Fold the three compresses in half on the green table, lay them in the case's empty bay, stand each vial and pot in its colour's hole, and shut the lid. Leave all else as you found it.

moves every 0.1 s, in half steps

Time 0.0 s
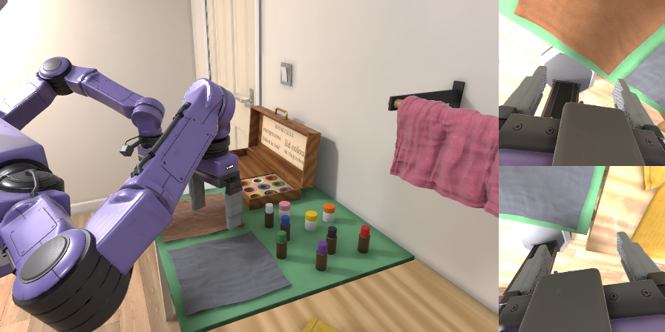C522 R484587395500600500572500431094e453565324 L432611477500600500572500431094e359533512

hold
R500494500 L500494500
R500482500e500482500 L500482500e500482500
R500464500e500464500 L500464500e500464500
R500446500e500448500 L500446500e500448500
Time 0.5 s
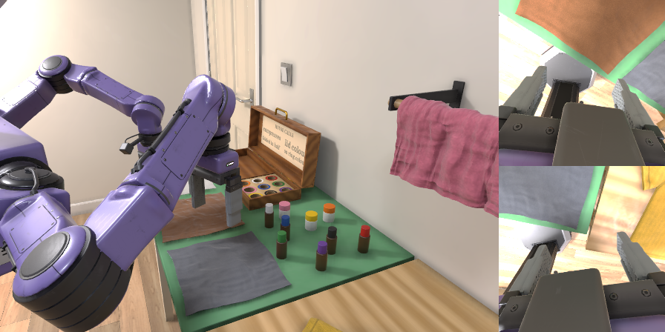C522 R484585395500600500572500431094e453563324 L432608477500600500572500431094e359531512

R498432499e503442503 L498432499e498440499
R498432499e503442503 L498432499e498438499
R499436502e502440501 L500436500e498438499
R499440502e500440500 L500440500e500440500
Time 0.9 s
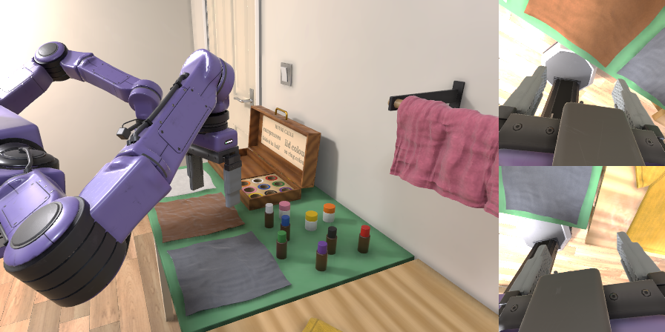C522 R484574394500600500572500431094e453554324 L432598477500600500572500431094e358521512

R499440502e500440500 L500442500e500442500
R500446500e498444499 L499448502e500444500
R500460500e495450496 L499460502e504452502
hold
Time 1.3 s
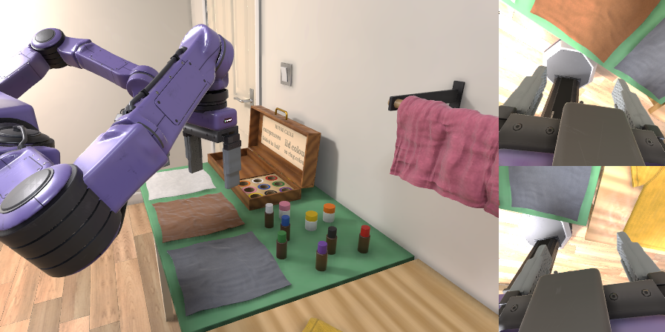C522 R484566395500600500572500430094e453545324 L432589477500600500572500431094e358512512

hold
R500498500
hold
hold
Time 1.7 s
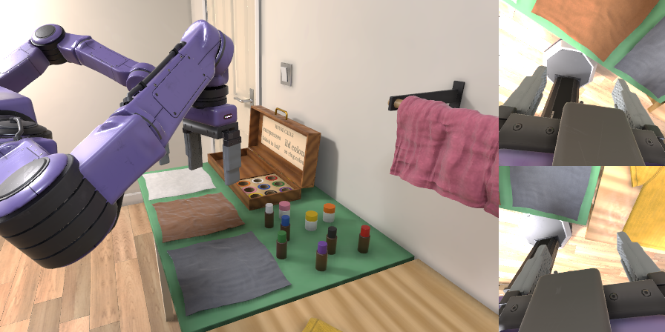C522 R484565395500600500572500431094e453543324 L432588477500600500572500431094e359511512

hold
B501500494
B503500483
B505500467
R502500496 L503500497 B507500453
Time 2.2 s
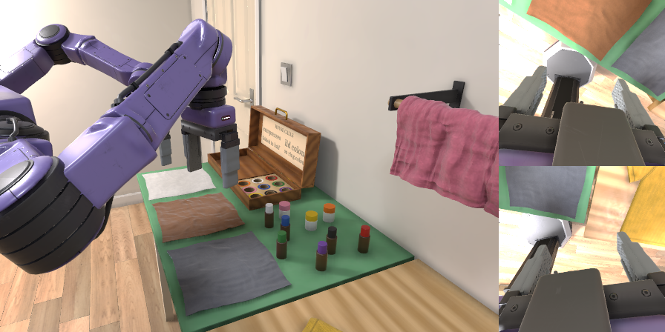C522 R483565390500600500569500427094e450543320 L435588474500600500569500427094e364511512

B509499441
B511499432
R499500497 B512499427
B512499424
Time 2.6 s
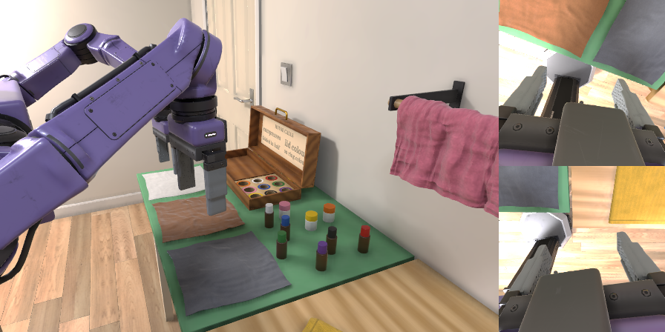C522 R481565367500600500554500416094e434543306 L449588460500600500554500416094e386511510

B512499424
B512499427
B511499434
B509499443
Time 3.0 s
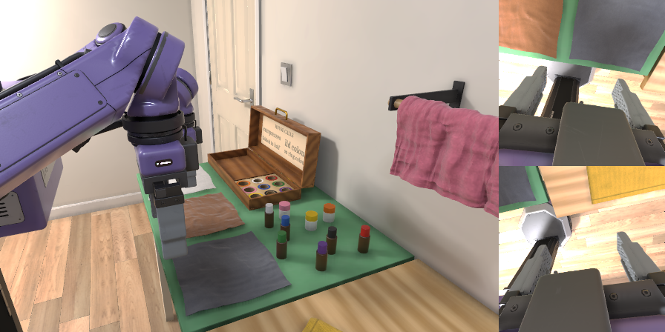C522 R473565344500600500535500406094e414543293 L462588441500600500535500406094e411511504

B507500455
B505500469
R498498504 B503500484
R502498505 L498500504
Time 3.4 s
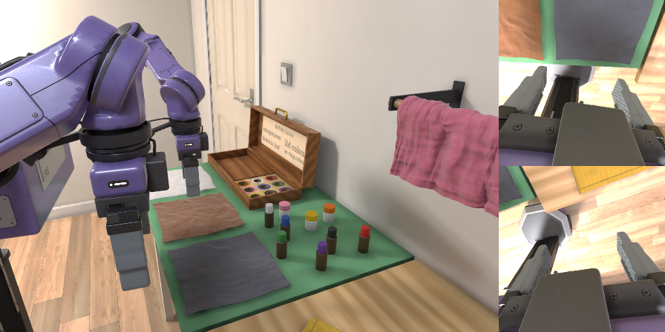C522 R467565333500600500526500403094e404543289 L466588431500600500526500403094e421511499

L498500504
hold
hold
hold
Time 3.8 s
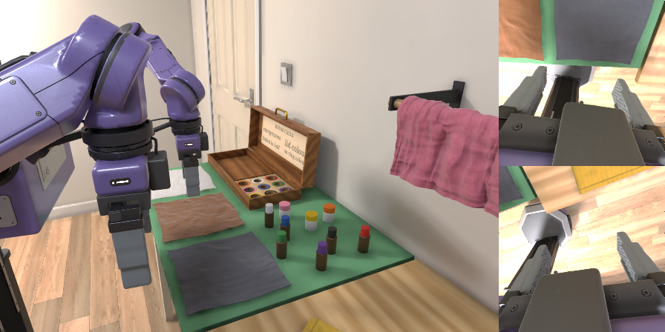C522 R467565334500600500526500403094e405543289 L466588432500600500526500403094e421511499

hold
L502500501
L508500501499498497500
L521502502498498490500
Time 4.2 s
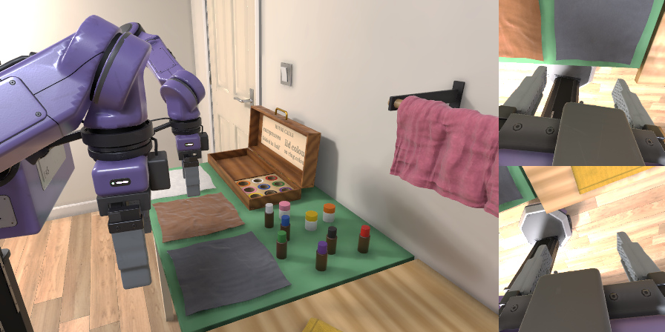C522 R468565334500600500526500403094e405543289 L466588431500600500526500403094e421511499

L539502501496496483500
L559502504493494475500
L578500505490492467500
L595496506486490461500
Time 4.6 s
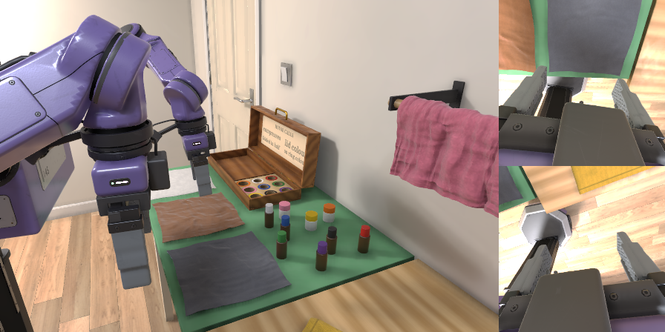C522 R467565334500600500526500403094e405543289 L474588432512599497528494404094e421512500

L610490508485490454500
L621482506481490448500e501508513
L630474506477492442500e500508515
L635464506473494441500e498510519
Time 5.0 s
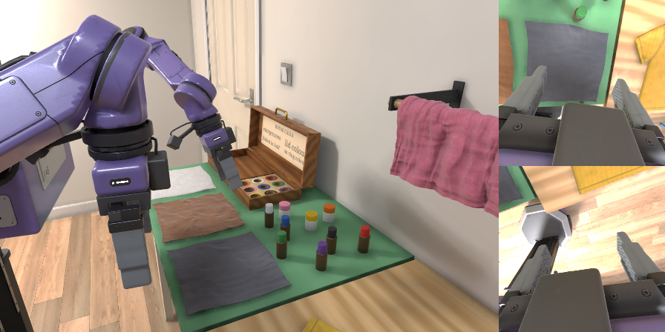C522 R468565334500600500526500403094e404542289 L492586433537592489530477407094e422513502

L635452506468498438500e499516522
L631442504466502437500e499518523
L619436501464510437500e500520526
L604430497463518439500e499520528
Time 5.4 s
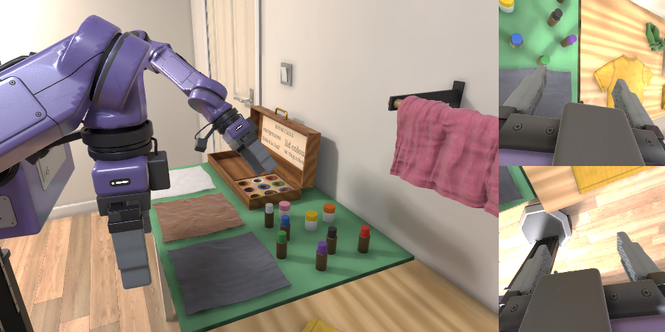C522 R468565334500600500526500403094e405543289 L513579433565572474518453414094e422516505

L582432492461526444500e499522528
L556438487462536451500e496522531
L529450484465544459500e496524529
L500468480470554470500e499528528
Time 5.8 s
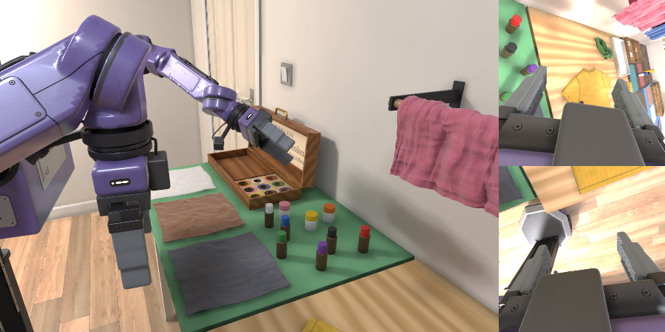C522 R467565334500600500526500403094e404543289 L524568431575544450488435425094e421519509

L473492477475562483500e502532525
L446520474483568499500e504534521
L422548473491570516500e509538515
L408576476503566534500e513540506
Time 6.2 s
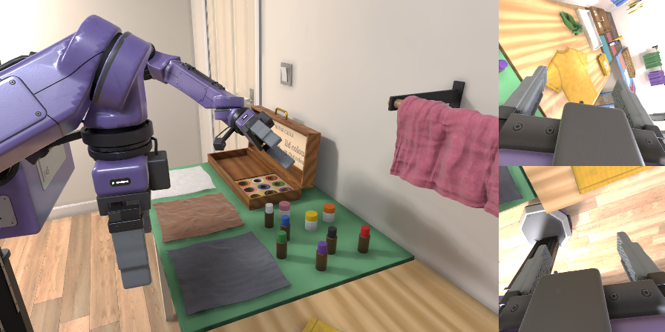C522 R468565334500600500526500403094e404543289 L518569427555533423462428442094e422524513

L405596483514556548500e519542495
L414606493526544557500e521542487
L424610504536532559500e521538481
L437612519542518559500e523538477
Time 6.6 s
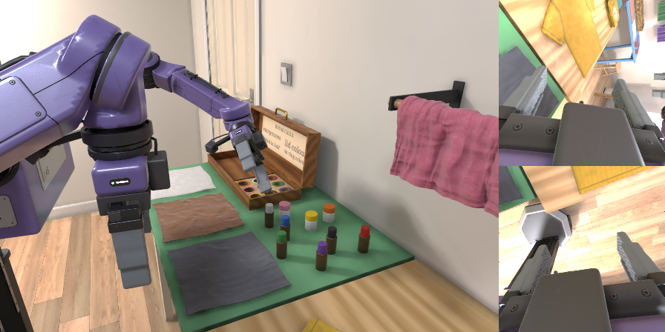C522 R467565334500600500526500403094e405543289 L503587426517554418469424443094e425532511

L450608531550506556500e521538476
L462604543554496552500e519538476
L475596553557486544500e519536476
L487590562560478539500e517534475
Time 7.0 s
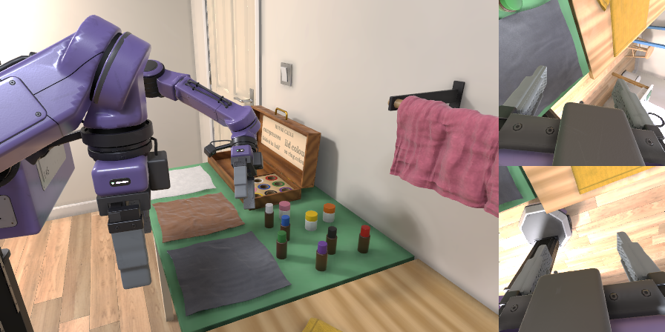C522 R467565334500600500526500403094e405543289 L497601431501575434487435425094e428536509

L494582569560472532500e514532478
L503572573559468525500e511530479
L508560573557466520500e509526478
L512550573553464514500e508526482
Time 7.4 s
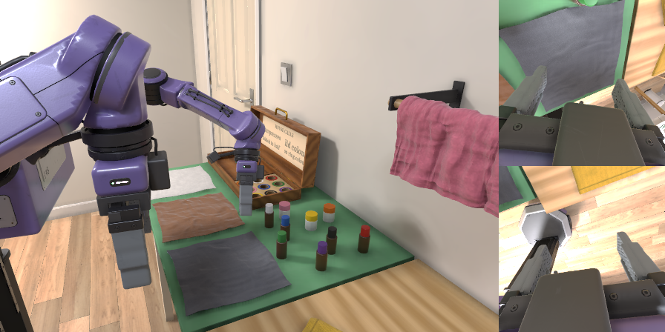C522 R468565334500600500526500403094e405543289 L497614442496592461508462408094e430541505

L514542569549464508500e510526482
L516532564544466504500e506522485
L516526559539470501500e507516483
L514518549533474499500e506514487
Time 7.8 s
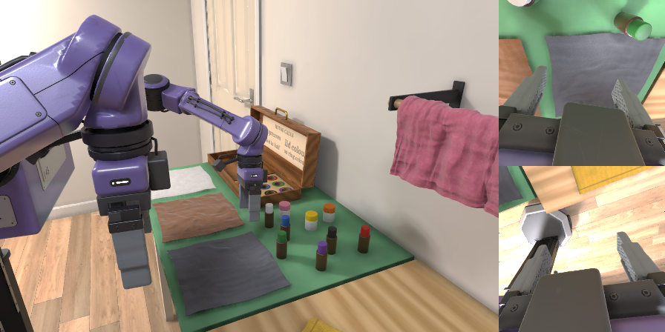C522 R468565334500600500526500403094e405543289 L500620453497599485527487405094e431545503

L512514542528478497500e504510491
L510510533521482496500e502510494
L508506523514488497500e502508496
L503502512509492499500
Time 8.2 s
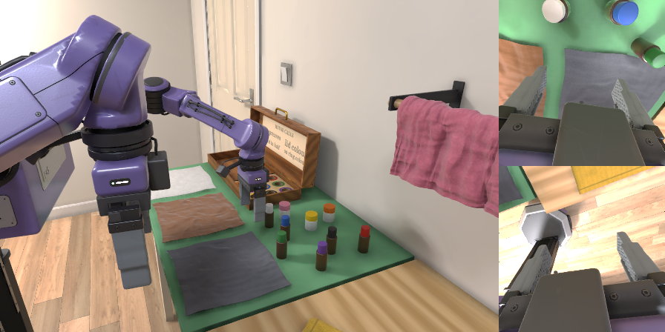C522 R467565334500600500526500403094e405543289 L501622459500600498538498407094e431547501

hold
hold
L500500500
hold
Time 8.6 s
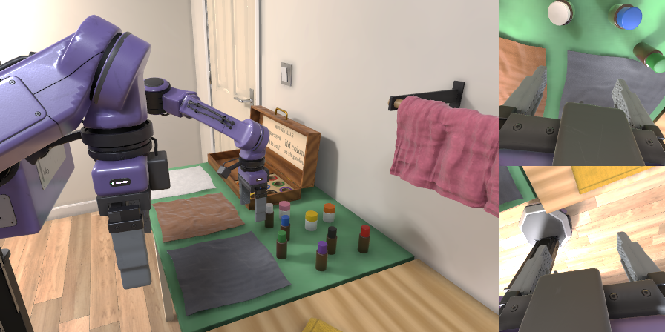C522 R467565334500600500526500403094e404542289 L502622459500600500539500408094e431547501

hold
R503502508 L500502500
R507504514
R513506525500498500500 L500504500
R519508532500498500495 L500506500500500500496
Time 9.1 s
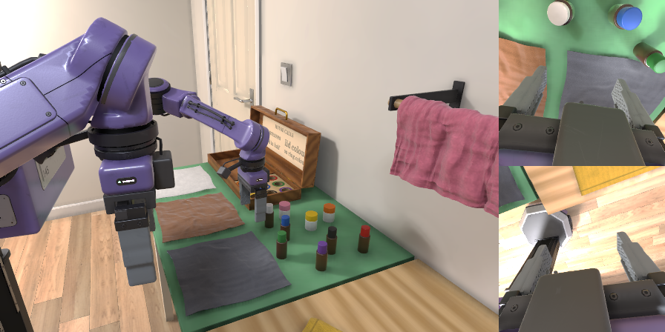C522 R469565336500600500526500403092e406543290 L502622459500600500539500408094e432547501

R525512543 L500508500
R531514550500498500500 L502508501
R535520561 L502510501
R541524568500496500494 L502512501498500499495
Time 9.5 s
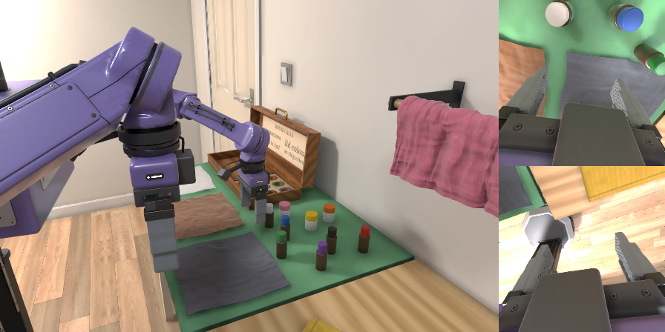C522 R474568344500600500527500404083e415544292 L502624459500600500539500408085e432548500

R544530575 L500514500
R548532581500496500497 L501514503500500500497
R549536584501496498500 L501514503
R549540584501494498496 L502514501501500498497
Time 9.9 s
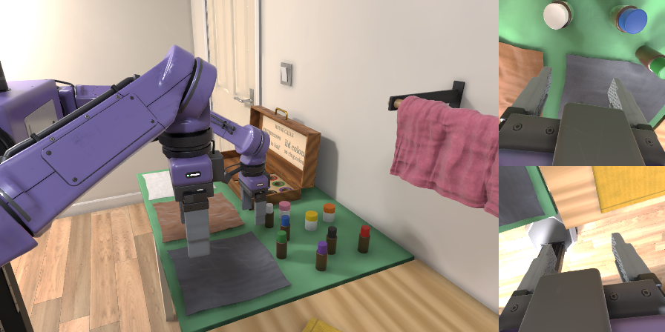C522 R481573357500600500529500404076e428547297 L502626459500600500539500408079e432549500

R548542581 L500516500
R546544581501496498497 L500516500500500500497
R547546579501496498500 L501516503
R545548578500496500497 L502514501500500500497
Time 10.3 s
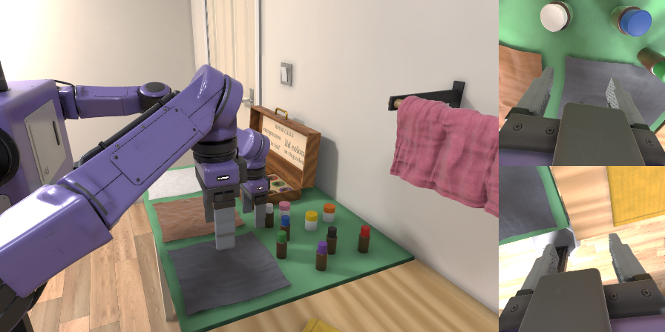C522 R489580370500600500532500405070e440551305 L502628459500600500539500408073e432550499

R546552576500496500500 L502514501
R545552574500496500496 L500514500500500500497
R545554572501496498500 L500516500
R544554571501494498497e543540562 L500516500500500500497
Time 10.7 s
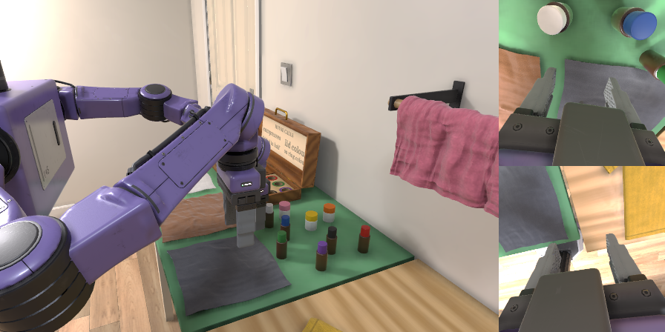C522 R496589381499600499534500406063e449555314 L502631460500600500539500408067e432551499

R542558568 L503516499
R541558566501494498497 L502514501500500500497
R542560564 L502514501
R540560563501496498497 L500514500500500500497
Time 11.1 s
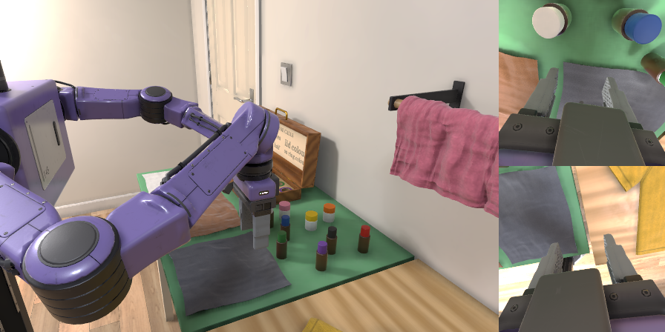C522 R503598392500600500536500407057e455561325 L503633459500600500539500408061e432553498

R540562563501496498500e522544566 L500516500
R539562560501496498496 L500516500498502499497
R539564560 L502516501
R540564559501496498496 L502516501500500500497
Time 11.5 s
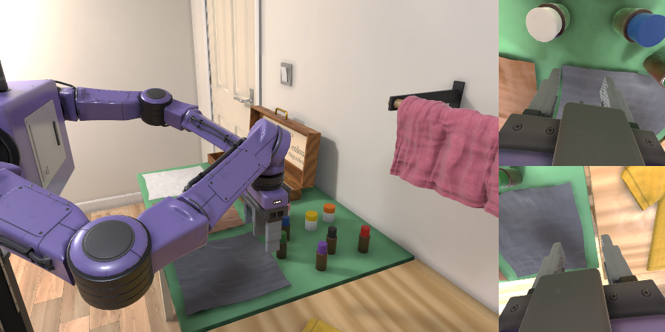C522 R510608402500600500538500407049e459568335 L503636459500600499538499408055e432554497

R538570558 L502514501
R538574558e506536572 L502516501501500498497e500516500
R536580553e502538571 L500514500
R533582549501500498497e499536569 L500516500
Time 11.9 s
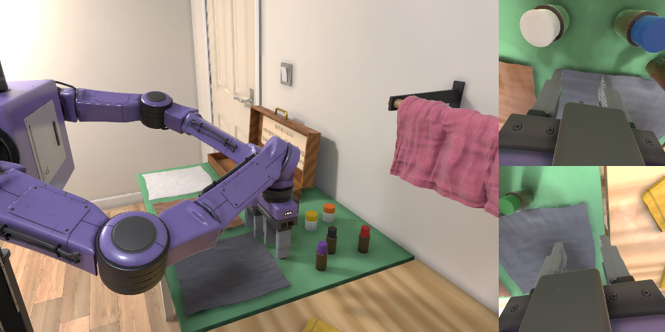C522 R516620411500600500539500408046e461573347 L503638460501600500539499408052e432557497

R529582539e498530560 L502514501500500500500
R522578529e495526548 L500514500500500500496
R518572519e495522537 L500512500
R514566513e494520530 L500510500
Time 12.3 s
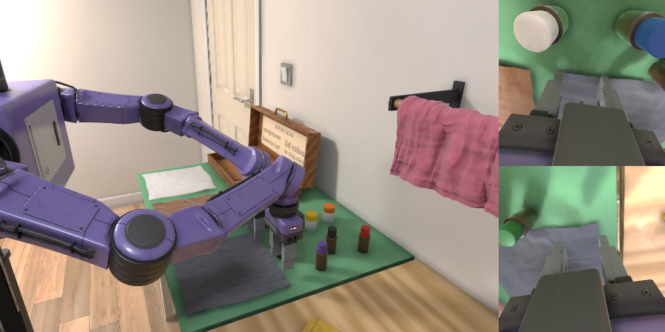C522 R519632416500600500539500408046e460577356 L503641460501600500538499408048e432558496

R509558508 L500508500
R507548505 L502506501
R505538504
R504530502 L500504500500500500497
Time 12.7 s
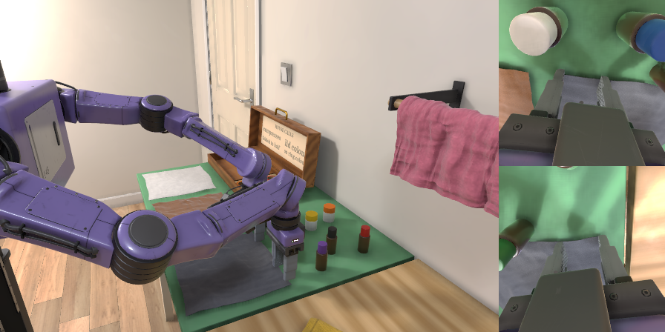C522 R520640417500600500539500408046e459579359 L503642460501600500538499408047e432559495

L500502500500500500497
L500502500
R500502500
hold
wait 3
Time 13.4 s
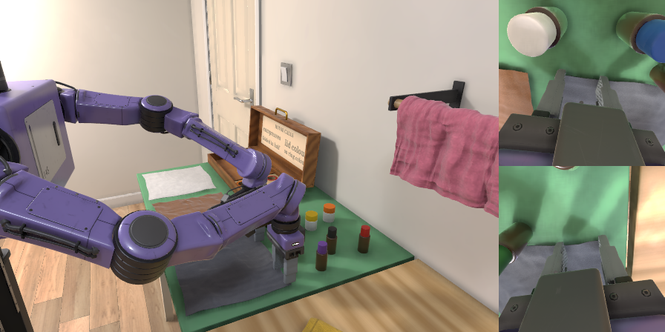C522 R521642417500600500539500408046e459580360 L504642460501600500538499408045e432559495

R500502500
R500504500 L500504500
R500506500 L500506500
R500508500 L500508500
R500508500 L500508500
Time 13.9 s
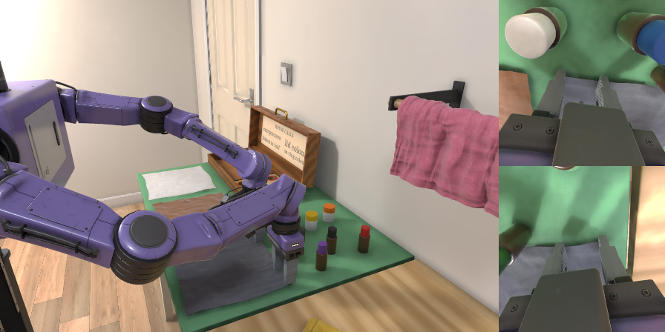C522 R521643417500600500539500408046e459580360 L504643460501600500539499408045e432560495

R500508500
R500508500 L498506499
R500508500 L498506499
R500508500 L500508500
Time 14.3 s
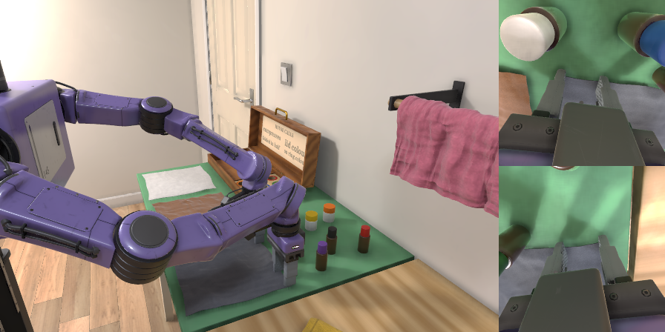C522 R521644417500600500539500408046e459580361 L503644460501600500538499408045e432560495

R500508500 L500508500
L500508500
hold
R500506500499500502494 L501506498499500502495
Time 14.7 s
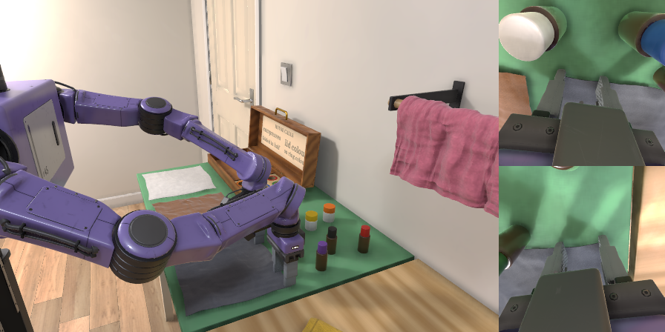C522 R521644417501600500539500408046e459580361 L503644460501600500538500408045e432560494

R498506504 L502506496
R498506504500500500495 L502506494500500500495
R498506506 L503506493
R498508506500500500496 L504506491500500500495
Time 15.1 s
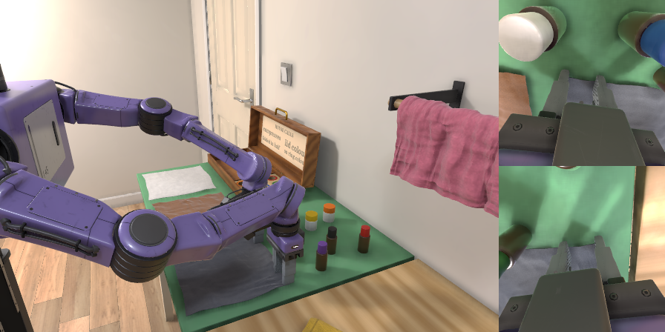C522 R520644417501600500539500408036e459580361 L503644459501600500538500408035e432561493

R497508507 L505506489
R497506507499500502495 L504506491498500499496
R496506509 L504506491
R496508509500500500495 L504506491498500499495
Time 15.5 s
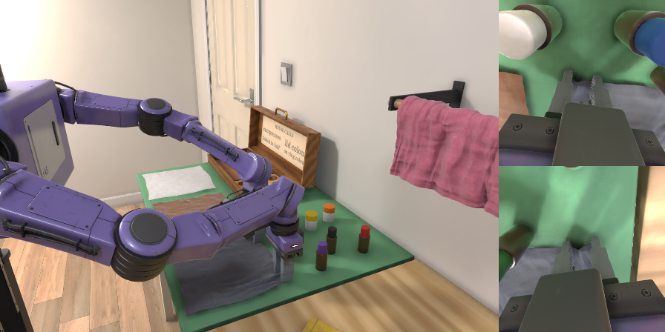C522 R520644418500600500539499408027e459580362 L504644458501600500538500408027e432561492

R495506511 L505506489
R496506509502500501496 L505506489500500500495
R495508511 L505506489
R496508509502500501495 L504506491500500500496
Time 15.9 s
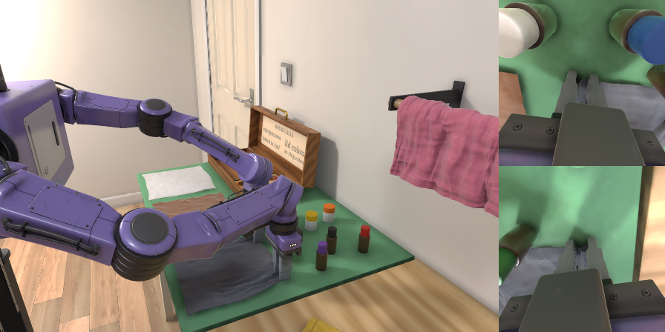C522 R520644419500600500539500408018e459580362 L504644457501600500538500408017e433561491

R495508511 L504506491
R496506509500500500496 L504506491497500501496
R495506511 L505506489
R496508509499500502497 L505508489498500499497
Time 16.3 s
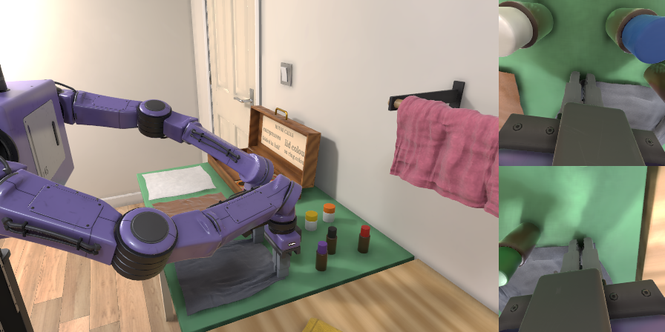C522 R519644420501600500539499408008e459580362 L505644456500600500538500408009e433561489

R496508509 L505508489
R497508507 L504508491
R499508508502500501500 L503506493
hold
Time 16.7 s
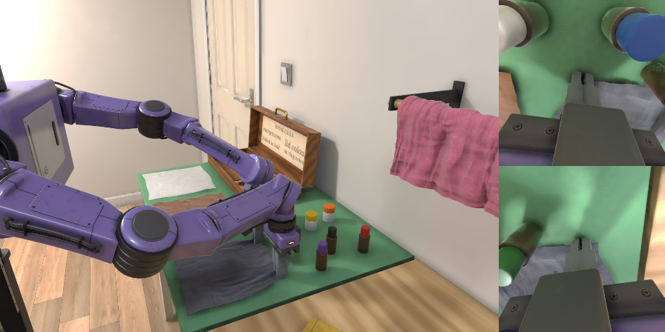C522 R519644421500600499539499408003e459580363 L505644455501600500538500408004e433561488

hold
hold
L502508496499500502500
hold
R498506504
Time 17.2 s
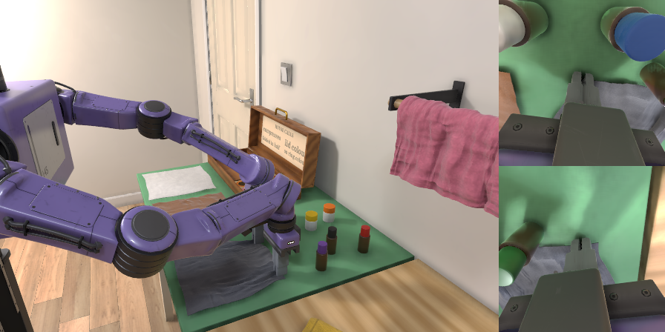C522 R519644421500600499539499408003e459580363 L505644455501600500538500408004e433562488

hold
R498508504
L502506496
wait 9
L501508498
hold
hold
L502506496
hold
hold
hold
L502508496
hold
hold
L501506498
hold
hold
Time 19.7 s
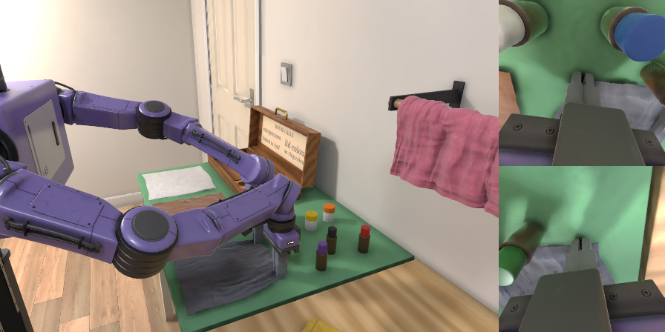C522 R519644421501600500539499408003e459580363 L505644455500600500538500408004e433562488

L502508496
hold
hold
hold
L501506498
hold
hold
L502508496
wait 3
L502506496
hold
hold
L501508498
hold
hold
L502506496
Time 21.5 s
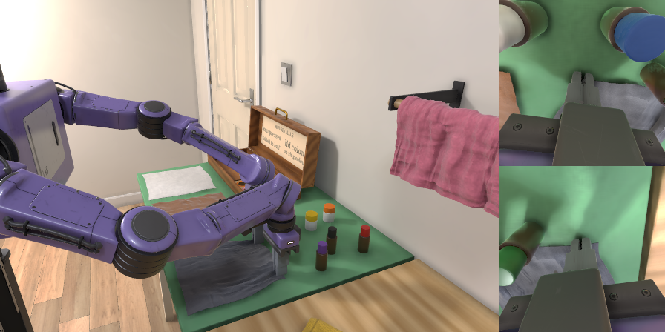C522 R519644421501600500539499408003e459580363 L505644455501600500538500408004e433562488

hold
hold
L501508498
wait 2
R497502503 L499502497
R495496502503500499500 L497498497499500497500
R493488501503500497500 L495490496500500496500
R490480498504500495500 L491480496502500494500
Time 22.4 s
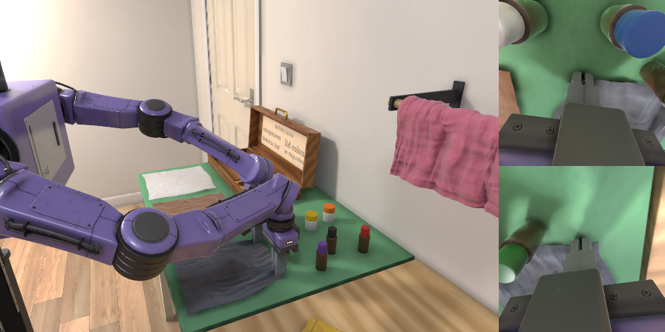C522 R518643422501600500539500408003e459580362 L505643455501600500538499408003e433560489

R487470494503500493500 L487470494503500493500
R482464492503500493500 L481464494503500493500
R477458492504500491500e495500450 L477458492504500491500
R472456490507500490500 L471456492505498489500
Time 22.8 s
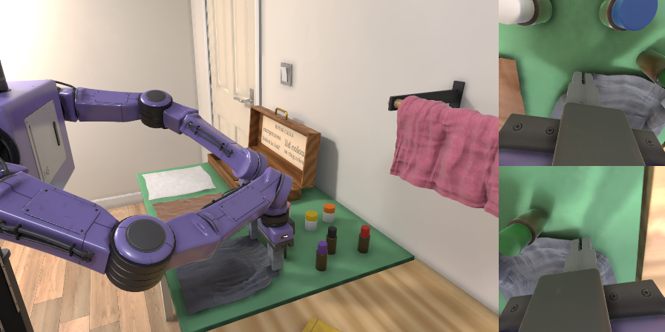C522 R516638421505600502539500408003e459579355 L503638454506600502538500408003e433554495

R467456486507500488500 L466458488506498487500
R464458482506500485500 L462458486506500485500e490452539
R460460483506500485500 L458460482506500485500
R456462481506500485500e484498436 L456460481506500485500
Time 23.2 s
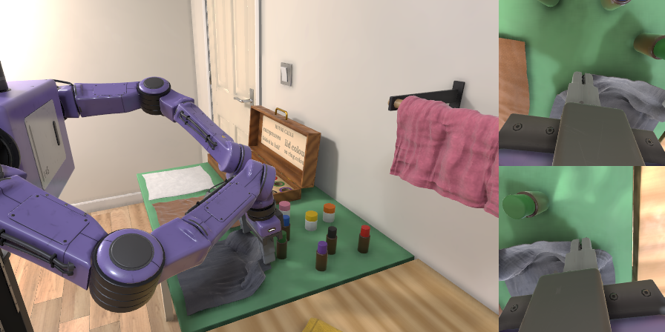C522 R510631418513599506539500408003e457579345 L497631452514599505539500408003e431546501

R451462481506500485500e481500437 L452462479506500485500
R450464479506500485500 L450464479506500485500
R447468477506500485500 L447466477506500485500
R447472477506500485500 L447470477506500485500
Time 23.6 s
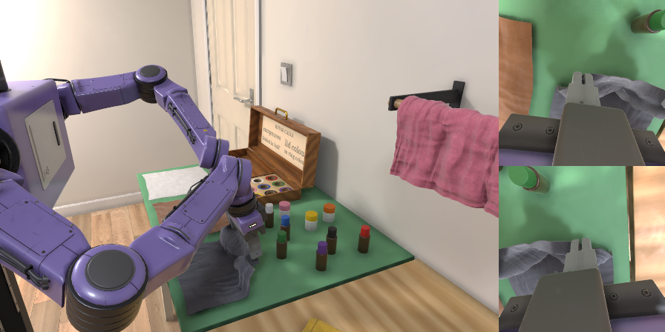C522 R502625415522597510539500408003e454579335 L489626449522597509539499408003e430538504

R447478477506500485500 L447476477506500485500
R447484477508500486500e472498444 L446484479506500485500e493462495
R447490477508500486500e468502447 L447492477506500485500e496470489
R447496477506500485500 L447498477506500485500e499474482
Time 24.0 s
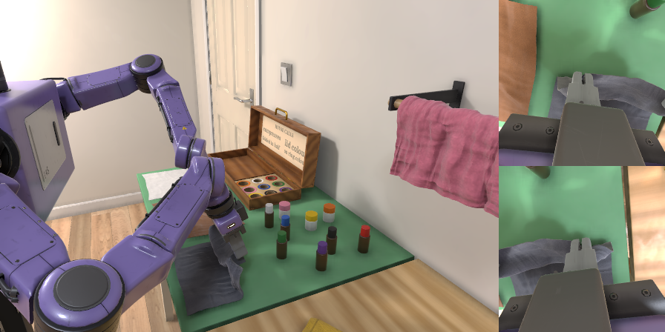C522 R494622412530594513539501408003e450578325 L481622445531594512539499408003e428531504

R446504479506500485500 L447504477509500484500e502476475
R445512476506500485500 L445510476509500484500e504480469
R445518476506500485500 L445516476506500485500e506488470
R445522476506500485500 L445520476506500485500e508492466
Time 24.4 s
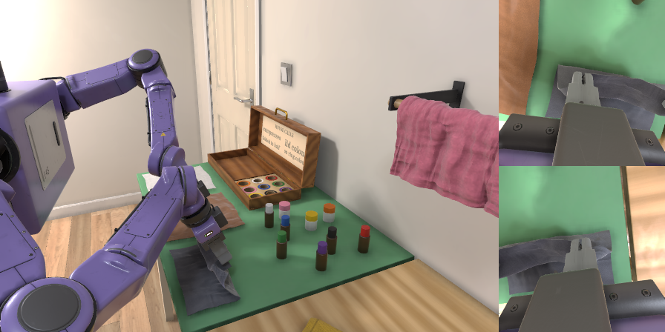C522 R485623408538591517539501408003e444578318 L472623441539591516539500408003e429528500

R447524477506500485500 L447524477506500485500
R448526480506500485500 L449526478506500485500
R450526481506500485500 L450528479506500487500
R453528482506500487500 L454528480506500487500
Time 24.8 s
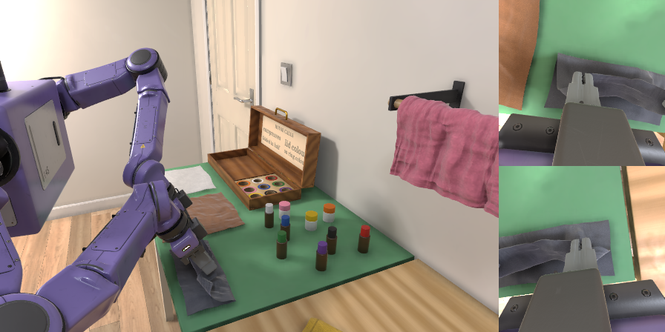C522 R477627405546587519539500408003e438577311 L464627438546587519539500408003e430527493

R460528483505500489500 L460530483505500489500
R465530485504500491500 L465530485504500491500
R472528488 L472528488503500493500
R477526492504500495500 L476526490502500494500e507520473
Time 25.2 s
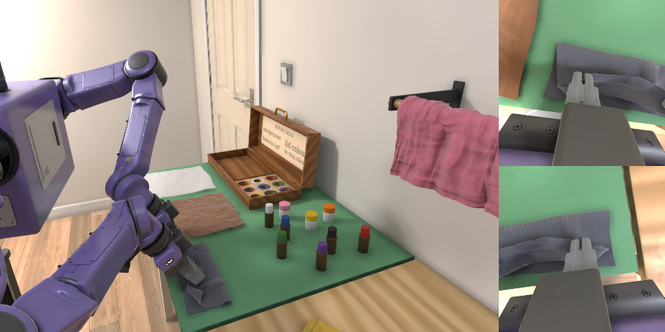C522 R471632402551584521539500408003e433577307 L458632435551584521539499408003e432529485

R483520493 L483520493502500494500
R487516494502500496500 L487516494
R493510497
R496504498501500498500
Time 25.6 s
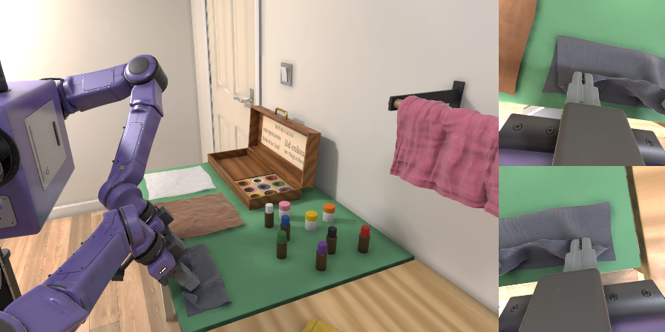C522 R469635401552582522539501408003e432577306 L455635434553582522539499408003e432531482

L498502499
hold
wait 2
R504496502 L504494502
R511488505 L509488504
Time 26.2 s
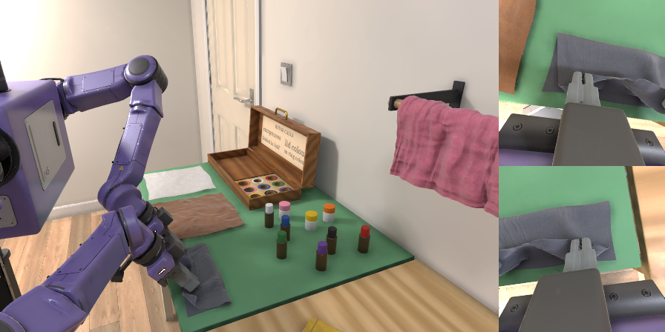C522 R468635401552582523539501408003e431577306 L455635434553582522539499408003e432531482

R520480509 L520478509
R529472513e512504512 L527472514
R537470516 L532470516
R538472518 L534472517
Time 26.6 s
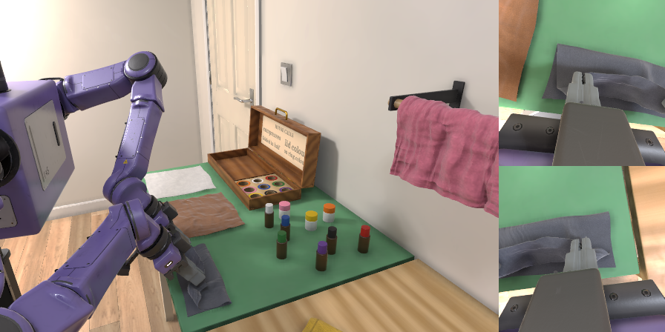C522 R472631403552582523539501408003e433577307 L459631436553582522539499408003e432528485

R542476518 L539476517
R542480518 L539480517
R544482519 L542482518e496498524
R544486519 L542486518e497500527
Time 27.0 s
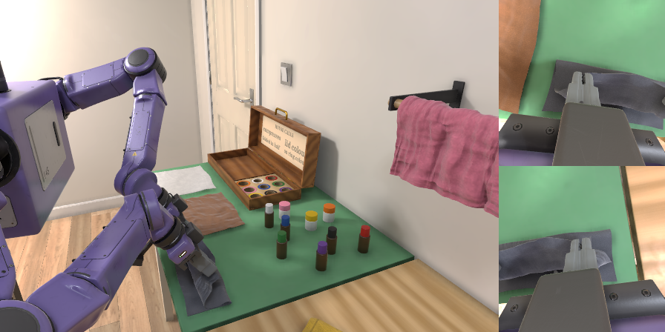C522 R479628405552582523539501408003e437578310 L465628438553582522539500408003e431526489

R538490518 L539490517
R531494513 L529494514
R518496508 L518496510
hold
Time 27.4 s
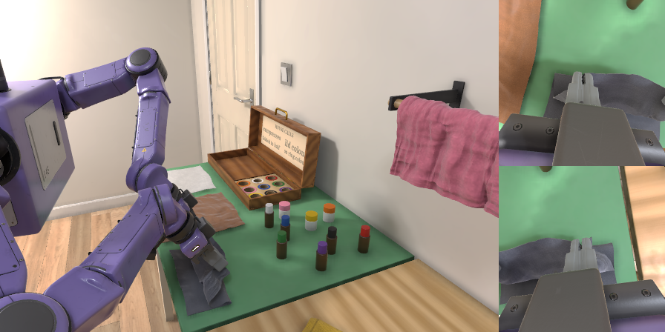C522 R485627408552582523539501408003e439578313 L470627441553582522539499408003e430527492

hold
L500500500
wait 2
R506490502 L506490502
R513480506499500502500e507502509 L513480506
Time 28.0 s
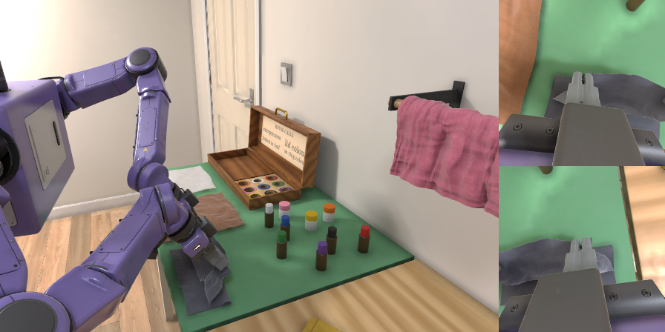C522 R485626408552582523539501408003e439578313 L471626441553582522539499408003e430527492

R524466510 L526468511499500502500
R532462516498500504500 L535462515498500504500
R540464519498500504500 L542464518498500506500e489492530
R543474521498500506500 L546474520498500506500e492500529
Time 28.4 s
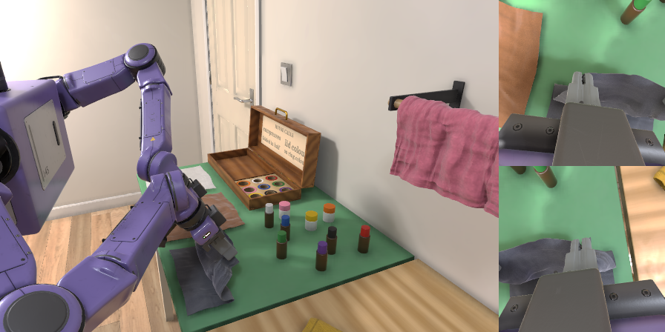C522 R491620410551583522539501408003e442578316 L476620443551583521539500408003e429524495

R546488520498500506500 L547488522498500506500e496512529
R548500521497500507500 L550500521498500506500
R550514521498500506500 L551514522498500506500
R550524521498500506500 L550524521498500506500
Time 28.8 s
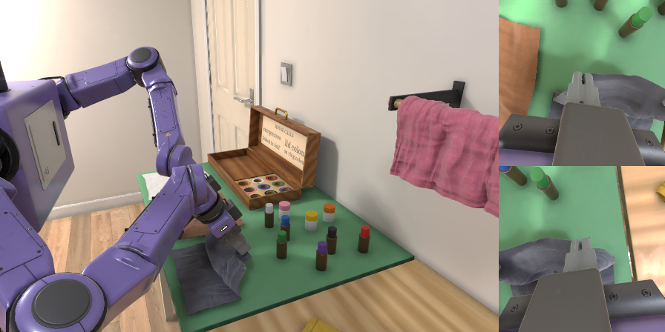C522 R498621413548585521539501408003e447579321 L484621446548585520539500408003e429526499

R542528518498500506500 L543530521498500506500
R533526514e510516528 L532528516
R520518509 L520518509
L509510504
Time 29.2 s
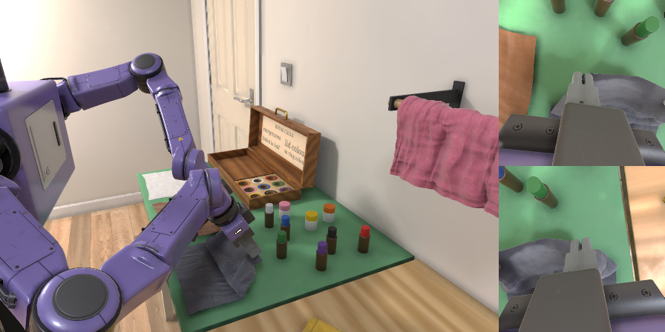C522 R504624416546587520539501408003e449581326 L490625449546586519539500408003e430531499

hold
hold
hold
hold
R499500502e508482497
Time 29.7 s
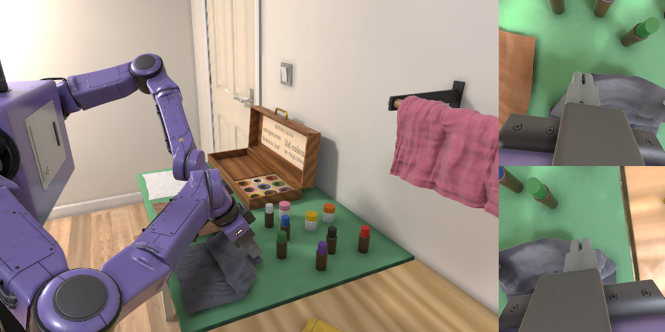C522 R504625416546587520539501408003e449581326 L490625449547586519539500408003e430531499

Re519456495
Re527432492
Re531420494 L500500500499500502500
Re529418497
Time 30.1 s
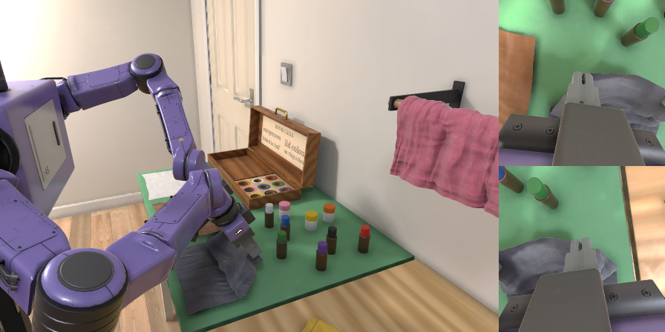C522 R504625416546586520539501408003e452573326 L490625449546587519539500408003e430531499

Re528416501
Re525416507
Re522416509
Re520416515
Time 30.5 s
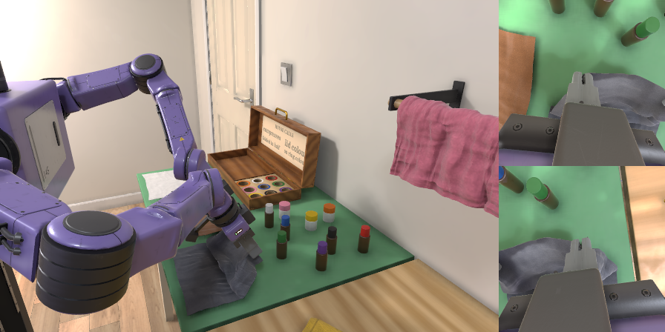C522 R504625416546586520539501408003e456560326 L490625449546587519539500408003e430531499

Re519414521
Re515410526
Re513408530
Re510406537
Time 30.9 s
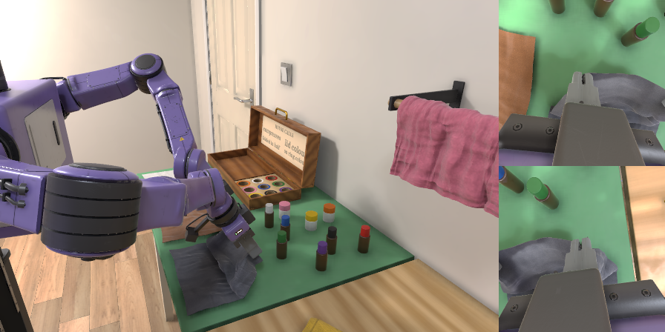C522 R504625416546586520539501408003e459546330 L490625449546587519539500408003e430531499

Re507408544
R500498496e503416545 L497498501501500498500
R494496493501500498500e498442525 L492494499502500496500
R486496492502500494500 L485492494503500493500
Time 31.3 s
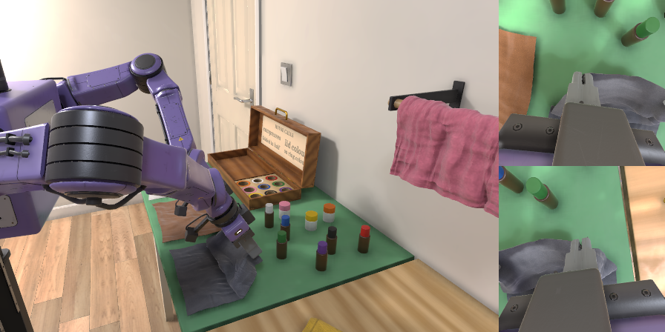C522 R503624416547586520539501408003e460532336 L489625449547586519539500408003e430531499

R477494488505500489500 L476488490505500489500
R470492485506500485500 L467486486507500483500e499484487
R464492482508500482500 L461486483509500480500e500480480
R459492484509500478500 L460488483509500478500
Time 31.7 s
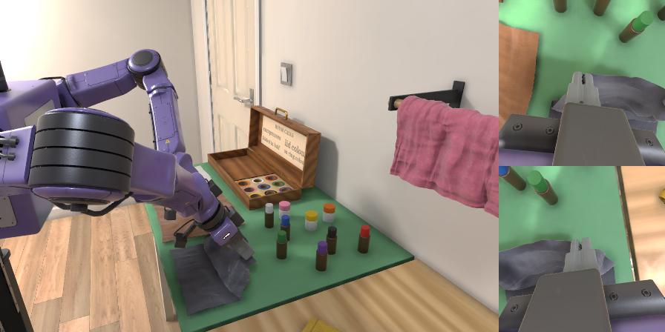C522 R499623413553581523539501408003e458532332 L484623447554581522539500408003e430528497

R459494484509500478500 L460492483509500478500
R459496484510500476500 L458496482509500478500
R460502483509502478500 L460500483509500478500
R460508483509502478500 L460506483509500478500
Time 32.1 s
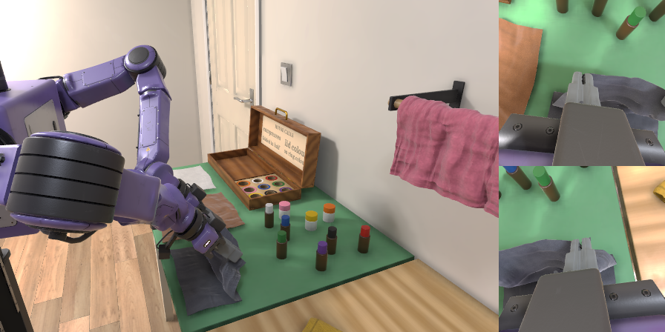C522 R492623411563573527539501408003e456536326 L478622444564572526539499408003e430525491

R461514485509500478500 L460514483509500478500
R462518486509500478500 L461520485509500480500e511522450
R466522488509500480500 L464524482508500482500e518560484
R471524487508500482500 L470524485507500483500e521630548
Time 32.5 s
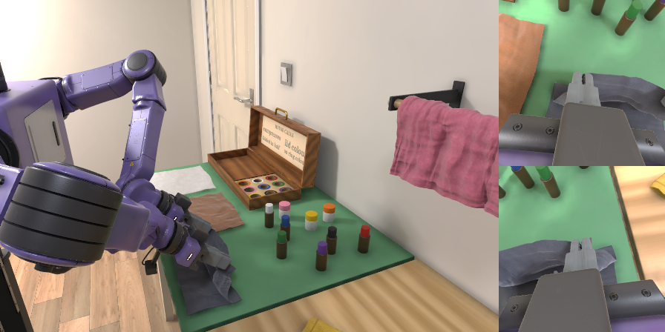C522 R486626408572562530538501408003e455545323 L471625441572563530538500408003e433533485

R475522492506500485500 L476522490506500485500e514662578
R481518494506500487500 L484520497506498487500e501658579
R486510496 Le493608551
L495506502
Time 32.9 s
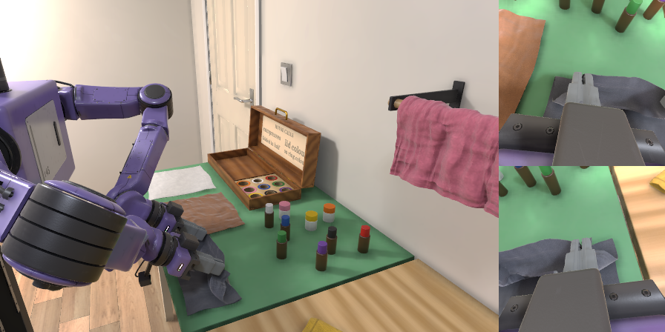C522 R483629407575558532538500408003e455549322 L469628440575558531539499408003e433551494

hold
hold
hold
hold
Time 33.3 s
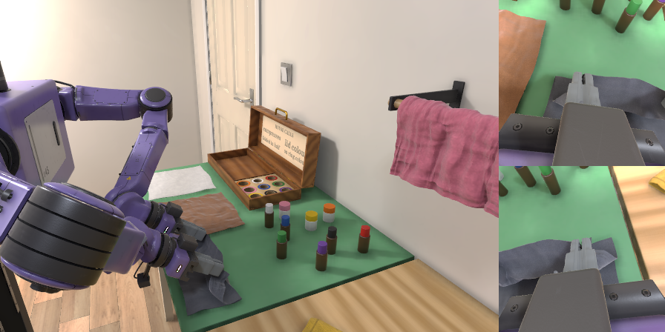C522 R483629407575558532538500408003e455549322 L469628440575558532539499408003e433554495

hold
R500500500
hold
R498502499 L498500499
R494504498 L496502498e498514506
R489508495 L489506495e496528505
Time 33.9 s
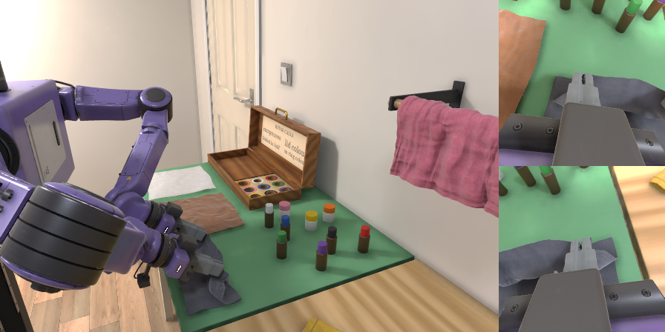C522 R483629407575558532539500408003e455549322 L469628440575558532539500408003e433554495

R482510492 L483512493e491550511
R475514492 L480514491e487562516
R473516491e508498512 L475518492e483568514
R473518491e517486527 L475518492e482566512
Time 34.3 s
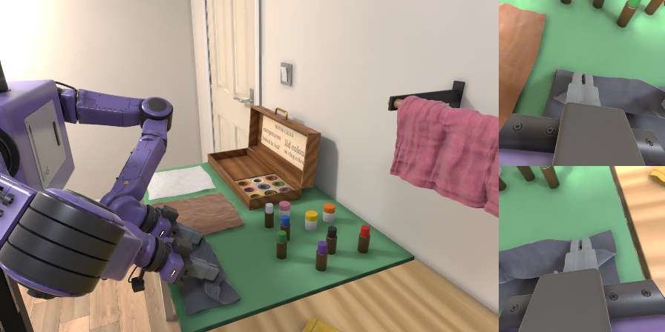C522 R479631406575558532538501408003e455551322 L466630439575558532539500408003e431563497

R474518489e524476541 L475518492e481562509
R474520489e524476545 L477520492e480560507
R474520489e522480544 L478520491e479556504
R476518490e518488538 L480520491e480550500
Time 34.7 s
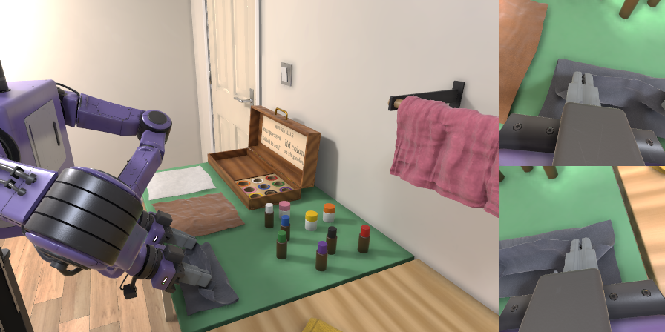C522 R475634404575557532539501408003e459547328 L462633438575558532539500408003e428572499

R480516491e513494530 L483516493e485538500
R488512493e507498518 L487512494e489526500
hold
hold
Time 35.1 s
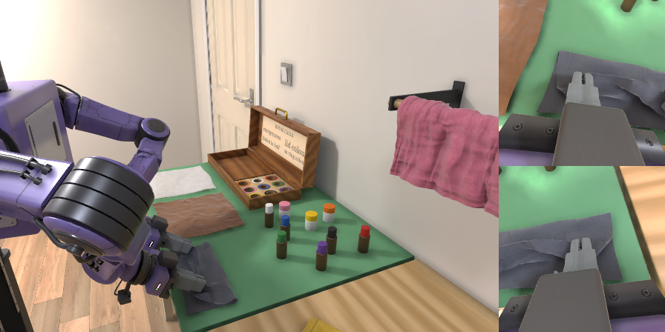C522 R473636403575557532539501408003e460546332 L460635436575558532539499408003e426577499

R498500499
hold
hold
R499500497500500500516e502494505 L497500503500500500516
R499500493500500500535e504486511 L494500504500500500535e495508507
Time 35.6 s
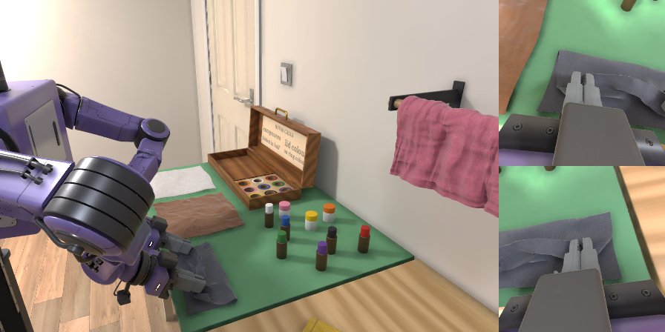C522 R473636403575558532538501408019e460546332 L459635436575558532539499408018e426578499

R497498488e505478518 L489498506e489516510
R496498485500500500509e505474518 L486496507500500500508e485520515
R492494483499500502500e502472512 L482494507499500502500e485520515
R490492483498500504500 L482490507498500504500e487514516
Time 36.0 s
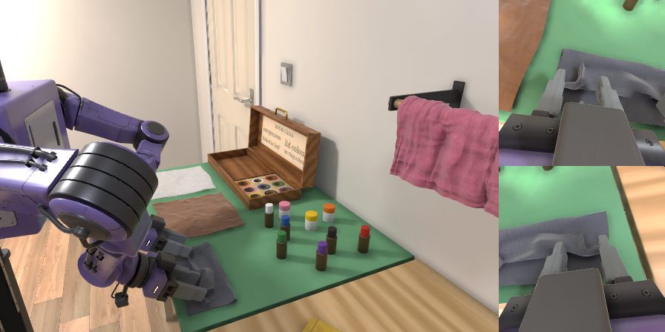C522 R472636401575558532539501408047e461543335 L457635438575558531539499408046e424580501

R493488486497500507500 L485490504497500507500e491506516
R496488489495500511500 L490486502496500509500
R501484492493500517500 L494484504494500515500
R502480494491500520500e482446481 L496478505491500520500
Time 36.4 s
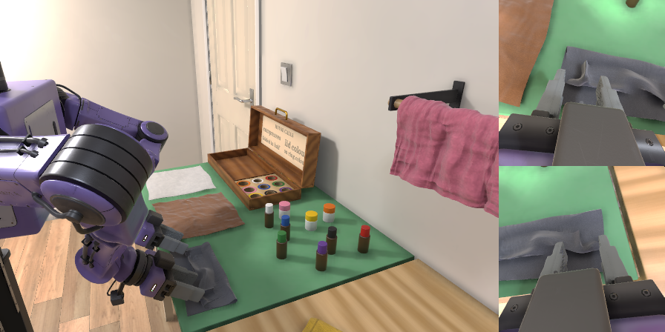C522 R471634398572562531539501408047e460537334 L455633438572562530539500408046e423580503

R502474496490500524500e475442472 L498474506489500526500
R503472497488500528500e471438477 L500472504488500528500
R504472500488500528500 L503472503488500528500
R508472501488500528500 L508472506488500528500
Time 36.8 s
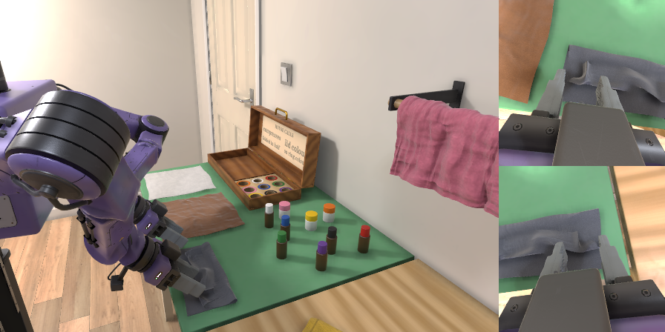C522 R472630398562573527539501408047e456527331 L455629439562574526539500408046e423576508

R514472504488500528500 L514472508488500528500
R519472506488500528500 L517474512488500528500
R523472508488500528500 L519472511488500528500e493484527
R522472509488500528500 L521472511488500528500
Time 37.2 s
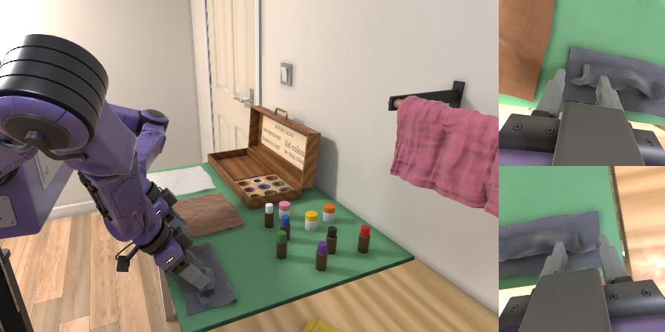C522 R474626398550584522539501408047e452514334 L458625440550584521539500408046e422573512

R525470508488500528500 L523472512488500528500
R523470508488500528500 L525472513489500526500
R525470508488500528500 L523472512487500525500
R527470509488500528500 L525470513487500525500
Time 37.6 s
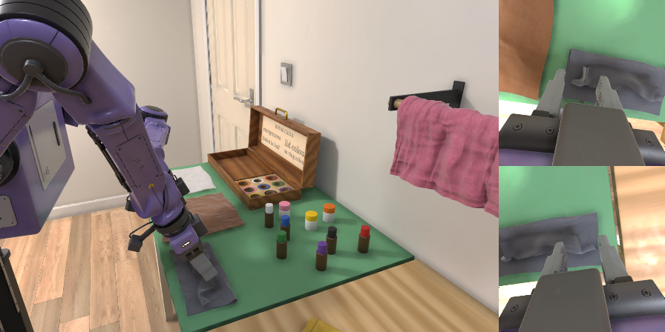C522 R478622399537592516539500408047e447501346 L461620442537592516539500408046e422570515

R531468513489502526500e467452577 L525470513486500527500e497488512
R532468516490500524500e492488514 L526470516488500528500e499488508
R527472514493500521500e511516470 L523474512490502524500
R517480507494500519500 L519480506493502517500
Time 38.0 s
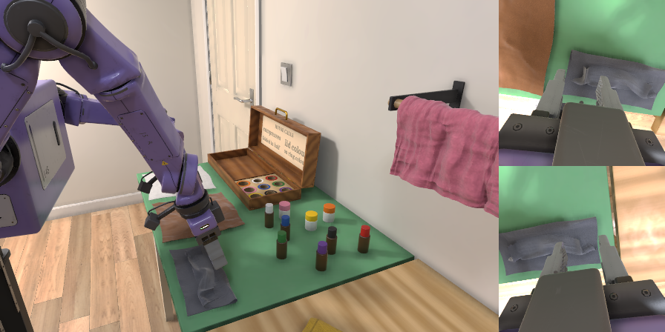C522 R483616402525596510538500408047e443496353 L465616445523597509539500408046e421568517

R508490501496500514500 L512488503495500511500
hold
hold
L499500502500500500500
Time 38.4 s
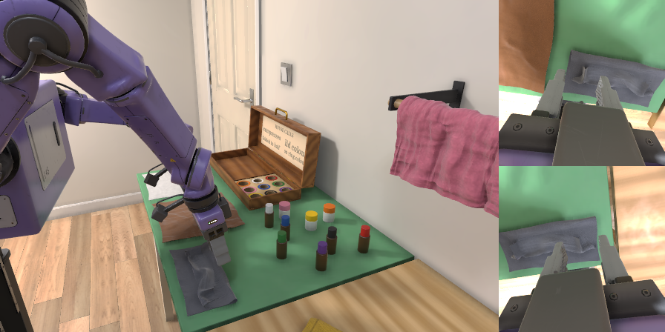C522 R484615402519598508538500408047e445498350 L467614445518598507539500408046e422567517

L500500500
hold
R500500500500498500500 L500500500500502500500
R500500500500496500500 L500500500500504500500
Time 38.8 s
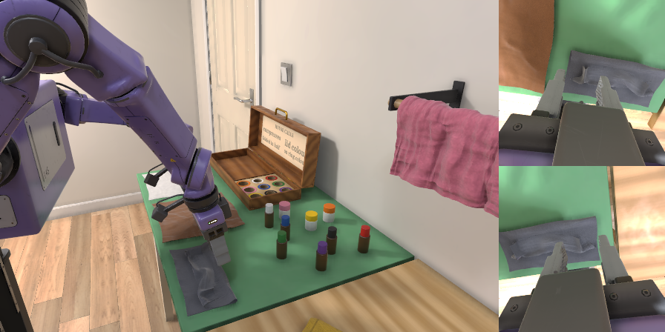C522 R484615402519598508539501408047e445498350 L467614445519598507539500408046e422567517

R500500500500490500497 L501500503502508501500
R503500499497486501500 L500500504502514501500
R503500497497482501500 L500500504501518503497
R503500497496478500500 L500500504501524503500
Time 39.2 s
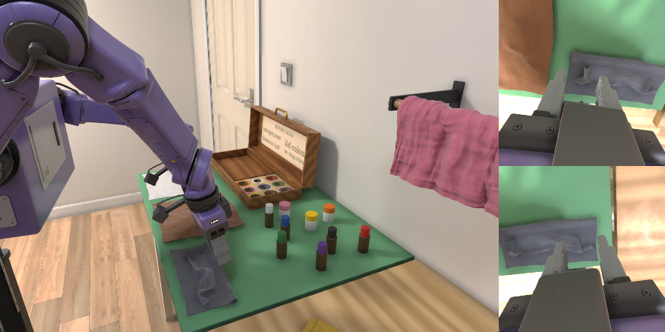C522 R484615402518598509545500411044e446499348 L467614445519598507533500405043e421567517

R503500497496472500500 L501502507502528505500e494510504
R506502496495468502500 L501502507502532505500
R506504496495464502496 L501504507502536505497
R506504496495462502500 L502504505502538505500e492516503
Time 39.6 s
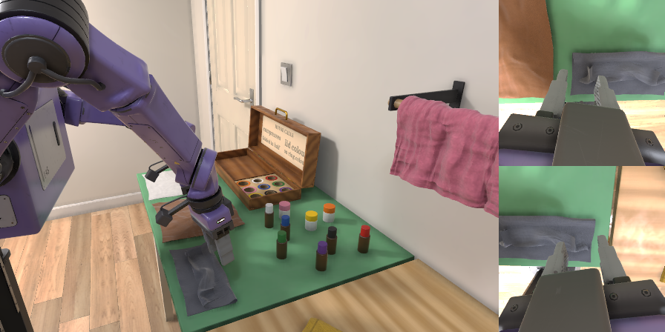C522 R485615401516598509559498419044e447502344 L467614446517598505517502401040e420569518

R506506496495460502495 L502506505504540506500
R506506496493458501500 L501506507504540506500
R504508495493458501500e513528475 L499508506504542506500
R504508495493458501500 L502508505502542505500
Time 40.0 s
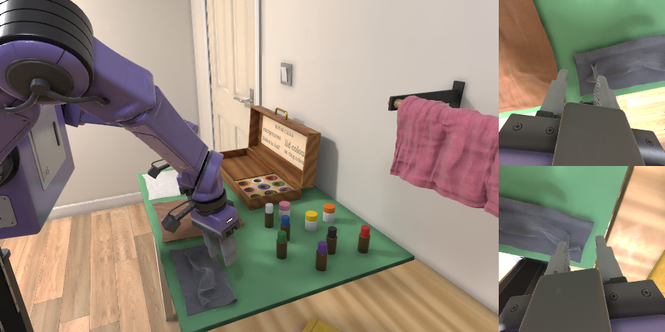C522 R486616401513599509575496434039e449506341 L467615447515599503494504400040e419571519

R504508495495460502500 L502508505502542505496e494516498
R506510496495460502497 L503510503502540505500e494518498
R503512497495460502500 L501512503502540505500e494516498
R503512497495460502500 L501514503502540505500e495516496
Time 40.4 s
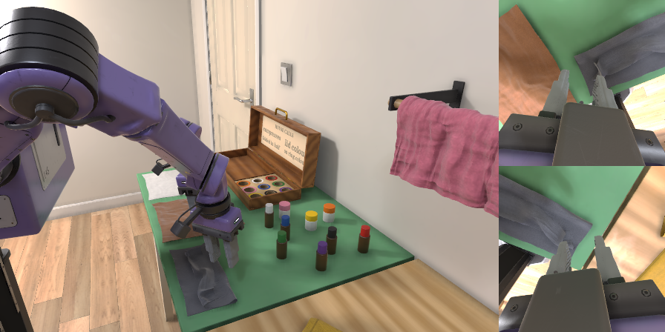C522 R487618400510599508588495453036e451510338 L468617448512599501471505404036e418573519

R503514497493460501500 L501512503502540505500e495514496
R503514497493458501500 L501514503504540506500e496516494
R503516499493458501500 L501516503504542506497
R503516497495458502497 L501518503504542506500
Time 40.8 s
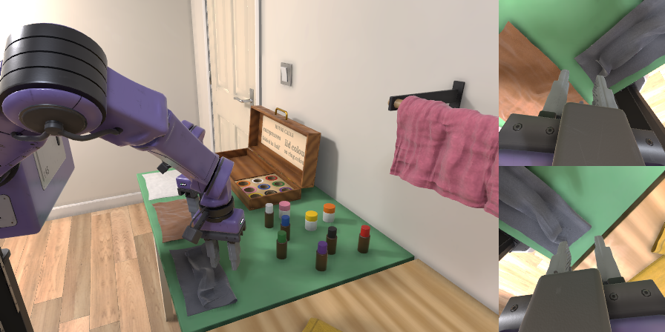C522 R487620399507600506597495475036e453514337 L468619448509600501451505413034e418575518

R503518499495460502500 L501520503502542505500
R503520499495460502500 L501520503502540505500e497518492
R503522499495460502500 L501520503502540505500e497518492
R503522499493458501500 L502522501502540505500e498518490
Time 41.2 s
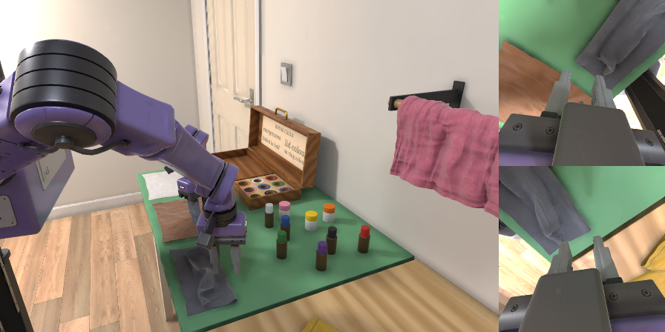C522 R488623399504600505600496497033e455518337 L468622449506600500432504427033e417578517

R501524498493460501500 L502524501502540505500e498516490
R503524499495460502500 L502526501502540505500e496518489
R500532500495462502500 L500532500502538505500e494520489
R500542500497466503500 L498542499502534505500e492526488
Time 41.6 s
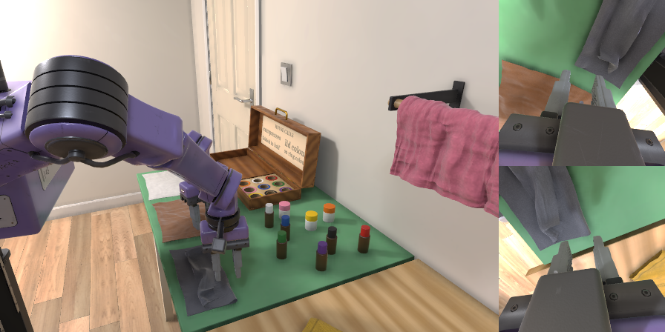C522 R488627399502600502598497520033e457521338 L469627449503600500417502444033e416581515

R500552500497470503500 L501552498500530504500e490530487
R500558500498476504500 L499556497498526504500e488532488
R500552500498480504500 L501552498498520504500e488528488
R500542500499484502500 L500542500499516502500
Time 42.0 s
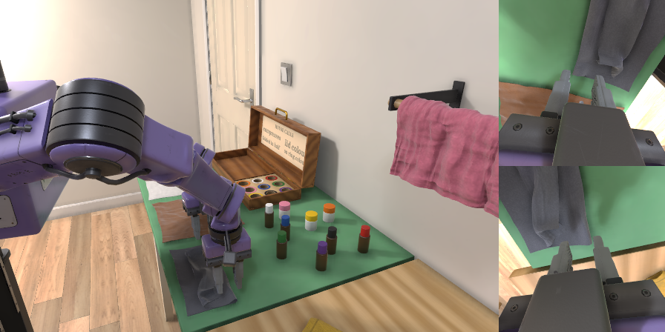C522 R488636399500600501594500534033e460527340 L469635449500600500410500457033e415585513

R499528502 L500530500499510502500
R497516501500494500500
hold
hold
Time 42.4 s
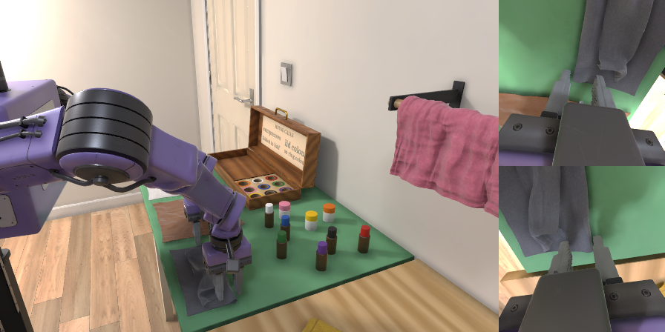C522 R488640399500600500592500539033e461530341 L469639449499600500408499461033e414587512

hold
hold
R500504500 L500506500
R500508500 L500512500
R500510500 L500518500
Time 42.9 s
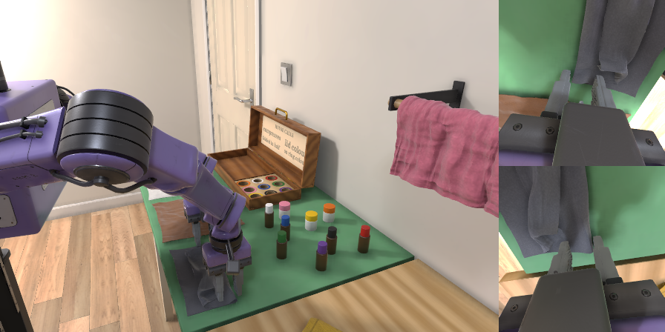C522 R488640399500600500592500539033e461530342 L469640449499600500408499461033e414587512

R500512500 L500518500
R500510500 L498514499
R500508500 L498510499
R500506500
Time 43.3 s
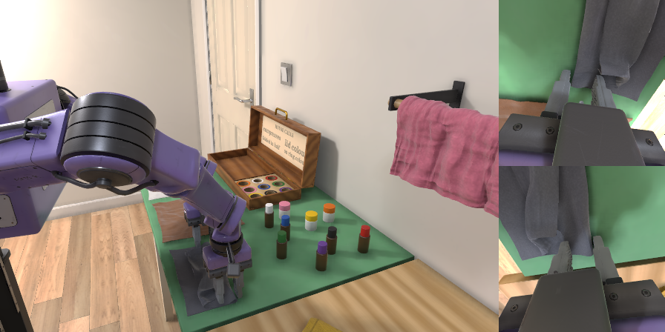C522 R488642399500600500592500539033e462531342 L468642448499600500408499461033e414588512

L500504500
R500504500 L500504500
R500504500 L500504500
R500506500 L500504500
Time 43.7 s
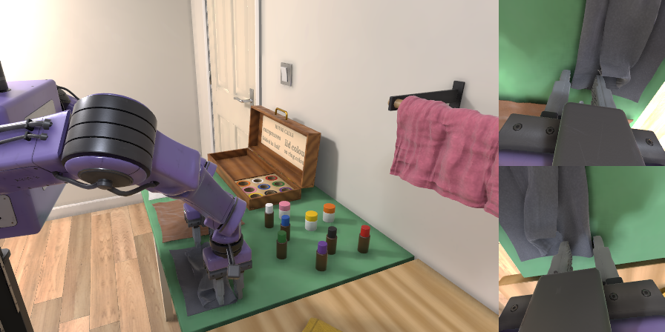C522 R488643399500600500592500539033e462531342 L468643448499600500408499461033e413588512

R500504500500500500496 L500504500500500500496
R502504501 L502504501
R504504502500500500496 L504504502500500500492
R503504503 L506502502
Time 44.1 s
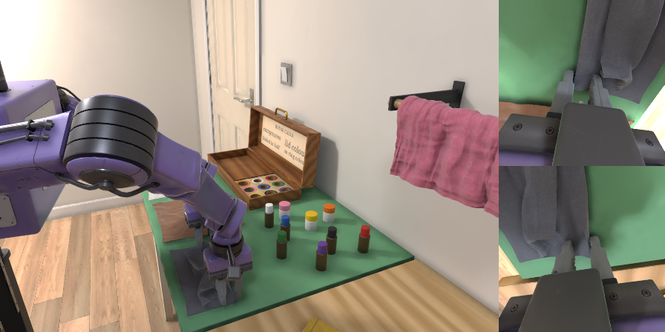C522 R488643399500600500592500539025e462532343 L469643449499600500408499461025e413588512

R505506504500500500495 L506504502500500500494
R506504502500500500496 L506504502
R506504502500500500496 L506504502500500500497
R507504503500500500496 L507506503
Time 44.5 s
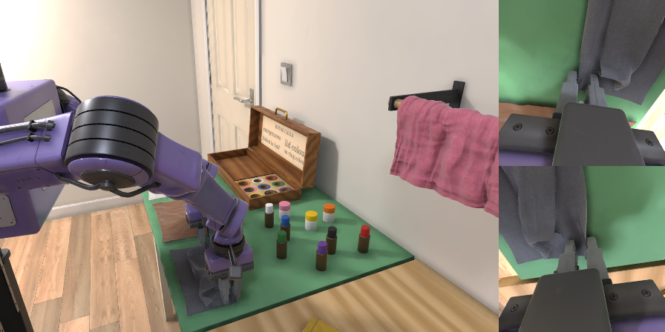C522 R489644400500600500592500539017e462532344 L470644449499600500408499461016e414588511

R507504503500500500496 L507504503500500500495
R507504503 L509504504
R507504503500500500495 L507504505500500500497
R509504504 L508504506
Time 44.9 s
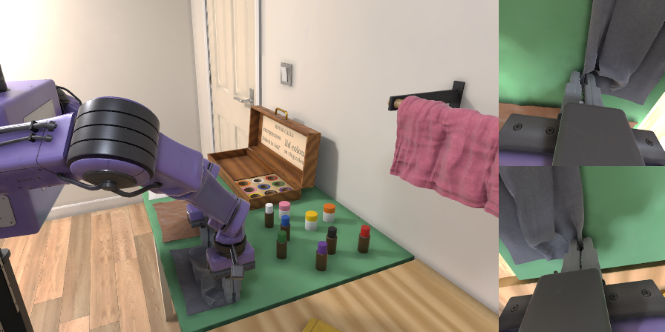C522 R490644400499600500592501539007e463533344 L470644449499600499408499461008e414588511

R508504501500500500497 L508504506500500500497
R510504502 L508504506
L508504506
R506504502
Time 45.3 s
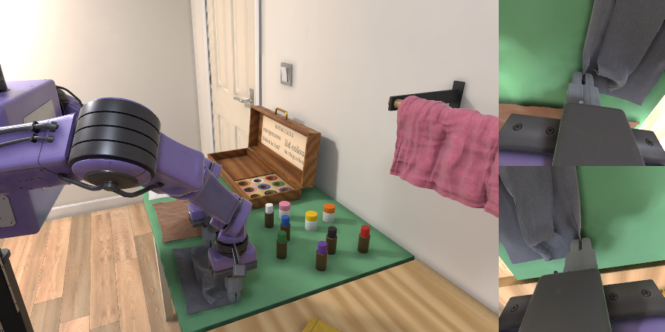C522 R491644400499600500592501539003e463533345 L471644450499600499408499461003e414588511

hold
R504504502 L504506502
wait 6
L504504502
hold
hold
L501506503
hold
hold
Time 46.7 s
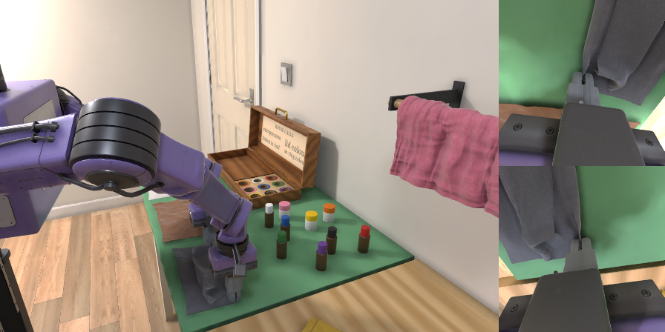C522 R491644400499600500592501539003e463533345 L471644450499600499408499461003e414588511

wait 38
R503498499 L499498502
R501488498 L497488501
R497472497 L496472500
R491456496 L493456497
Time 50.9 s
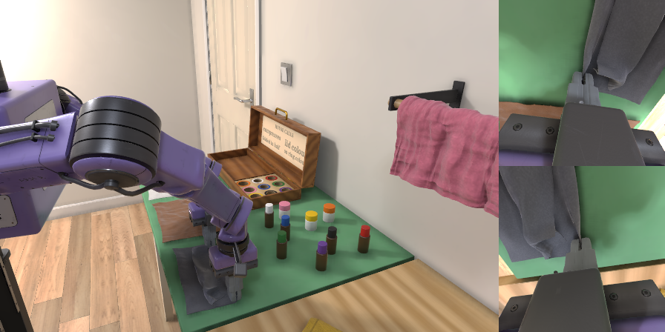C522 R491642400499600500592501539003e462532344 L471642450499600499408499461003e415587512

R487444494 L487444494e508480512
R485438494 L485438494e508478512
R486436492 L483436493e508476512
R486436492 L485434494e510470511
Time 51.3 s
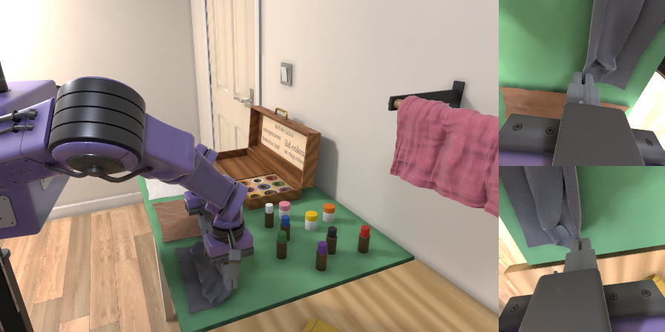C522 R489633399500600500592500539003e460526340 L469633449500600499408499461003e416583514

R483436493 L483436495e512468512
R483436493 L483436495e512466512
R482436492 L480436491e512464512
R481438494 L480436491e513462510
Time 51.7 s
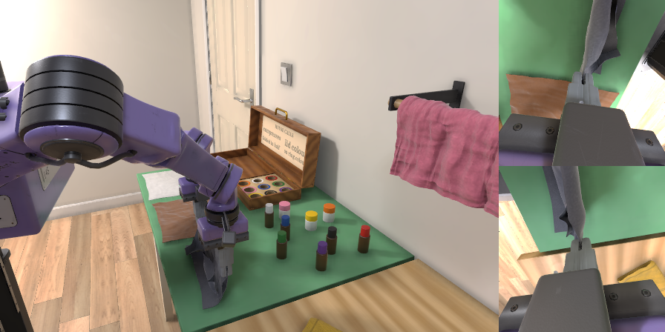C522 R486623398500600500592500539003e456520336 L467623448500600499408499461003e418578516

R482440492 L480438491e515460506
R483444493 L482444492e512464507
R485454494 L485454494
R489466495 L489466495
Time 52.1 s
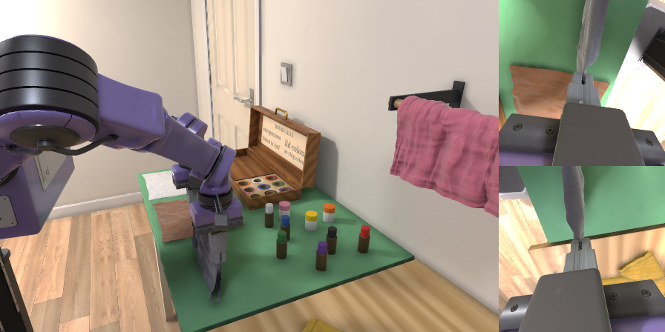C522 R483613397500600500592500539003e452515332 L464613447500600499408499461003e420572517

R494480498 L494478498
R498490499 L496490498
hold
hold
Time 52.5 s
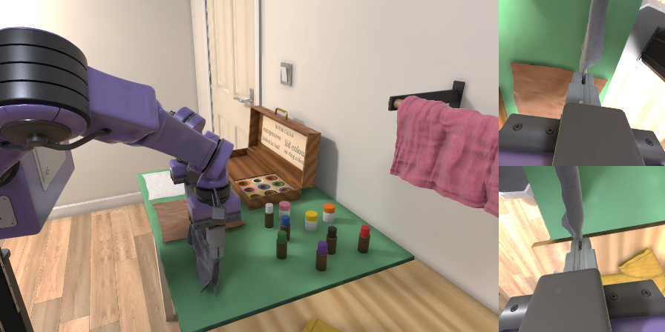C522 R483611397499600500592500539003e450514331 L463611446499600499408499461003e420570517

hold
hold
hold
hold
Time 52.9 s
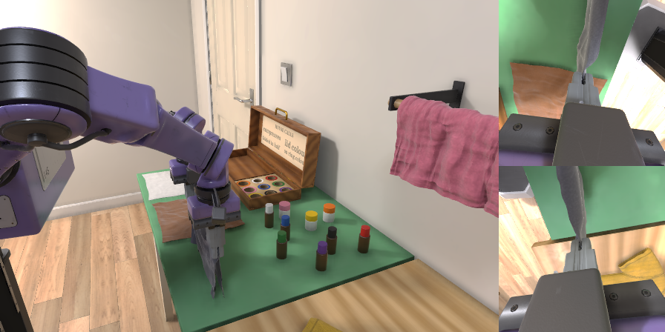C522 R483611397499600500592500539003e450514331 L463611446499600499408499461003e420570517

hold
hold
hold
hold
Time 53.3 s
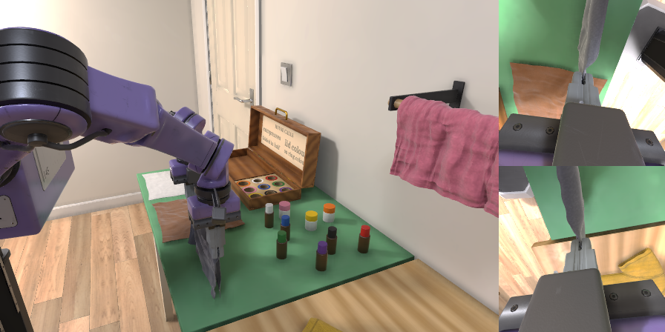C522 R483611397499600500592501539003e450514331 L463611446499600499408499461003e420570517

hold
hold
hold
hold
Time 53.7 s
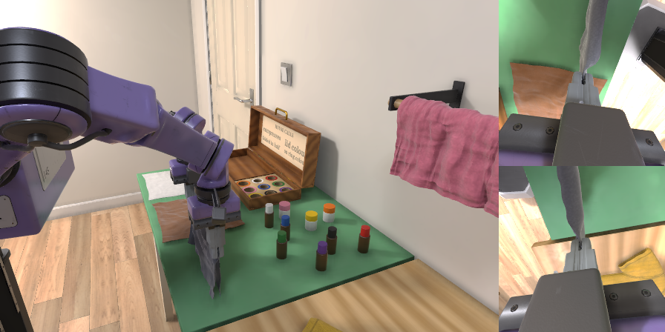C522 R483611397499600500592501539003e450514331 L463611446499600499408499461003e420570517

hold
hold
hold
hold
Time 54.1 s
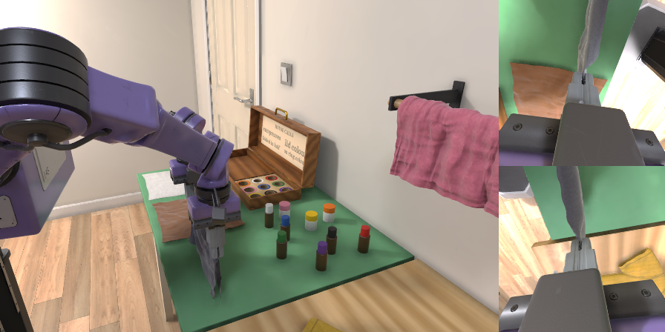C522 R483611397499600500592501539003e450514331 L463611446499600499408499461003e420570517

hold
hold
hold
hold
R504502502 L504502502
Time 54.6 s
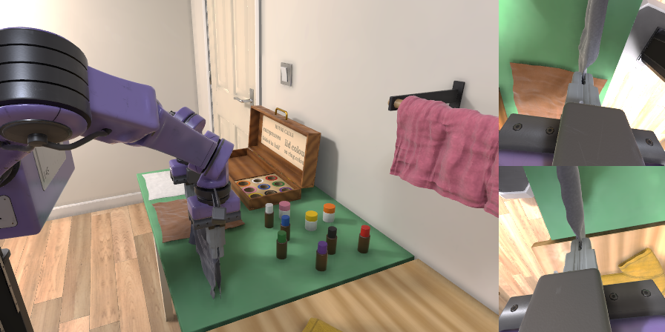C522 R483611397499600500592501539003e450514331 L463611446499600499408499461003e420570517

R507506503 L507508503
R514512508 L513514506
R519516511 L518520508
R527522514499500502500 L526524511499500502500
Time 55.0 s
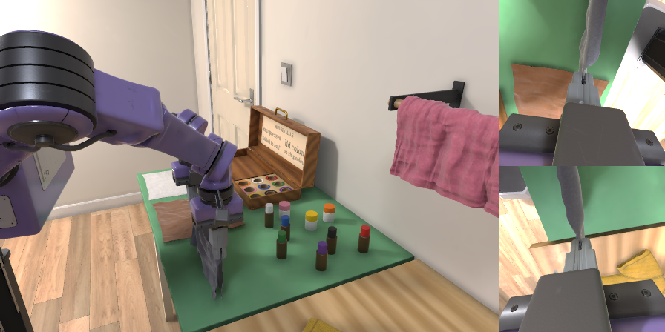C522 R484612397499600500592501539003e452515333 L464613447499600499408499461003e420571517

R532528516 L531530513498500504500e497524488
R537532516498500504500 L533534514498500506500
R537536516498500506500e529532534 L535538515498500506500
R537536516498500506500e528536536 L535538515498500506500
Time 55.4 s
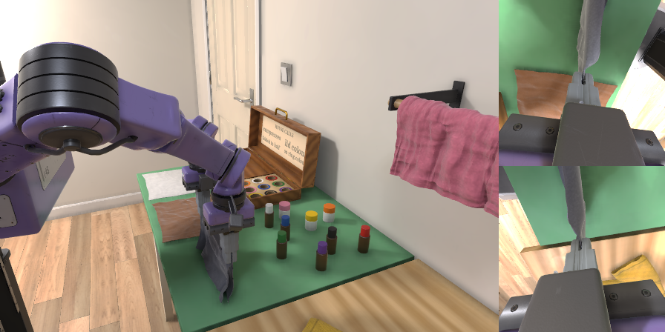C522 R490617400497600499592503539003e456518338 L469618449496600498408496461003e420575515

R537538516498500506500e526538535 L537536516498500506500
R537538516498500506500e525538537 L537536516498500506500
R537538516498500506500 L535538515498500506500
R536538518498500506500 L536538518498500506500
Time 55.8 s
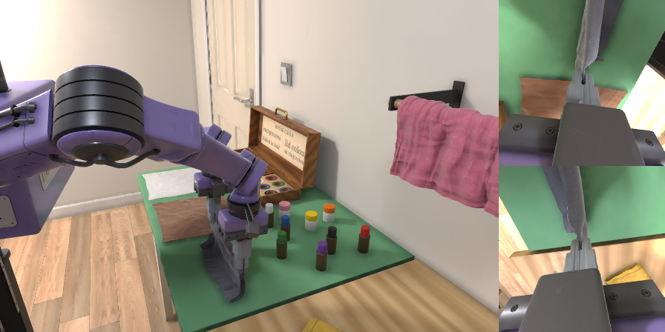C522 R496623402493600498592507539003e460524344 L475624451493600497408492461003e420577512

R537538516497500507500 L534538517497500507500
R536538518497500507500 L535536515497500507500
R537536516497500507500 L535538515495500507500e506516472
R535538515498500506500 L535538515496500505500
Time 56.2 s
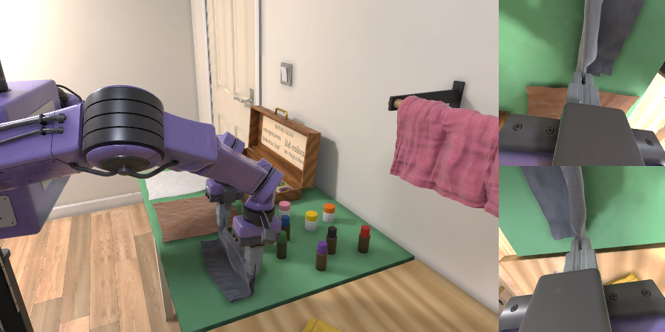C522 R502629405489599496592512538003e463531351 L481630454489599495408488462003e421579508

R535538515498500506500 L534538517498500506500
R535538515498500506500 L535536515498500506500
R535536515498500506500 L533536514498500506500
R531532513 L531532513
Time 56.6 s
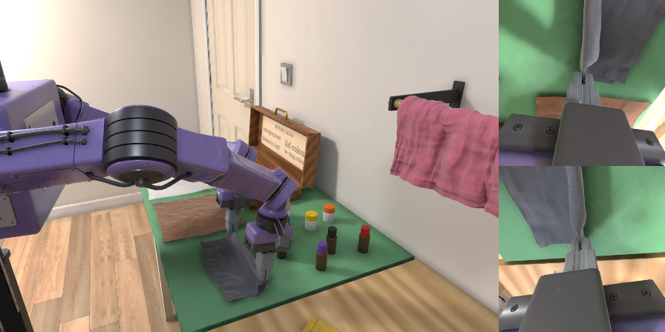C522 R507635407486599494591516538003e466538358 L487636456485599494409484462003e423580503

R526528511498500504500 L526528511499500502500
R520522509 L520522509499500502500
R515516506 L513516506
hold
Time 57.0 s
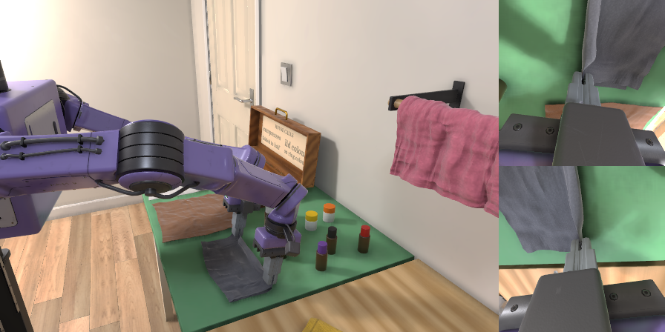C522 R511639409484598493591518538003e466544363 L490640458484598493409482462003e424580499

L504504502
hold
hold
hold
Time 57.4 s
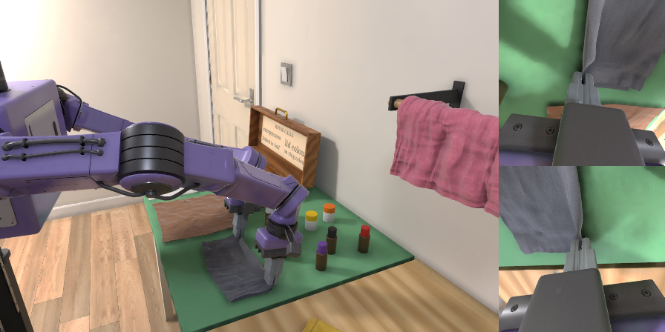C522 R512640409484598494591517538003e466545364 L491640458484598493409482462003e425580499

R506500502500500500514 L506500502500500500513
R511500505500500500530 L511500505500500500530
R516498509 L517498507
R516496509 L518494508e507496483
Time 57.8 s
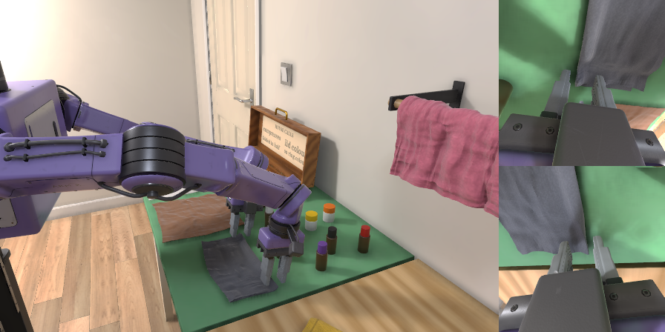C522 R513640410484598494591517538033e466546365 L493640459484598493409482462033e425579498

R515486506 L515486506
R509478504 L509478504
R504470502501500498500 L504474502501500498500
R500464500502500494505 L500472500502498496504
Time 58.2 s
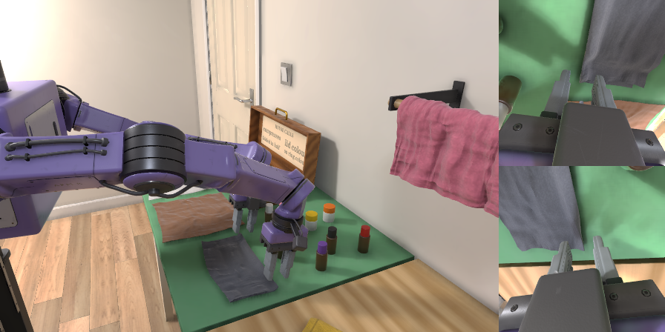C522 R515637410484599494591517538036e466545366 L494637459484598493409483462033e426578496

R496456498504502491500 L498466499502500494500
R493448497506502487500 L496458498504500491500
R485448496505504489500e494446454 L494454498505502489500e493496527
R476452494504506491500 L492456499505504489500
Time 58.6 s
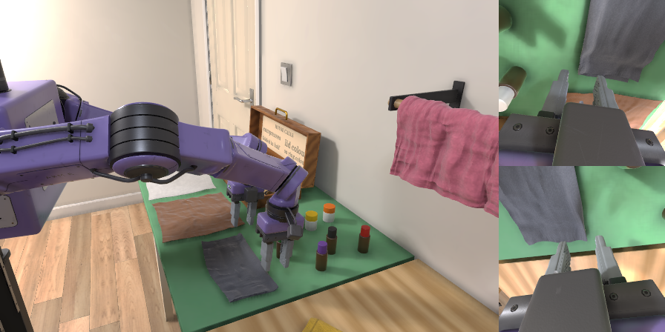C522 R514629410490599496592510537038e465537361 L494631459489599495408488462037e426577500

R466458494503510493500 L486458498504506491500
R458460497503510493500 L482462501504510491500
R447464497501512492500 L473464502503512493500
R438468497501512492500 L468466504501512492500
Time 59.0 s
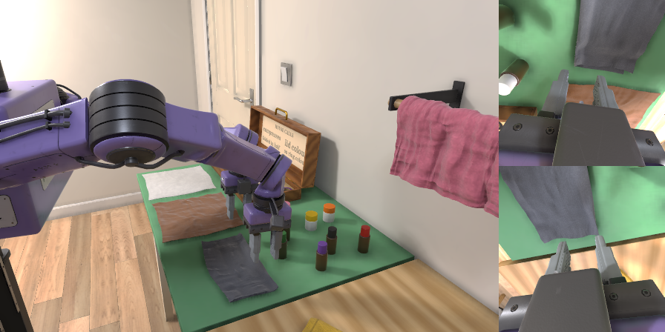C522 R507623409495600498595505532038e463529354 L491625459494600498406493467037e424576505

R427474497503512493500 L460468502501512492500
R422480495503510493500e476454464 L457470503502512490500e478502541
R427488497502508494500 L460476502503512493500e481502535
R439494495502506496500 L466484503e484504526
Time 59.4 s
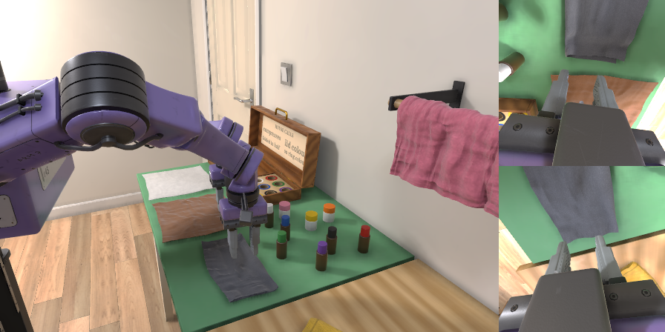C522 R495620409500600500596500527038e460521348 L484620460499600499404499473037e421576512

R461496499501504498500 L480490502501506498500
R481498498
hold
hold
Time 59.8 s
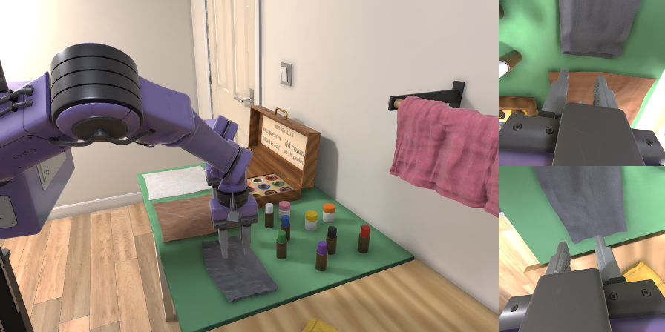C522 R492619409500600500597500525038e458518347 L483619460499600499403499475037e420576514

hold
B500500501
B500500509
B500500525
R498500504 L499500502 B500500544
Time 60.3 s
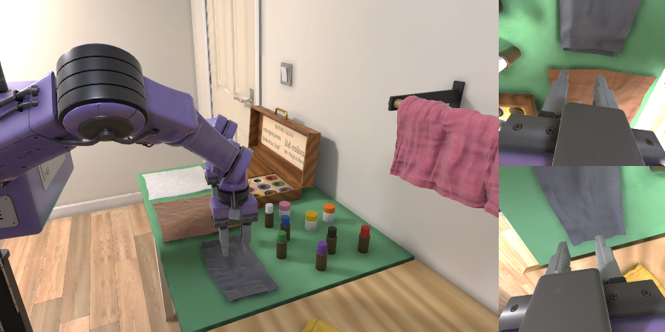C522 R492619412500600500596500528038e460518349 L481619463499600499404499472037e417576516

R499500506 L498500506 B500500558
L498500506500498500500 B500500567
L497500503 B500500570
B500500567
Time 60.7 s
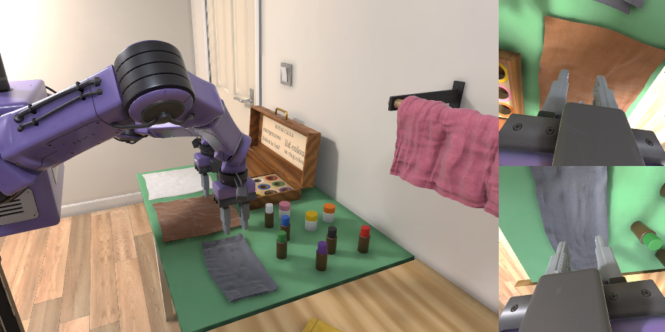C522 R490619437500600500589500545038e471519369 L471619485499600499411499455037e398576525

B500500558
B500500545
B500500528
hold
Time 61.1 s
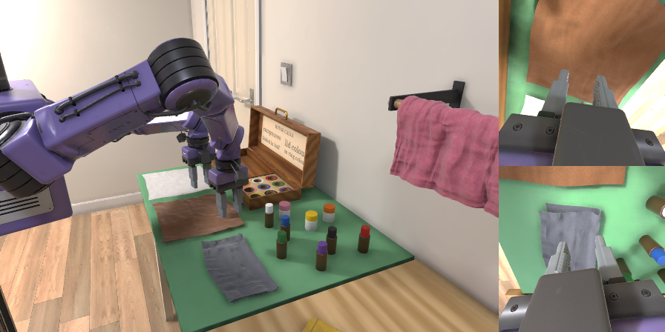C522 R486619454500600500582500557038e476519385 L460619499500600499418499443037e382576529

R502500496 L504500495
hold
hold
L499500502500502500500
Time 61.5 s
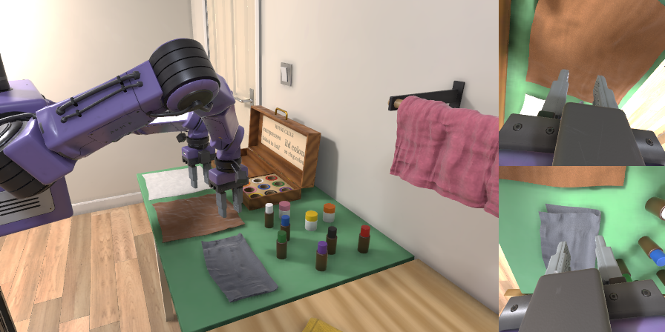C522 R486619454500600500582500557038e476519384 L460619499499600499418499442037e383576529

hold
hold
hold
R486502507500502500500 L491502511500502500500
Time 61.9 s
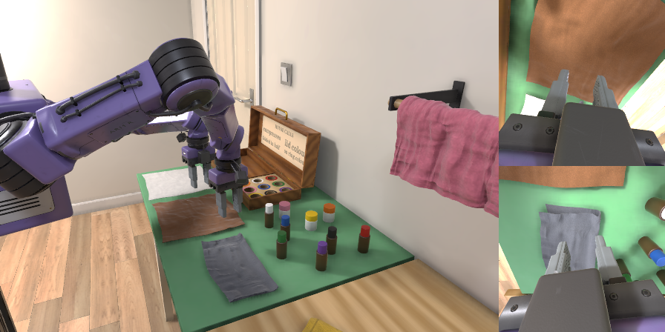C522 R486619454500600500582500557038e476519384 L460619499499600499418499443037e383576529

R470506520500506500500 L478508525500506500500
R446514534500510500500 L463516545500510500500
R431522544500514500500 L451526559500514500500e442520529
R426534546500516500500 L449536563501516498500e437526525
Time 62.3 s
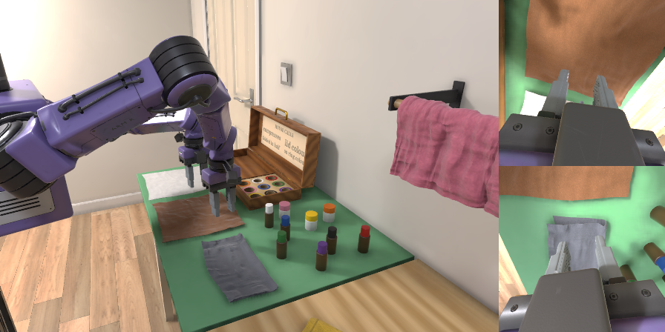C522 R480621458500600500585500553038e475518390 L456621504500600499415499447037e377577532

R428542545500516500500 L451544559500516500500e437530521
R438550539500516500500 L457550549502516501500e444528513
R450556531500516500500 L466556540502516501500
R461564525500514500500 L471564531502516501500
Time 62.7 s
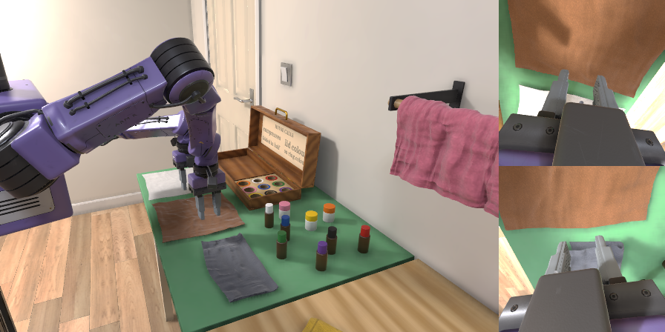C522 R469629465500600500589500545038e472519401 L449629513500600500411500455037e368582535

R470570520500512500500e493536547 L479568524500512500500
R479566513502510501500e497540538 L485564515500510500500
R488554508e500534526 L492554509
R494536504e500522515 L497534503
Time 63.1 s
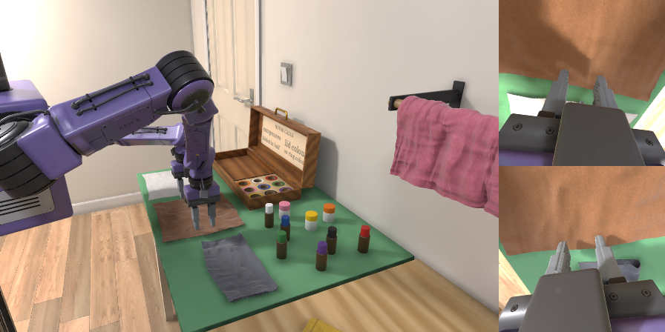C522 R465639468500600500592500540038e471525408 L446639516500600500408500460037e364586534

R497518501e501512509
Re502506501
hold
hold
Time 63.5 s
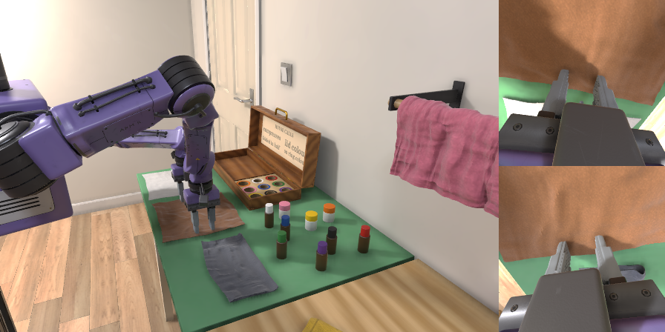C522 R465641468500600500592500539038e471527409 L446641516500600500408500461037e364586534

hold
L500502500
R500504500 L500504500
R500506500 L500508500
R500510500 L500508500
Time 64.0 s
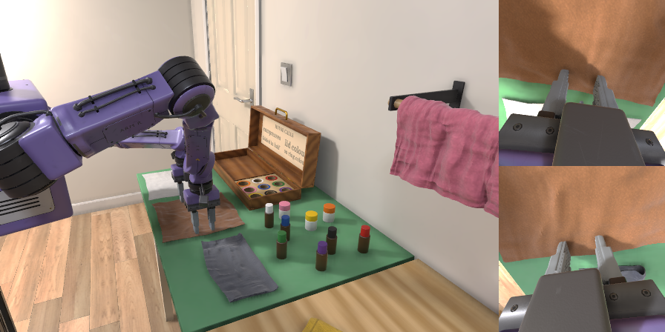C522 R465642468500600500592500539038e471527409 L446642516500600500408500461037e364587534

R500508500 L500510500
R500508500 L500508500
R500506500 L500508500
R498506499 L500506500
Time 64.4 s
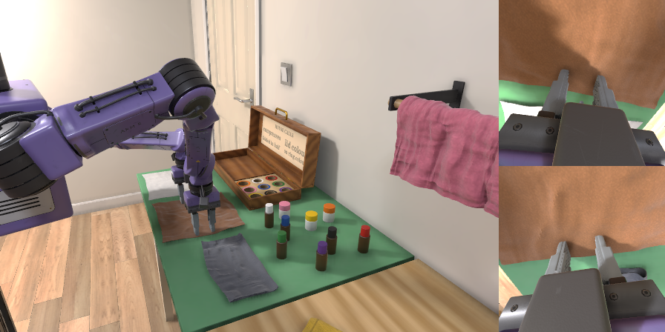C522 R465643468500600500592500539038e471528410 L446643516500600500408500461037e364587533

R500506500500500500495 L500506500500500500495
R500506500 L500506500
R501506498 L500508500
R501508498
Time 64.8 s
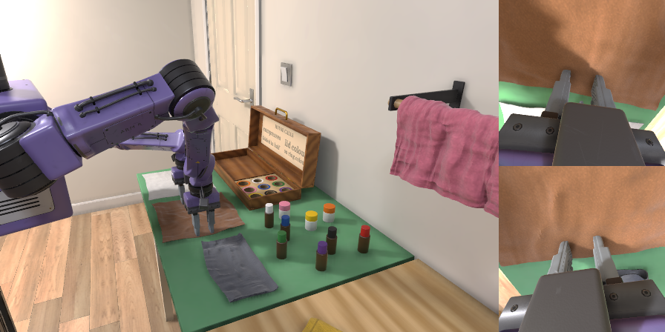C522 R465644468500600500592500539033e471528410 L446644516500600500408500461032e364587533

R501506498
hold
L500506500500500500500
hold
hold
R500504500
hold
L500504500
hold
R501506498
hold
R501504498 L500506500
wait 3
R500506500
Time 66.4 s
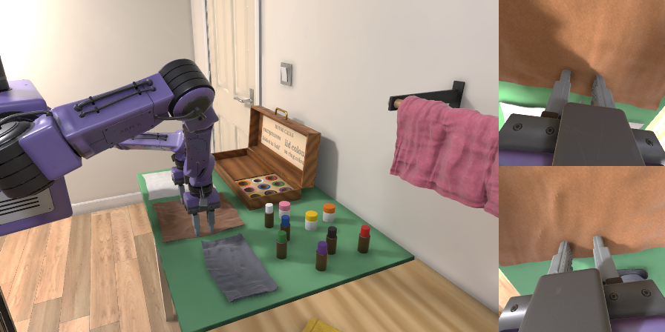C522 R465644468500600500592500540033e471528410 L446644516500600500408500461032e364587533

L500504500
hold
hold
R501504498 L500506500
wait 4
R500506500
L500504500
hold
L500506500
R501504498
hold
hold
hold
R500506500 L500504500
hold
hold
L500506500
R501504498
hold
hold
hold
R500506500
hold
L500504500
hold
R501504498 L500506500
hold
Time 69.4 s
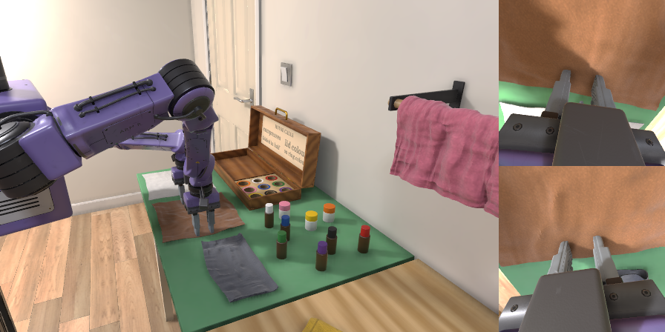C522 R465644468500600500592500540033e471528410 L446644516500600500408500461032e364587533

R501506498500502500493 L500506500500500500494
hold
hold
R502504501 L500504500
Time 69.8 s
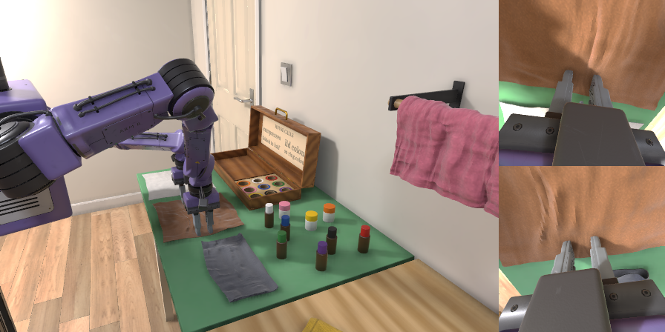C522 R465644468500600500592500539026e471528410 L446644516500600501408500461026e364587533

R502504501500500500496 L500504500500500500495
L500506500
R500506500
hold
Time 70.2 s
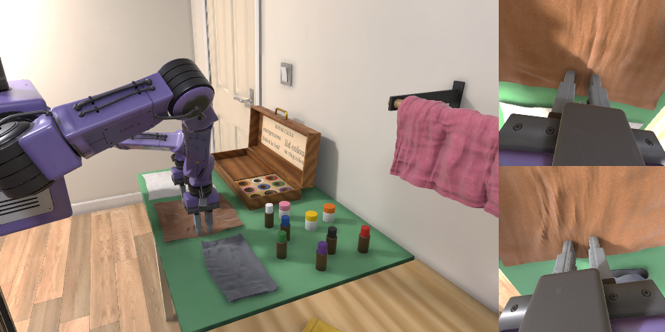C522 R465644468500600500592500539022e471528410 L446644516500600501408500461022e364587534

R500504500500500500495 L500506500498500499495
hold
R502506501
hold
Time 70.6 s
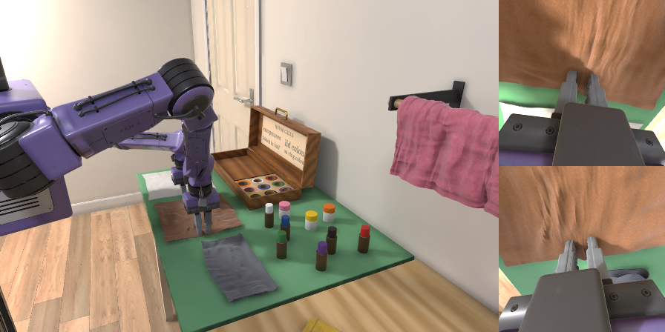C522 R465644468500600500592500539018e471528410 L446644516500600500408500461017e363587534

R502506501500500500495 L502506501500500500495
hold
R502504501
hold
R502506501499500502496 L502506501499500502496
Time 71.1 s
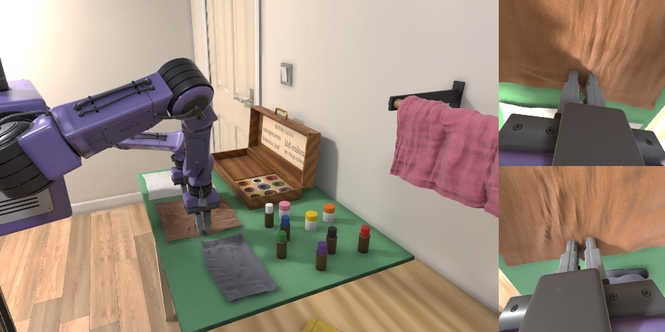C522 R465644468500600500592499539013e471528410 L446644516500600500408500461013e363587534

hold
hold
hold
R501504498500500500497 L499504502500500500497
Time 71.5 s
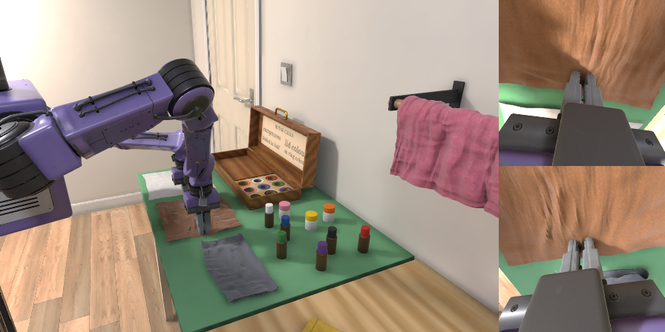C522 R465644468500600500592500539009e471528410 L446644516500600500408500461008e364587533

hold
R501506498498500499504 L499506502500500500505
hold
R501506498498500499495 L499506502500500500495
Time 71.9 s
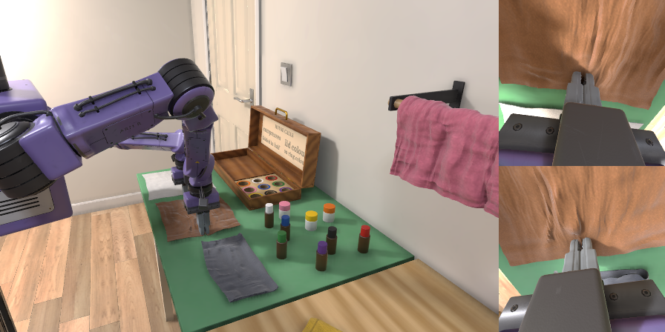C522 R465644468500600500592500539005e471528411 L446644516500600500408500461005e364587534

hold
hold
hold
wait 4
R501496498 L499496502
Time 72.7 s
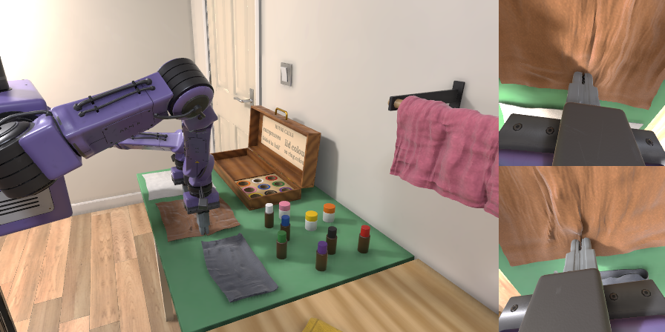C522 R465644468500600500592499539003e471528411 L446644516500600500408500461002e364587534

R499484497 L497484501
R495462496 L494464499
R492444494 L491444501e494478515
R488430493 L486430496e492474518
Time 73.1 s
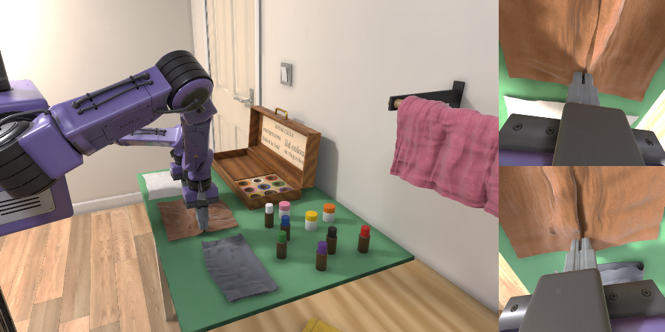C522 R464637467500600500592500539003e470522408 L445637516500600500408500461002e363584536

R486428492 L485426496e492472518
R484426491 L483424495e493468521
R484428491 L483426495e493466521
R481428489 L479426493e491464520
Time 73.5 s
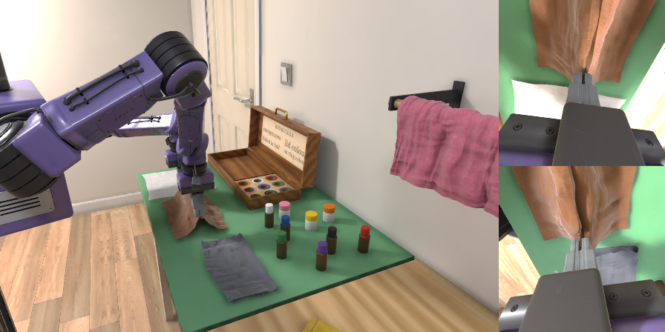C522 R462626466500600500592500539003e469516404 L442627515500600500408500461002e362580538

R479428489 L475426492e491462520
R477428488 L472426490e489460521
R477432488 L470432489e487462520
R479444489 L473444491
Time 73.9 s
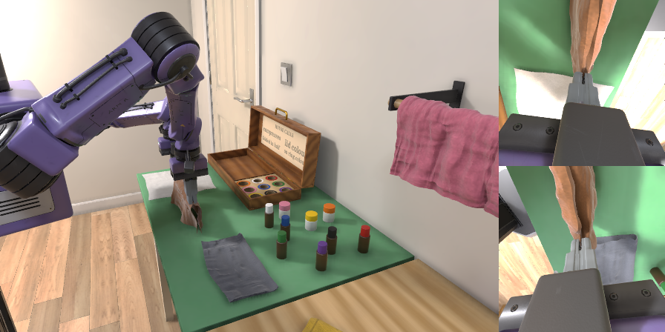C522 R458615465501600500592499539003e466509399 L438615513500600500408500461002e360574541

R483458493 L479458493
R491476496 L488474497
hold
hold
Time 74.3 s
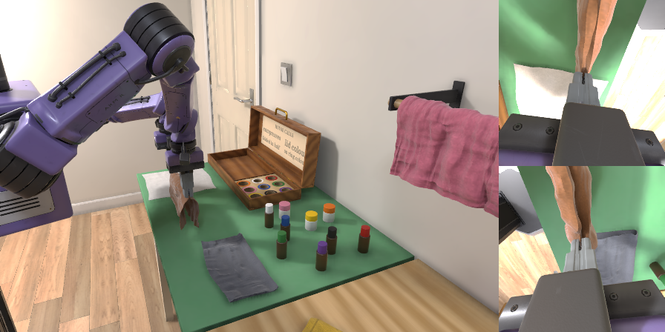C522 R456611464500600500592500539003e465506397 L436611512500600500408500461002e359571543

R501500498
hold
hold
hold
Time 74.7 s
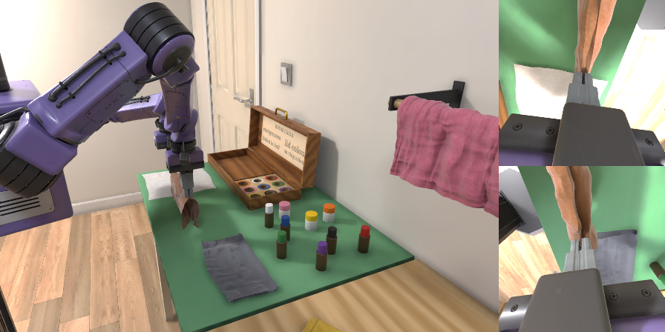C522 R456611464500600500592500539003e465506397 L436611512500600500408500461002e359571543

L499500502
hold
hold
hold
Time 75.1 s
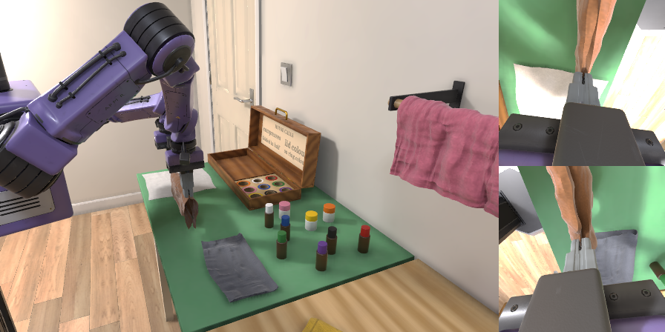C522 R456611464500600500592500539003e465506397 L436611512500600500408500461002e359571543

hold
hold
hold
hold
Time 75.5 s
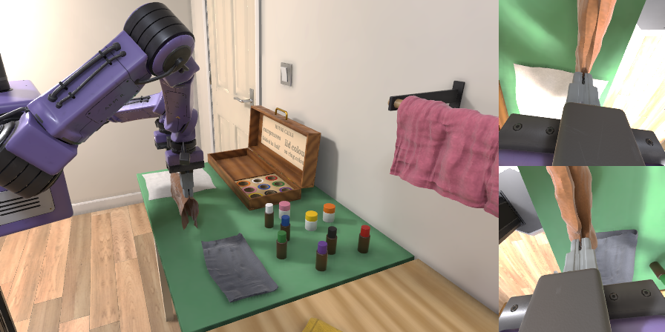C522 R456611464500600500592500539003e465506397 L436611512500600500408500461002e359571543

R506506502 L505504504
R511510505499500502500 L510510507
R518520508 L519518511
R528526510 L527526514499500502500
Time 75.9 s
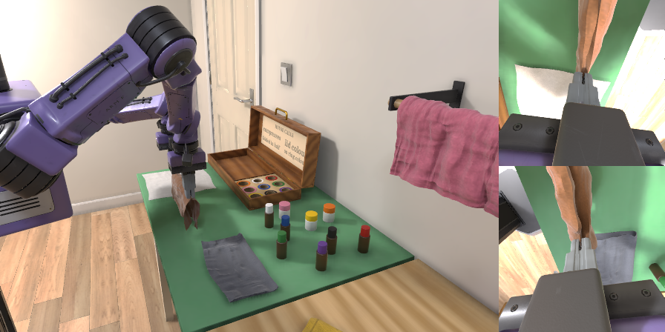C522 R459613465499600500592501539003e466508398 L438613513499600500408499461002e361572542

R536536513498500504500 L534532517498500504500
R541542516498500506500 L540538519498500506500e533522479
R545546517497500507500 L543542521498500506500e539524475
R547548518497500507500 L545546522499500508500e542524472
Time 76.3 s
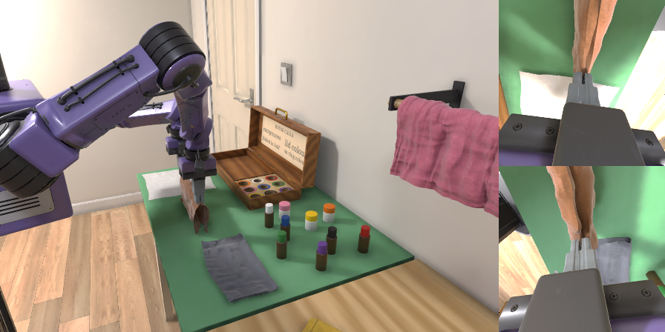C522 R464618467496600499592504539003e469513400 L444618516497600498408496461002e365574540

R547548518497500507500 L543546521499500508500
R547548518497500507500 L543546521499500508500
R546548520495500507500 L543546521497500507500
R546548520495500507500 L543546521497500507500
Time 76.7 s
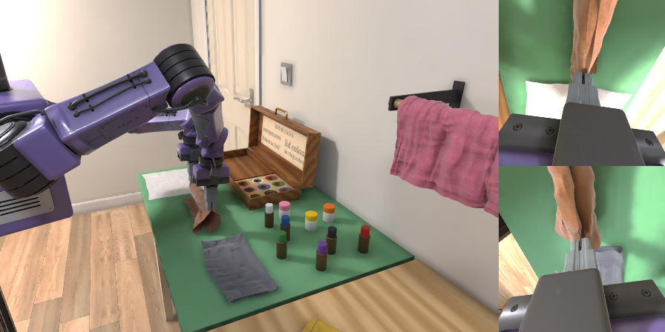C522 R471625470492600497592509539003e472521403 L451626519492600496408491461002e372577535

R544548519495500507500e515566522 L545546522497500507500
R545548517497500507500e514566519 L545546522499500508500
R545550517497500507500 L543546521499500508500
R545548517497500507500 L542546518499500508500e555508452
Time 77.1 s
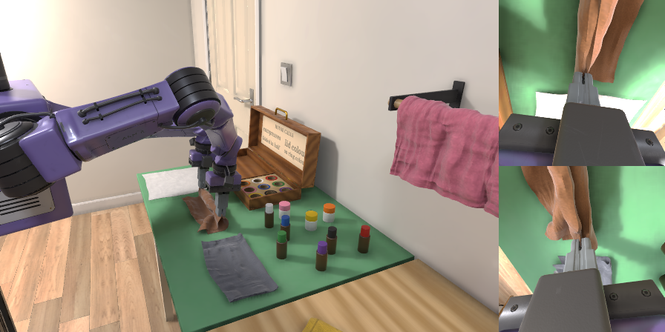C522 R478633473487599495591514539003e474531406 L458633522487599494409486461002e380578529

R541546516497500507500 L538544518
R538540514 L532540516498500504500
R530532511498500504500 L527530514
R521524507 L519522511501500503500
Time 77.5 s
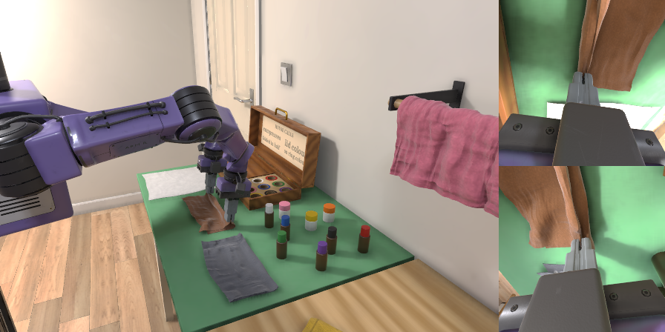C522 R484638476484599494591517538003e474540410 L464639524485599493409483461002e388578523

R514516504
hold
hold
hold
hold
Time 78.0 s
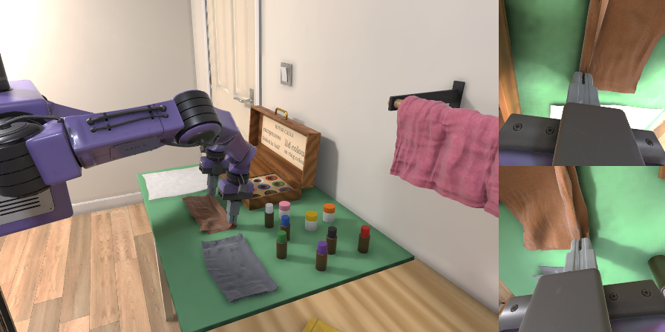C522 R485640476484599494591517538003e474542411 L465640524484599493409483461002e390578521

R506502501500500500514 L505500504500500500515
R512502503500500500531 L510500507500500500531
R515500506 L517498507
R516496509 L519496506
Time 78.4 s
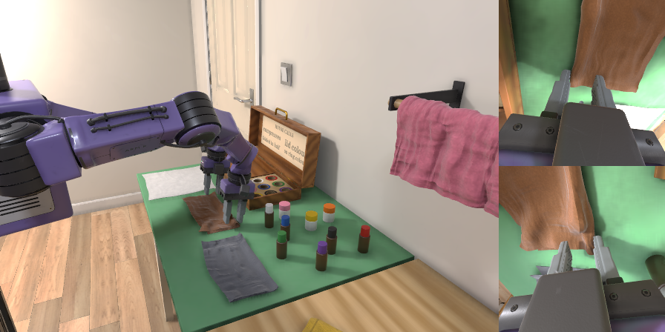C522 R486640477484598494591517538034e473543411 L466640525484599493409483461033e391577520

R514488508 L515488506
R509478504 L510480502
R502472501501500498500 L504472502501500498500
R496468498502500496503 L498468499502500496504
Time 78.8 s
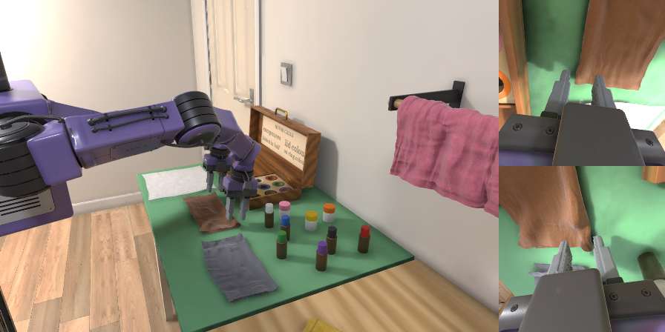C522 R488637477484599494591517539035e473541411 L468637526485599493409483461033e393574519

R493462497503500493500 L493460497503500493500e472504529
R489456495504500491500 L489454495504500491500e463508534
R479458493505500489500 L481458494504500491500
R472466490 L473466491504500491500
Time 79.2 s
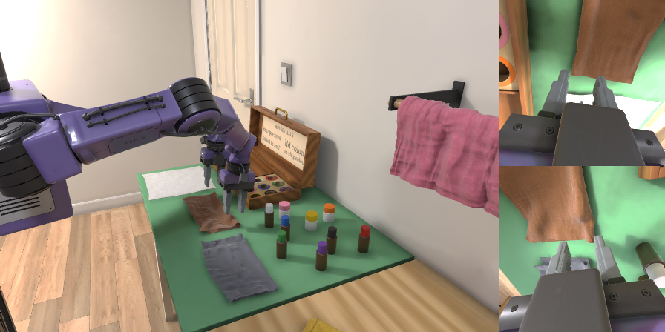C522 R487631477489599496591512539037e474535409 L466631525489599495409488461037e389575523

R464476489501500494500 L464476489
R459482489500500496500 L459482489502502494500
R451484492502500496500e496468489 L453484493
R446486494502500496500e495470491 L449486493
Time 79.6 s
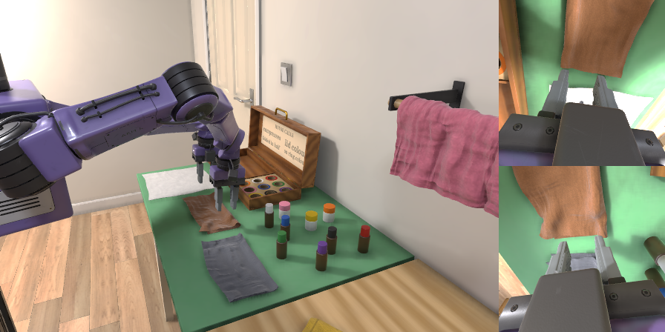C522 R481628475492600496592509539037e473528407 L460627524493600497408492461037e381576530

R440486494502500496500 L443488495501500498500
R437488495502500496500 L439490495501500498500e438508532
R432490497502500496500 L432490497502500496500e431508534
R426490499 L428490500e427506532
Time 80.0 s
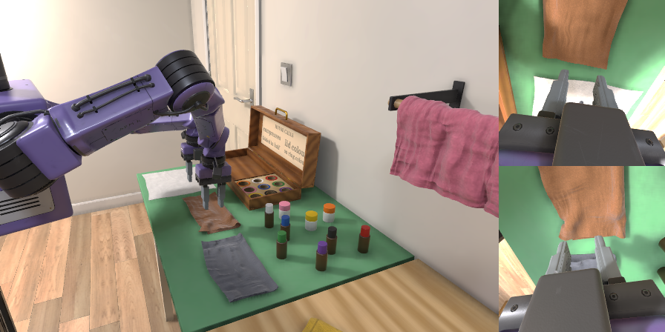C522 R471626475494600498592506539037e471523407 L451625523494600498408494461037e371577535

R421492501502500496500 L421492501502500496500e423502532
R417492501 L419492502e419498531
R412494501502502496500 L412494501501500498500e411494529
R407494504 L407494504501500498500e408490526
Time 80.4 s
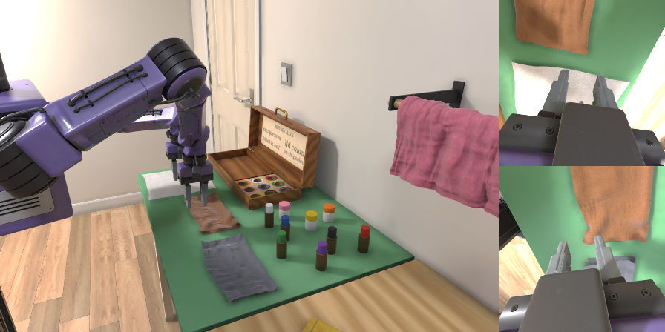C522 R458624475496600498592504539037e467518410 L438624523496600499408496461037e358577541

R403496504502500496500 L400496505501500498500e398486524
R395496505 L395496505501500498500e394482520
R391496505502500496500 L390496507501500498500e389474515
R388496506 L388496508501502498500e382466510
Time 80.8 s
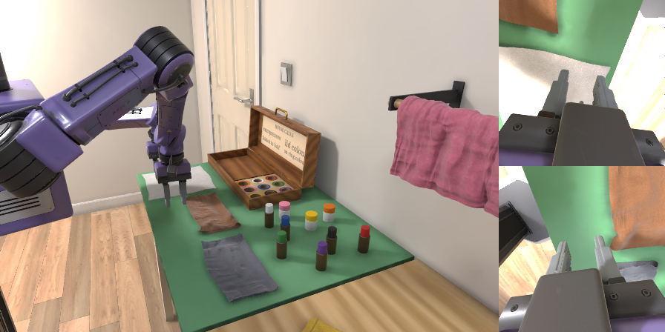C522 R440624476499600499592502538037e458513417 L420623525498600500408498461037e337574545

R393498506 L392498508501502498500e387460504
R404500506501500498500 L404498506e395454501
R421500505 L421500505501500498500e417460495
R442500503 L442500503e436460497
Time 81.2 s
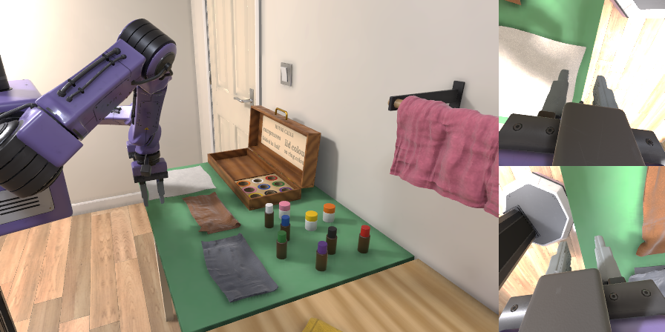C522 R426623477500600500592500538037e451511422 L406623526500600500407500462037e325568545

R464500502 L466500503
L484500502
hold
hold
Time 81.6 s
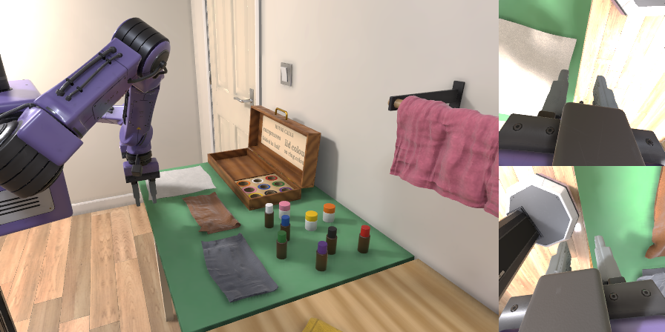C522 R421623478500600500592500538037e449510424 L402623526500600500408500462037e320565544

hold
B500500503
B500500512
B500500526
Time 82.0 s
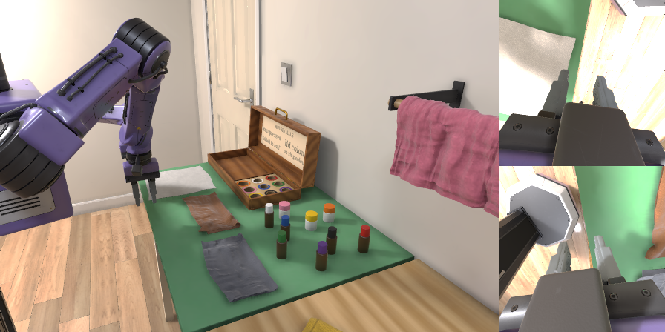C522 R421623478500600500592500539037e449510425 L401623526500600500408500461037e319565544

L497500501 B500500541
B500500553
L496500500 B500500563
R497500501 B500500571
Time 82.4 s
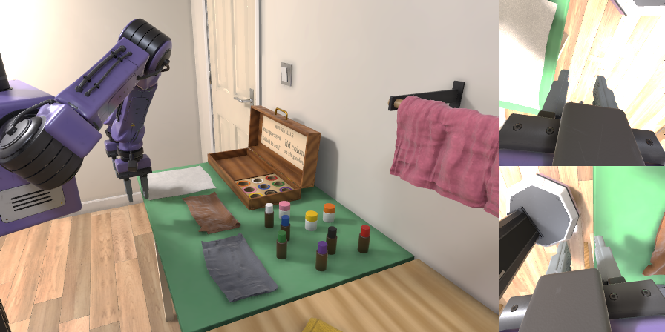C522 R411624486500600500585500552037e447510437 L384623531500600500414500448037e301565537

L498498499 B500500576
B500500579
B500500578
L498500499 B500500576
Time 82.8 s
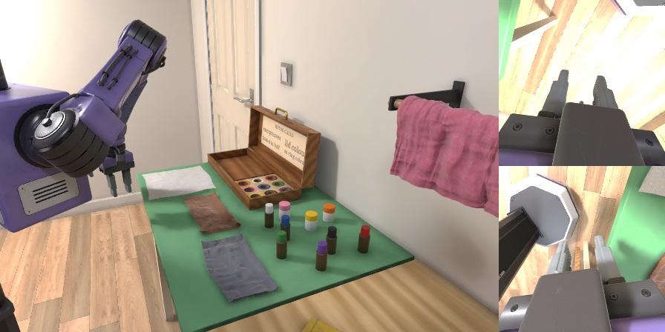C522 R392624497500600500570500572037e437510460 L355623533500600500430500429037e270565515

B500500570
B500500563
L503500499 B500500552
B500500540
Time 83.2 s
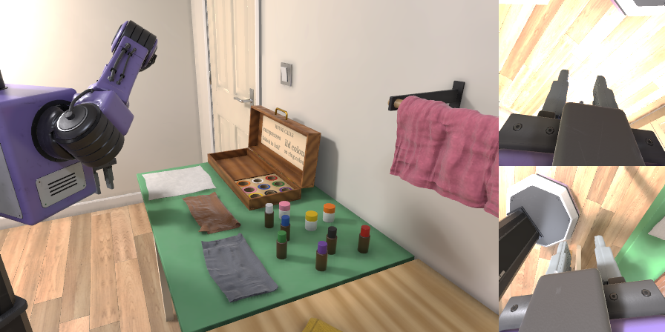C522 R379624500500600500558500582037e431510470 L336623531500600500442500418037e257564502

B500500527
R504500500 B500500513
L504500502 B505500503
B516500499
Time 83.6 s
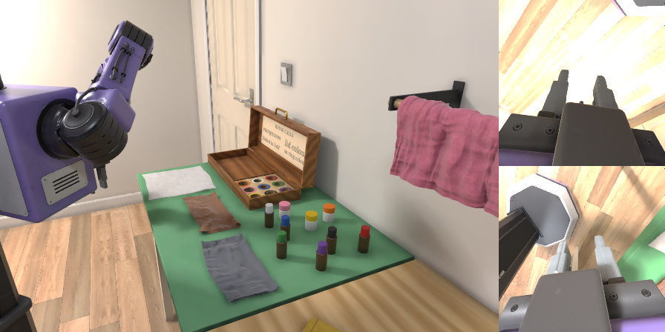C522 R375623501500600500553500584037e428510474 L330623530500600500446500416037e253565498

B530500499
R503502508500500500500 B543500499
L503504508 B553500499
B560500500
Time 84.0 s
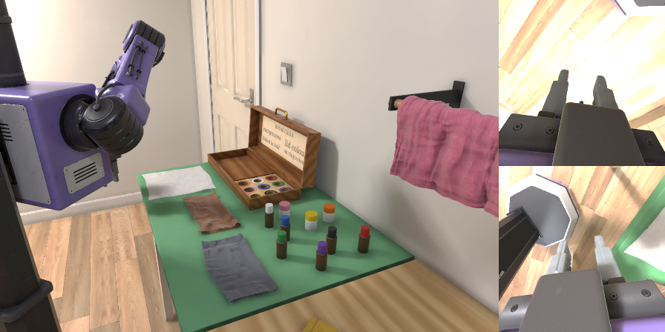C522 R381623517500600500554500584037e434510489 L337623545500600500446500416037e259565513

B564500500
B566500500
B564500500
B559500500
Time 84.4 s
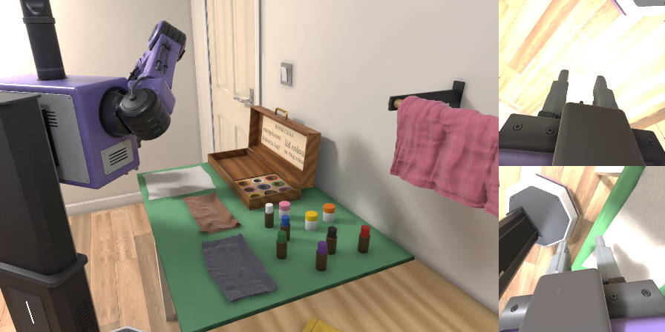C522 R390623542500600500554500584037e443510514 L346623570500600500446500416037e268565538

B551500500
B540500500
B527500500
B514500500
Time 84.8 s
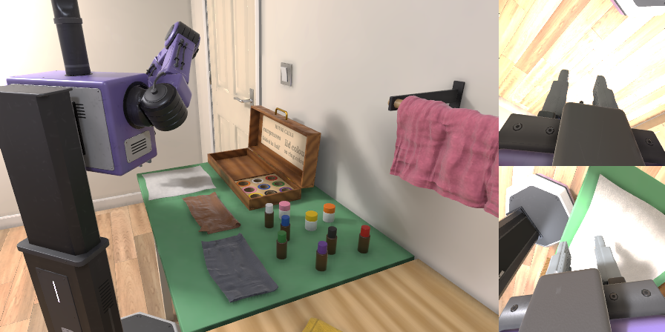C522 R396624559500600500554500584037e449510530 L352624588500600500446500416037e274565555

B504500495
B499500485
B499500470
R503500499 B500500456
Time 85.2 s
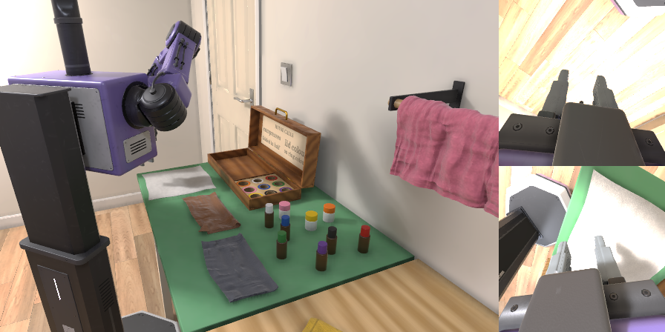C522 R399623558500600500557500582037e452510528 L356623588500600500443500418037e278565560

L506500502 B500500444
L506500502 B500500435
R503500499 B500500428
L501498498500502500500 B500500423
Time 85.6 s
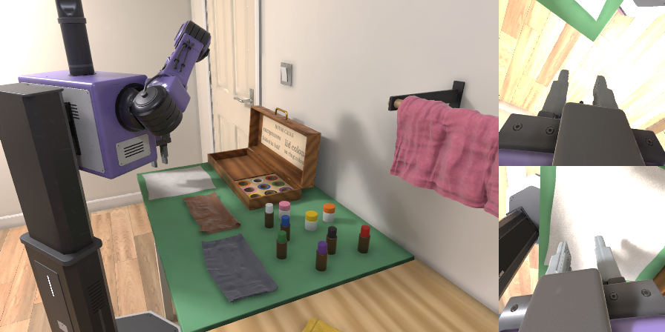C522 R415623554500600500571500571037e460510515 L378623592500600500429500429037e295565577

R503500499500502500500 B500500421
B500500422
B500500427
B500500434
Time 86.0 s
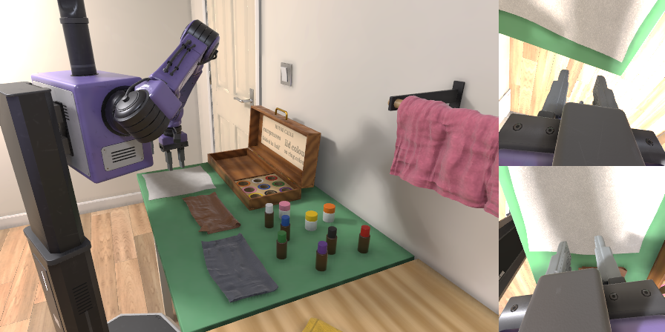C522 R432624545500600500585500552037e467510496 L404623590500600500415500448037e321565594

B500500443
B500500454
R497500501 B500500467
L497500501 B500500481
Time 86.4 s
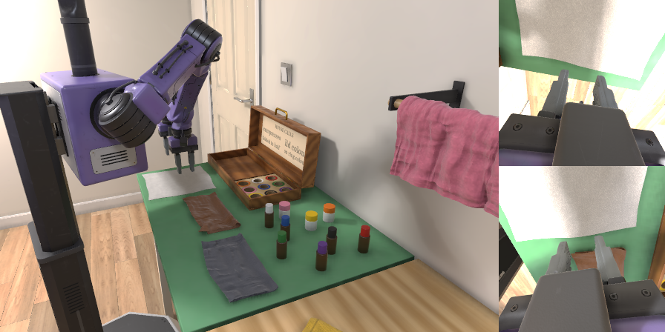C522 R441624537500600500592500540037e470510484 L420623585500600500408500460037e338565601

R497500501500498500500
R497498501 L496500500500498500500
R497498501
hold
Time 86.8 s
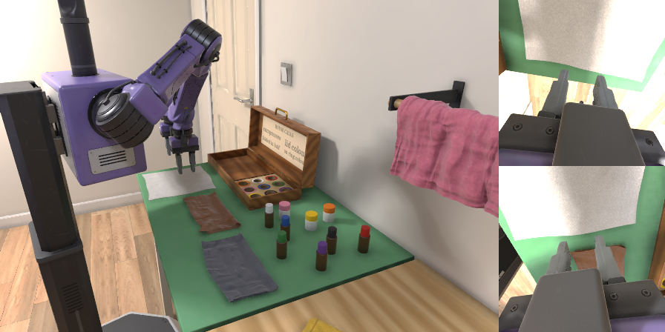C522 R442623537500600500592500540037e470510483 L421623585500600500408500461037e339565602

hold
hold
R496514498 L496514498
R491528496 L494528498
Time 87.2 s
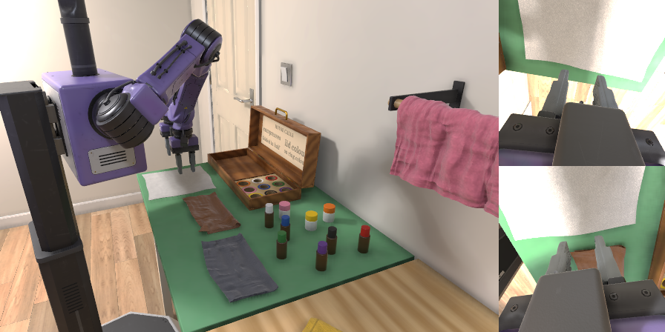C522 R442624537500600500592500540037e470510483 L421623585500600500408500460037e339565602

R485546494 L488546497
R483558493 L486558496500502500500
R480564491500502500500e491540531 L485566496
R480566491e501548529 L485568496
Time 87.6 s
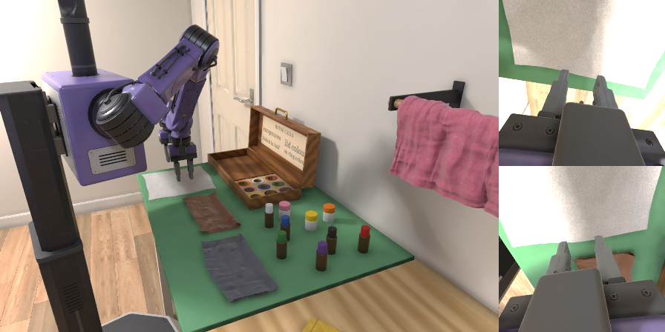C522 R439632536500600500592500540037e467514488 L419632584499600500408499461037e338566601

R482560492e512552523 L486560496
R485550494e514548517 L489550495
R491532496e511534509 L493532497
R494518498
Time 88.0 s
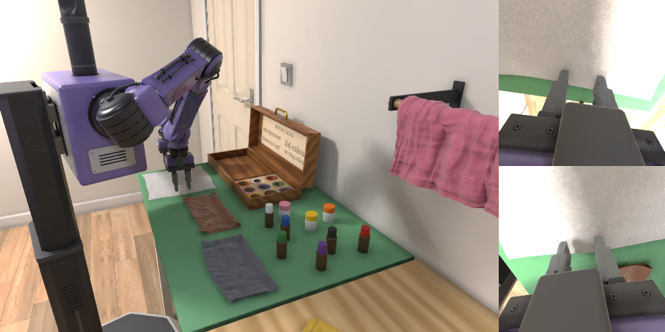C522 R436640535500600500592500539037e469522491 L417640584500600500408500461037e337568600

L498506499
hold
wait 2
R500502500 L500502500
R500504500 L500506500
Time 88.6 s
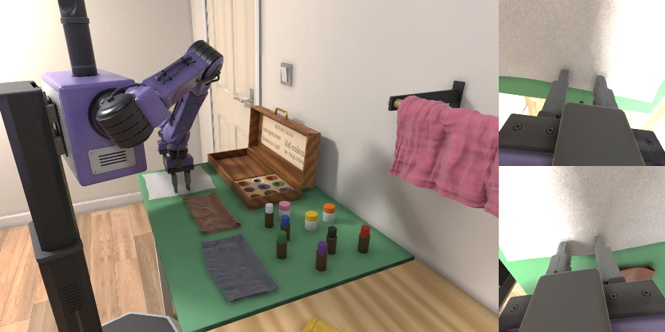C522 R436641535500600500592500539037e469523491 L417641584500600500408500461037e337568600

R500508500 L500508500
R500508500 L501510498
R500508500 L500508500
R501508498 L500508500
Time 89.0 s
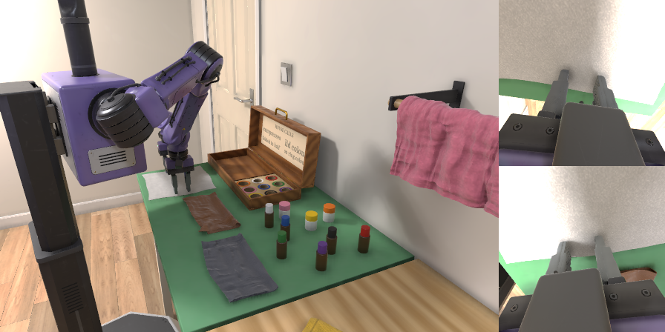C522 R436643535500600500592500539037e469524492 L417643583500600500408500461037e337569600

L500506500
R500506500500500500496 L500506500500500500495
R500506500 L500506500
R500506500 L500506500
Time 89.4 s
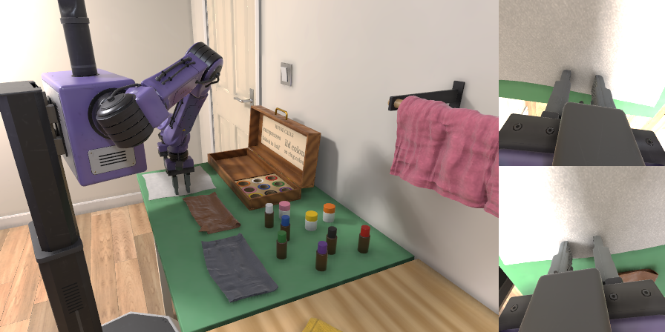C522 R436644535500600500592500539033e469524492 L417644584500600500408500461032e337569600

R500506500 L500506500
R500506500500500500494 L500506500500500500494
hold
R500506500500500500495 L500506500500500500495
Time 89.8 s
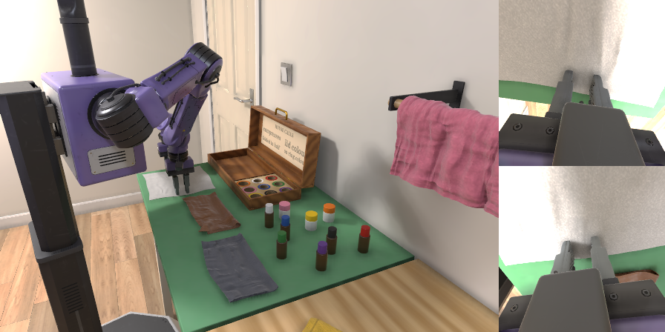C522 R436644535500600500592500539027e469524492 L417644584500600500408500461026e337569600

R500504500
R500504500500500500495 L500504500498500499495
hold
R502504501500500500495 L502504501498500499495
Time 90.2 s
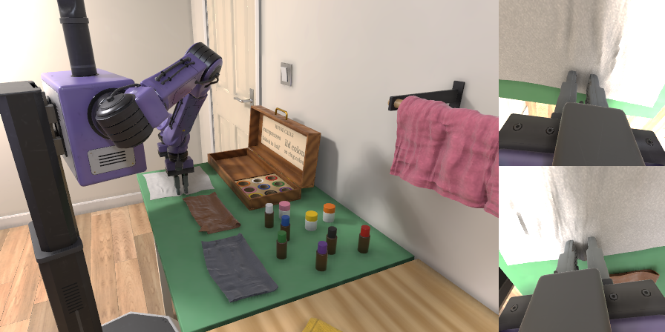C522 R436644535500600500592500539018e469524492 L417644584500600500408500461017e337569600

hold
R502504501500500500496 L502506501500500500496
L502504501
R500504500500500500497 L500504500500500500497
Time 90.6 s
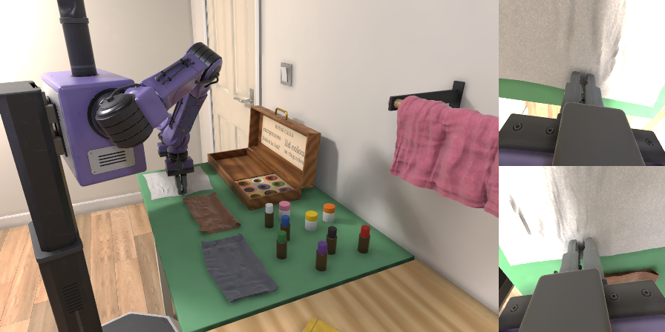C522 R436644535500600500592500539010e469524492 L417644584500600500408500461008e337569600

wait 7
L500506500
hold
hold
L500504500
hold
hold
hold
hold
hold
L500506500
hold
hold
L500504500
hold
R500506500
hold
R500504500 L500506500
hold
hold
hold
L500504500
hold
hold
hold
L500506500
hold
hold
L500504500
hold
hold
L500506500
hold
hold
L500504500
hold
R502506501
L500506500
R500504500
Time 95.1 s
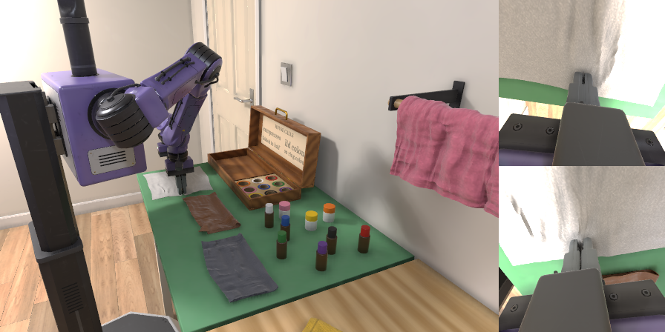C522 R436644535500600500592500539006e469524492 L417644584500600500408500461001e337569600

hold
hold
hold
L500504500
hold
hold
L500506500
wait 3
L502496501
L502488501500500500522
L504484502
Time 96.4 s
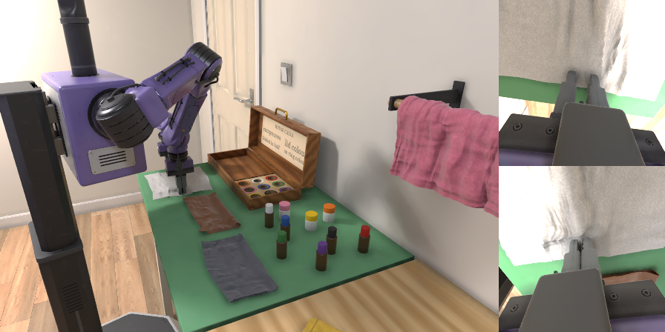C522 R436644535500600500592500539006e469524492 L417643584500600500408500461024e337569600

R502504501500500500490 L502484501500500500530
hold
L500496500
L500504500
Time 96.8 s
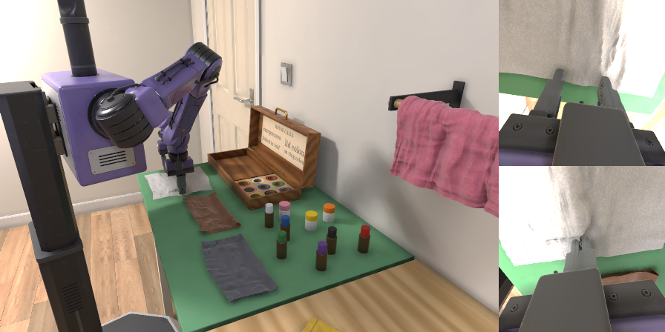C522 R436644535500600500592500539002e469524492 L417642584500600500408500461049e337568600

L500506500
hold
L502504501
hold
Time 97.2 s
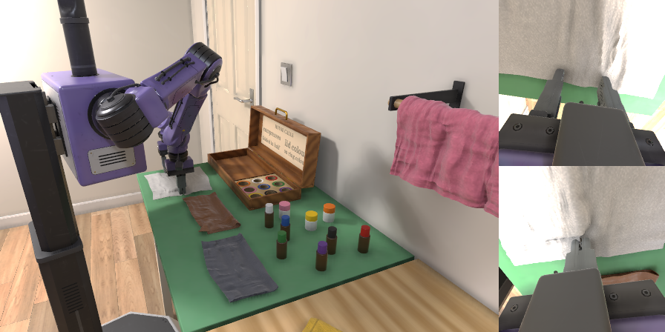C522 R436644535500600500592500539002e469524492 L417642584500600500408500461049e337568600

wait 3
L500502500
L500506500
L500508500
L500510500
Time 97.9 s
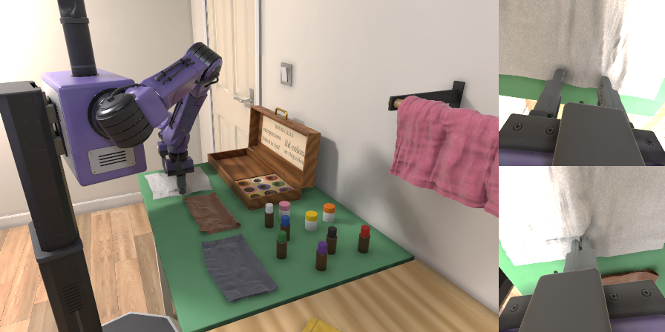C522 R436644535500600500592500539002e469524492 L417643584500600500408500461049e337568600

L500508500
L500508500
L502508501
L502510501500500500494
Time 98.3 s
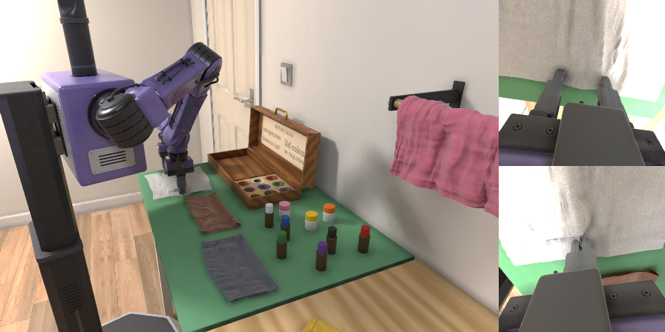C522 R436644535500600500592500539002e469524492 L417644584500600500408500461049e337569600

hold
L502508501
L502506501
L502506501500500500496
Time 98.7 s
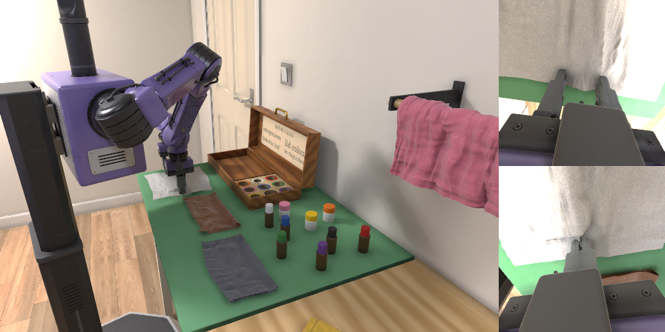C522 R436644535500600500592500539002e469524492 L417644584500600500408500461041e338569600

hold
L502506501500500500495
hold
L500506500498500499495
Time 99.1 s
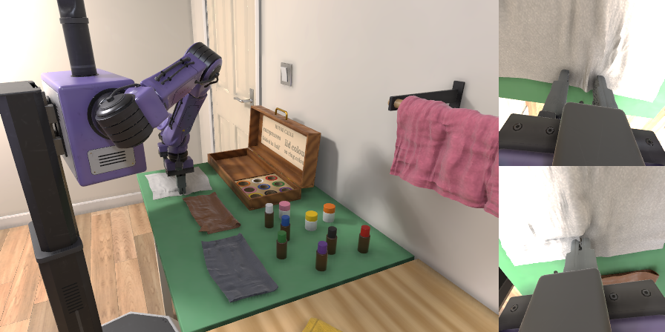C522 R436644535500600500592500539002e469524492 L417644584500600500408500461032e338569600

hold
L500504500500500500496
hold
L502506501500500500495
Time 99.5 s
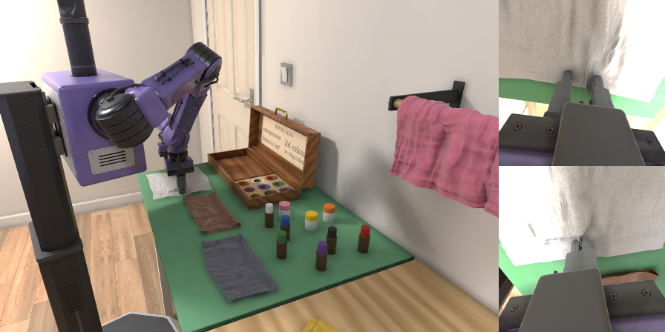C522 R436644535500600500592500539002e469524492 L417644584500600500408500461024e337569600

hold
L502506501500500500495
hold
L502506501500500500496
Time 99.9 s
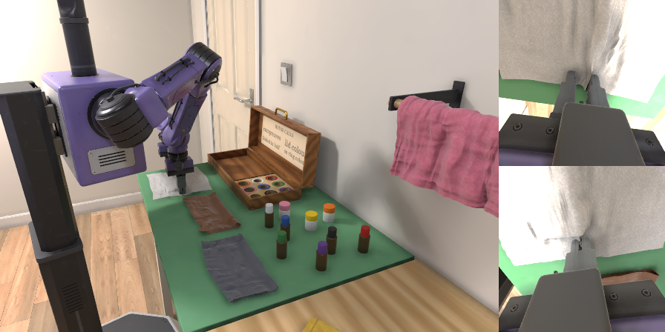C522 R436644535500600500592500539002e469524492 L417644584500600500408500461016e338569600

hold
L502506501500500500494
hold
L502506501500500500497
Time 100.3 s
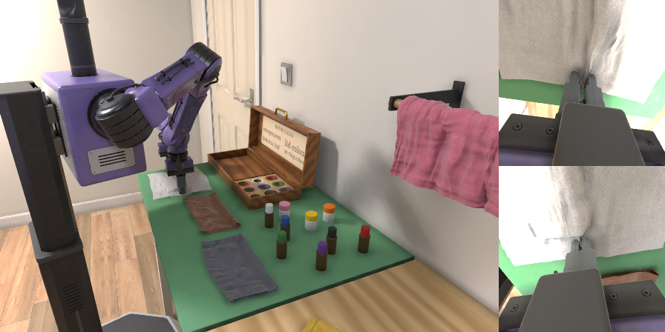C522 R436644535500600500592500539002e469524492 L417644584500600500408500461007e338569600

hold
L500506500498500499497
hold
hold
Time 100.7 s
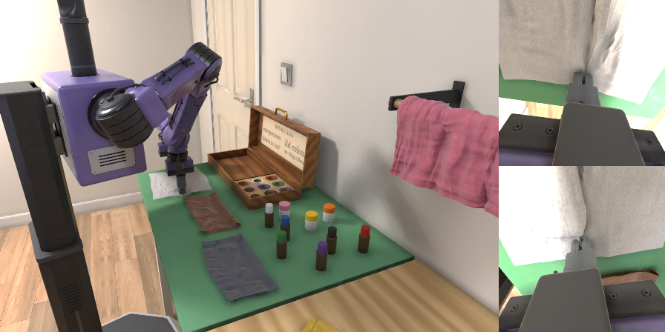C522 R436644535500600500592500539002e469524492 L417644584500600500408500461003e337569600

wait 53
R498496499 L498498499
R496484498e513496490 L496486498
R493464497e520490483 L493466495
R491446496e524478475 L492444494
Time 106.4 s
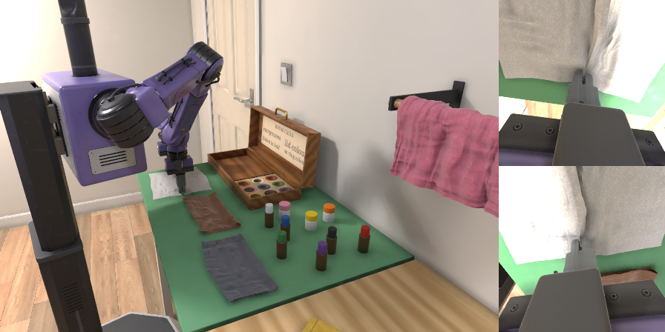C522 R435641535500600500592500539002e471523490 L417641583500600500408500461003e336566601

R487434494 L488432493
R487430494 L486428492
R487428494 L485426494
R487428494 L485426494
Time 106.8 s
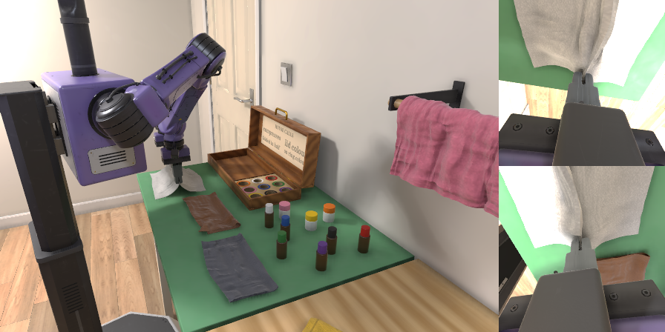C522 R434631534500600500592499539002e471517487 L415631582501600500408500461003e334562601

R487428494 L485426494
R487428494e506464470 L484428491
R487428494 L482428490
R487430494 L482432490
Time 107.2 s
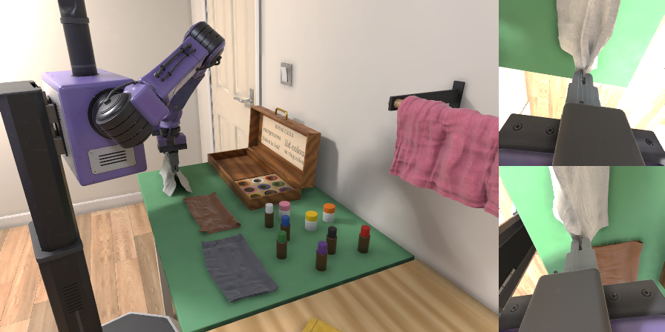C522 R432619533500600500592500539002e472511482 L412619581501600500408500461003e331556600

R489442495 L483442493
R493456497 L487456494
R496474498 L493474497
hold
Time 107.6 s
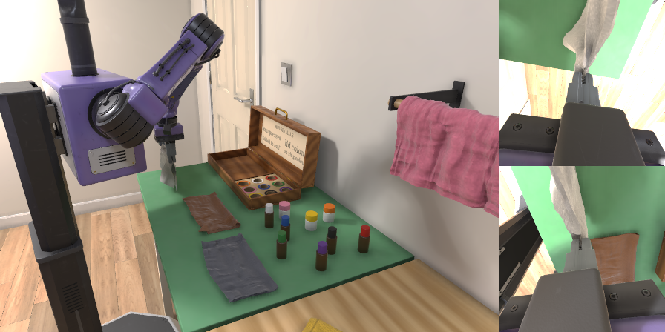C522 R430611532500600500592500539002e472507479 L410611580500600500408500461003e328553599

hold
hold
hold
hold
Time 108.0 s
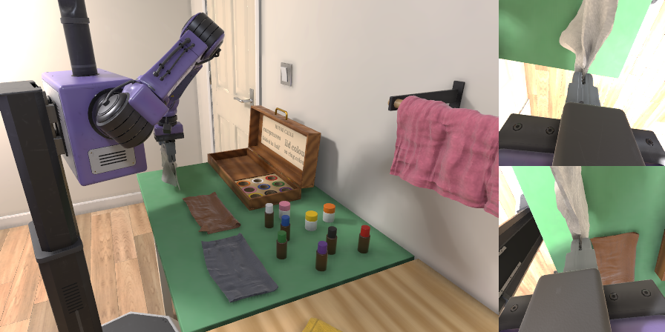C522 R430611532500600500592500539002e472506479 L410611580500600500408500461003e328553599

hold
hold
hold
hold
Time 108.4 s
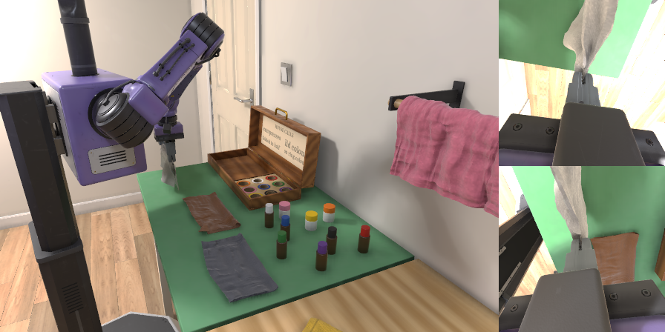C522 R430611532500600500592500539002e472506479 L410611580500600500408500461003e328553599

hold
hold
hold
hold
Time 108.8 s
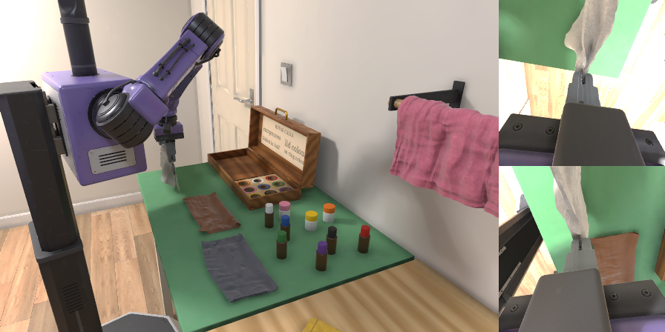C522 R430611532500600500592500539002e472506479 L410611580500600500408500461003e328553599

R504504502 L506504502
R509508504499500502500 L511508505
R518518508 L520516509499500502500
R528524512498502504500 L528524512
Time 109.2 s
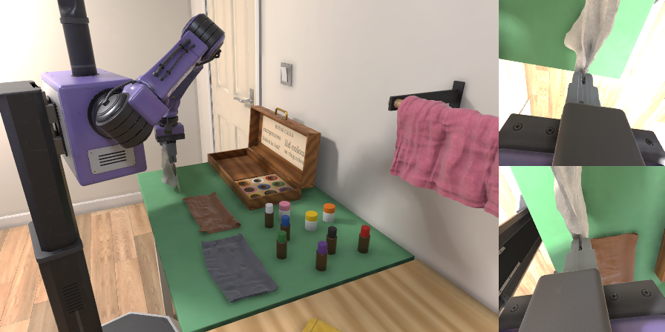C522 R431612533500600500592500539002e472507479 L411612581500600500408500461003e330554600

R535532515498502504500 L535532515498500504500e543542512
R543538516498500506500 L540538517498500506500
R545542517498500506500 L544542519497500507500
R547544518497500507500 L544544519499500508500
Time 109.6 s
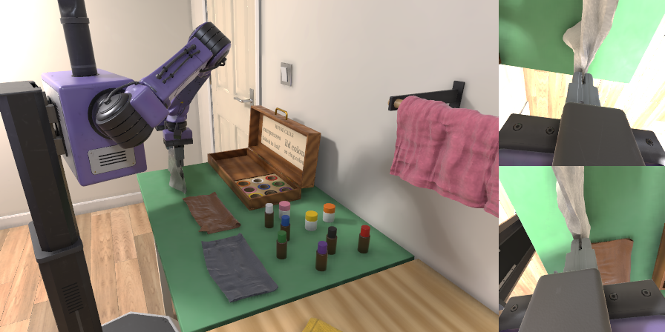C522 R437618535497600498592503539002e476513480 L417617584497600498408497461003e337561602

R544546519499500508500e533552503 L545546517499500508500
R544546519499500508500e533554503 L545544517497500507500
R544546519497500507500e532556503 L544544519497500507500
R545544517497500507500 L544544519497500507500
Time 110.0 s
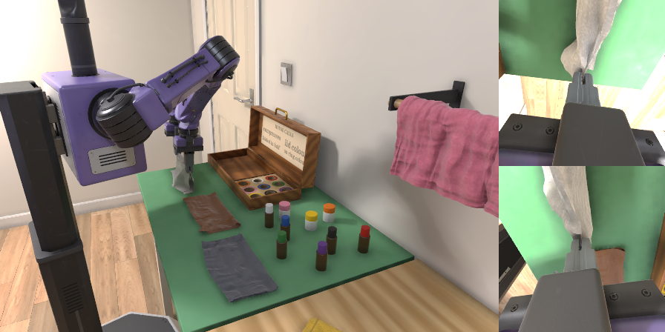C522 R444625538493600497592508539002e481521480 L424625586492600496408492461003e346567603

R545546517497500507500 L542546518497500507500
R542546518496500509500 L542546518497500507500
R542546518496500509500 L542546518497500507500
R542544518497500507500 L542544518497500507500e556534491
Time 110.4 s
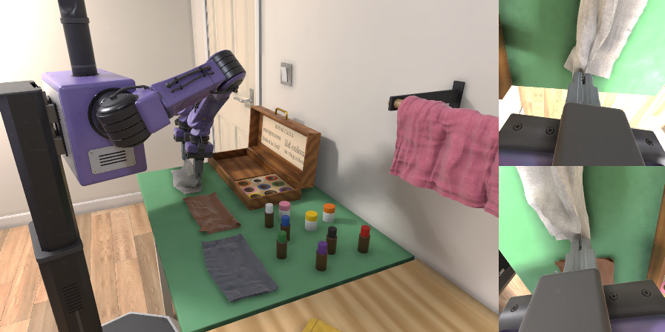C522 R451632541488599495591513539002e485530481 L431632589488599494409487462003e355572603

R540542517498500506500 L540542517e550534489
R535536515 L536536513498500506500
R528530512498502504500 L528530510
R518522508 L518522508
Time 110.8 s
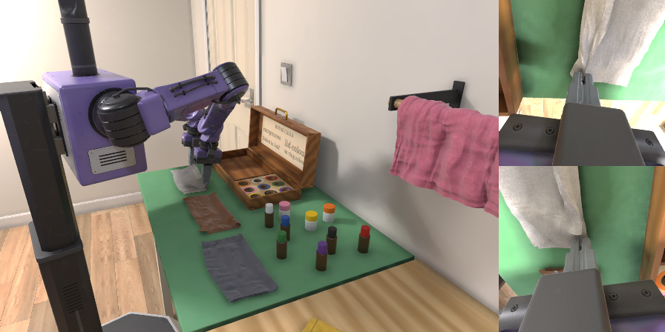C522 R457638544485599493591516538002e486537482 L437638592484599493409483462003e362577601

R512514503 L511512505
hold
hold
hold
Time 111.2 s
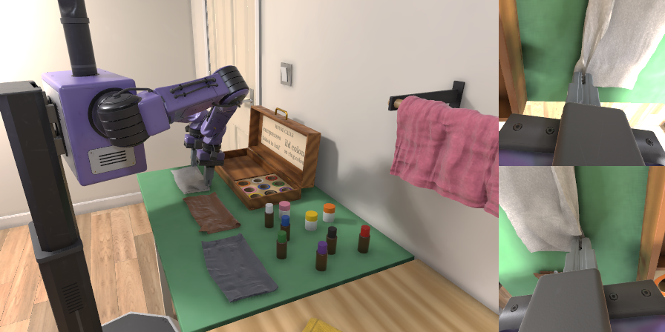C522 R459640544484599493591517538002e487538482 L439640592484599493409483462003e364578601

R502498501 L501500503
R504498502 L501500507
L501500509
R504500500500498500513 L501500509500500500513
R506500501 L503500508
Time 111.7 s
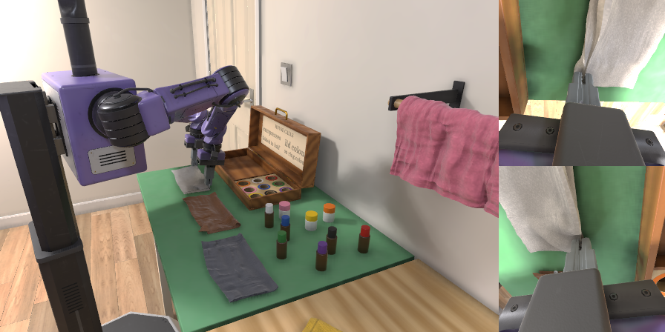C522 R459640545484599493591517538008e487538482 L439640594484599493409483462008e364578601

R512500503500500500523 L509500508502500501523
R515498506 L515498506
R517496507 L518494508
R515488506 L515486506500500500500
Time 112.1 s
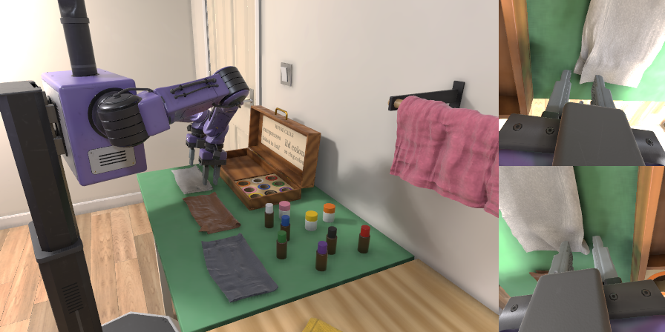C522 R461640545484599493591517538031e487539481 L441640595484598494409483462031e366578600

R509478504 L509478504
R502474501 L502474501501500498500
R498470499502498496497 L498470499502500496497e489492504
R494464498502500494500 L493464497502500494500e481490505
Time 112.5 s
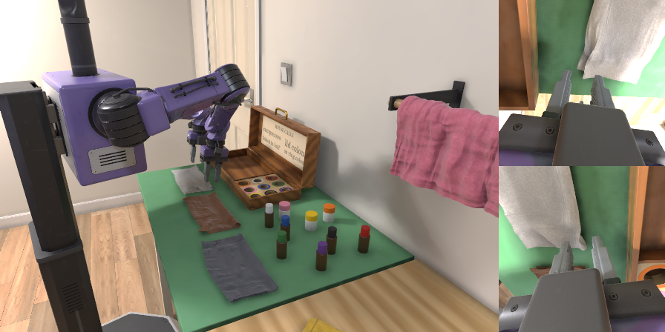C522 R462636546485599493591517538028e487537481 L442636595485599494409484462028e366576601

R493458497504500491500e500464489 L492456494504500491500e475486507
R494456493504500491500e499460487 L492456492504500491500e475484507
R498460488504500491500 L497460486504500491500
R505466478503500493500 L507468475503500493500
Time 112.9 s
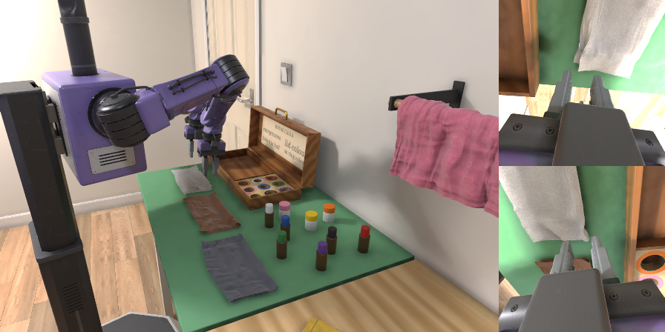C522 R461630545490599496592511538028e487530479 L441630594490599496408489461028e363574602

R513472464502500494500 L515474461502500494500
R520478448502500494500 L522478444502500496500
R528480434 L528480429502500496500e529504497
R534482421502500496500 L534482417502500496500e542508494
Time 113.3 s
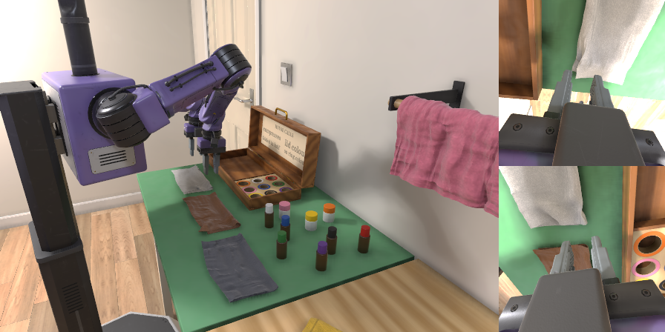C522 R464626538493600497592508539028e489524473 L443626587493600497408492461028e365573602

R537484414502500496500 L537486409502500496500e550512491
R539488408 L540488406502500496500e555510489
R538492405502500496500e527474418 L541490404502500496500e558512488
R537494409500500496500e524482419 L538494407502500496500
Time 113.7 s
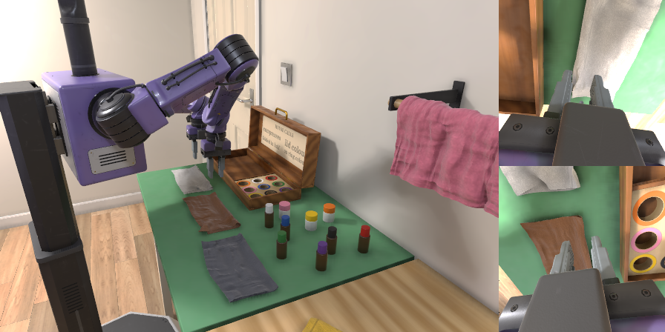C522 R470623524495600498592505539028e493518461 L449624572495600498408494461028e373575601

R535496413500500496500e519482421 L536496411501500494500
R532498420e515486426 L534498417
R531500424501500498500 L532500420
R530504426 L531502424501500498500
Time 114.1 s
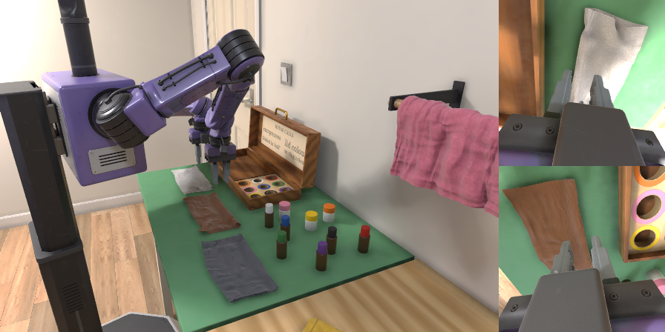C522 R476623511497600499592503539028e496516448 L455623558497600499408497461028e382577598

R531506428501500498500 L531504424
R529508428 L529508423501500498500e554510471
R529508428499500497500 L529510423e551514467
R529512428499500497500e505506428 L530512426502500496500e551516463
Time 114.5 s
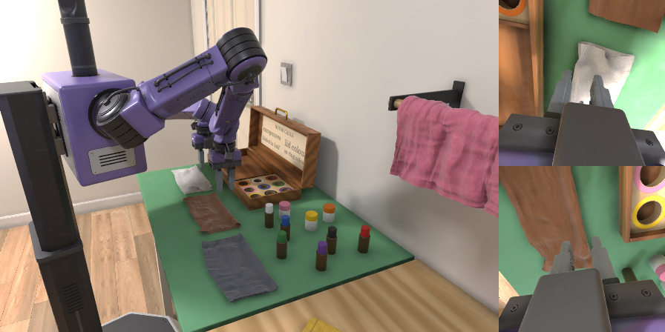C522 R480624499498600500592502539028e497515436 L459624546498600499408497461028e391578593

R529514428e504510425 L530512426e552514461
R529516428499500497500e502514425 L530516426e550514460
R528518429 L529516428e546514459
R525518437501500498500 L524516434499500497500
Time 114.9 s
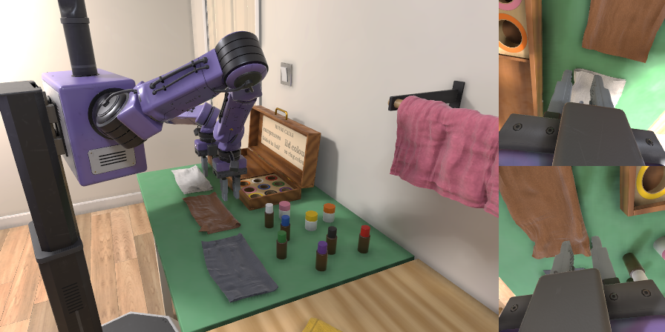C522 R485626487499600500592501539028e497517424 L464627534499600500408499461028e400580587

R520516448501500498500 L520516443
R515512461 L516514459
R510510472 L512510468
R508506482 L507506483501500498500
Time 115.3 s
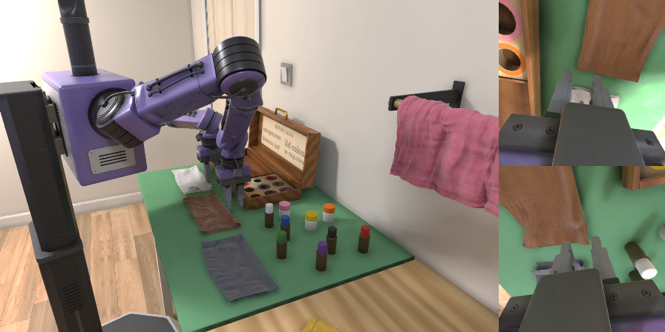C522 R488629480500600500592500539028e496519417 L467629527500600500408499461028e404581582

hold
hold
R500500500
hold
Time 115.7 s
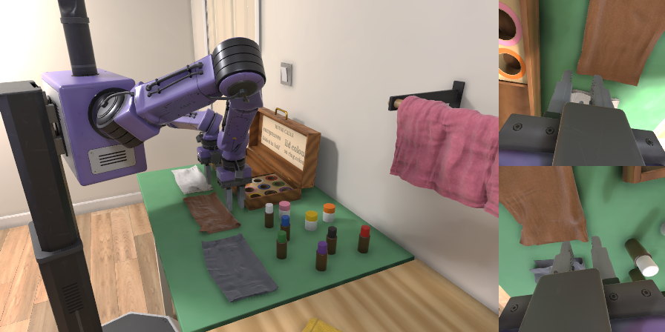C522 R488629479500600500592500539028e496519416 L467629525500600500408500461028e405581581

L500500500
R500508500 L501508498
R499520502 L501520498e497516492
R497534501 L502536496e494524489
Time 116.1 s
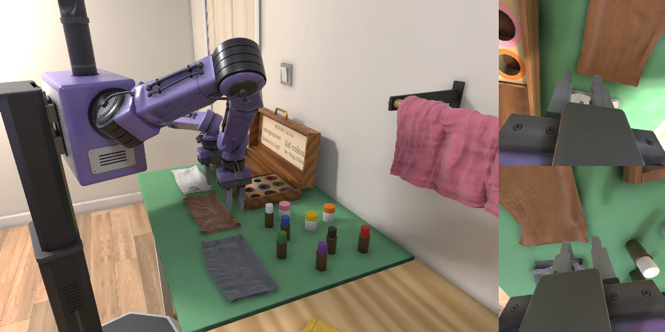C522 R488630479500600500592500539028e497520416 L468630525500600500408500461028e405582581

R497546503 L502546496e491530485
R497550503 L502550496e491528485
R497550501 L502550496e493526486
R497540501 L502538496e494520489
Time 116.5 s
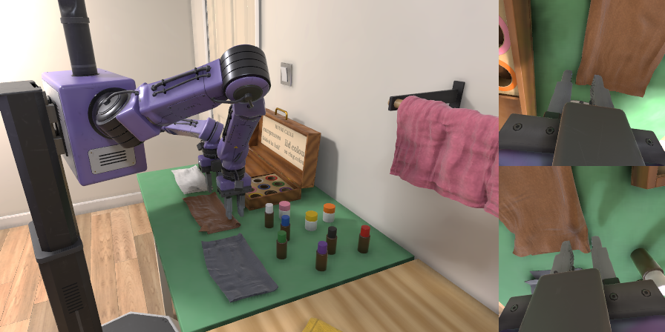C522 R488638479500600500592500539028e499523421 L468638525500600500408500461028e404586579

L501524498
hold
hold
hold
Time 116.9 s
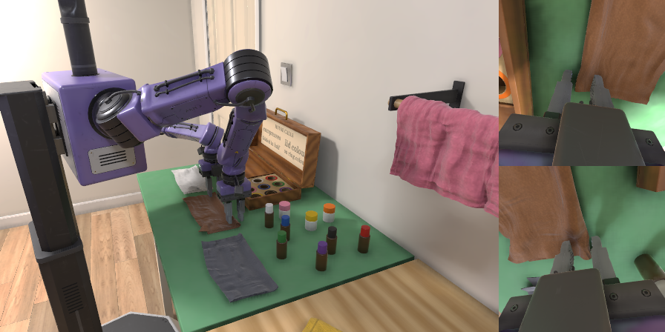C522 R488641479500600500592500539028e500525423 L468641524500600500408500461028e403588578

hold
R500502500 L500502500
R500504500 L500504500
R500508500 L500508500
R500510500 L500510500
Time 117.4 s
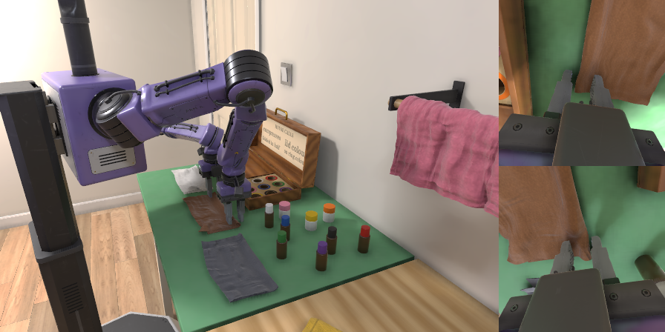C522 R488642479500600500592500539028e500525423 L468642524500600500408500461028e403588578

R500510500 L500510500
R500508500 L500510500
R500506500 L500508500
R500504500 L500508500
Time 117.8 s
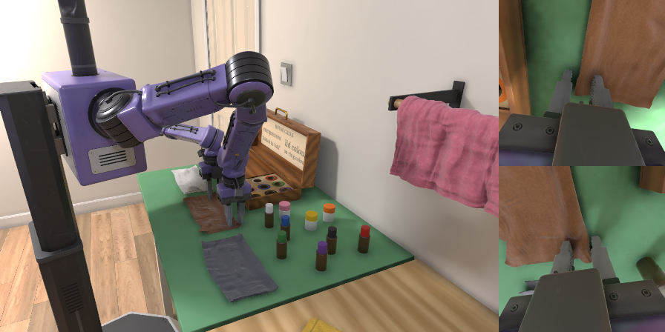C522 R488643479500600500592500539028e501526424 L468643524500600500408500461028e403589577

R500504500500498500496 L500506500500500500495
R500504500 L500506500
R500506500 L500506500
R500506500 L500506500
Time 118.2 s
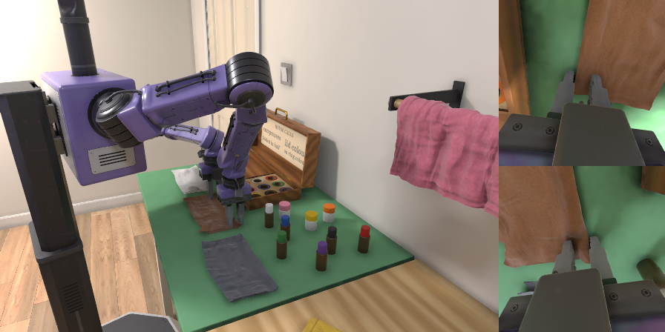C522 R488644479500600500592500539024e501526424 L468644524500600500408500461023e403589577

R500506500
R500506500
hold
R500504500 L500504500
hold
hold
hold
hold
R500502500
hold
R500504500
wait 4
L500506500
hold
L500504500
hold
hold
hold
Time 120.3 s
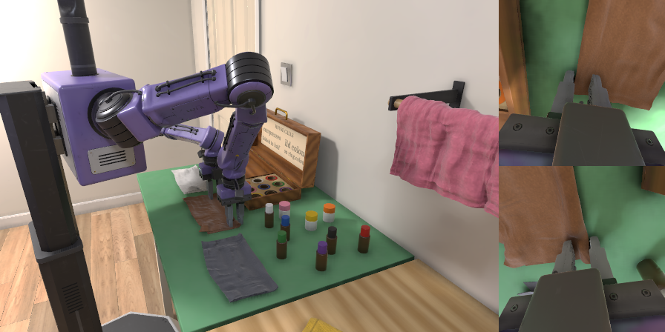C522 R488644479500600500592500539024e501527425 L468644524500600500408500461023e403589577

hold
hold
hold
L500506500
hold
L500504500
hold
hold
hold
hold
hold
L500506500
hold
L500504500
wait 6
L500506500
hold
L500504500
hold
hold
R500504500500502500493 L500504500500500500495
hold
R500504500500500500491
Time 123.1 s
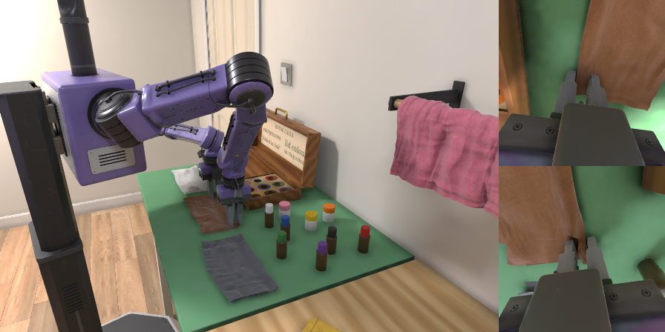C522 R488644479500600500592500539017e501526425 L468644524500600500408500461019e403588577

hold
R500504500500500500503 L502506501500500500494
hold
R500504500 L501504503
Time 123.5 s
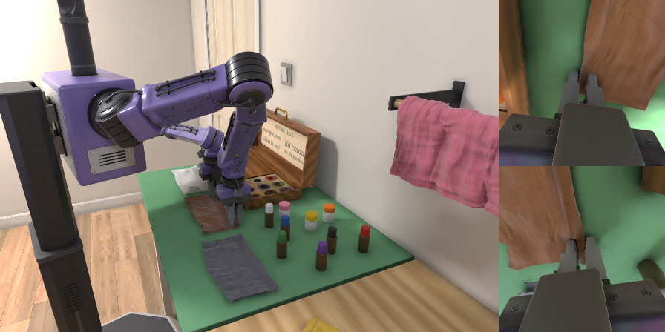C522 R488644479500600500592500539014e501526425 L468644524500600500408500461013e403588577

hold
R500504500500500500495 L501504503498500499496
hold
hold
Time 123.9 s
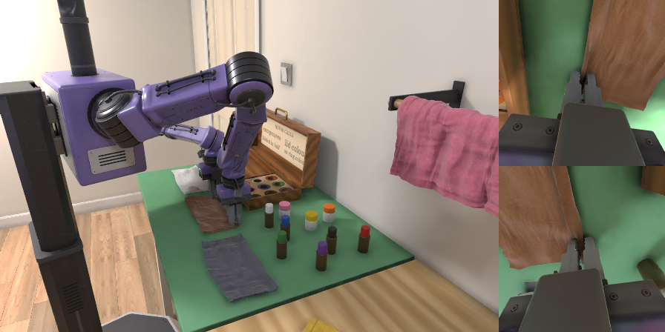C522 R488644479500600500592500539011e501526425 L468644524500600500408500461008e403588577

R500506500 L502506501
R500506500500500500496 L502506501500500500497
hold
R502500501 L502500501500500500505
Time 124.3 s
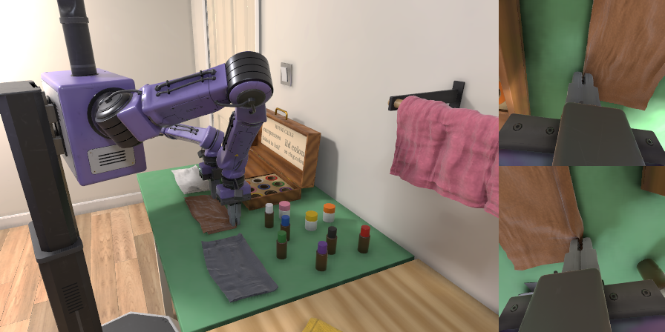C522 R488644479500600500592500539005e501526425 L468644524500600500408500461004e403588577

hold
R502500501500500500503
hold
hold
R500502500500500500495 L500502500500500500495
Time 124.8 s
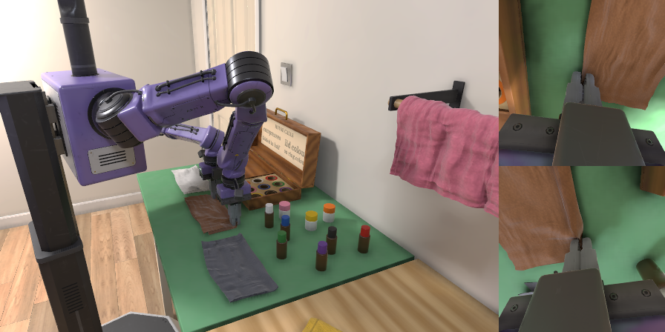C522 R488643480500600500592500539005e501526425 L468644524500600500408500461002e403588577

hold
hold
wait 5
R498496499 L498496499
R496490498 L496488498
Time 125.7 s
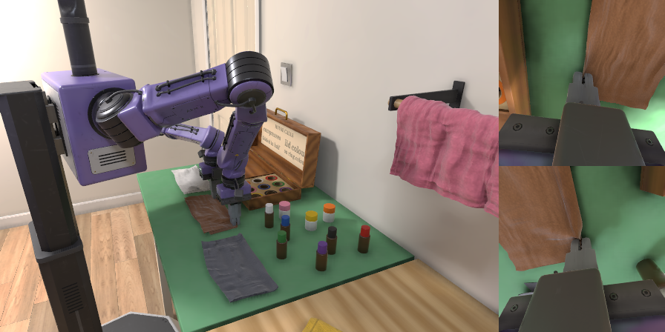C522 R488643480500600500592500539003e501526425 L468644524500600500408500461002e403588577

R494480498 L494480498
R493470497 L493470497
R491462496 L490462498e502486510
R488456497 L490454498e502482512
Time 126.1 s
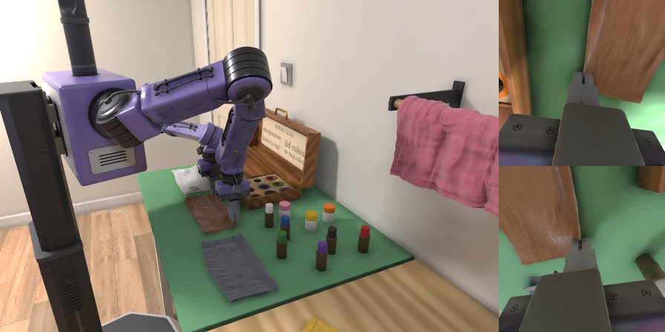C522 R487639479500600500592500539003e500523423 L467640524500600500408500461002e403586579

R490448498 L490448498e503480512
R489440500 L490442498e506470516
R493432501 L491432501e510464517
R491424505 L493424506e511456520
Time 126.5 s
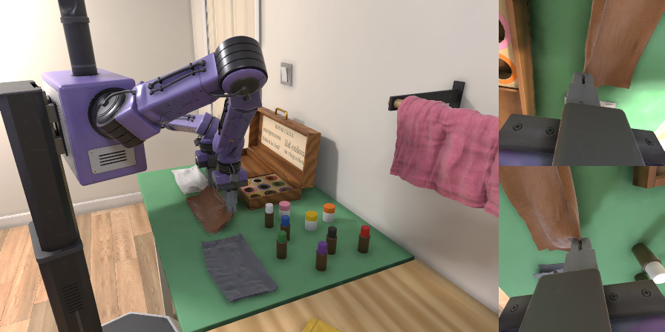C522 R485630479500600500592500539003e497518419 L466631524500600500408500461002e404582581

R495414511 L494414513e511446524
R494406519 L494406519e508440527
R495406526 L495404526e506438527
R493414532 L495410533500500500500
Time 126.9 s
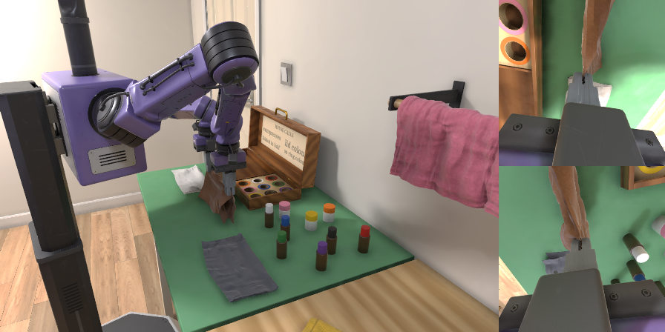C522 R485616481500600500592500539003e492512414 L465616526500600500408500461002e406573585

R494430539 L494428539
R494446543501500498500 L494446543501500498500
R497460553502500496500 L495462552502500496500
R497470562502500494500e498480549 L496470559502500494500e468488528
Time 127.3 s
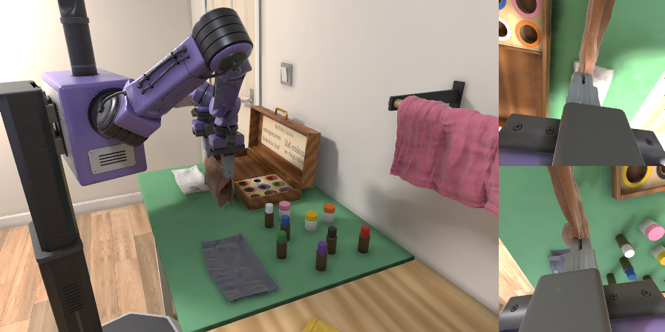C522 R484606488501600500592499539003e489506417 L464606533501600500408501461002e403566590

R497476573503500493500e501482564 L498474571505500493500e461494529
R498478582505500493500 L498476582505500493500e454498530
R498480591505500493500 L500480591505500493500
R498480595505500493500 L500480596503500493500
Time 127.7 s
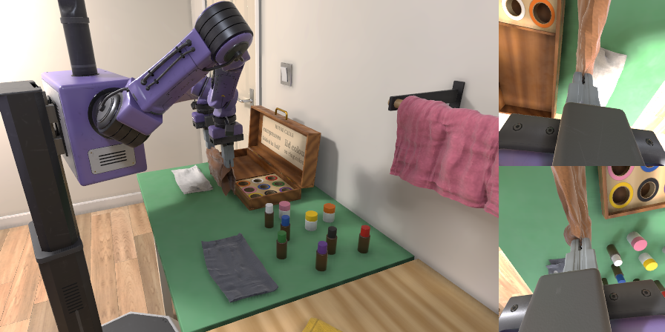C522 R484602500505600502592495539003e489503428 L464602545505600502408505461002e397565595

R500482600503500493500 L502482601503500493500
R501484605504500491500 L503484604503500493500e449506524
R504486606504500491500 L506488607503500493500e453510519
R506490607506500492500 L507490605505500493500e456510516
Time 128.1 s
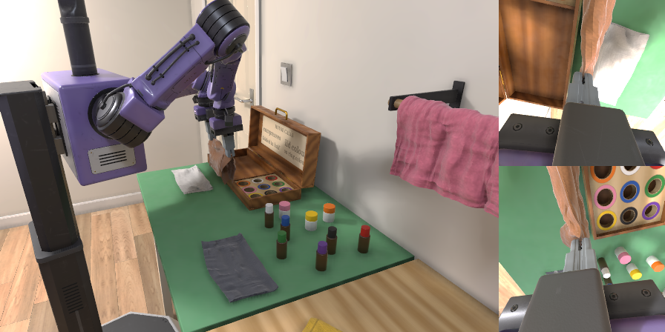C522 R484600516509600503592490539003e487502443 L465600561509600503408509462002e389566599

R508492603505500493500 L510492604506498492500e462510512
R511494601505498493500 L513492601506500492500
R515496596506498492500 L515496598504500491500
R518496595506500492500 L518496595504500491500
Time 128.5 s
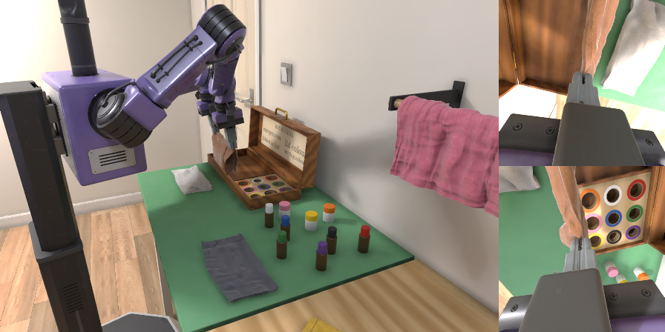C522 R485599533513599505591487539003e485504457 L467598578513599505409514462002e383567601

R521498594505500489500e484526572 L520500596504500491500e482514501
R524500597505500489500 L522500596504500491500e487516499
R527502599505500489500 L525502598505500489500e492512499
R534504599507500490500 L530504598507500490500e497494503
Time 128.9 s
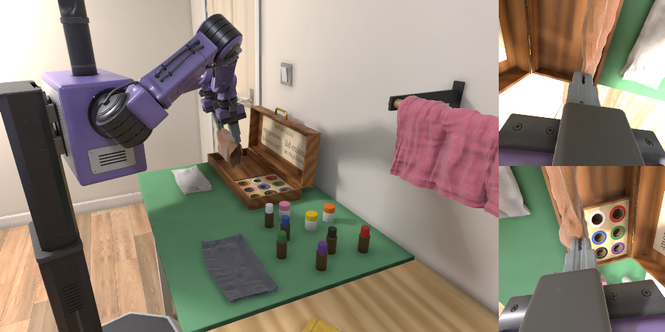C522 R489598548518598507590481538003e483509468 L470598593518598507409519462002e381569601

R539504593507500490500 L536504594507498490500e506492501
R545504582507500490500 L542504584507500490500
R552506566506500487500 L550504567505500489500
R559508551505500489500 L555508550505500489500e529488493
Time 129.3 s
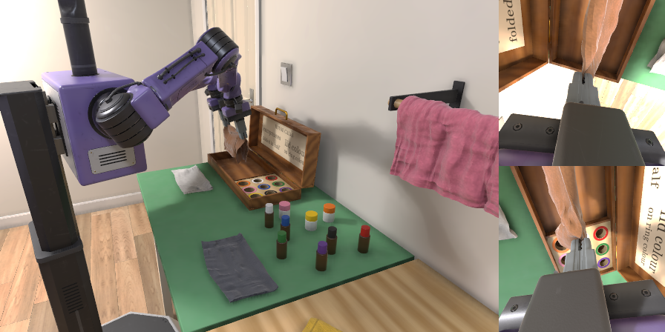C522 R495599562522597509589476538003e480516478 L477599607523597509411525463002e383568601

R560514537505500489500 L556512537505500489500
R560518528505500489500 L557518529505500489500
R554524521504500491500 L553524523504500491500
R549526519504500491500 L549526519503500493500
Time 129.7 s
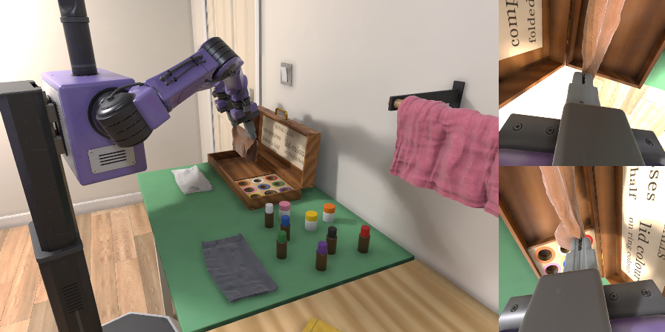C522 R504602567527595511588470537003e480521483 L485602612528595511412530463002e388567599

R543526516 L541524516505500493500
R536524513502500494500 L536522513
R528520512502500494500 L528518510502500494500
R520514509 L523514508
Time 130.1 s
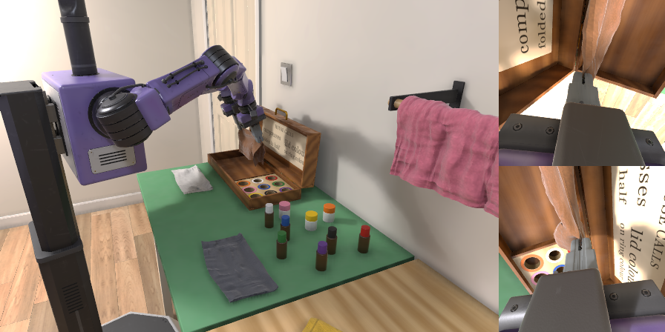C522 R511606570531594513587467537003e480527485 L492606615530594513413533464002e393567596

R515508506
R507504503
L502500501
L500500500
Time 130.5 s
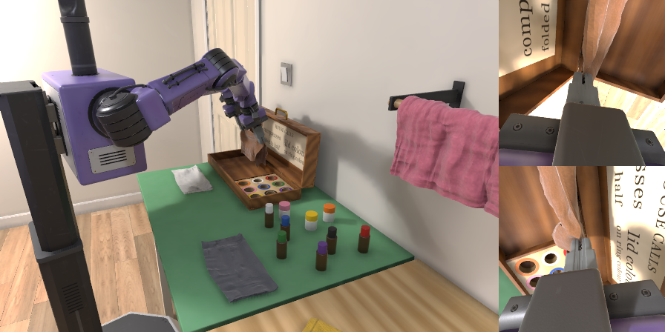C522 R512607571531594513587466537003e480528486 L493607616531594513413534464002e394567596

L500500500501500498500
hold
hold
hold
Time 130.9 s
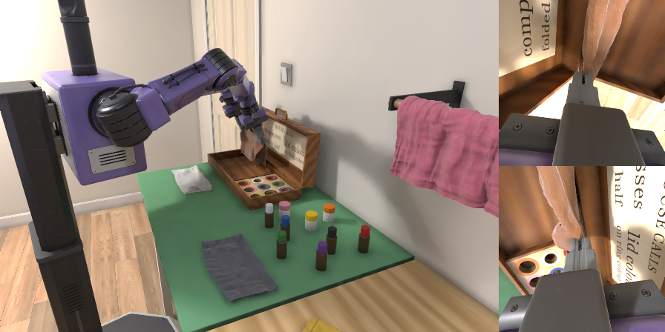C522 R512607571531594513587466537003e480528486 L493607616532594513413534464002e394567596

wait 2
R501506498 L500506500e501508498
R503512499 L500512500e502512496
R503522499 L500522500
R500530500 L500530500
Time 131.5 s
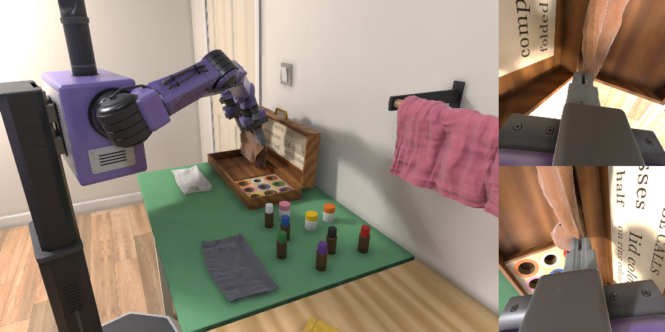C522 R512609571531594513587466537003e480529486 L493609616532594513413534464002e394569596

R491540496499500502500 L493542497499500502500
R482546492498500504500e506520501 L482548492498500506500
R472548488498500506500 L472548488497500507500
R465546485497500507500 L465544485497500507500
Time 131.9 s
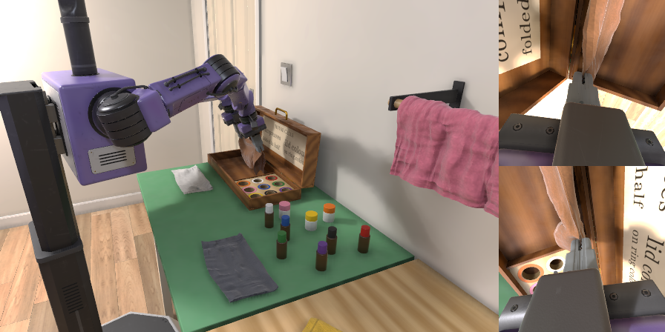C522 R510617569529595512587468537003e480532486 L491616615529595512413532463002e392571596

R460542483497500507500 L460542481497500507500e469522506
R457538479497500507500 L456538481497500507500e466522507
R455536478498500506500 L454538480e464522508
R453534478497500507500 L454536480498500506500e464518508
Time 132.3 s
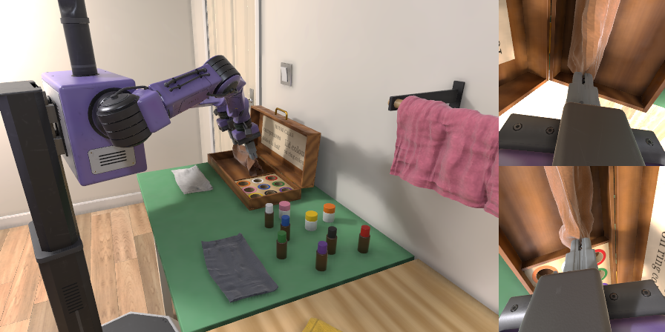C522 R503623566526596511588472537003e481532486 L484623612526596511412528463002e387574597

R455536478497500507500 L452538479497500507500e465516507
R454538480496500509500 L455538478496500509500
R456540481496500509500 L457540479496500509500
R456540481496500509500 L456540481496500509500
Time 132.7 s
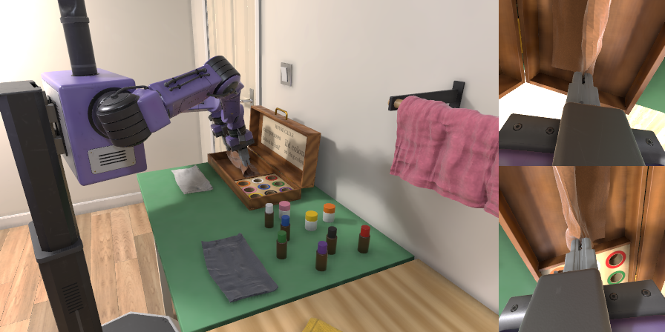C522 R495630563521597508590478538003e481533486 L476630608521597509410523462002e380577598

R459540480496500509500 L458540482496500509500
R458540482497500507500 L458538482496500509500
R462536482498500506500 L461536483
R467532486498500506500 L467532486498500506500e476512501
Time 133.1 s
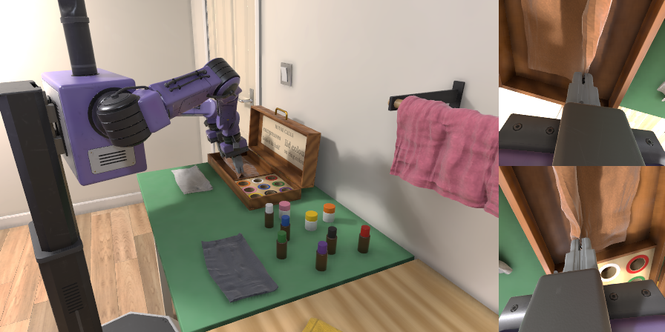C522 R489635561517598507590481538003e480534487 L470635606517598507409519462002e377578599

R474524489 L474524489e481512498
R482518492 L482518492
R490510493 L489510495
hold
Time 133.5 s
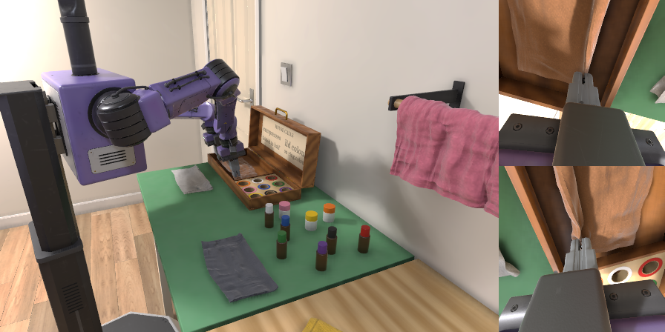C522 R486638559516599506591483538003e480535488 L467638605516598507409518462002e374579598

hold
hold
hold
R498500499500500500511 L498500499500500500511
R496500498500500500516 L496500498500500500517
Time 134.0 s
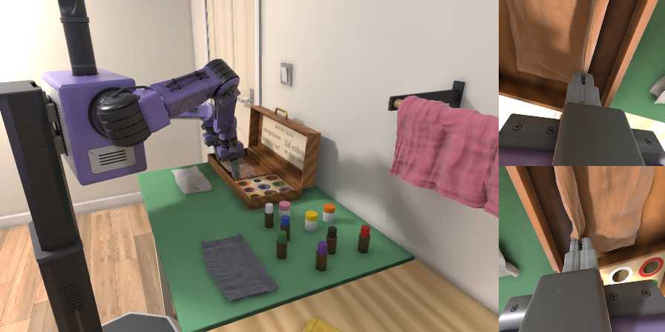C522 R486638559516599507591483538014e480535488 L467638604516598507409518462013e374579598

R494498498 L494498498
R494494498 L494494498
R494484498 L494486498
R494476498 L496476498
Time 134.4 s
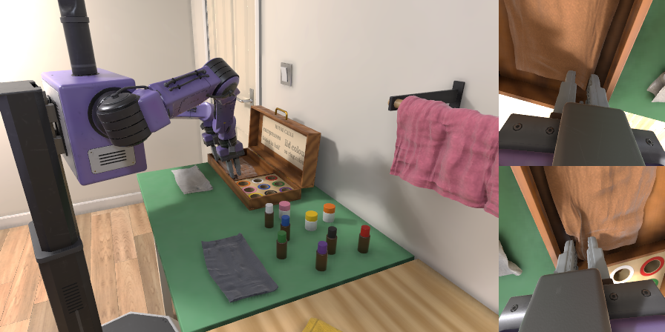C522 R485637559516599507591483538019e480534487 L466637604516598507409518462019e373579599

R496466498499500502500e507484488 L497466497499500502500
R496462498498500504506 L497460497498500506505
R493454497497500507500 L493454495497500507500
R485450494495500511504 L487450494495500511510
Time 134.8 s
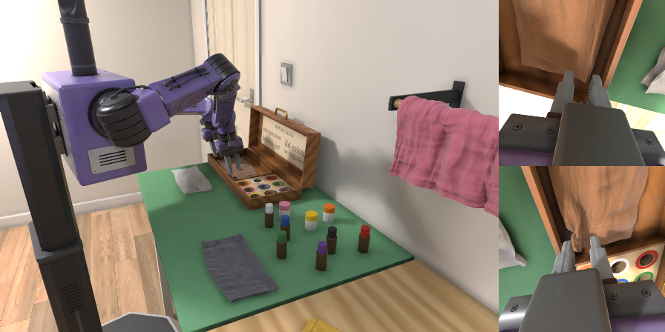C522 R484632559514599506591484538025e481531486 L465632604515599506409516462024e373576600

R473452482495500511500 L471452486495500511500e496480509
R460458472495500511500 L458458476494500513500e483482510
R448468460495500511500 L445468466495500511500e469486511
R439478459495500511500 L436478462495500511500e460484511
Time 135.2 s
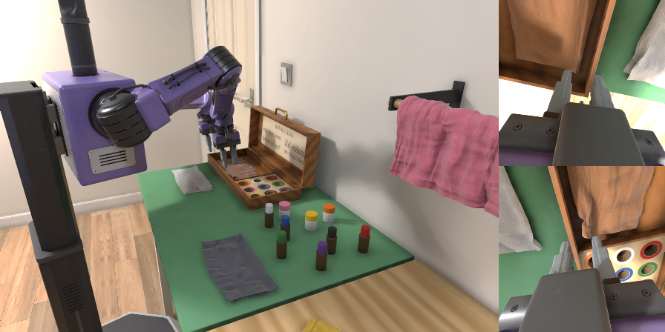C522 R478624554508600503592492539029e482524481 L459624600508600503408509461029e370573602

R437492460495500511500 L433492464495500511500e455488509
R436504466496500509503 L434504467496500509503e454492506
R436518471496500509500 L435518470496500509500
R438528473 L438528471497500507500
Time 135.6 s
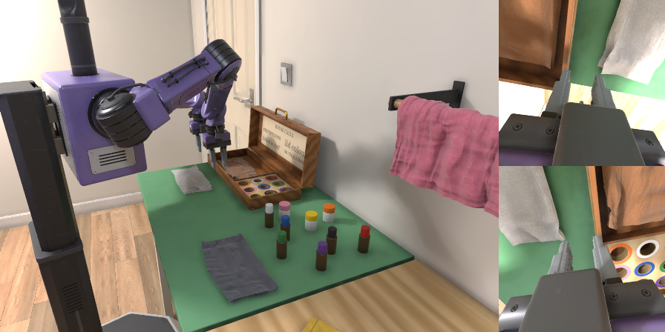C522 R468625549503600501592497539032e481522481 L448625595503600501408503461032e362571603

R447530477497500507500 L447532477497500507500
R459528480 L460530483
R475520487 L476520490
hold
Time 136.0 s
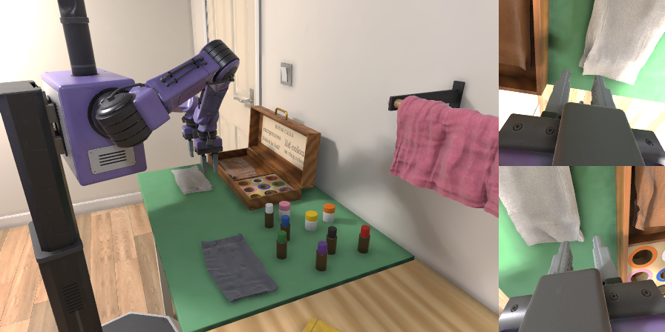C522 R462629546500600500592500539032e481523482 L442629592501600500408501461032e359571603

L496504498499500502500
L498500499
hold
hold
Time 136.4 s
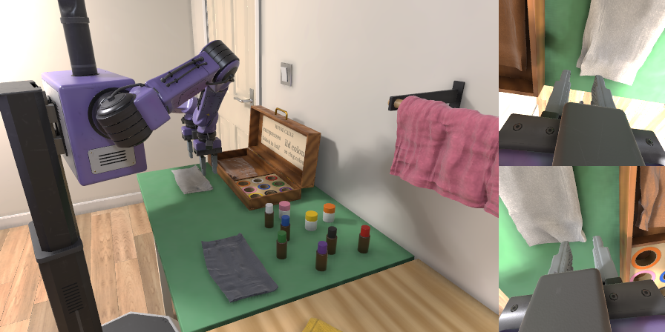C522 R461629546500600500592500539032e480523482 L442629592500600500408500461032e358571603

R498512499 L498512499
R497526497e503520508 L498526499
R495542496 L496542498
R495548496 L498548499e497522492
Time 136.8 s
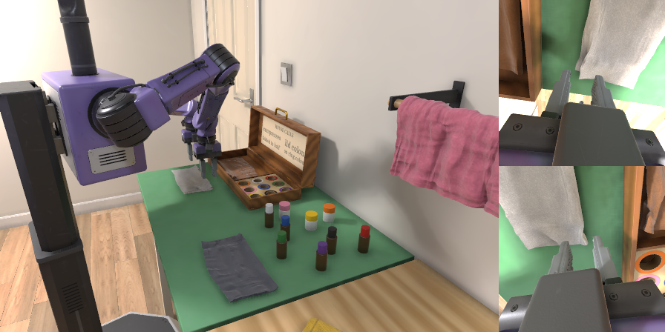C522 R461634545500600500592500539032e481525483 L441633592500600500408500461032e358572603

R495550496 L496550498e495524491
R495544496 L498544499
R495530496 L496530498
L499516497
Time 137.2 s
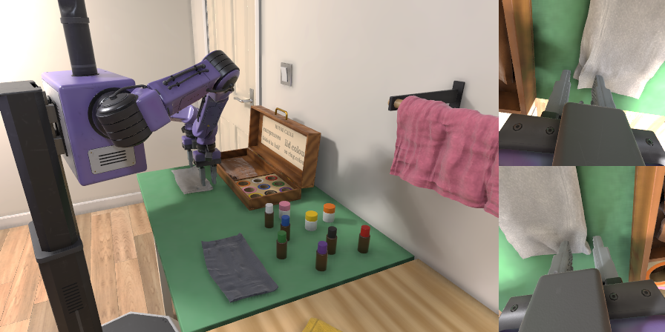C522 R460640545500600500592500539032e480529485 L441640592500600500408500461032e358576602

R498506499
L500502500
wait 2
R500502500 L500502500
R500504500 L500504500
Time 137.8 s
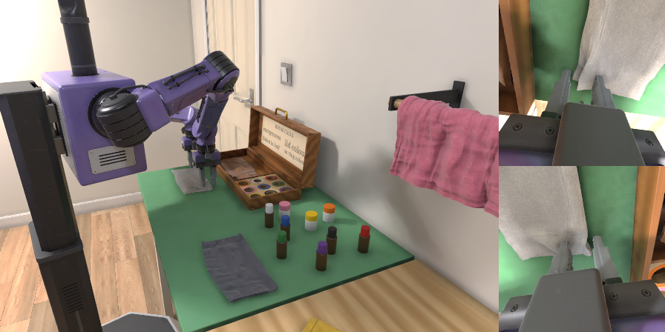C522 R460641545500600500592500539032e480529486 L441641592500600500408500461032e358576601

R500508500 L500508500
R500510500 L500510500
R500510500 L500510500
R500508500 L500508500
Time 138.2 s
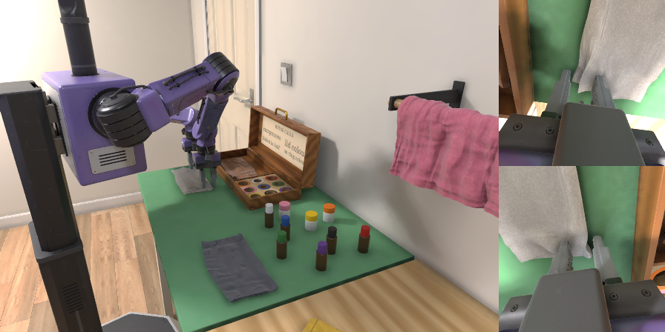C522 R460642545500600500592500539032e480530486 L441642592500600500408500461032e358576601

R501506498 L500508500
R501506498 L500506500
R501506498500500500495 L500506500500500500494
R500506500 L501506498
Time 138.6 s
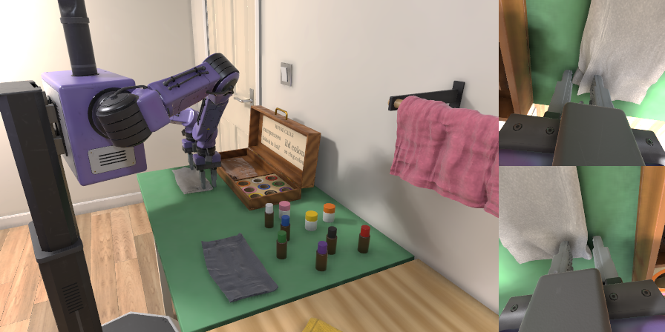C522 R460643545500600500592500539030e480531486 L441643592500600500408500461026e358577601

R500506500 L501506498
R500506500 L500506500
R500506500500500500495 L500506500500500500495
R500506500
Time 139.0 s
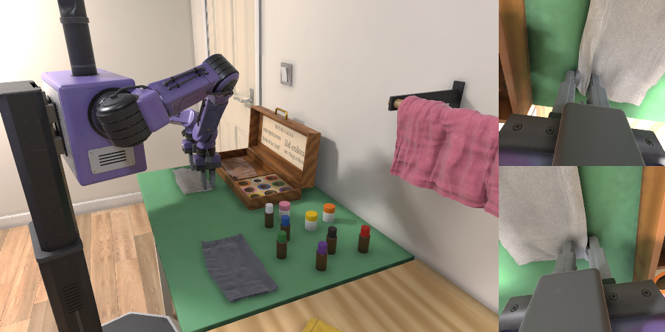C522 R460644545500600500592500539022e480532487 L441644592500600500408500461021e358577601

L500506500
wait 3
L500504500
R500504500
hold
L500506500
hold
hold
L500504500
hold
hold
L500506500
hold
hold
L500504500
hold
hold
L500506500
hold
hold
R502506501
L500504500
hold
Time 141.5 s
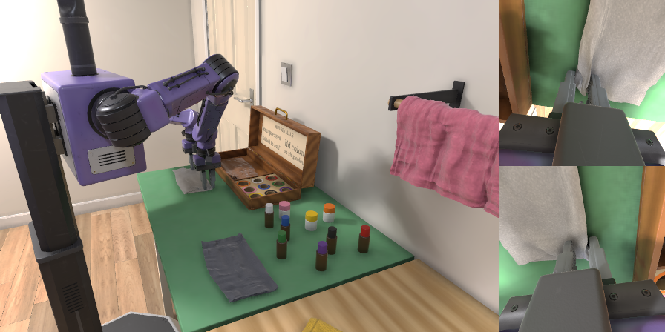C522 R460644545500600500592500539022e480532487 L441644592500600500408500461021e358577601

R500504500 L500506500
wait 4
L500504500
hold
R502506501 L500506500
hold
R500504500
hold
hold
L500504500
R502506501
L500506500
R500504500
hold
hold
hold
R500506500 L500504500
hold
L500506500
R502504501
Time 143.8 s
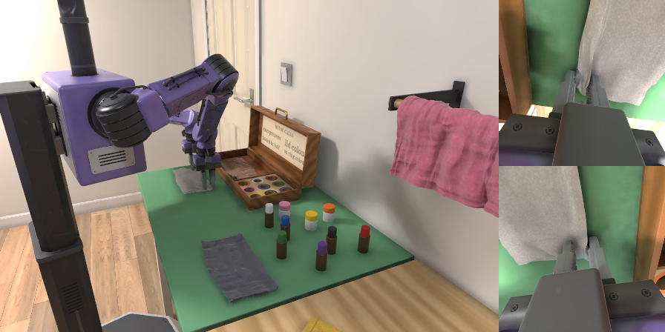C522 R460644545500600500592500539022e480532487 L441644592500600500408500461021e358577601

R502504501500500500492 L500506500500500500493
hold
R502504501500500500492 L500504500500500500492
R500506500
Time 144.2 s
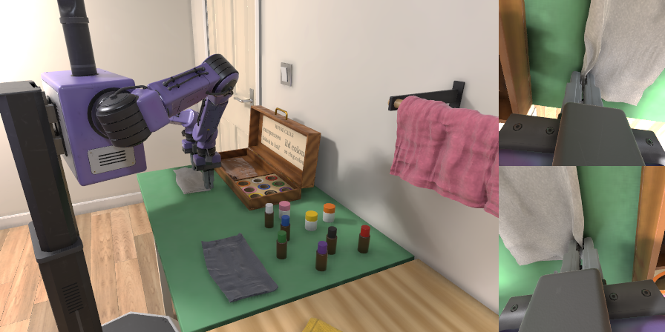C522 R460644545500600500592500539008e480532487 L441644592500600500408500461007e358577601

L500506500500500500503
hold
R501504498500500500497 L500506500500500500497
hold
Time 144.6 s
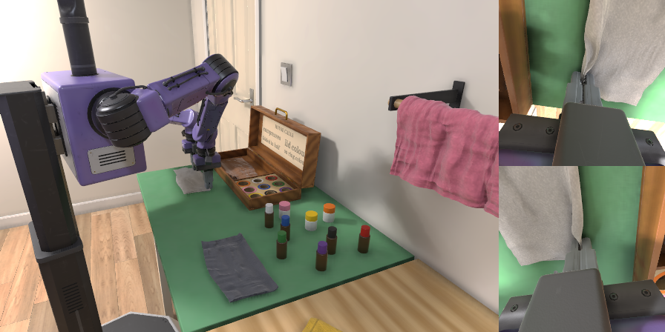C522 R460644545500600500592500539003e480531487 L441644592500600500408500461005e358577601

R502500501500500500505 L502500501
hold
hold
L500502500
hold
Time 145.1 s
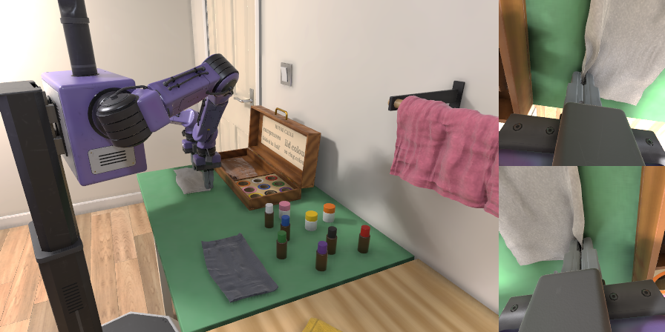C522 R460643545500600500592500539007e480531487 L441644592500600500408500461005e359576601

R500502500500500500495 L500502500500500500495
hold
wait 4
R498494499 L498496499
R496488498 L496488498
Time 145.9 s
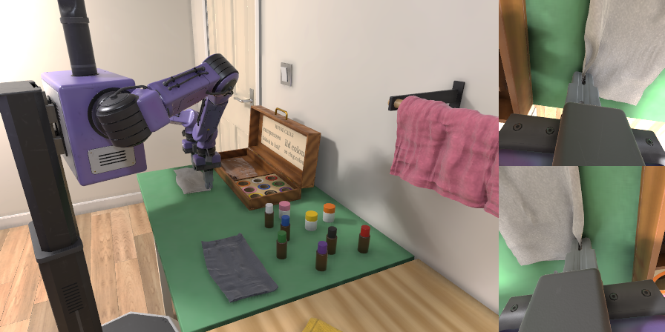C522 R460643545500600500592500539003e480531487 L441644592500600500408500461003e359576601

R494476498 L494476498
R493466497 L493466497
R491454496 L491456496
R491446496 L491446496
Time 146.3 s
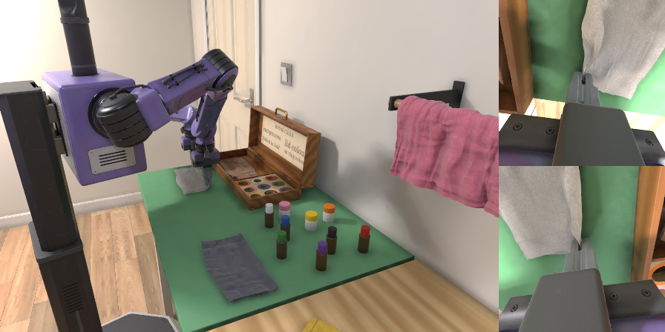C522 R459639545500600500592500539003e479528486 L440639591500600500408500461003e357574602

R491436496 L493434497e488478508
R493426497 L493426495
R498418499e504454471 L496418498501500498500
R502410501501500498500e503452468 L502412501
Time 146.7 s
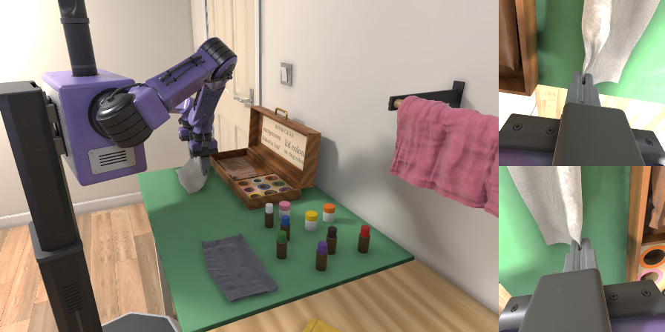C522 R458628544500600500592500539003e479520482 L439628591500600500408500461003e356570604

R507406503e501452468 L507406503502500496500
R510406507502500496500e498454469 L510408507
R516414509502500496500 L514414508502500496500
R520426513501500494500 L519422512502500496500
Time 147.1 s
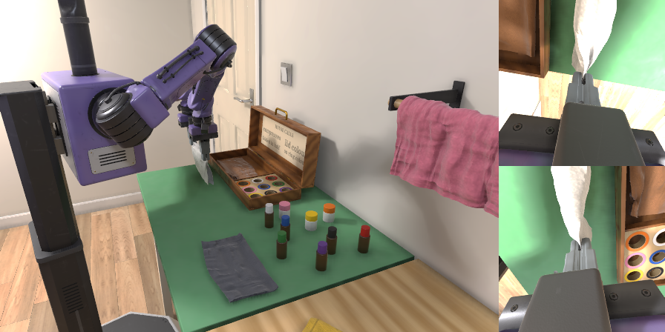C522 R459613545502600501592498539003e479513477 L440614592502600501408502461003e356565605

R530438517501500492500 L530436517501500492500
R542450524504500491500 L543446523504500491500e527492503
R558458532505500489500 L558456532505500489500e541500500
R575464539505500489500 L571462537506500487500e551506498
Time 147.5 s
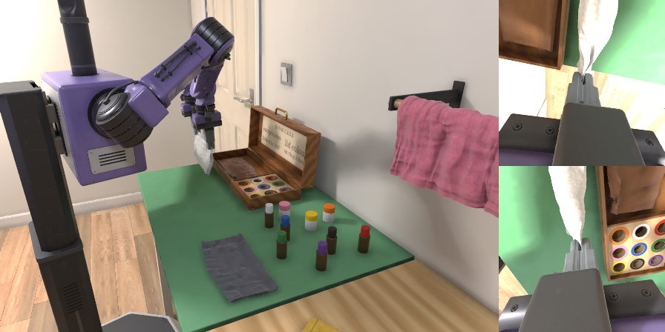C522 R466603549507600503592492539003e478509475 L447603596507600503408507461003e363562606

R587472542506500487500 L582470542506500487500
R590478543506500487500 L588478544506500485500
R588486542506500487500e507520509 L588486542506500485500
R586492539506500487500e508524512 L586494539506500485500
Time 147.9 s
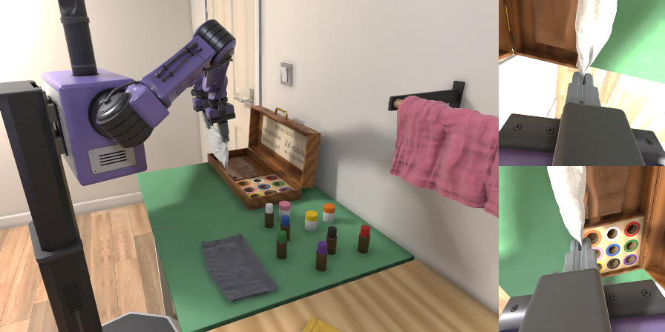C522 R479600555513599505591486539003e479511476 L459600602513599505409514461003e370563605

R584500538506500485500e510528513 L585498536506500485500
R585502536506500485500 L585502536508500486500
R585504536506500485500 L585504536508500486500e558514481
R585506536506500485500 L585508536508500486500e560518478
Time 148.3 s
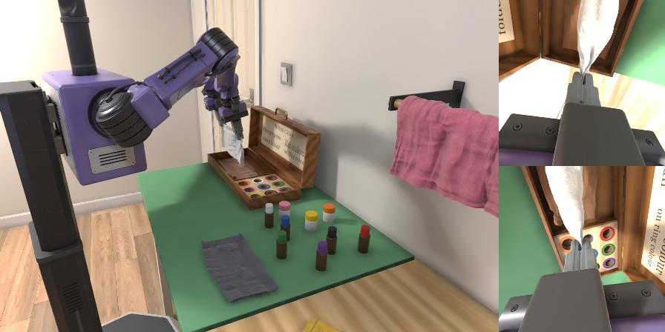C522 R492600561520598508590479538003e480516478 L473600608520598508410521462003e380564602

R581510535506500485500 L581512535506500485500
R577514533507500488500 L577516533506500485500
R568518529507500490500 L568520529506500487500
R561522526507500490500 L561524526505500489500
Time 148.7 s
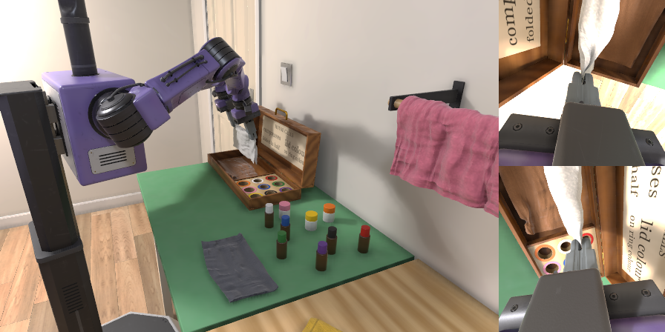C522 R505602566526596511588472538003e481522481 L485602613526596511412528463003e389566599

R550524521504500491500 L550526521506500492500
R540524517503500493500 L542524518506500492500
R531520513502500494500 L530520515e522512485
R524516510502500494500 L524516510502500494500
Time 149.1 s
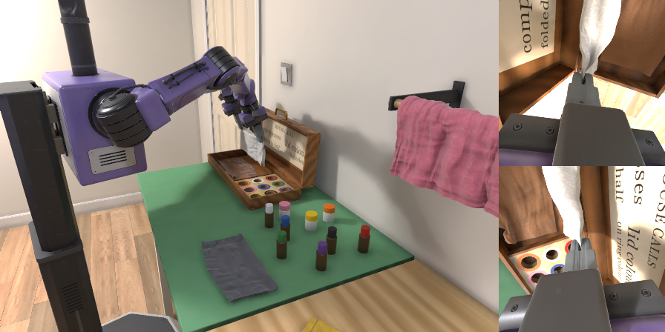C522 R512606569530595513587467537003e481527484 L493606616530594513413533463003e394567596

hold
L507506503
hold
hold
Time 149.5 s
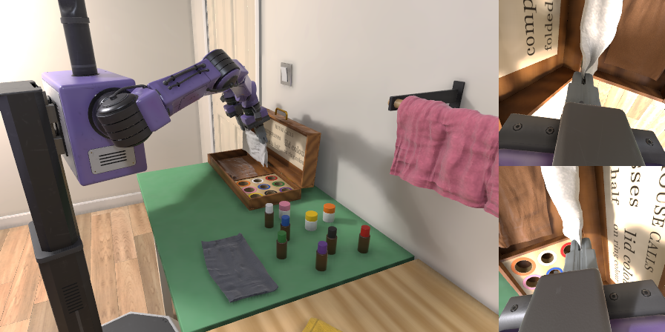C522 R514607570532594513586466537003e480528485 L494607617531594513413534463003e395568595

hold
hold
R500506500 L499504497
R500512500 L499512497
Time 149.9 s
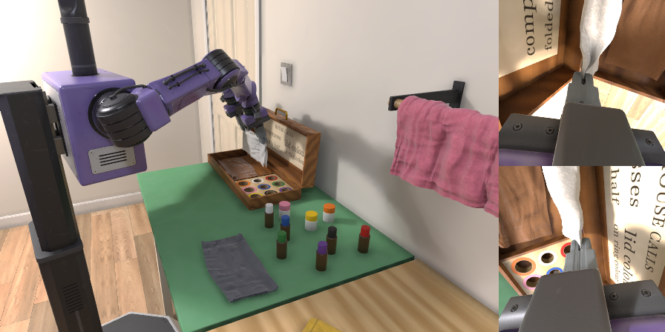C522 R514607570532594513586466537003e480528485 L494607617531594513413534463003e395568595

R499522497 L496522498
R495530496 L494530498
R490538493499500502500 L489538495
R483544493 L483546493499500502500
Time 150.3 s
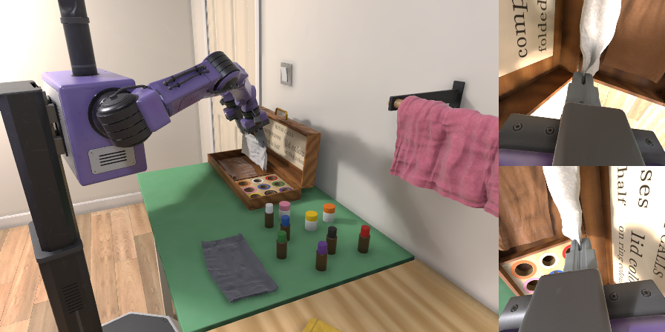C522 R513611570531594513587466537003e481530486 L494611616531594513413534463003e394569595

R476546490498500504500 L474548489498500504500
R469546487498500506500e507516499 L469546487498500506500e480524502
R465546485497500507500e508516497 L465546485497500507500
R463544484497500507500 L464544482497500507500
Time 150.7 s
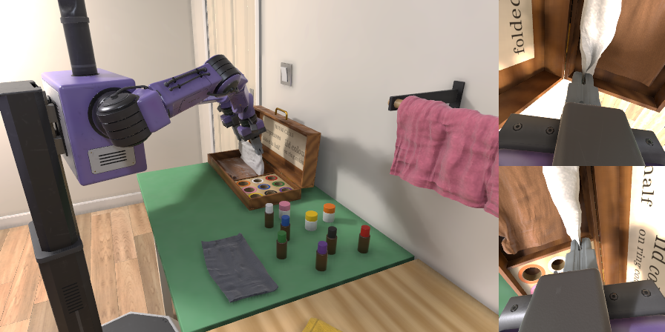C522 R509619568529595512587469537003e481532486 L489619615529595512413531463003e390573596

R463542484497500507500 L461544483497500507500
R461542483497500507500 L461542483497500507500
R461542483 L461542483497500507500
R462542482497500507500 L461542483497500507500
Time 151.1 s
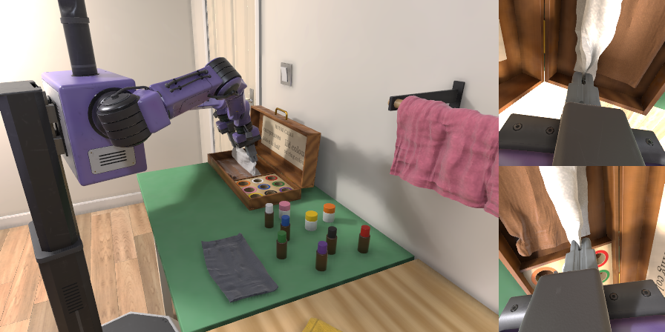C522 R503626566525596510589473538003e481534486 L483626612525596511411527463003e386575597

R462542482497500507500 L462544482497500507500
R462542482496500509500 L462546482497500507500e476518501
R460536483496500509500 L460540483496500509500e476518501
R456530481496500509500 L458532482496500509500
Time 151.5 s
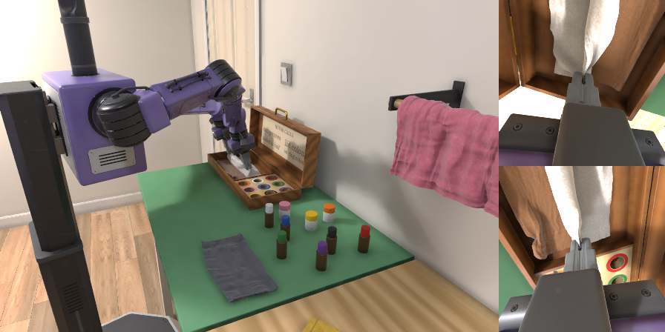C522 R497632563521597509590478538003e481535486 L477633609521597509410523462003e382578597

R456520481497500507500 L460520483497500507500
R460512483497500507500 L462512482497500507500
R467506486 L468506484
R476504490 L474502489
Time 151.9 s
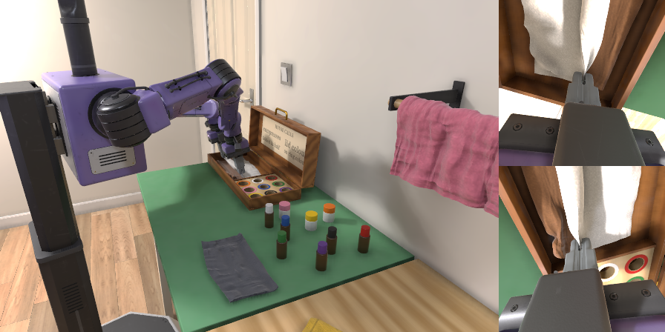C522 R490635560517598507590482539003e481535486 L471636607517598508410518462003e378578598

R485502494
R493500497499500502500
hold
hold
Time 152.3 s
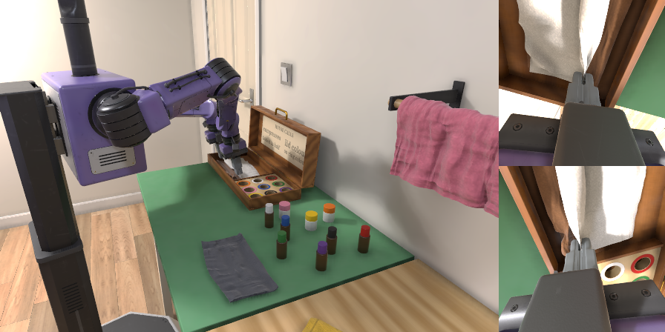C522 R489635559516598507591483539003e481534486 L469636606516598507409518462003e376578599

R501500498
L498500499
hold
hold
R496500498500500500513 L498500499500500500513
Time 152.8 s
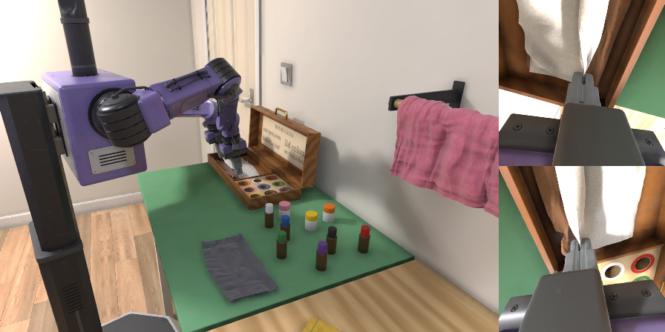C522 R489635559516599507591483539003e481534486 L469636606516598507409518462003e376578599

R494500498500500500524 L494500498500500500523
R491496496 L493498497
R491492496 L489492495
R491482496 L491482496
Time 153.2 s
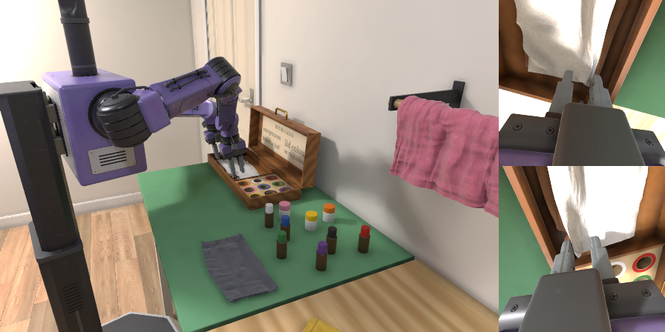C522 R488635559516599507591483539027e481533486 L468636605516598507409518462026e375578599

R493474497 L493474497e494494504
R496470498 L497470497499500502500e499494502
R497470497499500502500 L499468497498500504500
R498464495498500504500e509482484 L498460495498500506500
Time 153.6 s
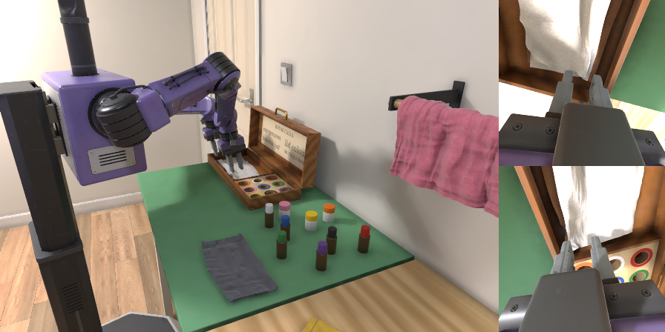C522 R487631558516599507591483539027e481530485 L467631605516599507409517461026e374577600

R497456492498500506500e513482480 L499454493498500506503
R498456488497498507500e516484478 L498452490497498507500
R499460487497496507500 L497460486495496507500
R503470482497494507500 L499468482496494505500
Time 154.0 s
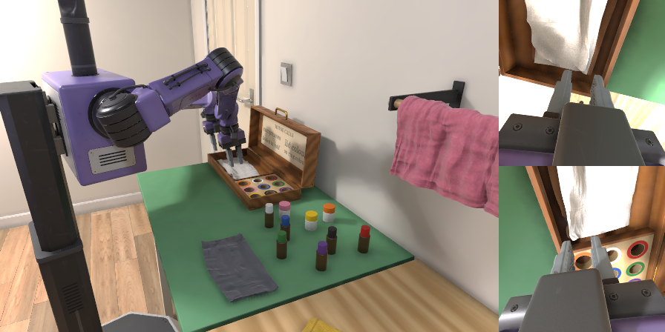C522 R486624557512599505591486540027e483527482 L466624604512599506409513460029e376574601

R507476479498490506503 L499478476496490505500
R511484474497488503500 L502482470498488504500
R513486471497486503500 L504486465498486504500
R515486465497486503500 L507486459498486504500
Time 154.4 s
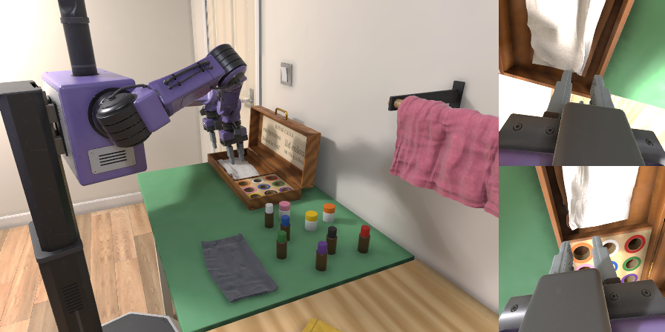C522 R488621553510599505589489545030e485525478 L467621599510599505411511455029e377572601

R517486460498486504500 L507486453497486503500e517498496
R521488457498486504500 L509488447497486503500e519498495
R523490451498486504500 L509490443497486503500e522500494
R525490447497486503500 L512490438498486504500e527498492
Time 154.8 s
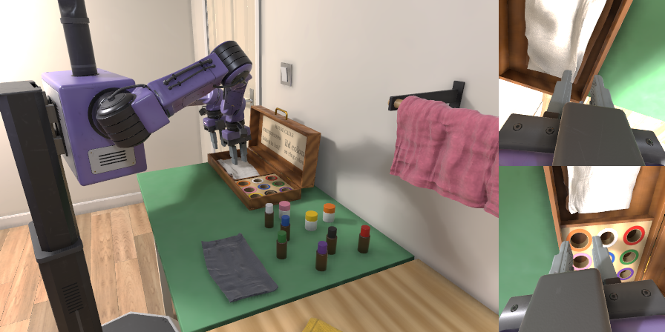C522 R491619547507600504585491552030e489523471 L468619592508600504415509448029e380571600

R527490442497486503500 L513490434498486504500
R531492439497488503500 L516490426499486502500
R533492434497488503500 L518492423497486501500
R536492431497488501500e527494433 L518492417497486503500e541496485
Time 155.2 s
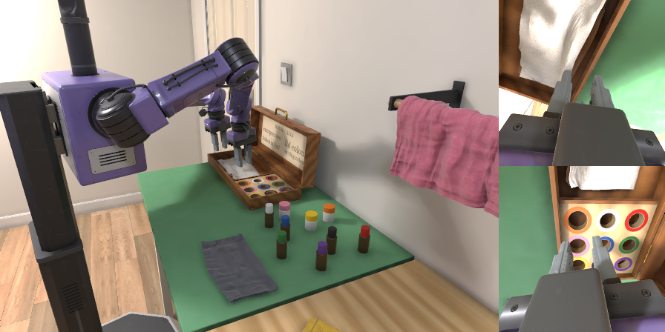C522 R495618537506600503581493558030e493521463 L470618581506600504419507441029e385570599

R538492427497486501500 L520494413497488503500e545498480
R540494422498486504500 L521494405498488504500e551498476
R544496419498486504500 L525494402498486504500e555496474
R546496413498486504500 L525494396498486504500e559494469
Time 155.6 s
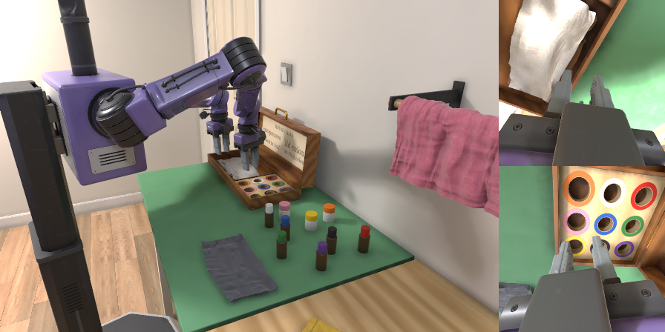C522 R502616525504600503576495564030e497520450 L473617566504600503424505436029e393570595

R548496409497486503500 L527496392497486503500e561496463
R552496405497486503500 L527496386497486501500e566492459
R555498402497486503500 L530496380497486501500e569492451
R558498396497486503500 L532498374497486501500e572490444
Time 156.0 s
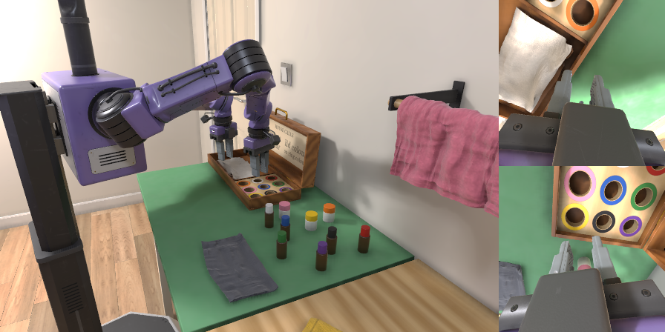C522 R510616510502600502571497570030e500521436 L478616548503600502429503430029e404569589

R558498394497486503500 L532496370497488503500e574492434
R561498393497486501500 L531498372497488503500e572490429
R559500399497488501500 L531498376497488501500e567492426
R553500407497490501500 L528498388499488502500e557492429
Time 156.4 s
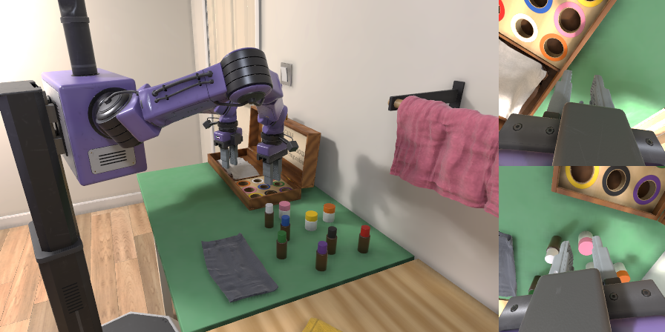C522 R519616493501600501566498575030e499524420 L483616528501600501434501425029e415567578

R547500422497492501500 L524500404499490502500
R538500438497494501500 L518500423
R529500454497494501500 L514498443498496499500
R516500472 L508498466
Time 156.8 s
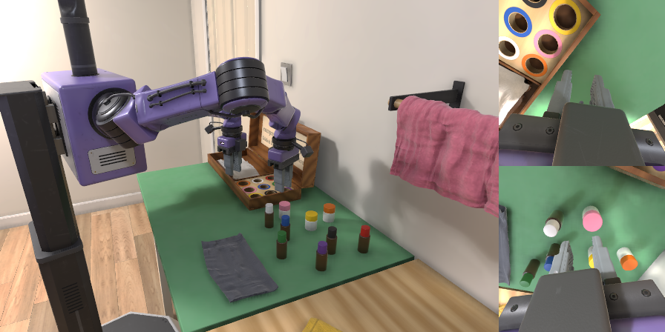C522 R526616482500600500563499578030e498527410 L486616514500600501438500422029e422566568

hold
hold
L500500500
hold
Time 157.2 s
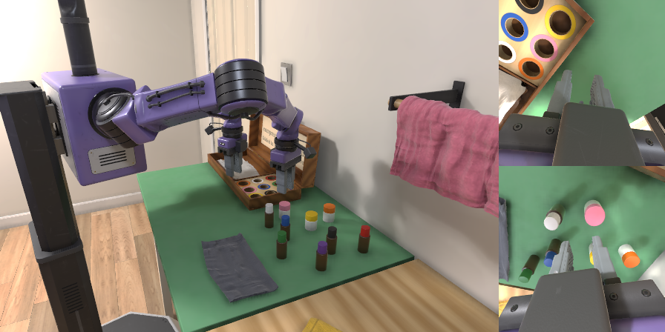C522 R527616480500600500562500579030e497527409 L486616512500600500438500422029e423565567

hold
B500500497
B500500486
B500500471
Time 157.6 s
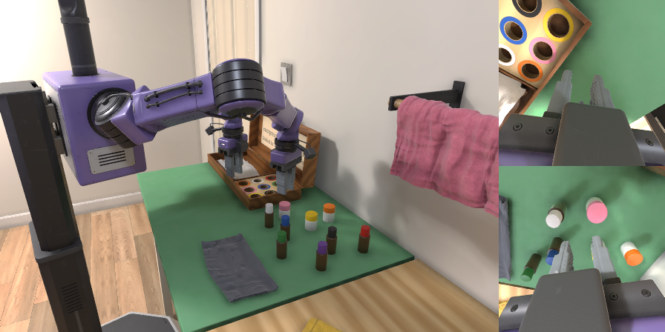C522 R527616477500600499564500577030e496527408 L487616510500600500436500423029e424565566

R500500496 L502500496 B500500455
R501500494 B500500443
B500500433
B500500427
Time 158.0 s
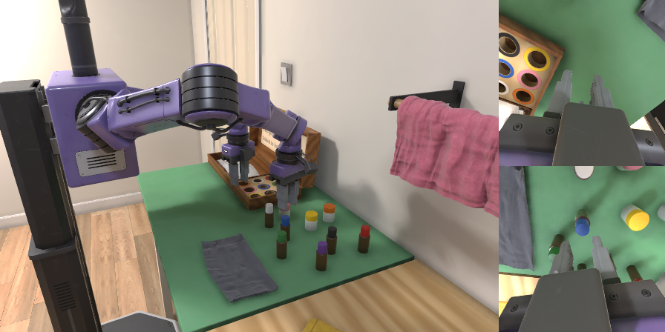C522 R525616452500600500576500565030e485527391 L492616491500600500424500435029e438565559

R498498499 B500500425
L498500499 B500500426
B500500429
B500500436
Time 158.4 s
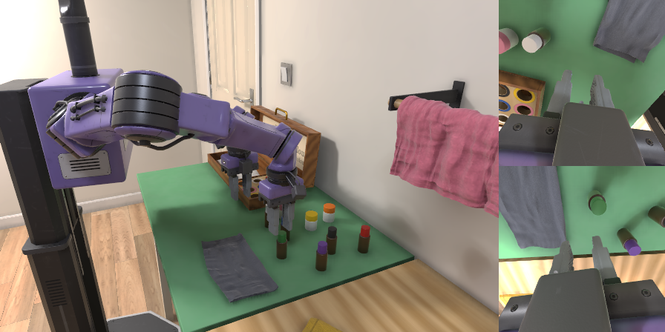C522 R517616422500600500588500548030e465527371 L493616467500600500412500452029e454565545

B500500447
B500500461
R500500504 L500498504 B500500475
R502500505
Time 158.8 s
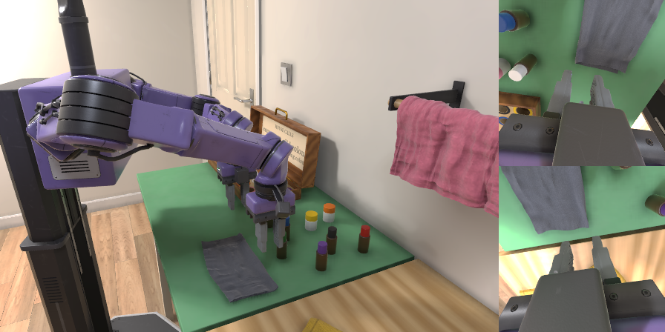C522 R511616409500600500592500539030e451527361 L492616456500600500408500462029e463565535

R502500505 L502500505
L500500504
hold
hold
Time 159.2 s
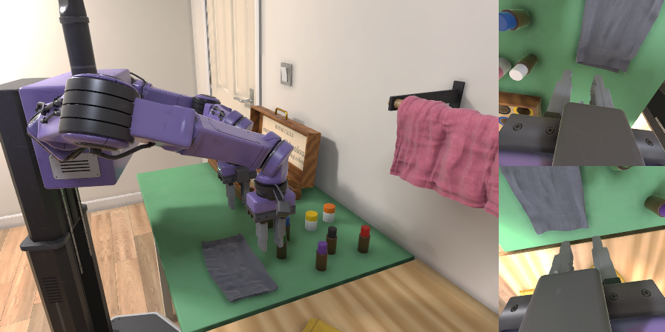C522 R512616410500600500592500539030e451527362 L492616457500600500408500462029e463565535

hold
R500508500 L500508500
R501520503 L501520503
R503536503 L503538503
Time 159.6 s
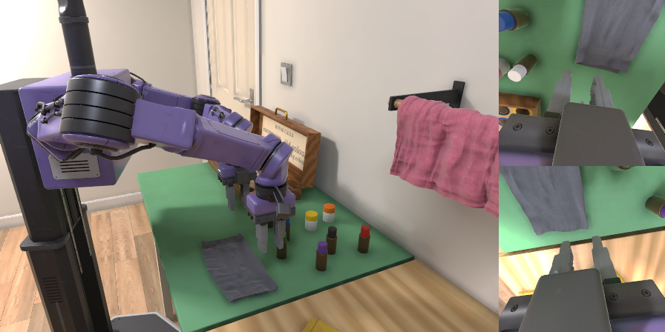C522 R512617410500600500592500539030e452528362 L492617457500600500408500462029e463566535

R503550503 L503550503
R506558502 L504558502500498500500e491534496
R504562502 L502562501e489538495
R502564501 L502564501e487538494
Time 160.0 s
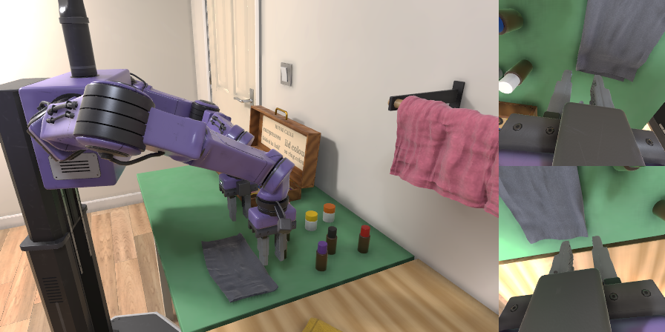C522 R512628410500600500592501539030e456531364 L493628457500600500408500461029e461572535

R499564502 L499564502e489532495
R499564502 L499564502500500500500e487532494
R499562502 L499562502e488530493
R500552500 L499554502e488530493
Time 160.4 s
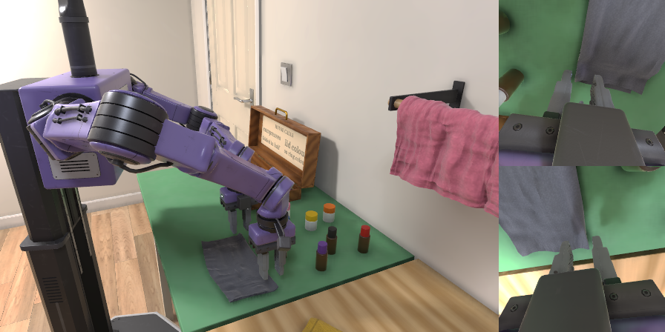C522 R512638410500600500592500539030e459535367 L492638457500600500408500461029e459577534

R500540500 L500540500e492520494
R500524500 L500524500
hold
hold
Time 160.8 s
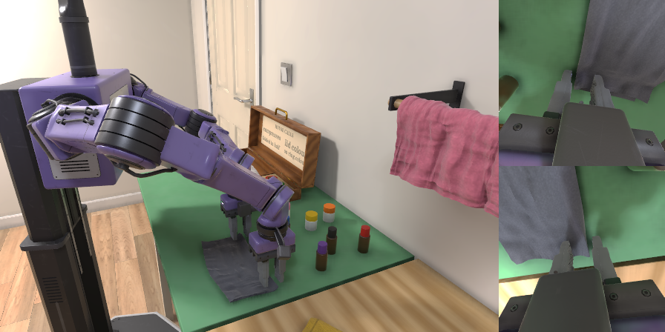C522 R512641410500600500592500539030e460536367 L493641457500600500408500461029e458578534

hold
L500500500
hold
R500502500 L500502500
R500504500 L500506500
R500508500 L500508500
R500510500 L500510500
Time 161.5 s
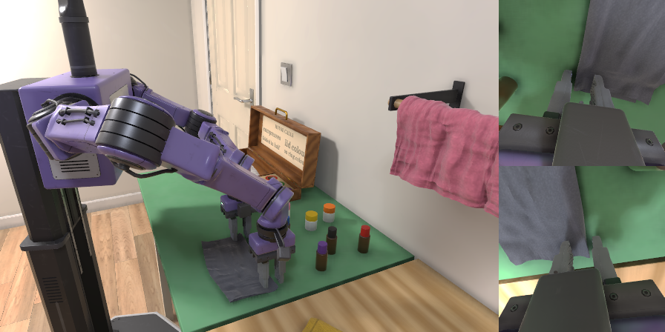C522 R512642410500600500592500539030e460536367 L493642457500600500408500461029e458578533

R499510502 L500510500
R499508502
R499506502 L500506500
R500506500 L500506500
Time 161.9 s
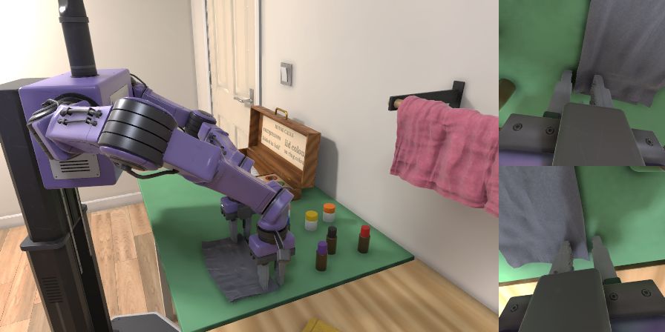C522 R512643410500600500592500539030e461537368 L493643457500600500408500461029e458579533

R498506499500500500495 L500506500500500500495
R500506500 L499506502
R500506500 L499506502
R500506500 L499506502
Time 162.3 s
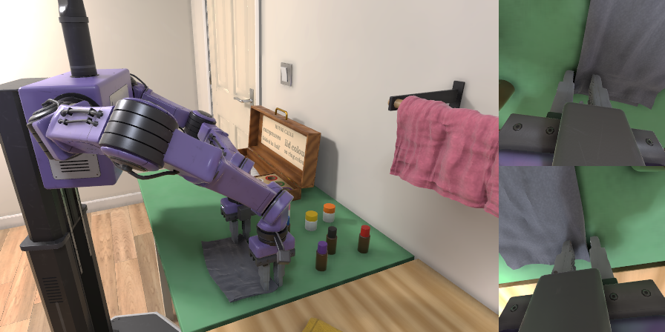C522 R512644410500600500592500539025e461537368 L493644457500600500408500461024e458579533

R500506500500500500495 L500508500500500500494
R500504500
L502506501
hold
hold
R500506500 L502504501
hold
R500504500
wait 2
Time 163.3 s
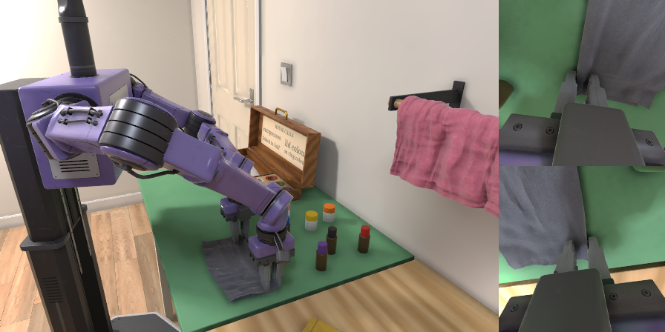C522 R512644410500600499592500539020e461537368 L492644457500600500408500461018e458579533

hold
R502506501
L502506501
R502504501
L502504501
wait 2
R500506500 L502506501
hold
R500504500
L502504501
hold
R502506501
L502506501
hold
R500504500
L502504501
hold
R502506501
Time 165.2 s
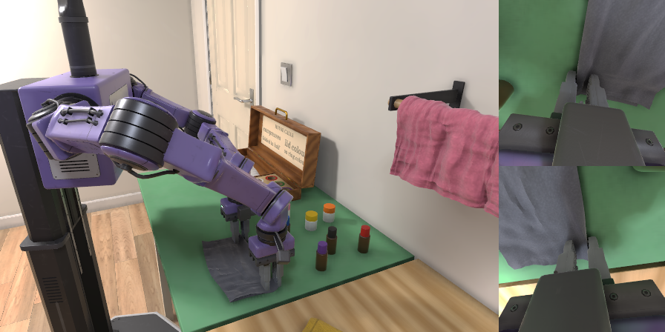C522 R512644410500600499592500539020e461537368 L492644457500600500408500461018e458579533

L502506501
hold
R500504500
L502504501
hold
R502506501
L502506501
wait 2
R500504500
L502504501
hold
R502506501
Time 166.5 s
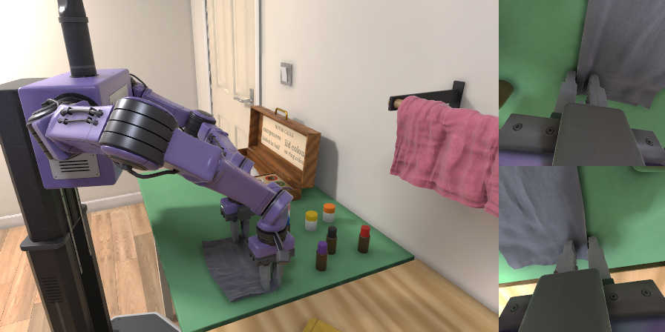C522 R512644410500600499592500539020e461537368 L492644457500600500408500461018e458579533

L502506501
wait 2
R500504500
L502504501
hold
R502506501
L502506501
R502506501502500501493 L502506501500500500495
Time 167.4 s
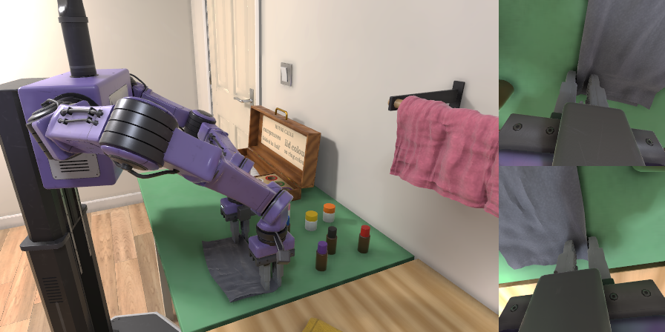C522 R512644410500600499592500539019e462537369 L492644457500600500408500461017e458579533

hold
R502504501
hold
R502506501501500498496 L502504501500500500496
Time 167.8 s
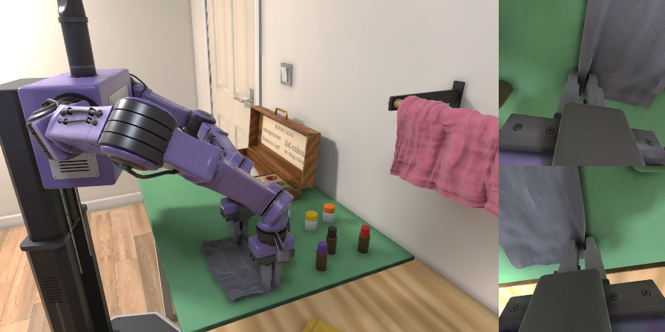C522 R512644410500600500592501539009e462537368 L492644457500600500408500461010e458579533

hold
L502506501
R503504499
R503504499502500501497 L502506501501500498497
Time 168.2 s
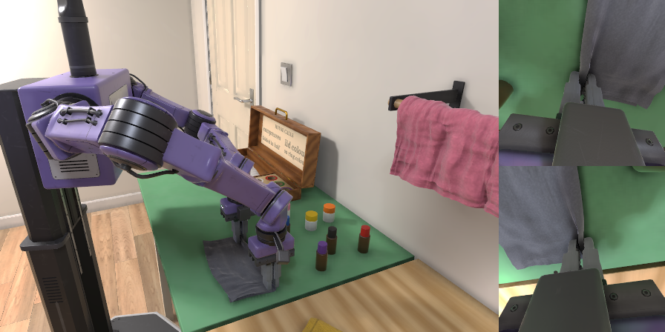C522 R512644410500600500592500539004e461537368 L492644457500600500408500461005e458579533

hold
R502500501500500500504 L502500501500500500500
hold
hold
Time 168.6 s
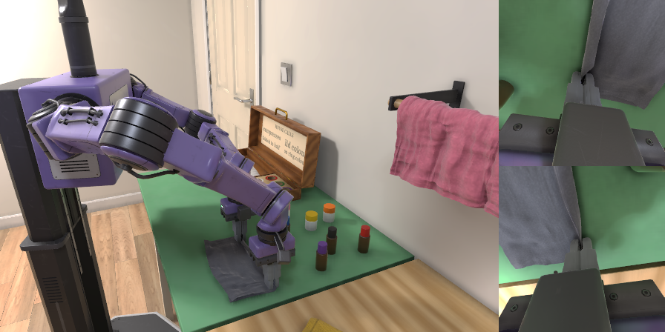C522 R513644410500600500592500539005e461537368 L492644457500600500408500461005e458578533

R500502500 L500502500
hold
R500502500500500500495 L500502500500500500495
hold
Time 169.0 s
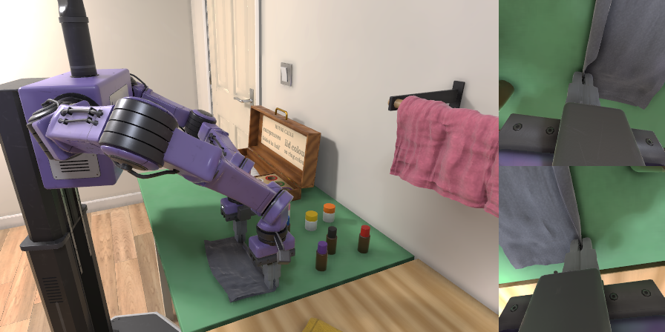C522 R513644410500600500592500539003e461537368 L492644457500600500408500461002e458578533

hold
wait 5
R498494499 L498494499
R496486498 L496486498
R494474498 L494474498
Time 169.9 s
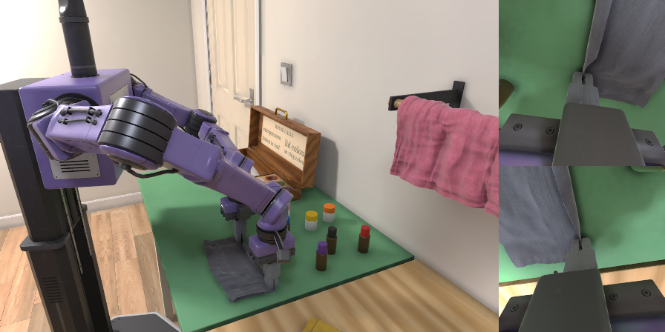C522 R512642410500600500592500539002e461536368 L492642457500600500408500461002e459577533

R493464497 L493464497
R490450498 L491450496e508482506
R488440497 L488440497e509478508
R487430499 L488430497e511470509
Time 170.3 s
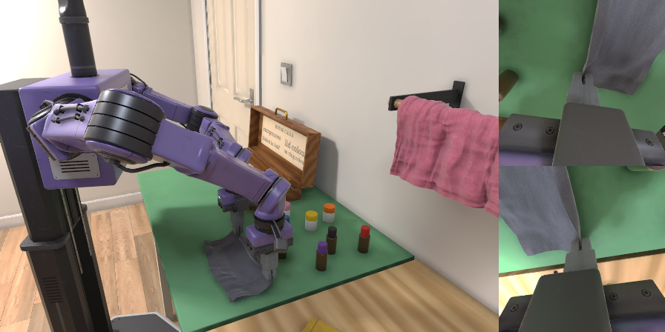C522 R511635410501600500592499539002e458533365 L491635456500600500408500461002e460575534

R487422499 L489422500e513462510
R488414503 L489414506e514458513
R489408510 L488410512e514454519
R487408520 L485408520e513448530
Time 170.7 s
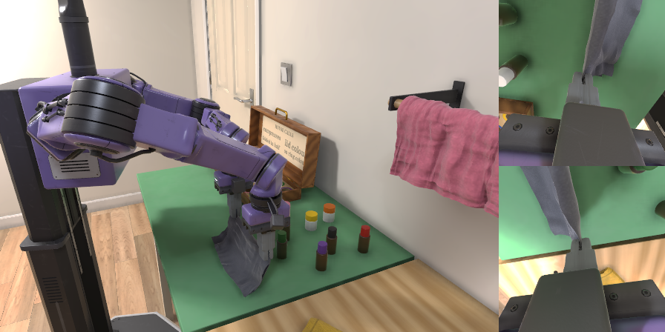C522 R509621410501600500592499539002e452528362 L489621457500600500408500461002e462569536

R484412526 L483410525e513446532
R482424531499502502500 L484422532e508456536
R481438535499504502500 L482438536500504500500
R481456540500510500500 L484456541500510500500
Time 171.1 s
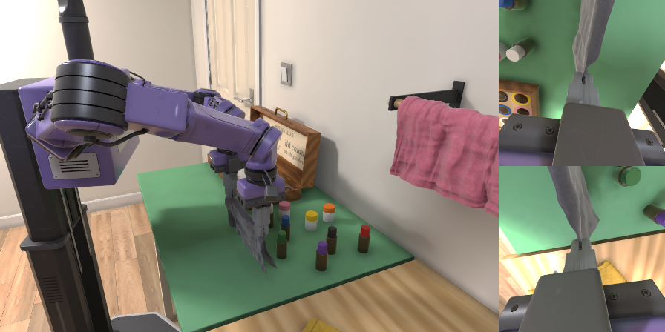C522 R506609415500600500593500538002e450523362 L486609462500600500408500462002e463562542

R478468545500514500500 L487466546500516500500
R475474548501518498500 L488474554500518500500
R473478554501520498500e505478518 L491478561501520498500e491494557
R469480561501522498500 L492480569501522498500e487500562
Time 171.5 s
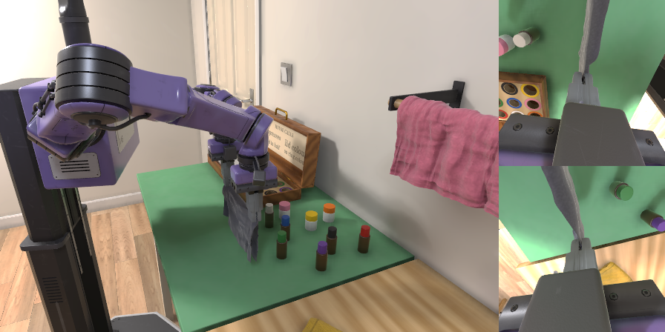C522 R502605423501600500596499529002e450518365 L485605471501600499404501471002e463559551

R467482566503522499500 L495482576503522499500e482502566
R465484572501522498500 L497484584503522499500e478502571
R462486577501522498500 L501488590503522499500e473504573
R458488582501522498500 L503490595501522498500e467506577
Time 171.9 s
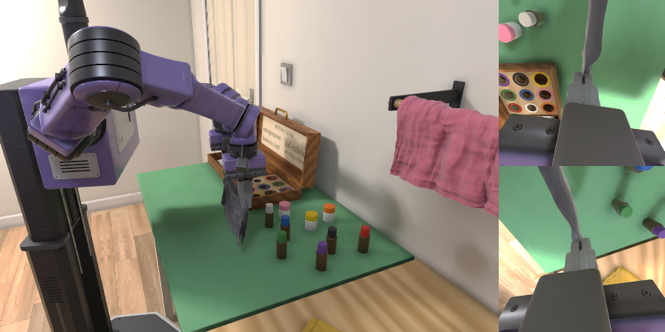C522 R497602435502600500599498517002e452514370 L484602484502600500401502483002e460560562

R456490588501522498500 L503490599501522498500e461506581
R456492588503520499500 L504492597501520498500e458508578
R458494587501518498500 L505494594501518498500
R462496577500516500500 L504496582503516499500
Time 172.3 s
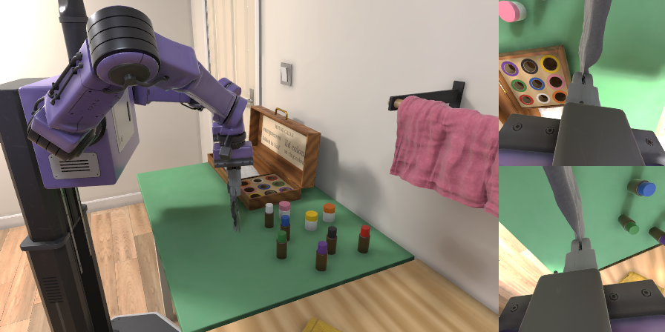C522 R490601449504600500600497506002e456507380 L485601499503600499400503494002e453561575

R469498567500514500500 L505498570502514501500
R475498553502510501500 L504498556502510501500
R481500540502508501500 L504500541500508500500
R488500523 L502500525
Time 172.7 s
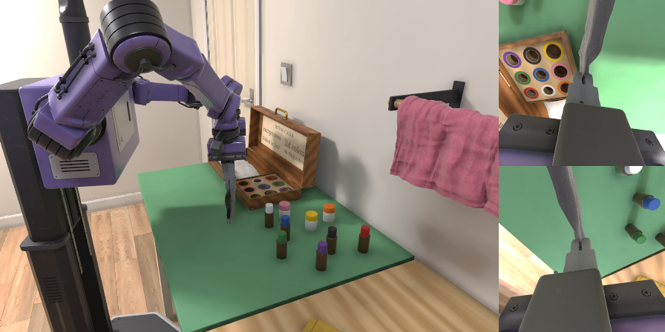C522 R486601457503600500600497500002e458504389 L486601508503600500400503500002e448561582

hold
hold
hold
R500500500
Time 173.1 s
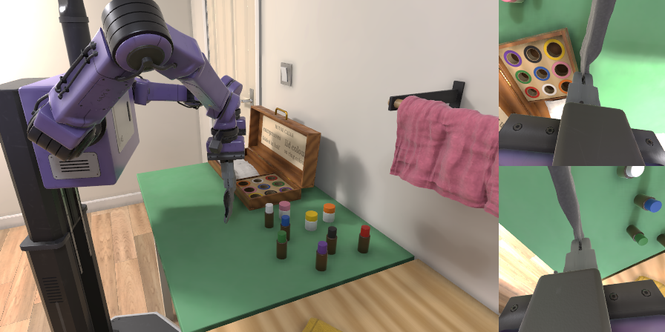C522 R486601458503600500600497500002e458503390 L486601509503600500400503500002e447561583

hold
B500500501
B500500510
B500500525
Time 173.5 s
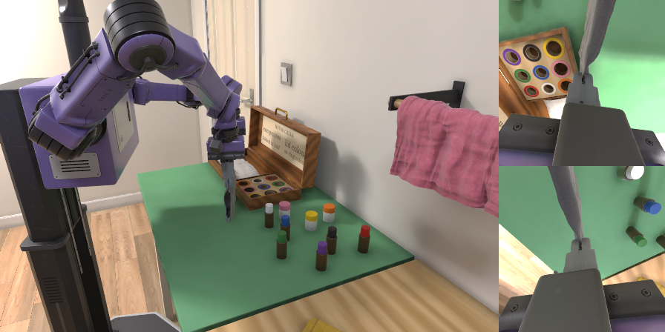C522 R486601460503600500600497501002e459503391 L486601510503600500400503498002e446561583

L499500502 B500500543
R500500504 B500500557
L498500506 B500500567
B500500572
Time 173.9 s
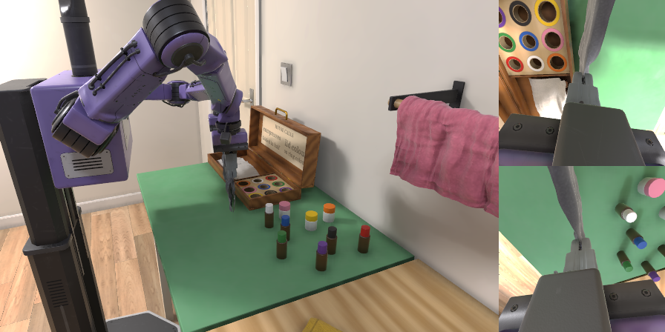C522 R487601478503600501598497518002e471503404 L478601528503600500402503482002e429561592

R499498502 B500500572
B500500568
R498498499501498498500 B500500559
B500500547
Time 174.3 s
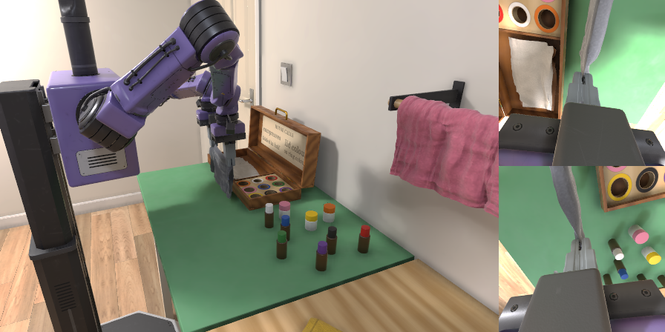C522 R485601498503600501593497536002e483503423 L466601545503600501407503464002e405561599

B500500531
R502500496 B500500514
R502500494 L503498497e503506497
hold
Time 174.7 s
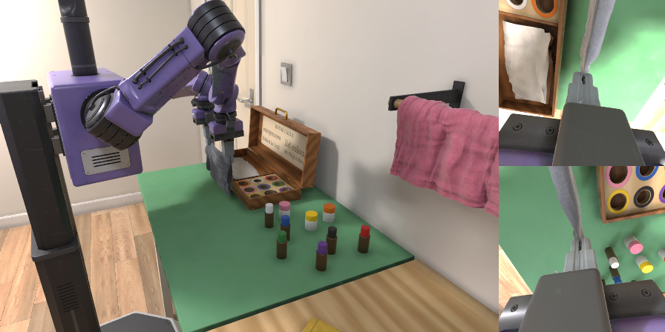C522 R484601501503600502592496540002e485503428 L463601548503600501408503460002e398561600

hold
L500500500
hold
hold
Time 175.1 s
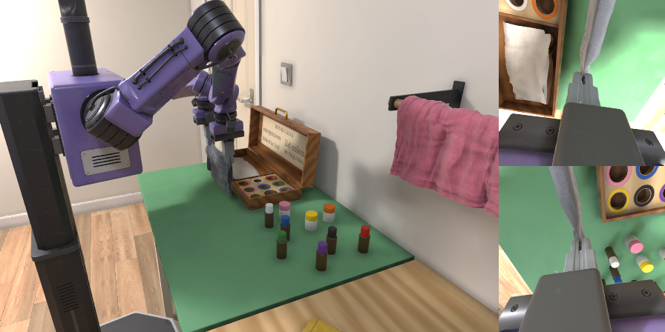C522 R484601501503600502592496540002e485503428 L464601548503600501408503460002e398562600

hold
hold
hold
hold
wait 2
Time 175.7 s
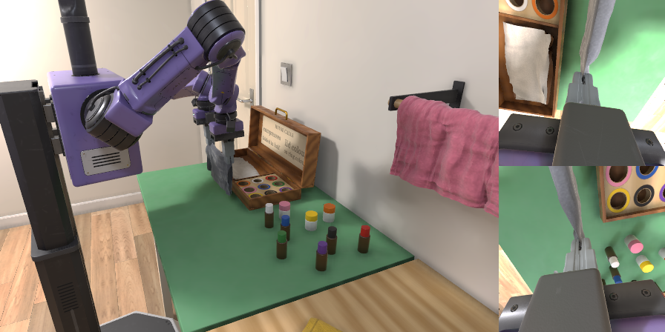C522 R484601501503600502592496540002e485503428 L464601548503600501408503460002e398562600

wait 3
R499498508 L499498508
R497496518501500498500 L497496516501500498500
R495494533 L496494531
R494492545502500496500 L494492543502500496500
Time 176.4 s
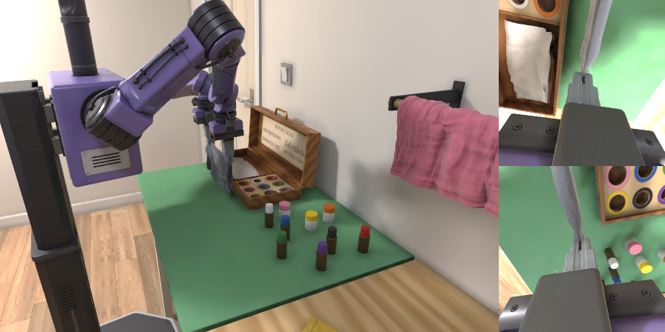C522 R483600503504600502592496540002e485503430 L463600549504600501408504461002e397561601

R494490559502500496500 L494490560502500496500
R494490569502500494500 L495490572502500494500e456504516
R498490580502500494500 L498490582502500494500e454506515
R501490588505500493500 L501490588505500493500e452508514
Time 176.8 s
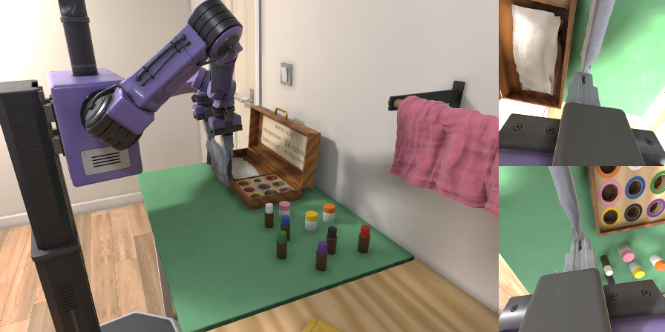C522 R483599513507600502592493540002e484502439 L463599560506600502408507461002e390562603

R504490591505500493500 L506490592505500493500
R508492593505500493500 L510490593505500493500
R511492590505500493500e488518569 L513492591503500493500
R514494589503502493500e489524567 L514494589503500493500
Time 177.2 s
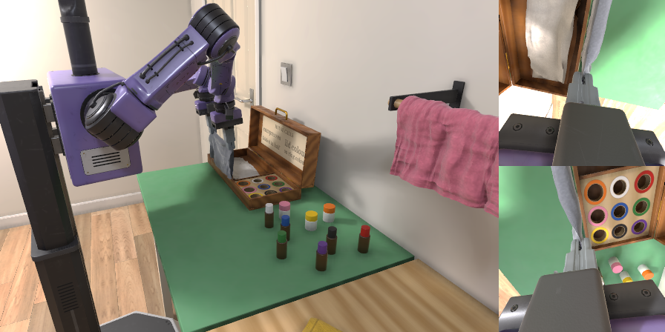C522 R484597528510599504591489539002e482504451 L464597574510599504408511461002e384562605

R518496586504502491500 L519496587504500491500
R523498584504502491500 L522498586506500492500
R526500585507500490500 L526500585506500492500e489512500
R530500587507500490500 L530500587507500490500e494514498
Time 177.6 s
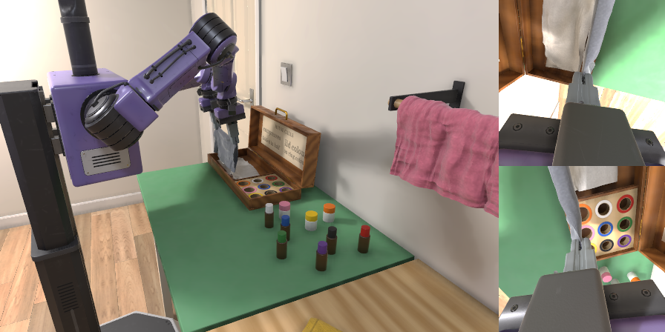C522 R487597541514599505591485538002e480508462 L468597588514599506409515462002e381563606

R536502589507498488500 L536502589505500489500e502516496
R542504590506500487500 L539504591506500487500
R548506586506500487500 L546508585506500487500e510502498
R556508578506500487500 L554510578506500487500e519498495
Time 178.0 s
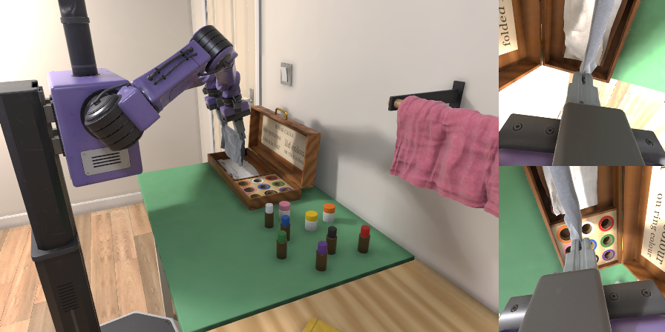C522 R494598556520598508590478538002e477515472 L474598602520598508410521462002e382565605

R562512564506500487500 L562512564506500487500
R570516550507500488500 L568514549506500487500
R571522537507500488500 L569520536507500488500
R570526530507500490500 L568524529507500490500
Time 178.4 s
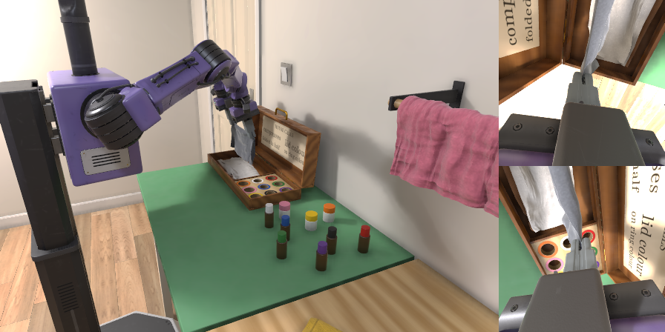C522 R504600565526596511589472537002e475523479 L484600612526596510411528463002e388565603

R561528524504500491500 L561528524507500490500e543516481
R554526521504500491500 L552526520504500491500e538518482
R543522516 L541522516
R529518513502500494500 L530516511502500494500
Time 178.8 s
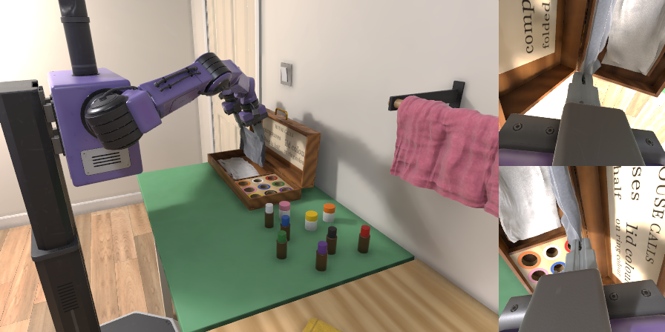C522 R513604569530595513587468536002e475531483 L493604615530595513413532464002e394567600

R519510506 L519510506
hold
hold
hold
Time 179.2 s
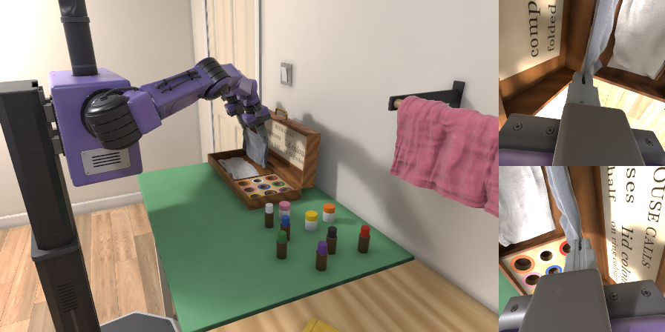C522 R515606569531594513587466536002e474533484 L495606616531594513413534464002e396568600

hold
R500500500
hold
hold
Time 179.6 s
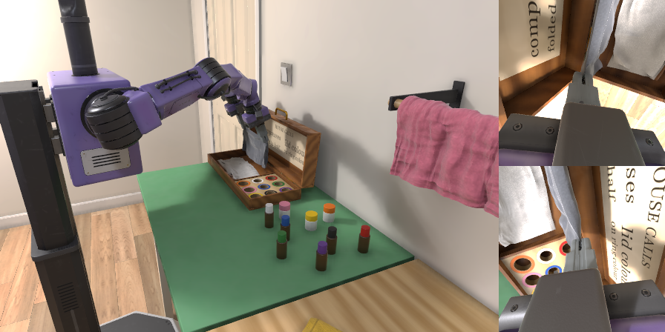C522 R515606569531594513587466536002e474533484 L495606616531594513413534464002e396568600

hold
hold
hold
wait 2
R500504500 L500506500
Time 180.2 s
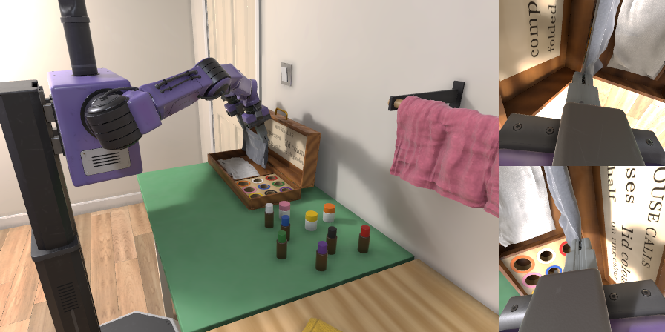C522 R515606569531594513587466536002e474533484 L495606616531594513413534464002e396568600

R500512500 L498512499
R497522501 L496522498
R494530499 L494530498
R488538497 L489538495
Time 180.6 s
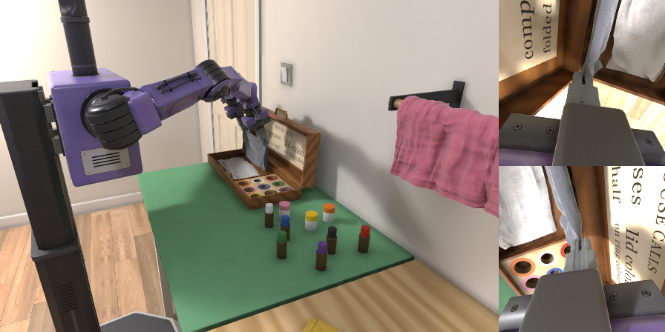C522 R514609569531594513587466536002e474535485 L495609616531594513413534464002e395568600

R483544493499500502500 L483544493499500502500
R476546490498500504500 L474546489498500506500e482520501
R470546485497500507500e511514496 L469546487497500507500
R466544483497500507500 L465544485495500507500
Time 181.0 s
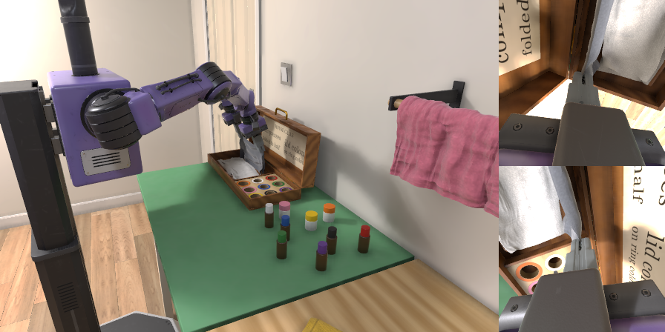C522 R511616568529595512588469537002e475536485 L491616614529595512412531464002e392571600

R464542482497500507500 L463542484497500507500
R463540484498500506500 L461542483497500507500
R461540483497500507500 L462540482497500507500
R461540483497500507500 L461542483497500507500
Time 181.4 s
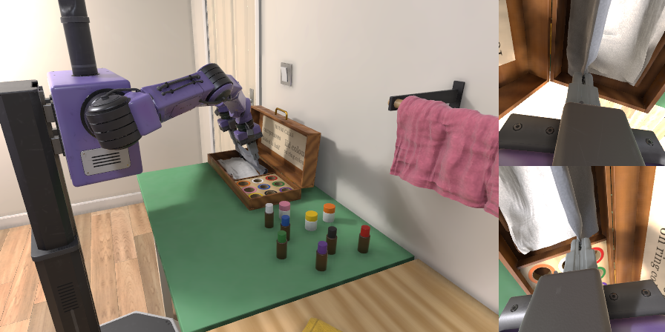C522 R505623565525596511589472537002e476537484 L485623612525596511411527463002e388573601

R461542483497500507500 L461542483495500507500e471514503
R460542483497498507500 L461544483497500507500e476516501
R460542483496500509500 L461544483496500509500e478516499
R458536482496500509500 L460536481496500509500
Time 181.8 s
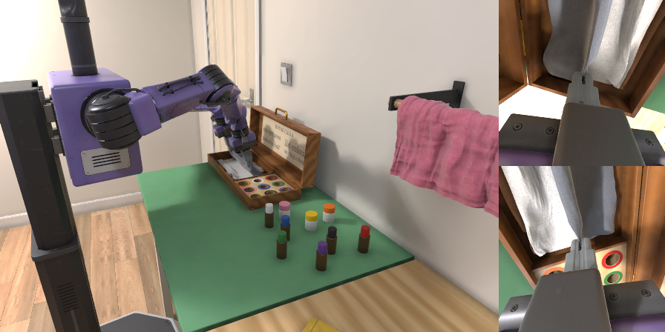C522 R498630563521597509590477538002e476538484 L479630609521597509410523462002e384575601

R457528479496500509500 L458528482496500509500
R459518480497500507500 L458518482497500507500
R460510481497500507500 L460512483498500506500
R467506486 L467506486498500506500
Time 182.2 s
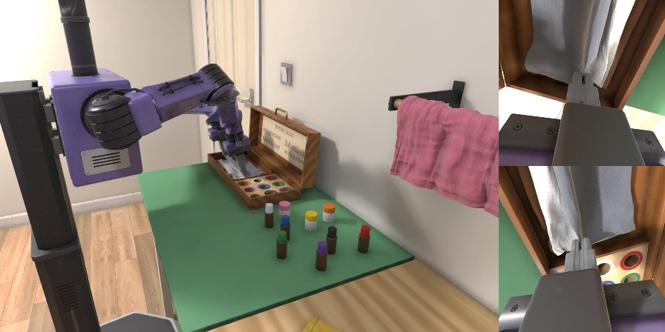C522 R492633560517598507591481538002e476537483 L472633607517598507409519462002e379575602

R476502490 L475502487
R485500494
R493500497499500502500
L496500498
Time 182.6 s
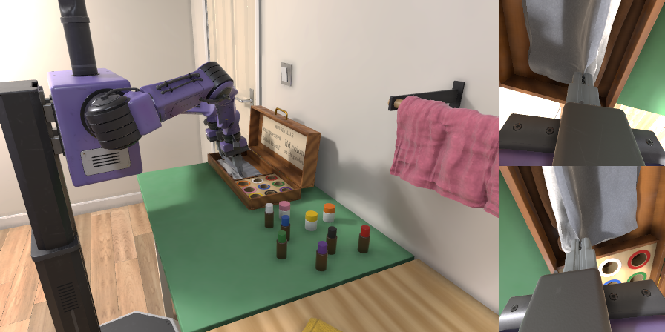C522 R489633559516598507591483538002e476536483 L470633605516599507409517462002e377575603

hold
hold
L500500500
R498500499500500500514 L498500499500500500513
R497500497 L496500498
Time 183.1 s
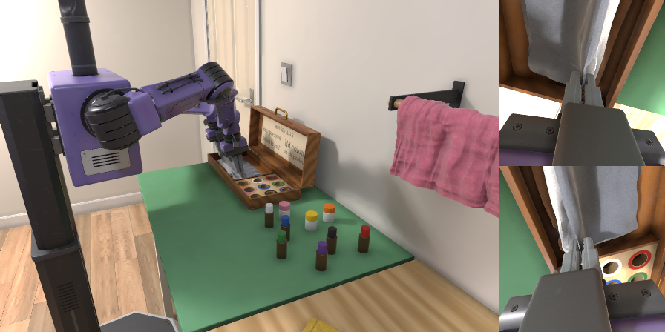C522 R489633559516599507591483538017e476536483 L469633605516599507409517462015e377575603

R493498495500500500519 L493498497500500500518
R491494496 L491496496
R491488496 L491488496e491500501
R493478497 L493478497e493498501
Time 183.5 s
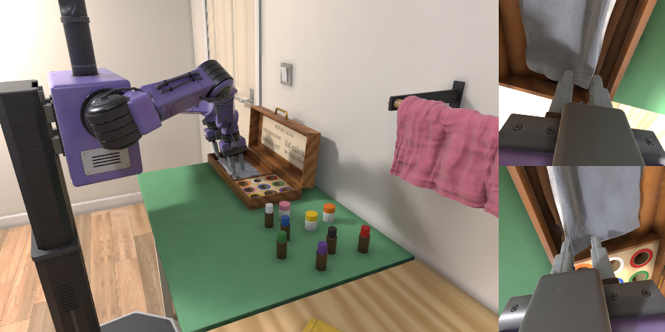C522 R488632558516599507591483538027e476535483 L468633605516598507409517462026e376574603

R494470498 L494474498
R497468497 L499478497
R498464495498500504500 L499484497500498500503
R499456493498500506500e512482483 L500488500499498502500
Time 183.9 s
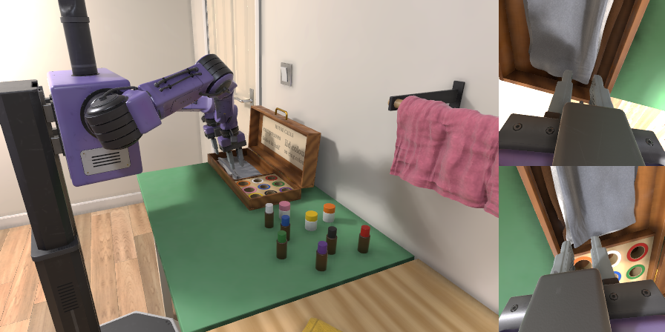C522 R487627558515599507591484538027e476531482 L468629605516598507409517462029e375574604

R500454489497502507503 L500486500
R502456486499506506500 L500482500499500502500
R506462476500512504500 L501478498498500504503
R512466466504520502500 L498476499
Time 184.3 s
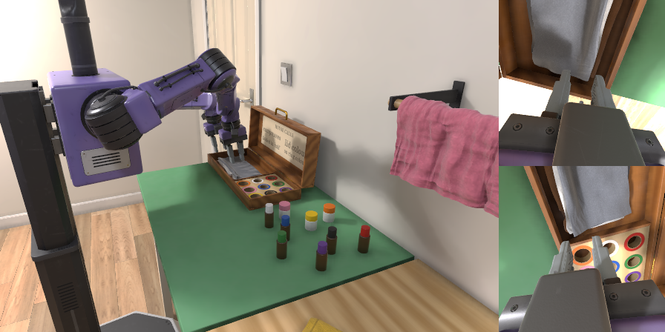C522 R488620555512599506593487535030e478527478 L468626605514599506409516461032e376573604

R519470451507526499500 L499474497498500504500
R526474439508532497500 L499474497498500504500
R532476425508532497503 L499474497498500504505
R536478415508534497500e517444435 L499478497498500504500
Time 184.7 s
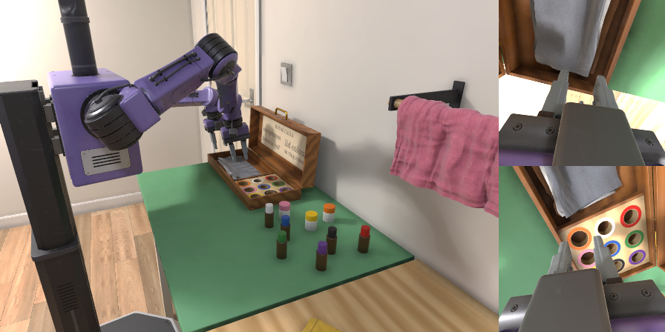C522 R492616546515599508597484518033e480518471 L467622604512599505409514461037e377571604

R543480405508534497500 L501480498497500503504
R546482398508534497500 L502482496495500502500
R549484391507534499500 L504484495492500499503
R549486386507534499500 L503484493490502498500
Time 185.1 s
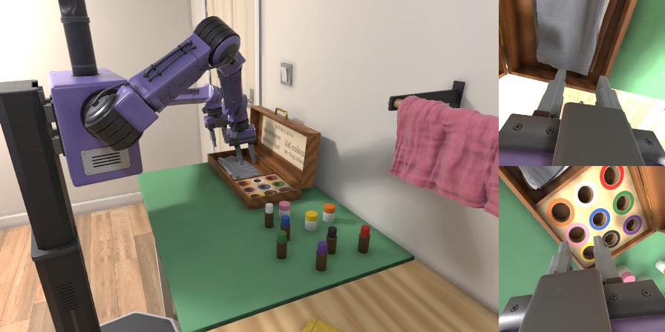C522 R500613527518598510598482496033e482507456 L468619604512599501409512461044e377569605

R551486382508534497503e505454413 L506484492491502496503
R551488382508532497500 L507484490491500496500
R551490381508532497500 L508484491491500496504e503502499
R551494382508532497500 L509484489490500498500e505504498
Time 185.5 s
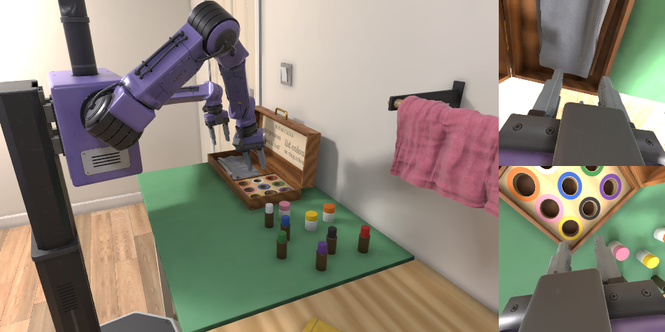C522 R507611511522597511596481480036e482502445 L469617602514599497409512461051e377569605

R549496386508534497500 L511486490490500498504
R547496390508534497500 L512486488490500498500
R545498395510534498503 L514486487491500496504
R543500399510534498500e489486430 L514486487491500496500
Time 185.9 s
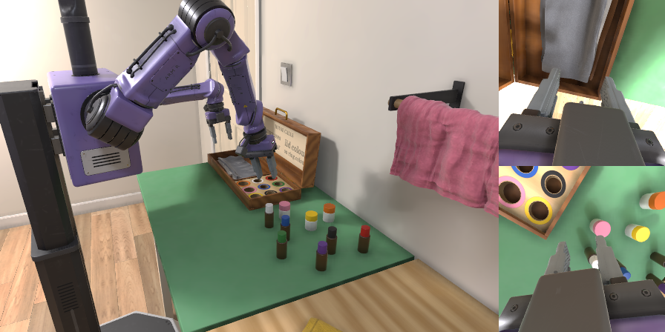C522 R516611491526596512589481459039e480497431 L471615600515598491409511460059e379569604

R540502402512532498500e491490431 L515486485491500496504
R540502402511532500500 L516488483491500496500
R542502403513532499500 L519488482489500495504
R542504403513532499500 L519490482488500497500
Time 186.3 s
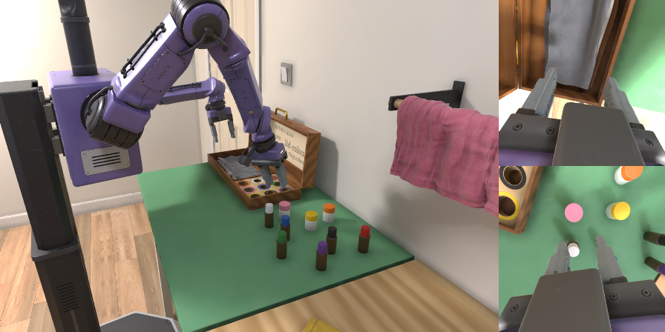C522 R522611475528595514581484443039e478496420 L474613597517597485409510459067e381569604

R541506404512532498503e486500437 L520488483490500498505
R539508404512532498500e487504438 L521490481490500498500
R539510404512532498500e487506440 L521490481491500496505
R540510402513532499500e488508442 L522490479491500496500
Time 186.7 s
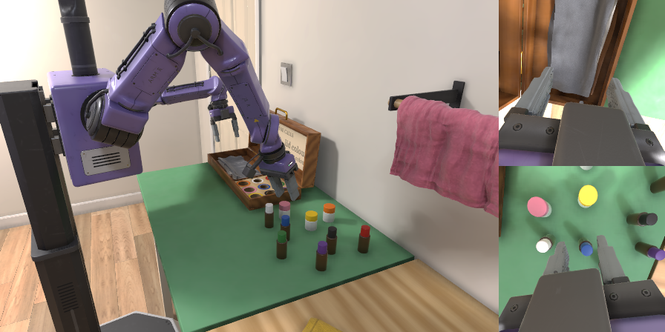C522 R528612462531594515571488431042e477497412 L477611595518596481409509459077e383569604

R540512402513530499500e487510444 L523490477491500496504
R542512403512530498500e489514445 L525492478491500496500
R542514403512530498504e488518447 L525494476491500496505
R541514404512532498500e490520448 L527494477491500496500
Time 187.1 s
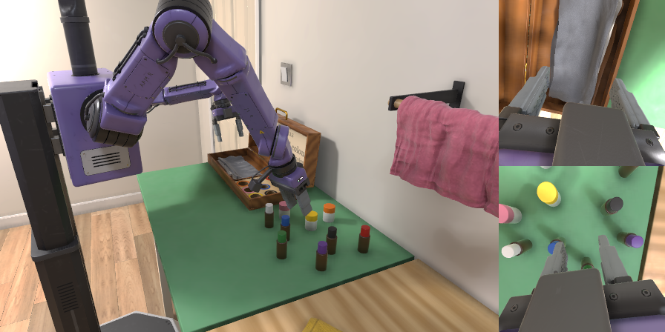C522 R534614446534593516558493419046e474499402 L481610591520595476409509459086e386570603

R537516409512530498500e490518457 L525496478491500496504
R534516417512528498500e495512472 L524496480491500496500
R529514428509524499500e497510481 L519498482493500497500
R524512439507520499500e497512481 L517498486492500499500
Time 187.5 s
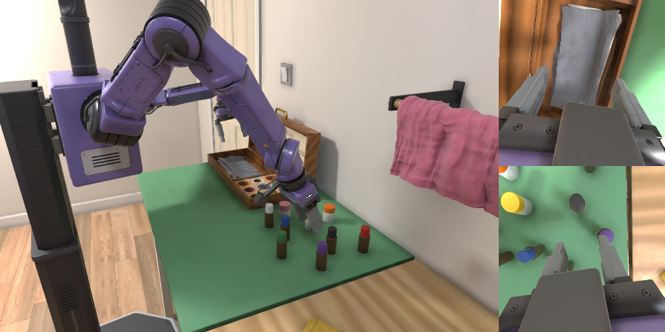C522 R539617433537591517545498411046e473502396 L484610588522593471410509458090e389570601

R521510450504516500500e497512481 L514500488494500499504
R517508461504512500500e499510487 L511498490
R511506474503508499500e501504494 L508500492498500499500
hold
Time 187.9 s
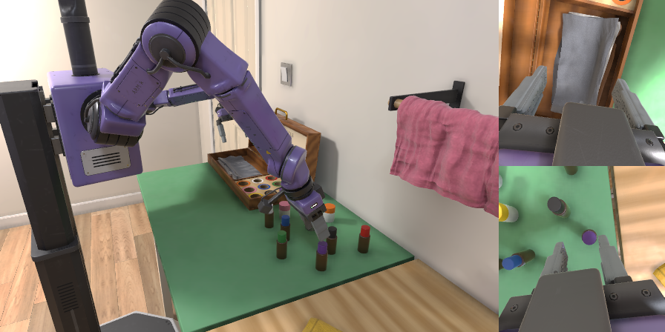C522 R542618427538591517539500408046e473504393 L486609586522593469410508458094e391571601

hold
R501500498
hold
hold
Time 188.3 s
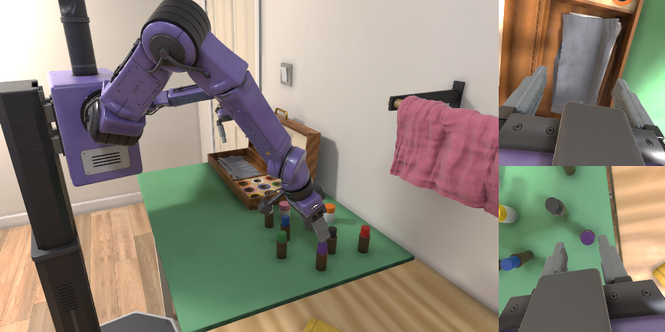C522 R542618427539591516539500408046e473504393 L486610586522592469410508458094e391571600

R507506499
R512514498500500500497
R518526499
R519534497
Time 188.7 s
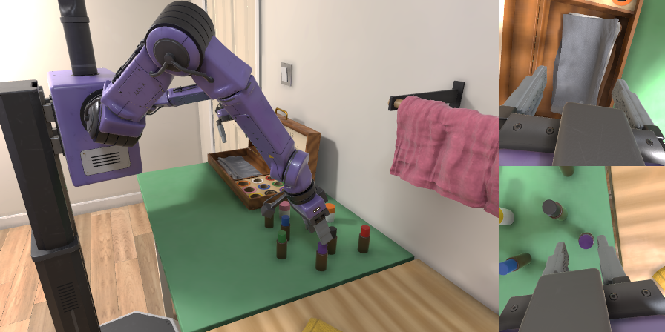C522 R544621427539591516539500408043e475505393 L486610586522592469410508458094e391571600

R517538496
R510540498
R505538498
R503532499
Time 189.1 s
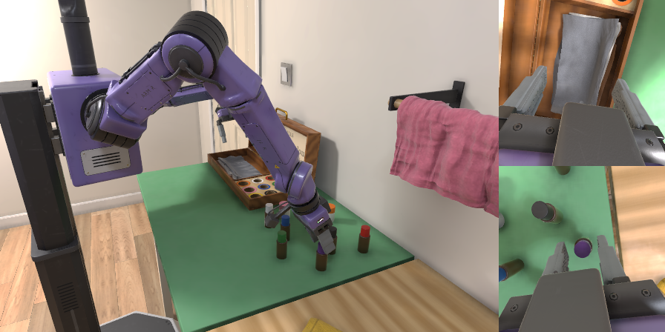C522 R546627426539591516539500408043e479509396 L486610586522592469410508458094e391571601

R502520501
hold
R500504500
hold
hold
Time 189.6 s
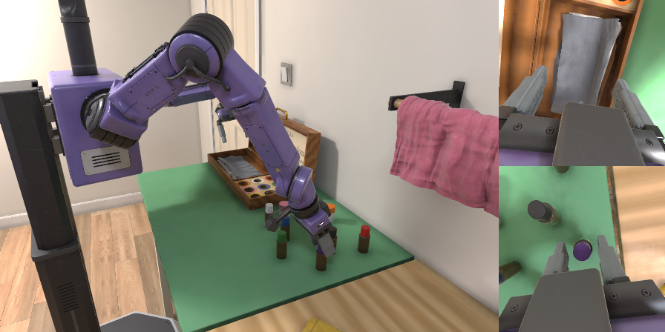C522 R546629426539591516539500408043e482509399 L486610586522592469410508458094e391571601

R498500499500500500496
hold
R498500499500500500496
hold
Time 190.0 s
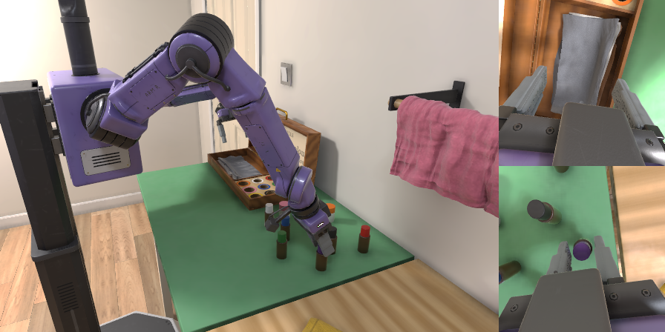C522 R546629426539591516539500408035e482509399 L486610586522592469410508458094e391571600

R500500500500500500496
hold
R500500500500500500496
hold
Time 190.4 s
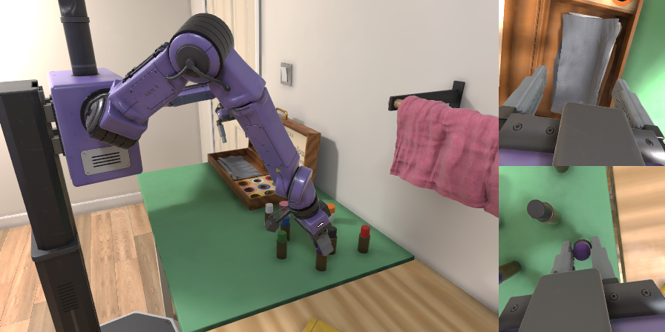C522 R546629426539591516539500408027e482509399 L486610586522592469410508458094e391571600

R500500500500500500496
hold
R500500500500500500496
hold
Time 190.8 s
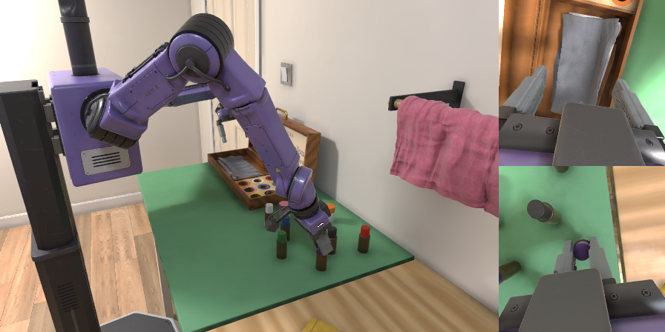C522 R546629426539591516539500408022e482509399 L486610586522592469410508458094e391571600

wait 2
R500492500
R500484500
R500472500
R499462502
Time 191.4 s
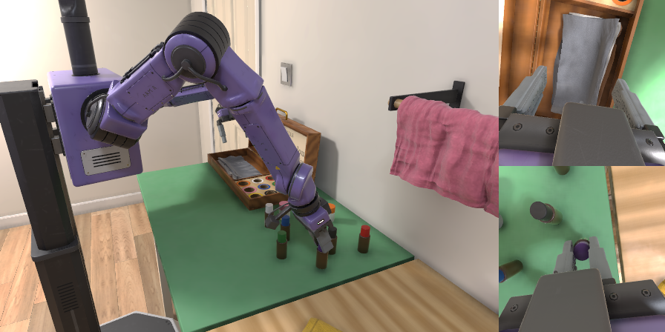C522 R546626426539591516539500408022e479508396 L486610586522592469410508458094e391571600

R497450501
R498438504
R493424512
R490416524e455454503
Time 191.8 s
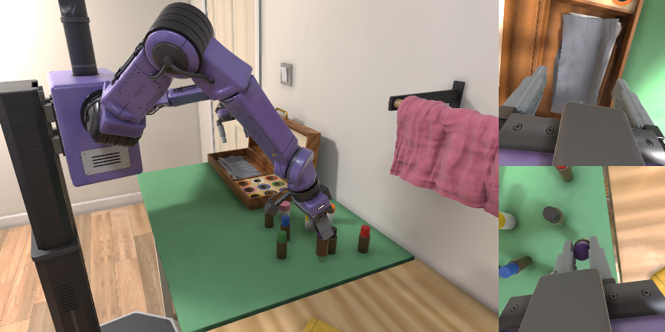C522 R545617427539591516539500408022e474506392 L486610586522592469410508458094e391571600

R484424537e466444529
R480442546e478448545
R479464559
R482480566
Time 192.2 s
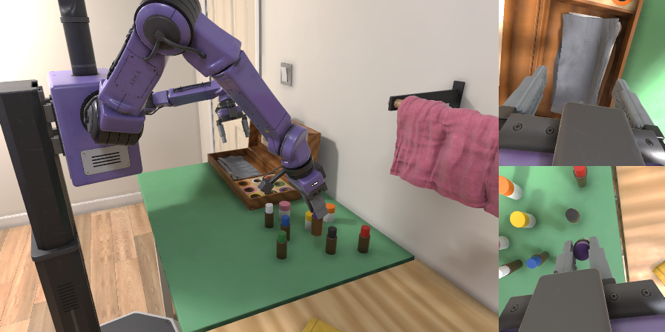C522 R542608434539591516539500408022e470497398 L486610586522592469410508458094e391571600

R484492574
R485496581
R485496590
R487496597
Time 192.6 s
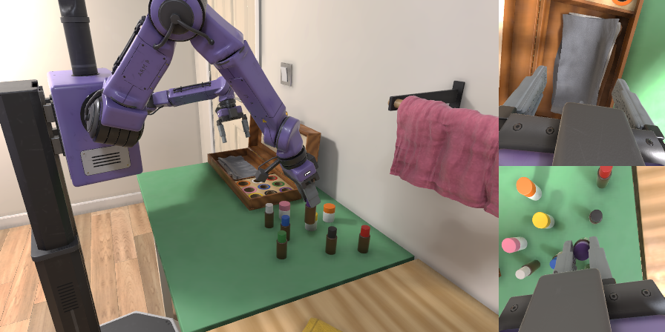C522 R540607447539591516539500408022e471493411 L486610586522592469410508458094e391571600

R488496604
R488498608
R489498613
R490498615
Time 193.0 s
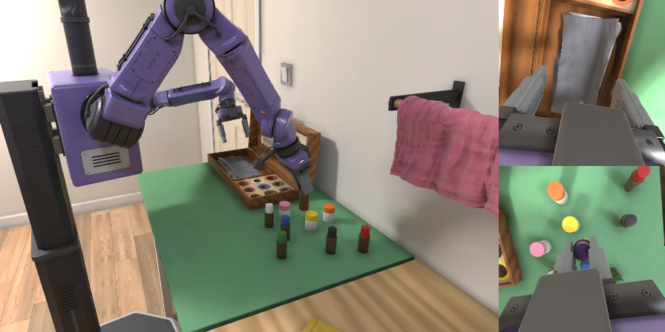C522 R539606464539591516539500408022e473491426 L486610586522592469410508458094e391571600

R491498618e504506582
R493498619
R493498619
R491498618
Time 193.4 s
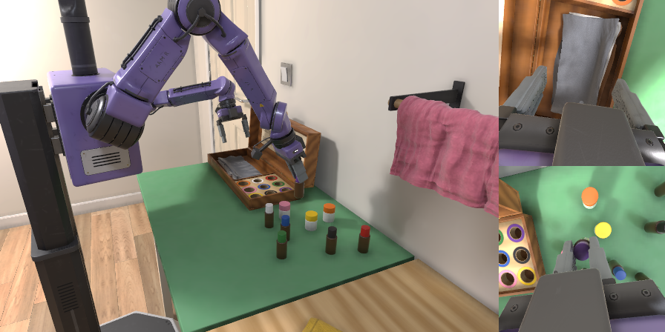C522 R538606483539591516539500408022e473492440 L486610586522592469410508458094e391571600

R491498618
R489498617
R489498613
R487500607
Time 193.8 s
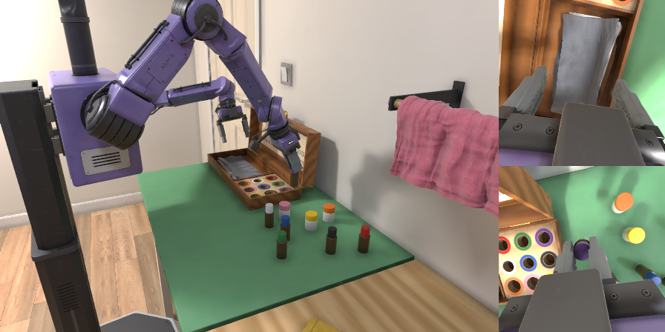C522 R537606502539591516539500408022e473495451 L486610586522592469410508458094e391571600

R487504606
R485512605e500536561
R484524598e502542562
R484536587e507546555
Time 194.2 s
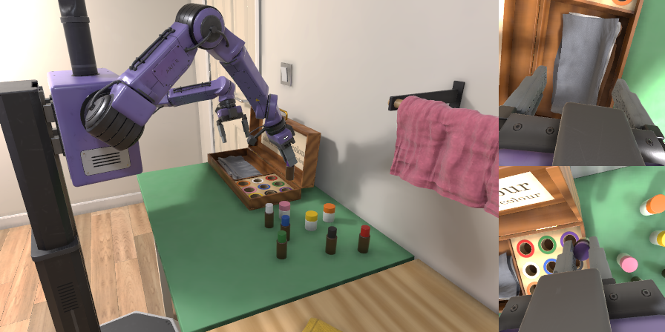C522 R535608518539591516539500408022e473500461 L486610586522592469410508458094e391571600

R488544564e505544548
R490550544e504540541
R492550523
R495546511
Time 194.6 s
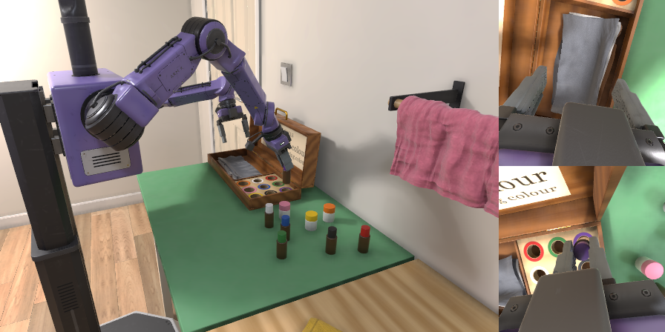C522 R533616525539591516539500408022e474507469 L486610586522592469410508458094e391571601

R499538502
R500530500
R501518498
R498510499
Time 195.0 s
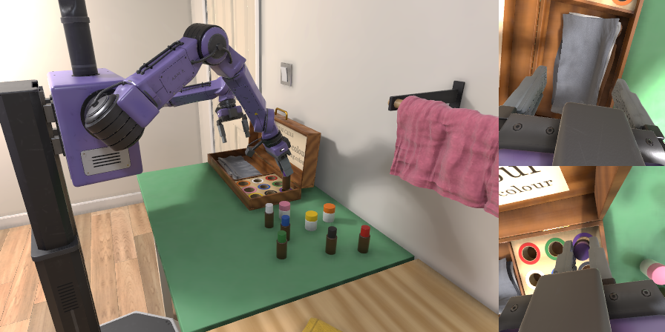C522 R533621525539591516539500408022e474511471 L486610586522592469410508458094e391571601

hold
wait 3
R500500500
R500504500
R499508502
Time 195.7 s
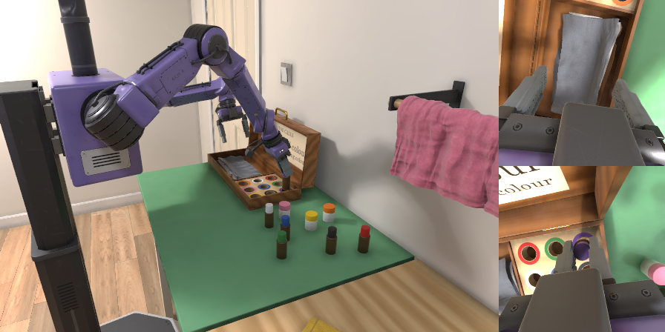C522 R533622525539591516539500408022e474511472 L486610586522592469410508458094e391571601

R500510500
R500510500
R500512500
R500512500
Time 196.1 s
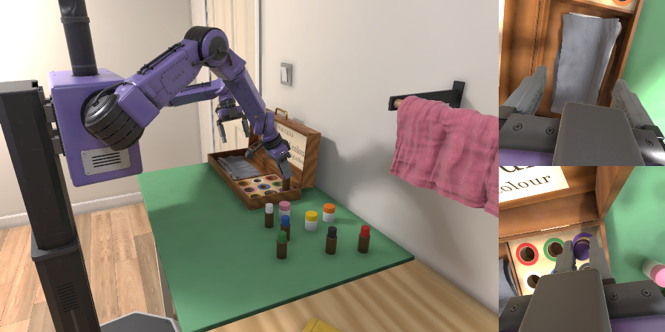C522 R533624526539591516539500408022e474512473 L486610586522592469410508458094e391571601

R500512500
R500512500
R500510500
R498510499
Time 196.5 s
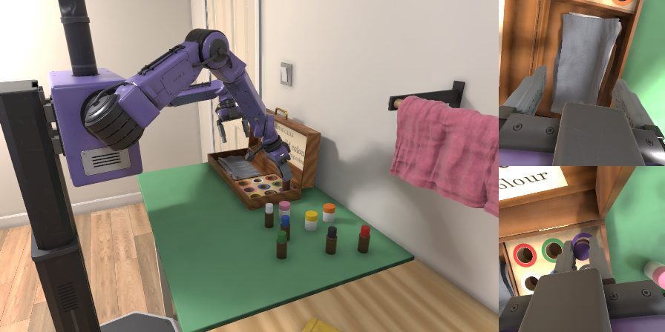C522 R533626526539591516539500408022e475513474 L486610586522592469410508458094e391571601

R498508499
R498508499
R500506500
R500506500
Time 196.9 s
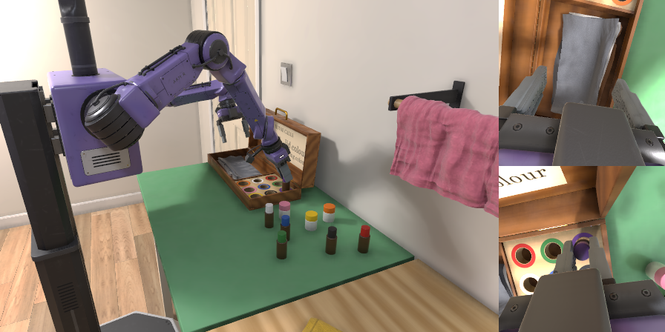C522 R533627526539591516539500408022e475514474 L486610586522592469410508458094e391571601

hold
R498504499
hold
R500504500
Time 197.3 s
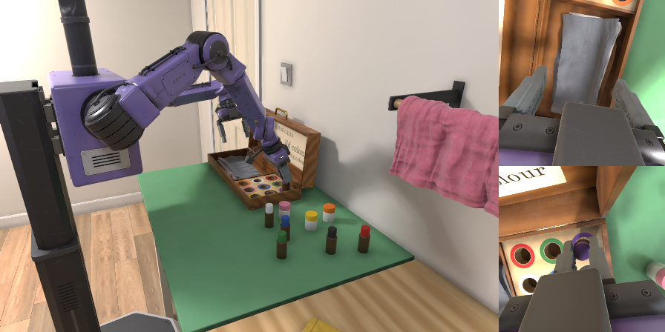C522 R533627526539591516539500408022e475515475 L486610586522592469410508458094e391571601

hold
hold
hold
R501502498500500500517
hold
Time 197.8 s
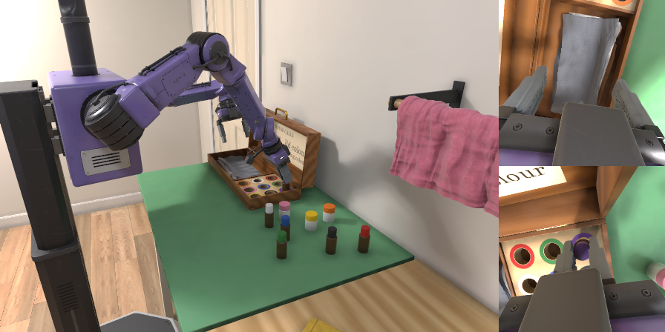C522 R533628526539591516539500408034e475515475 L486610586522592469410508458094e391571601

hold
R500500500
hold
R498494499
R498490499
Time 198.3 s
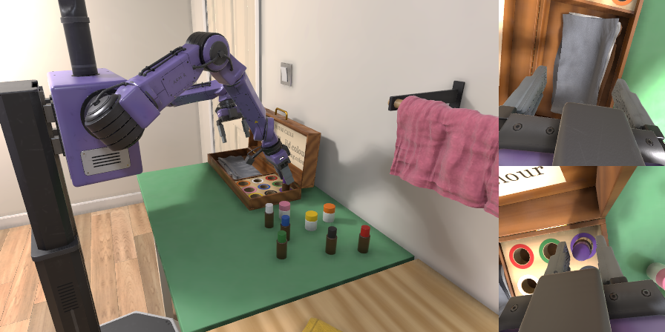C522 R533628526539591516539500408039e475515475 L486610586522592469410508458094e391571601

R496482498
R493474495
R491466492
R491458485500500500503
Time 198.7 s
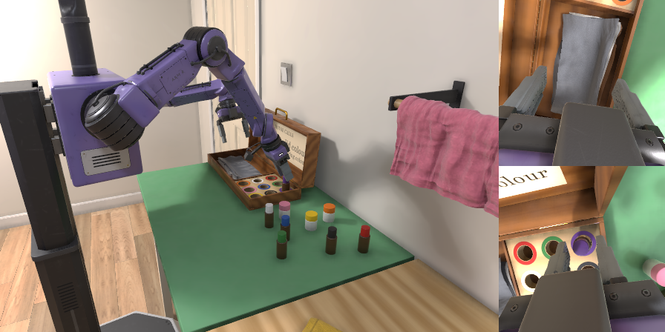C522 R532624525539591516539500408042e474512474 L486610586522592469410508458094e391571601

R496456470
R502458449
R510466421
R514474402
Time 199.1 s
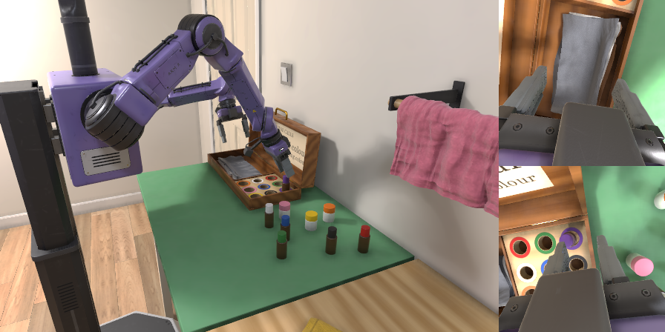C522 R532617516539591516539500408042e472505468 L486610586522592469410508458094e391571601

R507484392
R496492392
R483498393
R471500394
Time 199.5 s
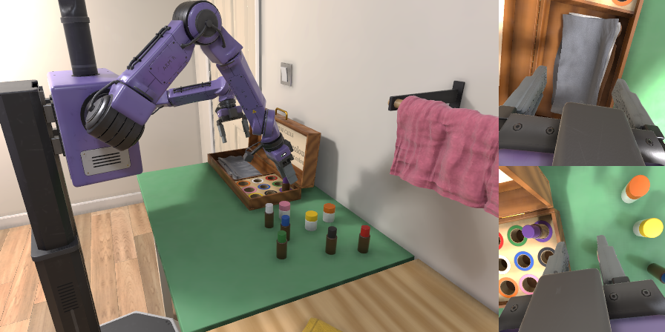C522 R532616499539591517539500408042e471499461 L486610586522592469410508458094e391571600

R461500392
R455500392
R450500389
R448500388e461474500
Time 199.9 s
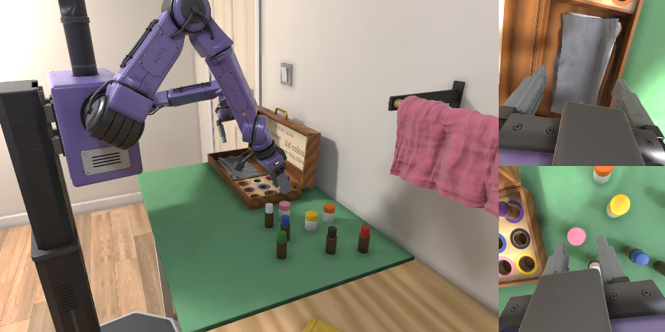C522 R524616482539591517539500408042e466493458 L486610586522592469410508458094e391571600

R450500389
R452500390
R457502392
R465502394
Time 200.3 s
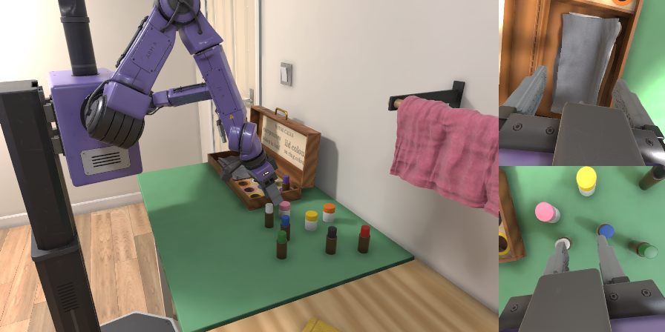C522 R517616464539591517539500408042e461490458 L486610586522592469410508458094e391571600

R479502397
R490502402
R505504408
R516508418
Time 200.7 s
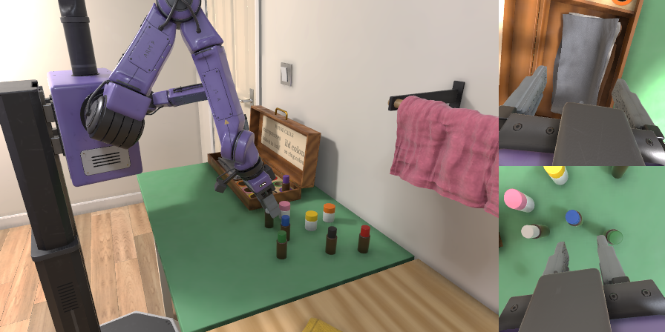C522 R515616449539591517539500408042e463489452 L486610586522592469410508458094e391571601

R524512430e539512460
R525516441
R524518454
R519514467
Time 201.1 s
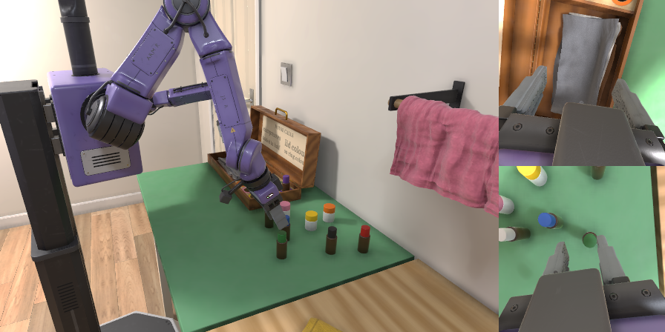C522 R519619440539591517539500408042e470491446 L486610586522592469410508458094e391571601

R511510479
hold
hold
hold
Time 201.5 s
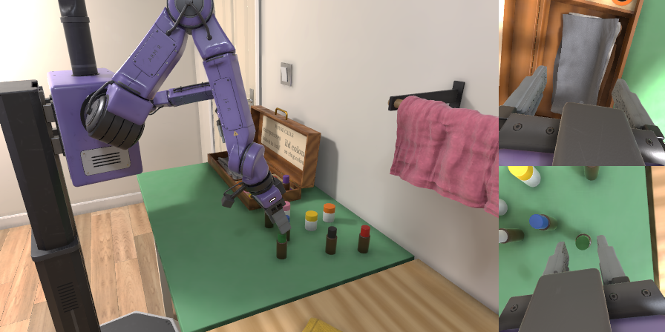C522 R520620438539591516539500408042e472492444 L486610586522592469410508458094e391571601

hold
R504510502
R507522505
R508534506
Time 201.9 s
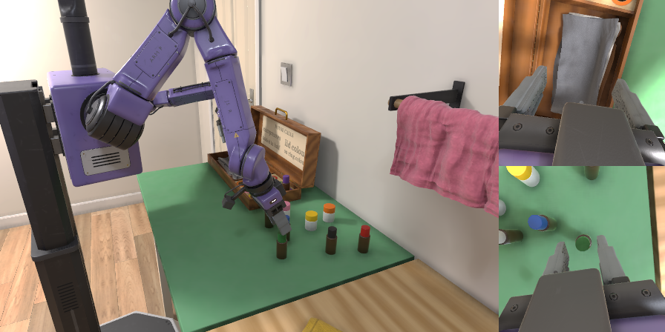C522 R521622438539591516539500408042e473493445 L486609586522592469410508458094e391571601

R508542506
R506542502
R502540501
R500526500
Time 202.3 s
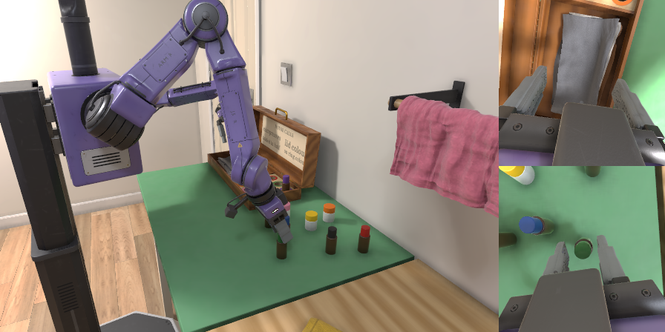C522 R522629438539591516539500408042e479500450 L486610586522592469410508458094e391571601

hold
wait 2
R500500500
hold
R500500500500500500496
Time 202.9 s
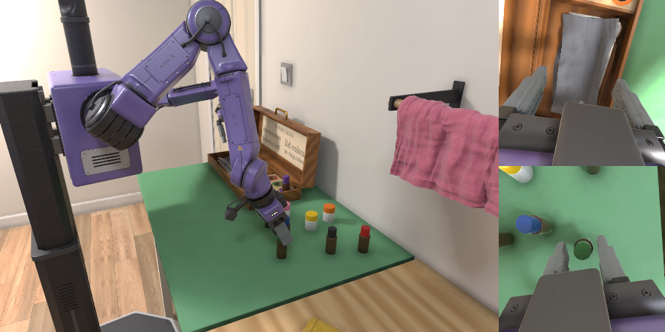C522 R522629439539591516539500408042e479501451 L486610586522592469410508458094e391571601

hold
R500500500500500500496
hold
R500500500500500500496
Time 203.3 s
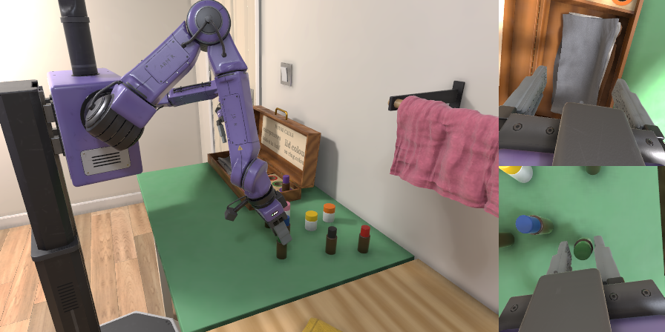C522 R522629439539591516539500408035e479501451 L486610586522592469410508458094e391571600

hold
R500500500500500500496
hold
R500500500500500500496
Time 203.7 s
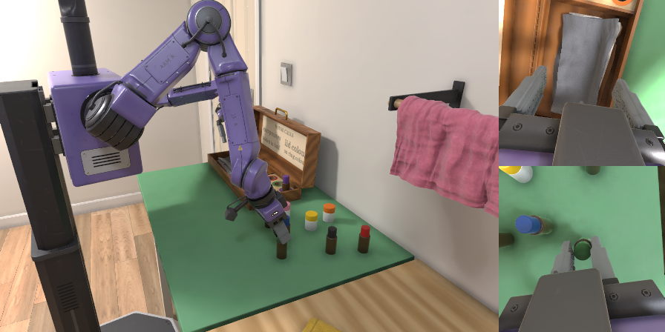C522 R522629439539591516539500408027e479501451 L486610586522592469410508458094e391571600

hold
R500500500500500500496
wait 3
R500492500
R500482500
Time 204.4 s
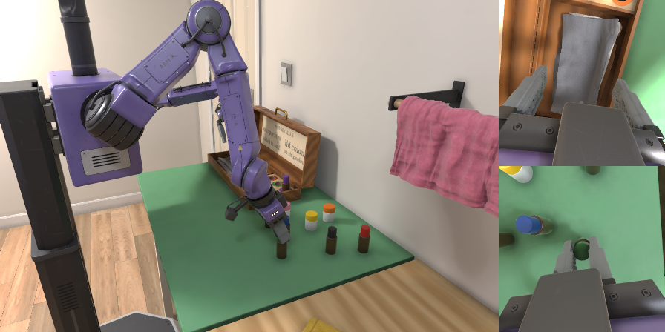C522 R522629439539591516539500408022e479501450 L486610586522592469410508458094e391571600

R500470500
R498462499
R500452500
R502444505
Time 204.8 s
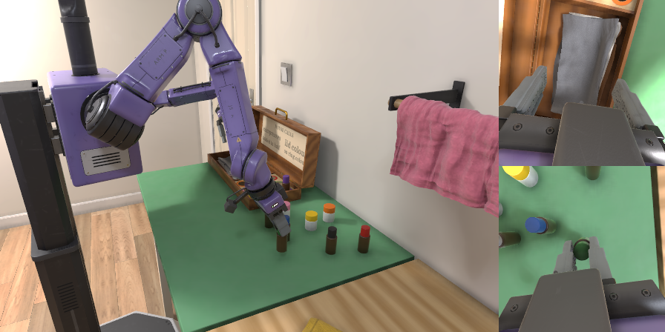C522 R522623439539591516539500408022e475496447 L486610586522592469410508458094e391571600

R512434518
R520428535
R528430551
R534436563
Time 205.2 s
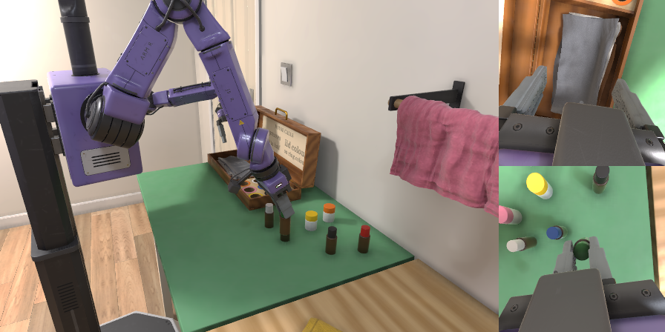C522 R524612444538591516539500408022e467487436 L486610586522592469410508458094e391571600

R531454570
R525470574
R514484578
R504490587
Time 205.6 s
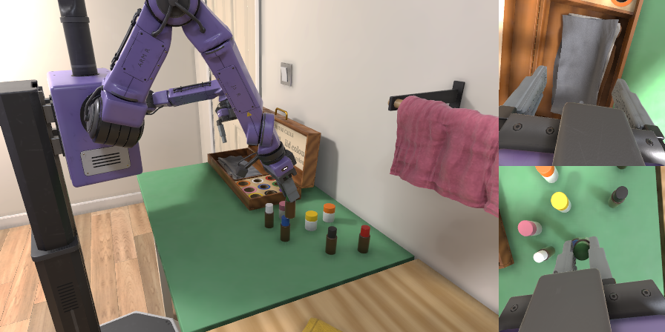C522 R528607456539591516539500408022e467487422 L486609586522593469410508458094e391571600

R497494594
R492494599
R489496602503500499500
R485496605
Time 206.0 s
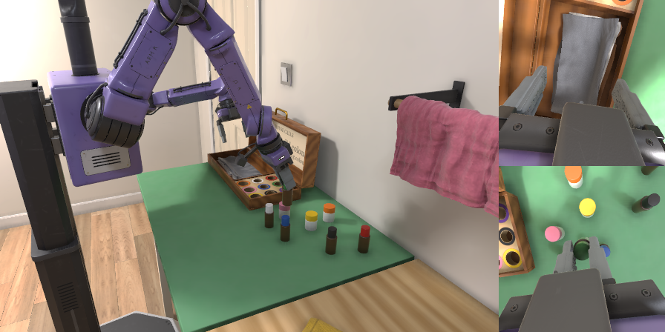C522 R528606471539591516539500408022e468487433 L486610586522592469410508458094e391571601

R484498608
R482498612
R482498614
R482498614e507518549
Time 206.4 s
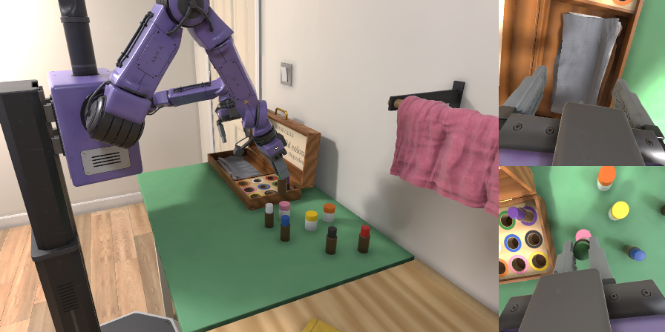C522 R525606489539590516539500408022e467489445 L486610586522592469410508458094e391571600

R482498612e510522548
R485496611e511524546
R489498611e509528550
R490498609e511530550
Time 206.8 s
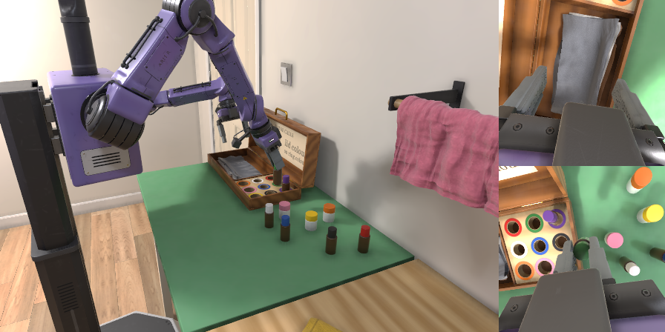C522 R523606507539591516539500408022e469492453 L486610586522592469410508458094e391571600

R495500607e514536549
R501502605e515540550 L500498500
R509510606e519550556
R513518608
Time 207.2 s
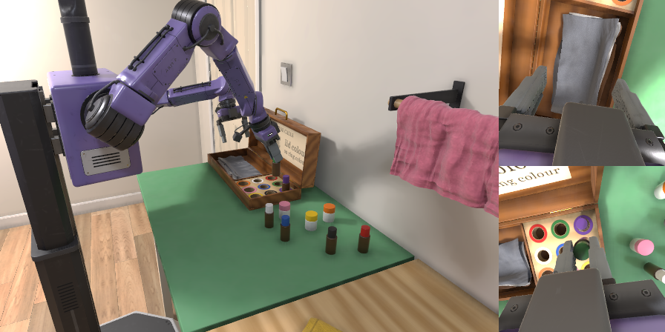C522 R524607524539591516539500408022e471498461 L486609586522592469410508458094e391571601

R516526600
R516534585e525568548
R515540561
R514546539
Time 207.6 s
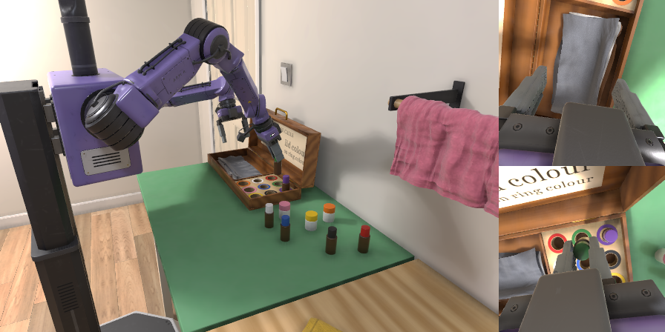C522 R526612537539591516539500408022e475509469 L486610586522592469410508458094e391571601

R509548519
R506546507
R501538503
R500530500
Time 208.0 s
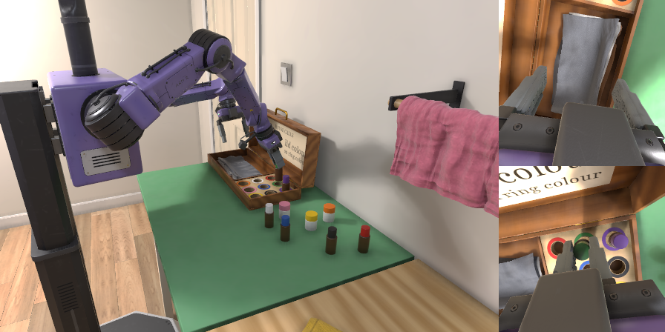C522 R527620539539591517539500408022e476515473 L486609586522592469410508458094e391571601

R501518498
hold
hold
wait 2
R497502501
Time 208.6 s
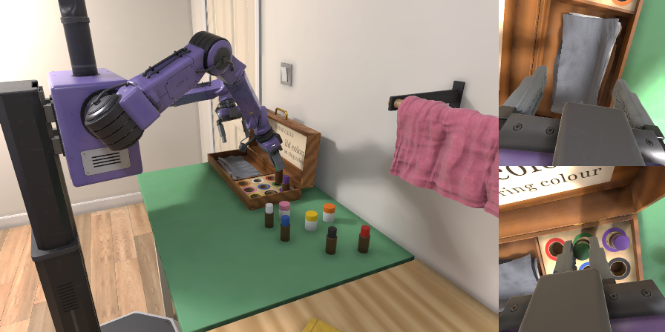C522 R527621539539590517539500408022e476516474 L486609586522592469410508458094e391571601

R497504501
R497508501
R500510500
R500512500
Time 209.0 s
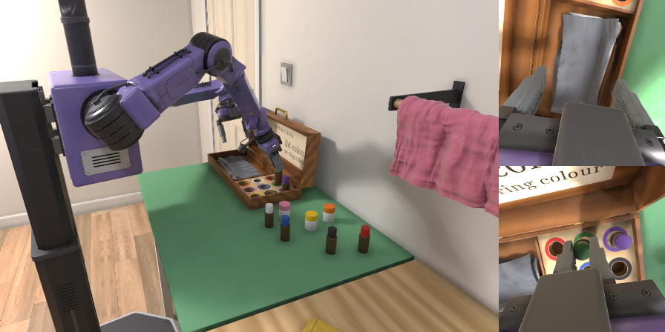C522 R527622539539591517539500408022e476517474 L486609586522592469410508458094e391571601

R500512500
R500512500
R500510500
R500510500
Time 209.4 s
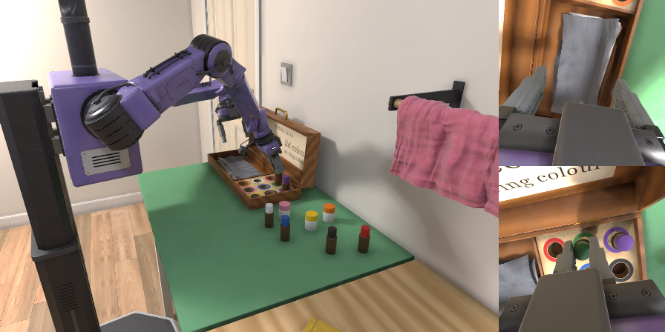C522 R527624539539590517539500408022e476518475 L486609586522592469410508458094e391571601

R500510500
R500510500
R500510500
R500508500
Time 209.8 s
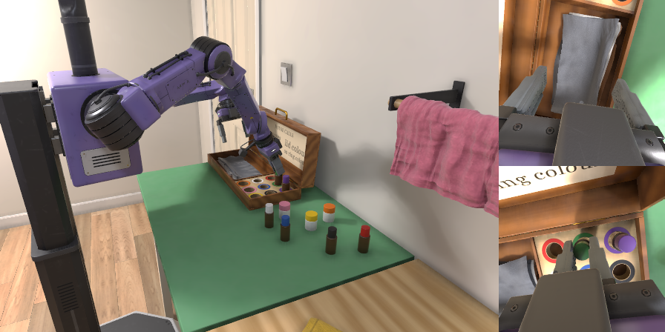C522 R527626539539590517539500408022e476519476 L486609586522592469410508458094e391571601

R498506499
R498504499
R498504499
R500504500
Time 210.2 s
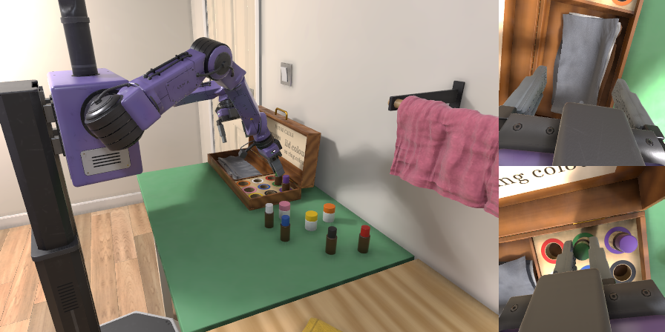C522 R527627539539590517539500408022e476520476 L486609586522592469410508458094e391571601

R500504500
R501504498
hold
R500502500
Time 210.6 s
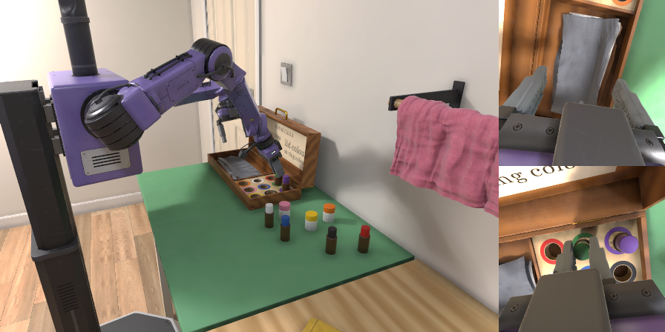C522 R527628539539590517539500408022e476520476 L486609586522592469410508458094e391571601

hold
R500502500
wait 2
R500502500499500502517
hold
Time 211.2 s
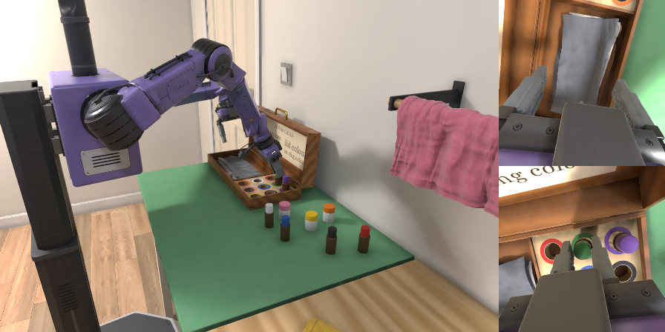C522 R527628539539591517539500408039e476520477 L486609586522592469410508458094e391571601

hold
hold
R498496499
R498494499
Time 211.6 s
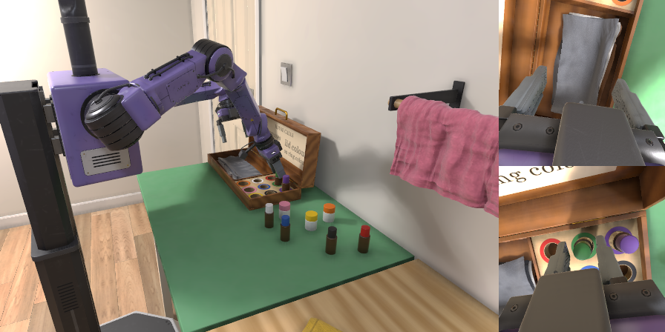C522 R527628539539591516539500408039e477521476 L486609586522592469410508458094e391571601

R496488498
R497480497
R493472495
R492464492
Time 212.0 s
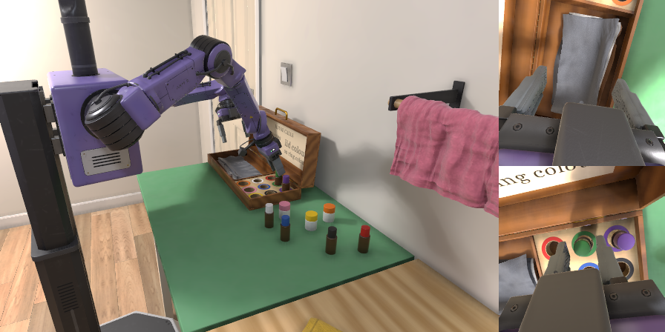C522 R526624539539591517539500408039e476517475 L486609586522592469410508458094e391571601

R492460483e496464479
R493460471e497458472
R501462448500500500504e499452462
R508466425e499448452
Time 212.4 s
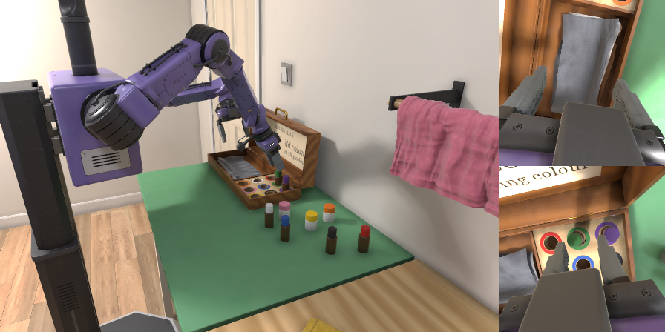C522 R526618534539591517539500408043e475512472 L486609586522592469410508458094e391571600

R521474407e504450445
R528484399e510460441
R536492400e516470444
R540498402e520478443
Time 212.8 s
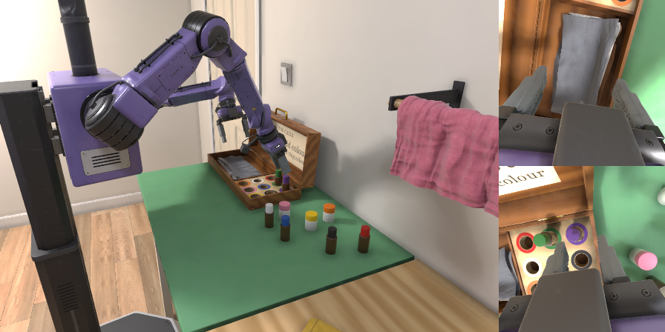C522 R530616518539591517539500408043e476505463 L486609586522592469410508458094e391571601

R544500403e521484441
R544502403e524488439
R546502402e524492434
R549500401e526496430
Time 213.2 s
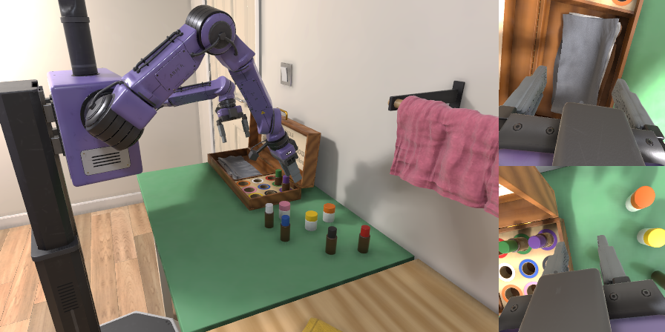C522 R537616503539591517539501408043e480502453 L486609586522592469410508458094e391571601

R549500401e525500426
R551502402e528504420
R551502402e527508416
R553500401e524512413
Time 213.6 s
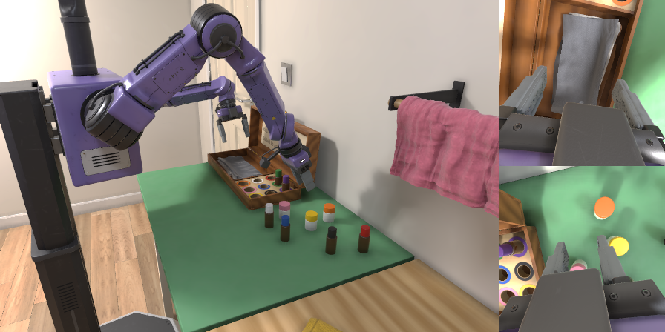C522 R545616487539591517539500408043e484503441 L486609586522592469410508458094e391571601

R553500403e522518409
R554500404e521524407
R555502406e519530406
R555502406e514534406
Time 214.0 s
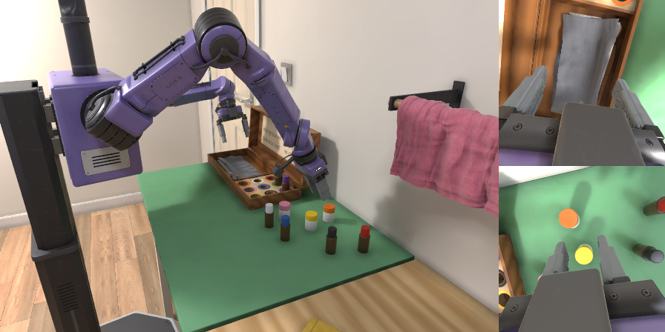C522 R555616470539591517539500408043e488507422 L486609586522592469410508458094e391571601

R557502407e510536411
R557502409e508540416
R557500413e505542422
R555502417e504544430
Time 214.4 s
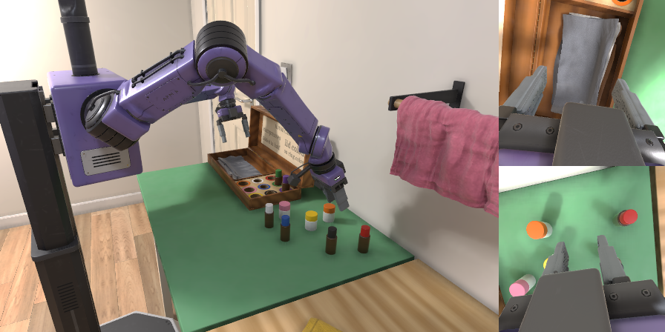C522 R563616457539591517539500408043e489512411 L486609586522592469410508458094e391571601

R554504425e504546441
R551508437e507546457
R551510448e508544471
R548514460e512542483
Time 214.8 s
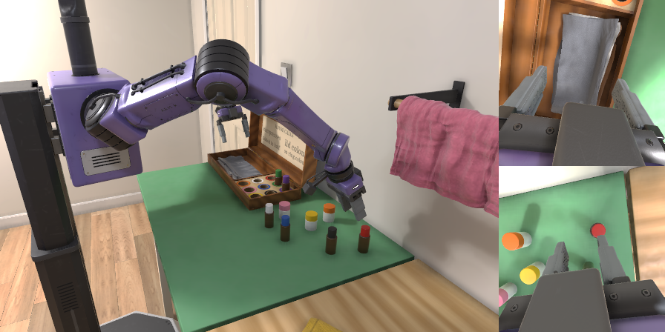C522 R571618447538591517539500408043e490520403 L486609586522592469410508458094e391571601

R541514470
R532514477
R522508485
hold
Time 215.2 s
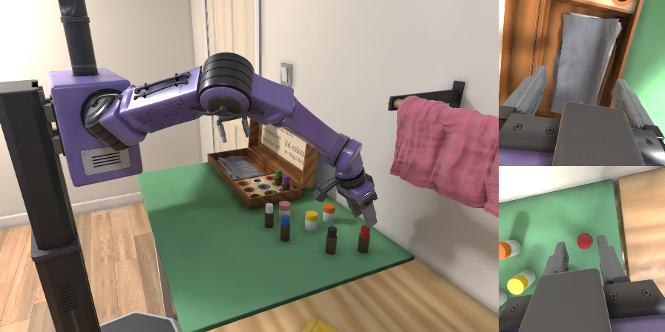C522 R576620443539591517539500408043e491525402 L486609586522592469410508458094e391571601

R505500498
hold
hold
R504512502
R506524502
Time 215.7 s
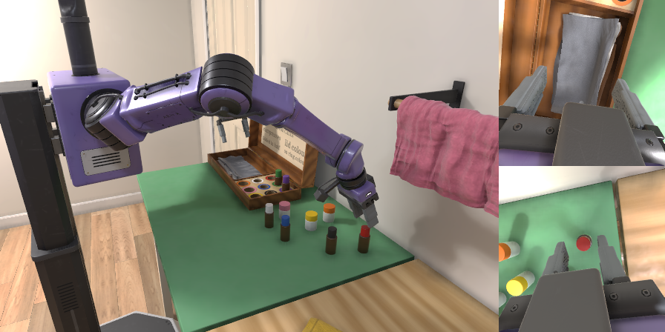C522 R576620443539591517539500408043e492526402 L486609586522592469410508458094e391571601

R507536503
R507540505
R504542502
R502538501
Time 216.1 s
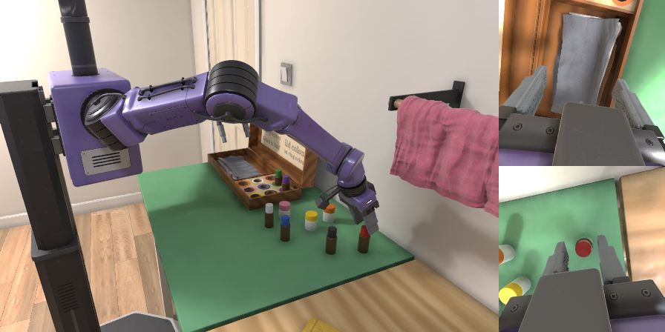C522 R578626444539591516539500408043e494529404 L486609586522592469410508458094e391571601

R500526500
hold
R500504500
hold
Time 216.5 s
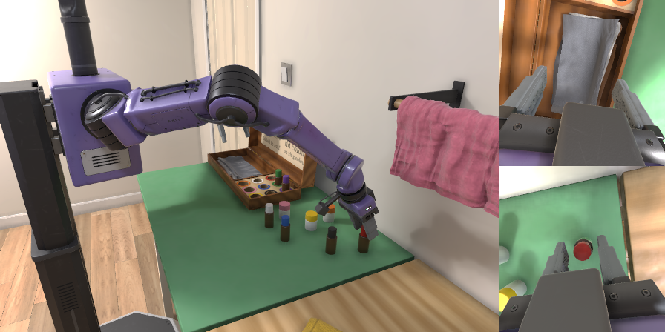C522 R578629444539591517539500408043e495531405 L486609586522592469410508458094e391571601

hold
R500500500500500500496
hold
R500500500500500500496
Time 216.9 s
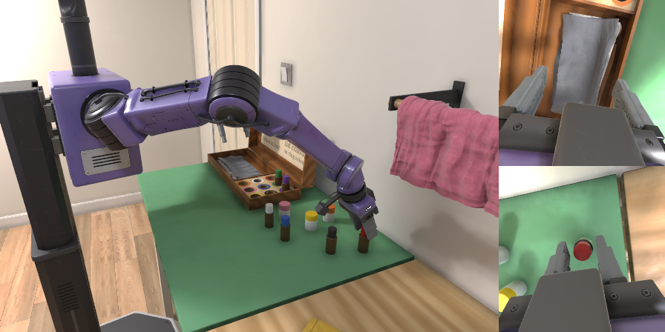C522 R578629444539591517539500408035e495531405 L486609586522592469410508458094e391571601

hold
R500500500500500500496
hold
R500500500500500500496
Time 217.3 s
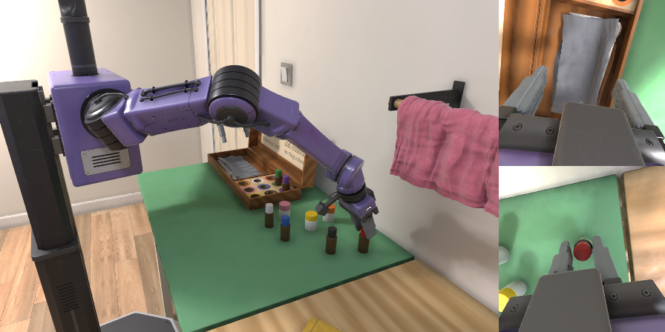C522 R578629444539591517539500408027e495531406 L486609586522592469410508458094e391571601

hold
R500500500500500500496
hold
R500500500500500500496
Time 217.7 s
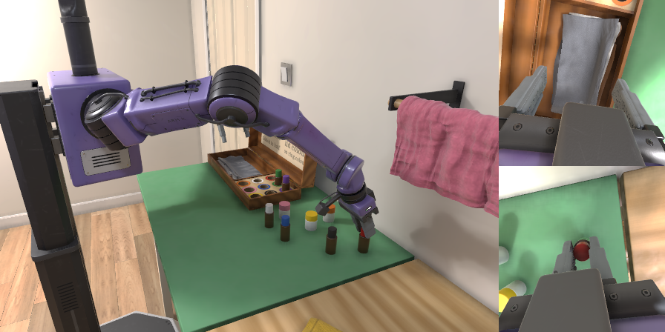C522 R578629444539591517539500408023e495531406 L486609586522592469410508458094e391571601

hold
R498500499500500500496
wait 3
R500492500
R500484500
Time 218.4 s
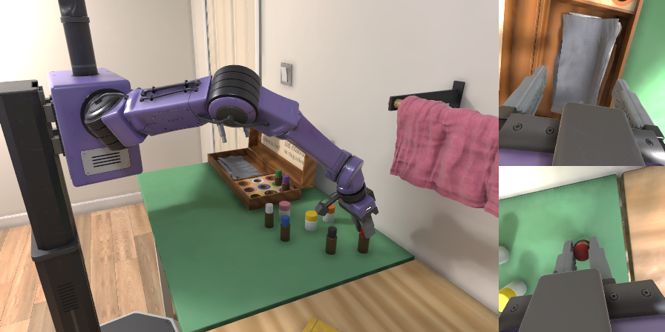C522 R578629444539591517539500408022e495531405 L486609586522592469410508458094e391571601

R501472503
R499464502
R497456501
R496450500e487478484
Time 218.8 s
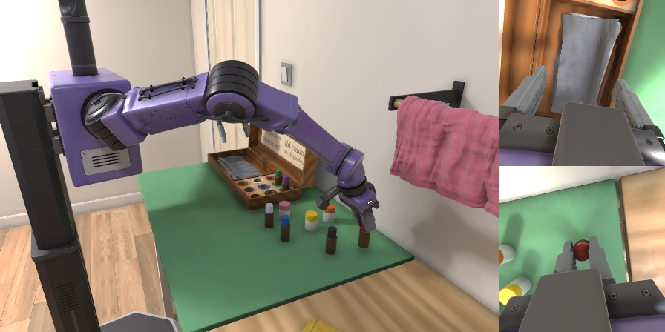C522 R578624444539591517539500408022e493528404 L486609586522592469410508458094e391571600

R488440503e479468478
R477432508e475458478
R461426516e471448481
R449430524e467442486
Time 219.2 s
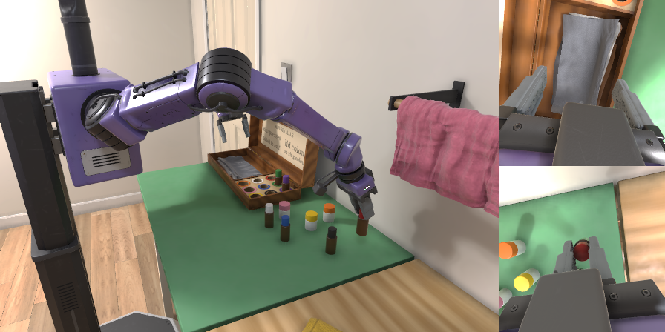C522 R575615445539591517539500408022e490522401 L486609586522592469410508458094e391571601

R444446535e471446496
R445468542e479452508
R448484550e486458522
R448492556e490460533
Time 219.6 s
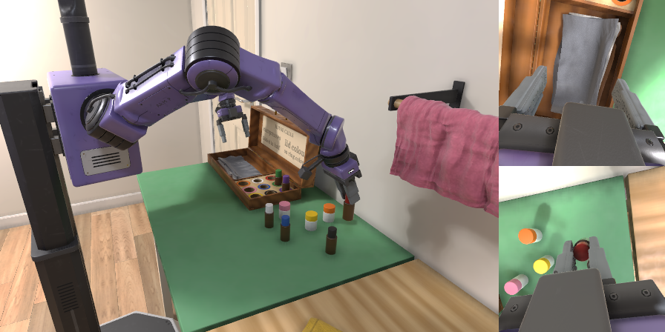C522 R566608451539591517539500408022e486514402 L486609586522592469410508458094e391571601

R445496563e493460543
R444494570e491458551
R440496574e492458560
R440496579e490458568
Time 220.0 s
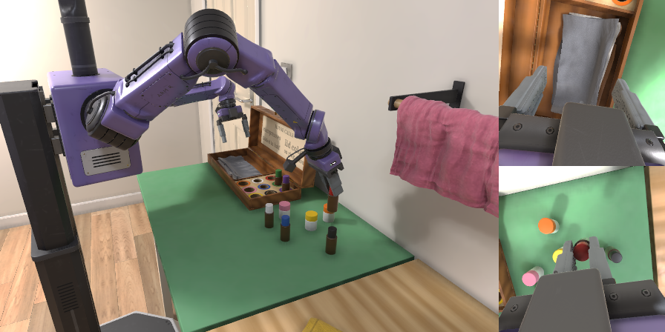C522 R558607462539591516539500408022e485507409 L486609586522592469410508458094e391571601

R438498584e490460574
R438498589e488462580
R436498592e485466585
R437498597e482470588
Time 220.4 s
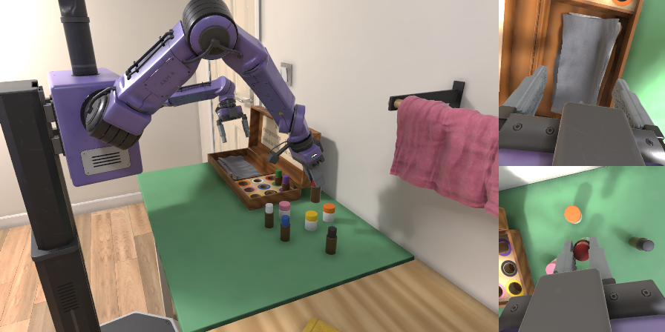C522 R548606476539591516539500408022e483501422 L486609586522592469410508458094e391571600

R436498599e479476589
R438498599e477480588
R438498599e476484587
R437498601e474490585
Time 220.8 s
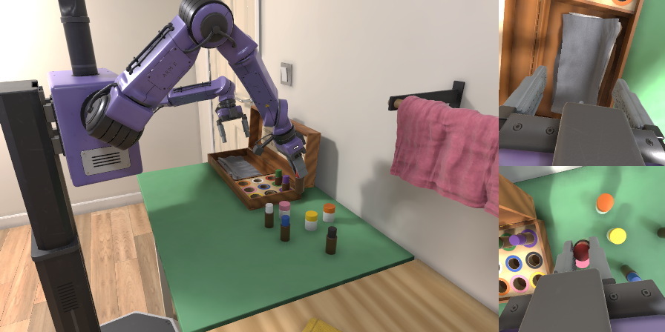C522 R538606492539591516539500408022e479497437 L486609586522592469410508458094e391571600

R439498602e474494580
R441498601e474500576
R444498600e476504572
R446498601e476508570
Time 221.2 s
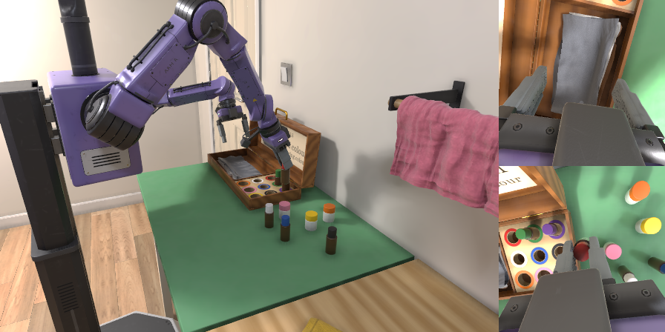C522 R529606508539591516539500408022e475496449 L486609586522592469410508458094e391571600

R447498597e478512567
R450498596e479516563
R453500593e482518557
R459500591e484522556
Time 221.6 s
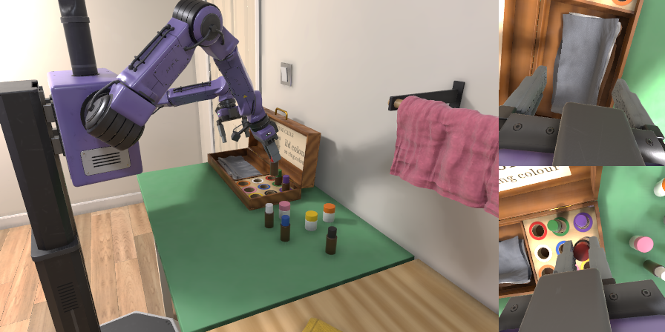C522 R521606523539591516539500408022e472498460 L486609586522592469410508458094e391571601

R467504592e492530555
R480506596e498542556
R497516599e506558557
R512522599e512570558
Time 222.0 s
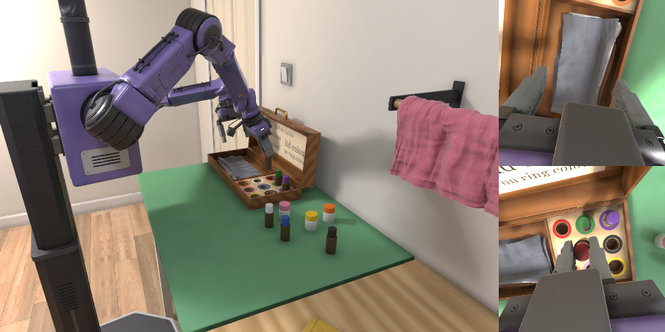C522 R517607538539591516539500408022e471505469 L486609586522592469410508458094e391571601

R519530587e515574552
R521534568e513568545
R517540546e509560534
R513544530e506550527
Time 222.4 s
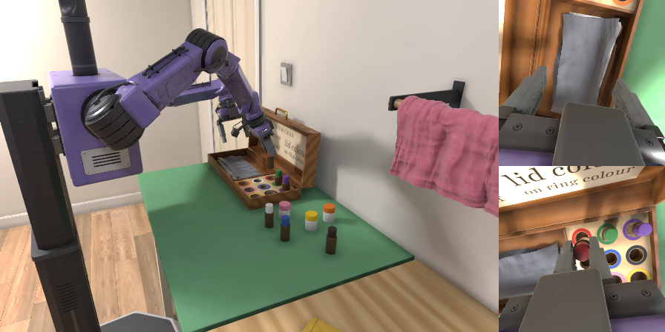C522 R520612551538591516539500408022e474516476 L486609586522592469410508458094e391571601

R509544515e505540519
R504542506e503530514
R502534501e502522510
R500528500
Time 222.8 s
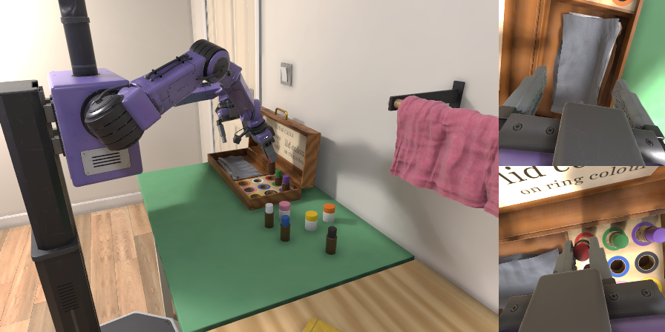C522 R521619553538591516539500408022e474522479 L486609586522592469410508458094e391571601

R500516500
hold
hold
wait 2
R499502497
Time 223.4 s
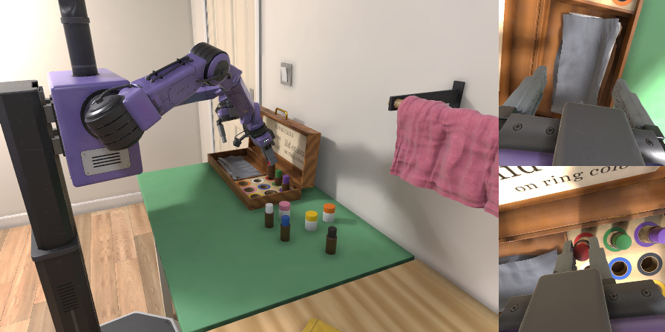C522 R521621553539591516539500408022e474523480 L486609586522592469410508458094e391571601

R500506496
R500510496
R501512498
R500512500
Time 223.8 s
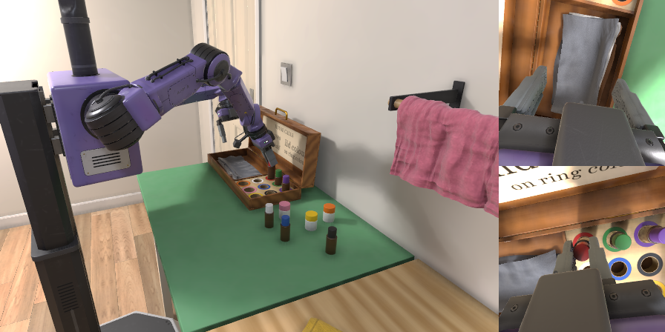C522 R521623552539591516539500408022e474524480 L486609586522592469410508458094e391571601

R500512500
R500512500
R500512500
R500512500
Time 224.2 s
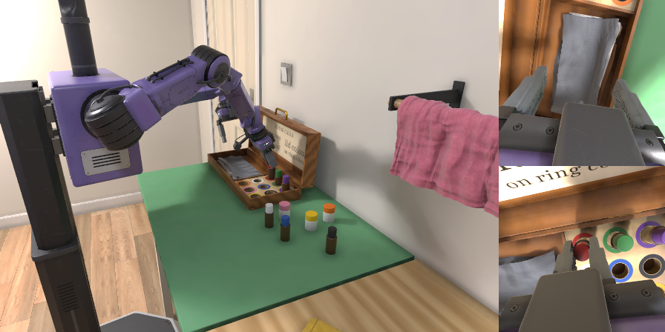C522 R522625552539591516539500408022e475525481 L486609586522592469410508458094e391571601

R498510499
R498508499
R498508499
hold
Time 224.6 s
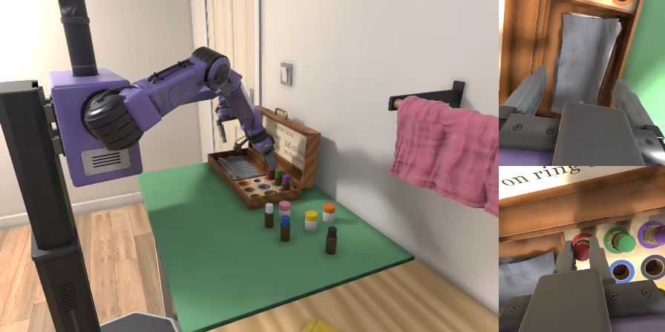C522 R521626552539591517539500408022e474526481 L486609586522592469410508458094e391571601

R500506500
R500504500
R500504500
R500504500
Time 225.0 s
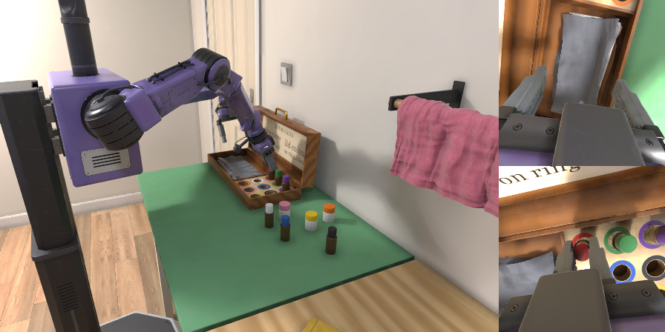C522 R521627552539591516539500408022e474527482 L486609586522592469410508458094e391571601

R500504500
hold
R501502498
hold
hold
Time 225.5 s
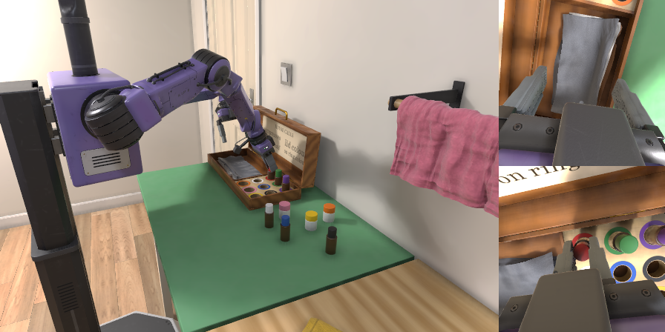C522 R522628552539591517539500408022e474527482 L486609586522592469410508458094e391571601

hold
R500502500500500500518
hold
hold
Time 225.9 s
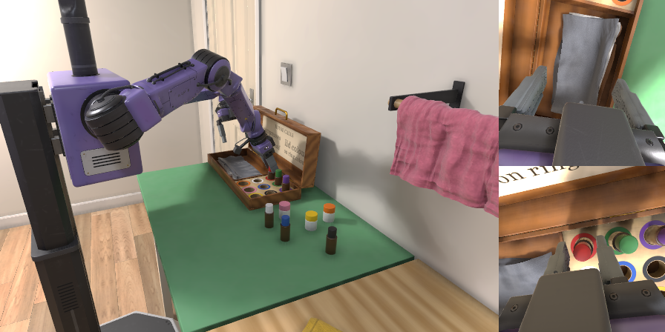C522 R522628552539591517539500408040e475527482 L486609586522592469410508458094e391571601

hold
R498496499
R498492499
R496486498
R496482498
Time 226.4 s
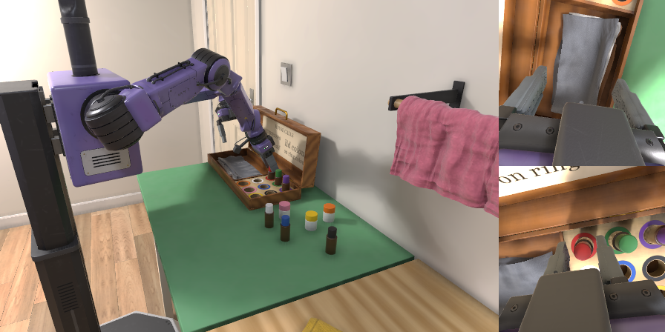C522 R521627552539591517539500408040e474526481 L486609586522592469410508458094e391571601

R493474495
R492464492
R493460486
R493460475
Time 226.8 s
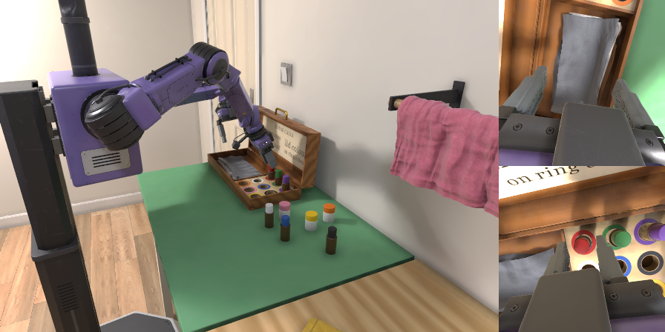C522 R520623551539591517539500408040e473522480 L486609586522592469410508458094e391571601

R499464456500500500503e503450468
R507466433e506442457
R516472413e508438447
R521480400e508444445
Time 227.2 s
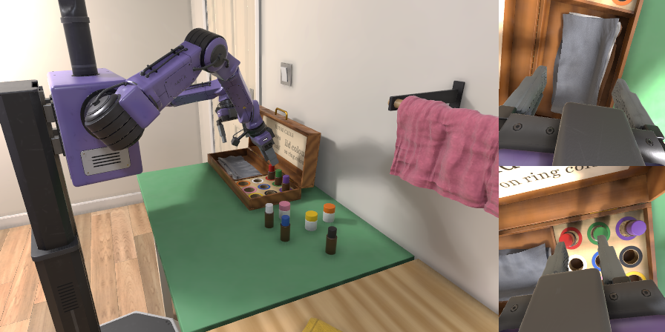C522 R521617543539591517539501408043e474513474 L486609586522592469410508458094e391571601

R523490397e508452447
R525496397e509458449
R526500398e508464451
R526500398e508468451
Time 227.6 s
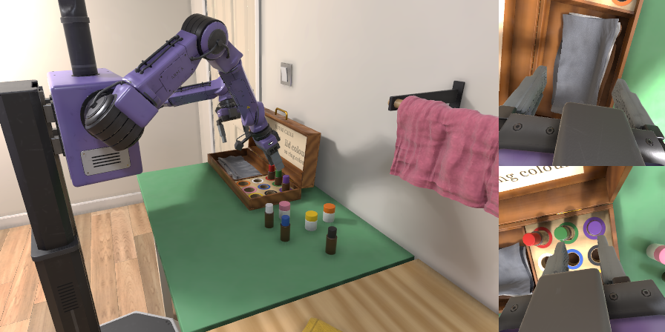C522 R525616526539591517539501408043e475506466 L486609586522592469410508458094e391571601

R528500399e509472449
R529500397e509474449
R529500397e509476449
R529500397e509480447
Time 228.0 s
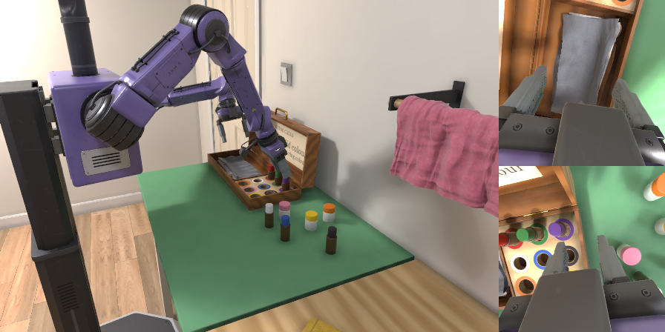C522 R529616510539591517539501408043e476501458 L486609586522592469410508458094e391571601

R531500398e510482446
R531502398e513486445
R531502398e514488443
R532502396e514492436
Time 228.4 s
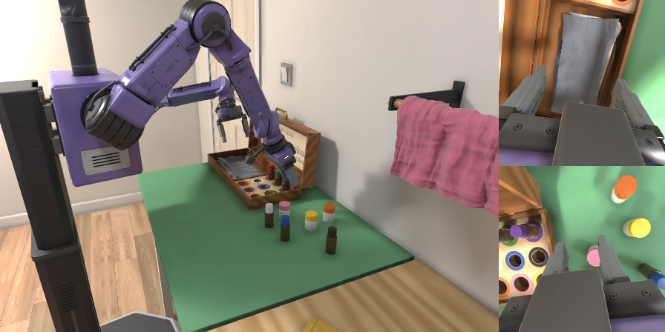C522 R534616494539591517539501408043e478498449 L486609586522592469410508458094e391571601

R533500397e515494430
R535500398e517498425
R534502399e518504417
R534502399e517508409
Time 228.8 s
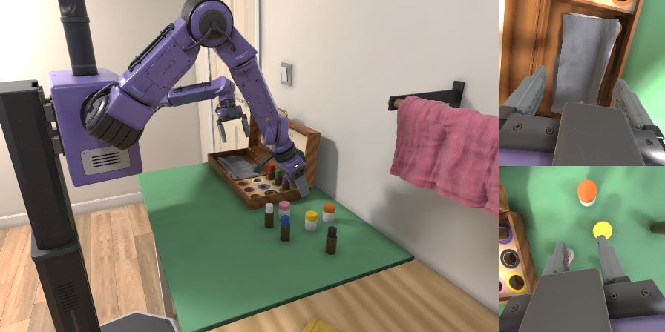C522 R539616477539591517539501408043e480498437 L486609586522592469410508458094e391571601

R536502400e517514400
R536502400e513520394
R537500403e509526393
R535502408e504530395
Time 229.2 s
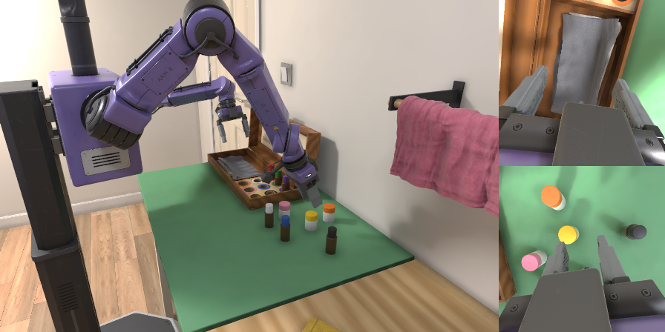C522 R545616461539591517539501408043e482501420 L486609586522592469410508458094e391571601

R534504417e502532405
R532508426e500534419
R529510436e502534435
R527514446e503532451
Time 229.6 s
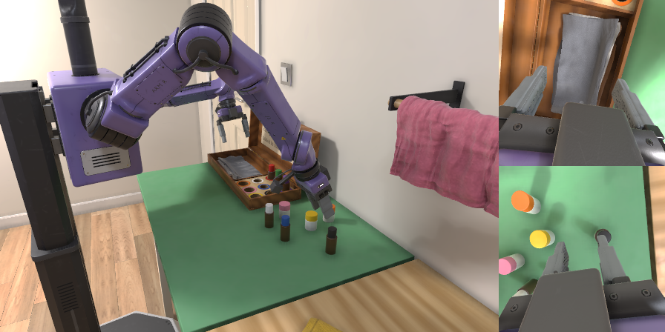C522 R550617449539591517539501408043e482506406 L486609586522592469410508458094e391571601

R524514458e504528465
R519514467e505524474
R514510478e503516484
Re501508492
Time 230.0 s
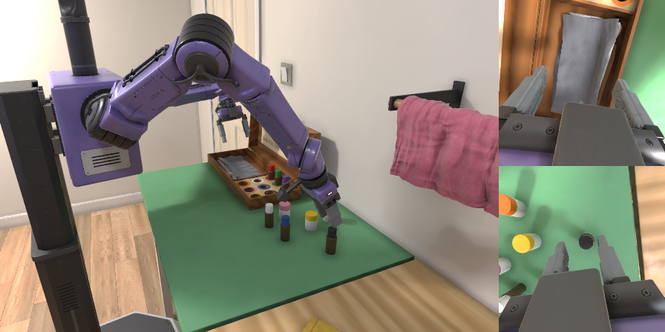C522 R554619443539591517539500408043e483510401 L486609586522592469410508458094e391571601

hold
hold
hold
R502512501
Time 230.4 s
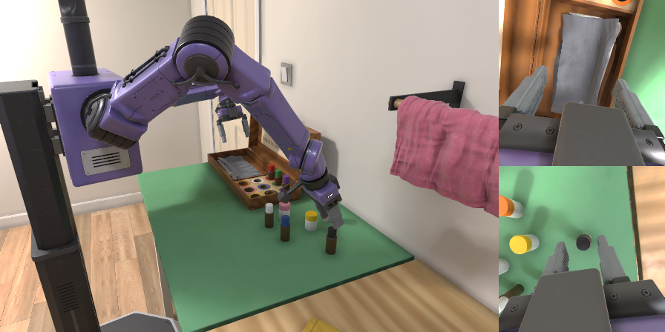C522 R554620442539591517539500408043e483510400 L486609586522592469410508458094e391571601

R506524502
R507536503
R507542505e524520521
R505542504e521520522
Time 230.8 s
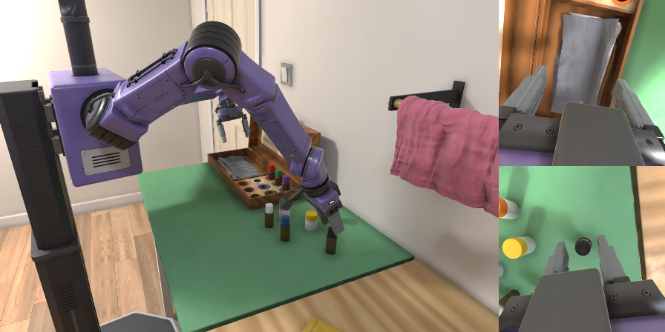C522 R555625443539591517539500408043e486513403 L486609586522592469410508458094e391571601

R501538503e519516521
R500526500e513510516
Re507506509
hold
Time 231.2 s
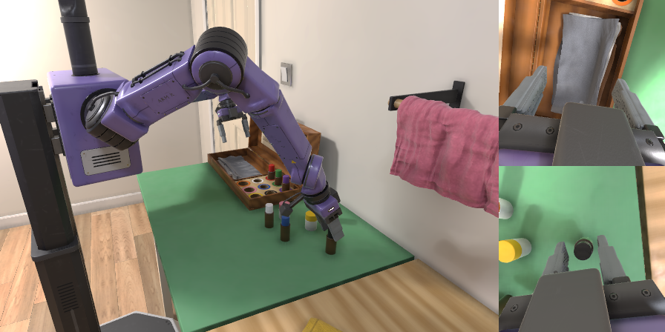C522 R555629443539591517539500408043e488515406 L486609586522592469410508458094e391571601

hold
hold
hold
R500500500500500500496
hold
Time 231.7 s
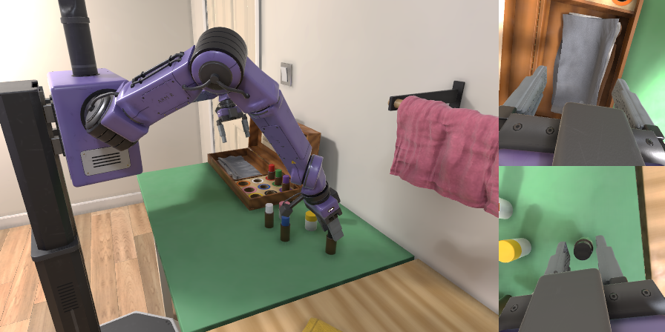C522 R555629443539591517539500408039e488515406 L486609586522592469410508458094e391571601

R500500500500500500496
hold
R500500500500500500496
hold
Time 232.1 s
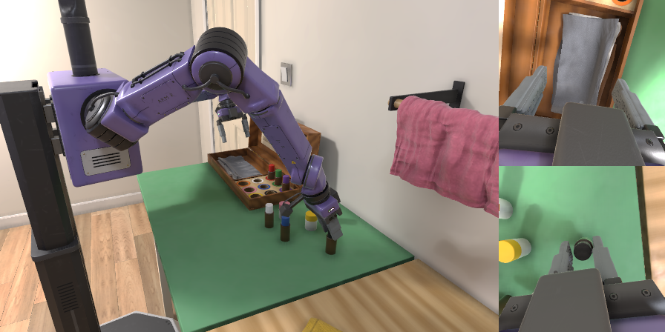C522 R555629443539591517539500408031e488515406 L486609586522592469410508458094e391571601

R500500500500500500496
hold
R500500500500500500496
hold
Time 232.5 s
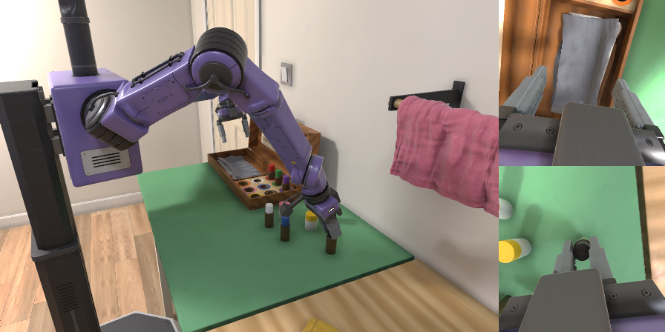C522 R555629443539591517539500408023e488515406 L486609586522592469410508458094e391571601

R498500499500500500496
hold
R500500500500500500496
hold
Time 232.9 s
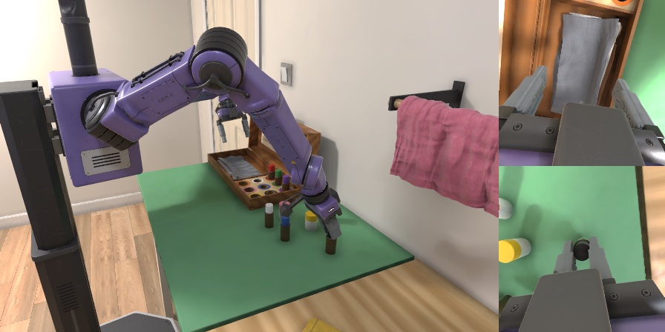C522 R555629443539591517539500408022e488515406 L486609586522592469410508458094e391571601

hold
R500492500
R500482500
R500470500
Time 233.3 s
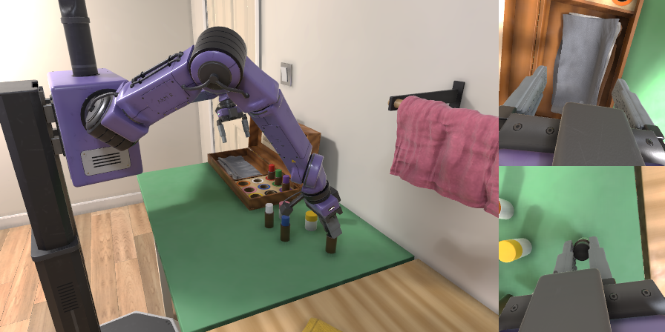C522 R555628443539591517539500408022e488515405 L486609586522592469410508458094e391571601

R497458501
R497446503
R493434506e471474472
R485422515e465464476
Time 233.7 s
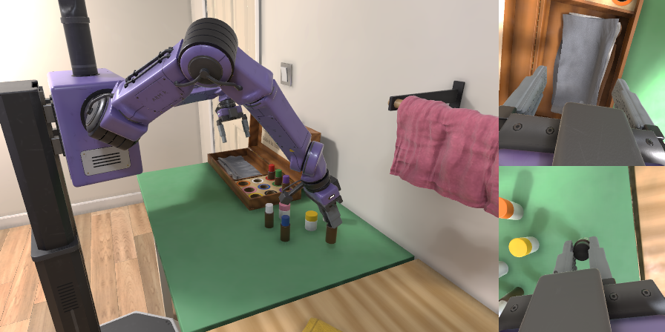C522 R555620443539591517539500408022e484511402 L486609586522592469410508458094e391571601

R476414527e460454487
R466426540e465452505
R460446548e473454523
R458468556e484458541
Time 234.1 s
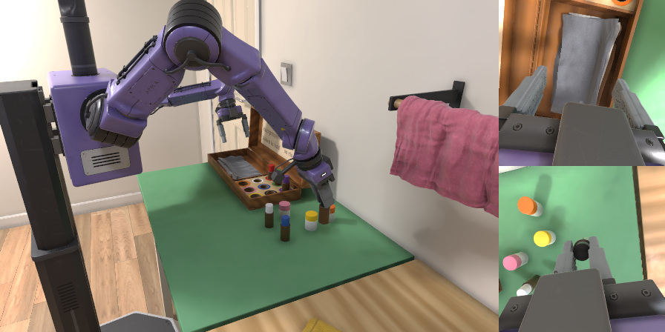C522 R550608449539591517539500408022e479504401 L486609586522592469410508458094e391571600

R458484562e492462555
R455492570e494462569
R452494577e492464579
R448494585e489464587
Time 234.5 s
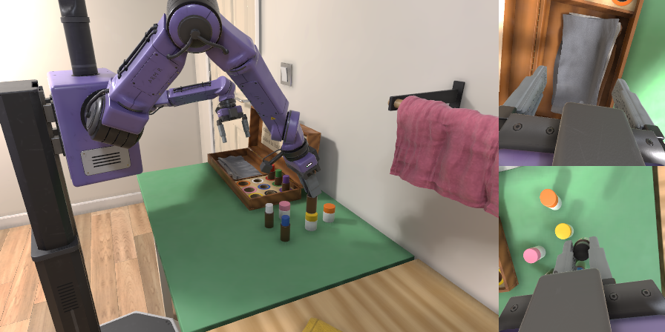C522 R542607462539591517539500408022e477496415 L486609586522592469410508458094e391571601

R446494590e487468592
R444496596e484472598
R445498598e480476598
R444498600e478480597
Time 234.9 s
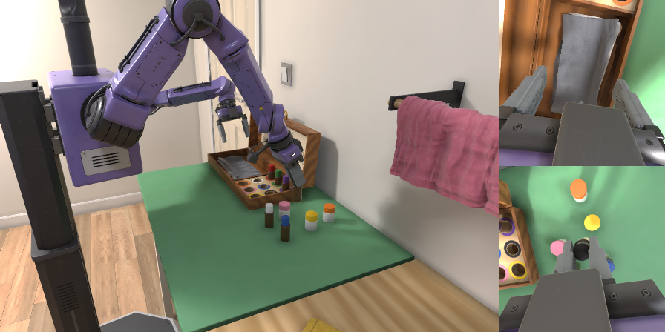C522 R534606476539591516539500408022e475492427 L486609586522592469410508458094e391571600

R444498600e476486592
R446498601e476492586
R448498600e477498579
R452500597e478502571
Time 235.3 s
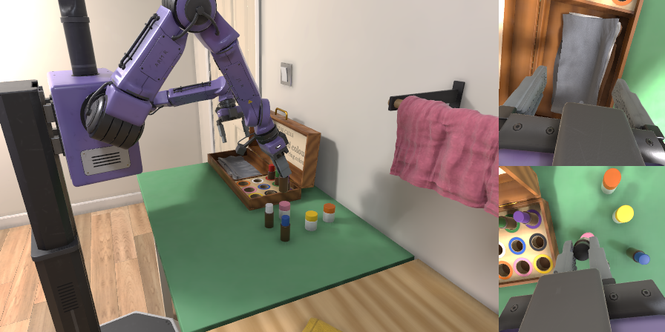C522 R526606492539591516539500408022e471490442 L486609586522592469410508458094e391571600

R454500596e482506568
R460506598e486514568
R465512602e492522570
R474524600e500532572
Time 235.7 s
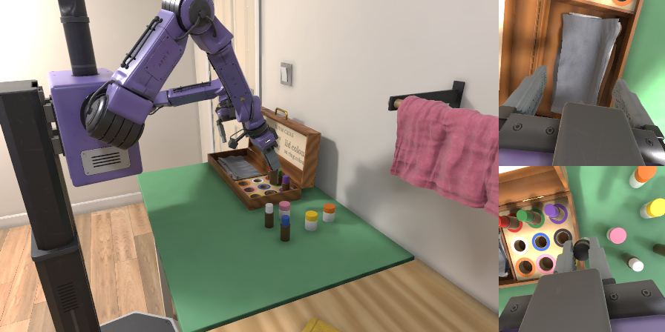C522 R520607508539591516539500408022e468492453 L486609586522592469410508458094e391571601

R484534593e504540571
R493544571e507542564
R501550548e507542555
R503550528e504536547
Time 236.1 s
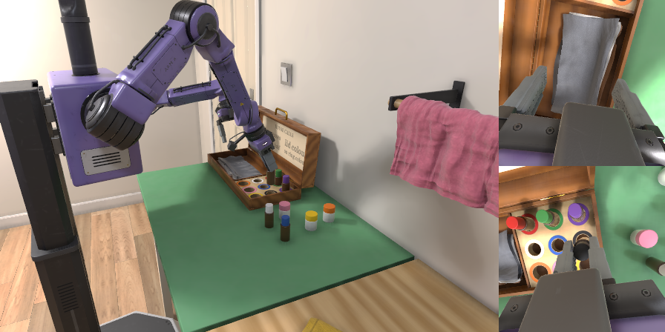C522 R519614519539591516539500408022e470499463 L486609586522592469410508458094e391571601

R503548512e500532539
R500540504e497524532
R500532500e496518524
Re497512516
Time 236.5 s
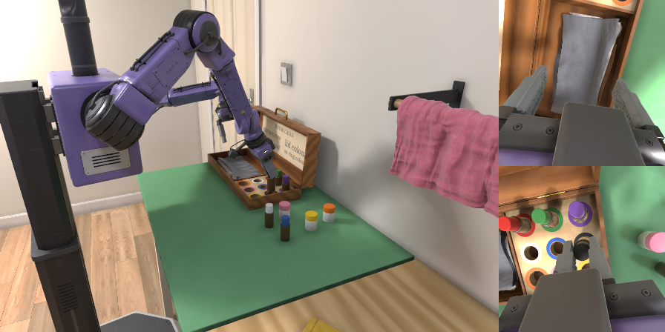C522 R519621520539591517539500408022e470503469 L486609586522592469410508458094e391571601

hold
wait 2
R501500498
R501504498
R501508498
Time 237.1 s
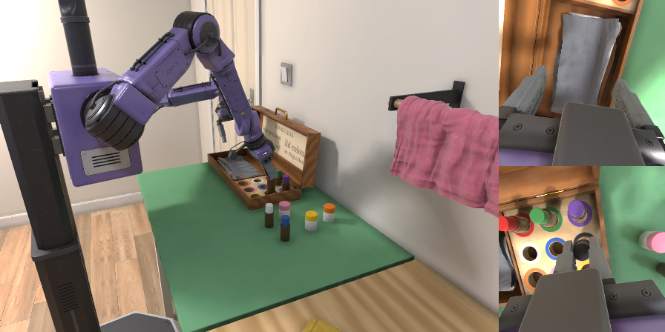C522 R519622520539591517539500408022e469504470 L486609586522592469410508458094e391571601

R500510500
R500512500
R498512499
R498512499
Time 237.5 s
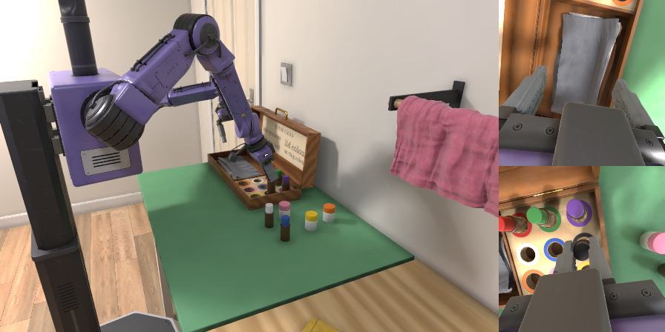C522 R519623520539591517539500408022e469505472 L486609586522592469410508458094e391571601

R498510499
R500510500
R500510500
R500510500
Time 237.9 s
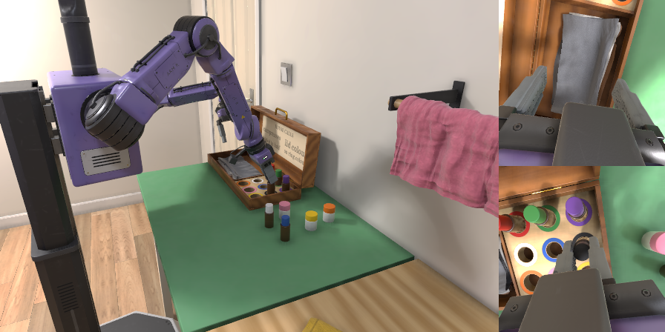C522 R519625520539591517539500408022e469506473 L486609586522592469410508458094e391571601

R500510500
R500508500
R500508500
R500506500
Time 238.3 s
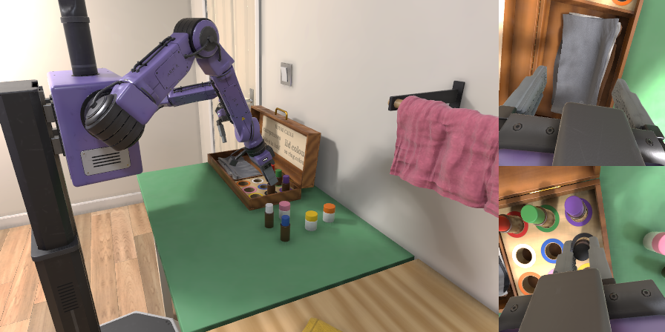C522 R519627520539591517539500408022e469507474 L486609586522592469410508458094e391571601

R498506499
R498504499
R498504499
hold
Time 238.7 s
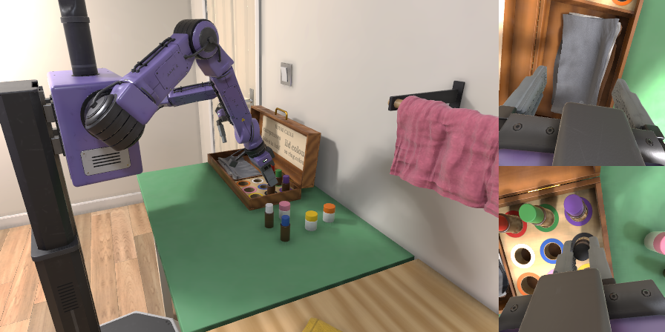C522 R519628520539591517539500408022e468508475 L486609586522592469410508458094e391571601

R500502500
R500502500
hold
hold
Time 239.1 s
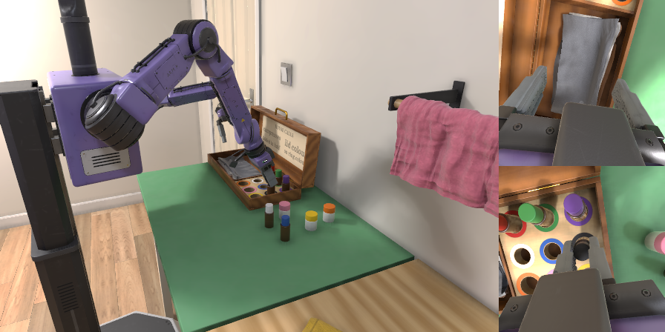C522 R519628520539591517539500408022e468508475 L486609586522592469410508458094e391571601

R501502498500500500518
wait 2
R500500500
R500498500
R500496500
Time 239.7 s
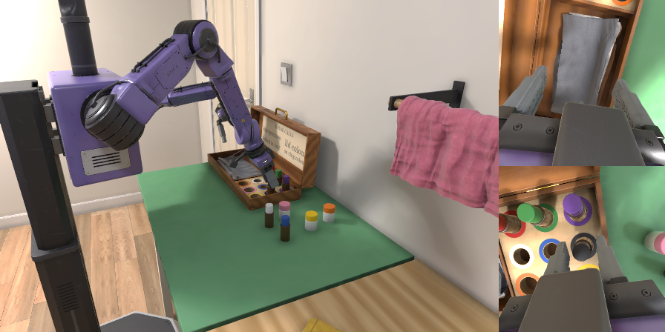C522 R519628520539591517539500408040e468508476 L486609586522592469410508458094e391571601

R498490499
R496482498
R493470497
R491458496e503470468
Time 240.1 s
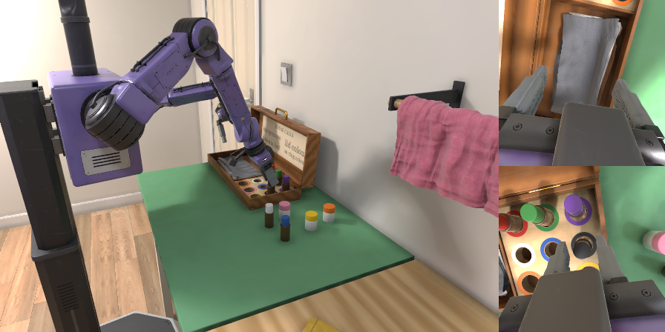C522 R519626520539591517539500408040e468506474 L486609586522592469410508458094e391571601

R491450492e502464460
R501450472e505462452
R512456453500500500503e505462448
R523468425e508464445
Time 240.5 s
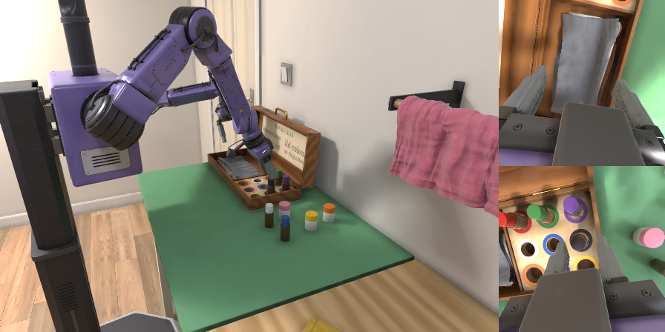C522 R518618516539591517539500408043e468500467 L486609586522592469410508458094e391571600

R529478406e508468445
R526488398e500470454
R518494397
R502498399
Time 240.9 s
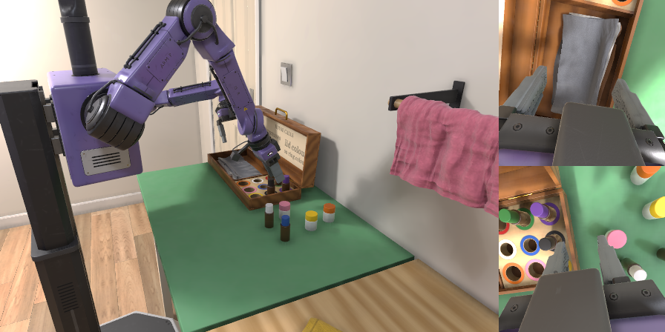C522 R523615501539591517539501408043e468495460 L486609586522592469410508458094e391571600

R490500398
R482502394
R479502393
R482502394e460498533
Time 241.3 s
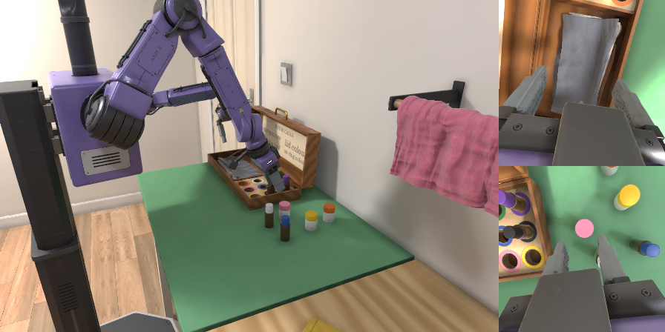C522 R520616485539591517539501408043e459493466 L486609586522592469410508458094e391571601

R490502398e491496501
R501504400e522492468
R514508406e540496458
R523514416e546504463
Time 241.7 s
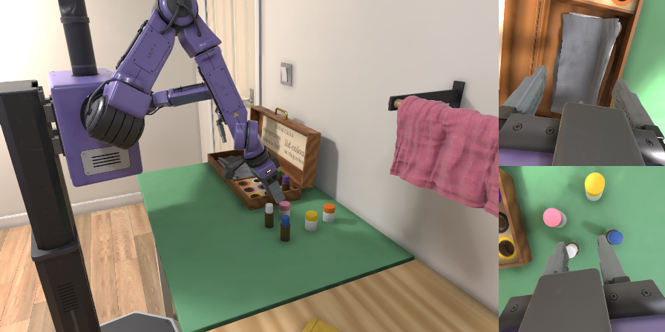C522 R520616469539591517539501408043e460492464 L486609586522592469410508458094e391571601

R526518430
R525518447
R520516463
R514510478
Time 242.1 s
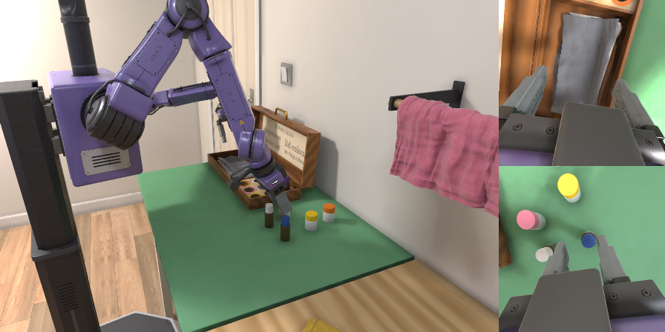C522 R524619459539591517539501408043e466494460 L486609586522592469410508458094e391571601

hold
hold
hold
hold
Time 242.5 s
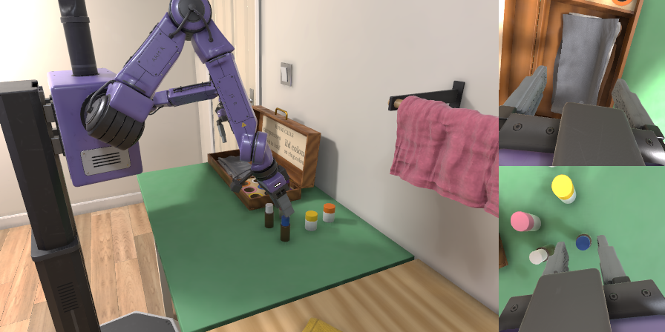C522 R524620458539591517539500408043e467495460 L486609586522592469410508458094e391571601

R504510502
R507522505
R508534506
R507542505
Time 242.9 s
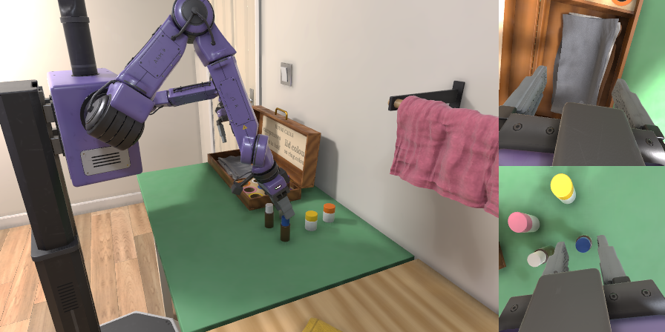C522 R525622458539591517539500408043e469497462 L486609586522592469410508458094e391571601

R505542504
R502538501
R502526501
R500514500
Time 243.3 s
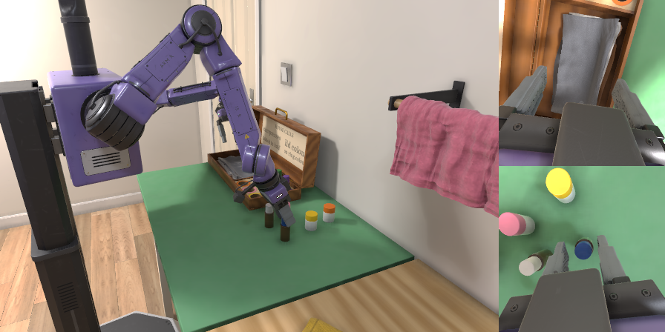C522 R526629459539591517539500408043e472503466 L486609586522592469410508458094e391571601

hold
hold
hold
R498500499500500500496
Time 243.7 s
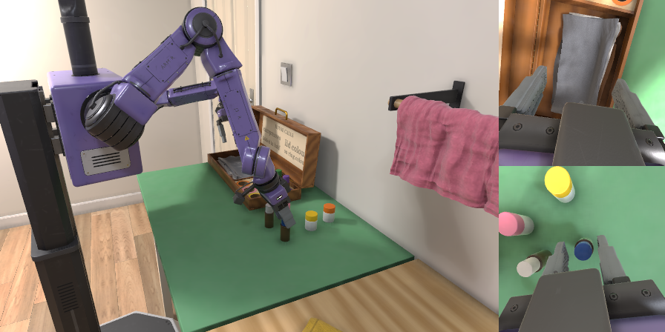C522 R526629459539591517539500408043e472504467 L486609586522592469410508458094e391571601

hold
R500500500500500500496
hold
R500500500500500500496
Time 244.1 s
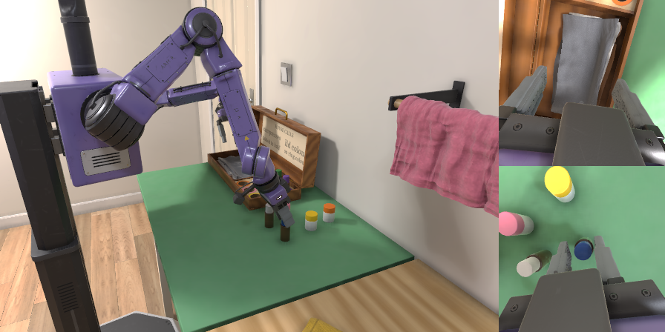C522 R526629459539591517539500408035e472504467 L486609586522592469410508458094e391571601

hold
R500500500500500500496
hold
R500500500500500500496
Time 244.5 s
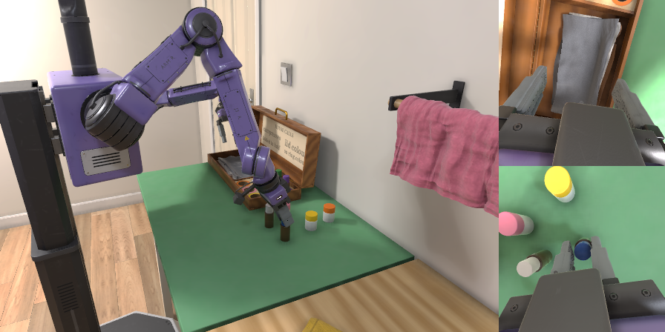C522 R526629459539591517539500408027e472504467 L486609586522592469410508458094e391571601

hold
R500500500500500500496
hold
R500500500500500500496
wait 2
R500492500
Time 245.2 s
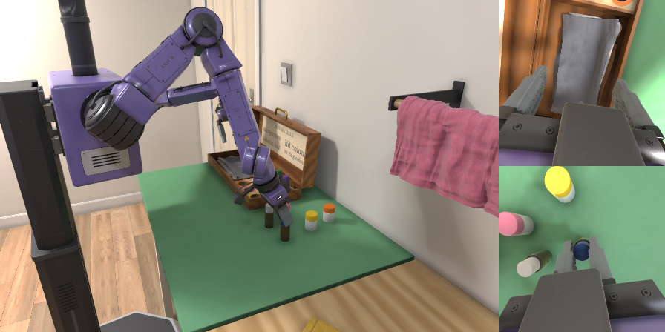C522 R526629459539591517539500408022e472504467 L486609586522592469410508458094e391571601

R500482500
R500468500
R498458499
R499444502
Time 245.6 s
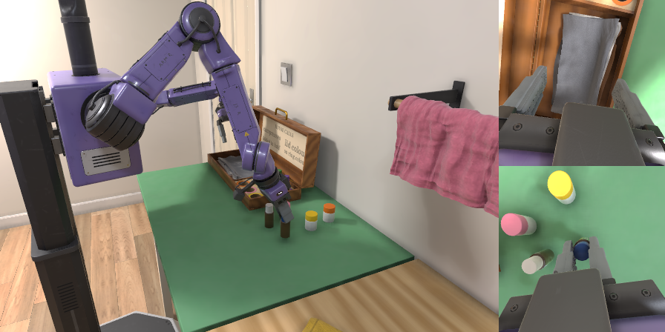C522 R526625459539591517539500408022e471500464 L486609586522592469410508458094e391571601

R499432506
R498418519
R495412533
R493426547
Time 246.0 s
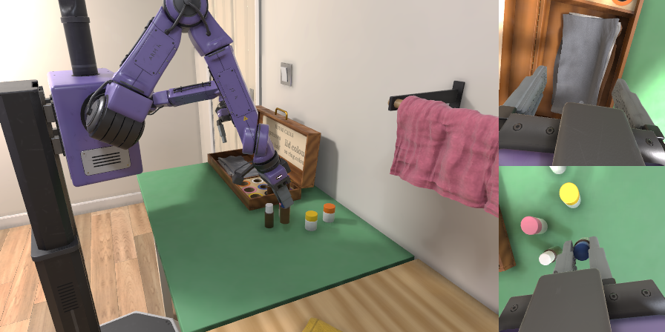C522 R525614461539591516539500408022e466489450 L486609586522592469410508458094e391571601

R491448557
R485472565
R480486576
R471492588
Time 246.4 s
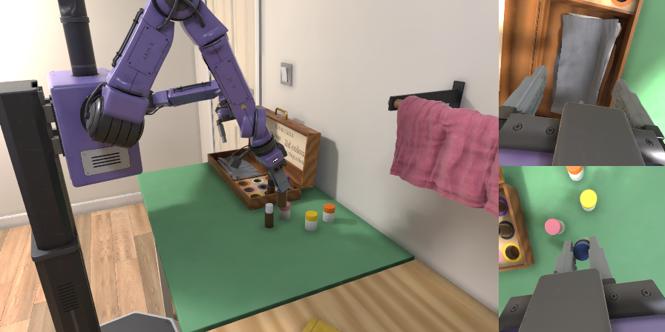C522 R524607471539591517539500408022e464486440 L486609586522592469410508458094e391571600

R465494596
R461496601
R460498603e485508550
R459500604e488510547
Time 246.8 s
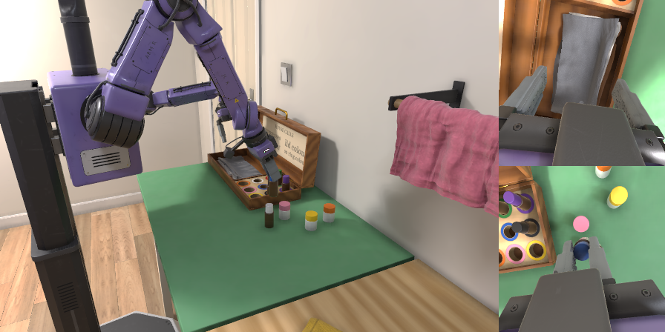C522 R518606486539591516539500408022e461486449 L486609586522592469410508458094e391571601

R461498605e493512543
R464498604e494514543
R465500602e496518544
R466504605e498522549
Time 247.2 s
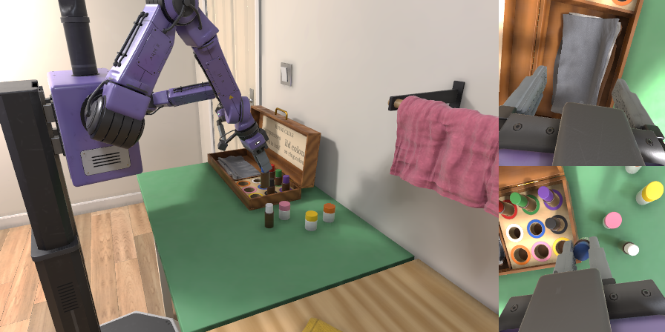C522 R512606503539591516539500408022e460488457 L486609586522592469410508458094e391571601

R468508606e499528552
R472512606
R480516602
R495520592
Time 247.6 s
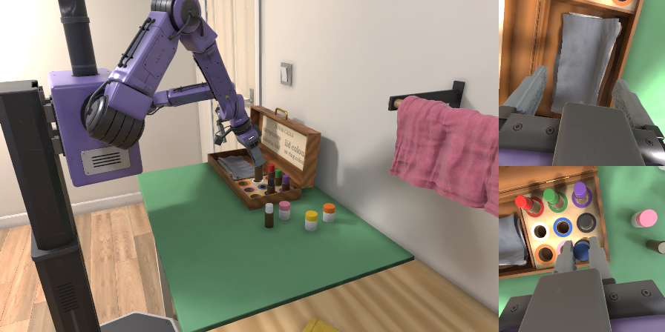C522 R508608522539591516539500408022e460495467 L486609586522592469410508458094e391571601

R511526581
R527534564
R534540547
R531544529
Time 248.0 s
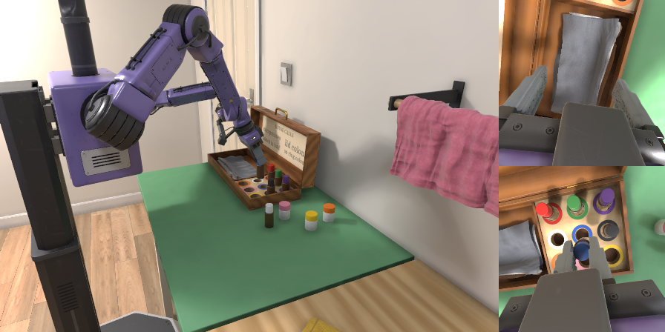C522 R511613531539591516539500408022e464501472 L486609586522592469410508458094e391571601

R520544515e518538523
R510540507e514530519
R504532502e512524514
R501522498e508514508
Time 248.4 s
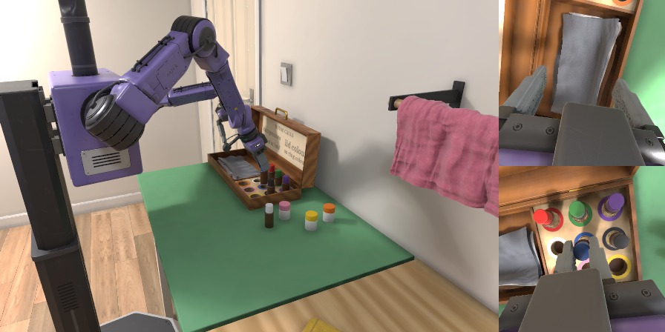C522 R513620533539591516539500408022e467507475 L486609586522592469410508458094e391571601

hold
hold
R500500500
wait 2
R500500500
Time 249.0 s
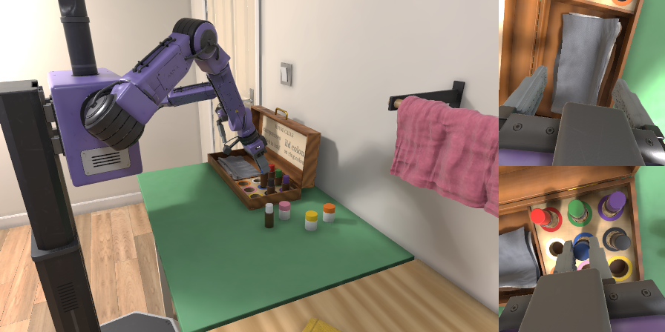C522 R514621533539591517539500408022e467508476 L486609586522592469410508458094e391571600

R500504500
R500508500
R500510500e506508502
R500510500e509508499
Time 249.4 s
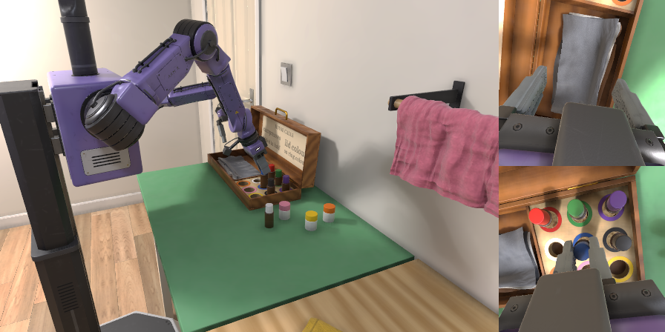C522 R514623533539591517539500408022e468509476 L486609586522592469410508458094e391571600

R500510500e512510498
R500512500e509510499
R498512499e506510502
R498512499e506508502
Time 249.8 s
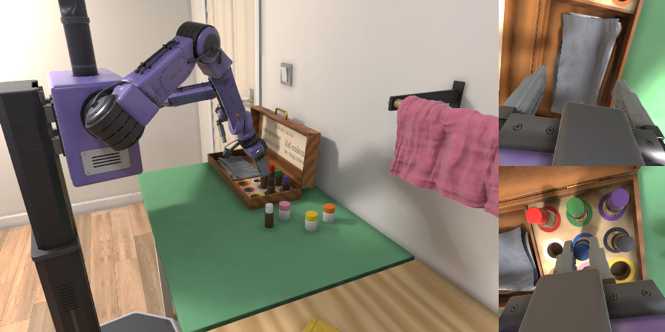C522 R514625533539591517539500408022e469510476 L486609586522592469410508458094e391571601

R498510499e506508501
R500510500e510508498
R500508500e512510497
R500508500e511506496
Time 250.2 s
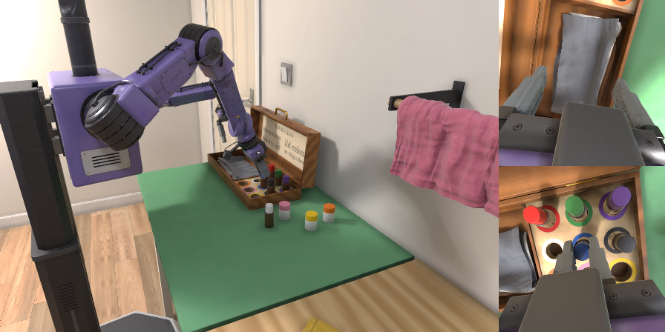C522 R514626533539591517539500408022e470511476 L486609586522592469410508458094e391571601

R500506500
R500506500
hold
R498504499
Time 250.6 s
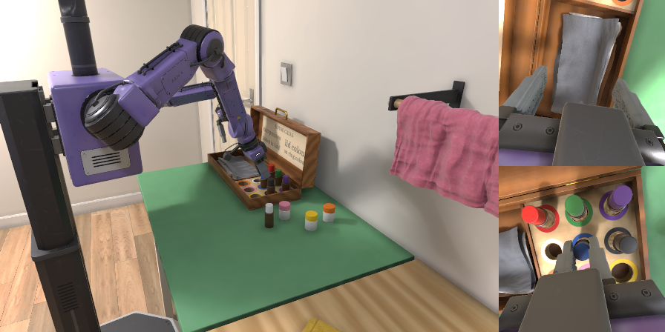C522 R514627533539591517539500408022e471512476 L486609586522592469410508458094e391571601

R498504499
hold
R500504500
hold
hold
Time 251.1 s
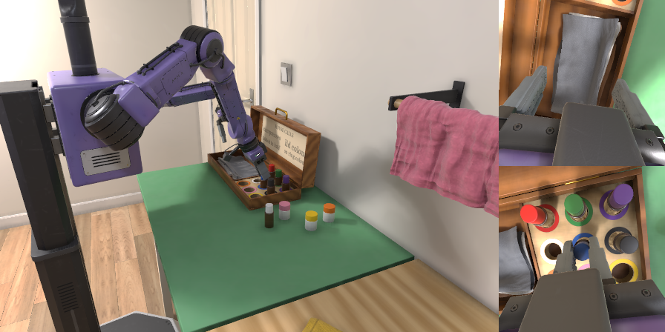C522 R514628533539591517539500408022e471512476 L486609586522592469410508458094e391571601

hold
R500502500500500500517
hold
hold
hold
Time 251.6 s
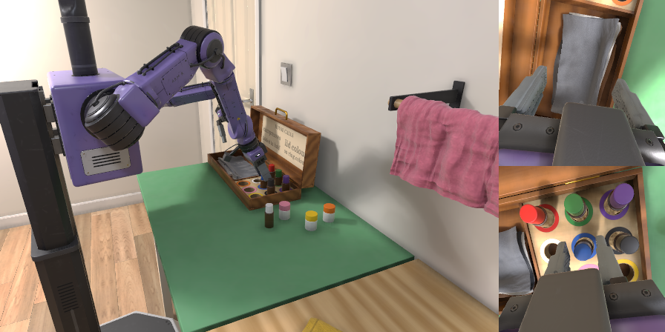C522 R514628534539591517539500408039e471512476 L486609586522592469410508458094e391571600

R498496499
R498494499
R496486498
R495476496
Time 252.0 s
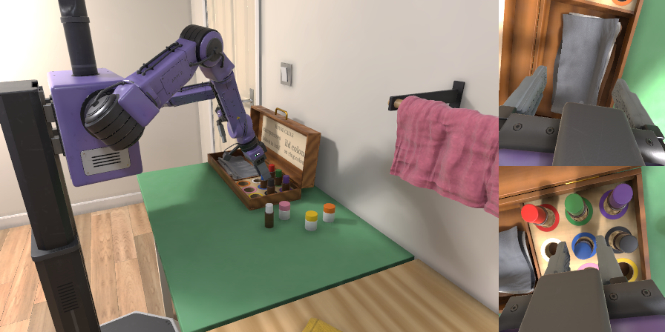C522 R513626533539591517539500408039e471511476 L486609586522592469410508458094e391571601

R493462495
R492452494
R497448477500500500503
R510452452e503456451
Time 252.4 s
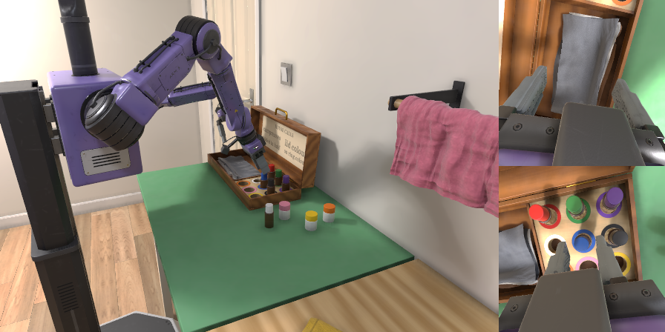C522 R512620531539591517539500408042e470507473 L486609586522592469410508458094e391571600

R522462424500500500504e507456442
R529476406e511460439
R525486396e501460448
R508494395e483460462
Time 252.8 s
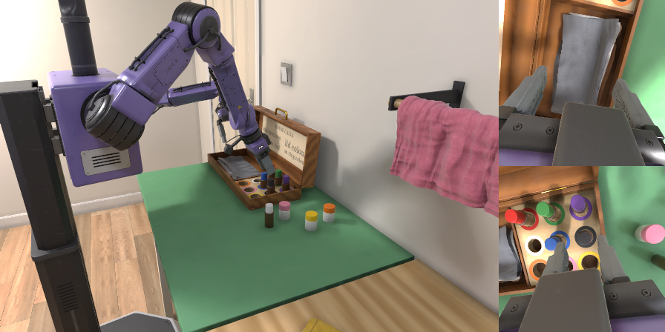C522 R516616517539591517539501408043e470500464 L486609586522592469410508458094e391571601

R489498393
R472500392e438458502
R462502390497500501500e465462474
R459504389e513472425
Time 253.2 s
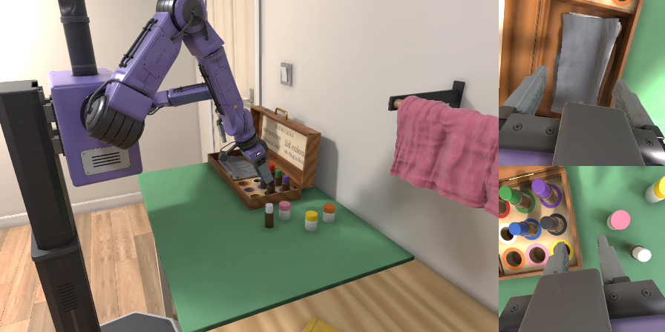C522 R512615500539591517539500408043e463493462 L486609586522592469410508458094e391571601

R468506393
R487508399
R505512408
R518516423
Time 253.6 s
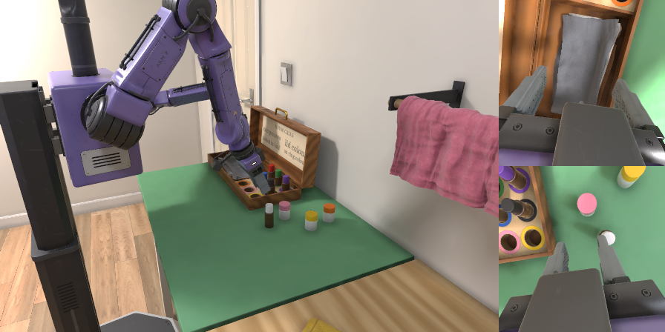C522 R510617484539591517539500408043e470491445 L486609586522592469410508458094e391571601

R522518438
R523518451
R519516467
hold
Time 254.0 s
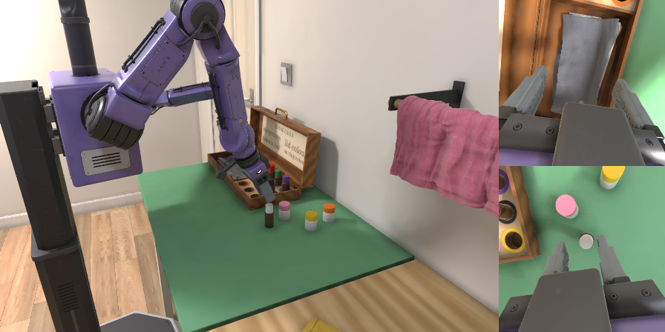C522 R514620476538591516539500408043e476494434 L486609586522592469410508458094e391571601

R506504492
hold
hold
hold
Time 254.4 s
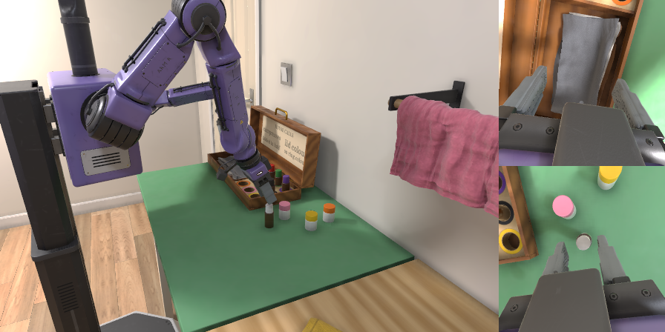C522 R514620476539591516539500408043e477494434 L486609586522592469410508458094e391571601

R504510502e513510501
R507522503e524522499
R507536503e536534498
R507542503e539540495
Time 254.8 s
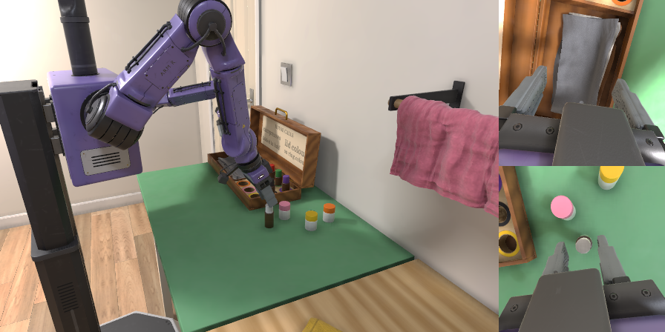C522 R515623476538591516539500408043e479497434 L486609586522592469410508458094e391571601

R506542502e538542492
R504538502e534538491
R500526500e523528492
Re513516495
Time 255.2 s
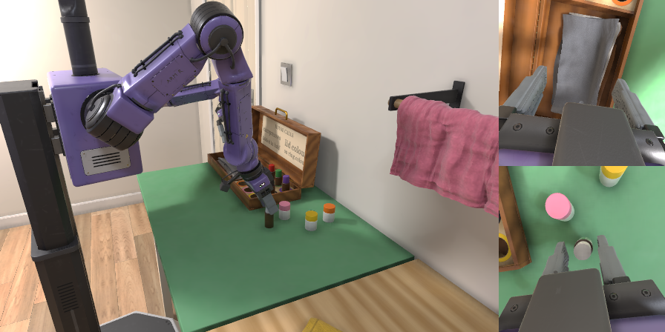C522 R515629476539591516539500408043e485503433 L486609586522592469410508458094e391571601

hold
hold
hold
R500500500500500500496
hold
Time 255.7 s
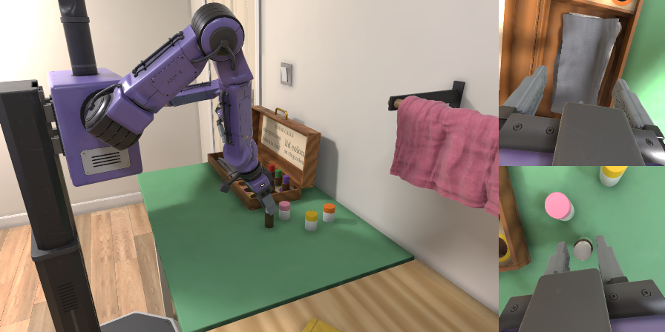C522 R515629476539591516539500408039e486503432 L486609586522592469410508458094e391571600

R500500500500500500496
hold
R500500500500500500496
hold
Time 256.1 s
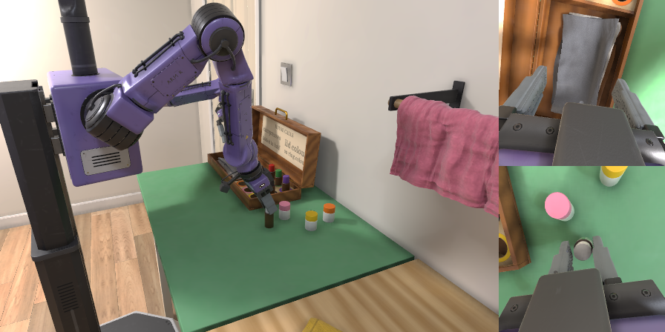C522 R515629476539591516539500408031e486503432 L486609586522592469410508458094e391571600

R500500500500500500496
hold
R500500500500500500496
hold
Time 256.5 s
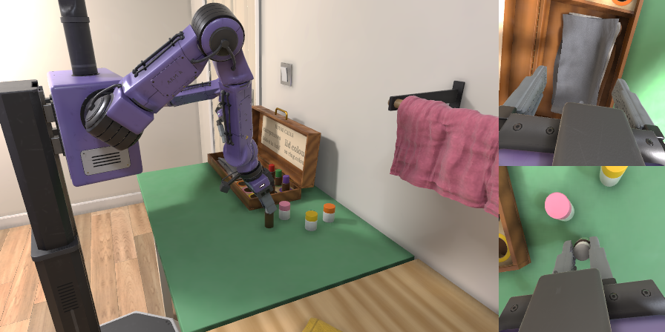C522 R515629476539591516539500408023e486503433 L486609586522592469410508458094e391571600

R498500499500500500496
hold
R498500499500500500496
hold
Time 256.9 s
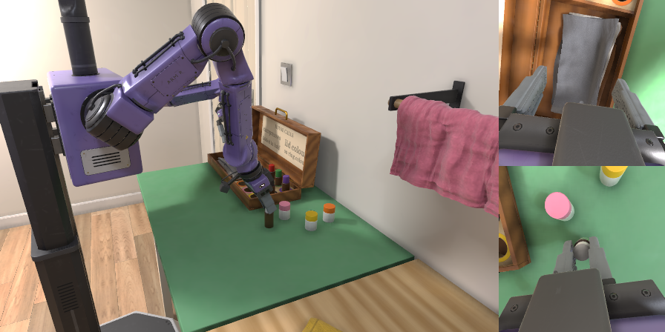C522 R515629476539591516539500408022e486503432 L486609586522592469410508458094e391571600

hold
R500492500e491490505
R500480500e482480505
R500466500e470466509
R500454500e460456513
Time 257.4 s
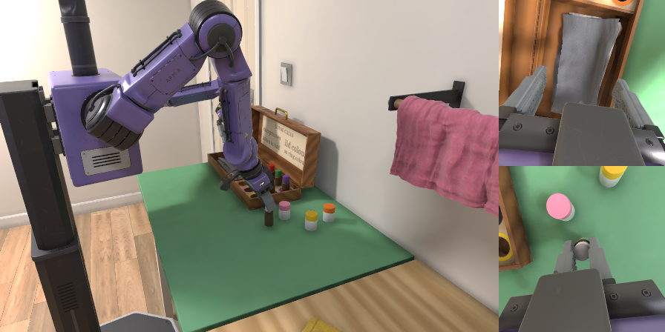C522 R515627476538591516539500408022e484501433 L486609586522592469410508458094e391571600

R496444509e445446526
R493438521e433442545
R487440545e424446570
R481450566e417456593
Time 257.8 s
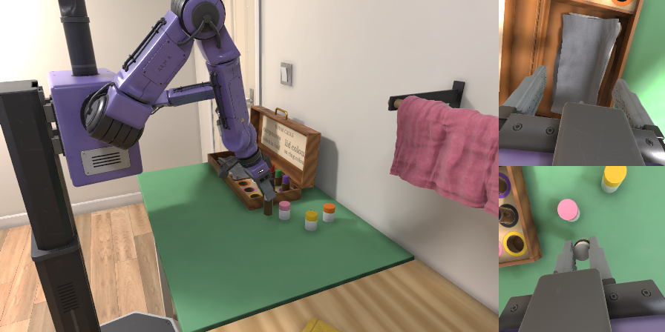C522 R514618479539591516539500408022e474492439 L486609586522592469410508458094e391571600

R477464584e413472611
R476476592e424488607
R476484596e448500580
R475490598503500499500e479508548
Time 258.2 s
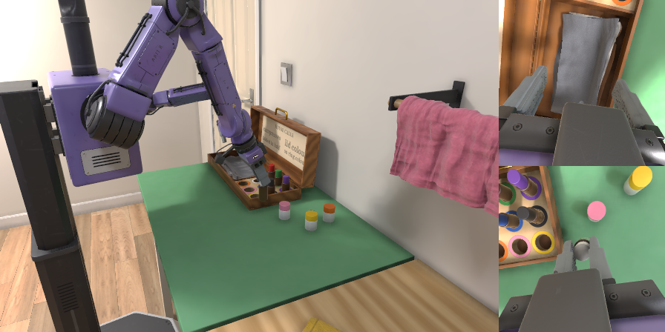C522 R511613493539591516539499408022e462489455 L486609586522592469410508458094e391571601

R475494598
R474498596
R474498596
R473500597
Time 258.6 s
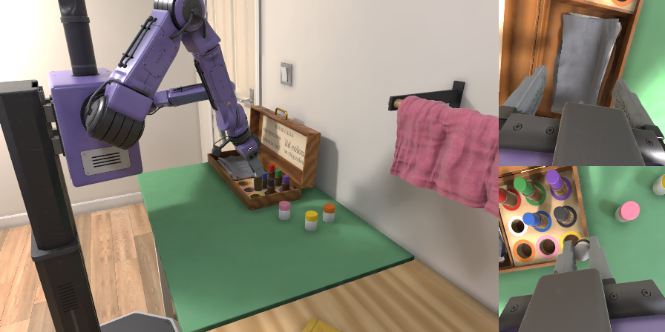C522 R507613508539591516539500408022e463492460 L486609586522592469410508458094e391571601

R473502597
R473504597e515534537
R476504596e514536539
R480504596
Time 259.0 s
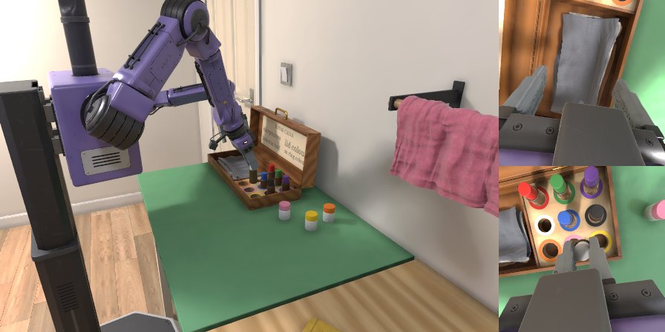C522 R503613524539591516539500408022e465497466 L486609586522592469410508458094e391571601

R490506600
R498508601
R513512591
R528516573
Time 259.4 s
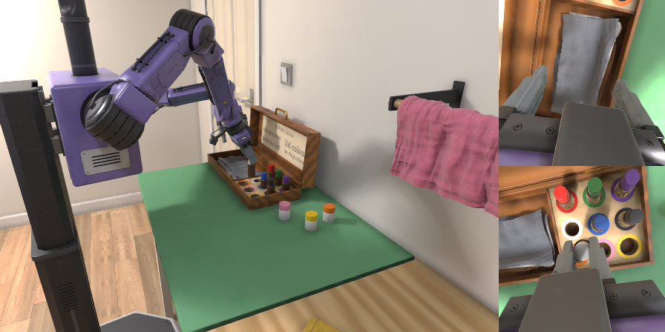C522 R503614540539591516539500408022e467505474 L486609586522592469410508458094e391571601

R533524549
R530530530
R520532515
R510528507e511526509
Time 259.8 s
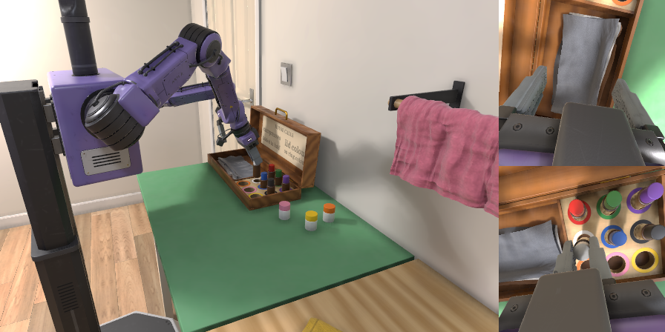C522 R507619546539591516539500408022e470512477 L486609586522592469410508458094e391571601

R504520502
hold
hold
hold
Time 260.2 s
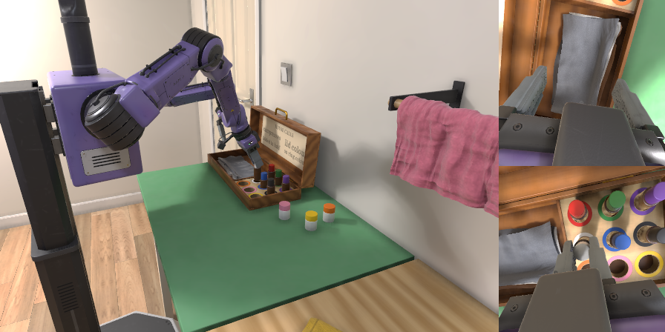C522 R508621547539591517539500408022e471514478 L486609586522592469410508458094e391571601

hold
R500500500
R500502500
R500506500
R500510500
R500510500
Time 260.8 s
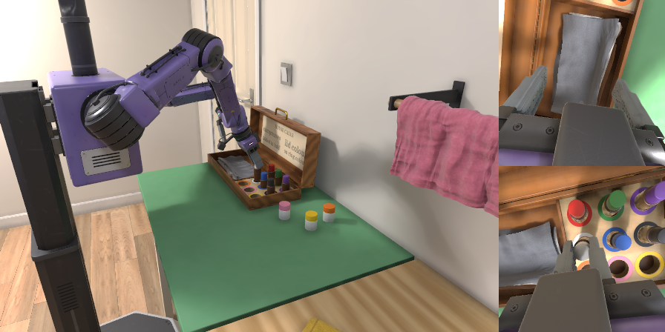C522 R508623547539591517539500408022e471515479 L486609586522592469410508458094e391571601

R500512500e506510501
R500510500e512512498
R498512499e515514496
R500512500
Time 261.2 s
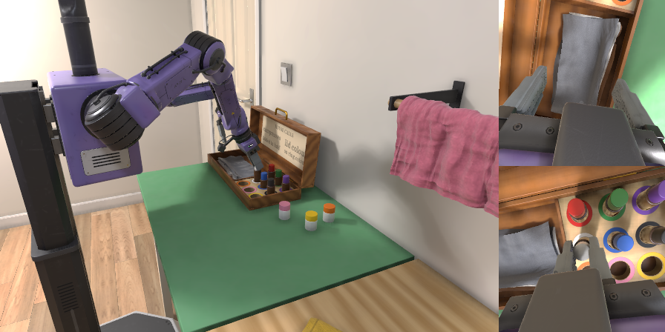C522 R508624547539591517539500408022e472517478 L486609586522592469410508458094e391571601

R498512499
R500510500
R498508499
R500508500
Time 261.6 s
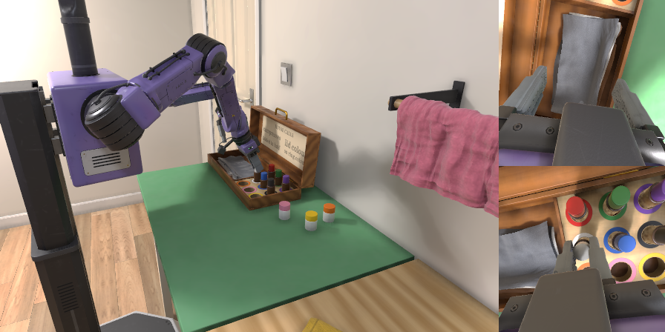C522 R508626547539591517539500408022e473518478 L486609586522592469410508458094e391571601

R500506500
R500506500
R500504500
R500504500
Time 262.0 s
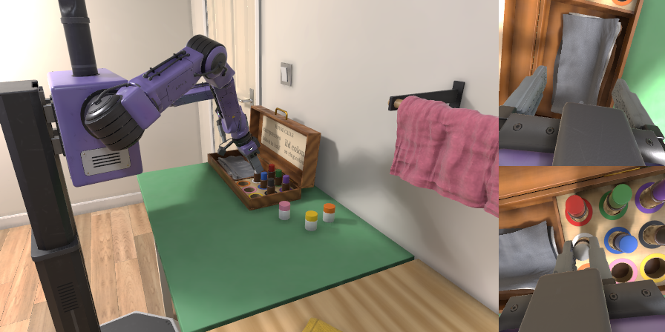C522 R508627547539591517539500408022e473519479 L486609586522592469410508458094e391571601

hold
R501502498
R501502498
hold
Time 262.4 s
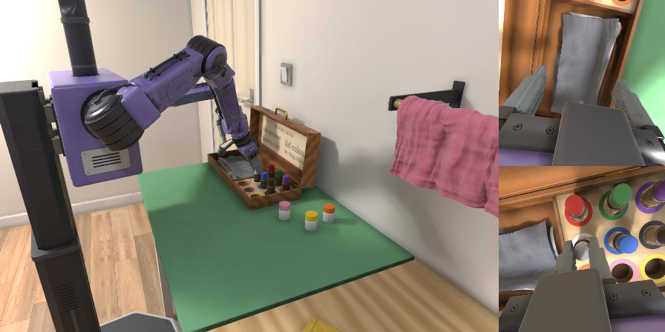C522 R508628547539591517539500408022e473519479 L486609586522592469410508458094e391571601

hold
hold
R498502499500500500518
hold
hold
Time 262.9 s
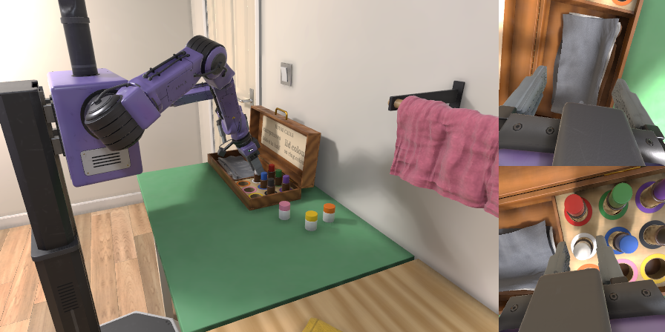C522 R508628547539591517539500408040e473519479 L486609586522592469410508458094e391571601

R500500500
R500496500
R500492500
R498486499
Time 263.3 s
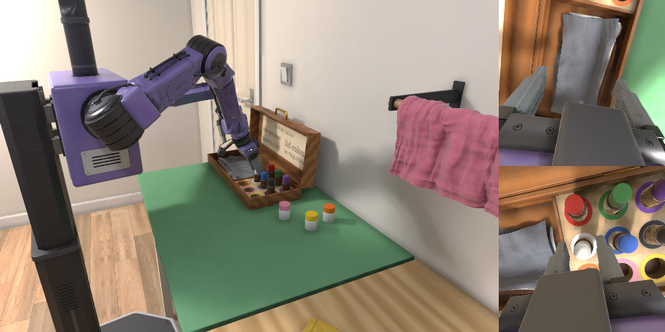C522 R508627547539591517539500408040e473519479 L486609586522592469410508458094e391571601

R494478498
R493470497
R492460494
R494454489500500500504e502466475
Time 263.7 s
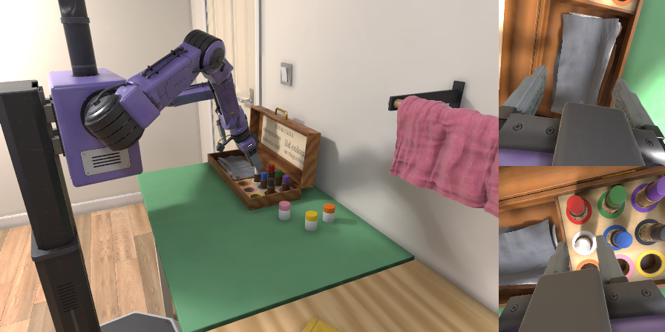C522 R507622546539590517539500408040e472516478 L486609586522592469410508458094e391571601

R498456475
R509462454500500500512
R523470425
R536478407
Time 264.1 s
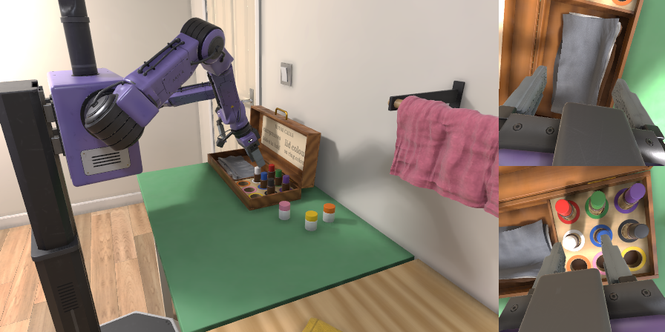C522 R509616536539590517539500408052e473507470 L486609586522592469410508458094e391571600

R541488400e519460436
R543496401
R545502406
R546504409
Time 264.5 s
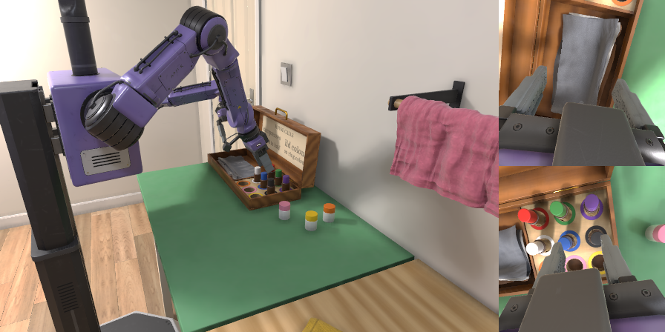C522 R515616523539590517539501408052e475503462 L486609586522592469410508458094e391571600

R548508409e522488444
R551508411
R554512410
R556512411
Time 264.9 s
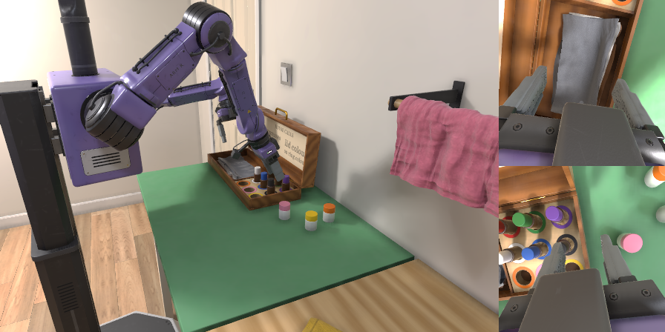C522 R523617509539590517539501408052e478501454 L486609586522592469410508458094e391571601

R555514413
R555514413e527506442
R555516413
R555518413
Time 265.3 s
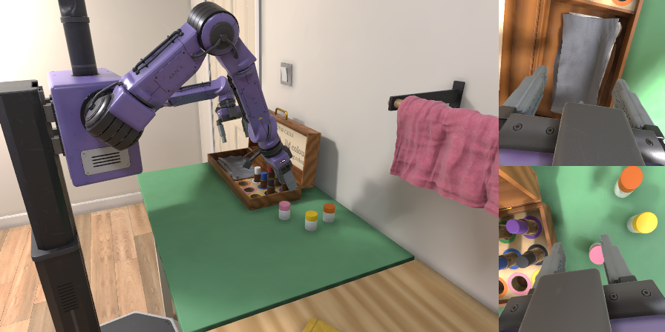C522 R532619495539590517539500408052e482502445 L486609586522592469410508458094e391571601

R555518413
R552518415e523518440
R547518420
R542518429
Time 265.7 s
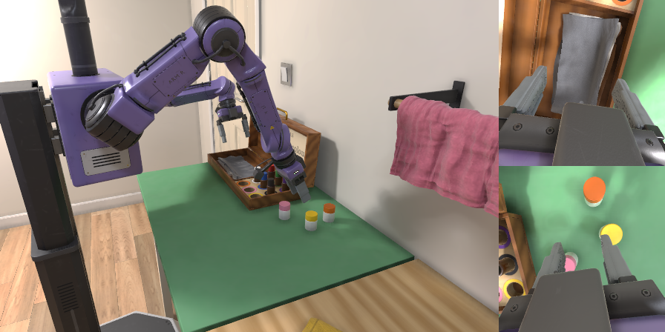C522 R540622481539590517539500408052e486504436 L486609586522592469410508458094e391571601

R535518439
R528518451
R521516461
R513510475
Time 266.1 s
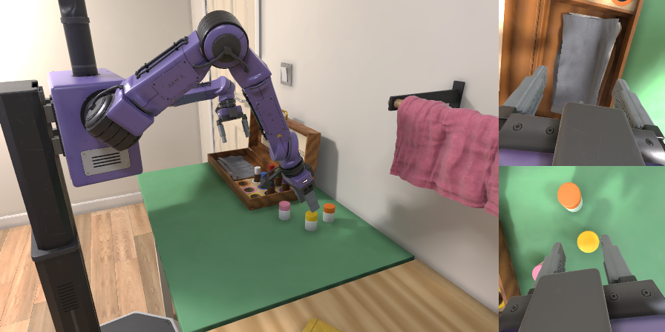C522 R545625473539590517539500408052e488507430 L486609586522592469410508458094e391571601

hold
R502502494
R501500498
hold
hold
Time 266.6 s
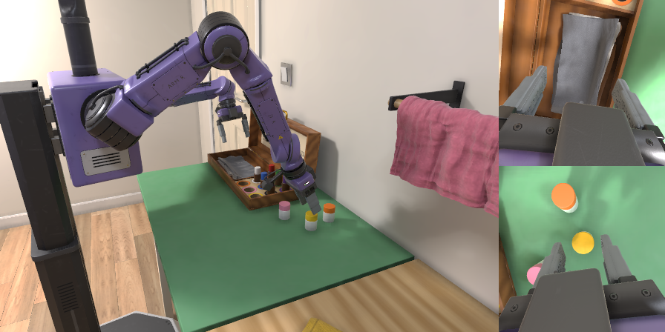C522 R545626472539590517539500408052e488507430 L486609586522592469410508458094e391571601

R506510502
R509522504
R509534504e518528510
R507540503
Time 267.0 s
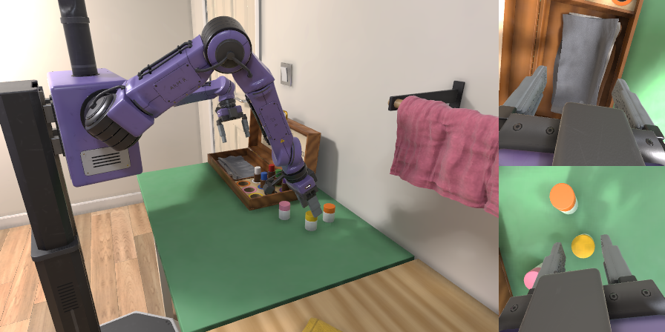C522 R546629473539591517539500408052e490509431 L486609586522592469410508458094e391571601

R506540502
R502538501
R502526501
R502514501500500500500
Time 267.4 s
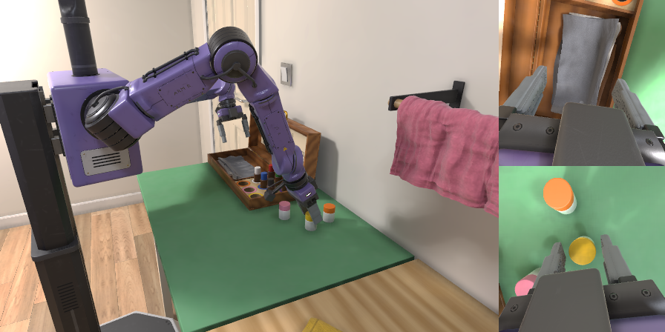C522 R547635473539590517539500408052e492514432 L486609586522592469410508458094e391571601

R500504500
hold
hold
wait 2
R500500500500500500497
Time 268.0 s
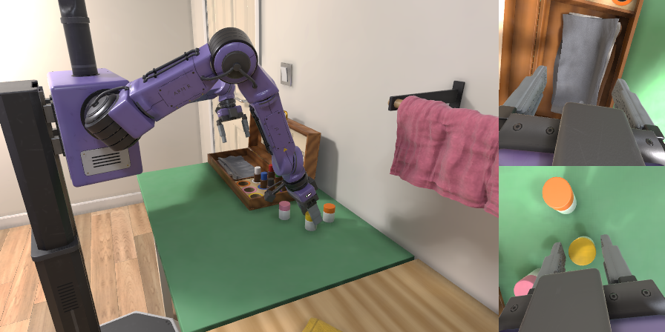C522 R547635473539591517539500408052e493515432 L486609586522592469410508458094e391571601

hold
R500500500500500500497
hold
R500500500500500500497
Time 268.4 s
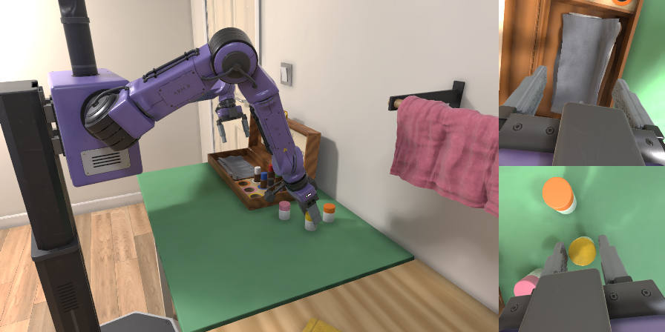C522 R547635473539591517539500408043e493515432 L486609586522592469410508458094e391571601

hold
R500500500500500500497
hold
R500500500500500500497
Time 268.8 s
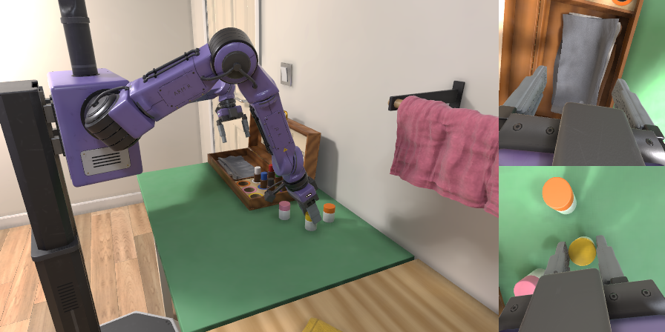C522 R547635473539591517539500408040e493515432 L486609586522592469410508458094e391571601

hold
R500500500500500500497
hold
R500500500500500500497
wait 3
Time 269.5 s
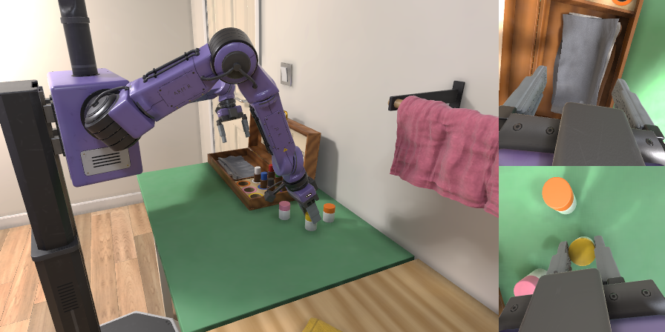C522 R547635473539591517539500408035e493515432 L486609586522592469410508458094e391571601

R500490500
R500480500
R500464500
R497450503
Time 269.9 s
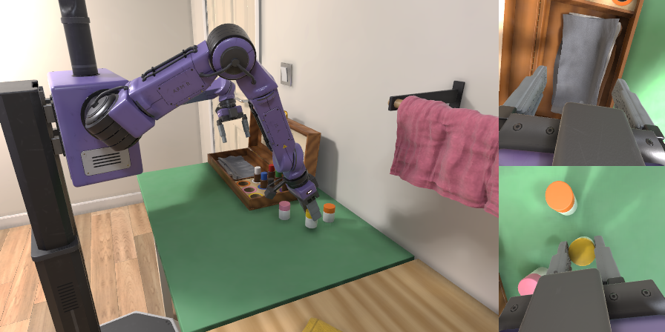C522 R547632473539591517539500408035e492513432 L486609586522592469410508458094e391571601

R487436510
R475428518
R459436530
R448450541
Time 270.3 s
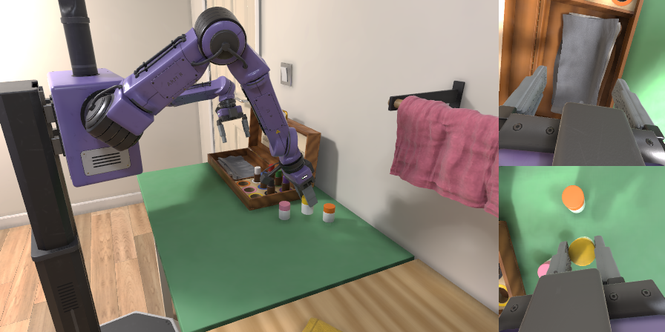C522 R543621476539591517539500408035e487505431 L486609586522592469410508458094e391571601

R437468551
R432480558e464466559
R425488563e464472563
R424492565
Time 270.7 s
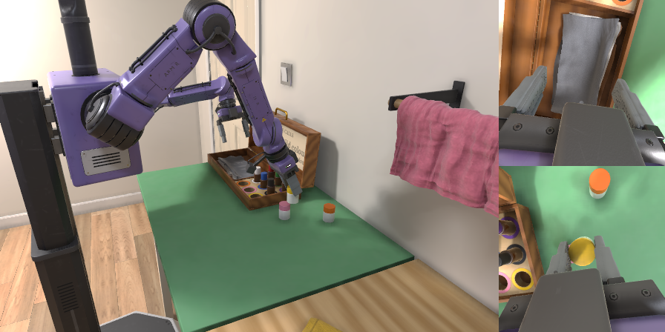C522 R532618485539591516539500408035e481499439 L486609586522592469410508458094e391571601

R422498565
R424500565
R426502566
R429504565
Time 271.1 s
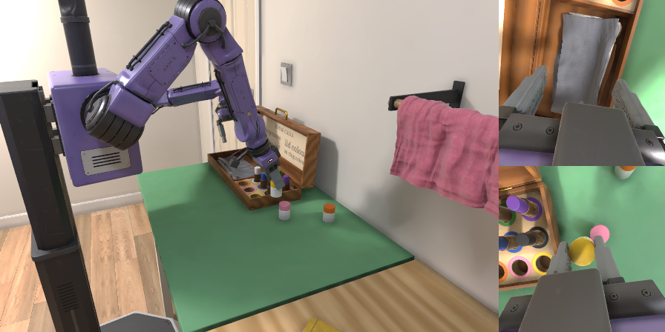C522 R521618496539591516538500408035e475496450 L486609586522592469410508458094e391571601

R432506567
R433510569e475506553
R438516573e481514555
R442522573
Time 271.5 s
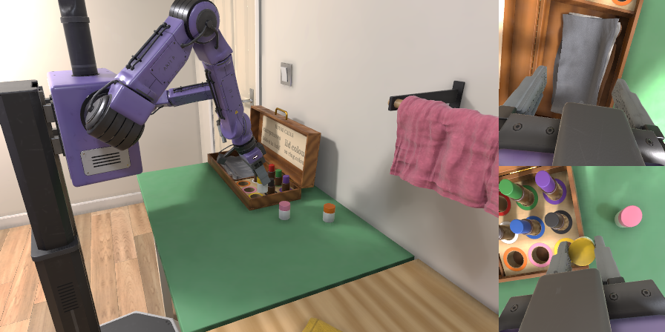C522 R509620509539591516538500408035e470498461 L486609586522592469410508458094e391571601

R457528560
R471534542
R485534524
R493532510
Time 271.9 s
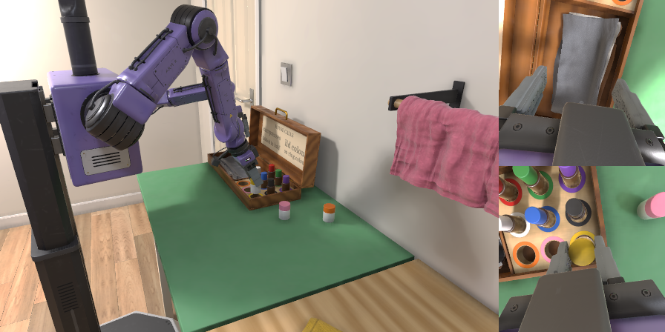C522 R506625514539591516538500408035e469501467 L486609586522592469410508458094e391571600

R498522504
hold
hold
hold
hold
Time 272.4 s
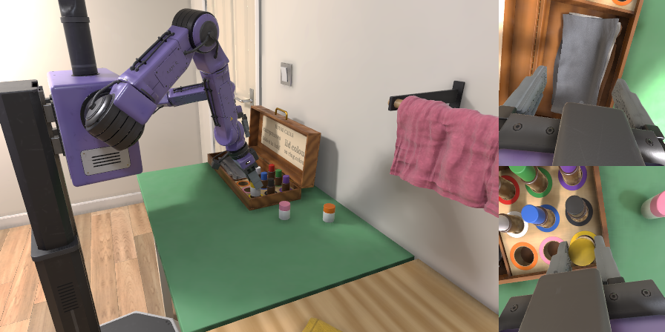C522 R506627514539591517539500408035e469503469 L486609586522592469410508458094e391571600

R501502498
R501504498
R501508498
R500510500
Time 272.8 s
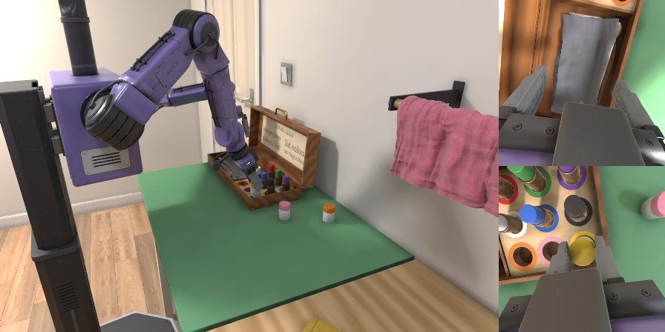C522 R506628514539591517539500408035e469504470 L486609586522592469410508458094e391571600

R500512500
R500512500
R500512500
R498512499
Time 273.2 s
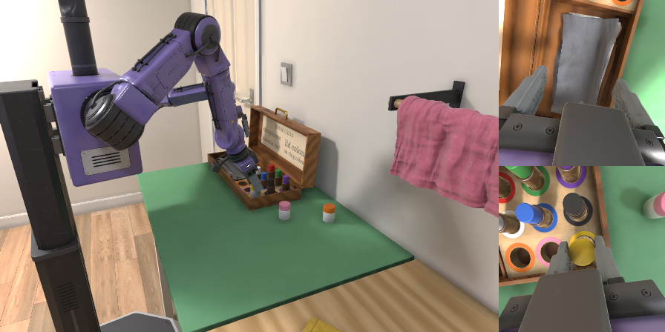C522 R506630514539591517539500408035e470505471 L486609586522592469410508458094e391571600

R498510499
R500510500
R500508500
R501508498
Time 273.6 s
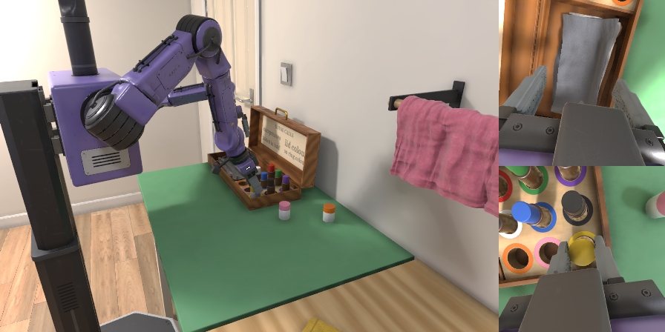C522 R506632514539591517539500408035e471506471 L486609586522592469410508458094e391571600

R501508498
R501508498
R500506500
R498504499
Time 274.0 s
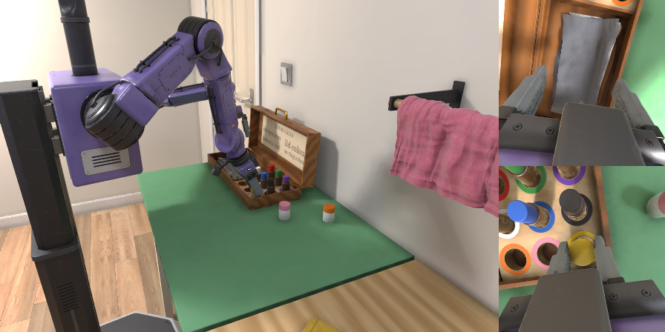C522 R506633514539591517539500408035e471507472 L486609586522592469410508458094e391571600

R498502499
R498502499
R500504500
hold
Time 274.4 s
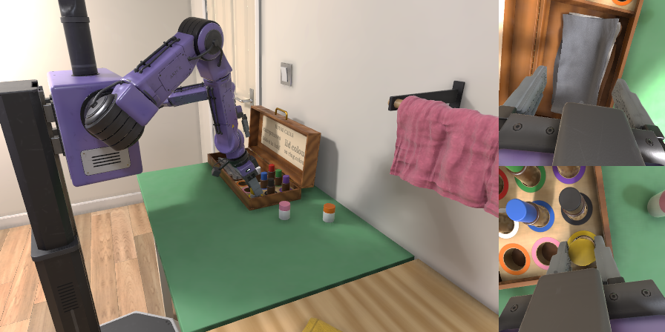C522 R506634514539591517539500408035e471507472 L486609586522592469410508458094e391571600

hold
hold
R500502500500500500507
hold
hold
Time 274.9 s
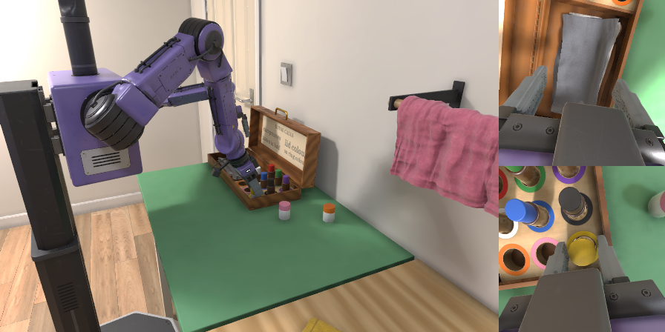C522 R506634514539591517539500408042e472508472 L486609586522592469410508458094e391571600

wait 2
R498496499
R498490499
R498480499
R497470497500500500504
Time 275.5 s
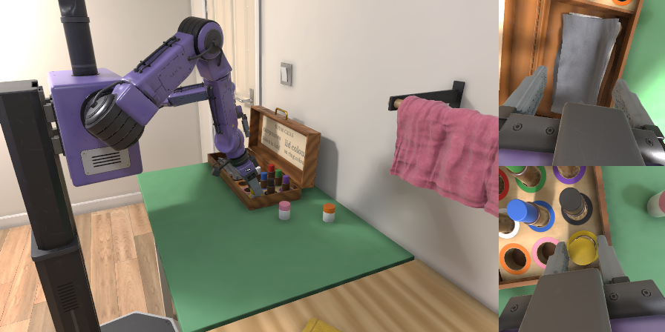C522 R505632514539591517539500408043e470506471 L486609586522592469410508458094e391571600

R500458489
R508454477500500500507
R524458458
R539468439
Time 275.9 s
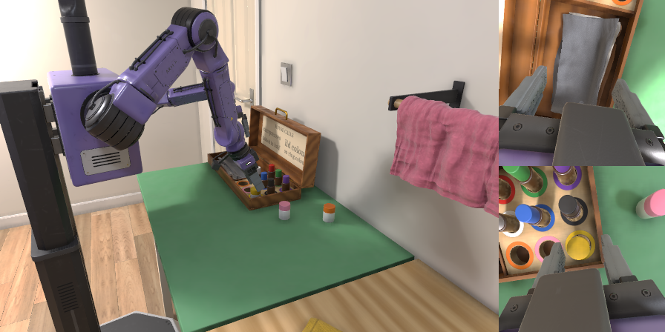C522 R506626511539591517539500408053e469501468 L486609586522592469410508458094e391571600

R553480432
R559492434
R564498438
R566500443
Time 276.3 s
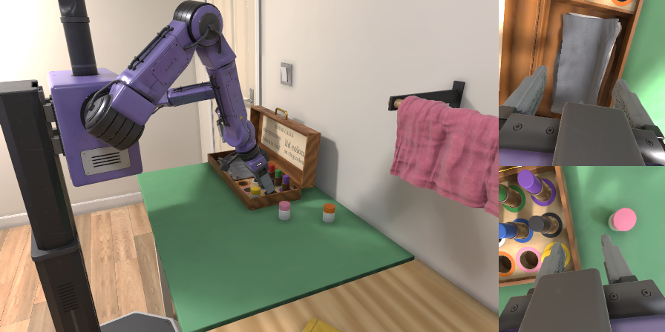C522 R515624501539591517539500408053e473499460 L486609586522592469410508458094e391571601

R564504443
R556508441
R544510447
R532512457
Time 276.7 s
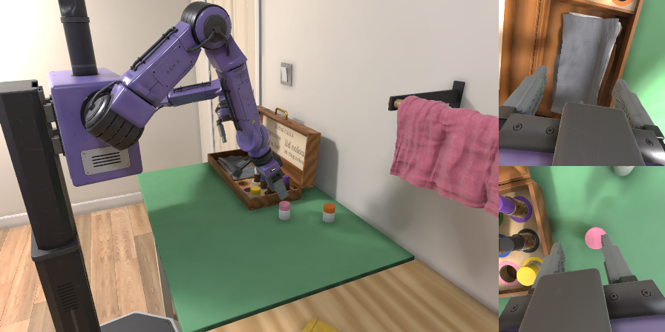C522 R525625492539591517539500408053e478500453 L486609586522592469410508458094e391571601

R517508475
hold
hold
R501500498
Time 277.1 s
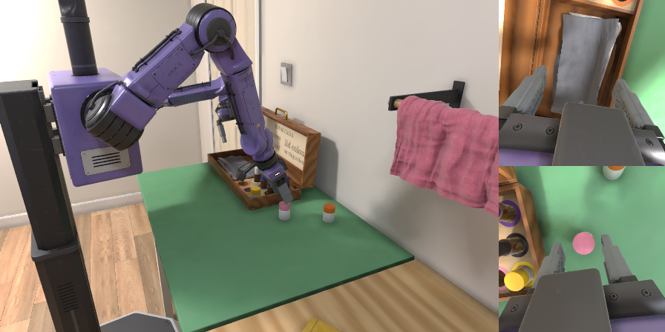C522 R527626489539591517539500408053e480501450 L486609586522592469410508458094e391571601

hold
hold
R504510500
R508522501
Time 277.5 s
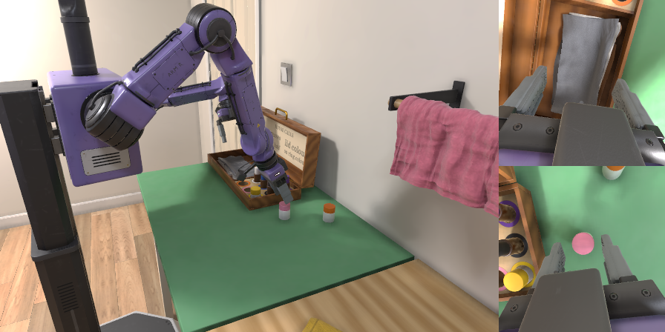C522 R527626488539591517539500408053e481502449 L486609586522592469410508458094e391571600

R507534503
R507540503
R506540502
R504538502
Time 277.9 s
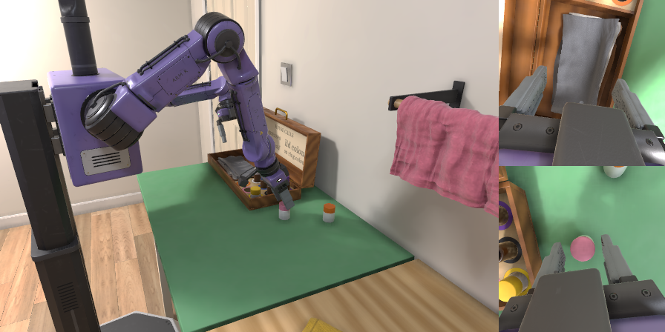C522 R528632489539591516539500408053e485507448 L486609586522592469410508458094e391571601

R500526500
R500514500
hold
hold
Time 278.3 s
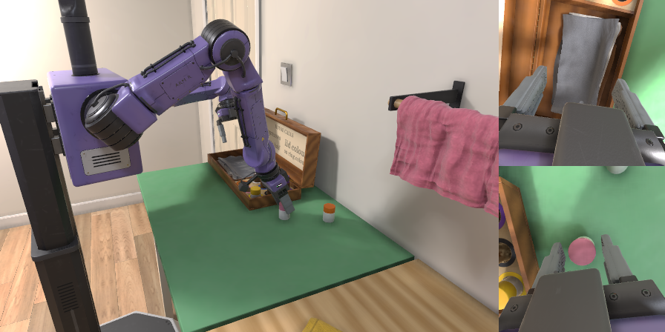C522 R528635489539591517539500408053e488510447 L486609586522592469410508458094e391571601

hold
R500500500500500500497
hold
R500500500500500500497
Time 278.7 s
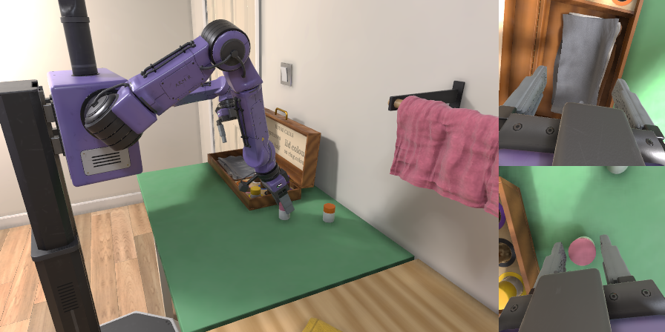C522 R528635489539591517539500408047e488510447 L486609586522592469410508458094e391571600

hold
R500500500500500500497
hold
R501500498500500500497
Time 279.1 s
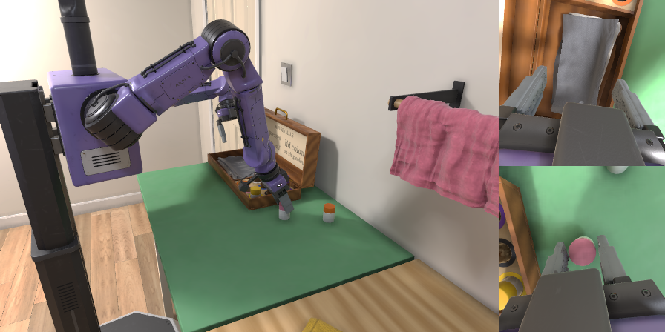C522 R528635489539591517539500408041e488510447 L486609586522592469410508458094e391571600

hold
R498500499500500500497
hold
R500500500500500500497
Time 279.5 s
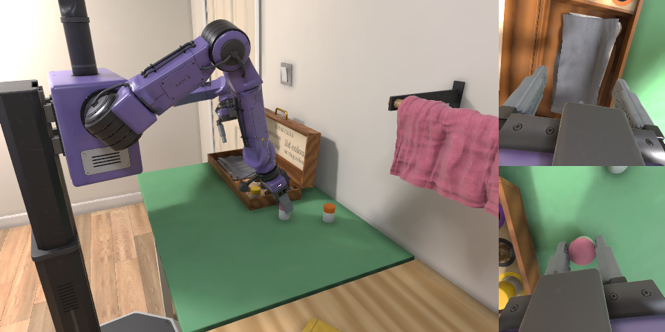C522 R528635489539591517539500408036e488510447 L486609586522592469410508458094e391571600

R500500500
R500500500500500500497
hold
R500500500500500500497
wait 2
R500488500
R500476500
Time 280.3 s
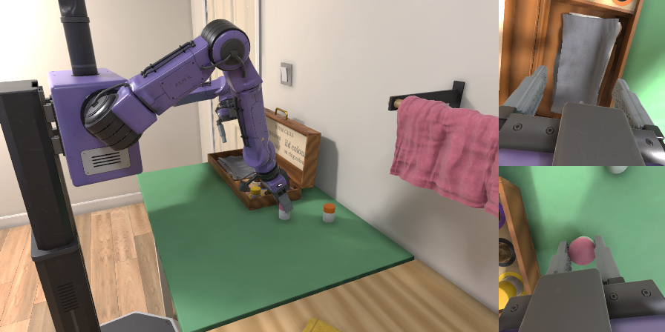C522 R528634489539591516539500408035e488510447 L486609586522592469410508458094e391571600

R500456500
R497442503
R480430515e427436549
R463426530e407434565
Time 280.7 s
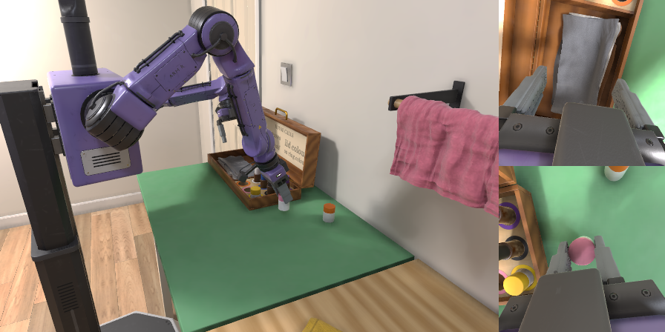C522 R527626490539591517539500408035e482503450 L486609586522592469410508458094e391571600

R446436544e419446552
R438452554e440462533
R429468563e457476525
R427480569e461486529
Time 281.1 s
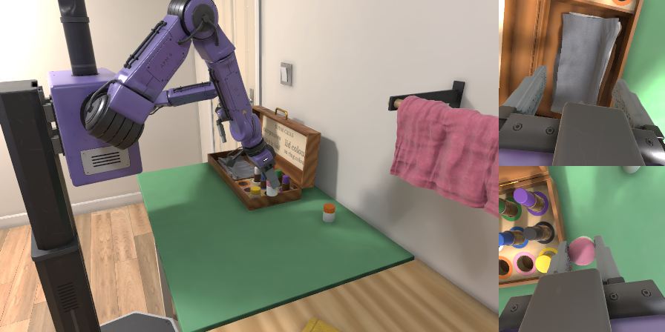C522 R517618499539591516539500408035e470495457 L486609586522592469410508458094e391571600

R431488575e466494533
R435492581e474504535
R442496588e484512537
R448502591e490520539
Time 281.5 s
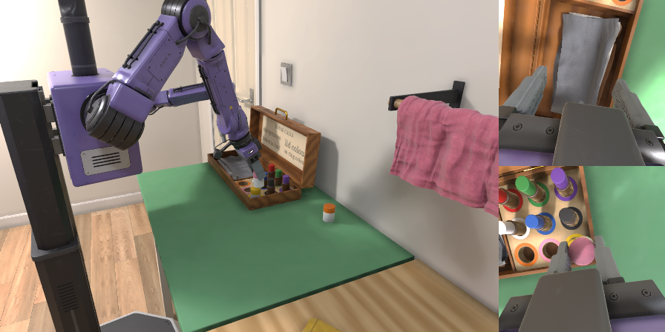C522 R507616512539591516539500408035e465495463 L486609586522592469410508458094e391571601

R452512592e493528547
R458522588e495536552
R467536571e504542547
R477546549e513546540
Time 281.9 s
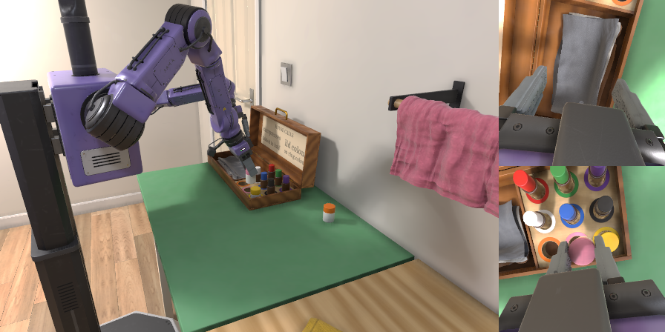C522 R501620525539591516538500408035e465500470 L486609586522592469410508458094e391571601

R486548527e519542528
R495542511e518534519
R498528504e513522510
hold
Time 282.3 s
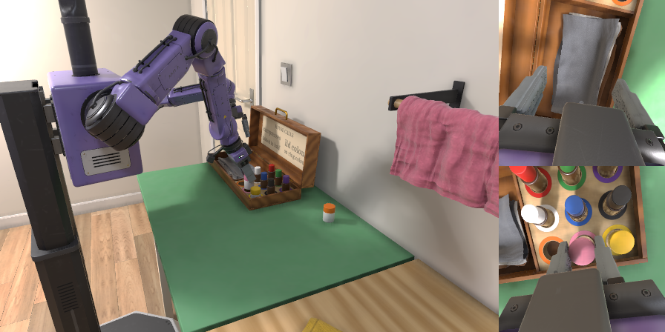C522 R500627528539591516539500408035e468506474 L486609586522592469410508458094e391571601

hold
hold
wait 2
R501502498
R501504498e513506495
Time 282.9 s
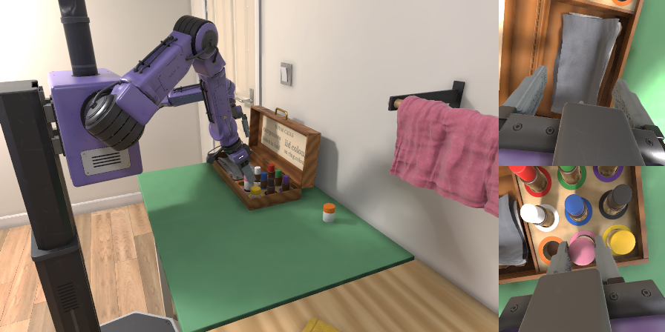C522 R500627527539591516539500408035e468507474 L486609586522592469410508458094e391571601

R501508498e518510493
R500510500e523514492
R500512500
R500512500
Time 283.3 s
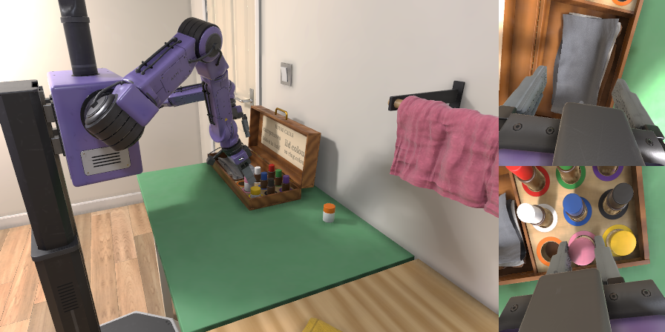C522 R500629527539591516539500408035e471509473 L486609586522592469410508458094e391571601

R500512500
R500510500
R498510499
R500510500
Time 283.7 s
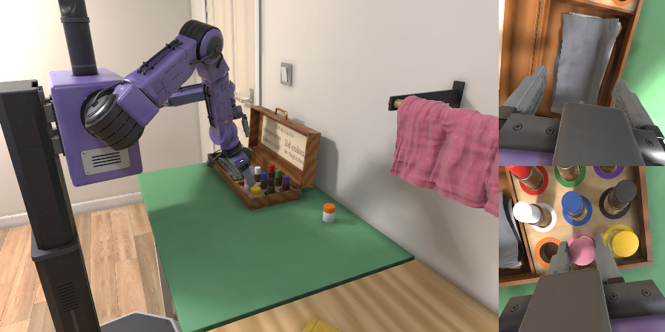C522 R500631527539591516539500408035e471510474 L486609586522592469410508458094e391571600

R500510500
R500508500
R498508499
hold
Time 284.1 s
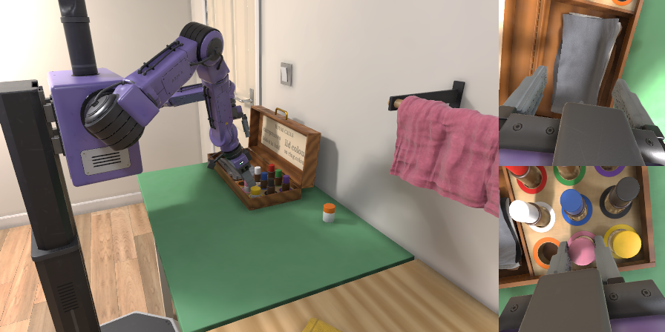C522 R500632527539591516539500408035e471511475 L486609586522592469410508458094e391571600

R500504500
R500504500
Re509506495
R500504500
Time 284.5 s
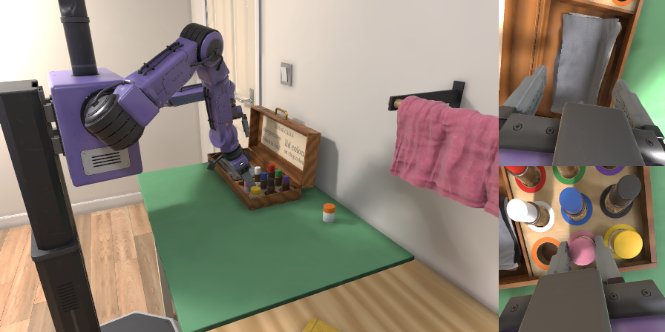C522 R500633527539591516539500408035e471511476 L486609586522592469410508458094e391571600

Re521510487
R501504498
Re518508488
hold
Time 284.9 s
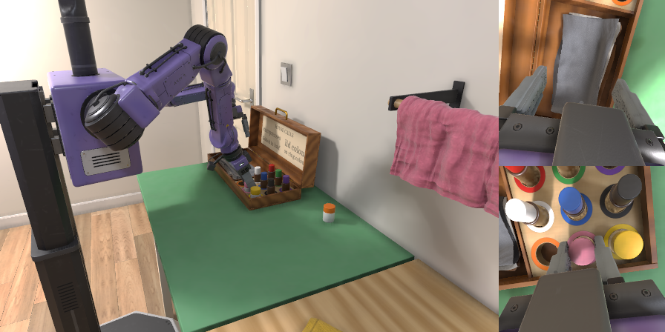C522 R500634527539591517539500408035e474513474 L486609586522592469410508458094e391571601

hold
hold
hold
R500502500500500500510
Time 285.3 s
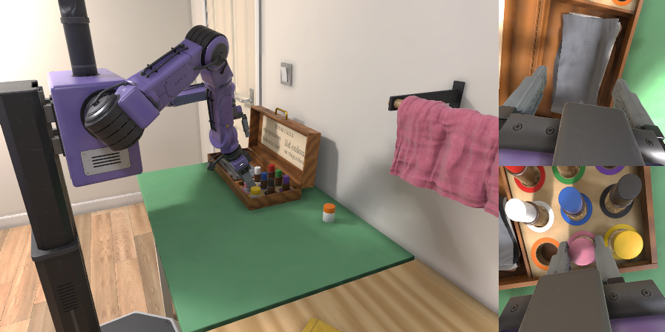C522 R500634527539591517539500408035e475513473 L486609586522592469410508458094e391571601

hold
hold
hold
R498496499
R498492499
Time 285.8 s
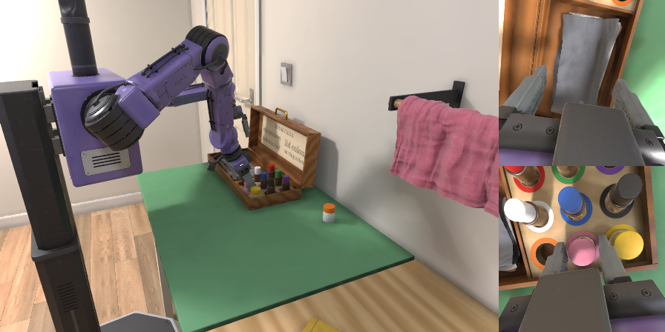C522 R500634527539591516539500408045e474513473 L486609586522592469410508458094e391571601

R498486499
R498478499
R496470498
R497462497
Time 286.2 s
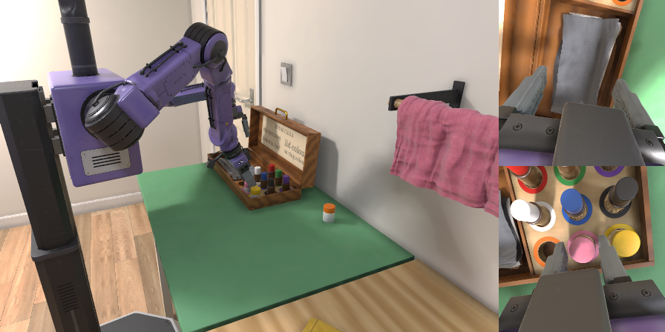C522 R500630527539591517539500408045e474510472 L486609586522592469410508458094e391571601

R503458484500500500505
R514460462
R528468436500500500508e513464445
R540476417e521468435
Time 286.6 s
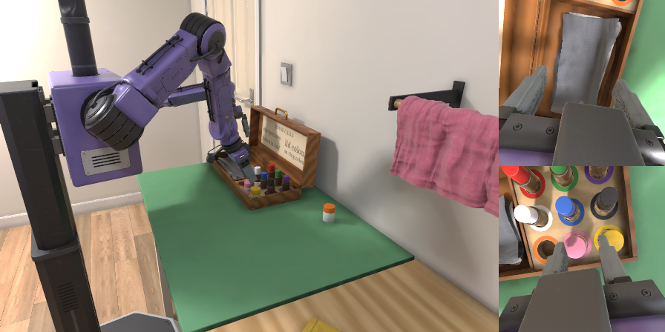C522 R502624521539590517539500408050e475504464 L486609586522592469410508458094e391571601

R548486408
R555490406
R562496411
R568496418
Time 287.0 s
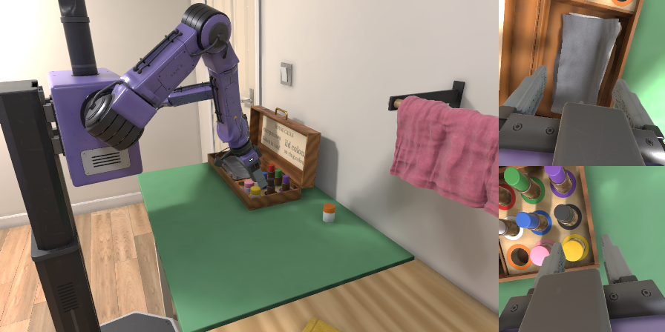C522 R509622508539590517539501408053e477501456 L486609586522592469410508458094e391571600

R574498425e528500436
R576498430e528504440
R581500437e526508446
R585500445e523512456
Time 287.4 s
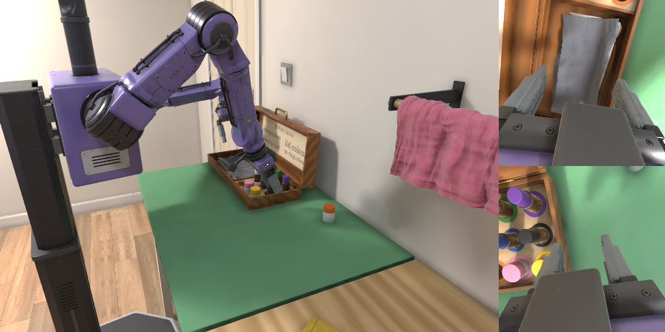C522 R521622497539591517539500408053e482502446 L486609586522592469410508458094e391571601

R590502454e526518461
R595502460e529526462
R601502467e534536456
R604502471
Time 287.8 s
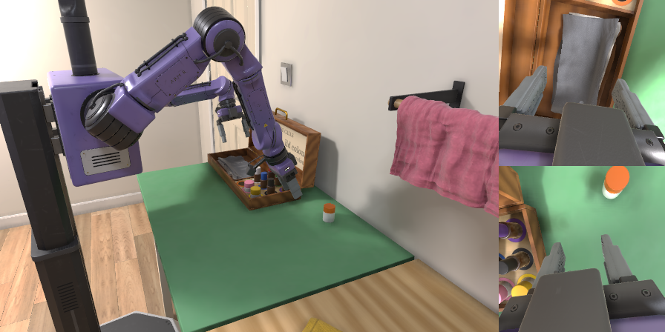C522 R536623490539591517539500408053e486505439 L486609586522592469410508458094e391571601

R603502473
R596504474
R586508476
R575512482
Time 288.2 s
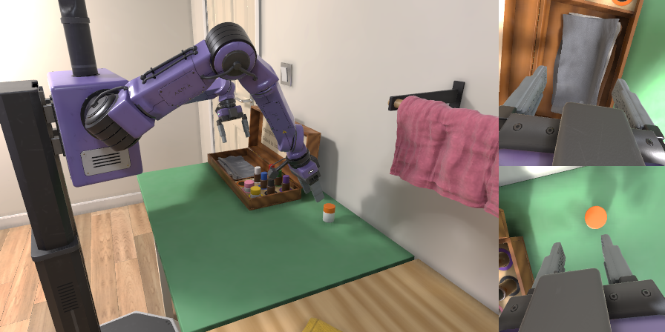C522 R552623486539591517539500408053e492514432 L486609586522592469410508458094e391571601

R560512487
R547512492500500500500
R531508494
hold
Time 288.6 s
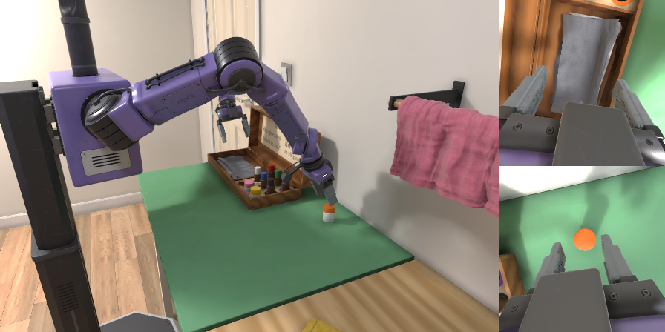C522 R560625484539591516539500408053e495520429 L486609586522592469410508458094e391571601

hold
hold
hold
R504510502
R507522503
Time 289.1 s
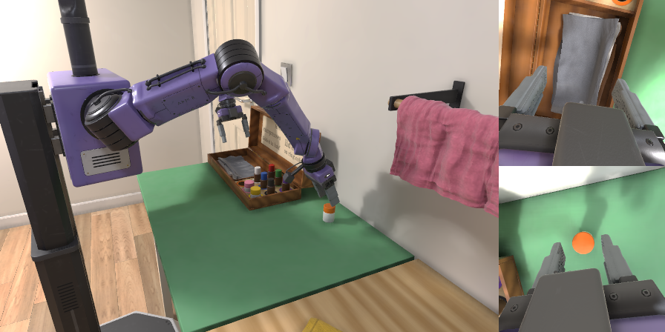C522 R561626484539591516539500408053e496521429 L486609586522592469410508458094e391571601

R509534504
R508540506
R507540503
R502538501e509526510
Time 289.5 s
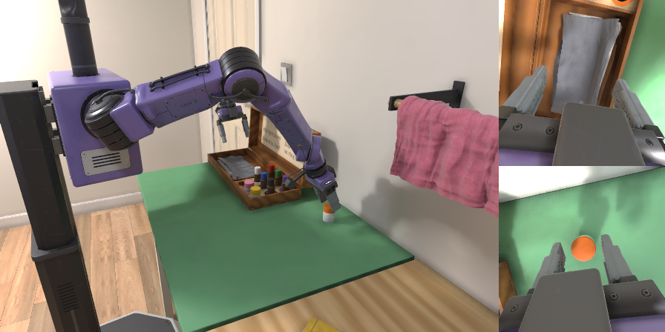C522 R563632484539591516539500408053e497525432 L486609586522592469410508458094e391571601

R500526500
hold
R500506500
hold
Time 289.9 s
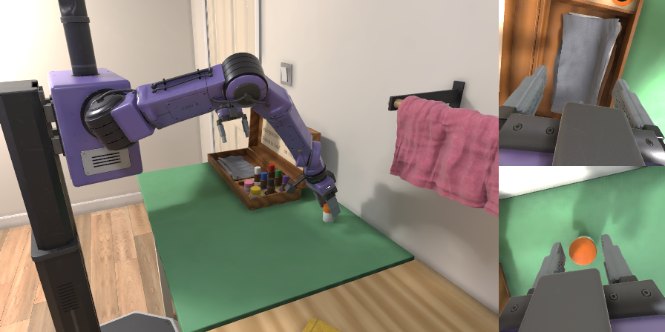C522 R563635484539591516539500408053e498527432 L486609586522592469410508458094e391571601

hold
hold
R500500500500500500497
hold
R500500500500500500497
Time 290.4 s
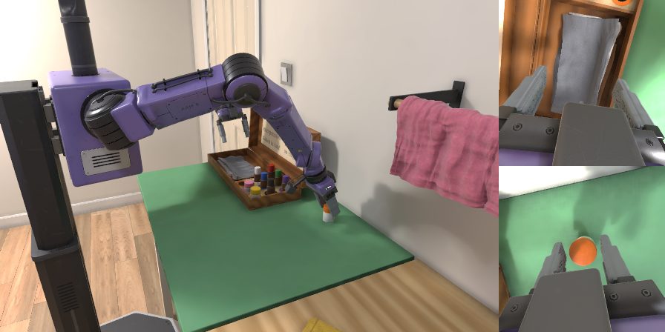C522 R563635484539591516539500408050e498527433 L486609586522592469410508458094e391571601

hold
R500498500500500500497
hold
R500498500500500500497
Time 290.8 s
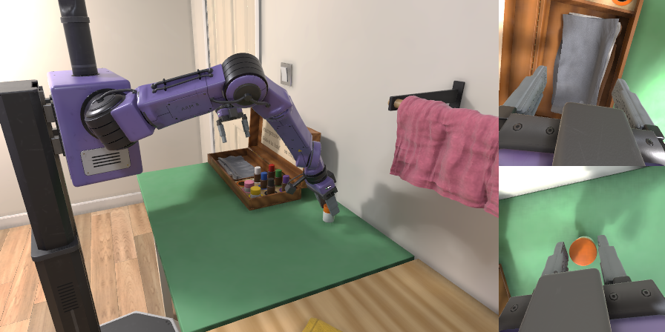C522 R563635484539591516539500408044e498527433 L486609586522592469410508458094e391571600

hold
R500500500500500500497
hold
R498500499500500500497
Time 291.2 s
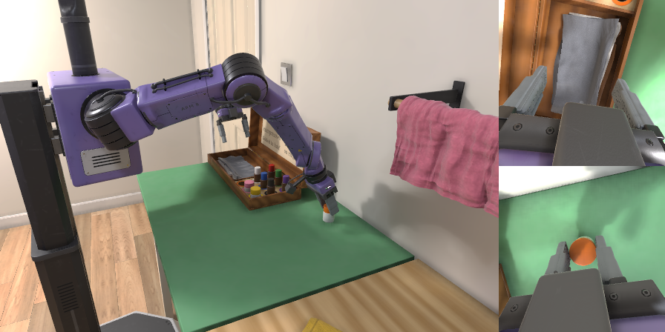C522 R563635484539591516539500408038e498527432 L486609586522592469410508458094e391571600

hold
R498500499500500500497
hold
hold
R500500500500500500497
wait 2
R500492500
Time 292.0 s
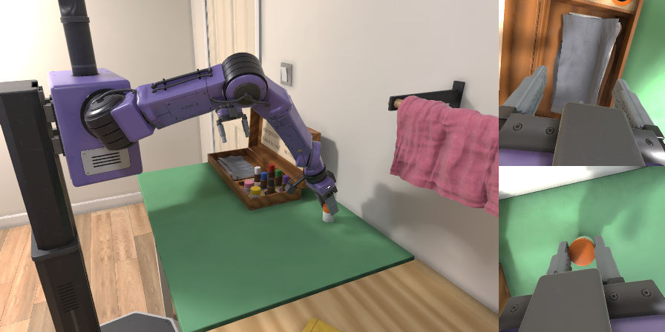C522 R563635484539591516539500408035e498527433 L486609586522592469410508458094e391571601

R500482500
R500470500
R498460499
R490452502
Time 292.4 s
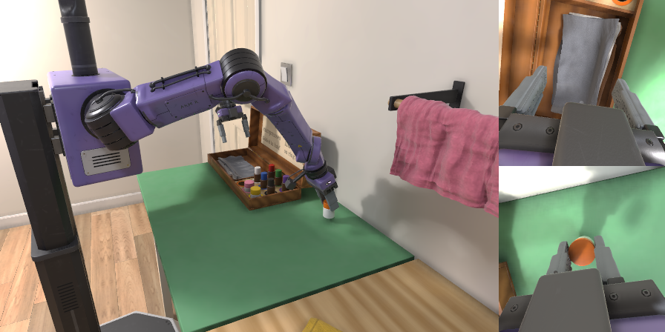C522 R563630484539591517539500408035e497525431 L486609586522592469410508458094e391571601

R476448505
R452448510e478446495
R430452516e470434504
R413460519e465430515
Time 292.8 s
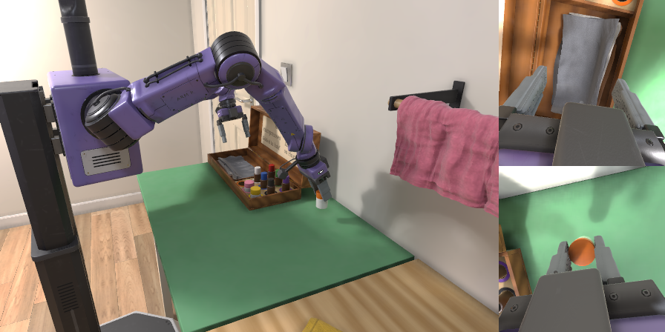C522 R555623486539591517539500408035e494517430 L486609586522592469410508458094e391571601

R405468523e460432528
R402476521e456434538
R398482524e452438545
R397486523e450442550
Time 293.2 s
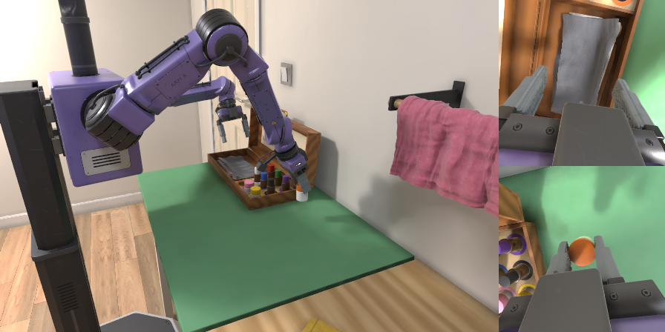C522 R540619490539591517539500408035e487506436 L486609586522592469410508458094e391571601

R397488527e449448552
R400490531e451458553
R405492538e455466550
R413494545e459476550
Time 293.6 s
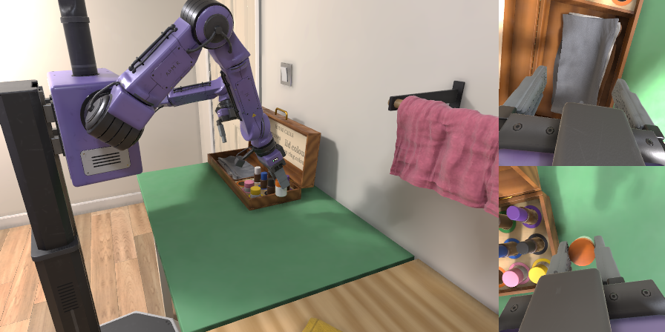C522 R524617495539591517539500408035e479498444 L486609586522592469410508458094e391571601

R421494553e463484550
R426496562e467490551
R429496570e469494552
R432496577e473500554
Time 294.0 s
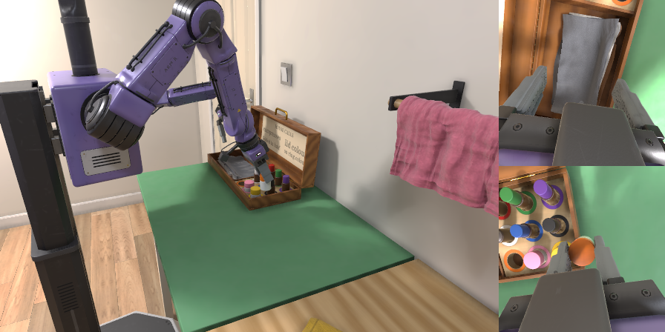C522 R512616505539591516539500408035e474496453 L486609586522592469410508458094e391571601

R437496582e474506554
R443498587e480512552
R449500589e484518552
R453502593e489526552
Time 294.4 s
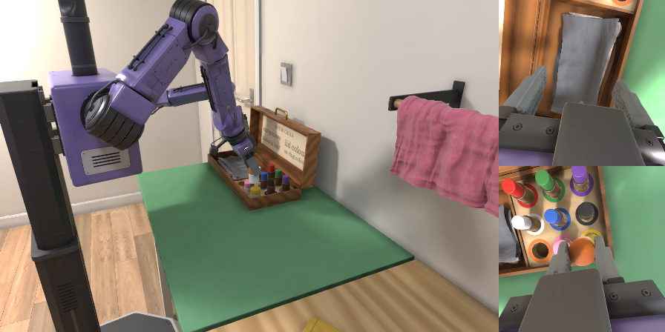C522 R503616519539591516538500408035e470498461 L486609586522592469410508458094e391571600

R457502595e489530552
R460506594e491534553
R462510588e489536552
R468522575e491540551
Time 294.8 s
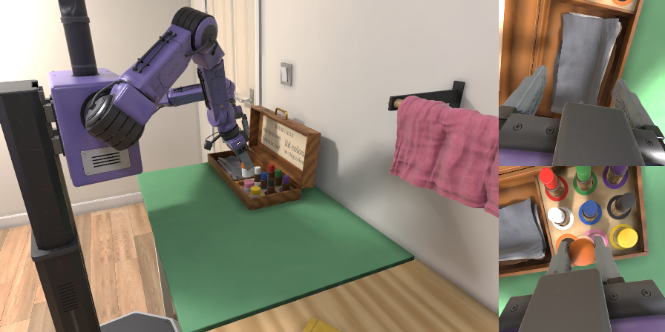C522 R497618535539591516538500408035e468504472 L486609586522592469410508458094e391571601

R471534562e500546546
R480542541e512548533
R490544524e516542524
R496538509e516534513
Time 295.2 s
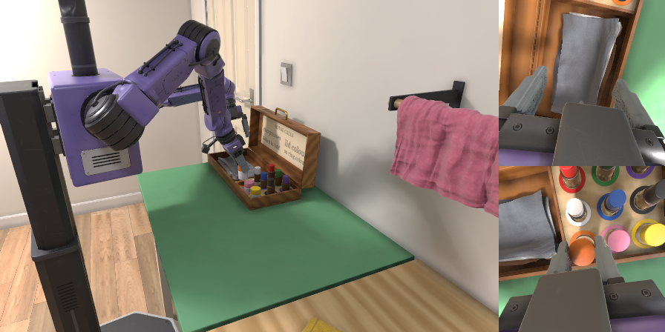C522 R494624541539591516538500408035e469510476 L486609586522592469410508458094e391571601

R498530504e514526508
R500520500e512518503
hold
R500502500
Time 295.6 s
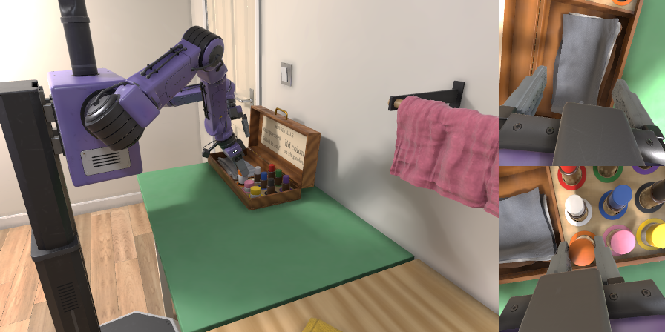C522 R494627541539591516539500408035e471514477 L486609586522592469410508458094e391571601

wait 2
R498500499
R498504499
R498508499
R500510500
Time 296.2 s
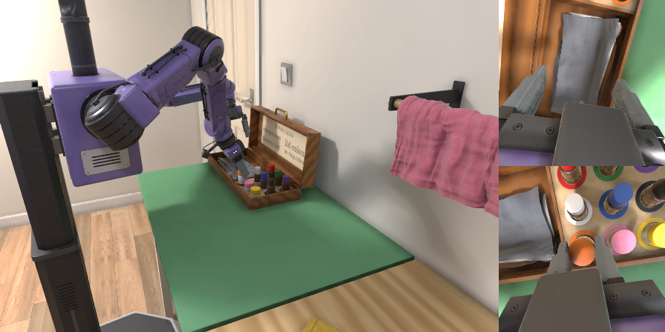C522 R494628541539591516539500408035e471514477 L486609586522592469410508458094e391571601

R500510500
R500510500e508512501
R501512498e514514497
R501512498e518516495
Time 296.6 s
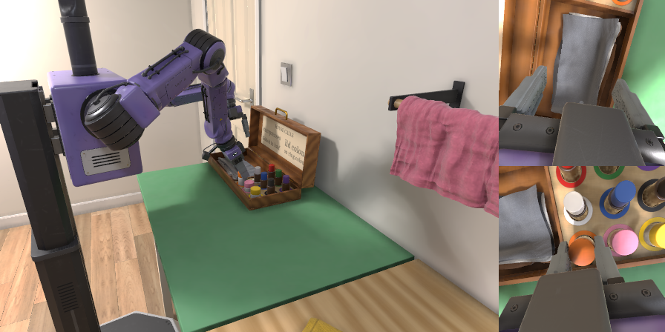C522 R494630541539591516539500408035e472515478 L486609586522592469410508458094e391571600

R500512500e515516496
R498510499e512514498
R498510499
R498510499
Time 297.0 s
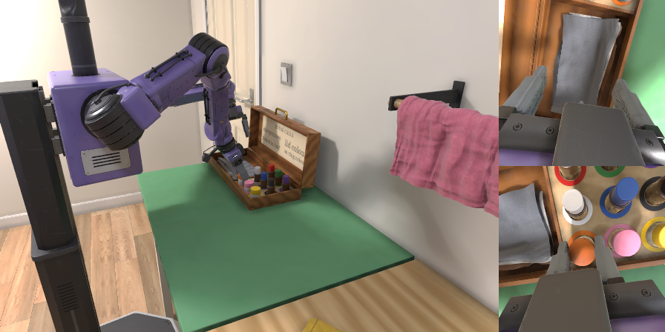C522 R494632541539591516539500408035e474518477 L486609586522592469410508458094e391571601

hold
R500506500
R500504500
R500504500
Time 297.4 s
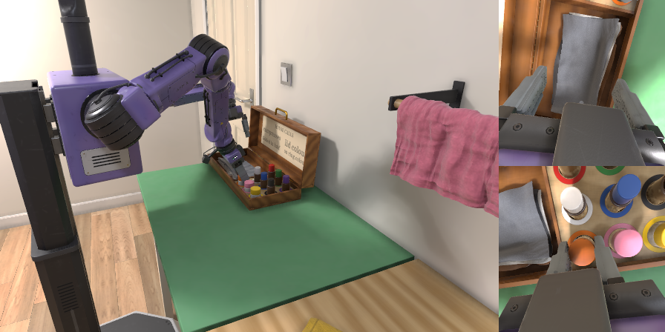C522 R494633541539591516539500408035e474519478 L486609586522592469410508458094e391571601

R500504500
hold
R500504500
hold
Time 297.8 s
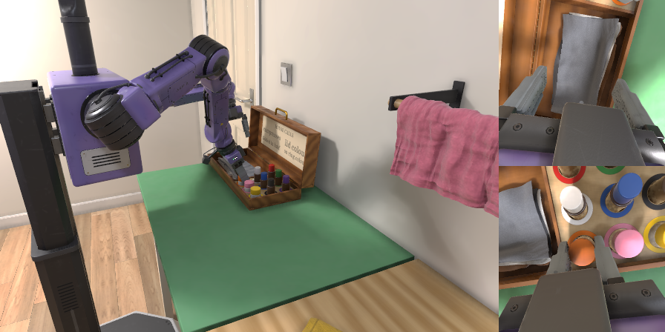C522 R494633541539591516539500408035e474519478 L486609586522592469410508458094e391571600

hold
hold
R500502500500500500510 L501496498
L503490499503500499494
R500498500 L503482497505500498500
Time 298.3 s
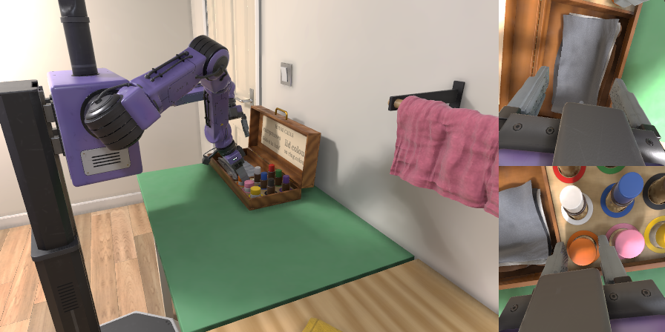C522 R494634541539591516539500408045e474519478 L486609586523593470410508458088e391571601

R499492497 L506474496508500497495
R499482497 L509466495510500498500e506490501
R497474497 L511458494512498497493e511486500
R496462498 L515452491514498497500e516484498
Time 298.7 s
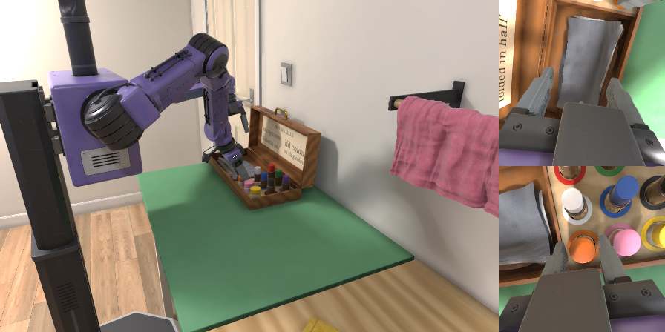C522 R494631541539591517539500408045e474518477 L488603585524594475410512458076e392569601

R496456494500498500505 L517448490515498496493
R501452478500494500500 L522444490517498496500
R507450459500490500507 L524444489517498496493
R516452433500486500500e517446431 L530442487517498496500
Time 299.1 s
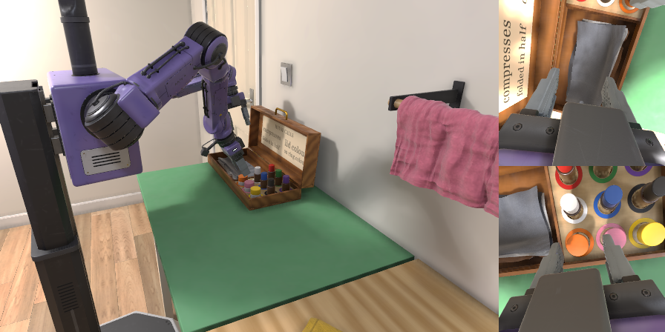C522 R494622536538591518543500410057e475509470 L492594584527595485411518459062e397564600

R522456414500482500507e521446415 L533440484517498496493
R523460405500478500500e526450404 L537440485517498496500
R520466404500474500506e524456399 L542440483515498496493
R519470406500472500500 L546442485515498496500
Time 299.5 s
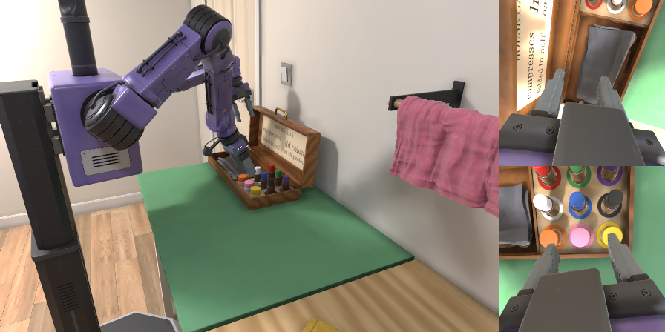C522 R498616521536590524554501416070e478502454 L498584581529595493412524459048e403558598

R517472405498470499506 L549444486515498496494
R519474406497470501500 L552448485515498496500
R520476404497468501505 L554454486515498496495e552472466
R523478405499468502500 L555464489515498496500e551478463
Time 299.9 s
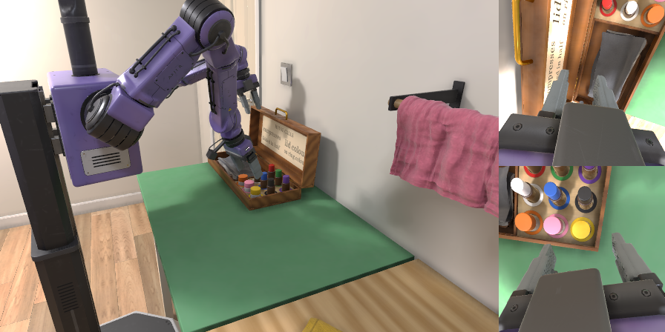C522 R501613507532591528567500425081e480498441 L505577579531595500413528461037e410554594

R525480406500468500504 L556472491515498496497e550482460
R527482407500470500500e495496380 L557480494512498497500
R528484410500470500504e489500384 L558486497512498497497
R531484409500468500500e483508384 L560490502511500496500
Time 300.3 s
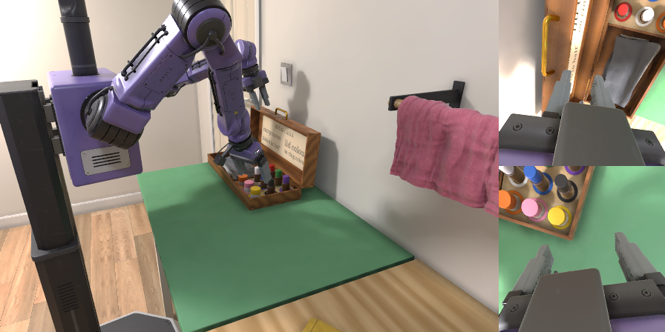C522 R505610492526591533578500438089e479497422 L515574578532594507413532462031e418551587

R532484409500468500503e481520377 L560492502511500496500
R533486412498468499500e481538368 L559494506510500498500
R531488418498470499500 L555494504508498497500
R527492427498472499500 L548496505508498497500
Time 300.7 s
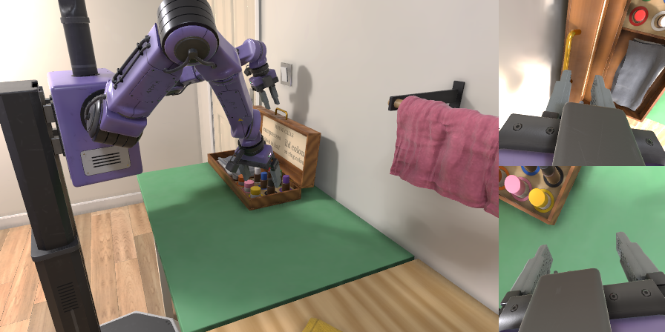C522 R510607478520590537588500452092e476502401 L524573579533594512414535463031e425547579

R522492438500476500500 L541496507506500496497
R517494451500482500500 L530498506505500498500
R513496464500488500500 L521500507
R507498479498492499500 L514500504
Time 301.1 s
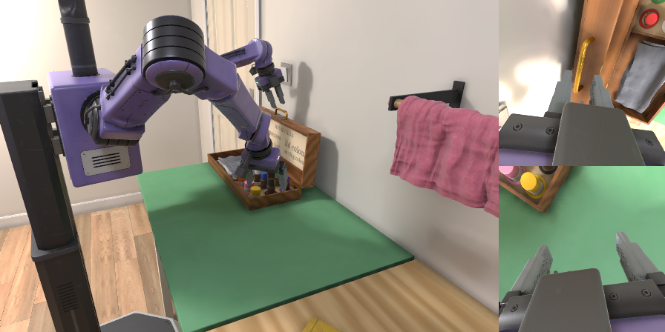C522 R513606470516590540592500461092e473510386 L529573579534593514414537464028e429544572

hold
hold
hold
hold
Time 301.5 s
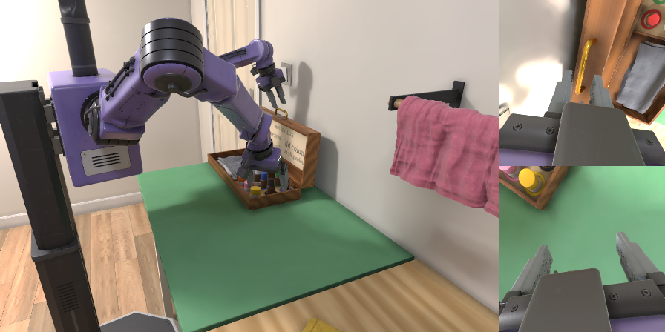C522 R513606470516591539593500462092e472511385 L529573580534593514414537464028e430544571

hold
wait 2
L503510503
L507520505
L513532506
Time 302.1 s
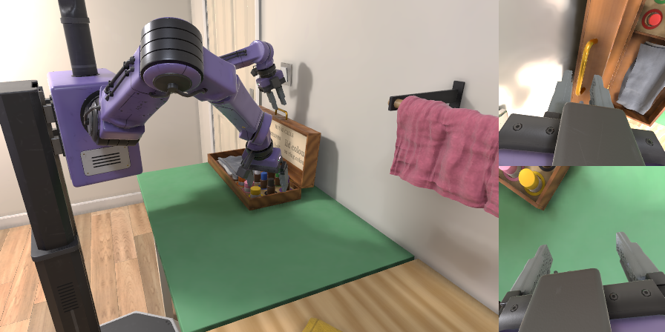C522 R513606470516591539593500462092e472511385 L530574580534593514414537464028e430544571

L515538506
L515536506
L511530505
L507520503
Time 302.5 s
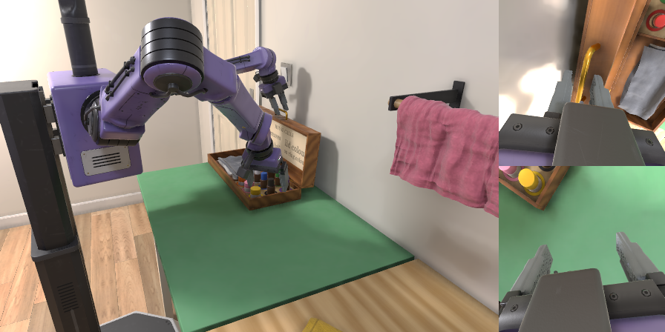C522 R513606470516591539593500462092e472511385 L532580581534593514414537464028e431545568

hold
hold
hold
hold
L500500500500500500495
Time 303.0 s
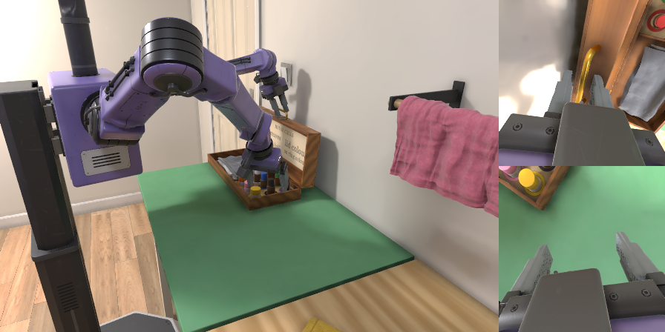C522 R513606470516591539593500462092e472511385 L533581581534593514414537464028e431545568

hold
L500500500500500500495
hold
L498498499500500500495
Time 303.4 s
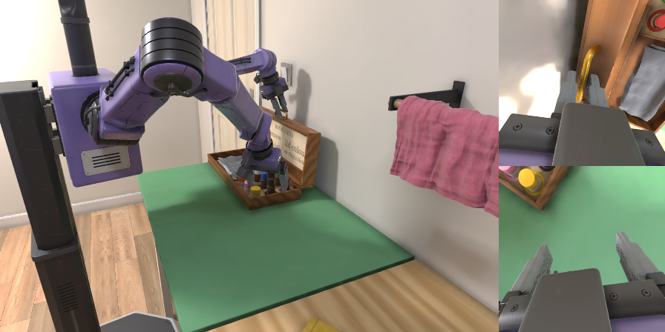C522 R513606470516591539593500462092e472511385 L533581581534593514414537464013e432545568

hold
L499500502500500500496
L499500502
L500500500500500500497
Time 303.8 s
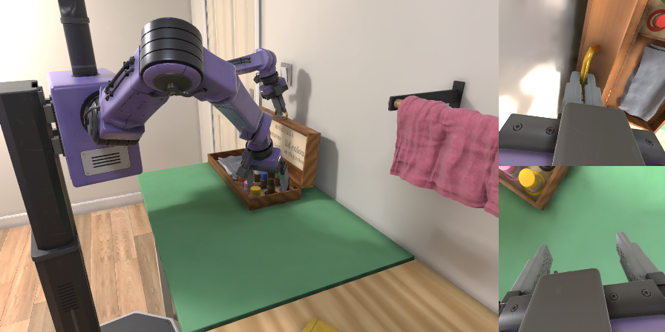C522 R513606470516591539593500462092e472511385 L533581581534593514414537464008e431545568

L500500500
hold
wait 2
L496500498501498498500
L493498497
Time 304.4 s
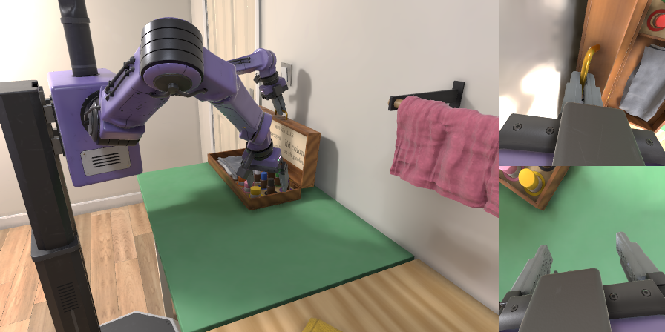C522 R513606470516591539593500462092e472511385 L532581581534593514414537464007e431546568

L489498495
L487498494501500498500
L485498494502500496500
Re500498500 L483498493e484518528
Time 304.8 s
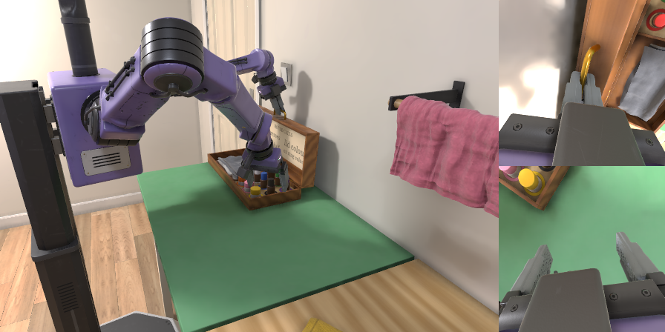C522 R513606470516591539593500462092e472511385 L531580580536592516415539465007e429547572

L483498493
L483498493499500497500
L485498494
L485498494499500497500
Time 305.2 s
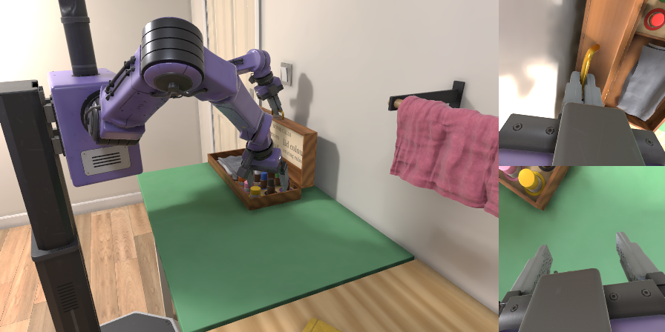C522 R513606470516591539593500462092e472511385 L528580579538591516416541465007e427549576

L485498494
L487498494
L491498496500500500500
hold
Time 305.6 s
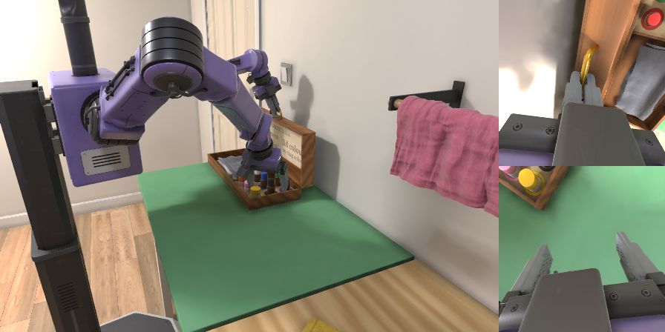C522 R513606470516591539593500462092e472511385 L527580579538591516416542465007e425550579

hold
L498500499
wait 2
L493500497
L486498496501498498500
L477498492502498496500
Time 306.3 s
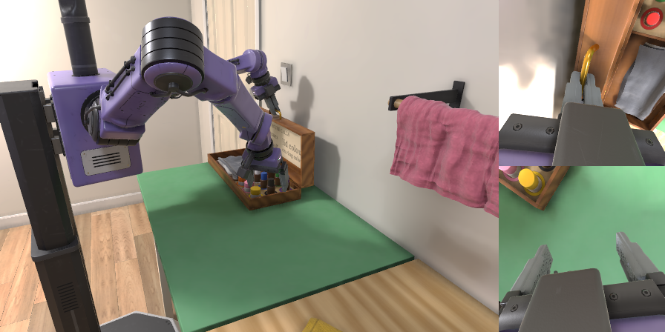C522 R513606470516591539593500462092e472511385 L526580578539591517416542465007e424551580

L472498490502500494500
L462498486502500494500e468522534
L456500481503500493500
L449502478504500491500
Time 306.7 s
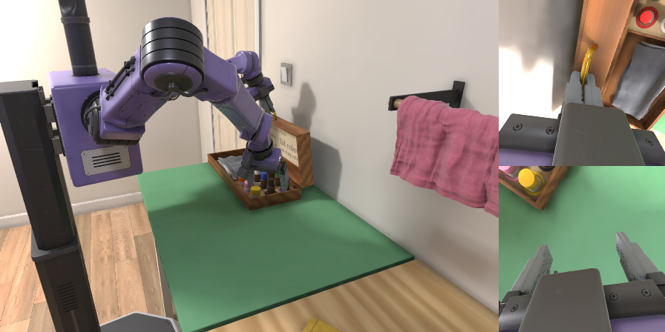C522 R513606470516591539593500462092e472511385 L520580576543589518418546466008e419553585

L441504475504500491500
L438508473503500488500
L433512473505500489500e442522543
L432518471505500489500e445524537
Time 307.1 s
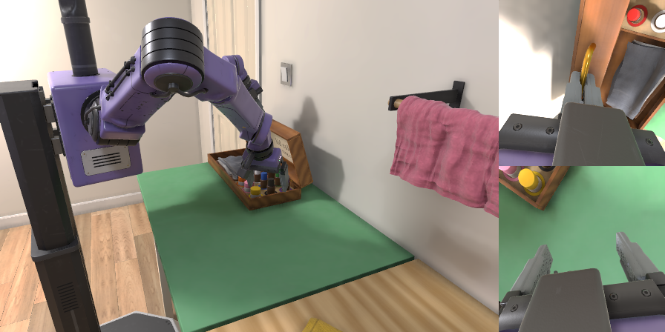C522 R513606470516591539593500462092e472511385 L510581572549585521422553467008e411556593

L431522473505500489500e444524535
L434524472505500489500e448520530
L437528475505500489500e450522526
L439532476505500489500e451522523
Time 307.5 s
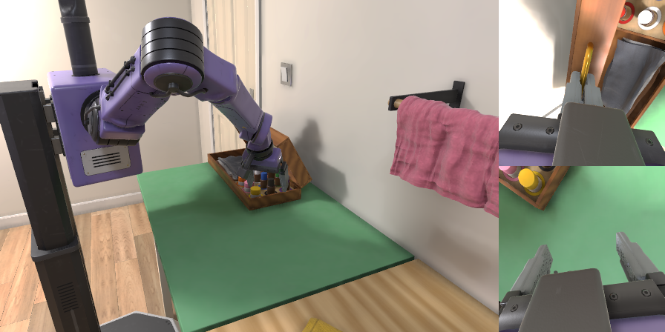C522 R513606470516591539593500462092e472511385 L500585567555580523426560469008e402560598

L439534476505500489500e453524519
L440538477505500489500
L442542477505500489500
L446546479505500489500
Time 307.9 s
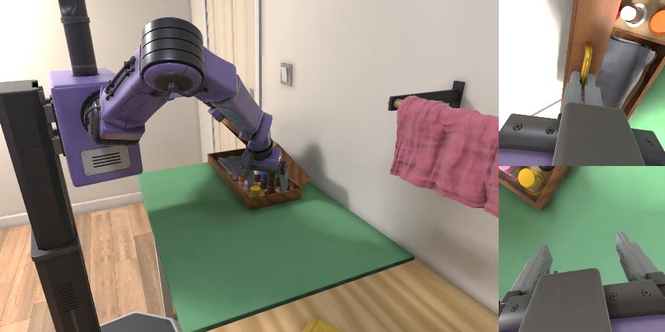C522 R513606470516591539593500462092e472511385 L491591563560575526431566470008e394564601

L448548480505500489500
L451552481505500489500e458530506
L453554482505500489500
L455558483505500489500
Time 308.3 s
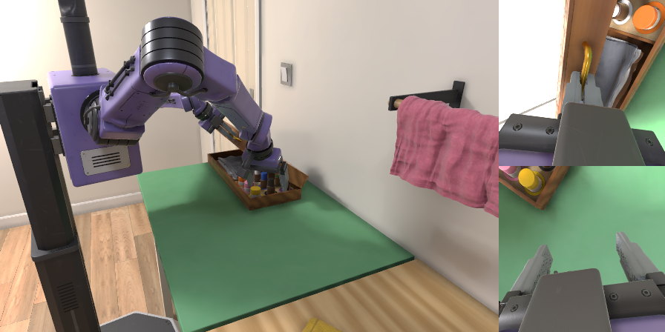C522 R513606470516591539593500462092e472511385 L483599560565570528435571472008e387568603

L459560484505500489500
L462562486506500487500
L464564487507500488500e467534497
L468564488507500488500e467534495
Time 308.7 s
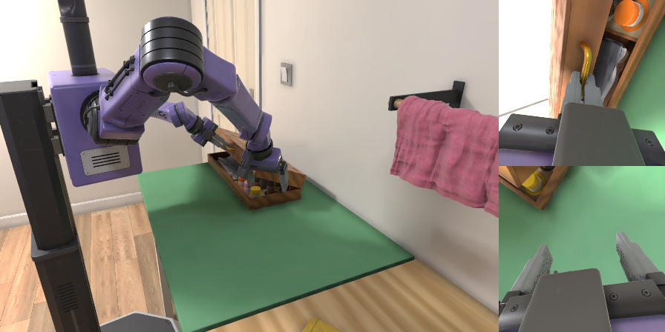C522 R513606470516591539593500462092e472511385 L477608557570564530441577474008e382573603

L472564490507500490500e470534494
L475560492504500491500
L481556494504500491500
L485548496503500493500
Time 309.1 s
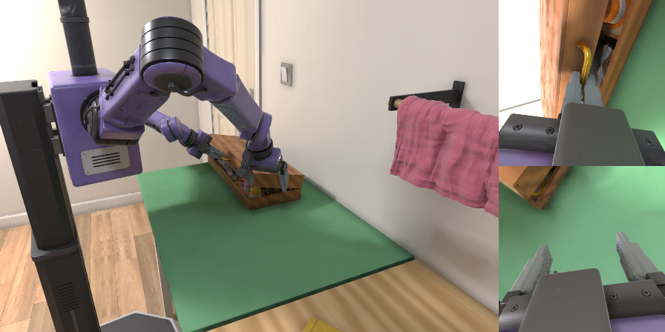C522 R513606470516591539593500462092e472511385 L473618556574559531446581476008e377577602

L488538497505500493500
L492530499
L494524499503500497500
hold
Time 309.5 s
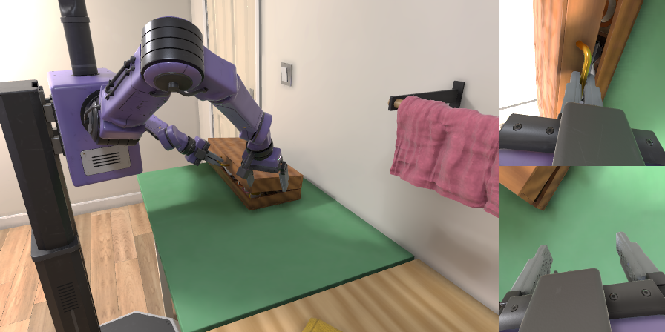C522 R513606470516591539593500462092e472511385 L472623555576556532448583478008e376580601

hold
hold
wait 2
L499502502
L500506504
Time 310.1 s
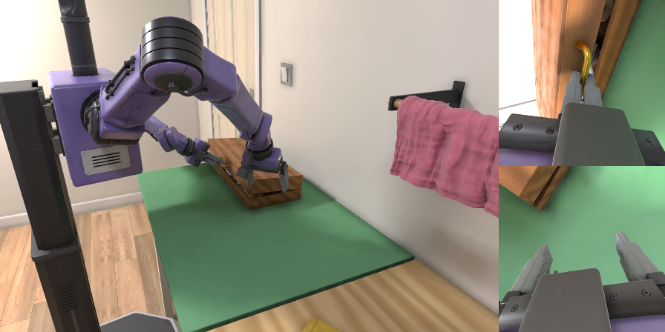C522 R513606470516591539593500462092e472511385 L472623555576556532448583478007e376580601

L498510504
L498512504
L498514504502500501500
L498514504
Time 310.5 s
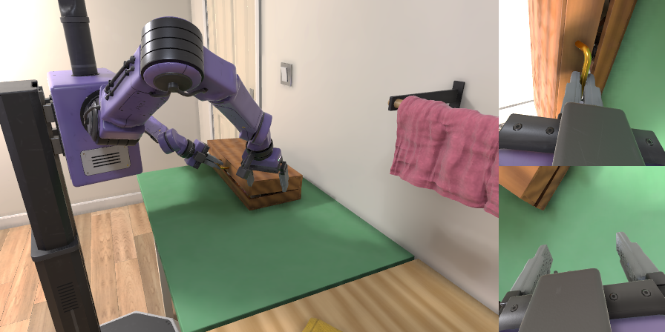C522 R513606470516591539593500462092e472511385 L471625555576556532448583478008e376580601

L498512504
L498512504
L498512504502500501500
L498510504
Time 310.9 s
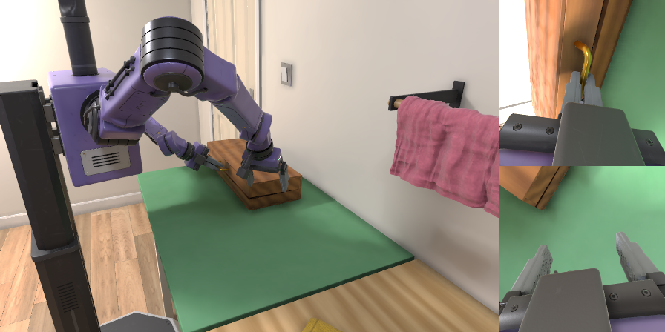C522 R513606470516591539593500462092e472511385 L471627555577556532449583478007e375581600

L500508504
L500508504
L500508504
hold
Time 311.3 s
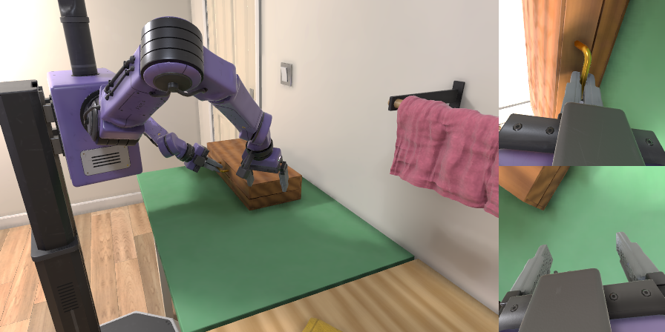C522 R513606470516591539593500462092e472511385 L471628555577556532449583478007e375581600

L500506504
L500506504
L500506504
L500506504
Le497508497
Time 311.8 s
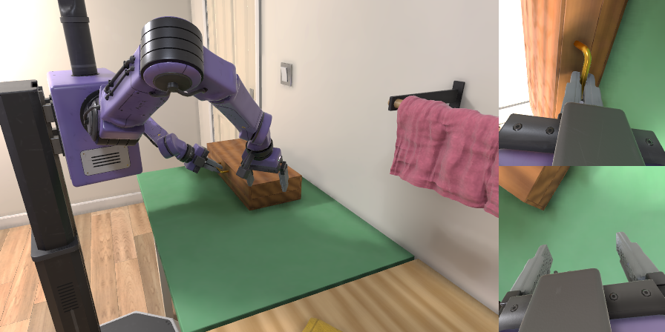C522 R513606469516591539593500462092e472511385 L471629555577556532449583478007e375581600

L500508504
hold
L501500503500500500500
hold
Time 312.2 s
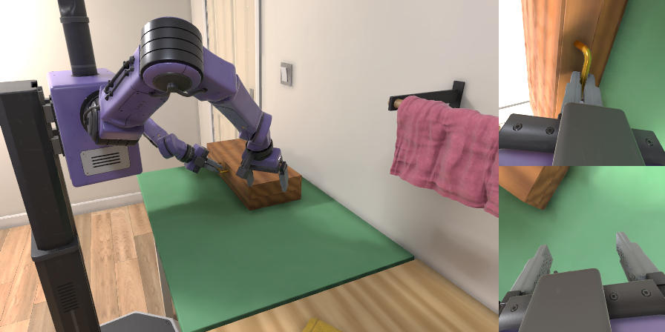C522 R513606469516591539593500462092e472511385 L471629555577555532449583478007e375582600

hold
hold
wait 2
L500500504501500503511
hold
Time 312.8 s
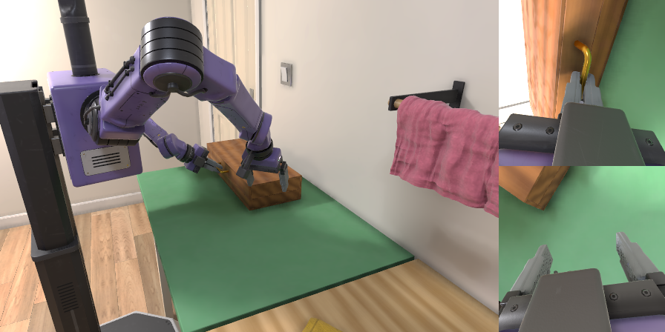C522 R513606470516591539593500462092e472511385 L471629555577556532449583478013e375582600

hold
hold
hold
L497498497
L493496497
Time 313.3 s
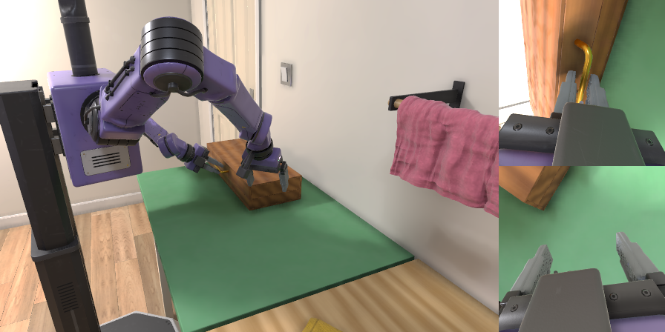C522 R513606470516591539593500462092e472511385 L471629555576556532448583478018e375582600

L485492494
L480488491500500500503
L472480488
L472472488498500504508
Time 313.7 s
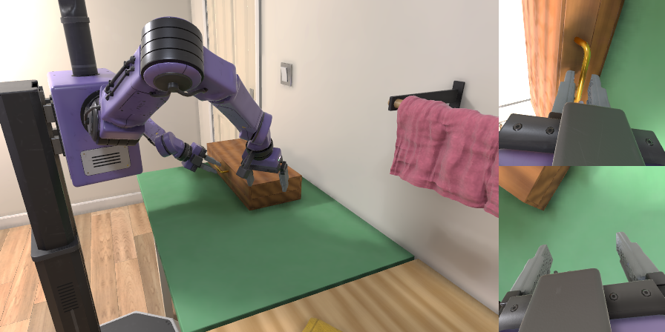C522 R513606470516591539593500462092e472511385 L468627554576556532448583478021e374582600

L476466490494500513500
L485460494492500523514
L489456495489500530500
L493454495488500534513
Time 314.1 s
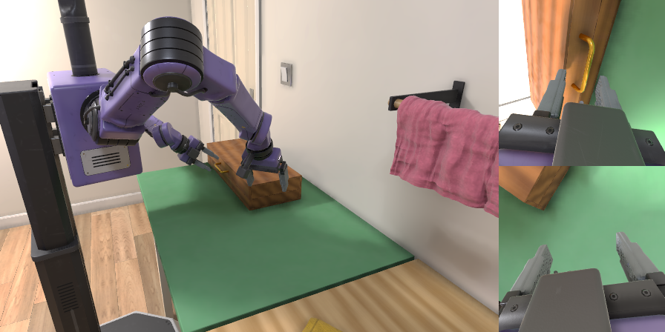C522 R513606470516591539593500462092e472511385 L465621553570564530441577475043e374579602

L493450495486500533500
L495448496486500533512
L494446498486500533500
L498444499486500533513e537466505
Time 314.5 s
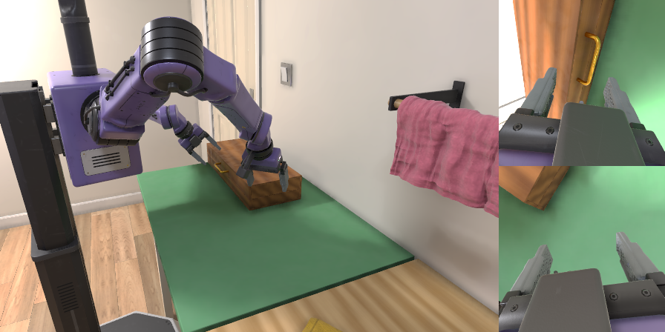C522 R513606470516591539593500462092e472511385 L464613552557578525428563470068e379573603

L500442500486500533500e540464502
L504442502486500533508e540464502
L504446502487500529500
L504452502489500526504
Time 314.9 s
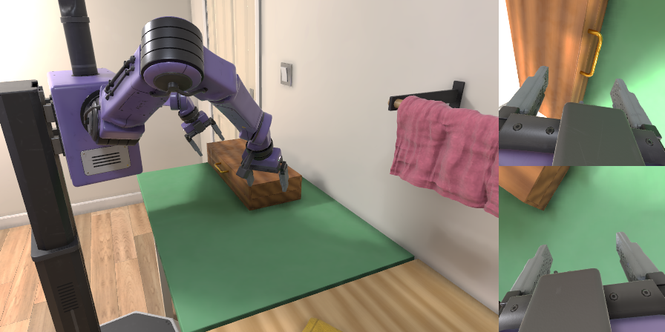C522 R513606470516591539593500462092e472511385 L464604553542589519418546466089e385568604

L504462502491500520500
L504472502494500515500
L502484501
hold
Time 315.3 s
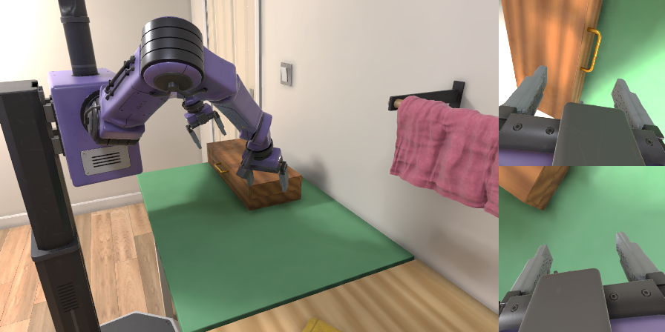C522 R513606470516591539593500462092e472511385 L465599553534593515414537465093e389563604

hold
hold
hold
hold
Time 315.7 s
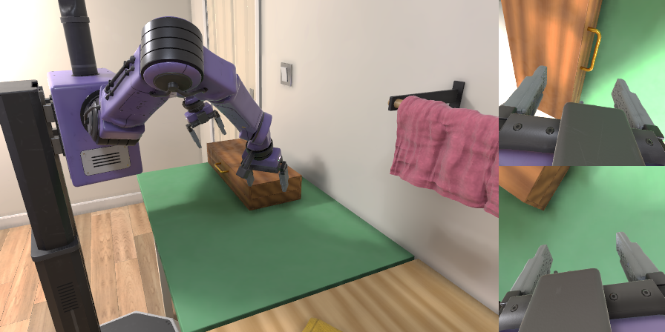C522 R513606470516591539593500462092e472511385 L465599553533593515414537465093e389563604

hold
hold
hold
hold
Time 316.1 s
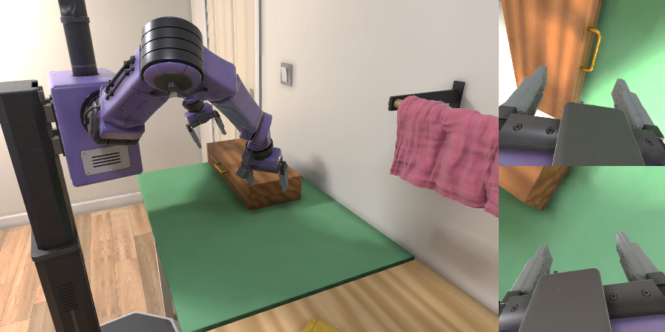C522 R513606470516591539593500462092e472511385 L465599553533593515414537465093e389563604

done
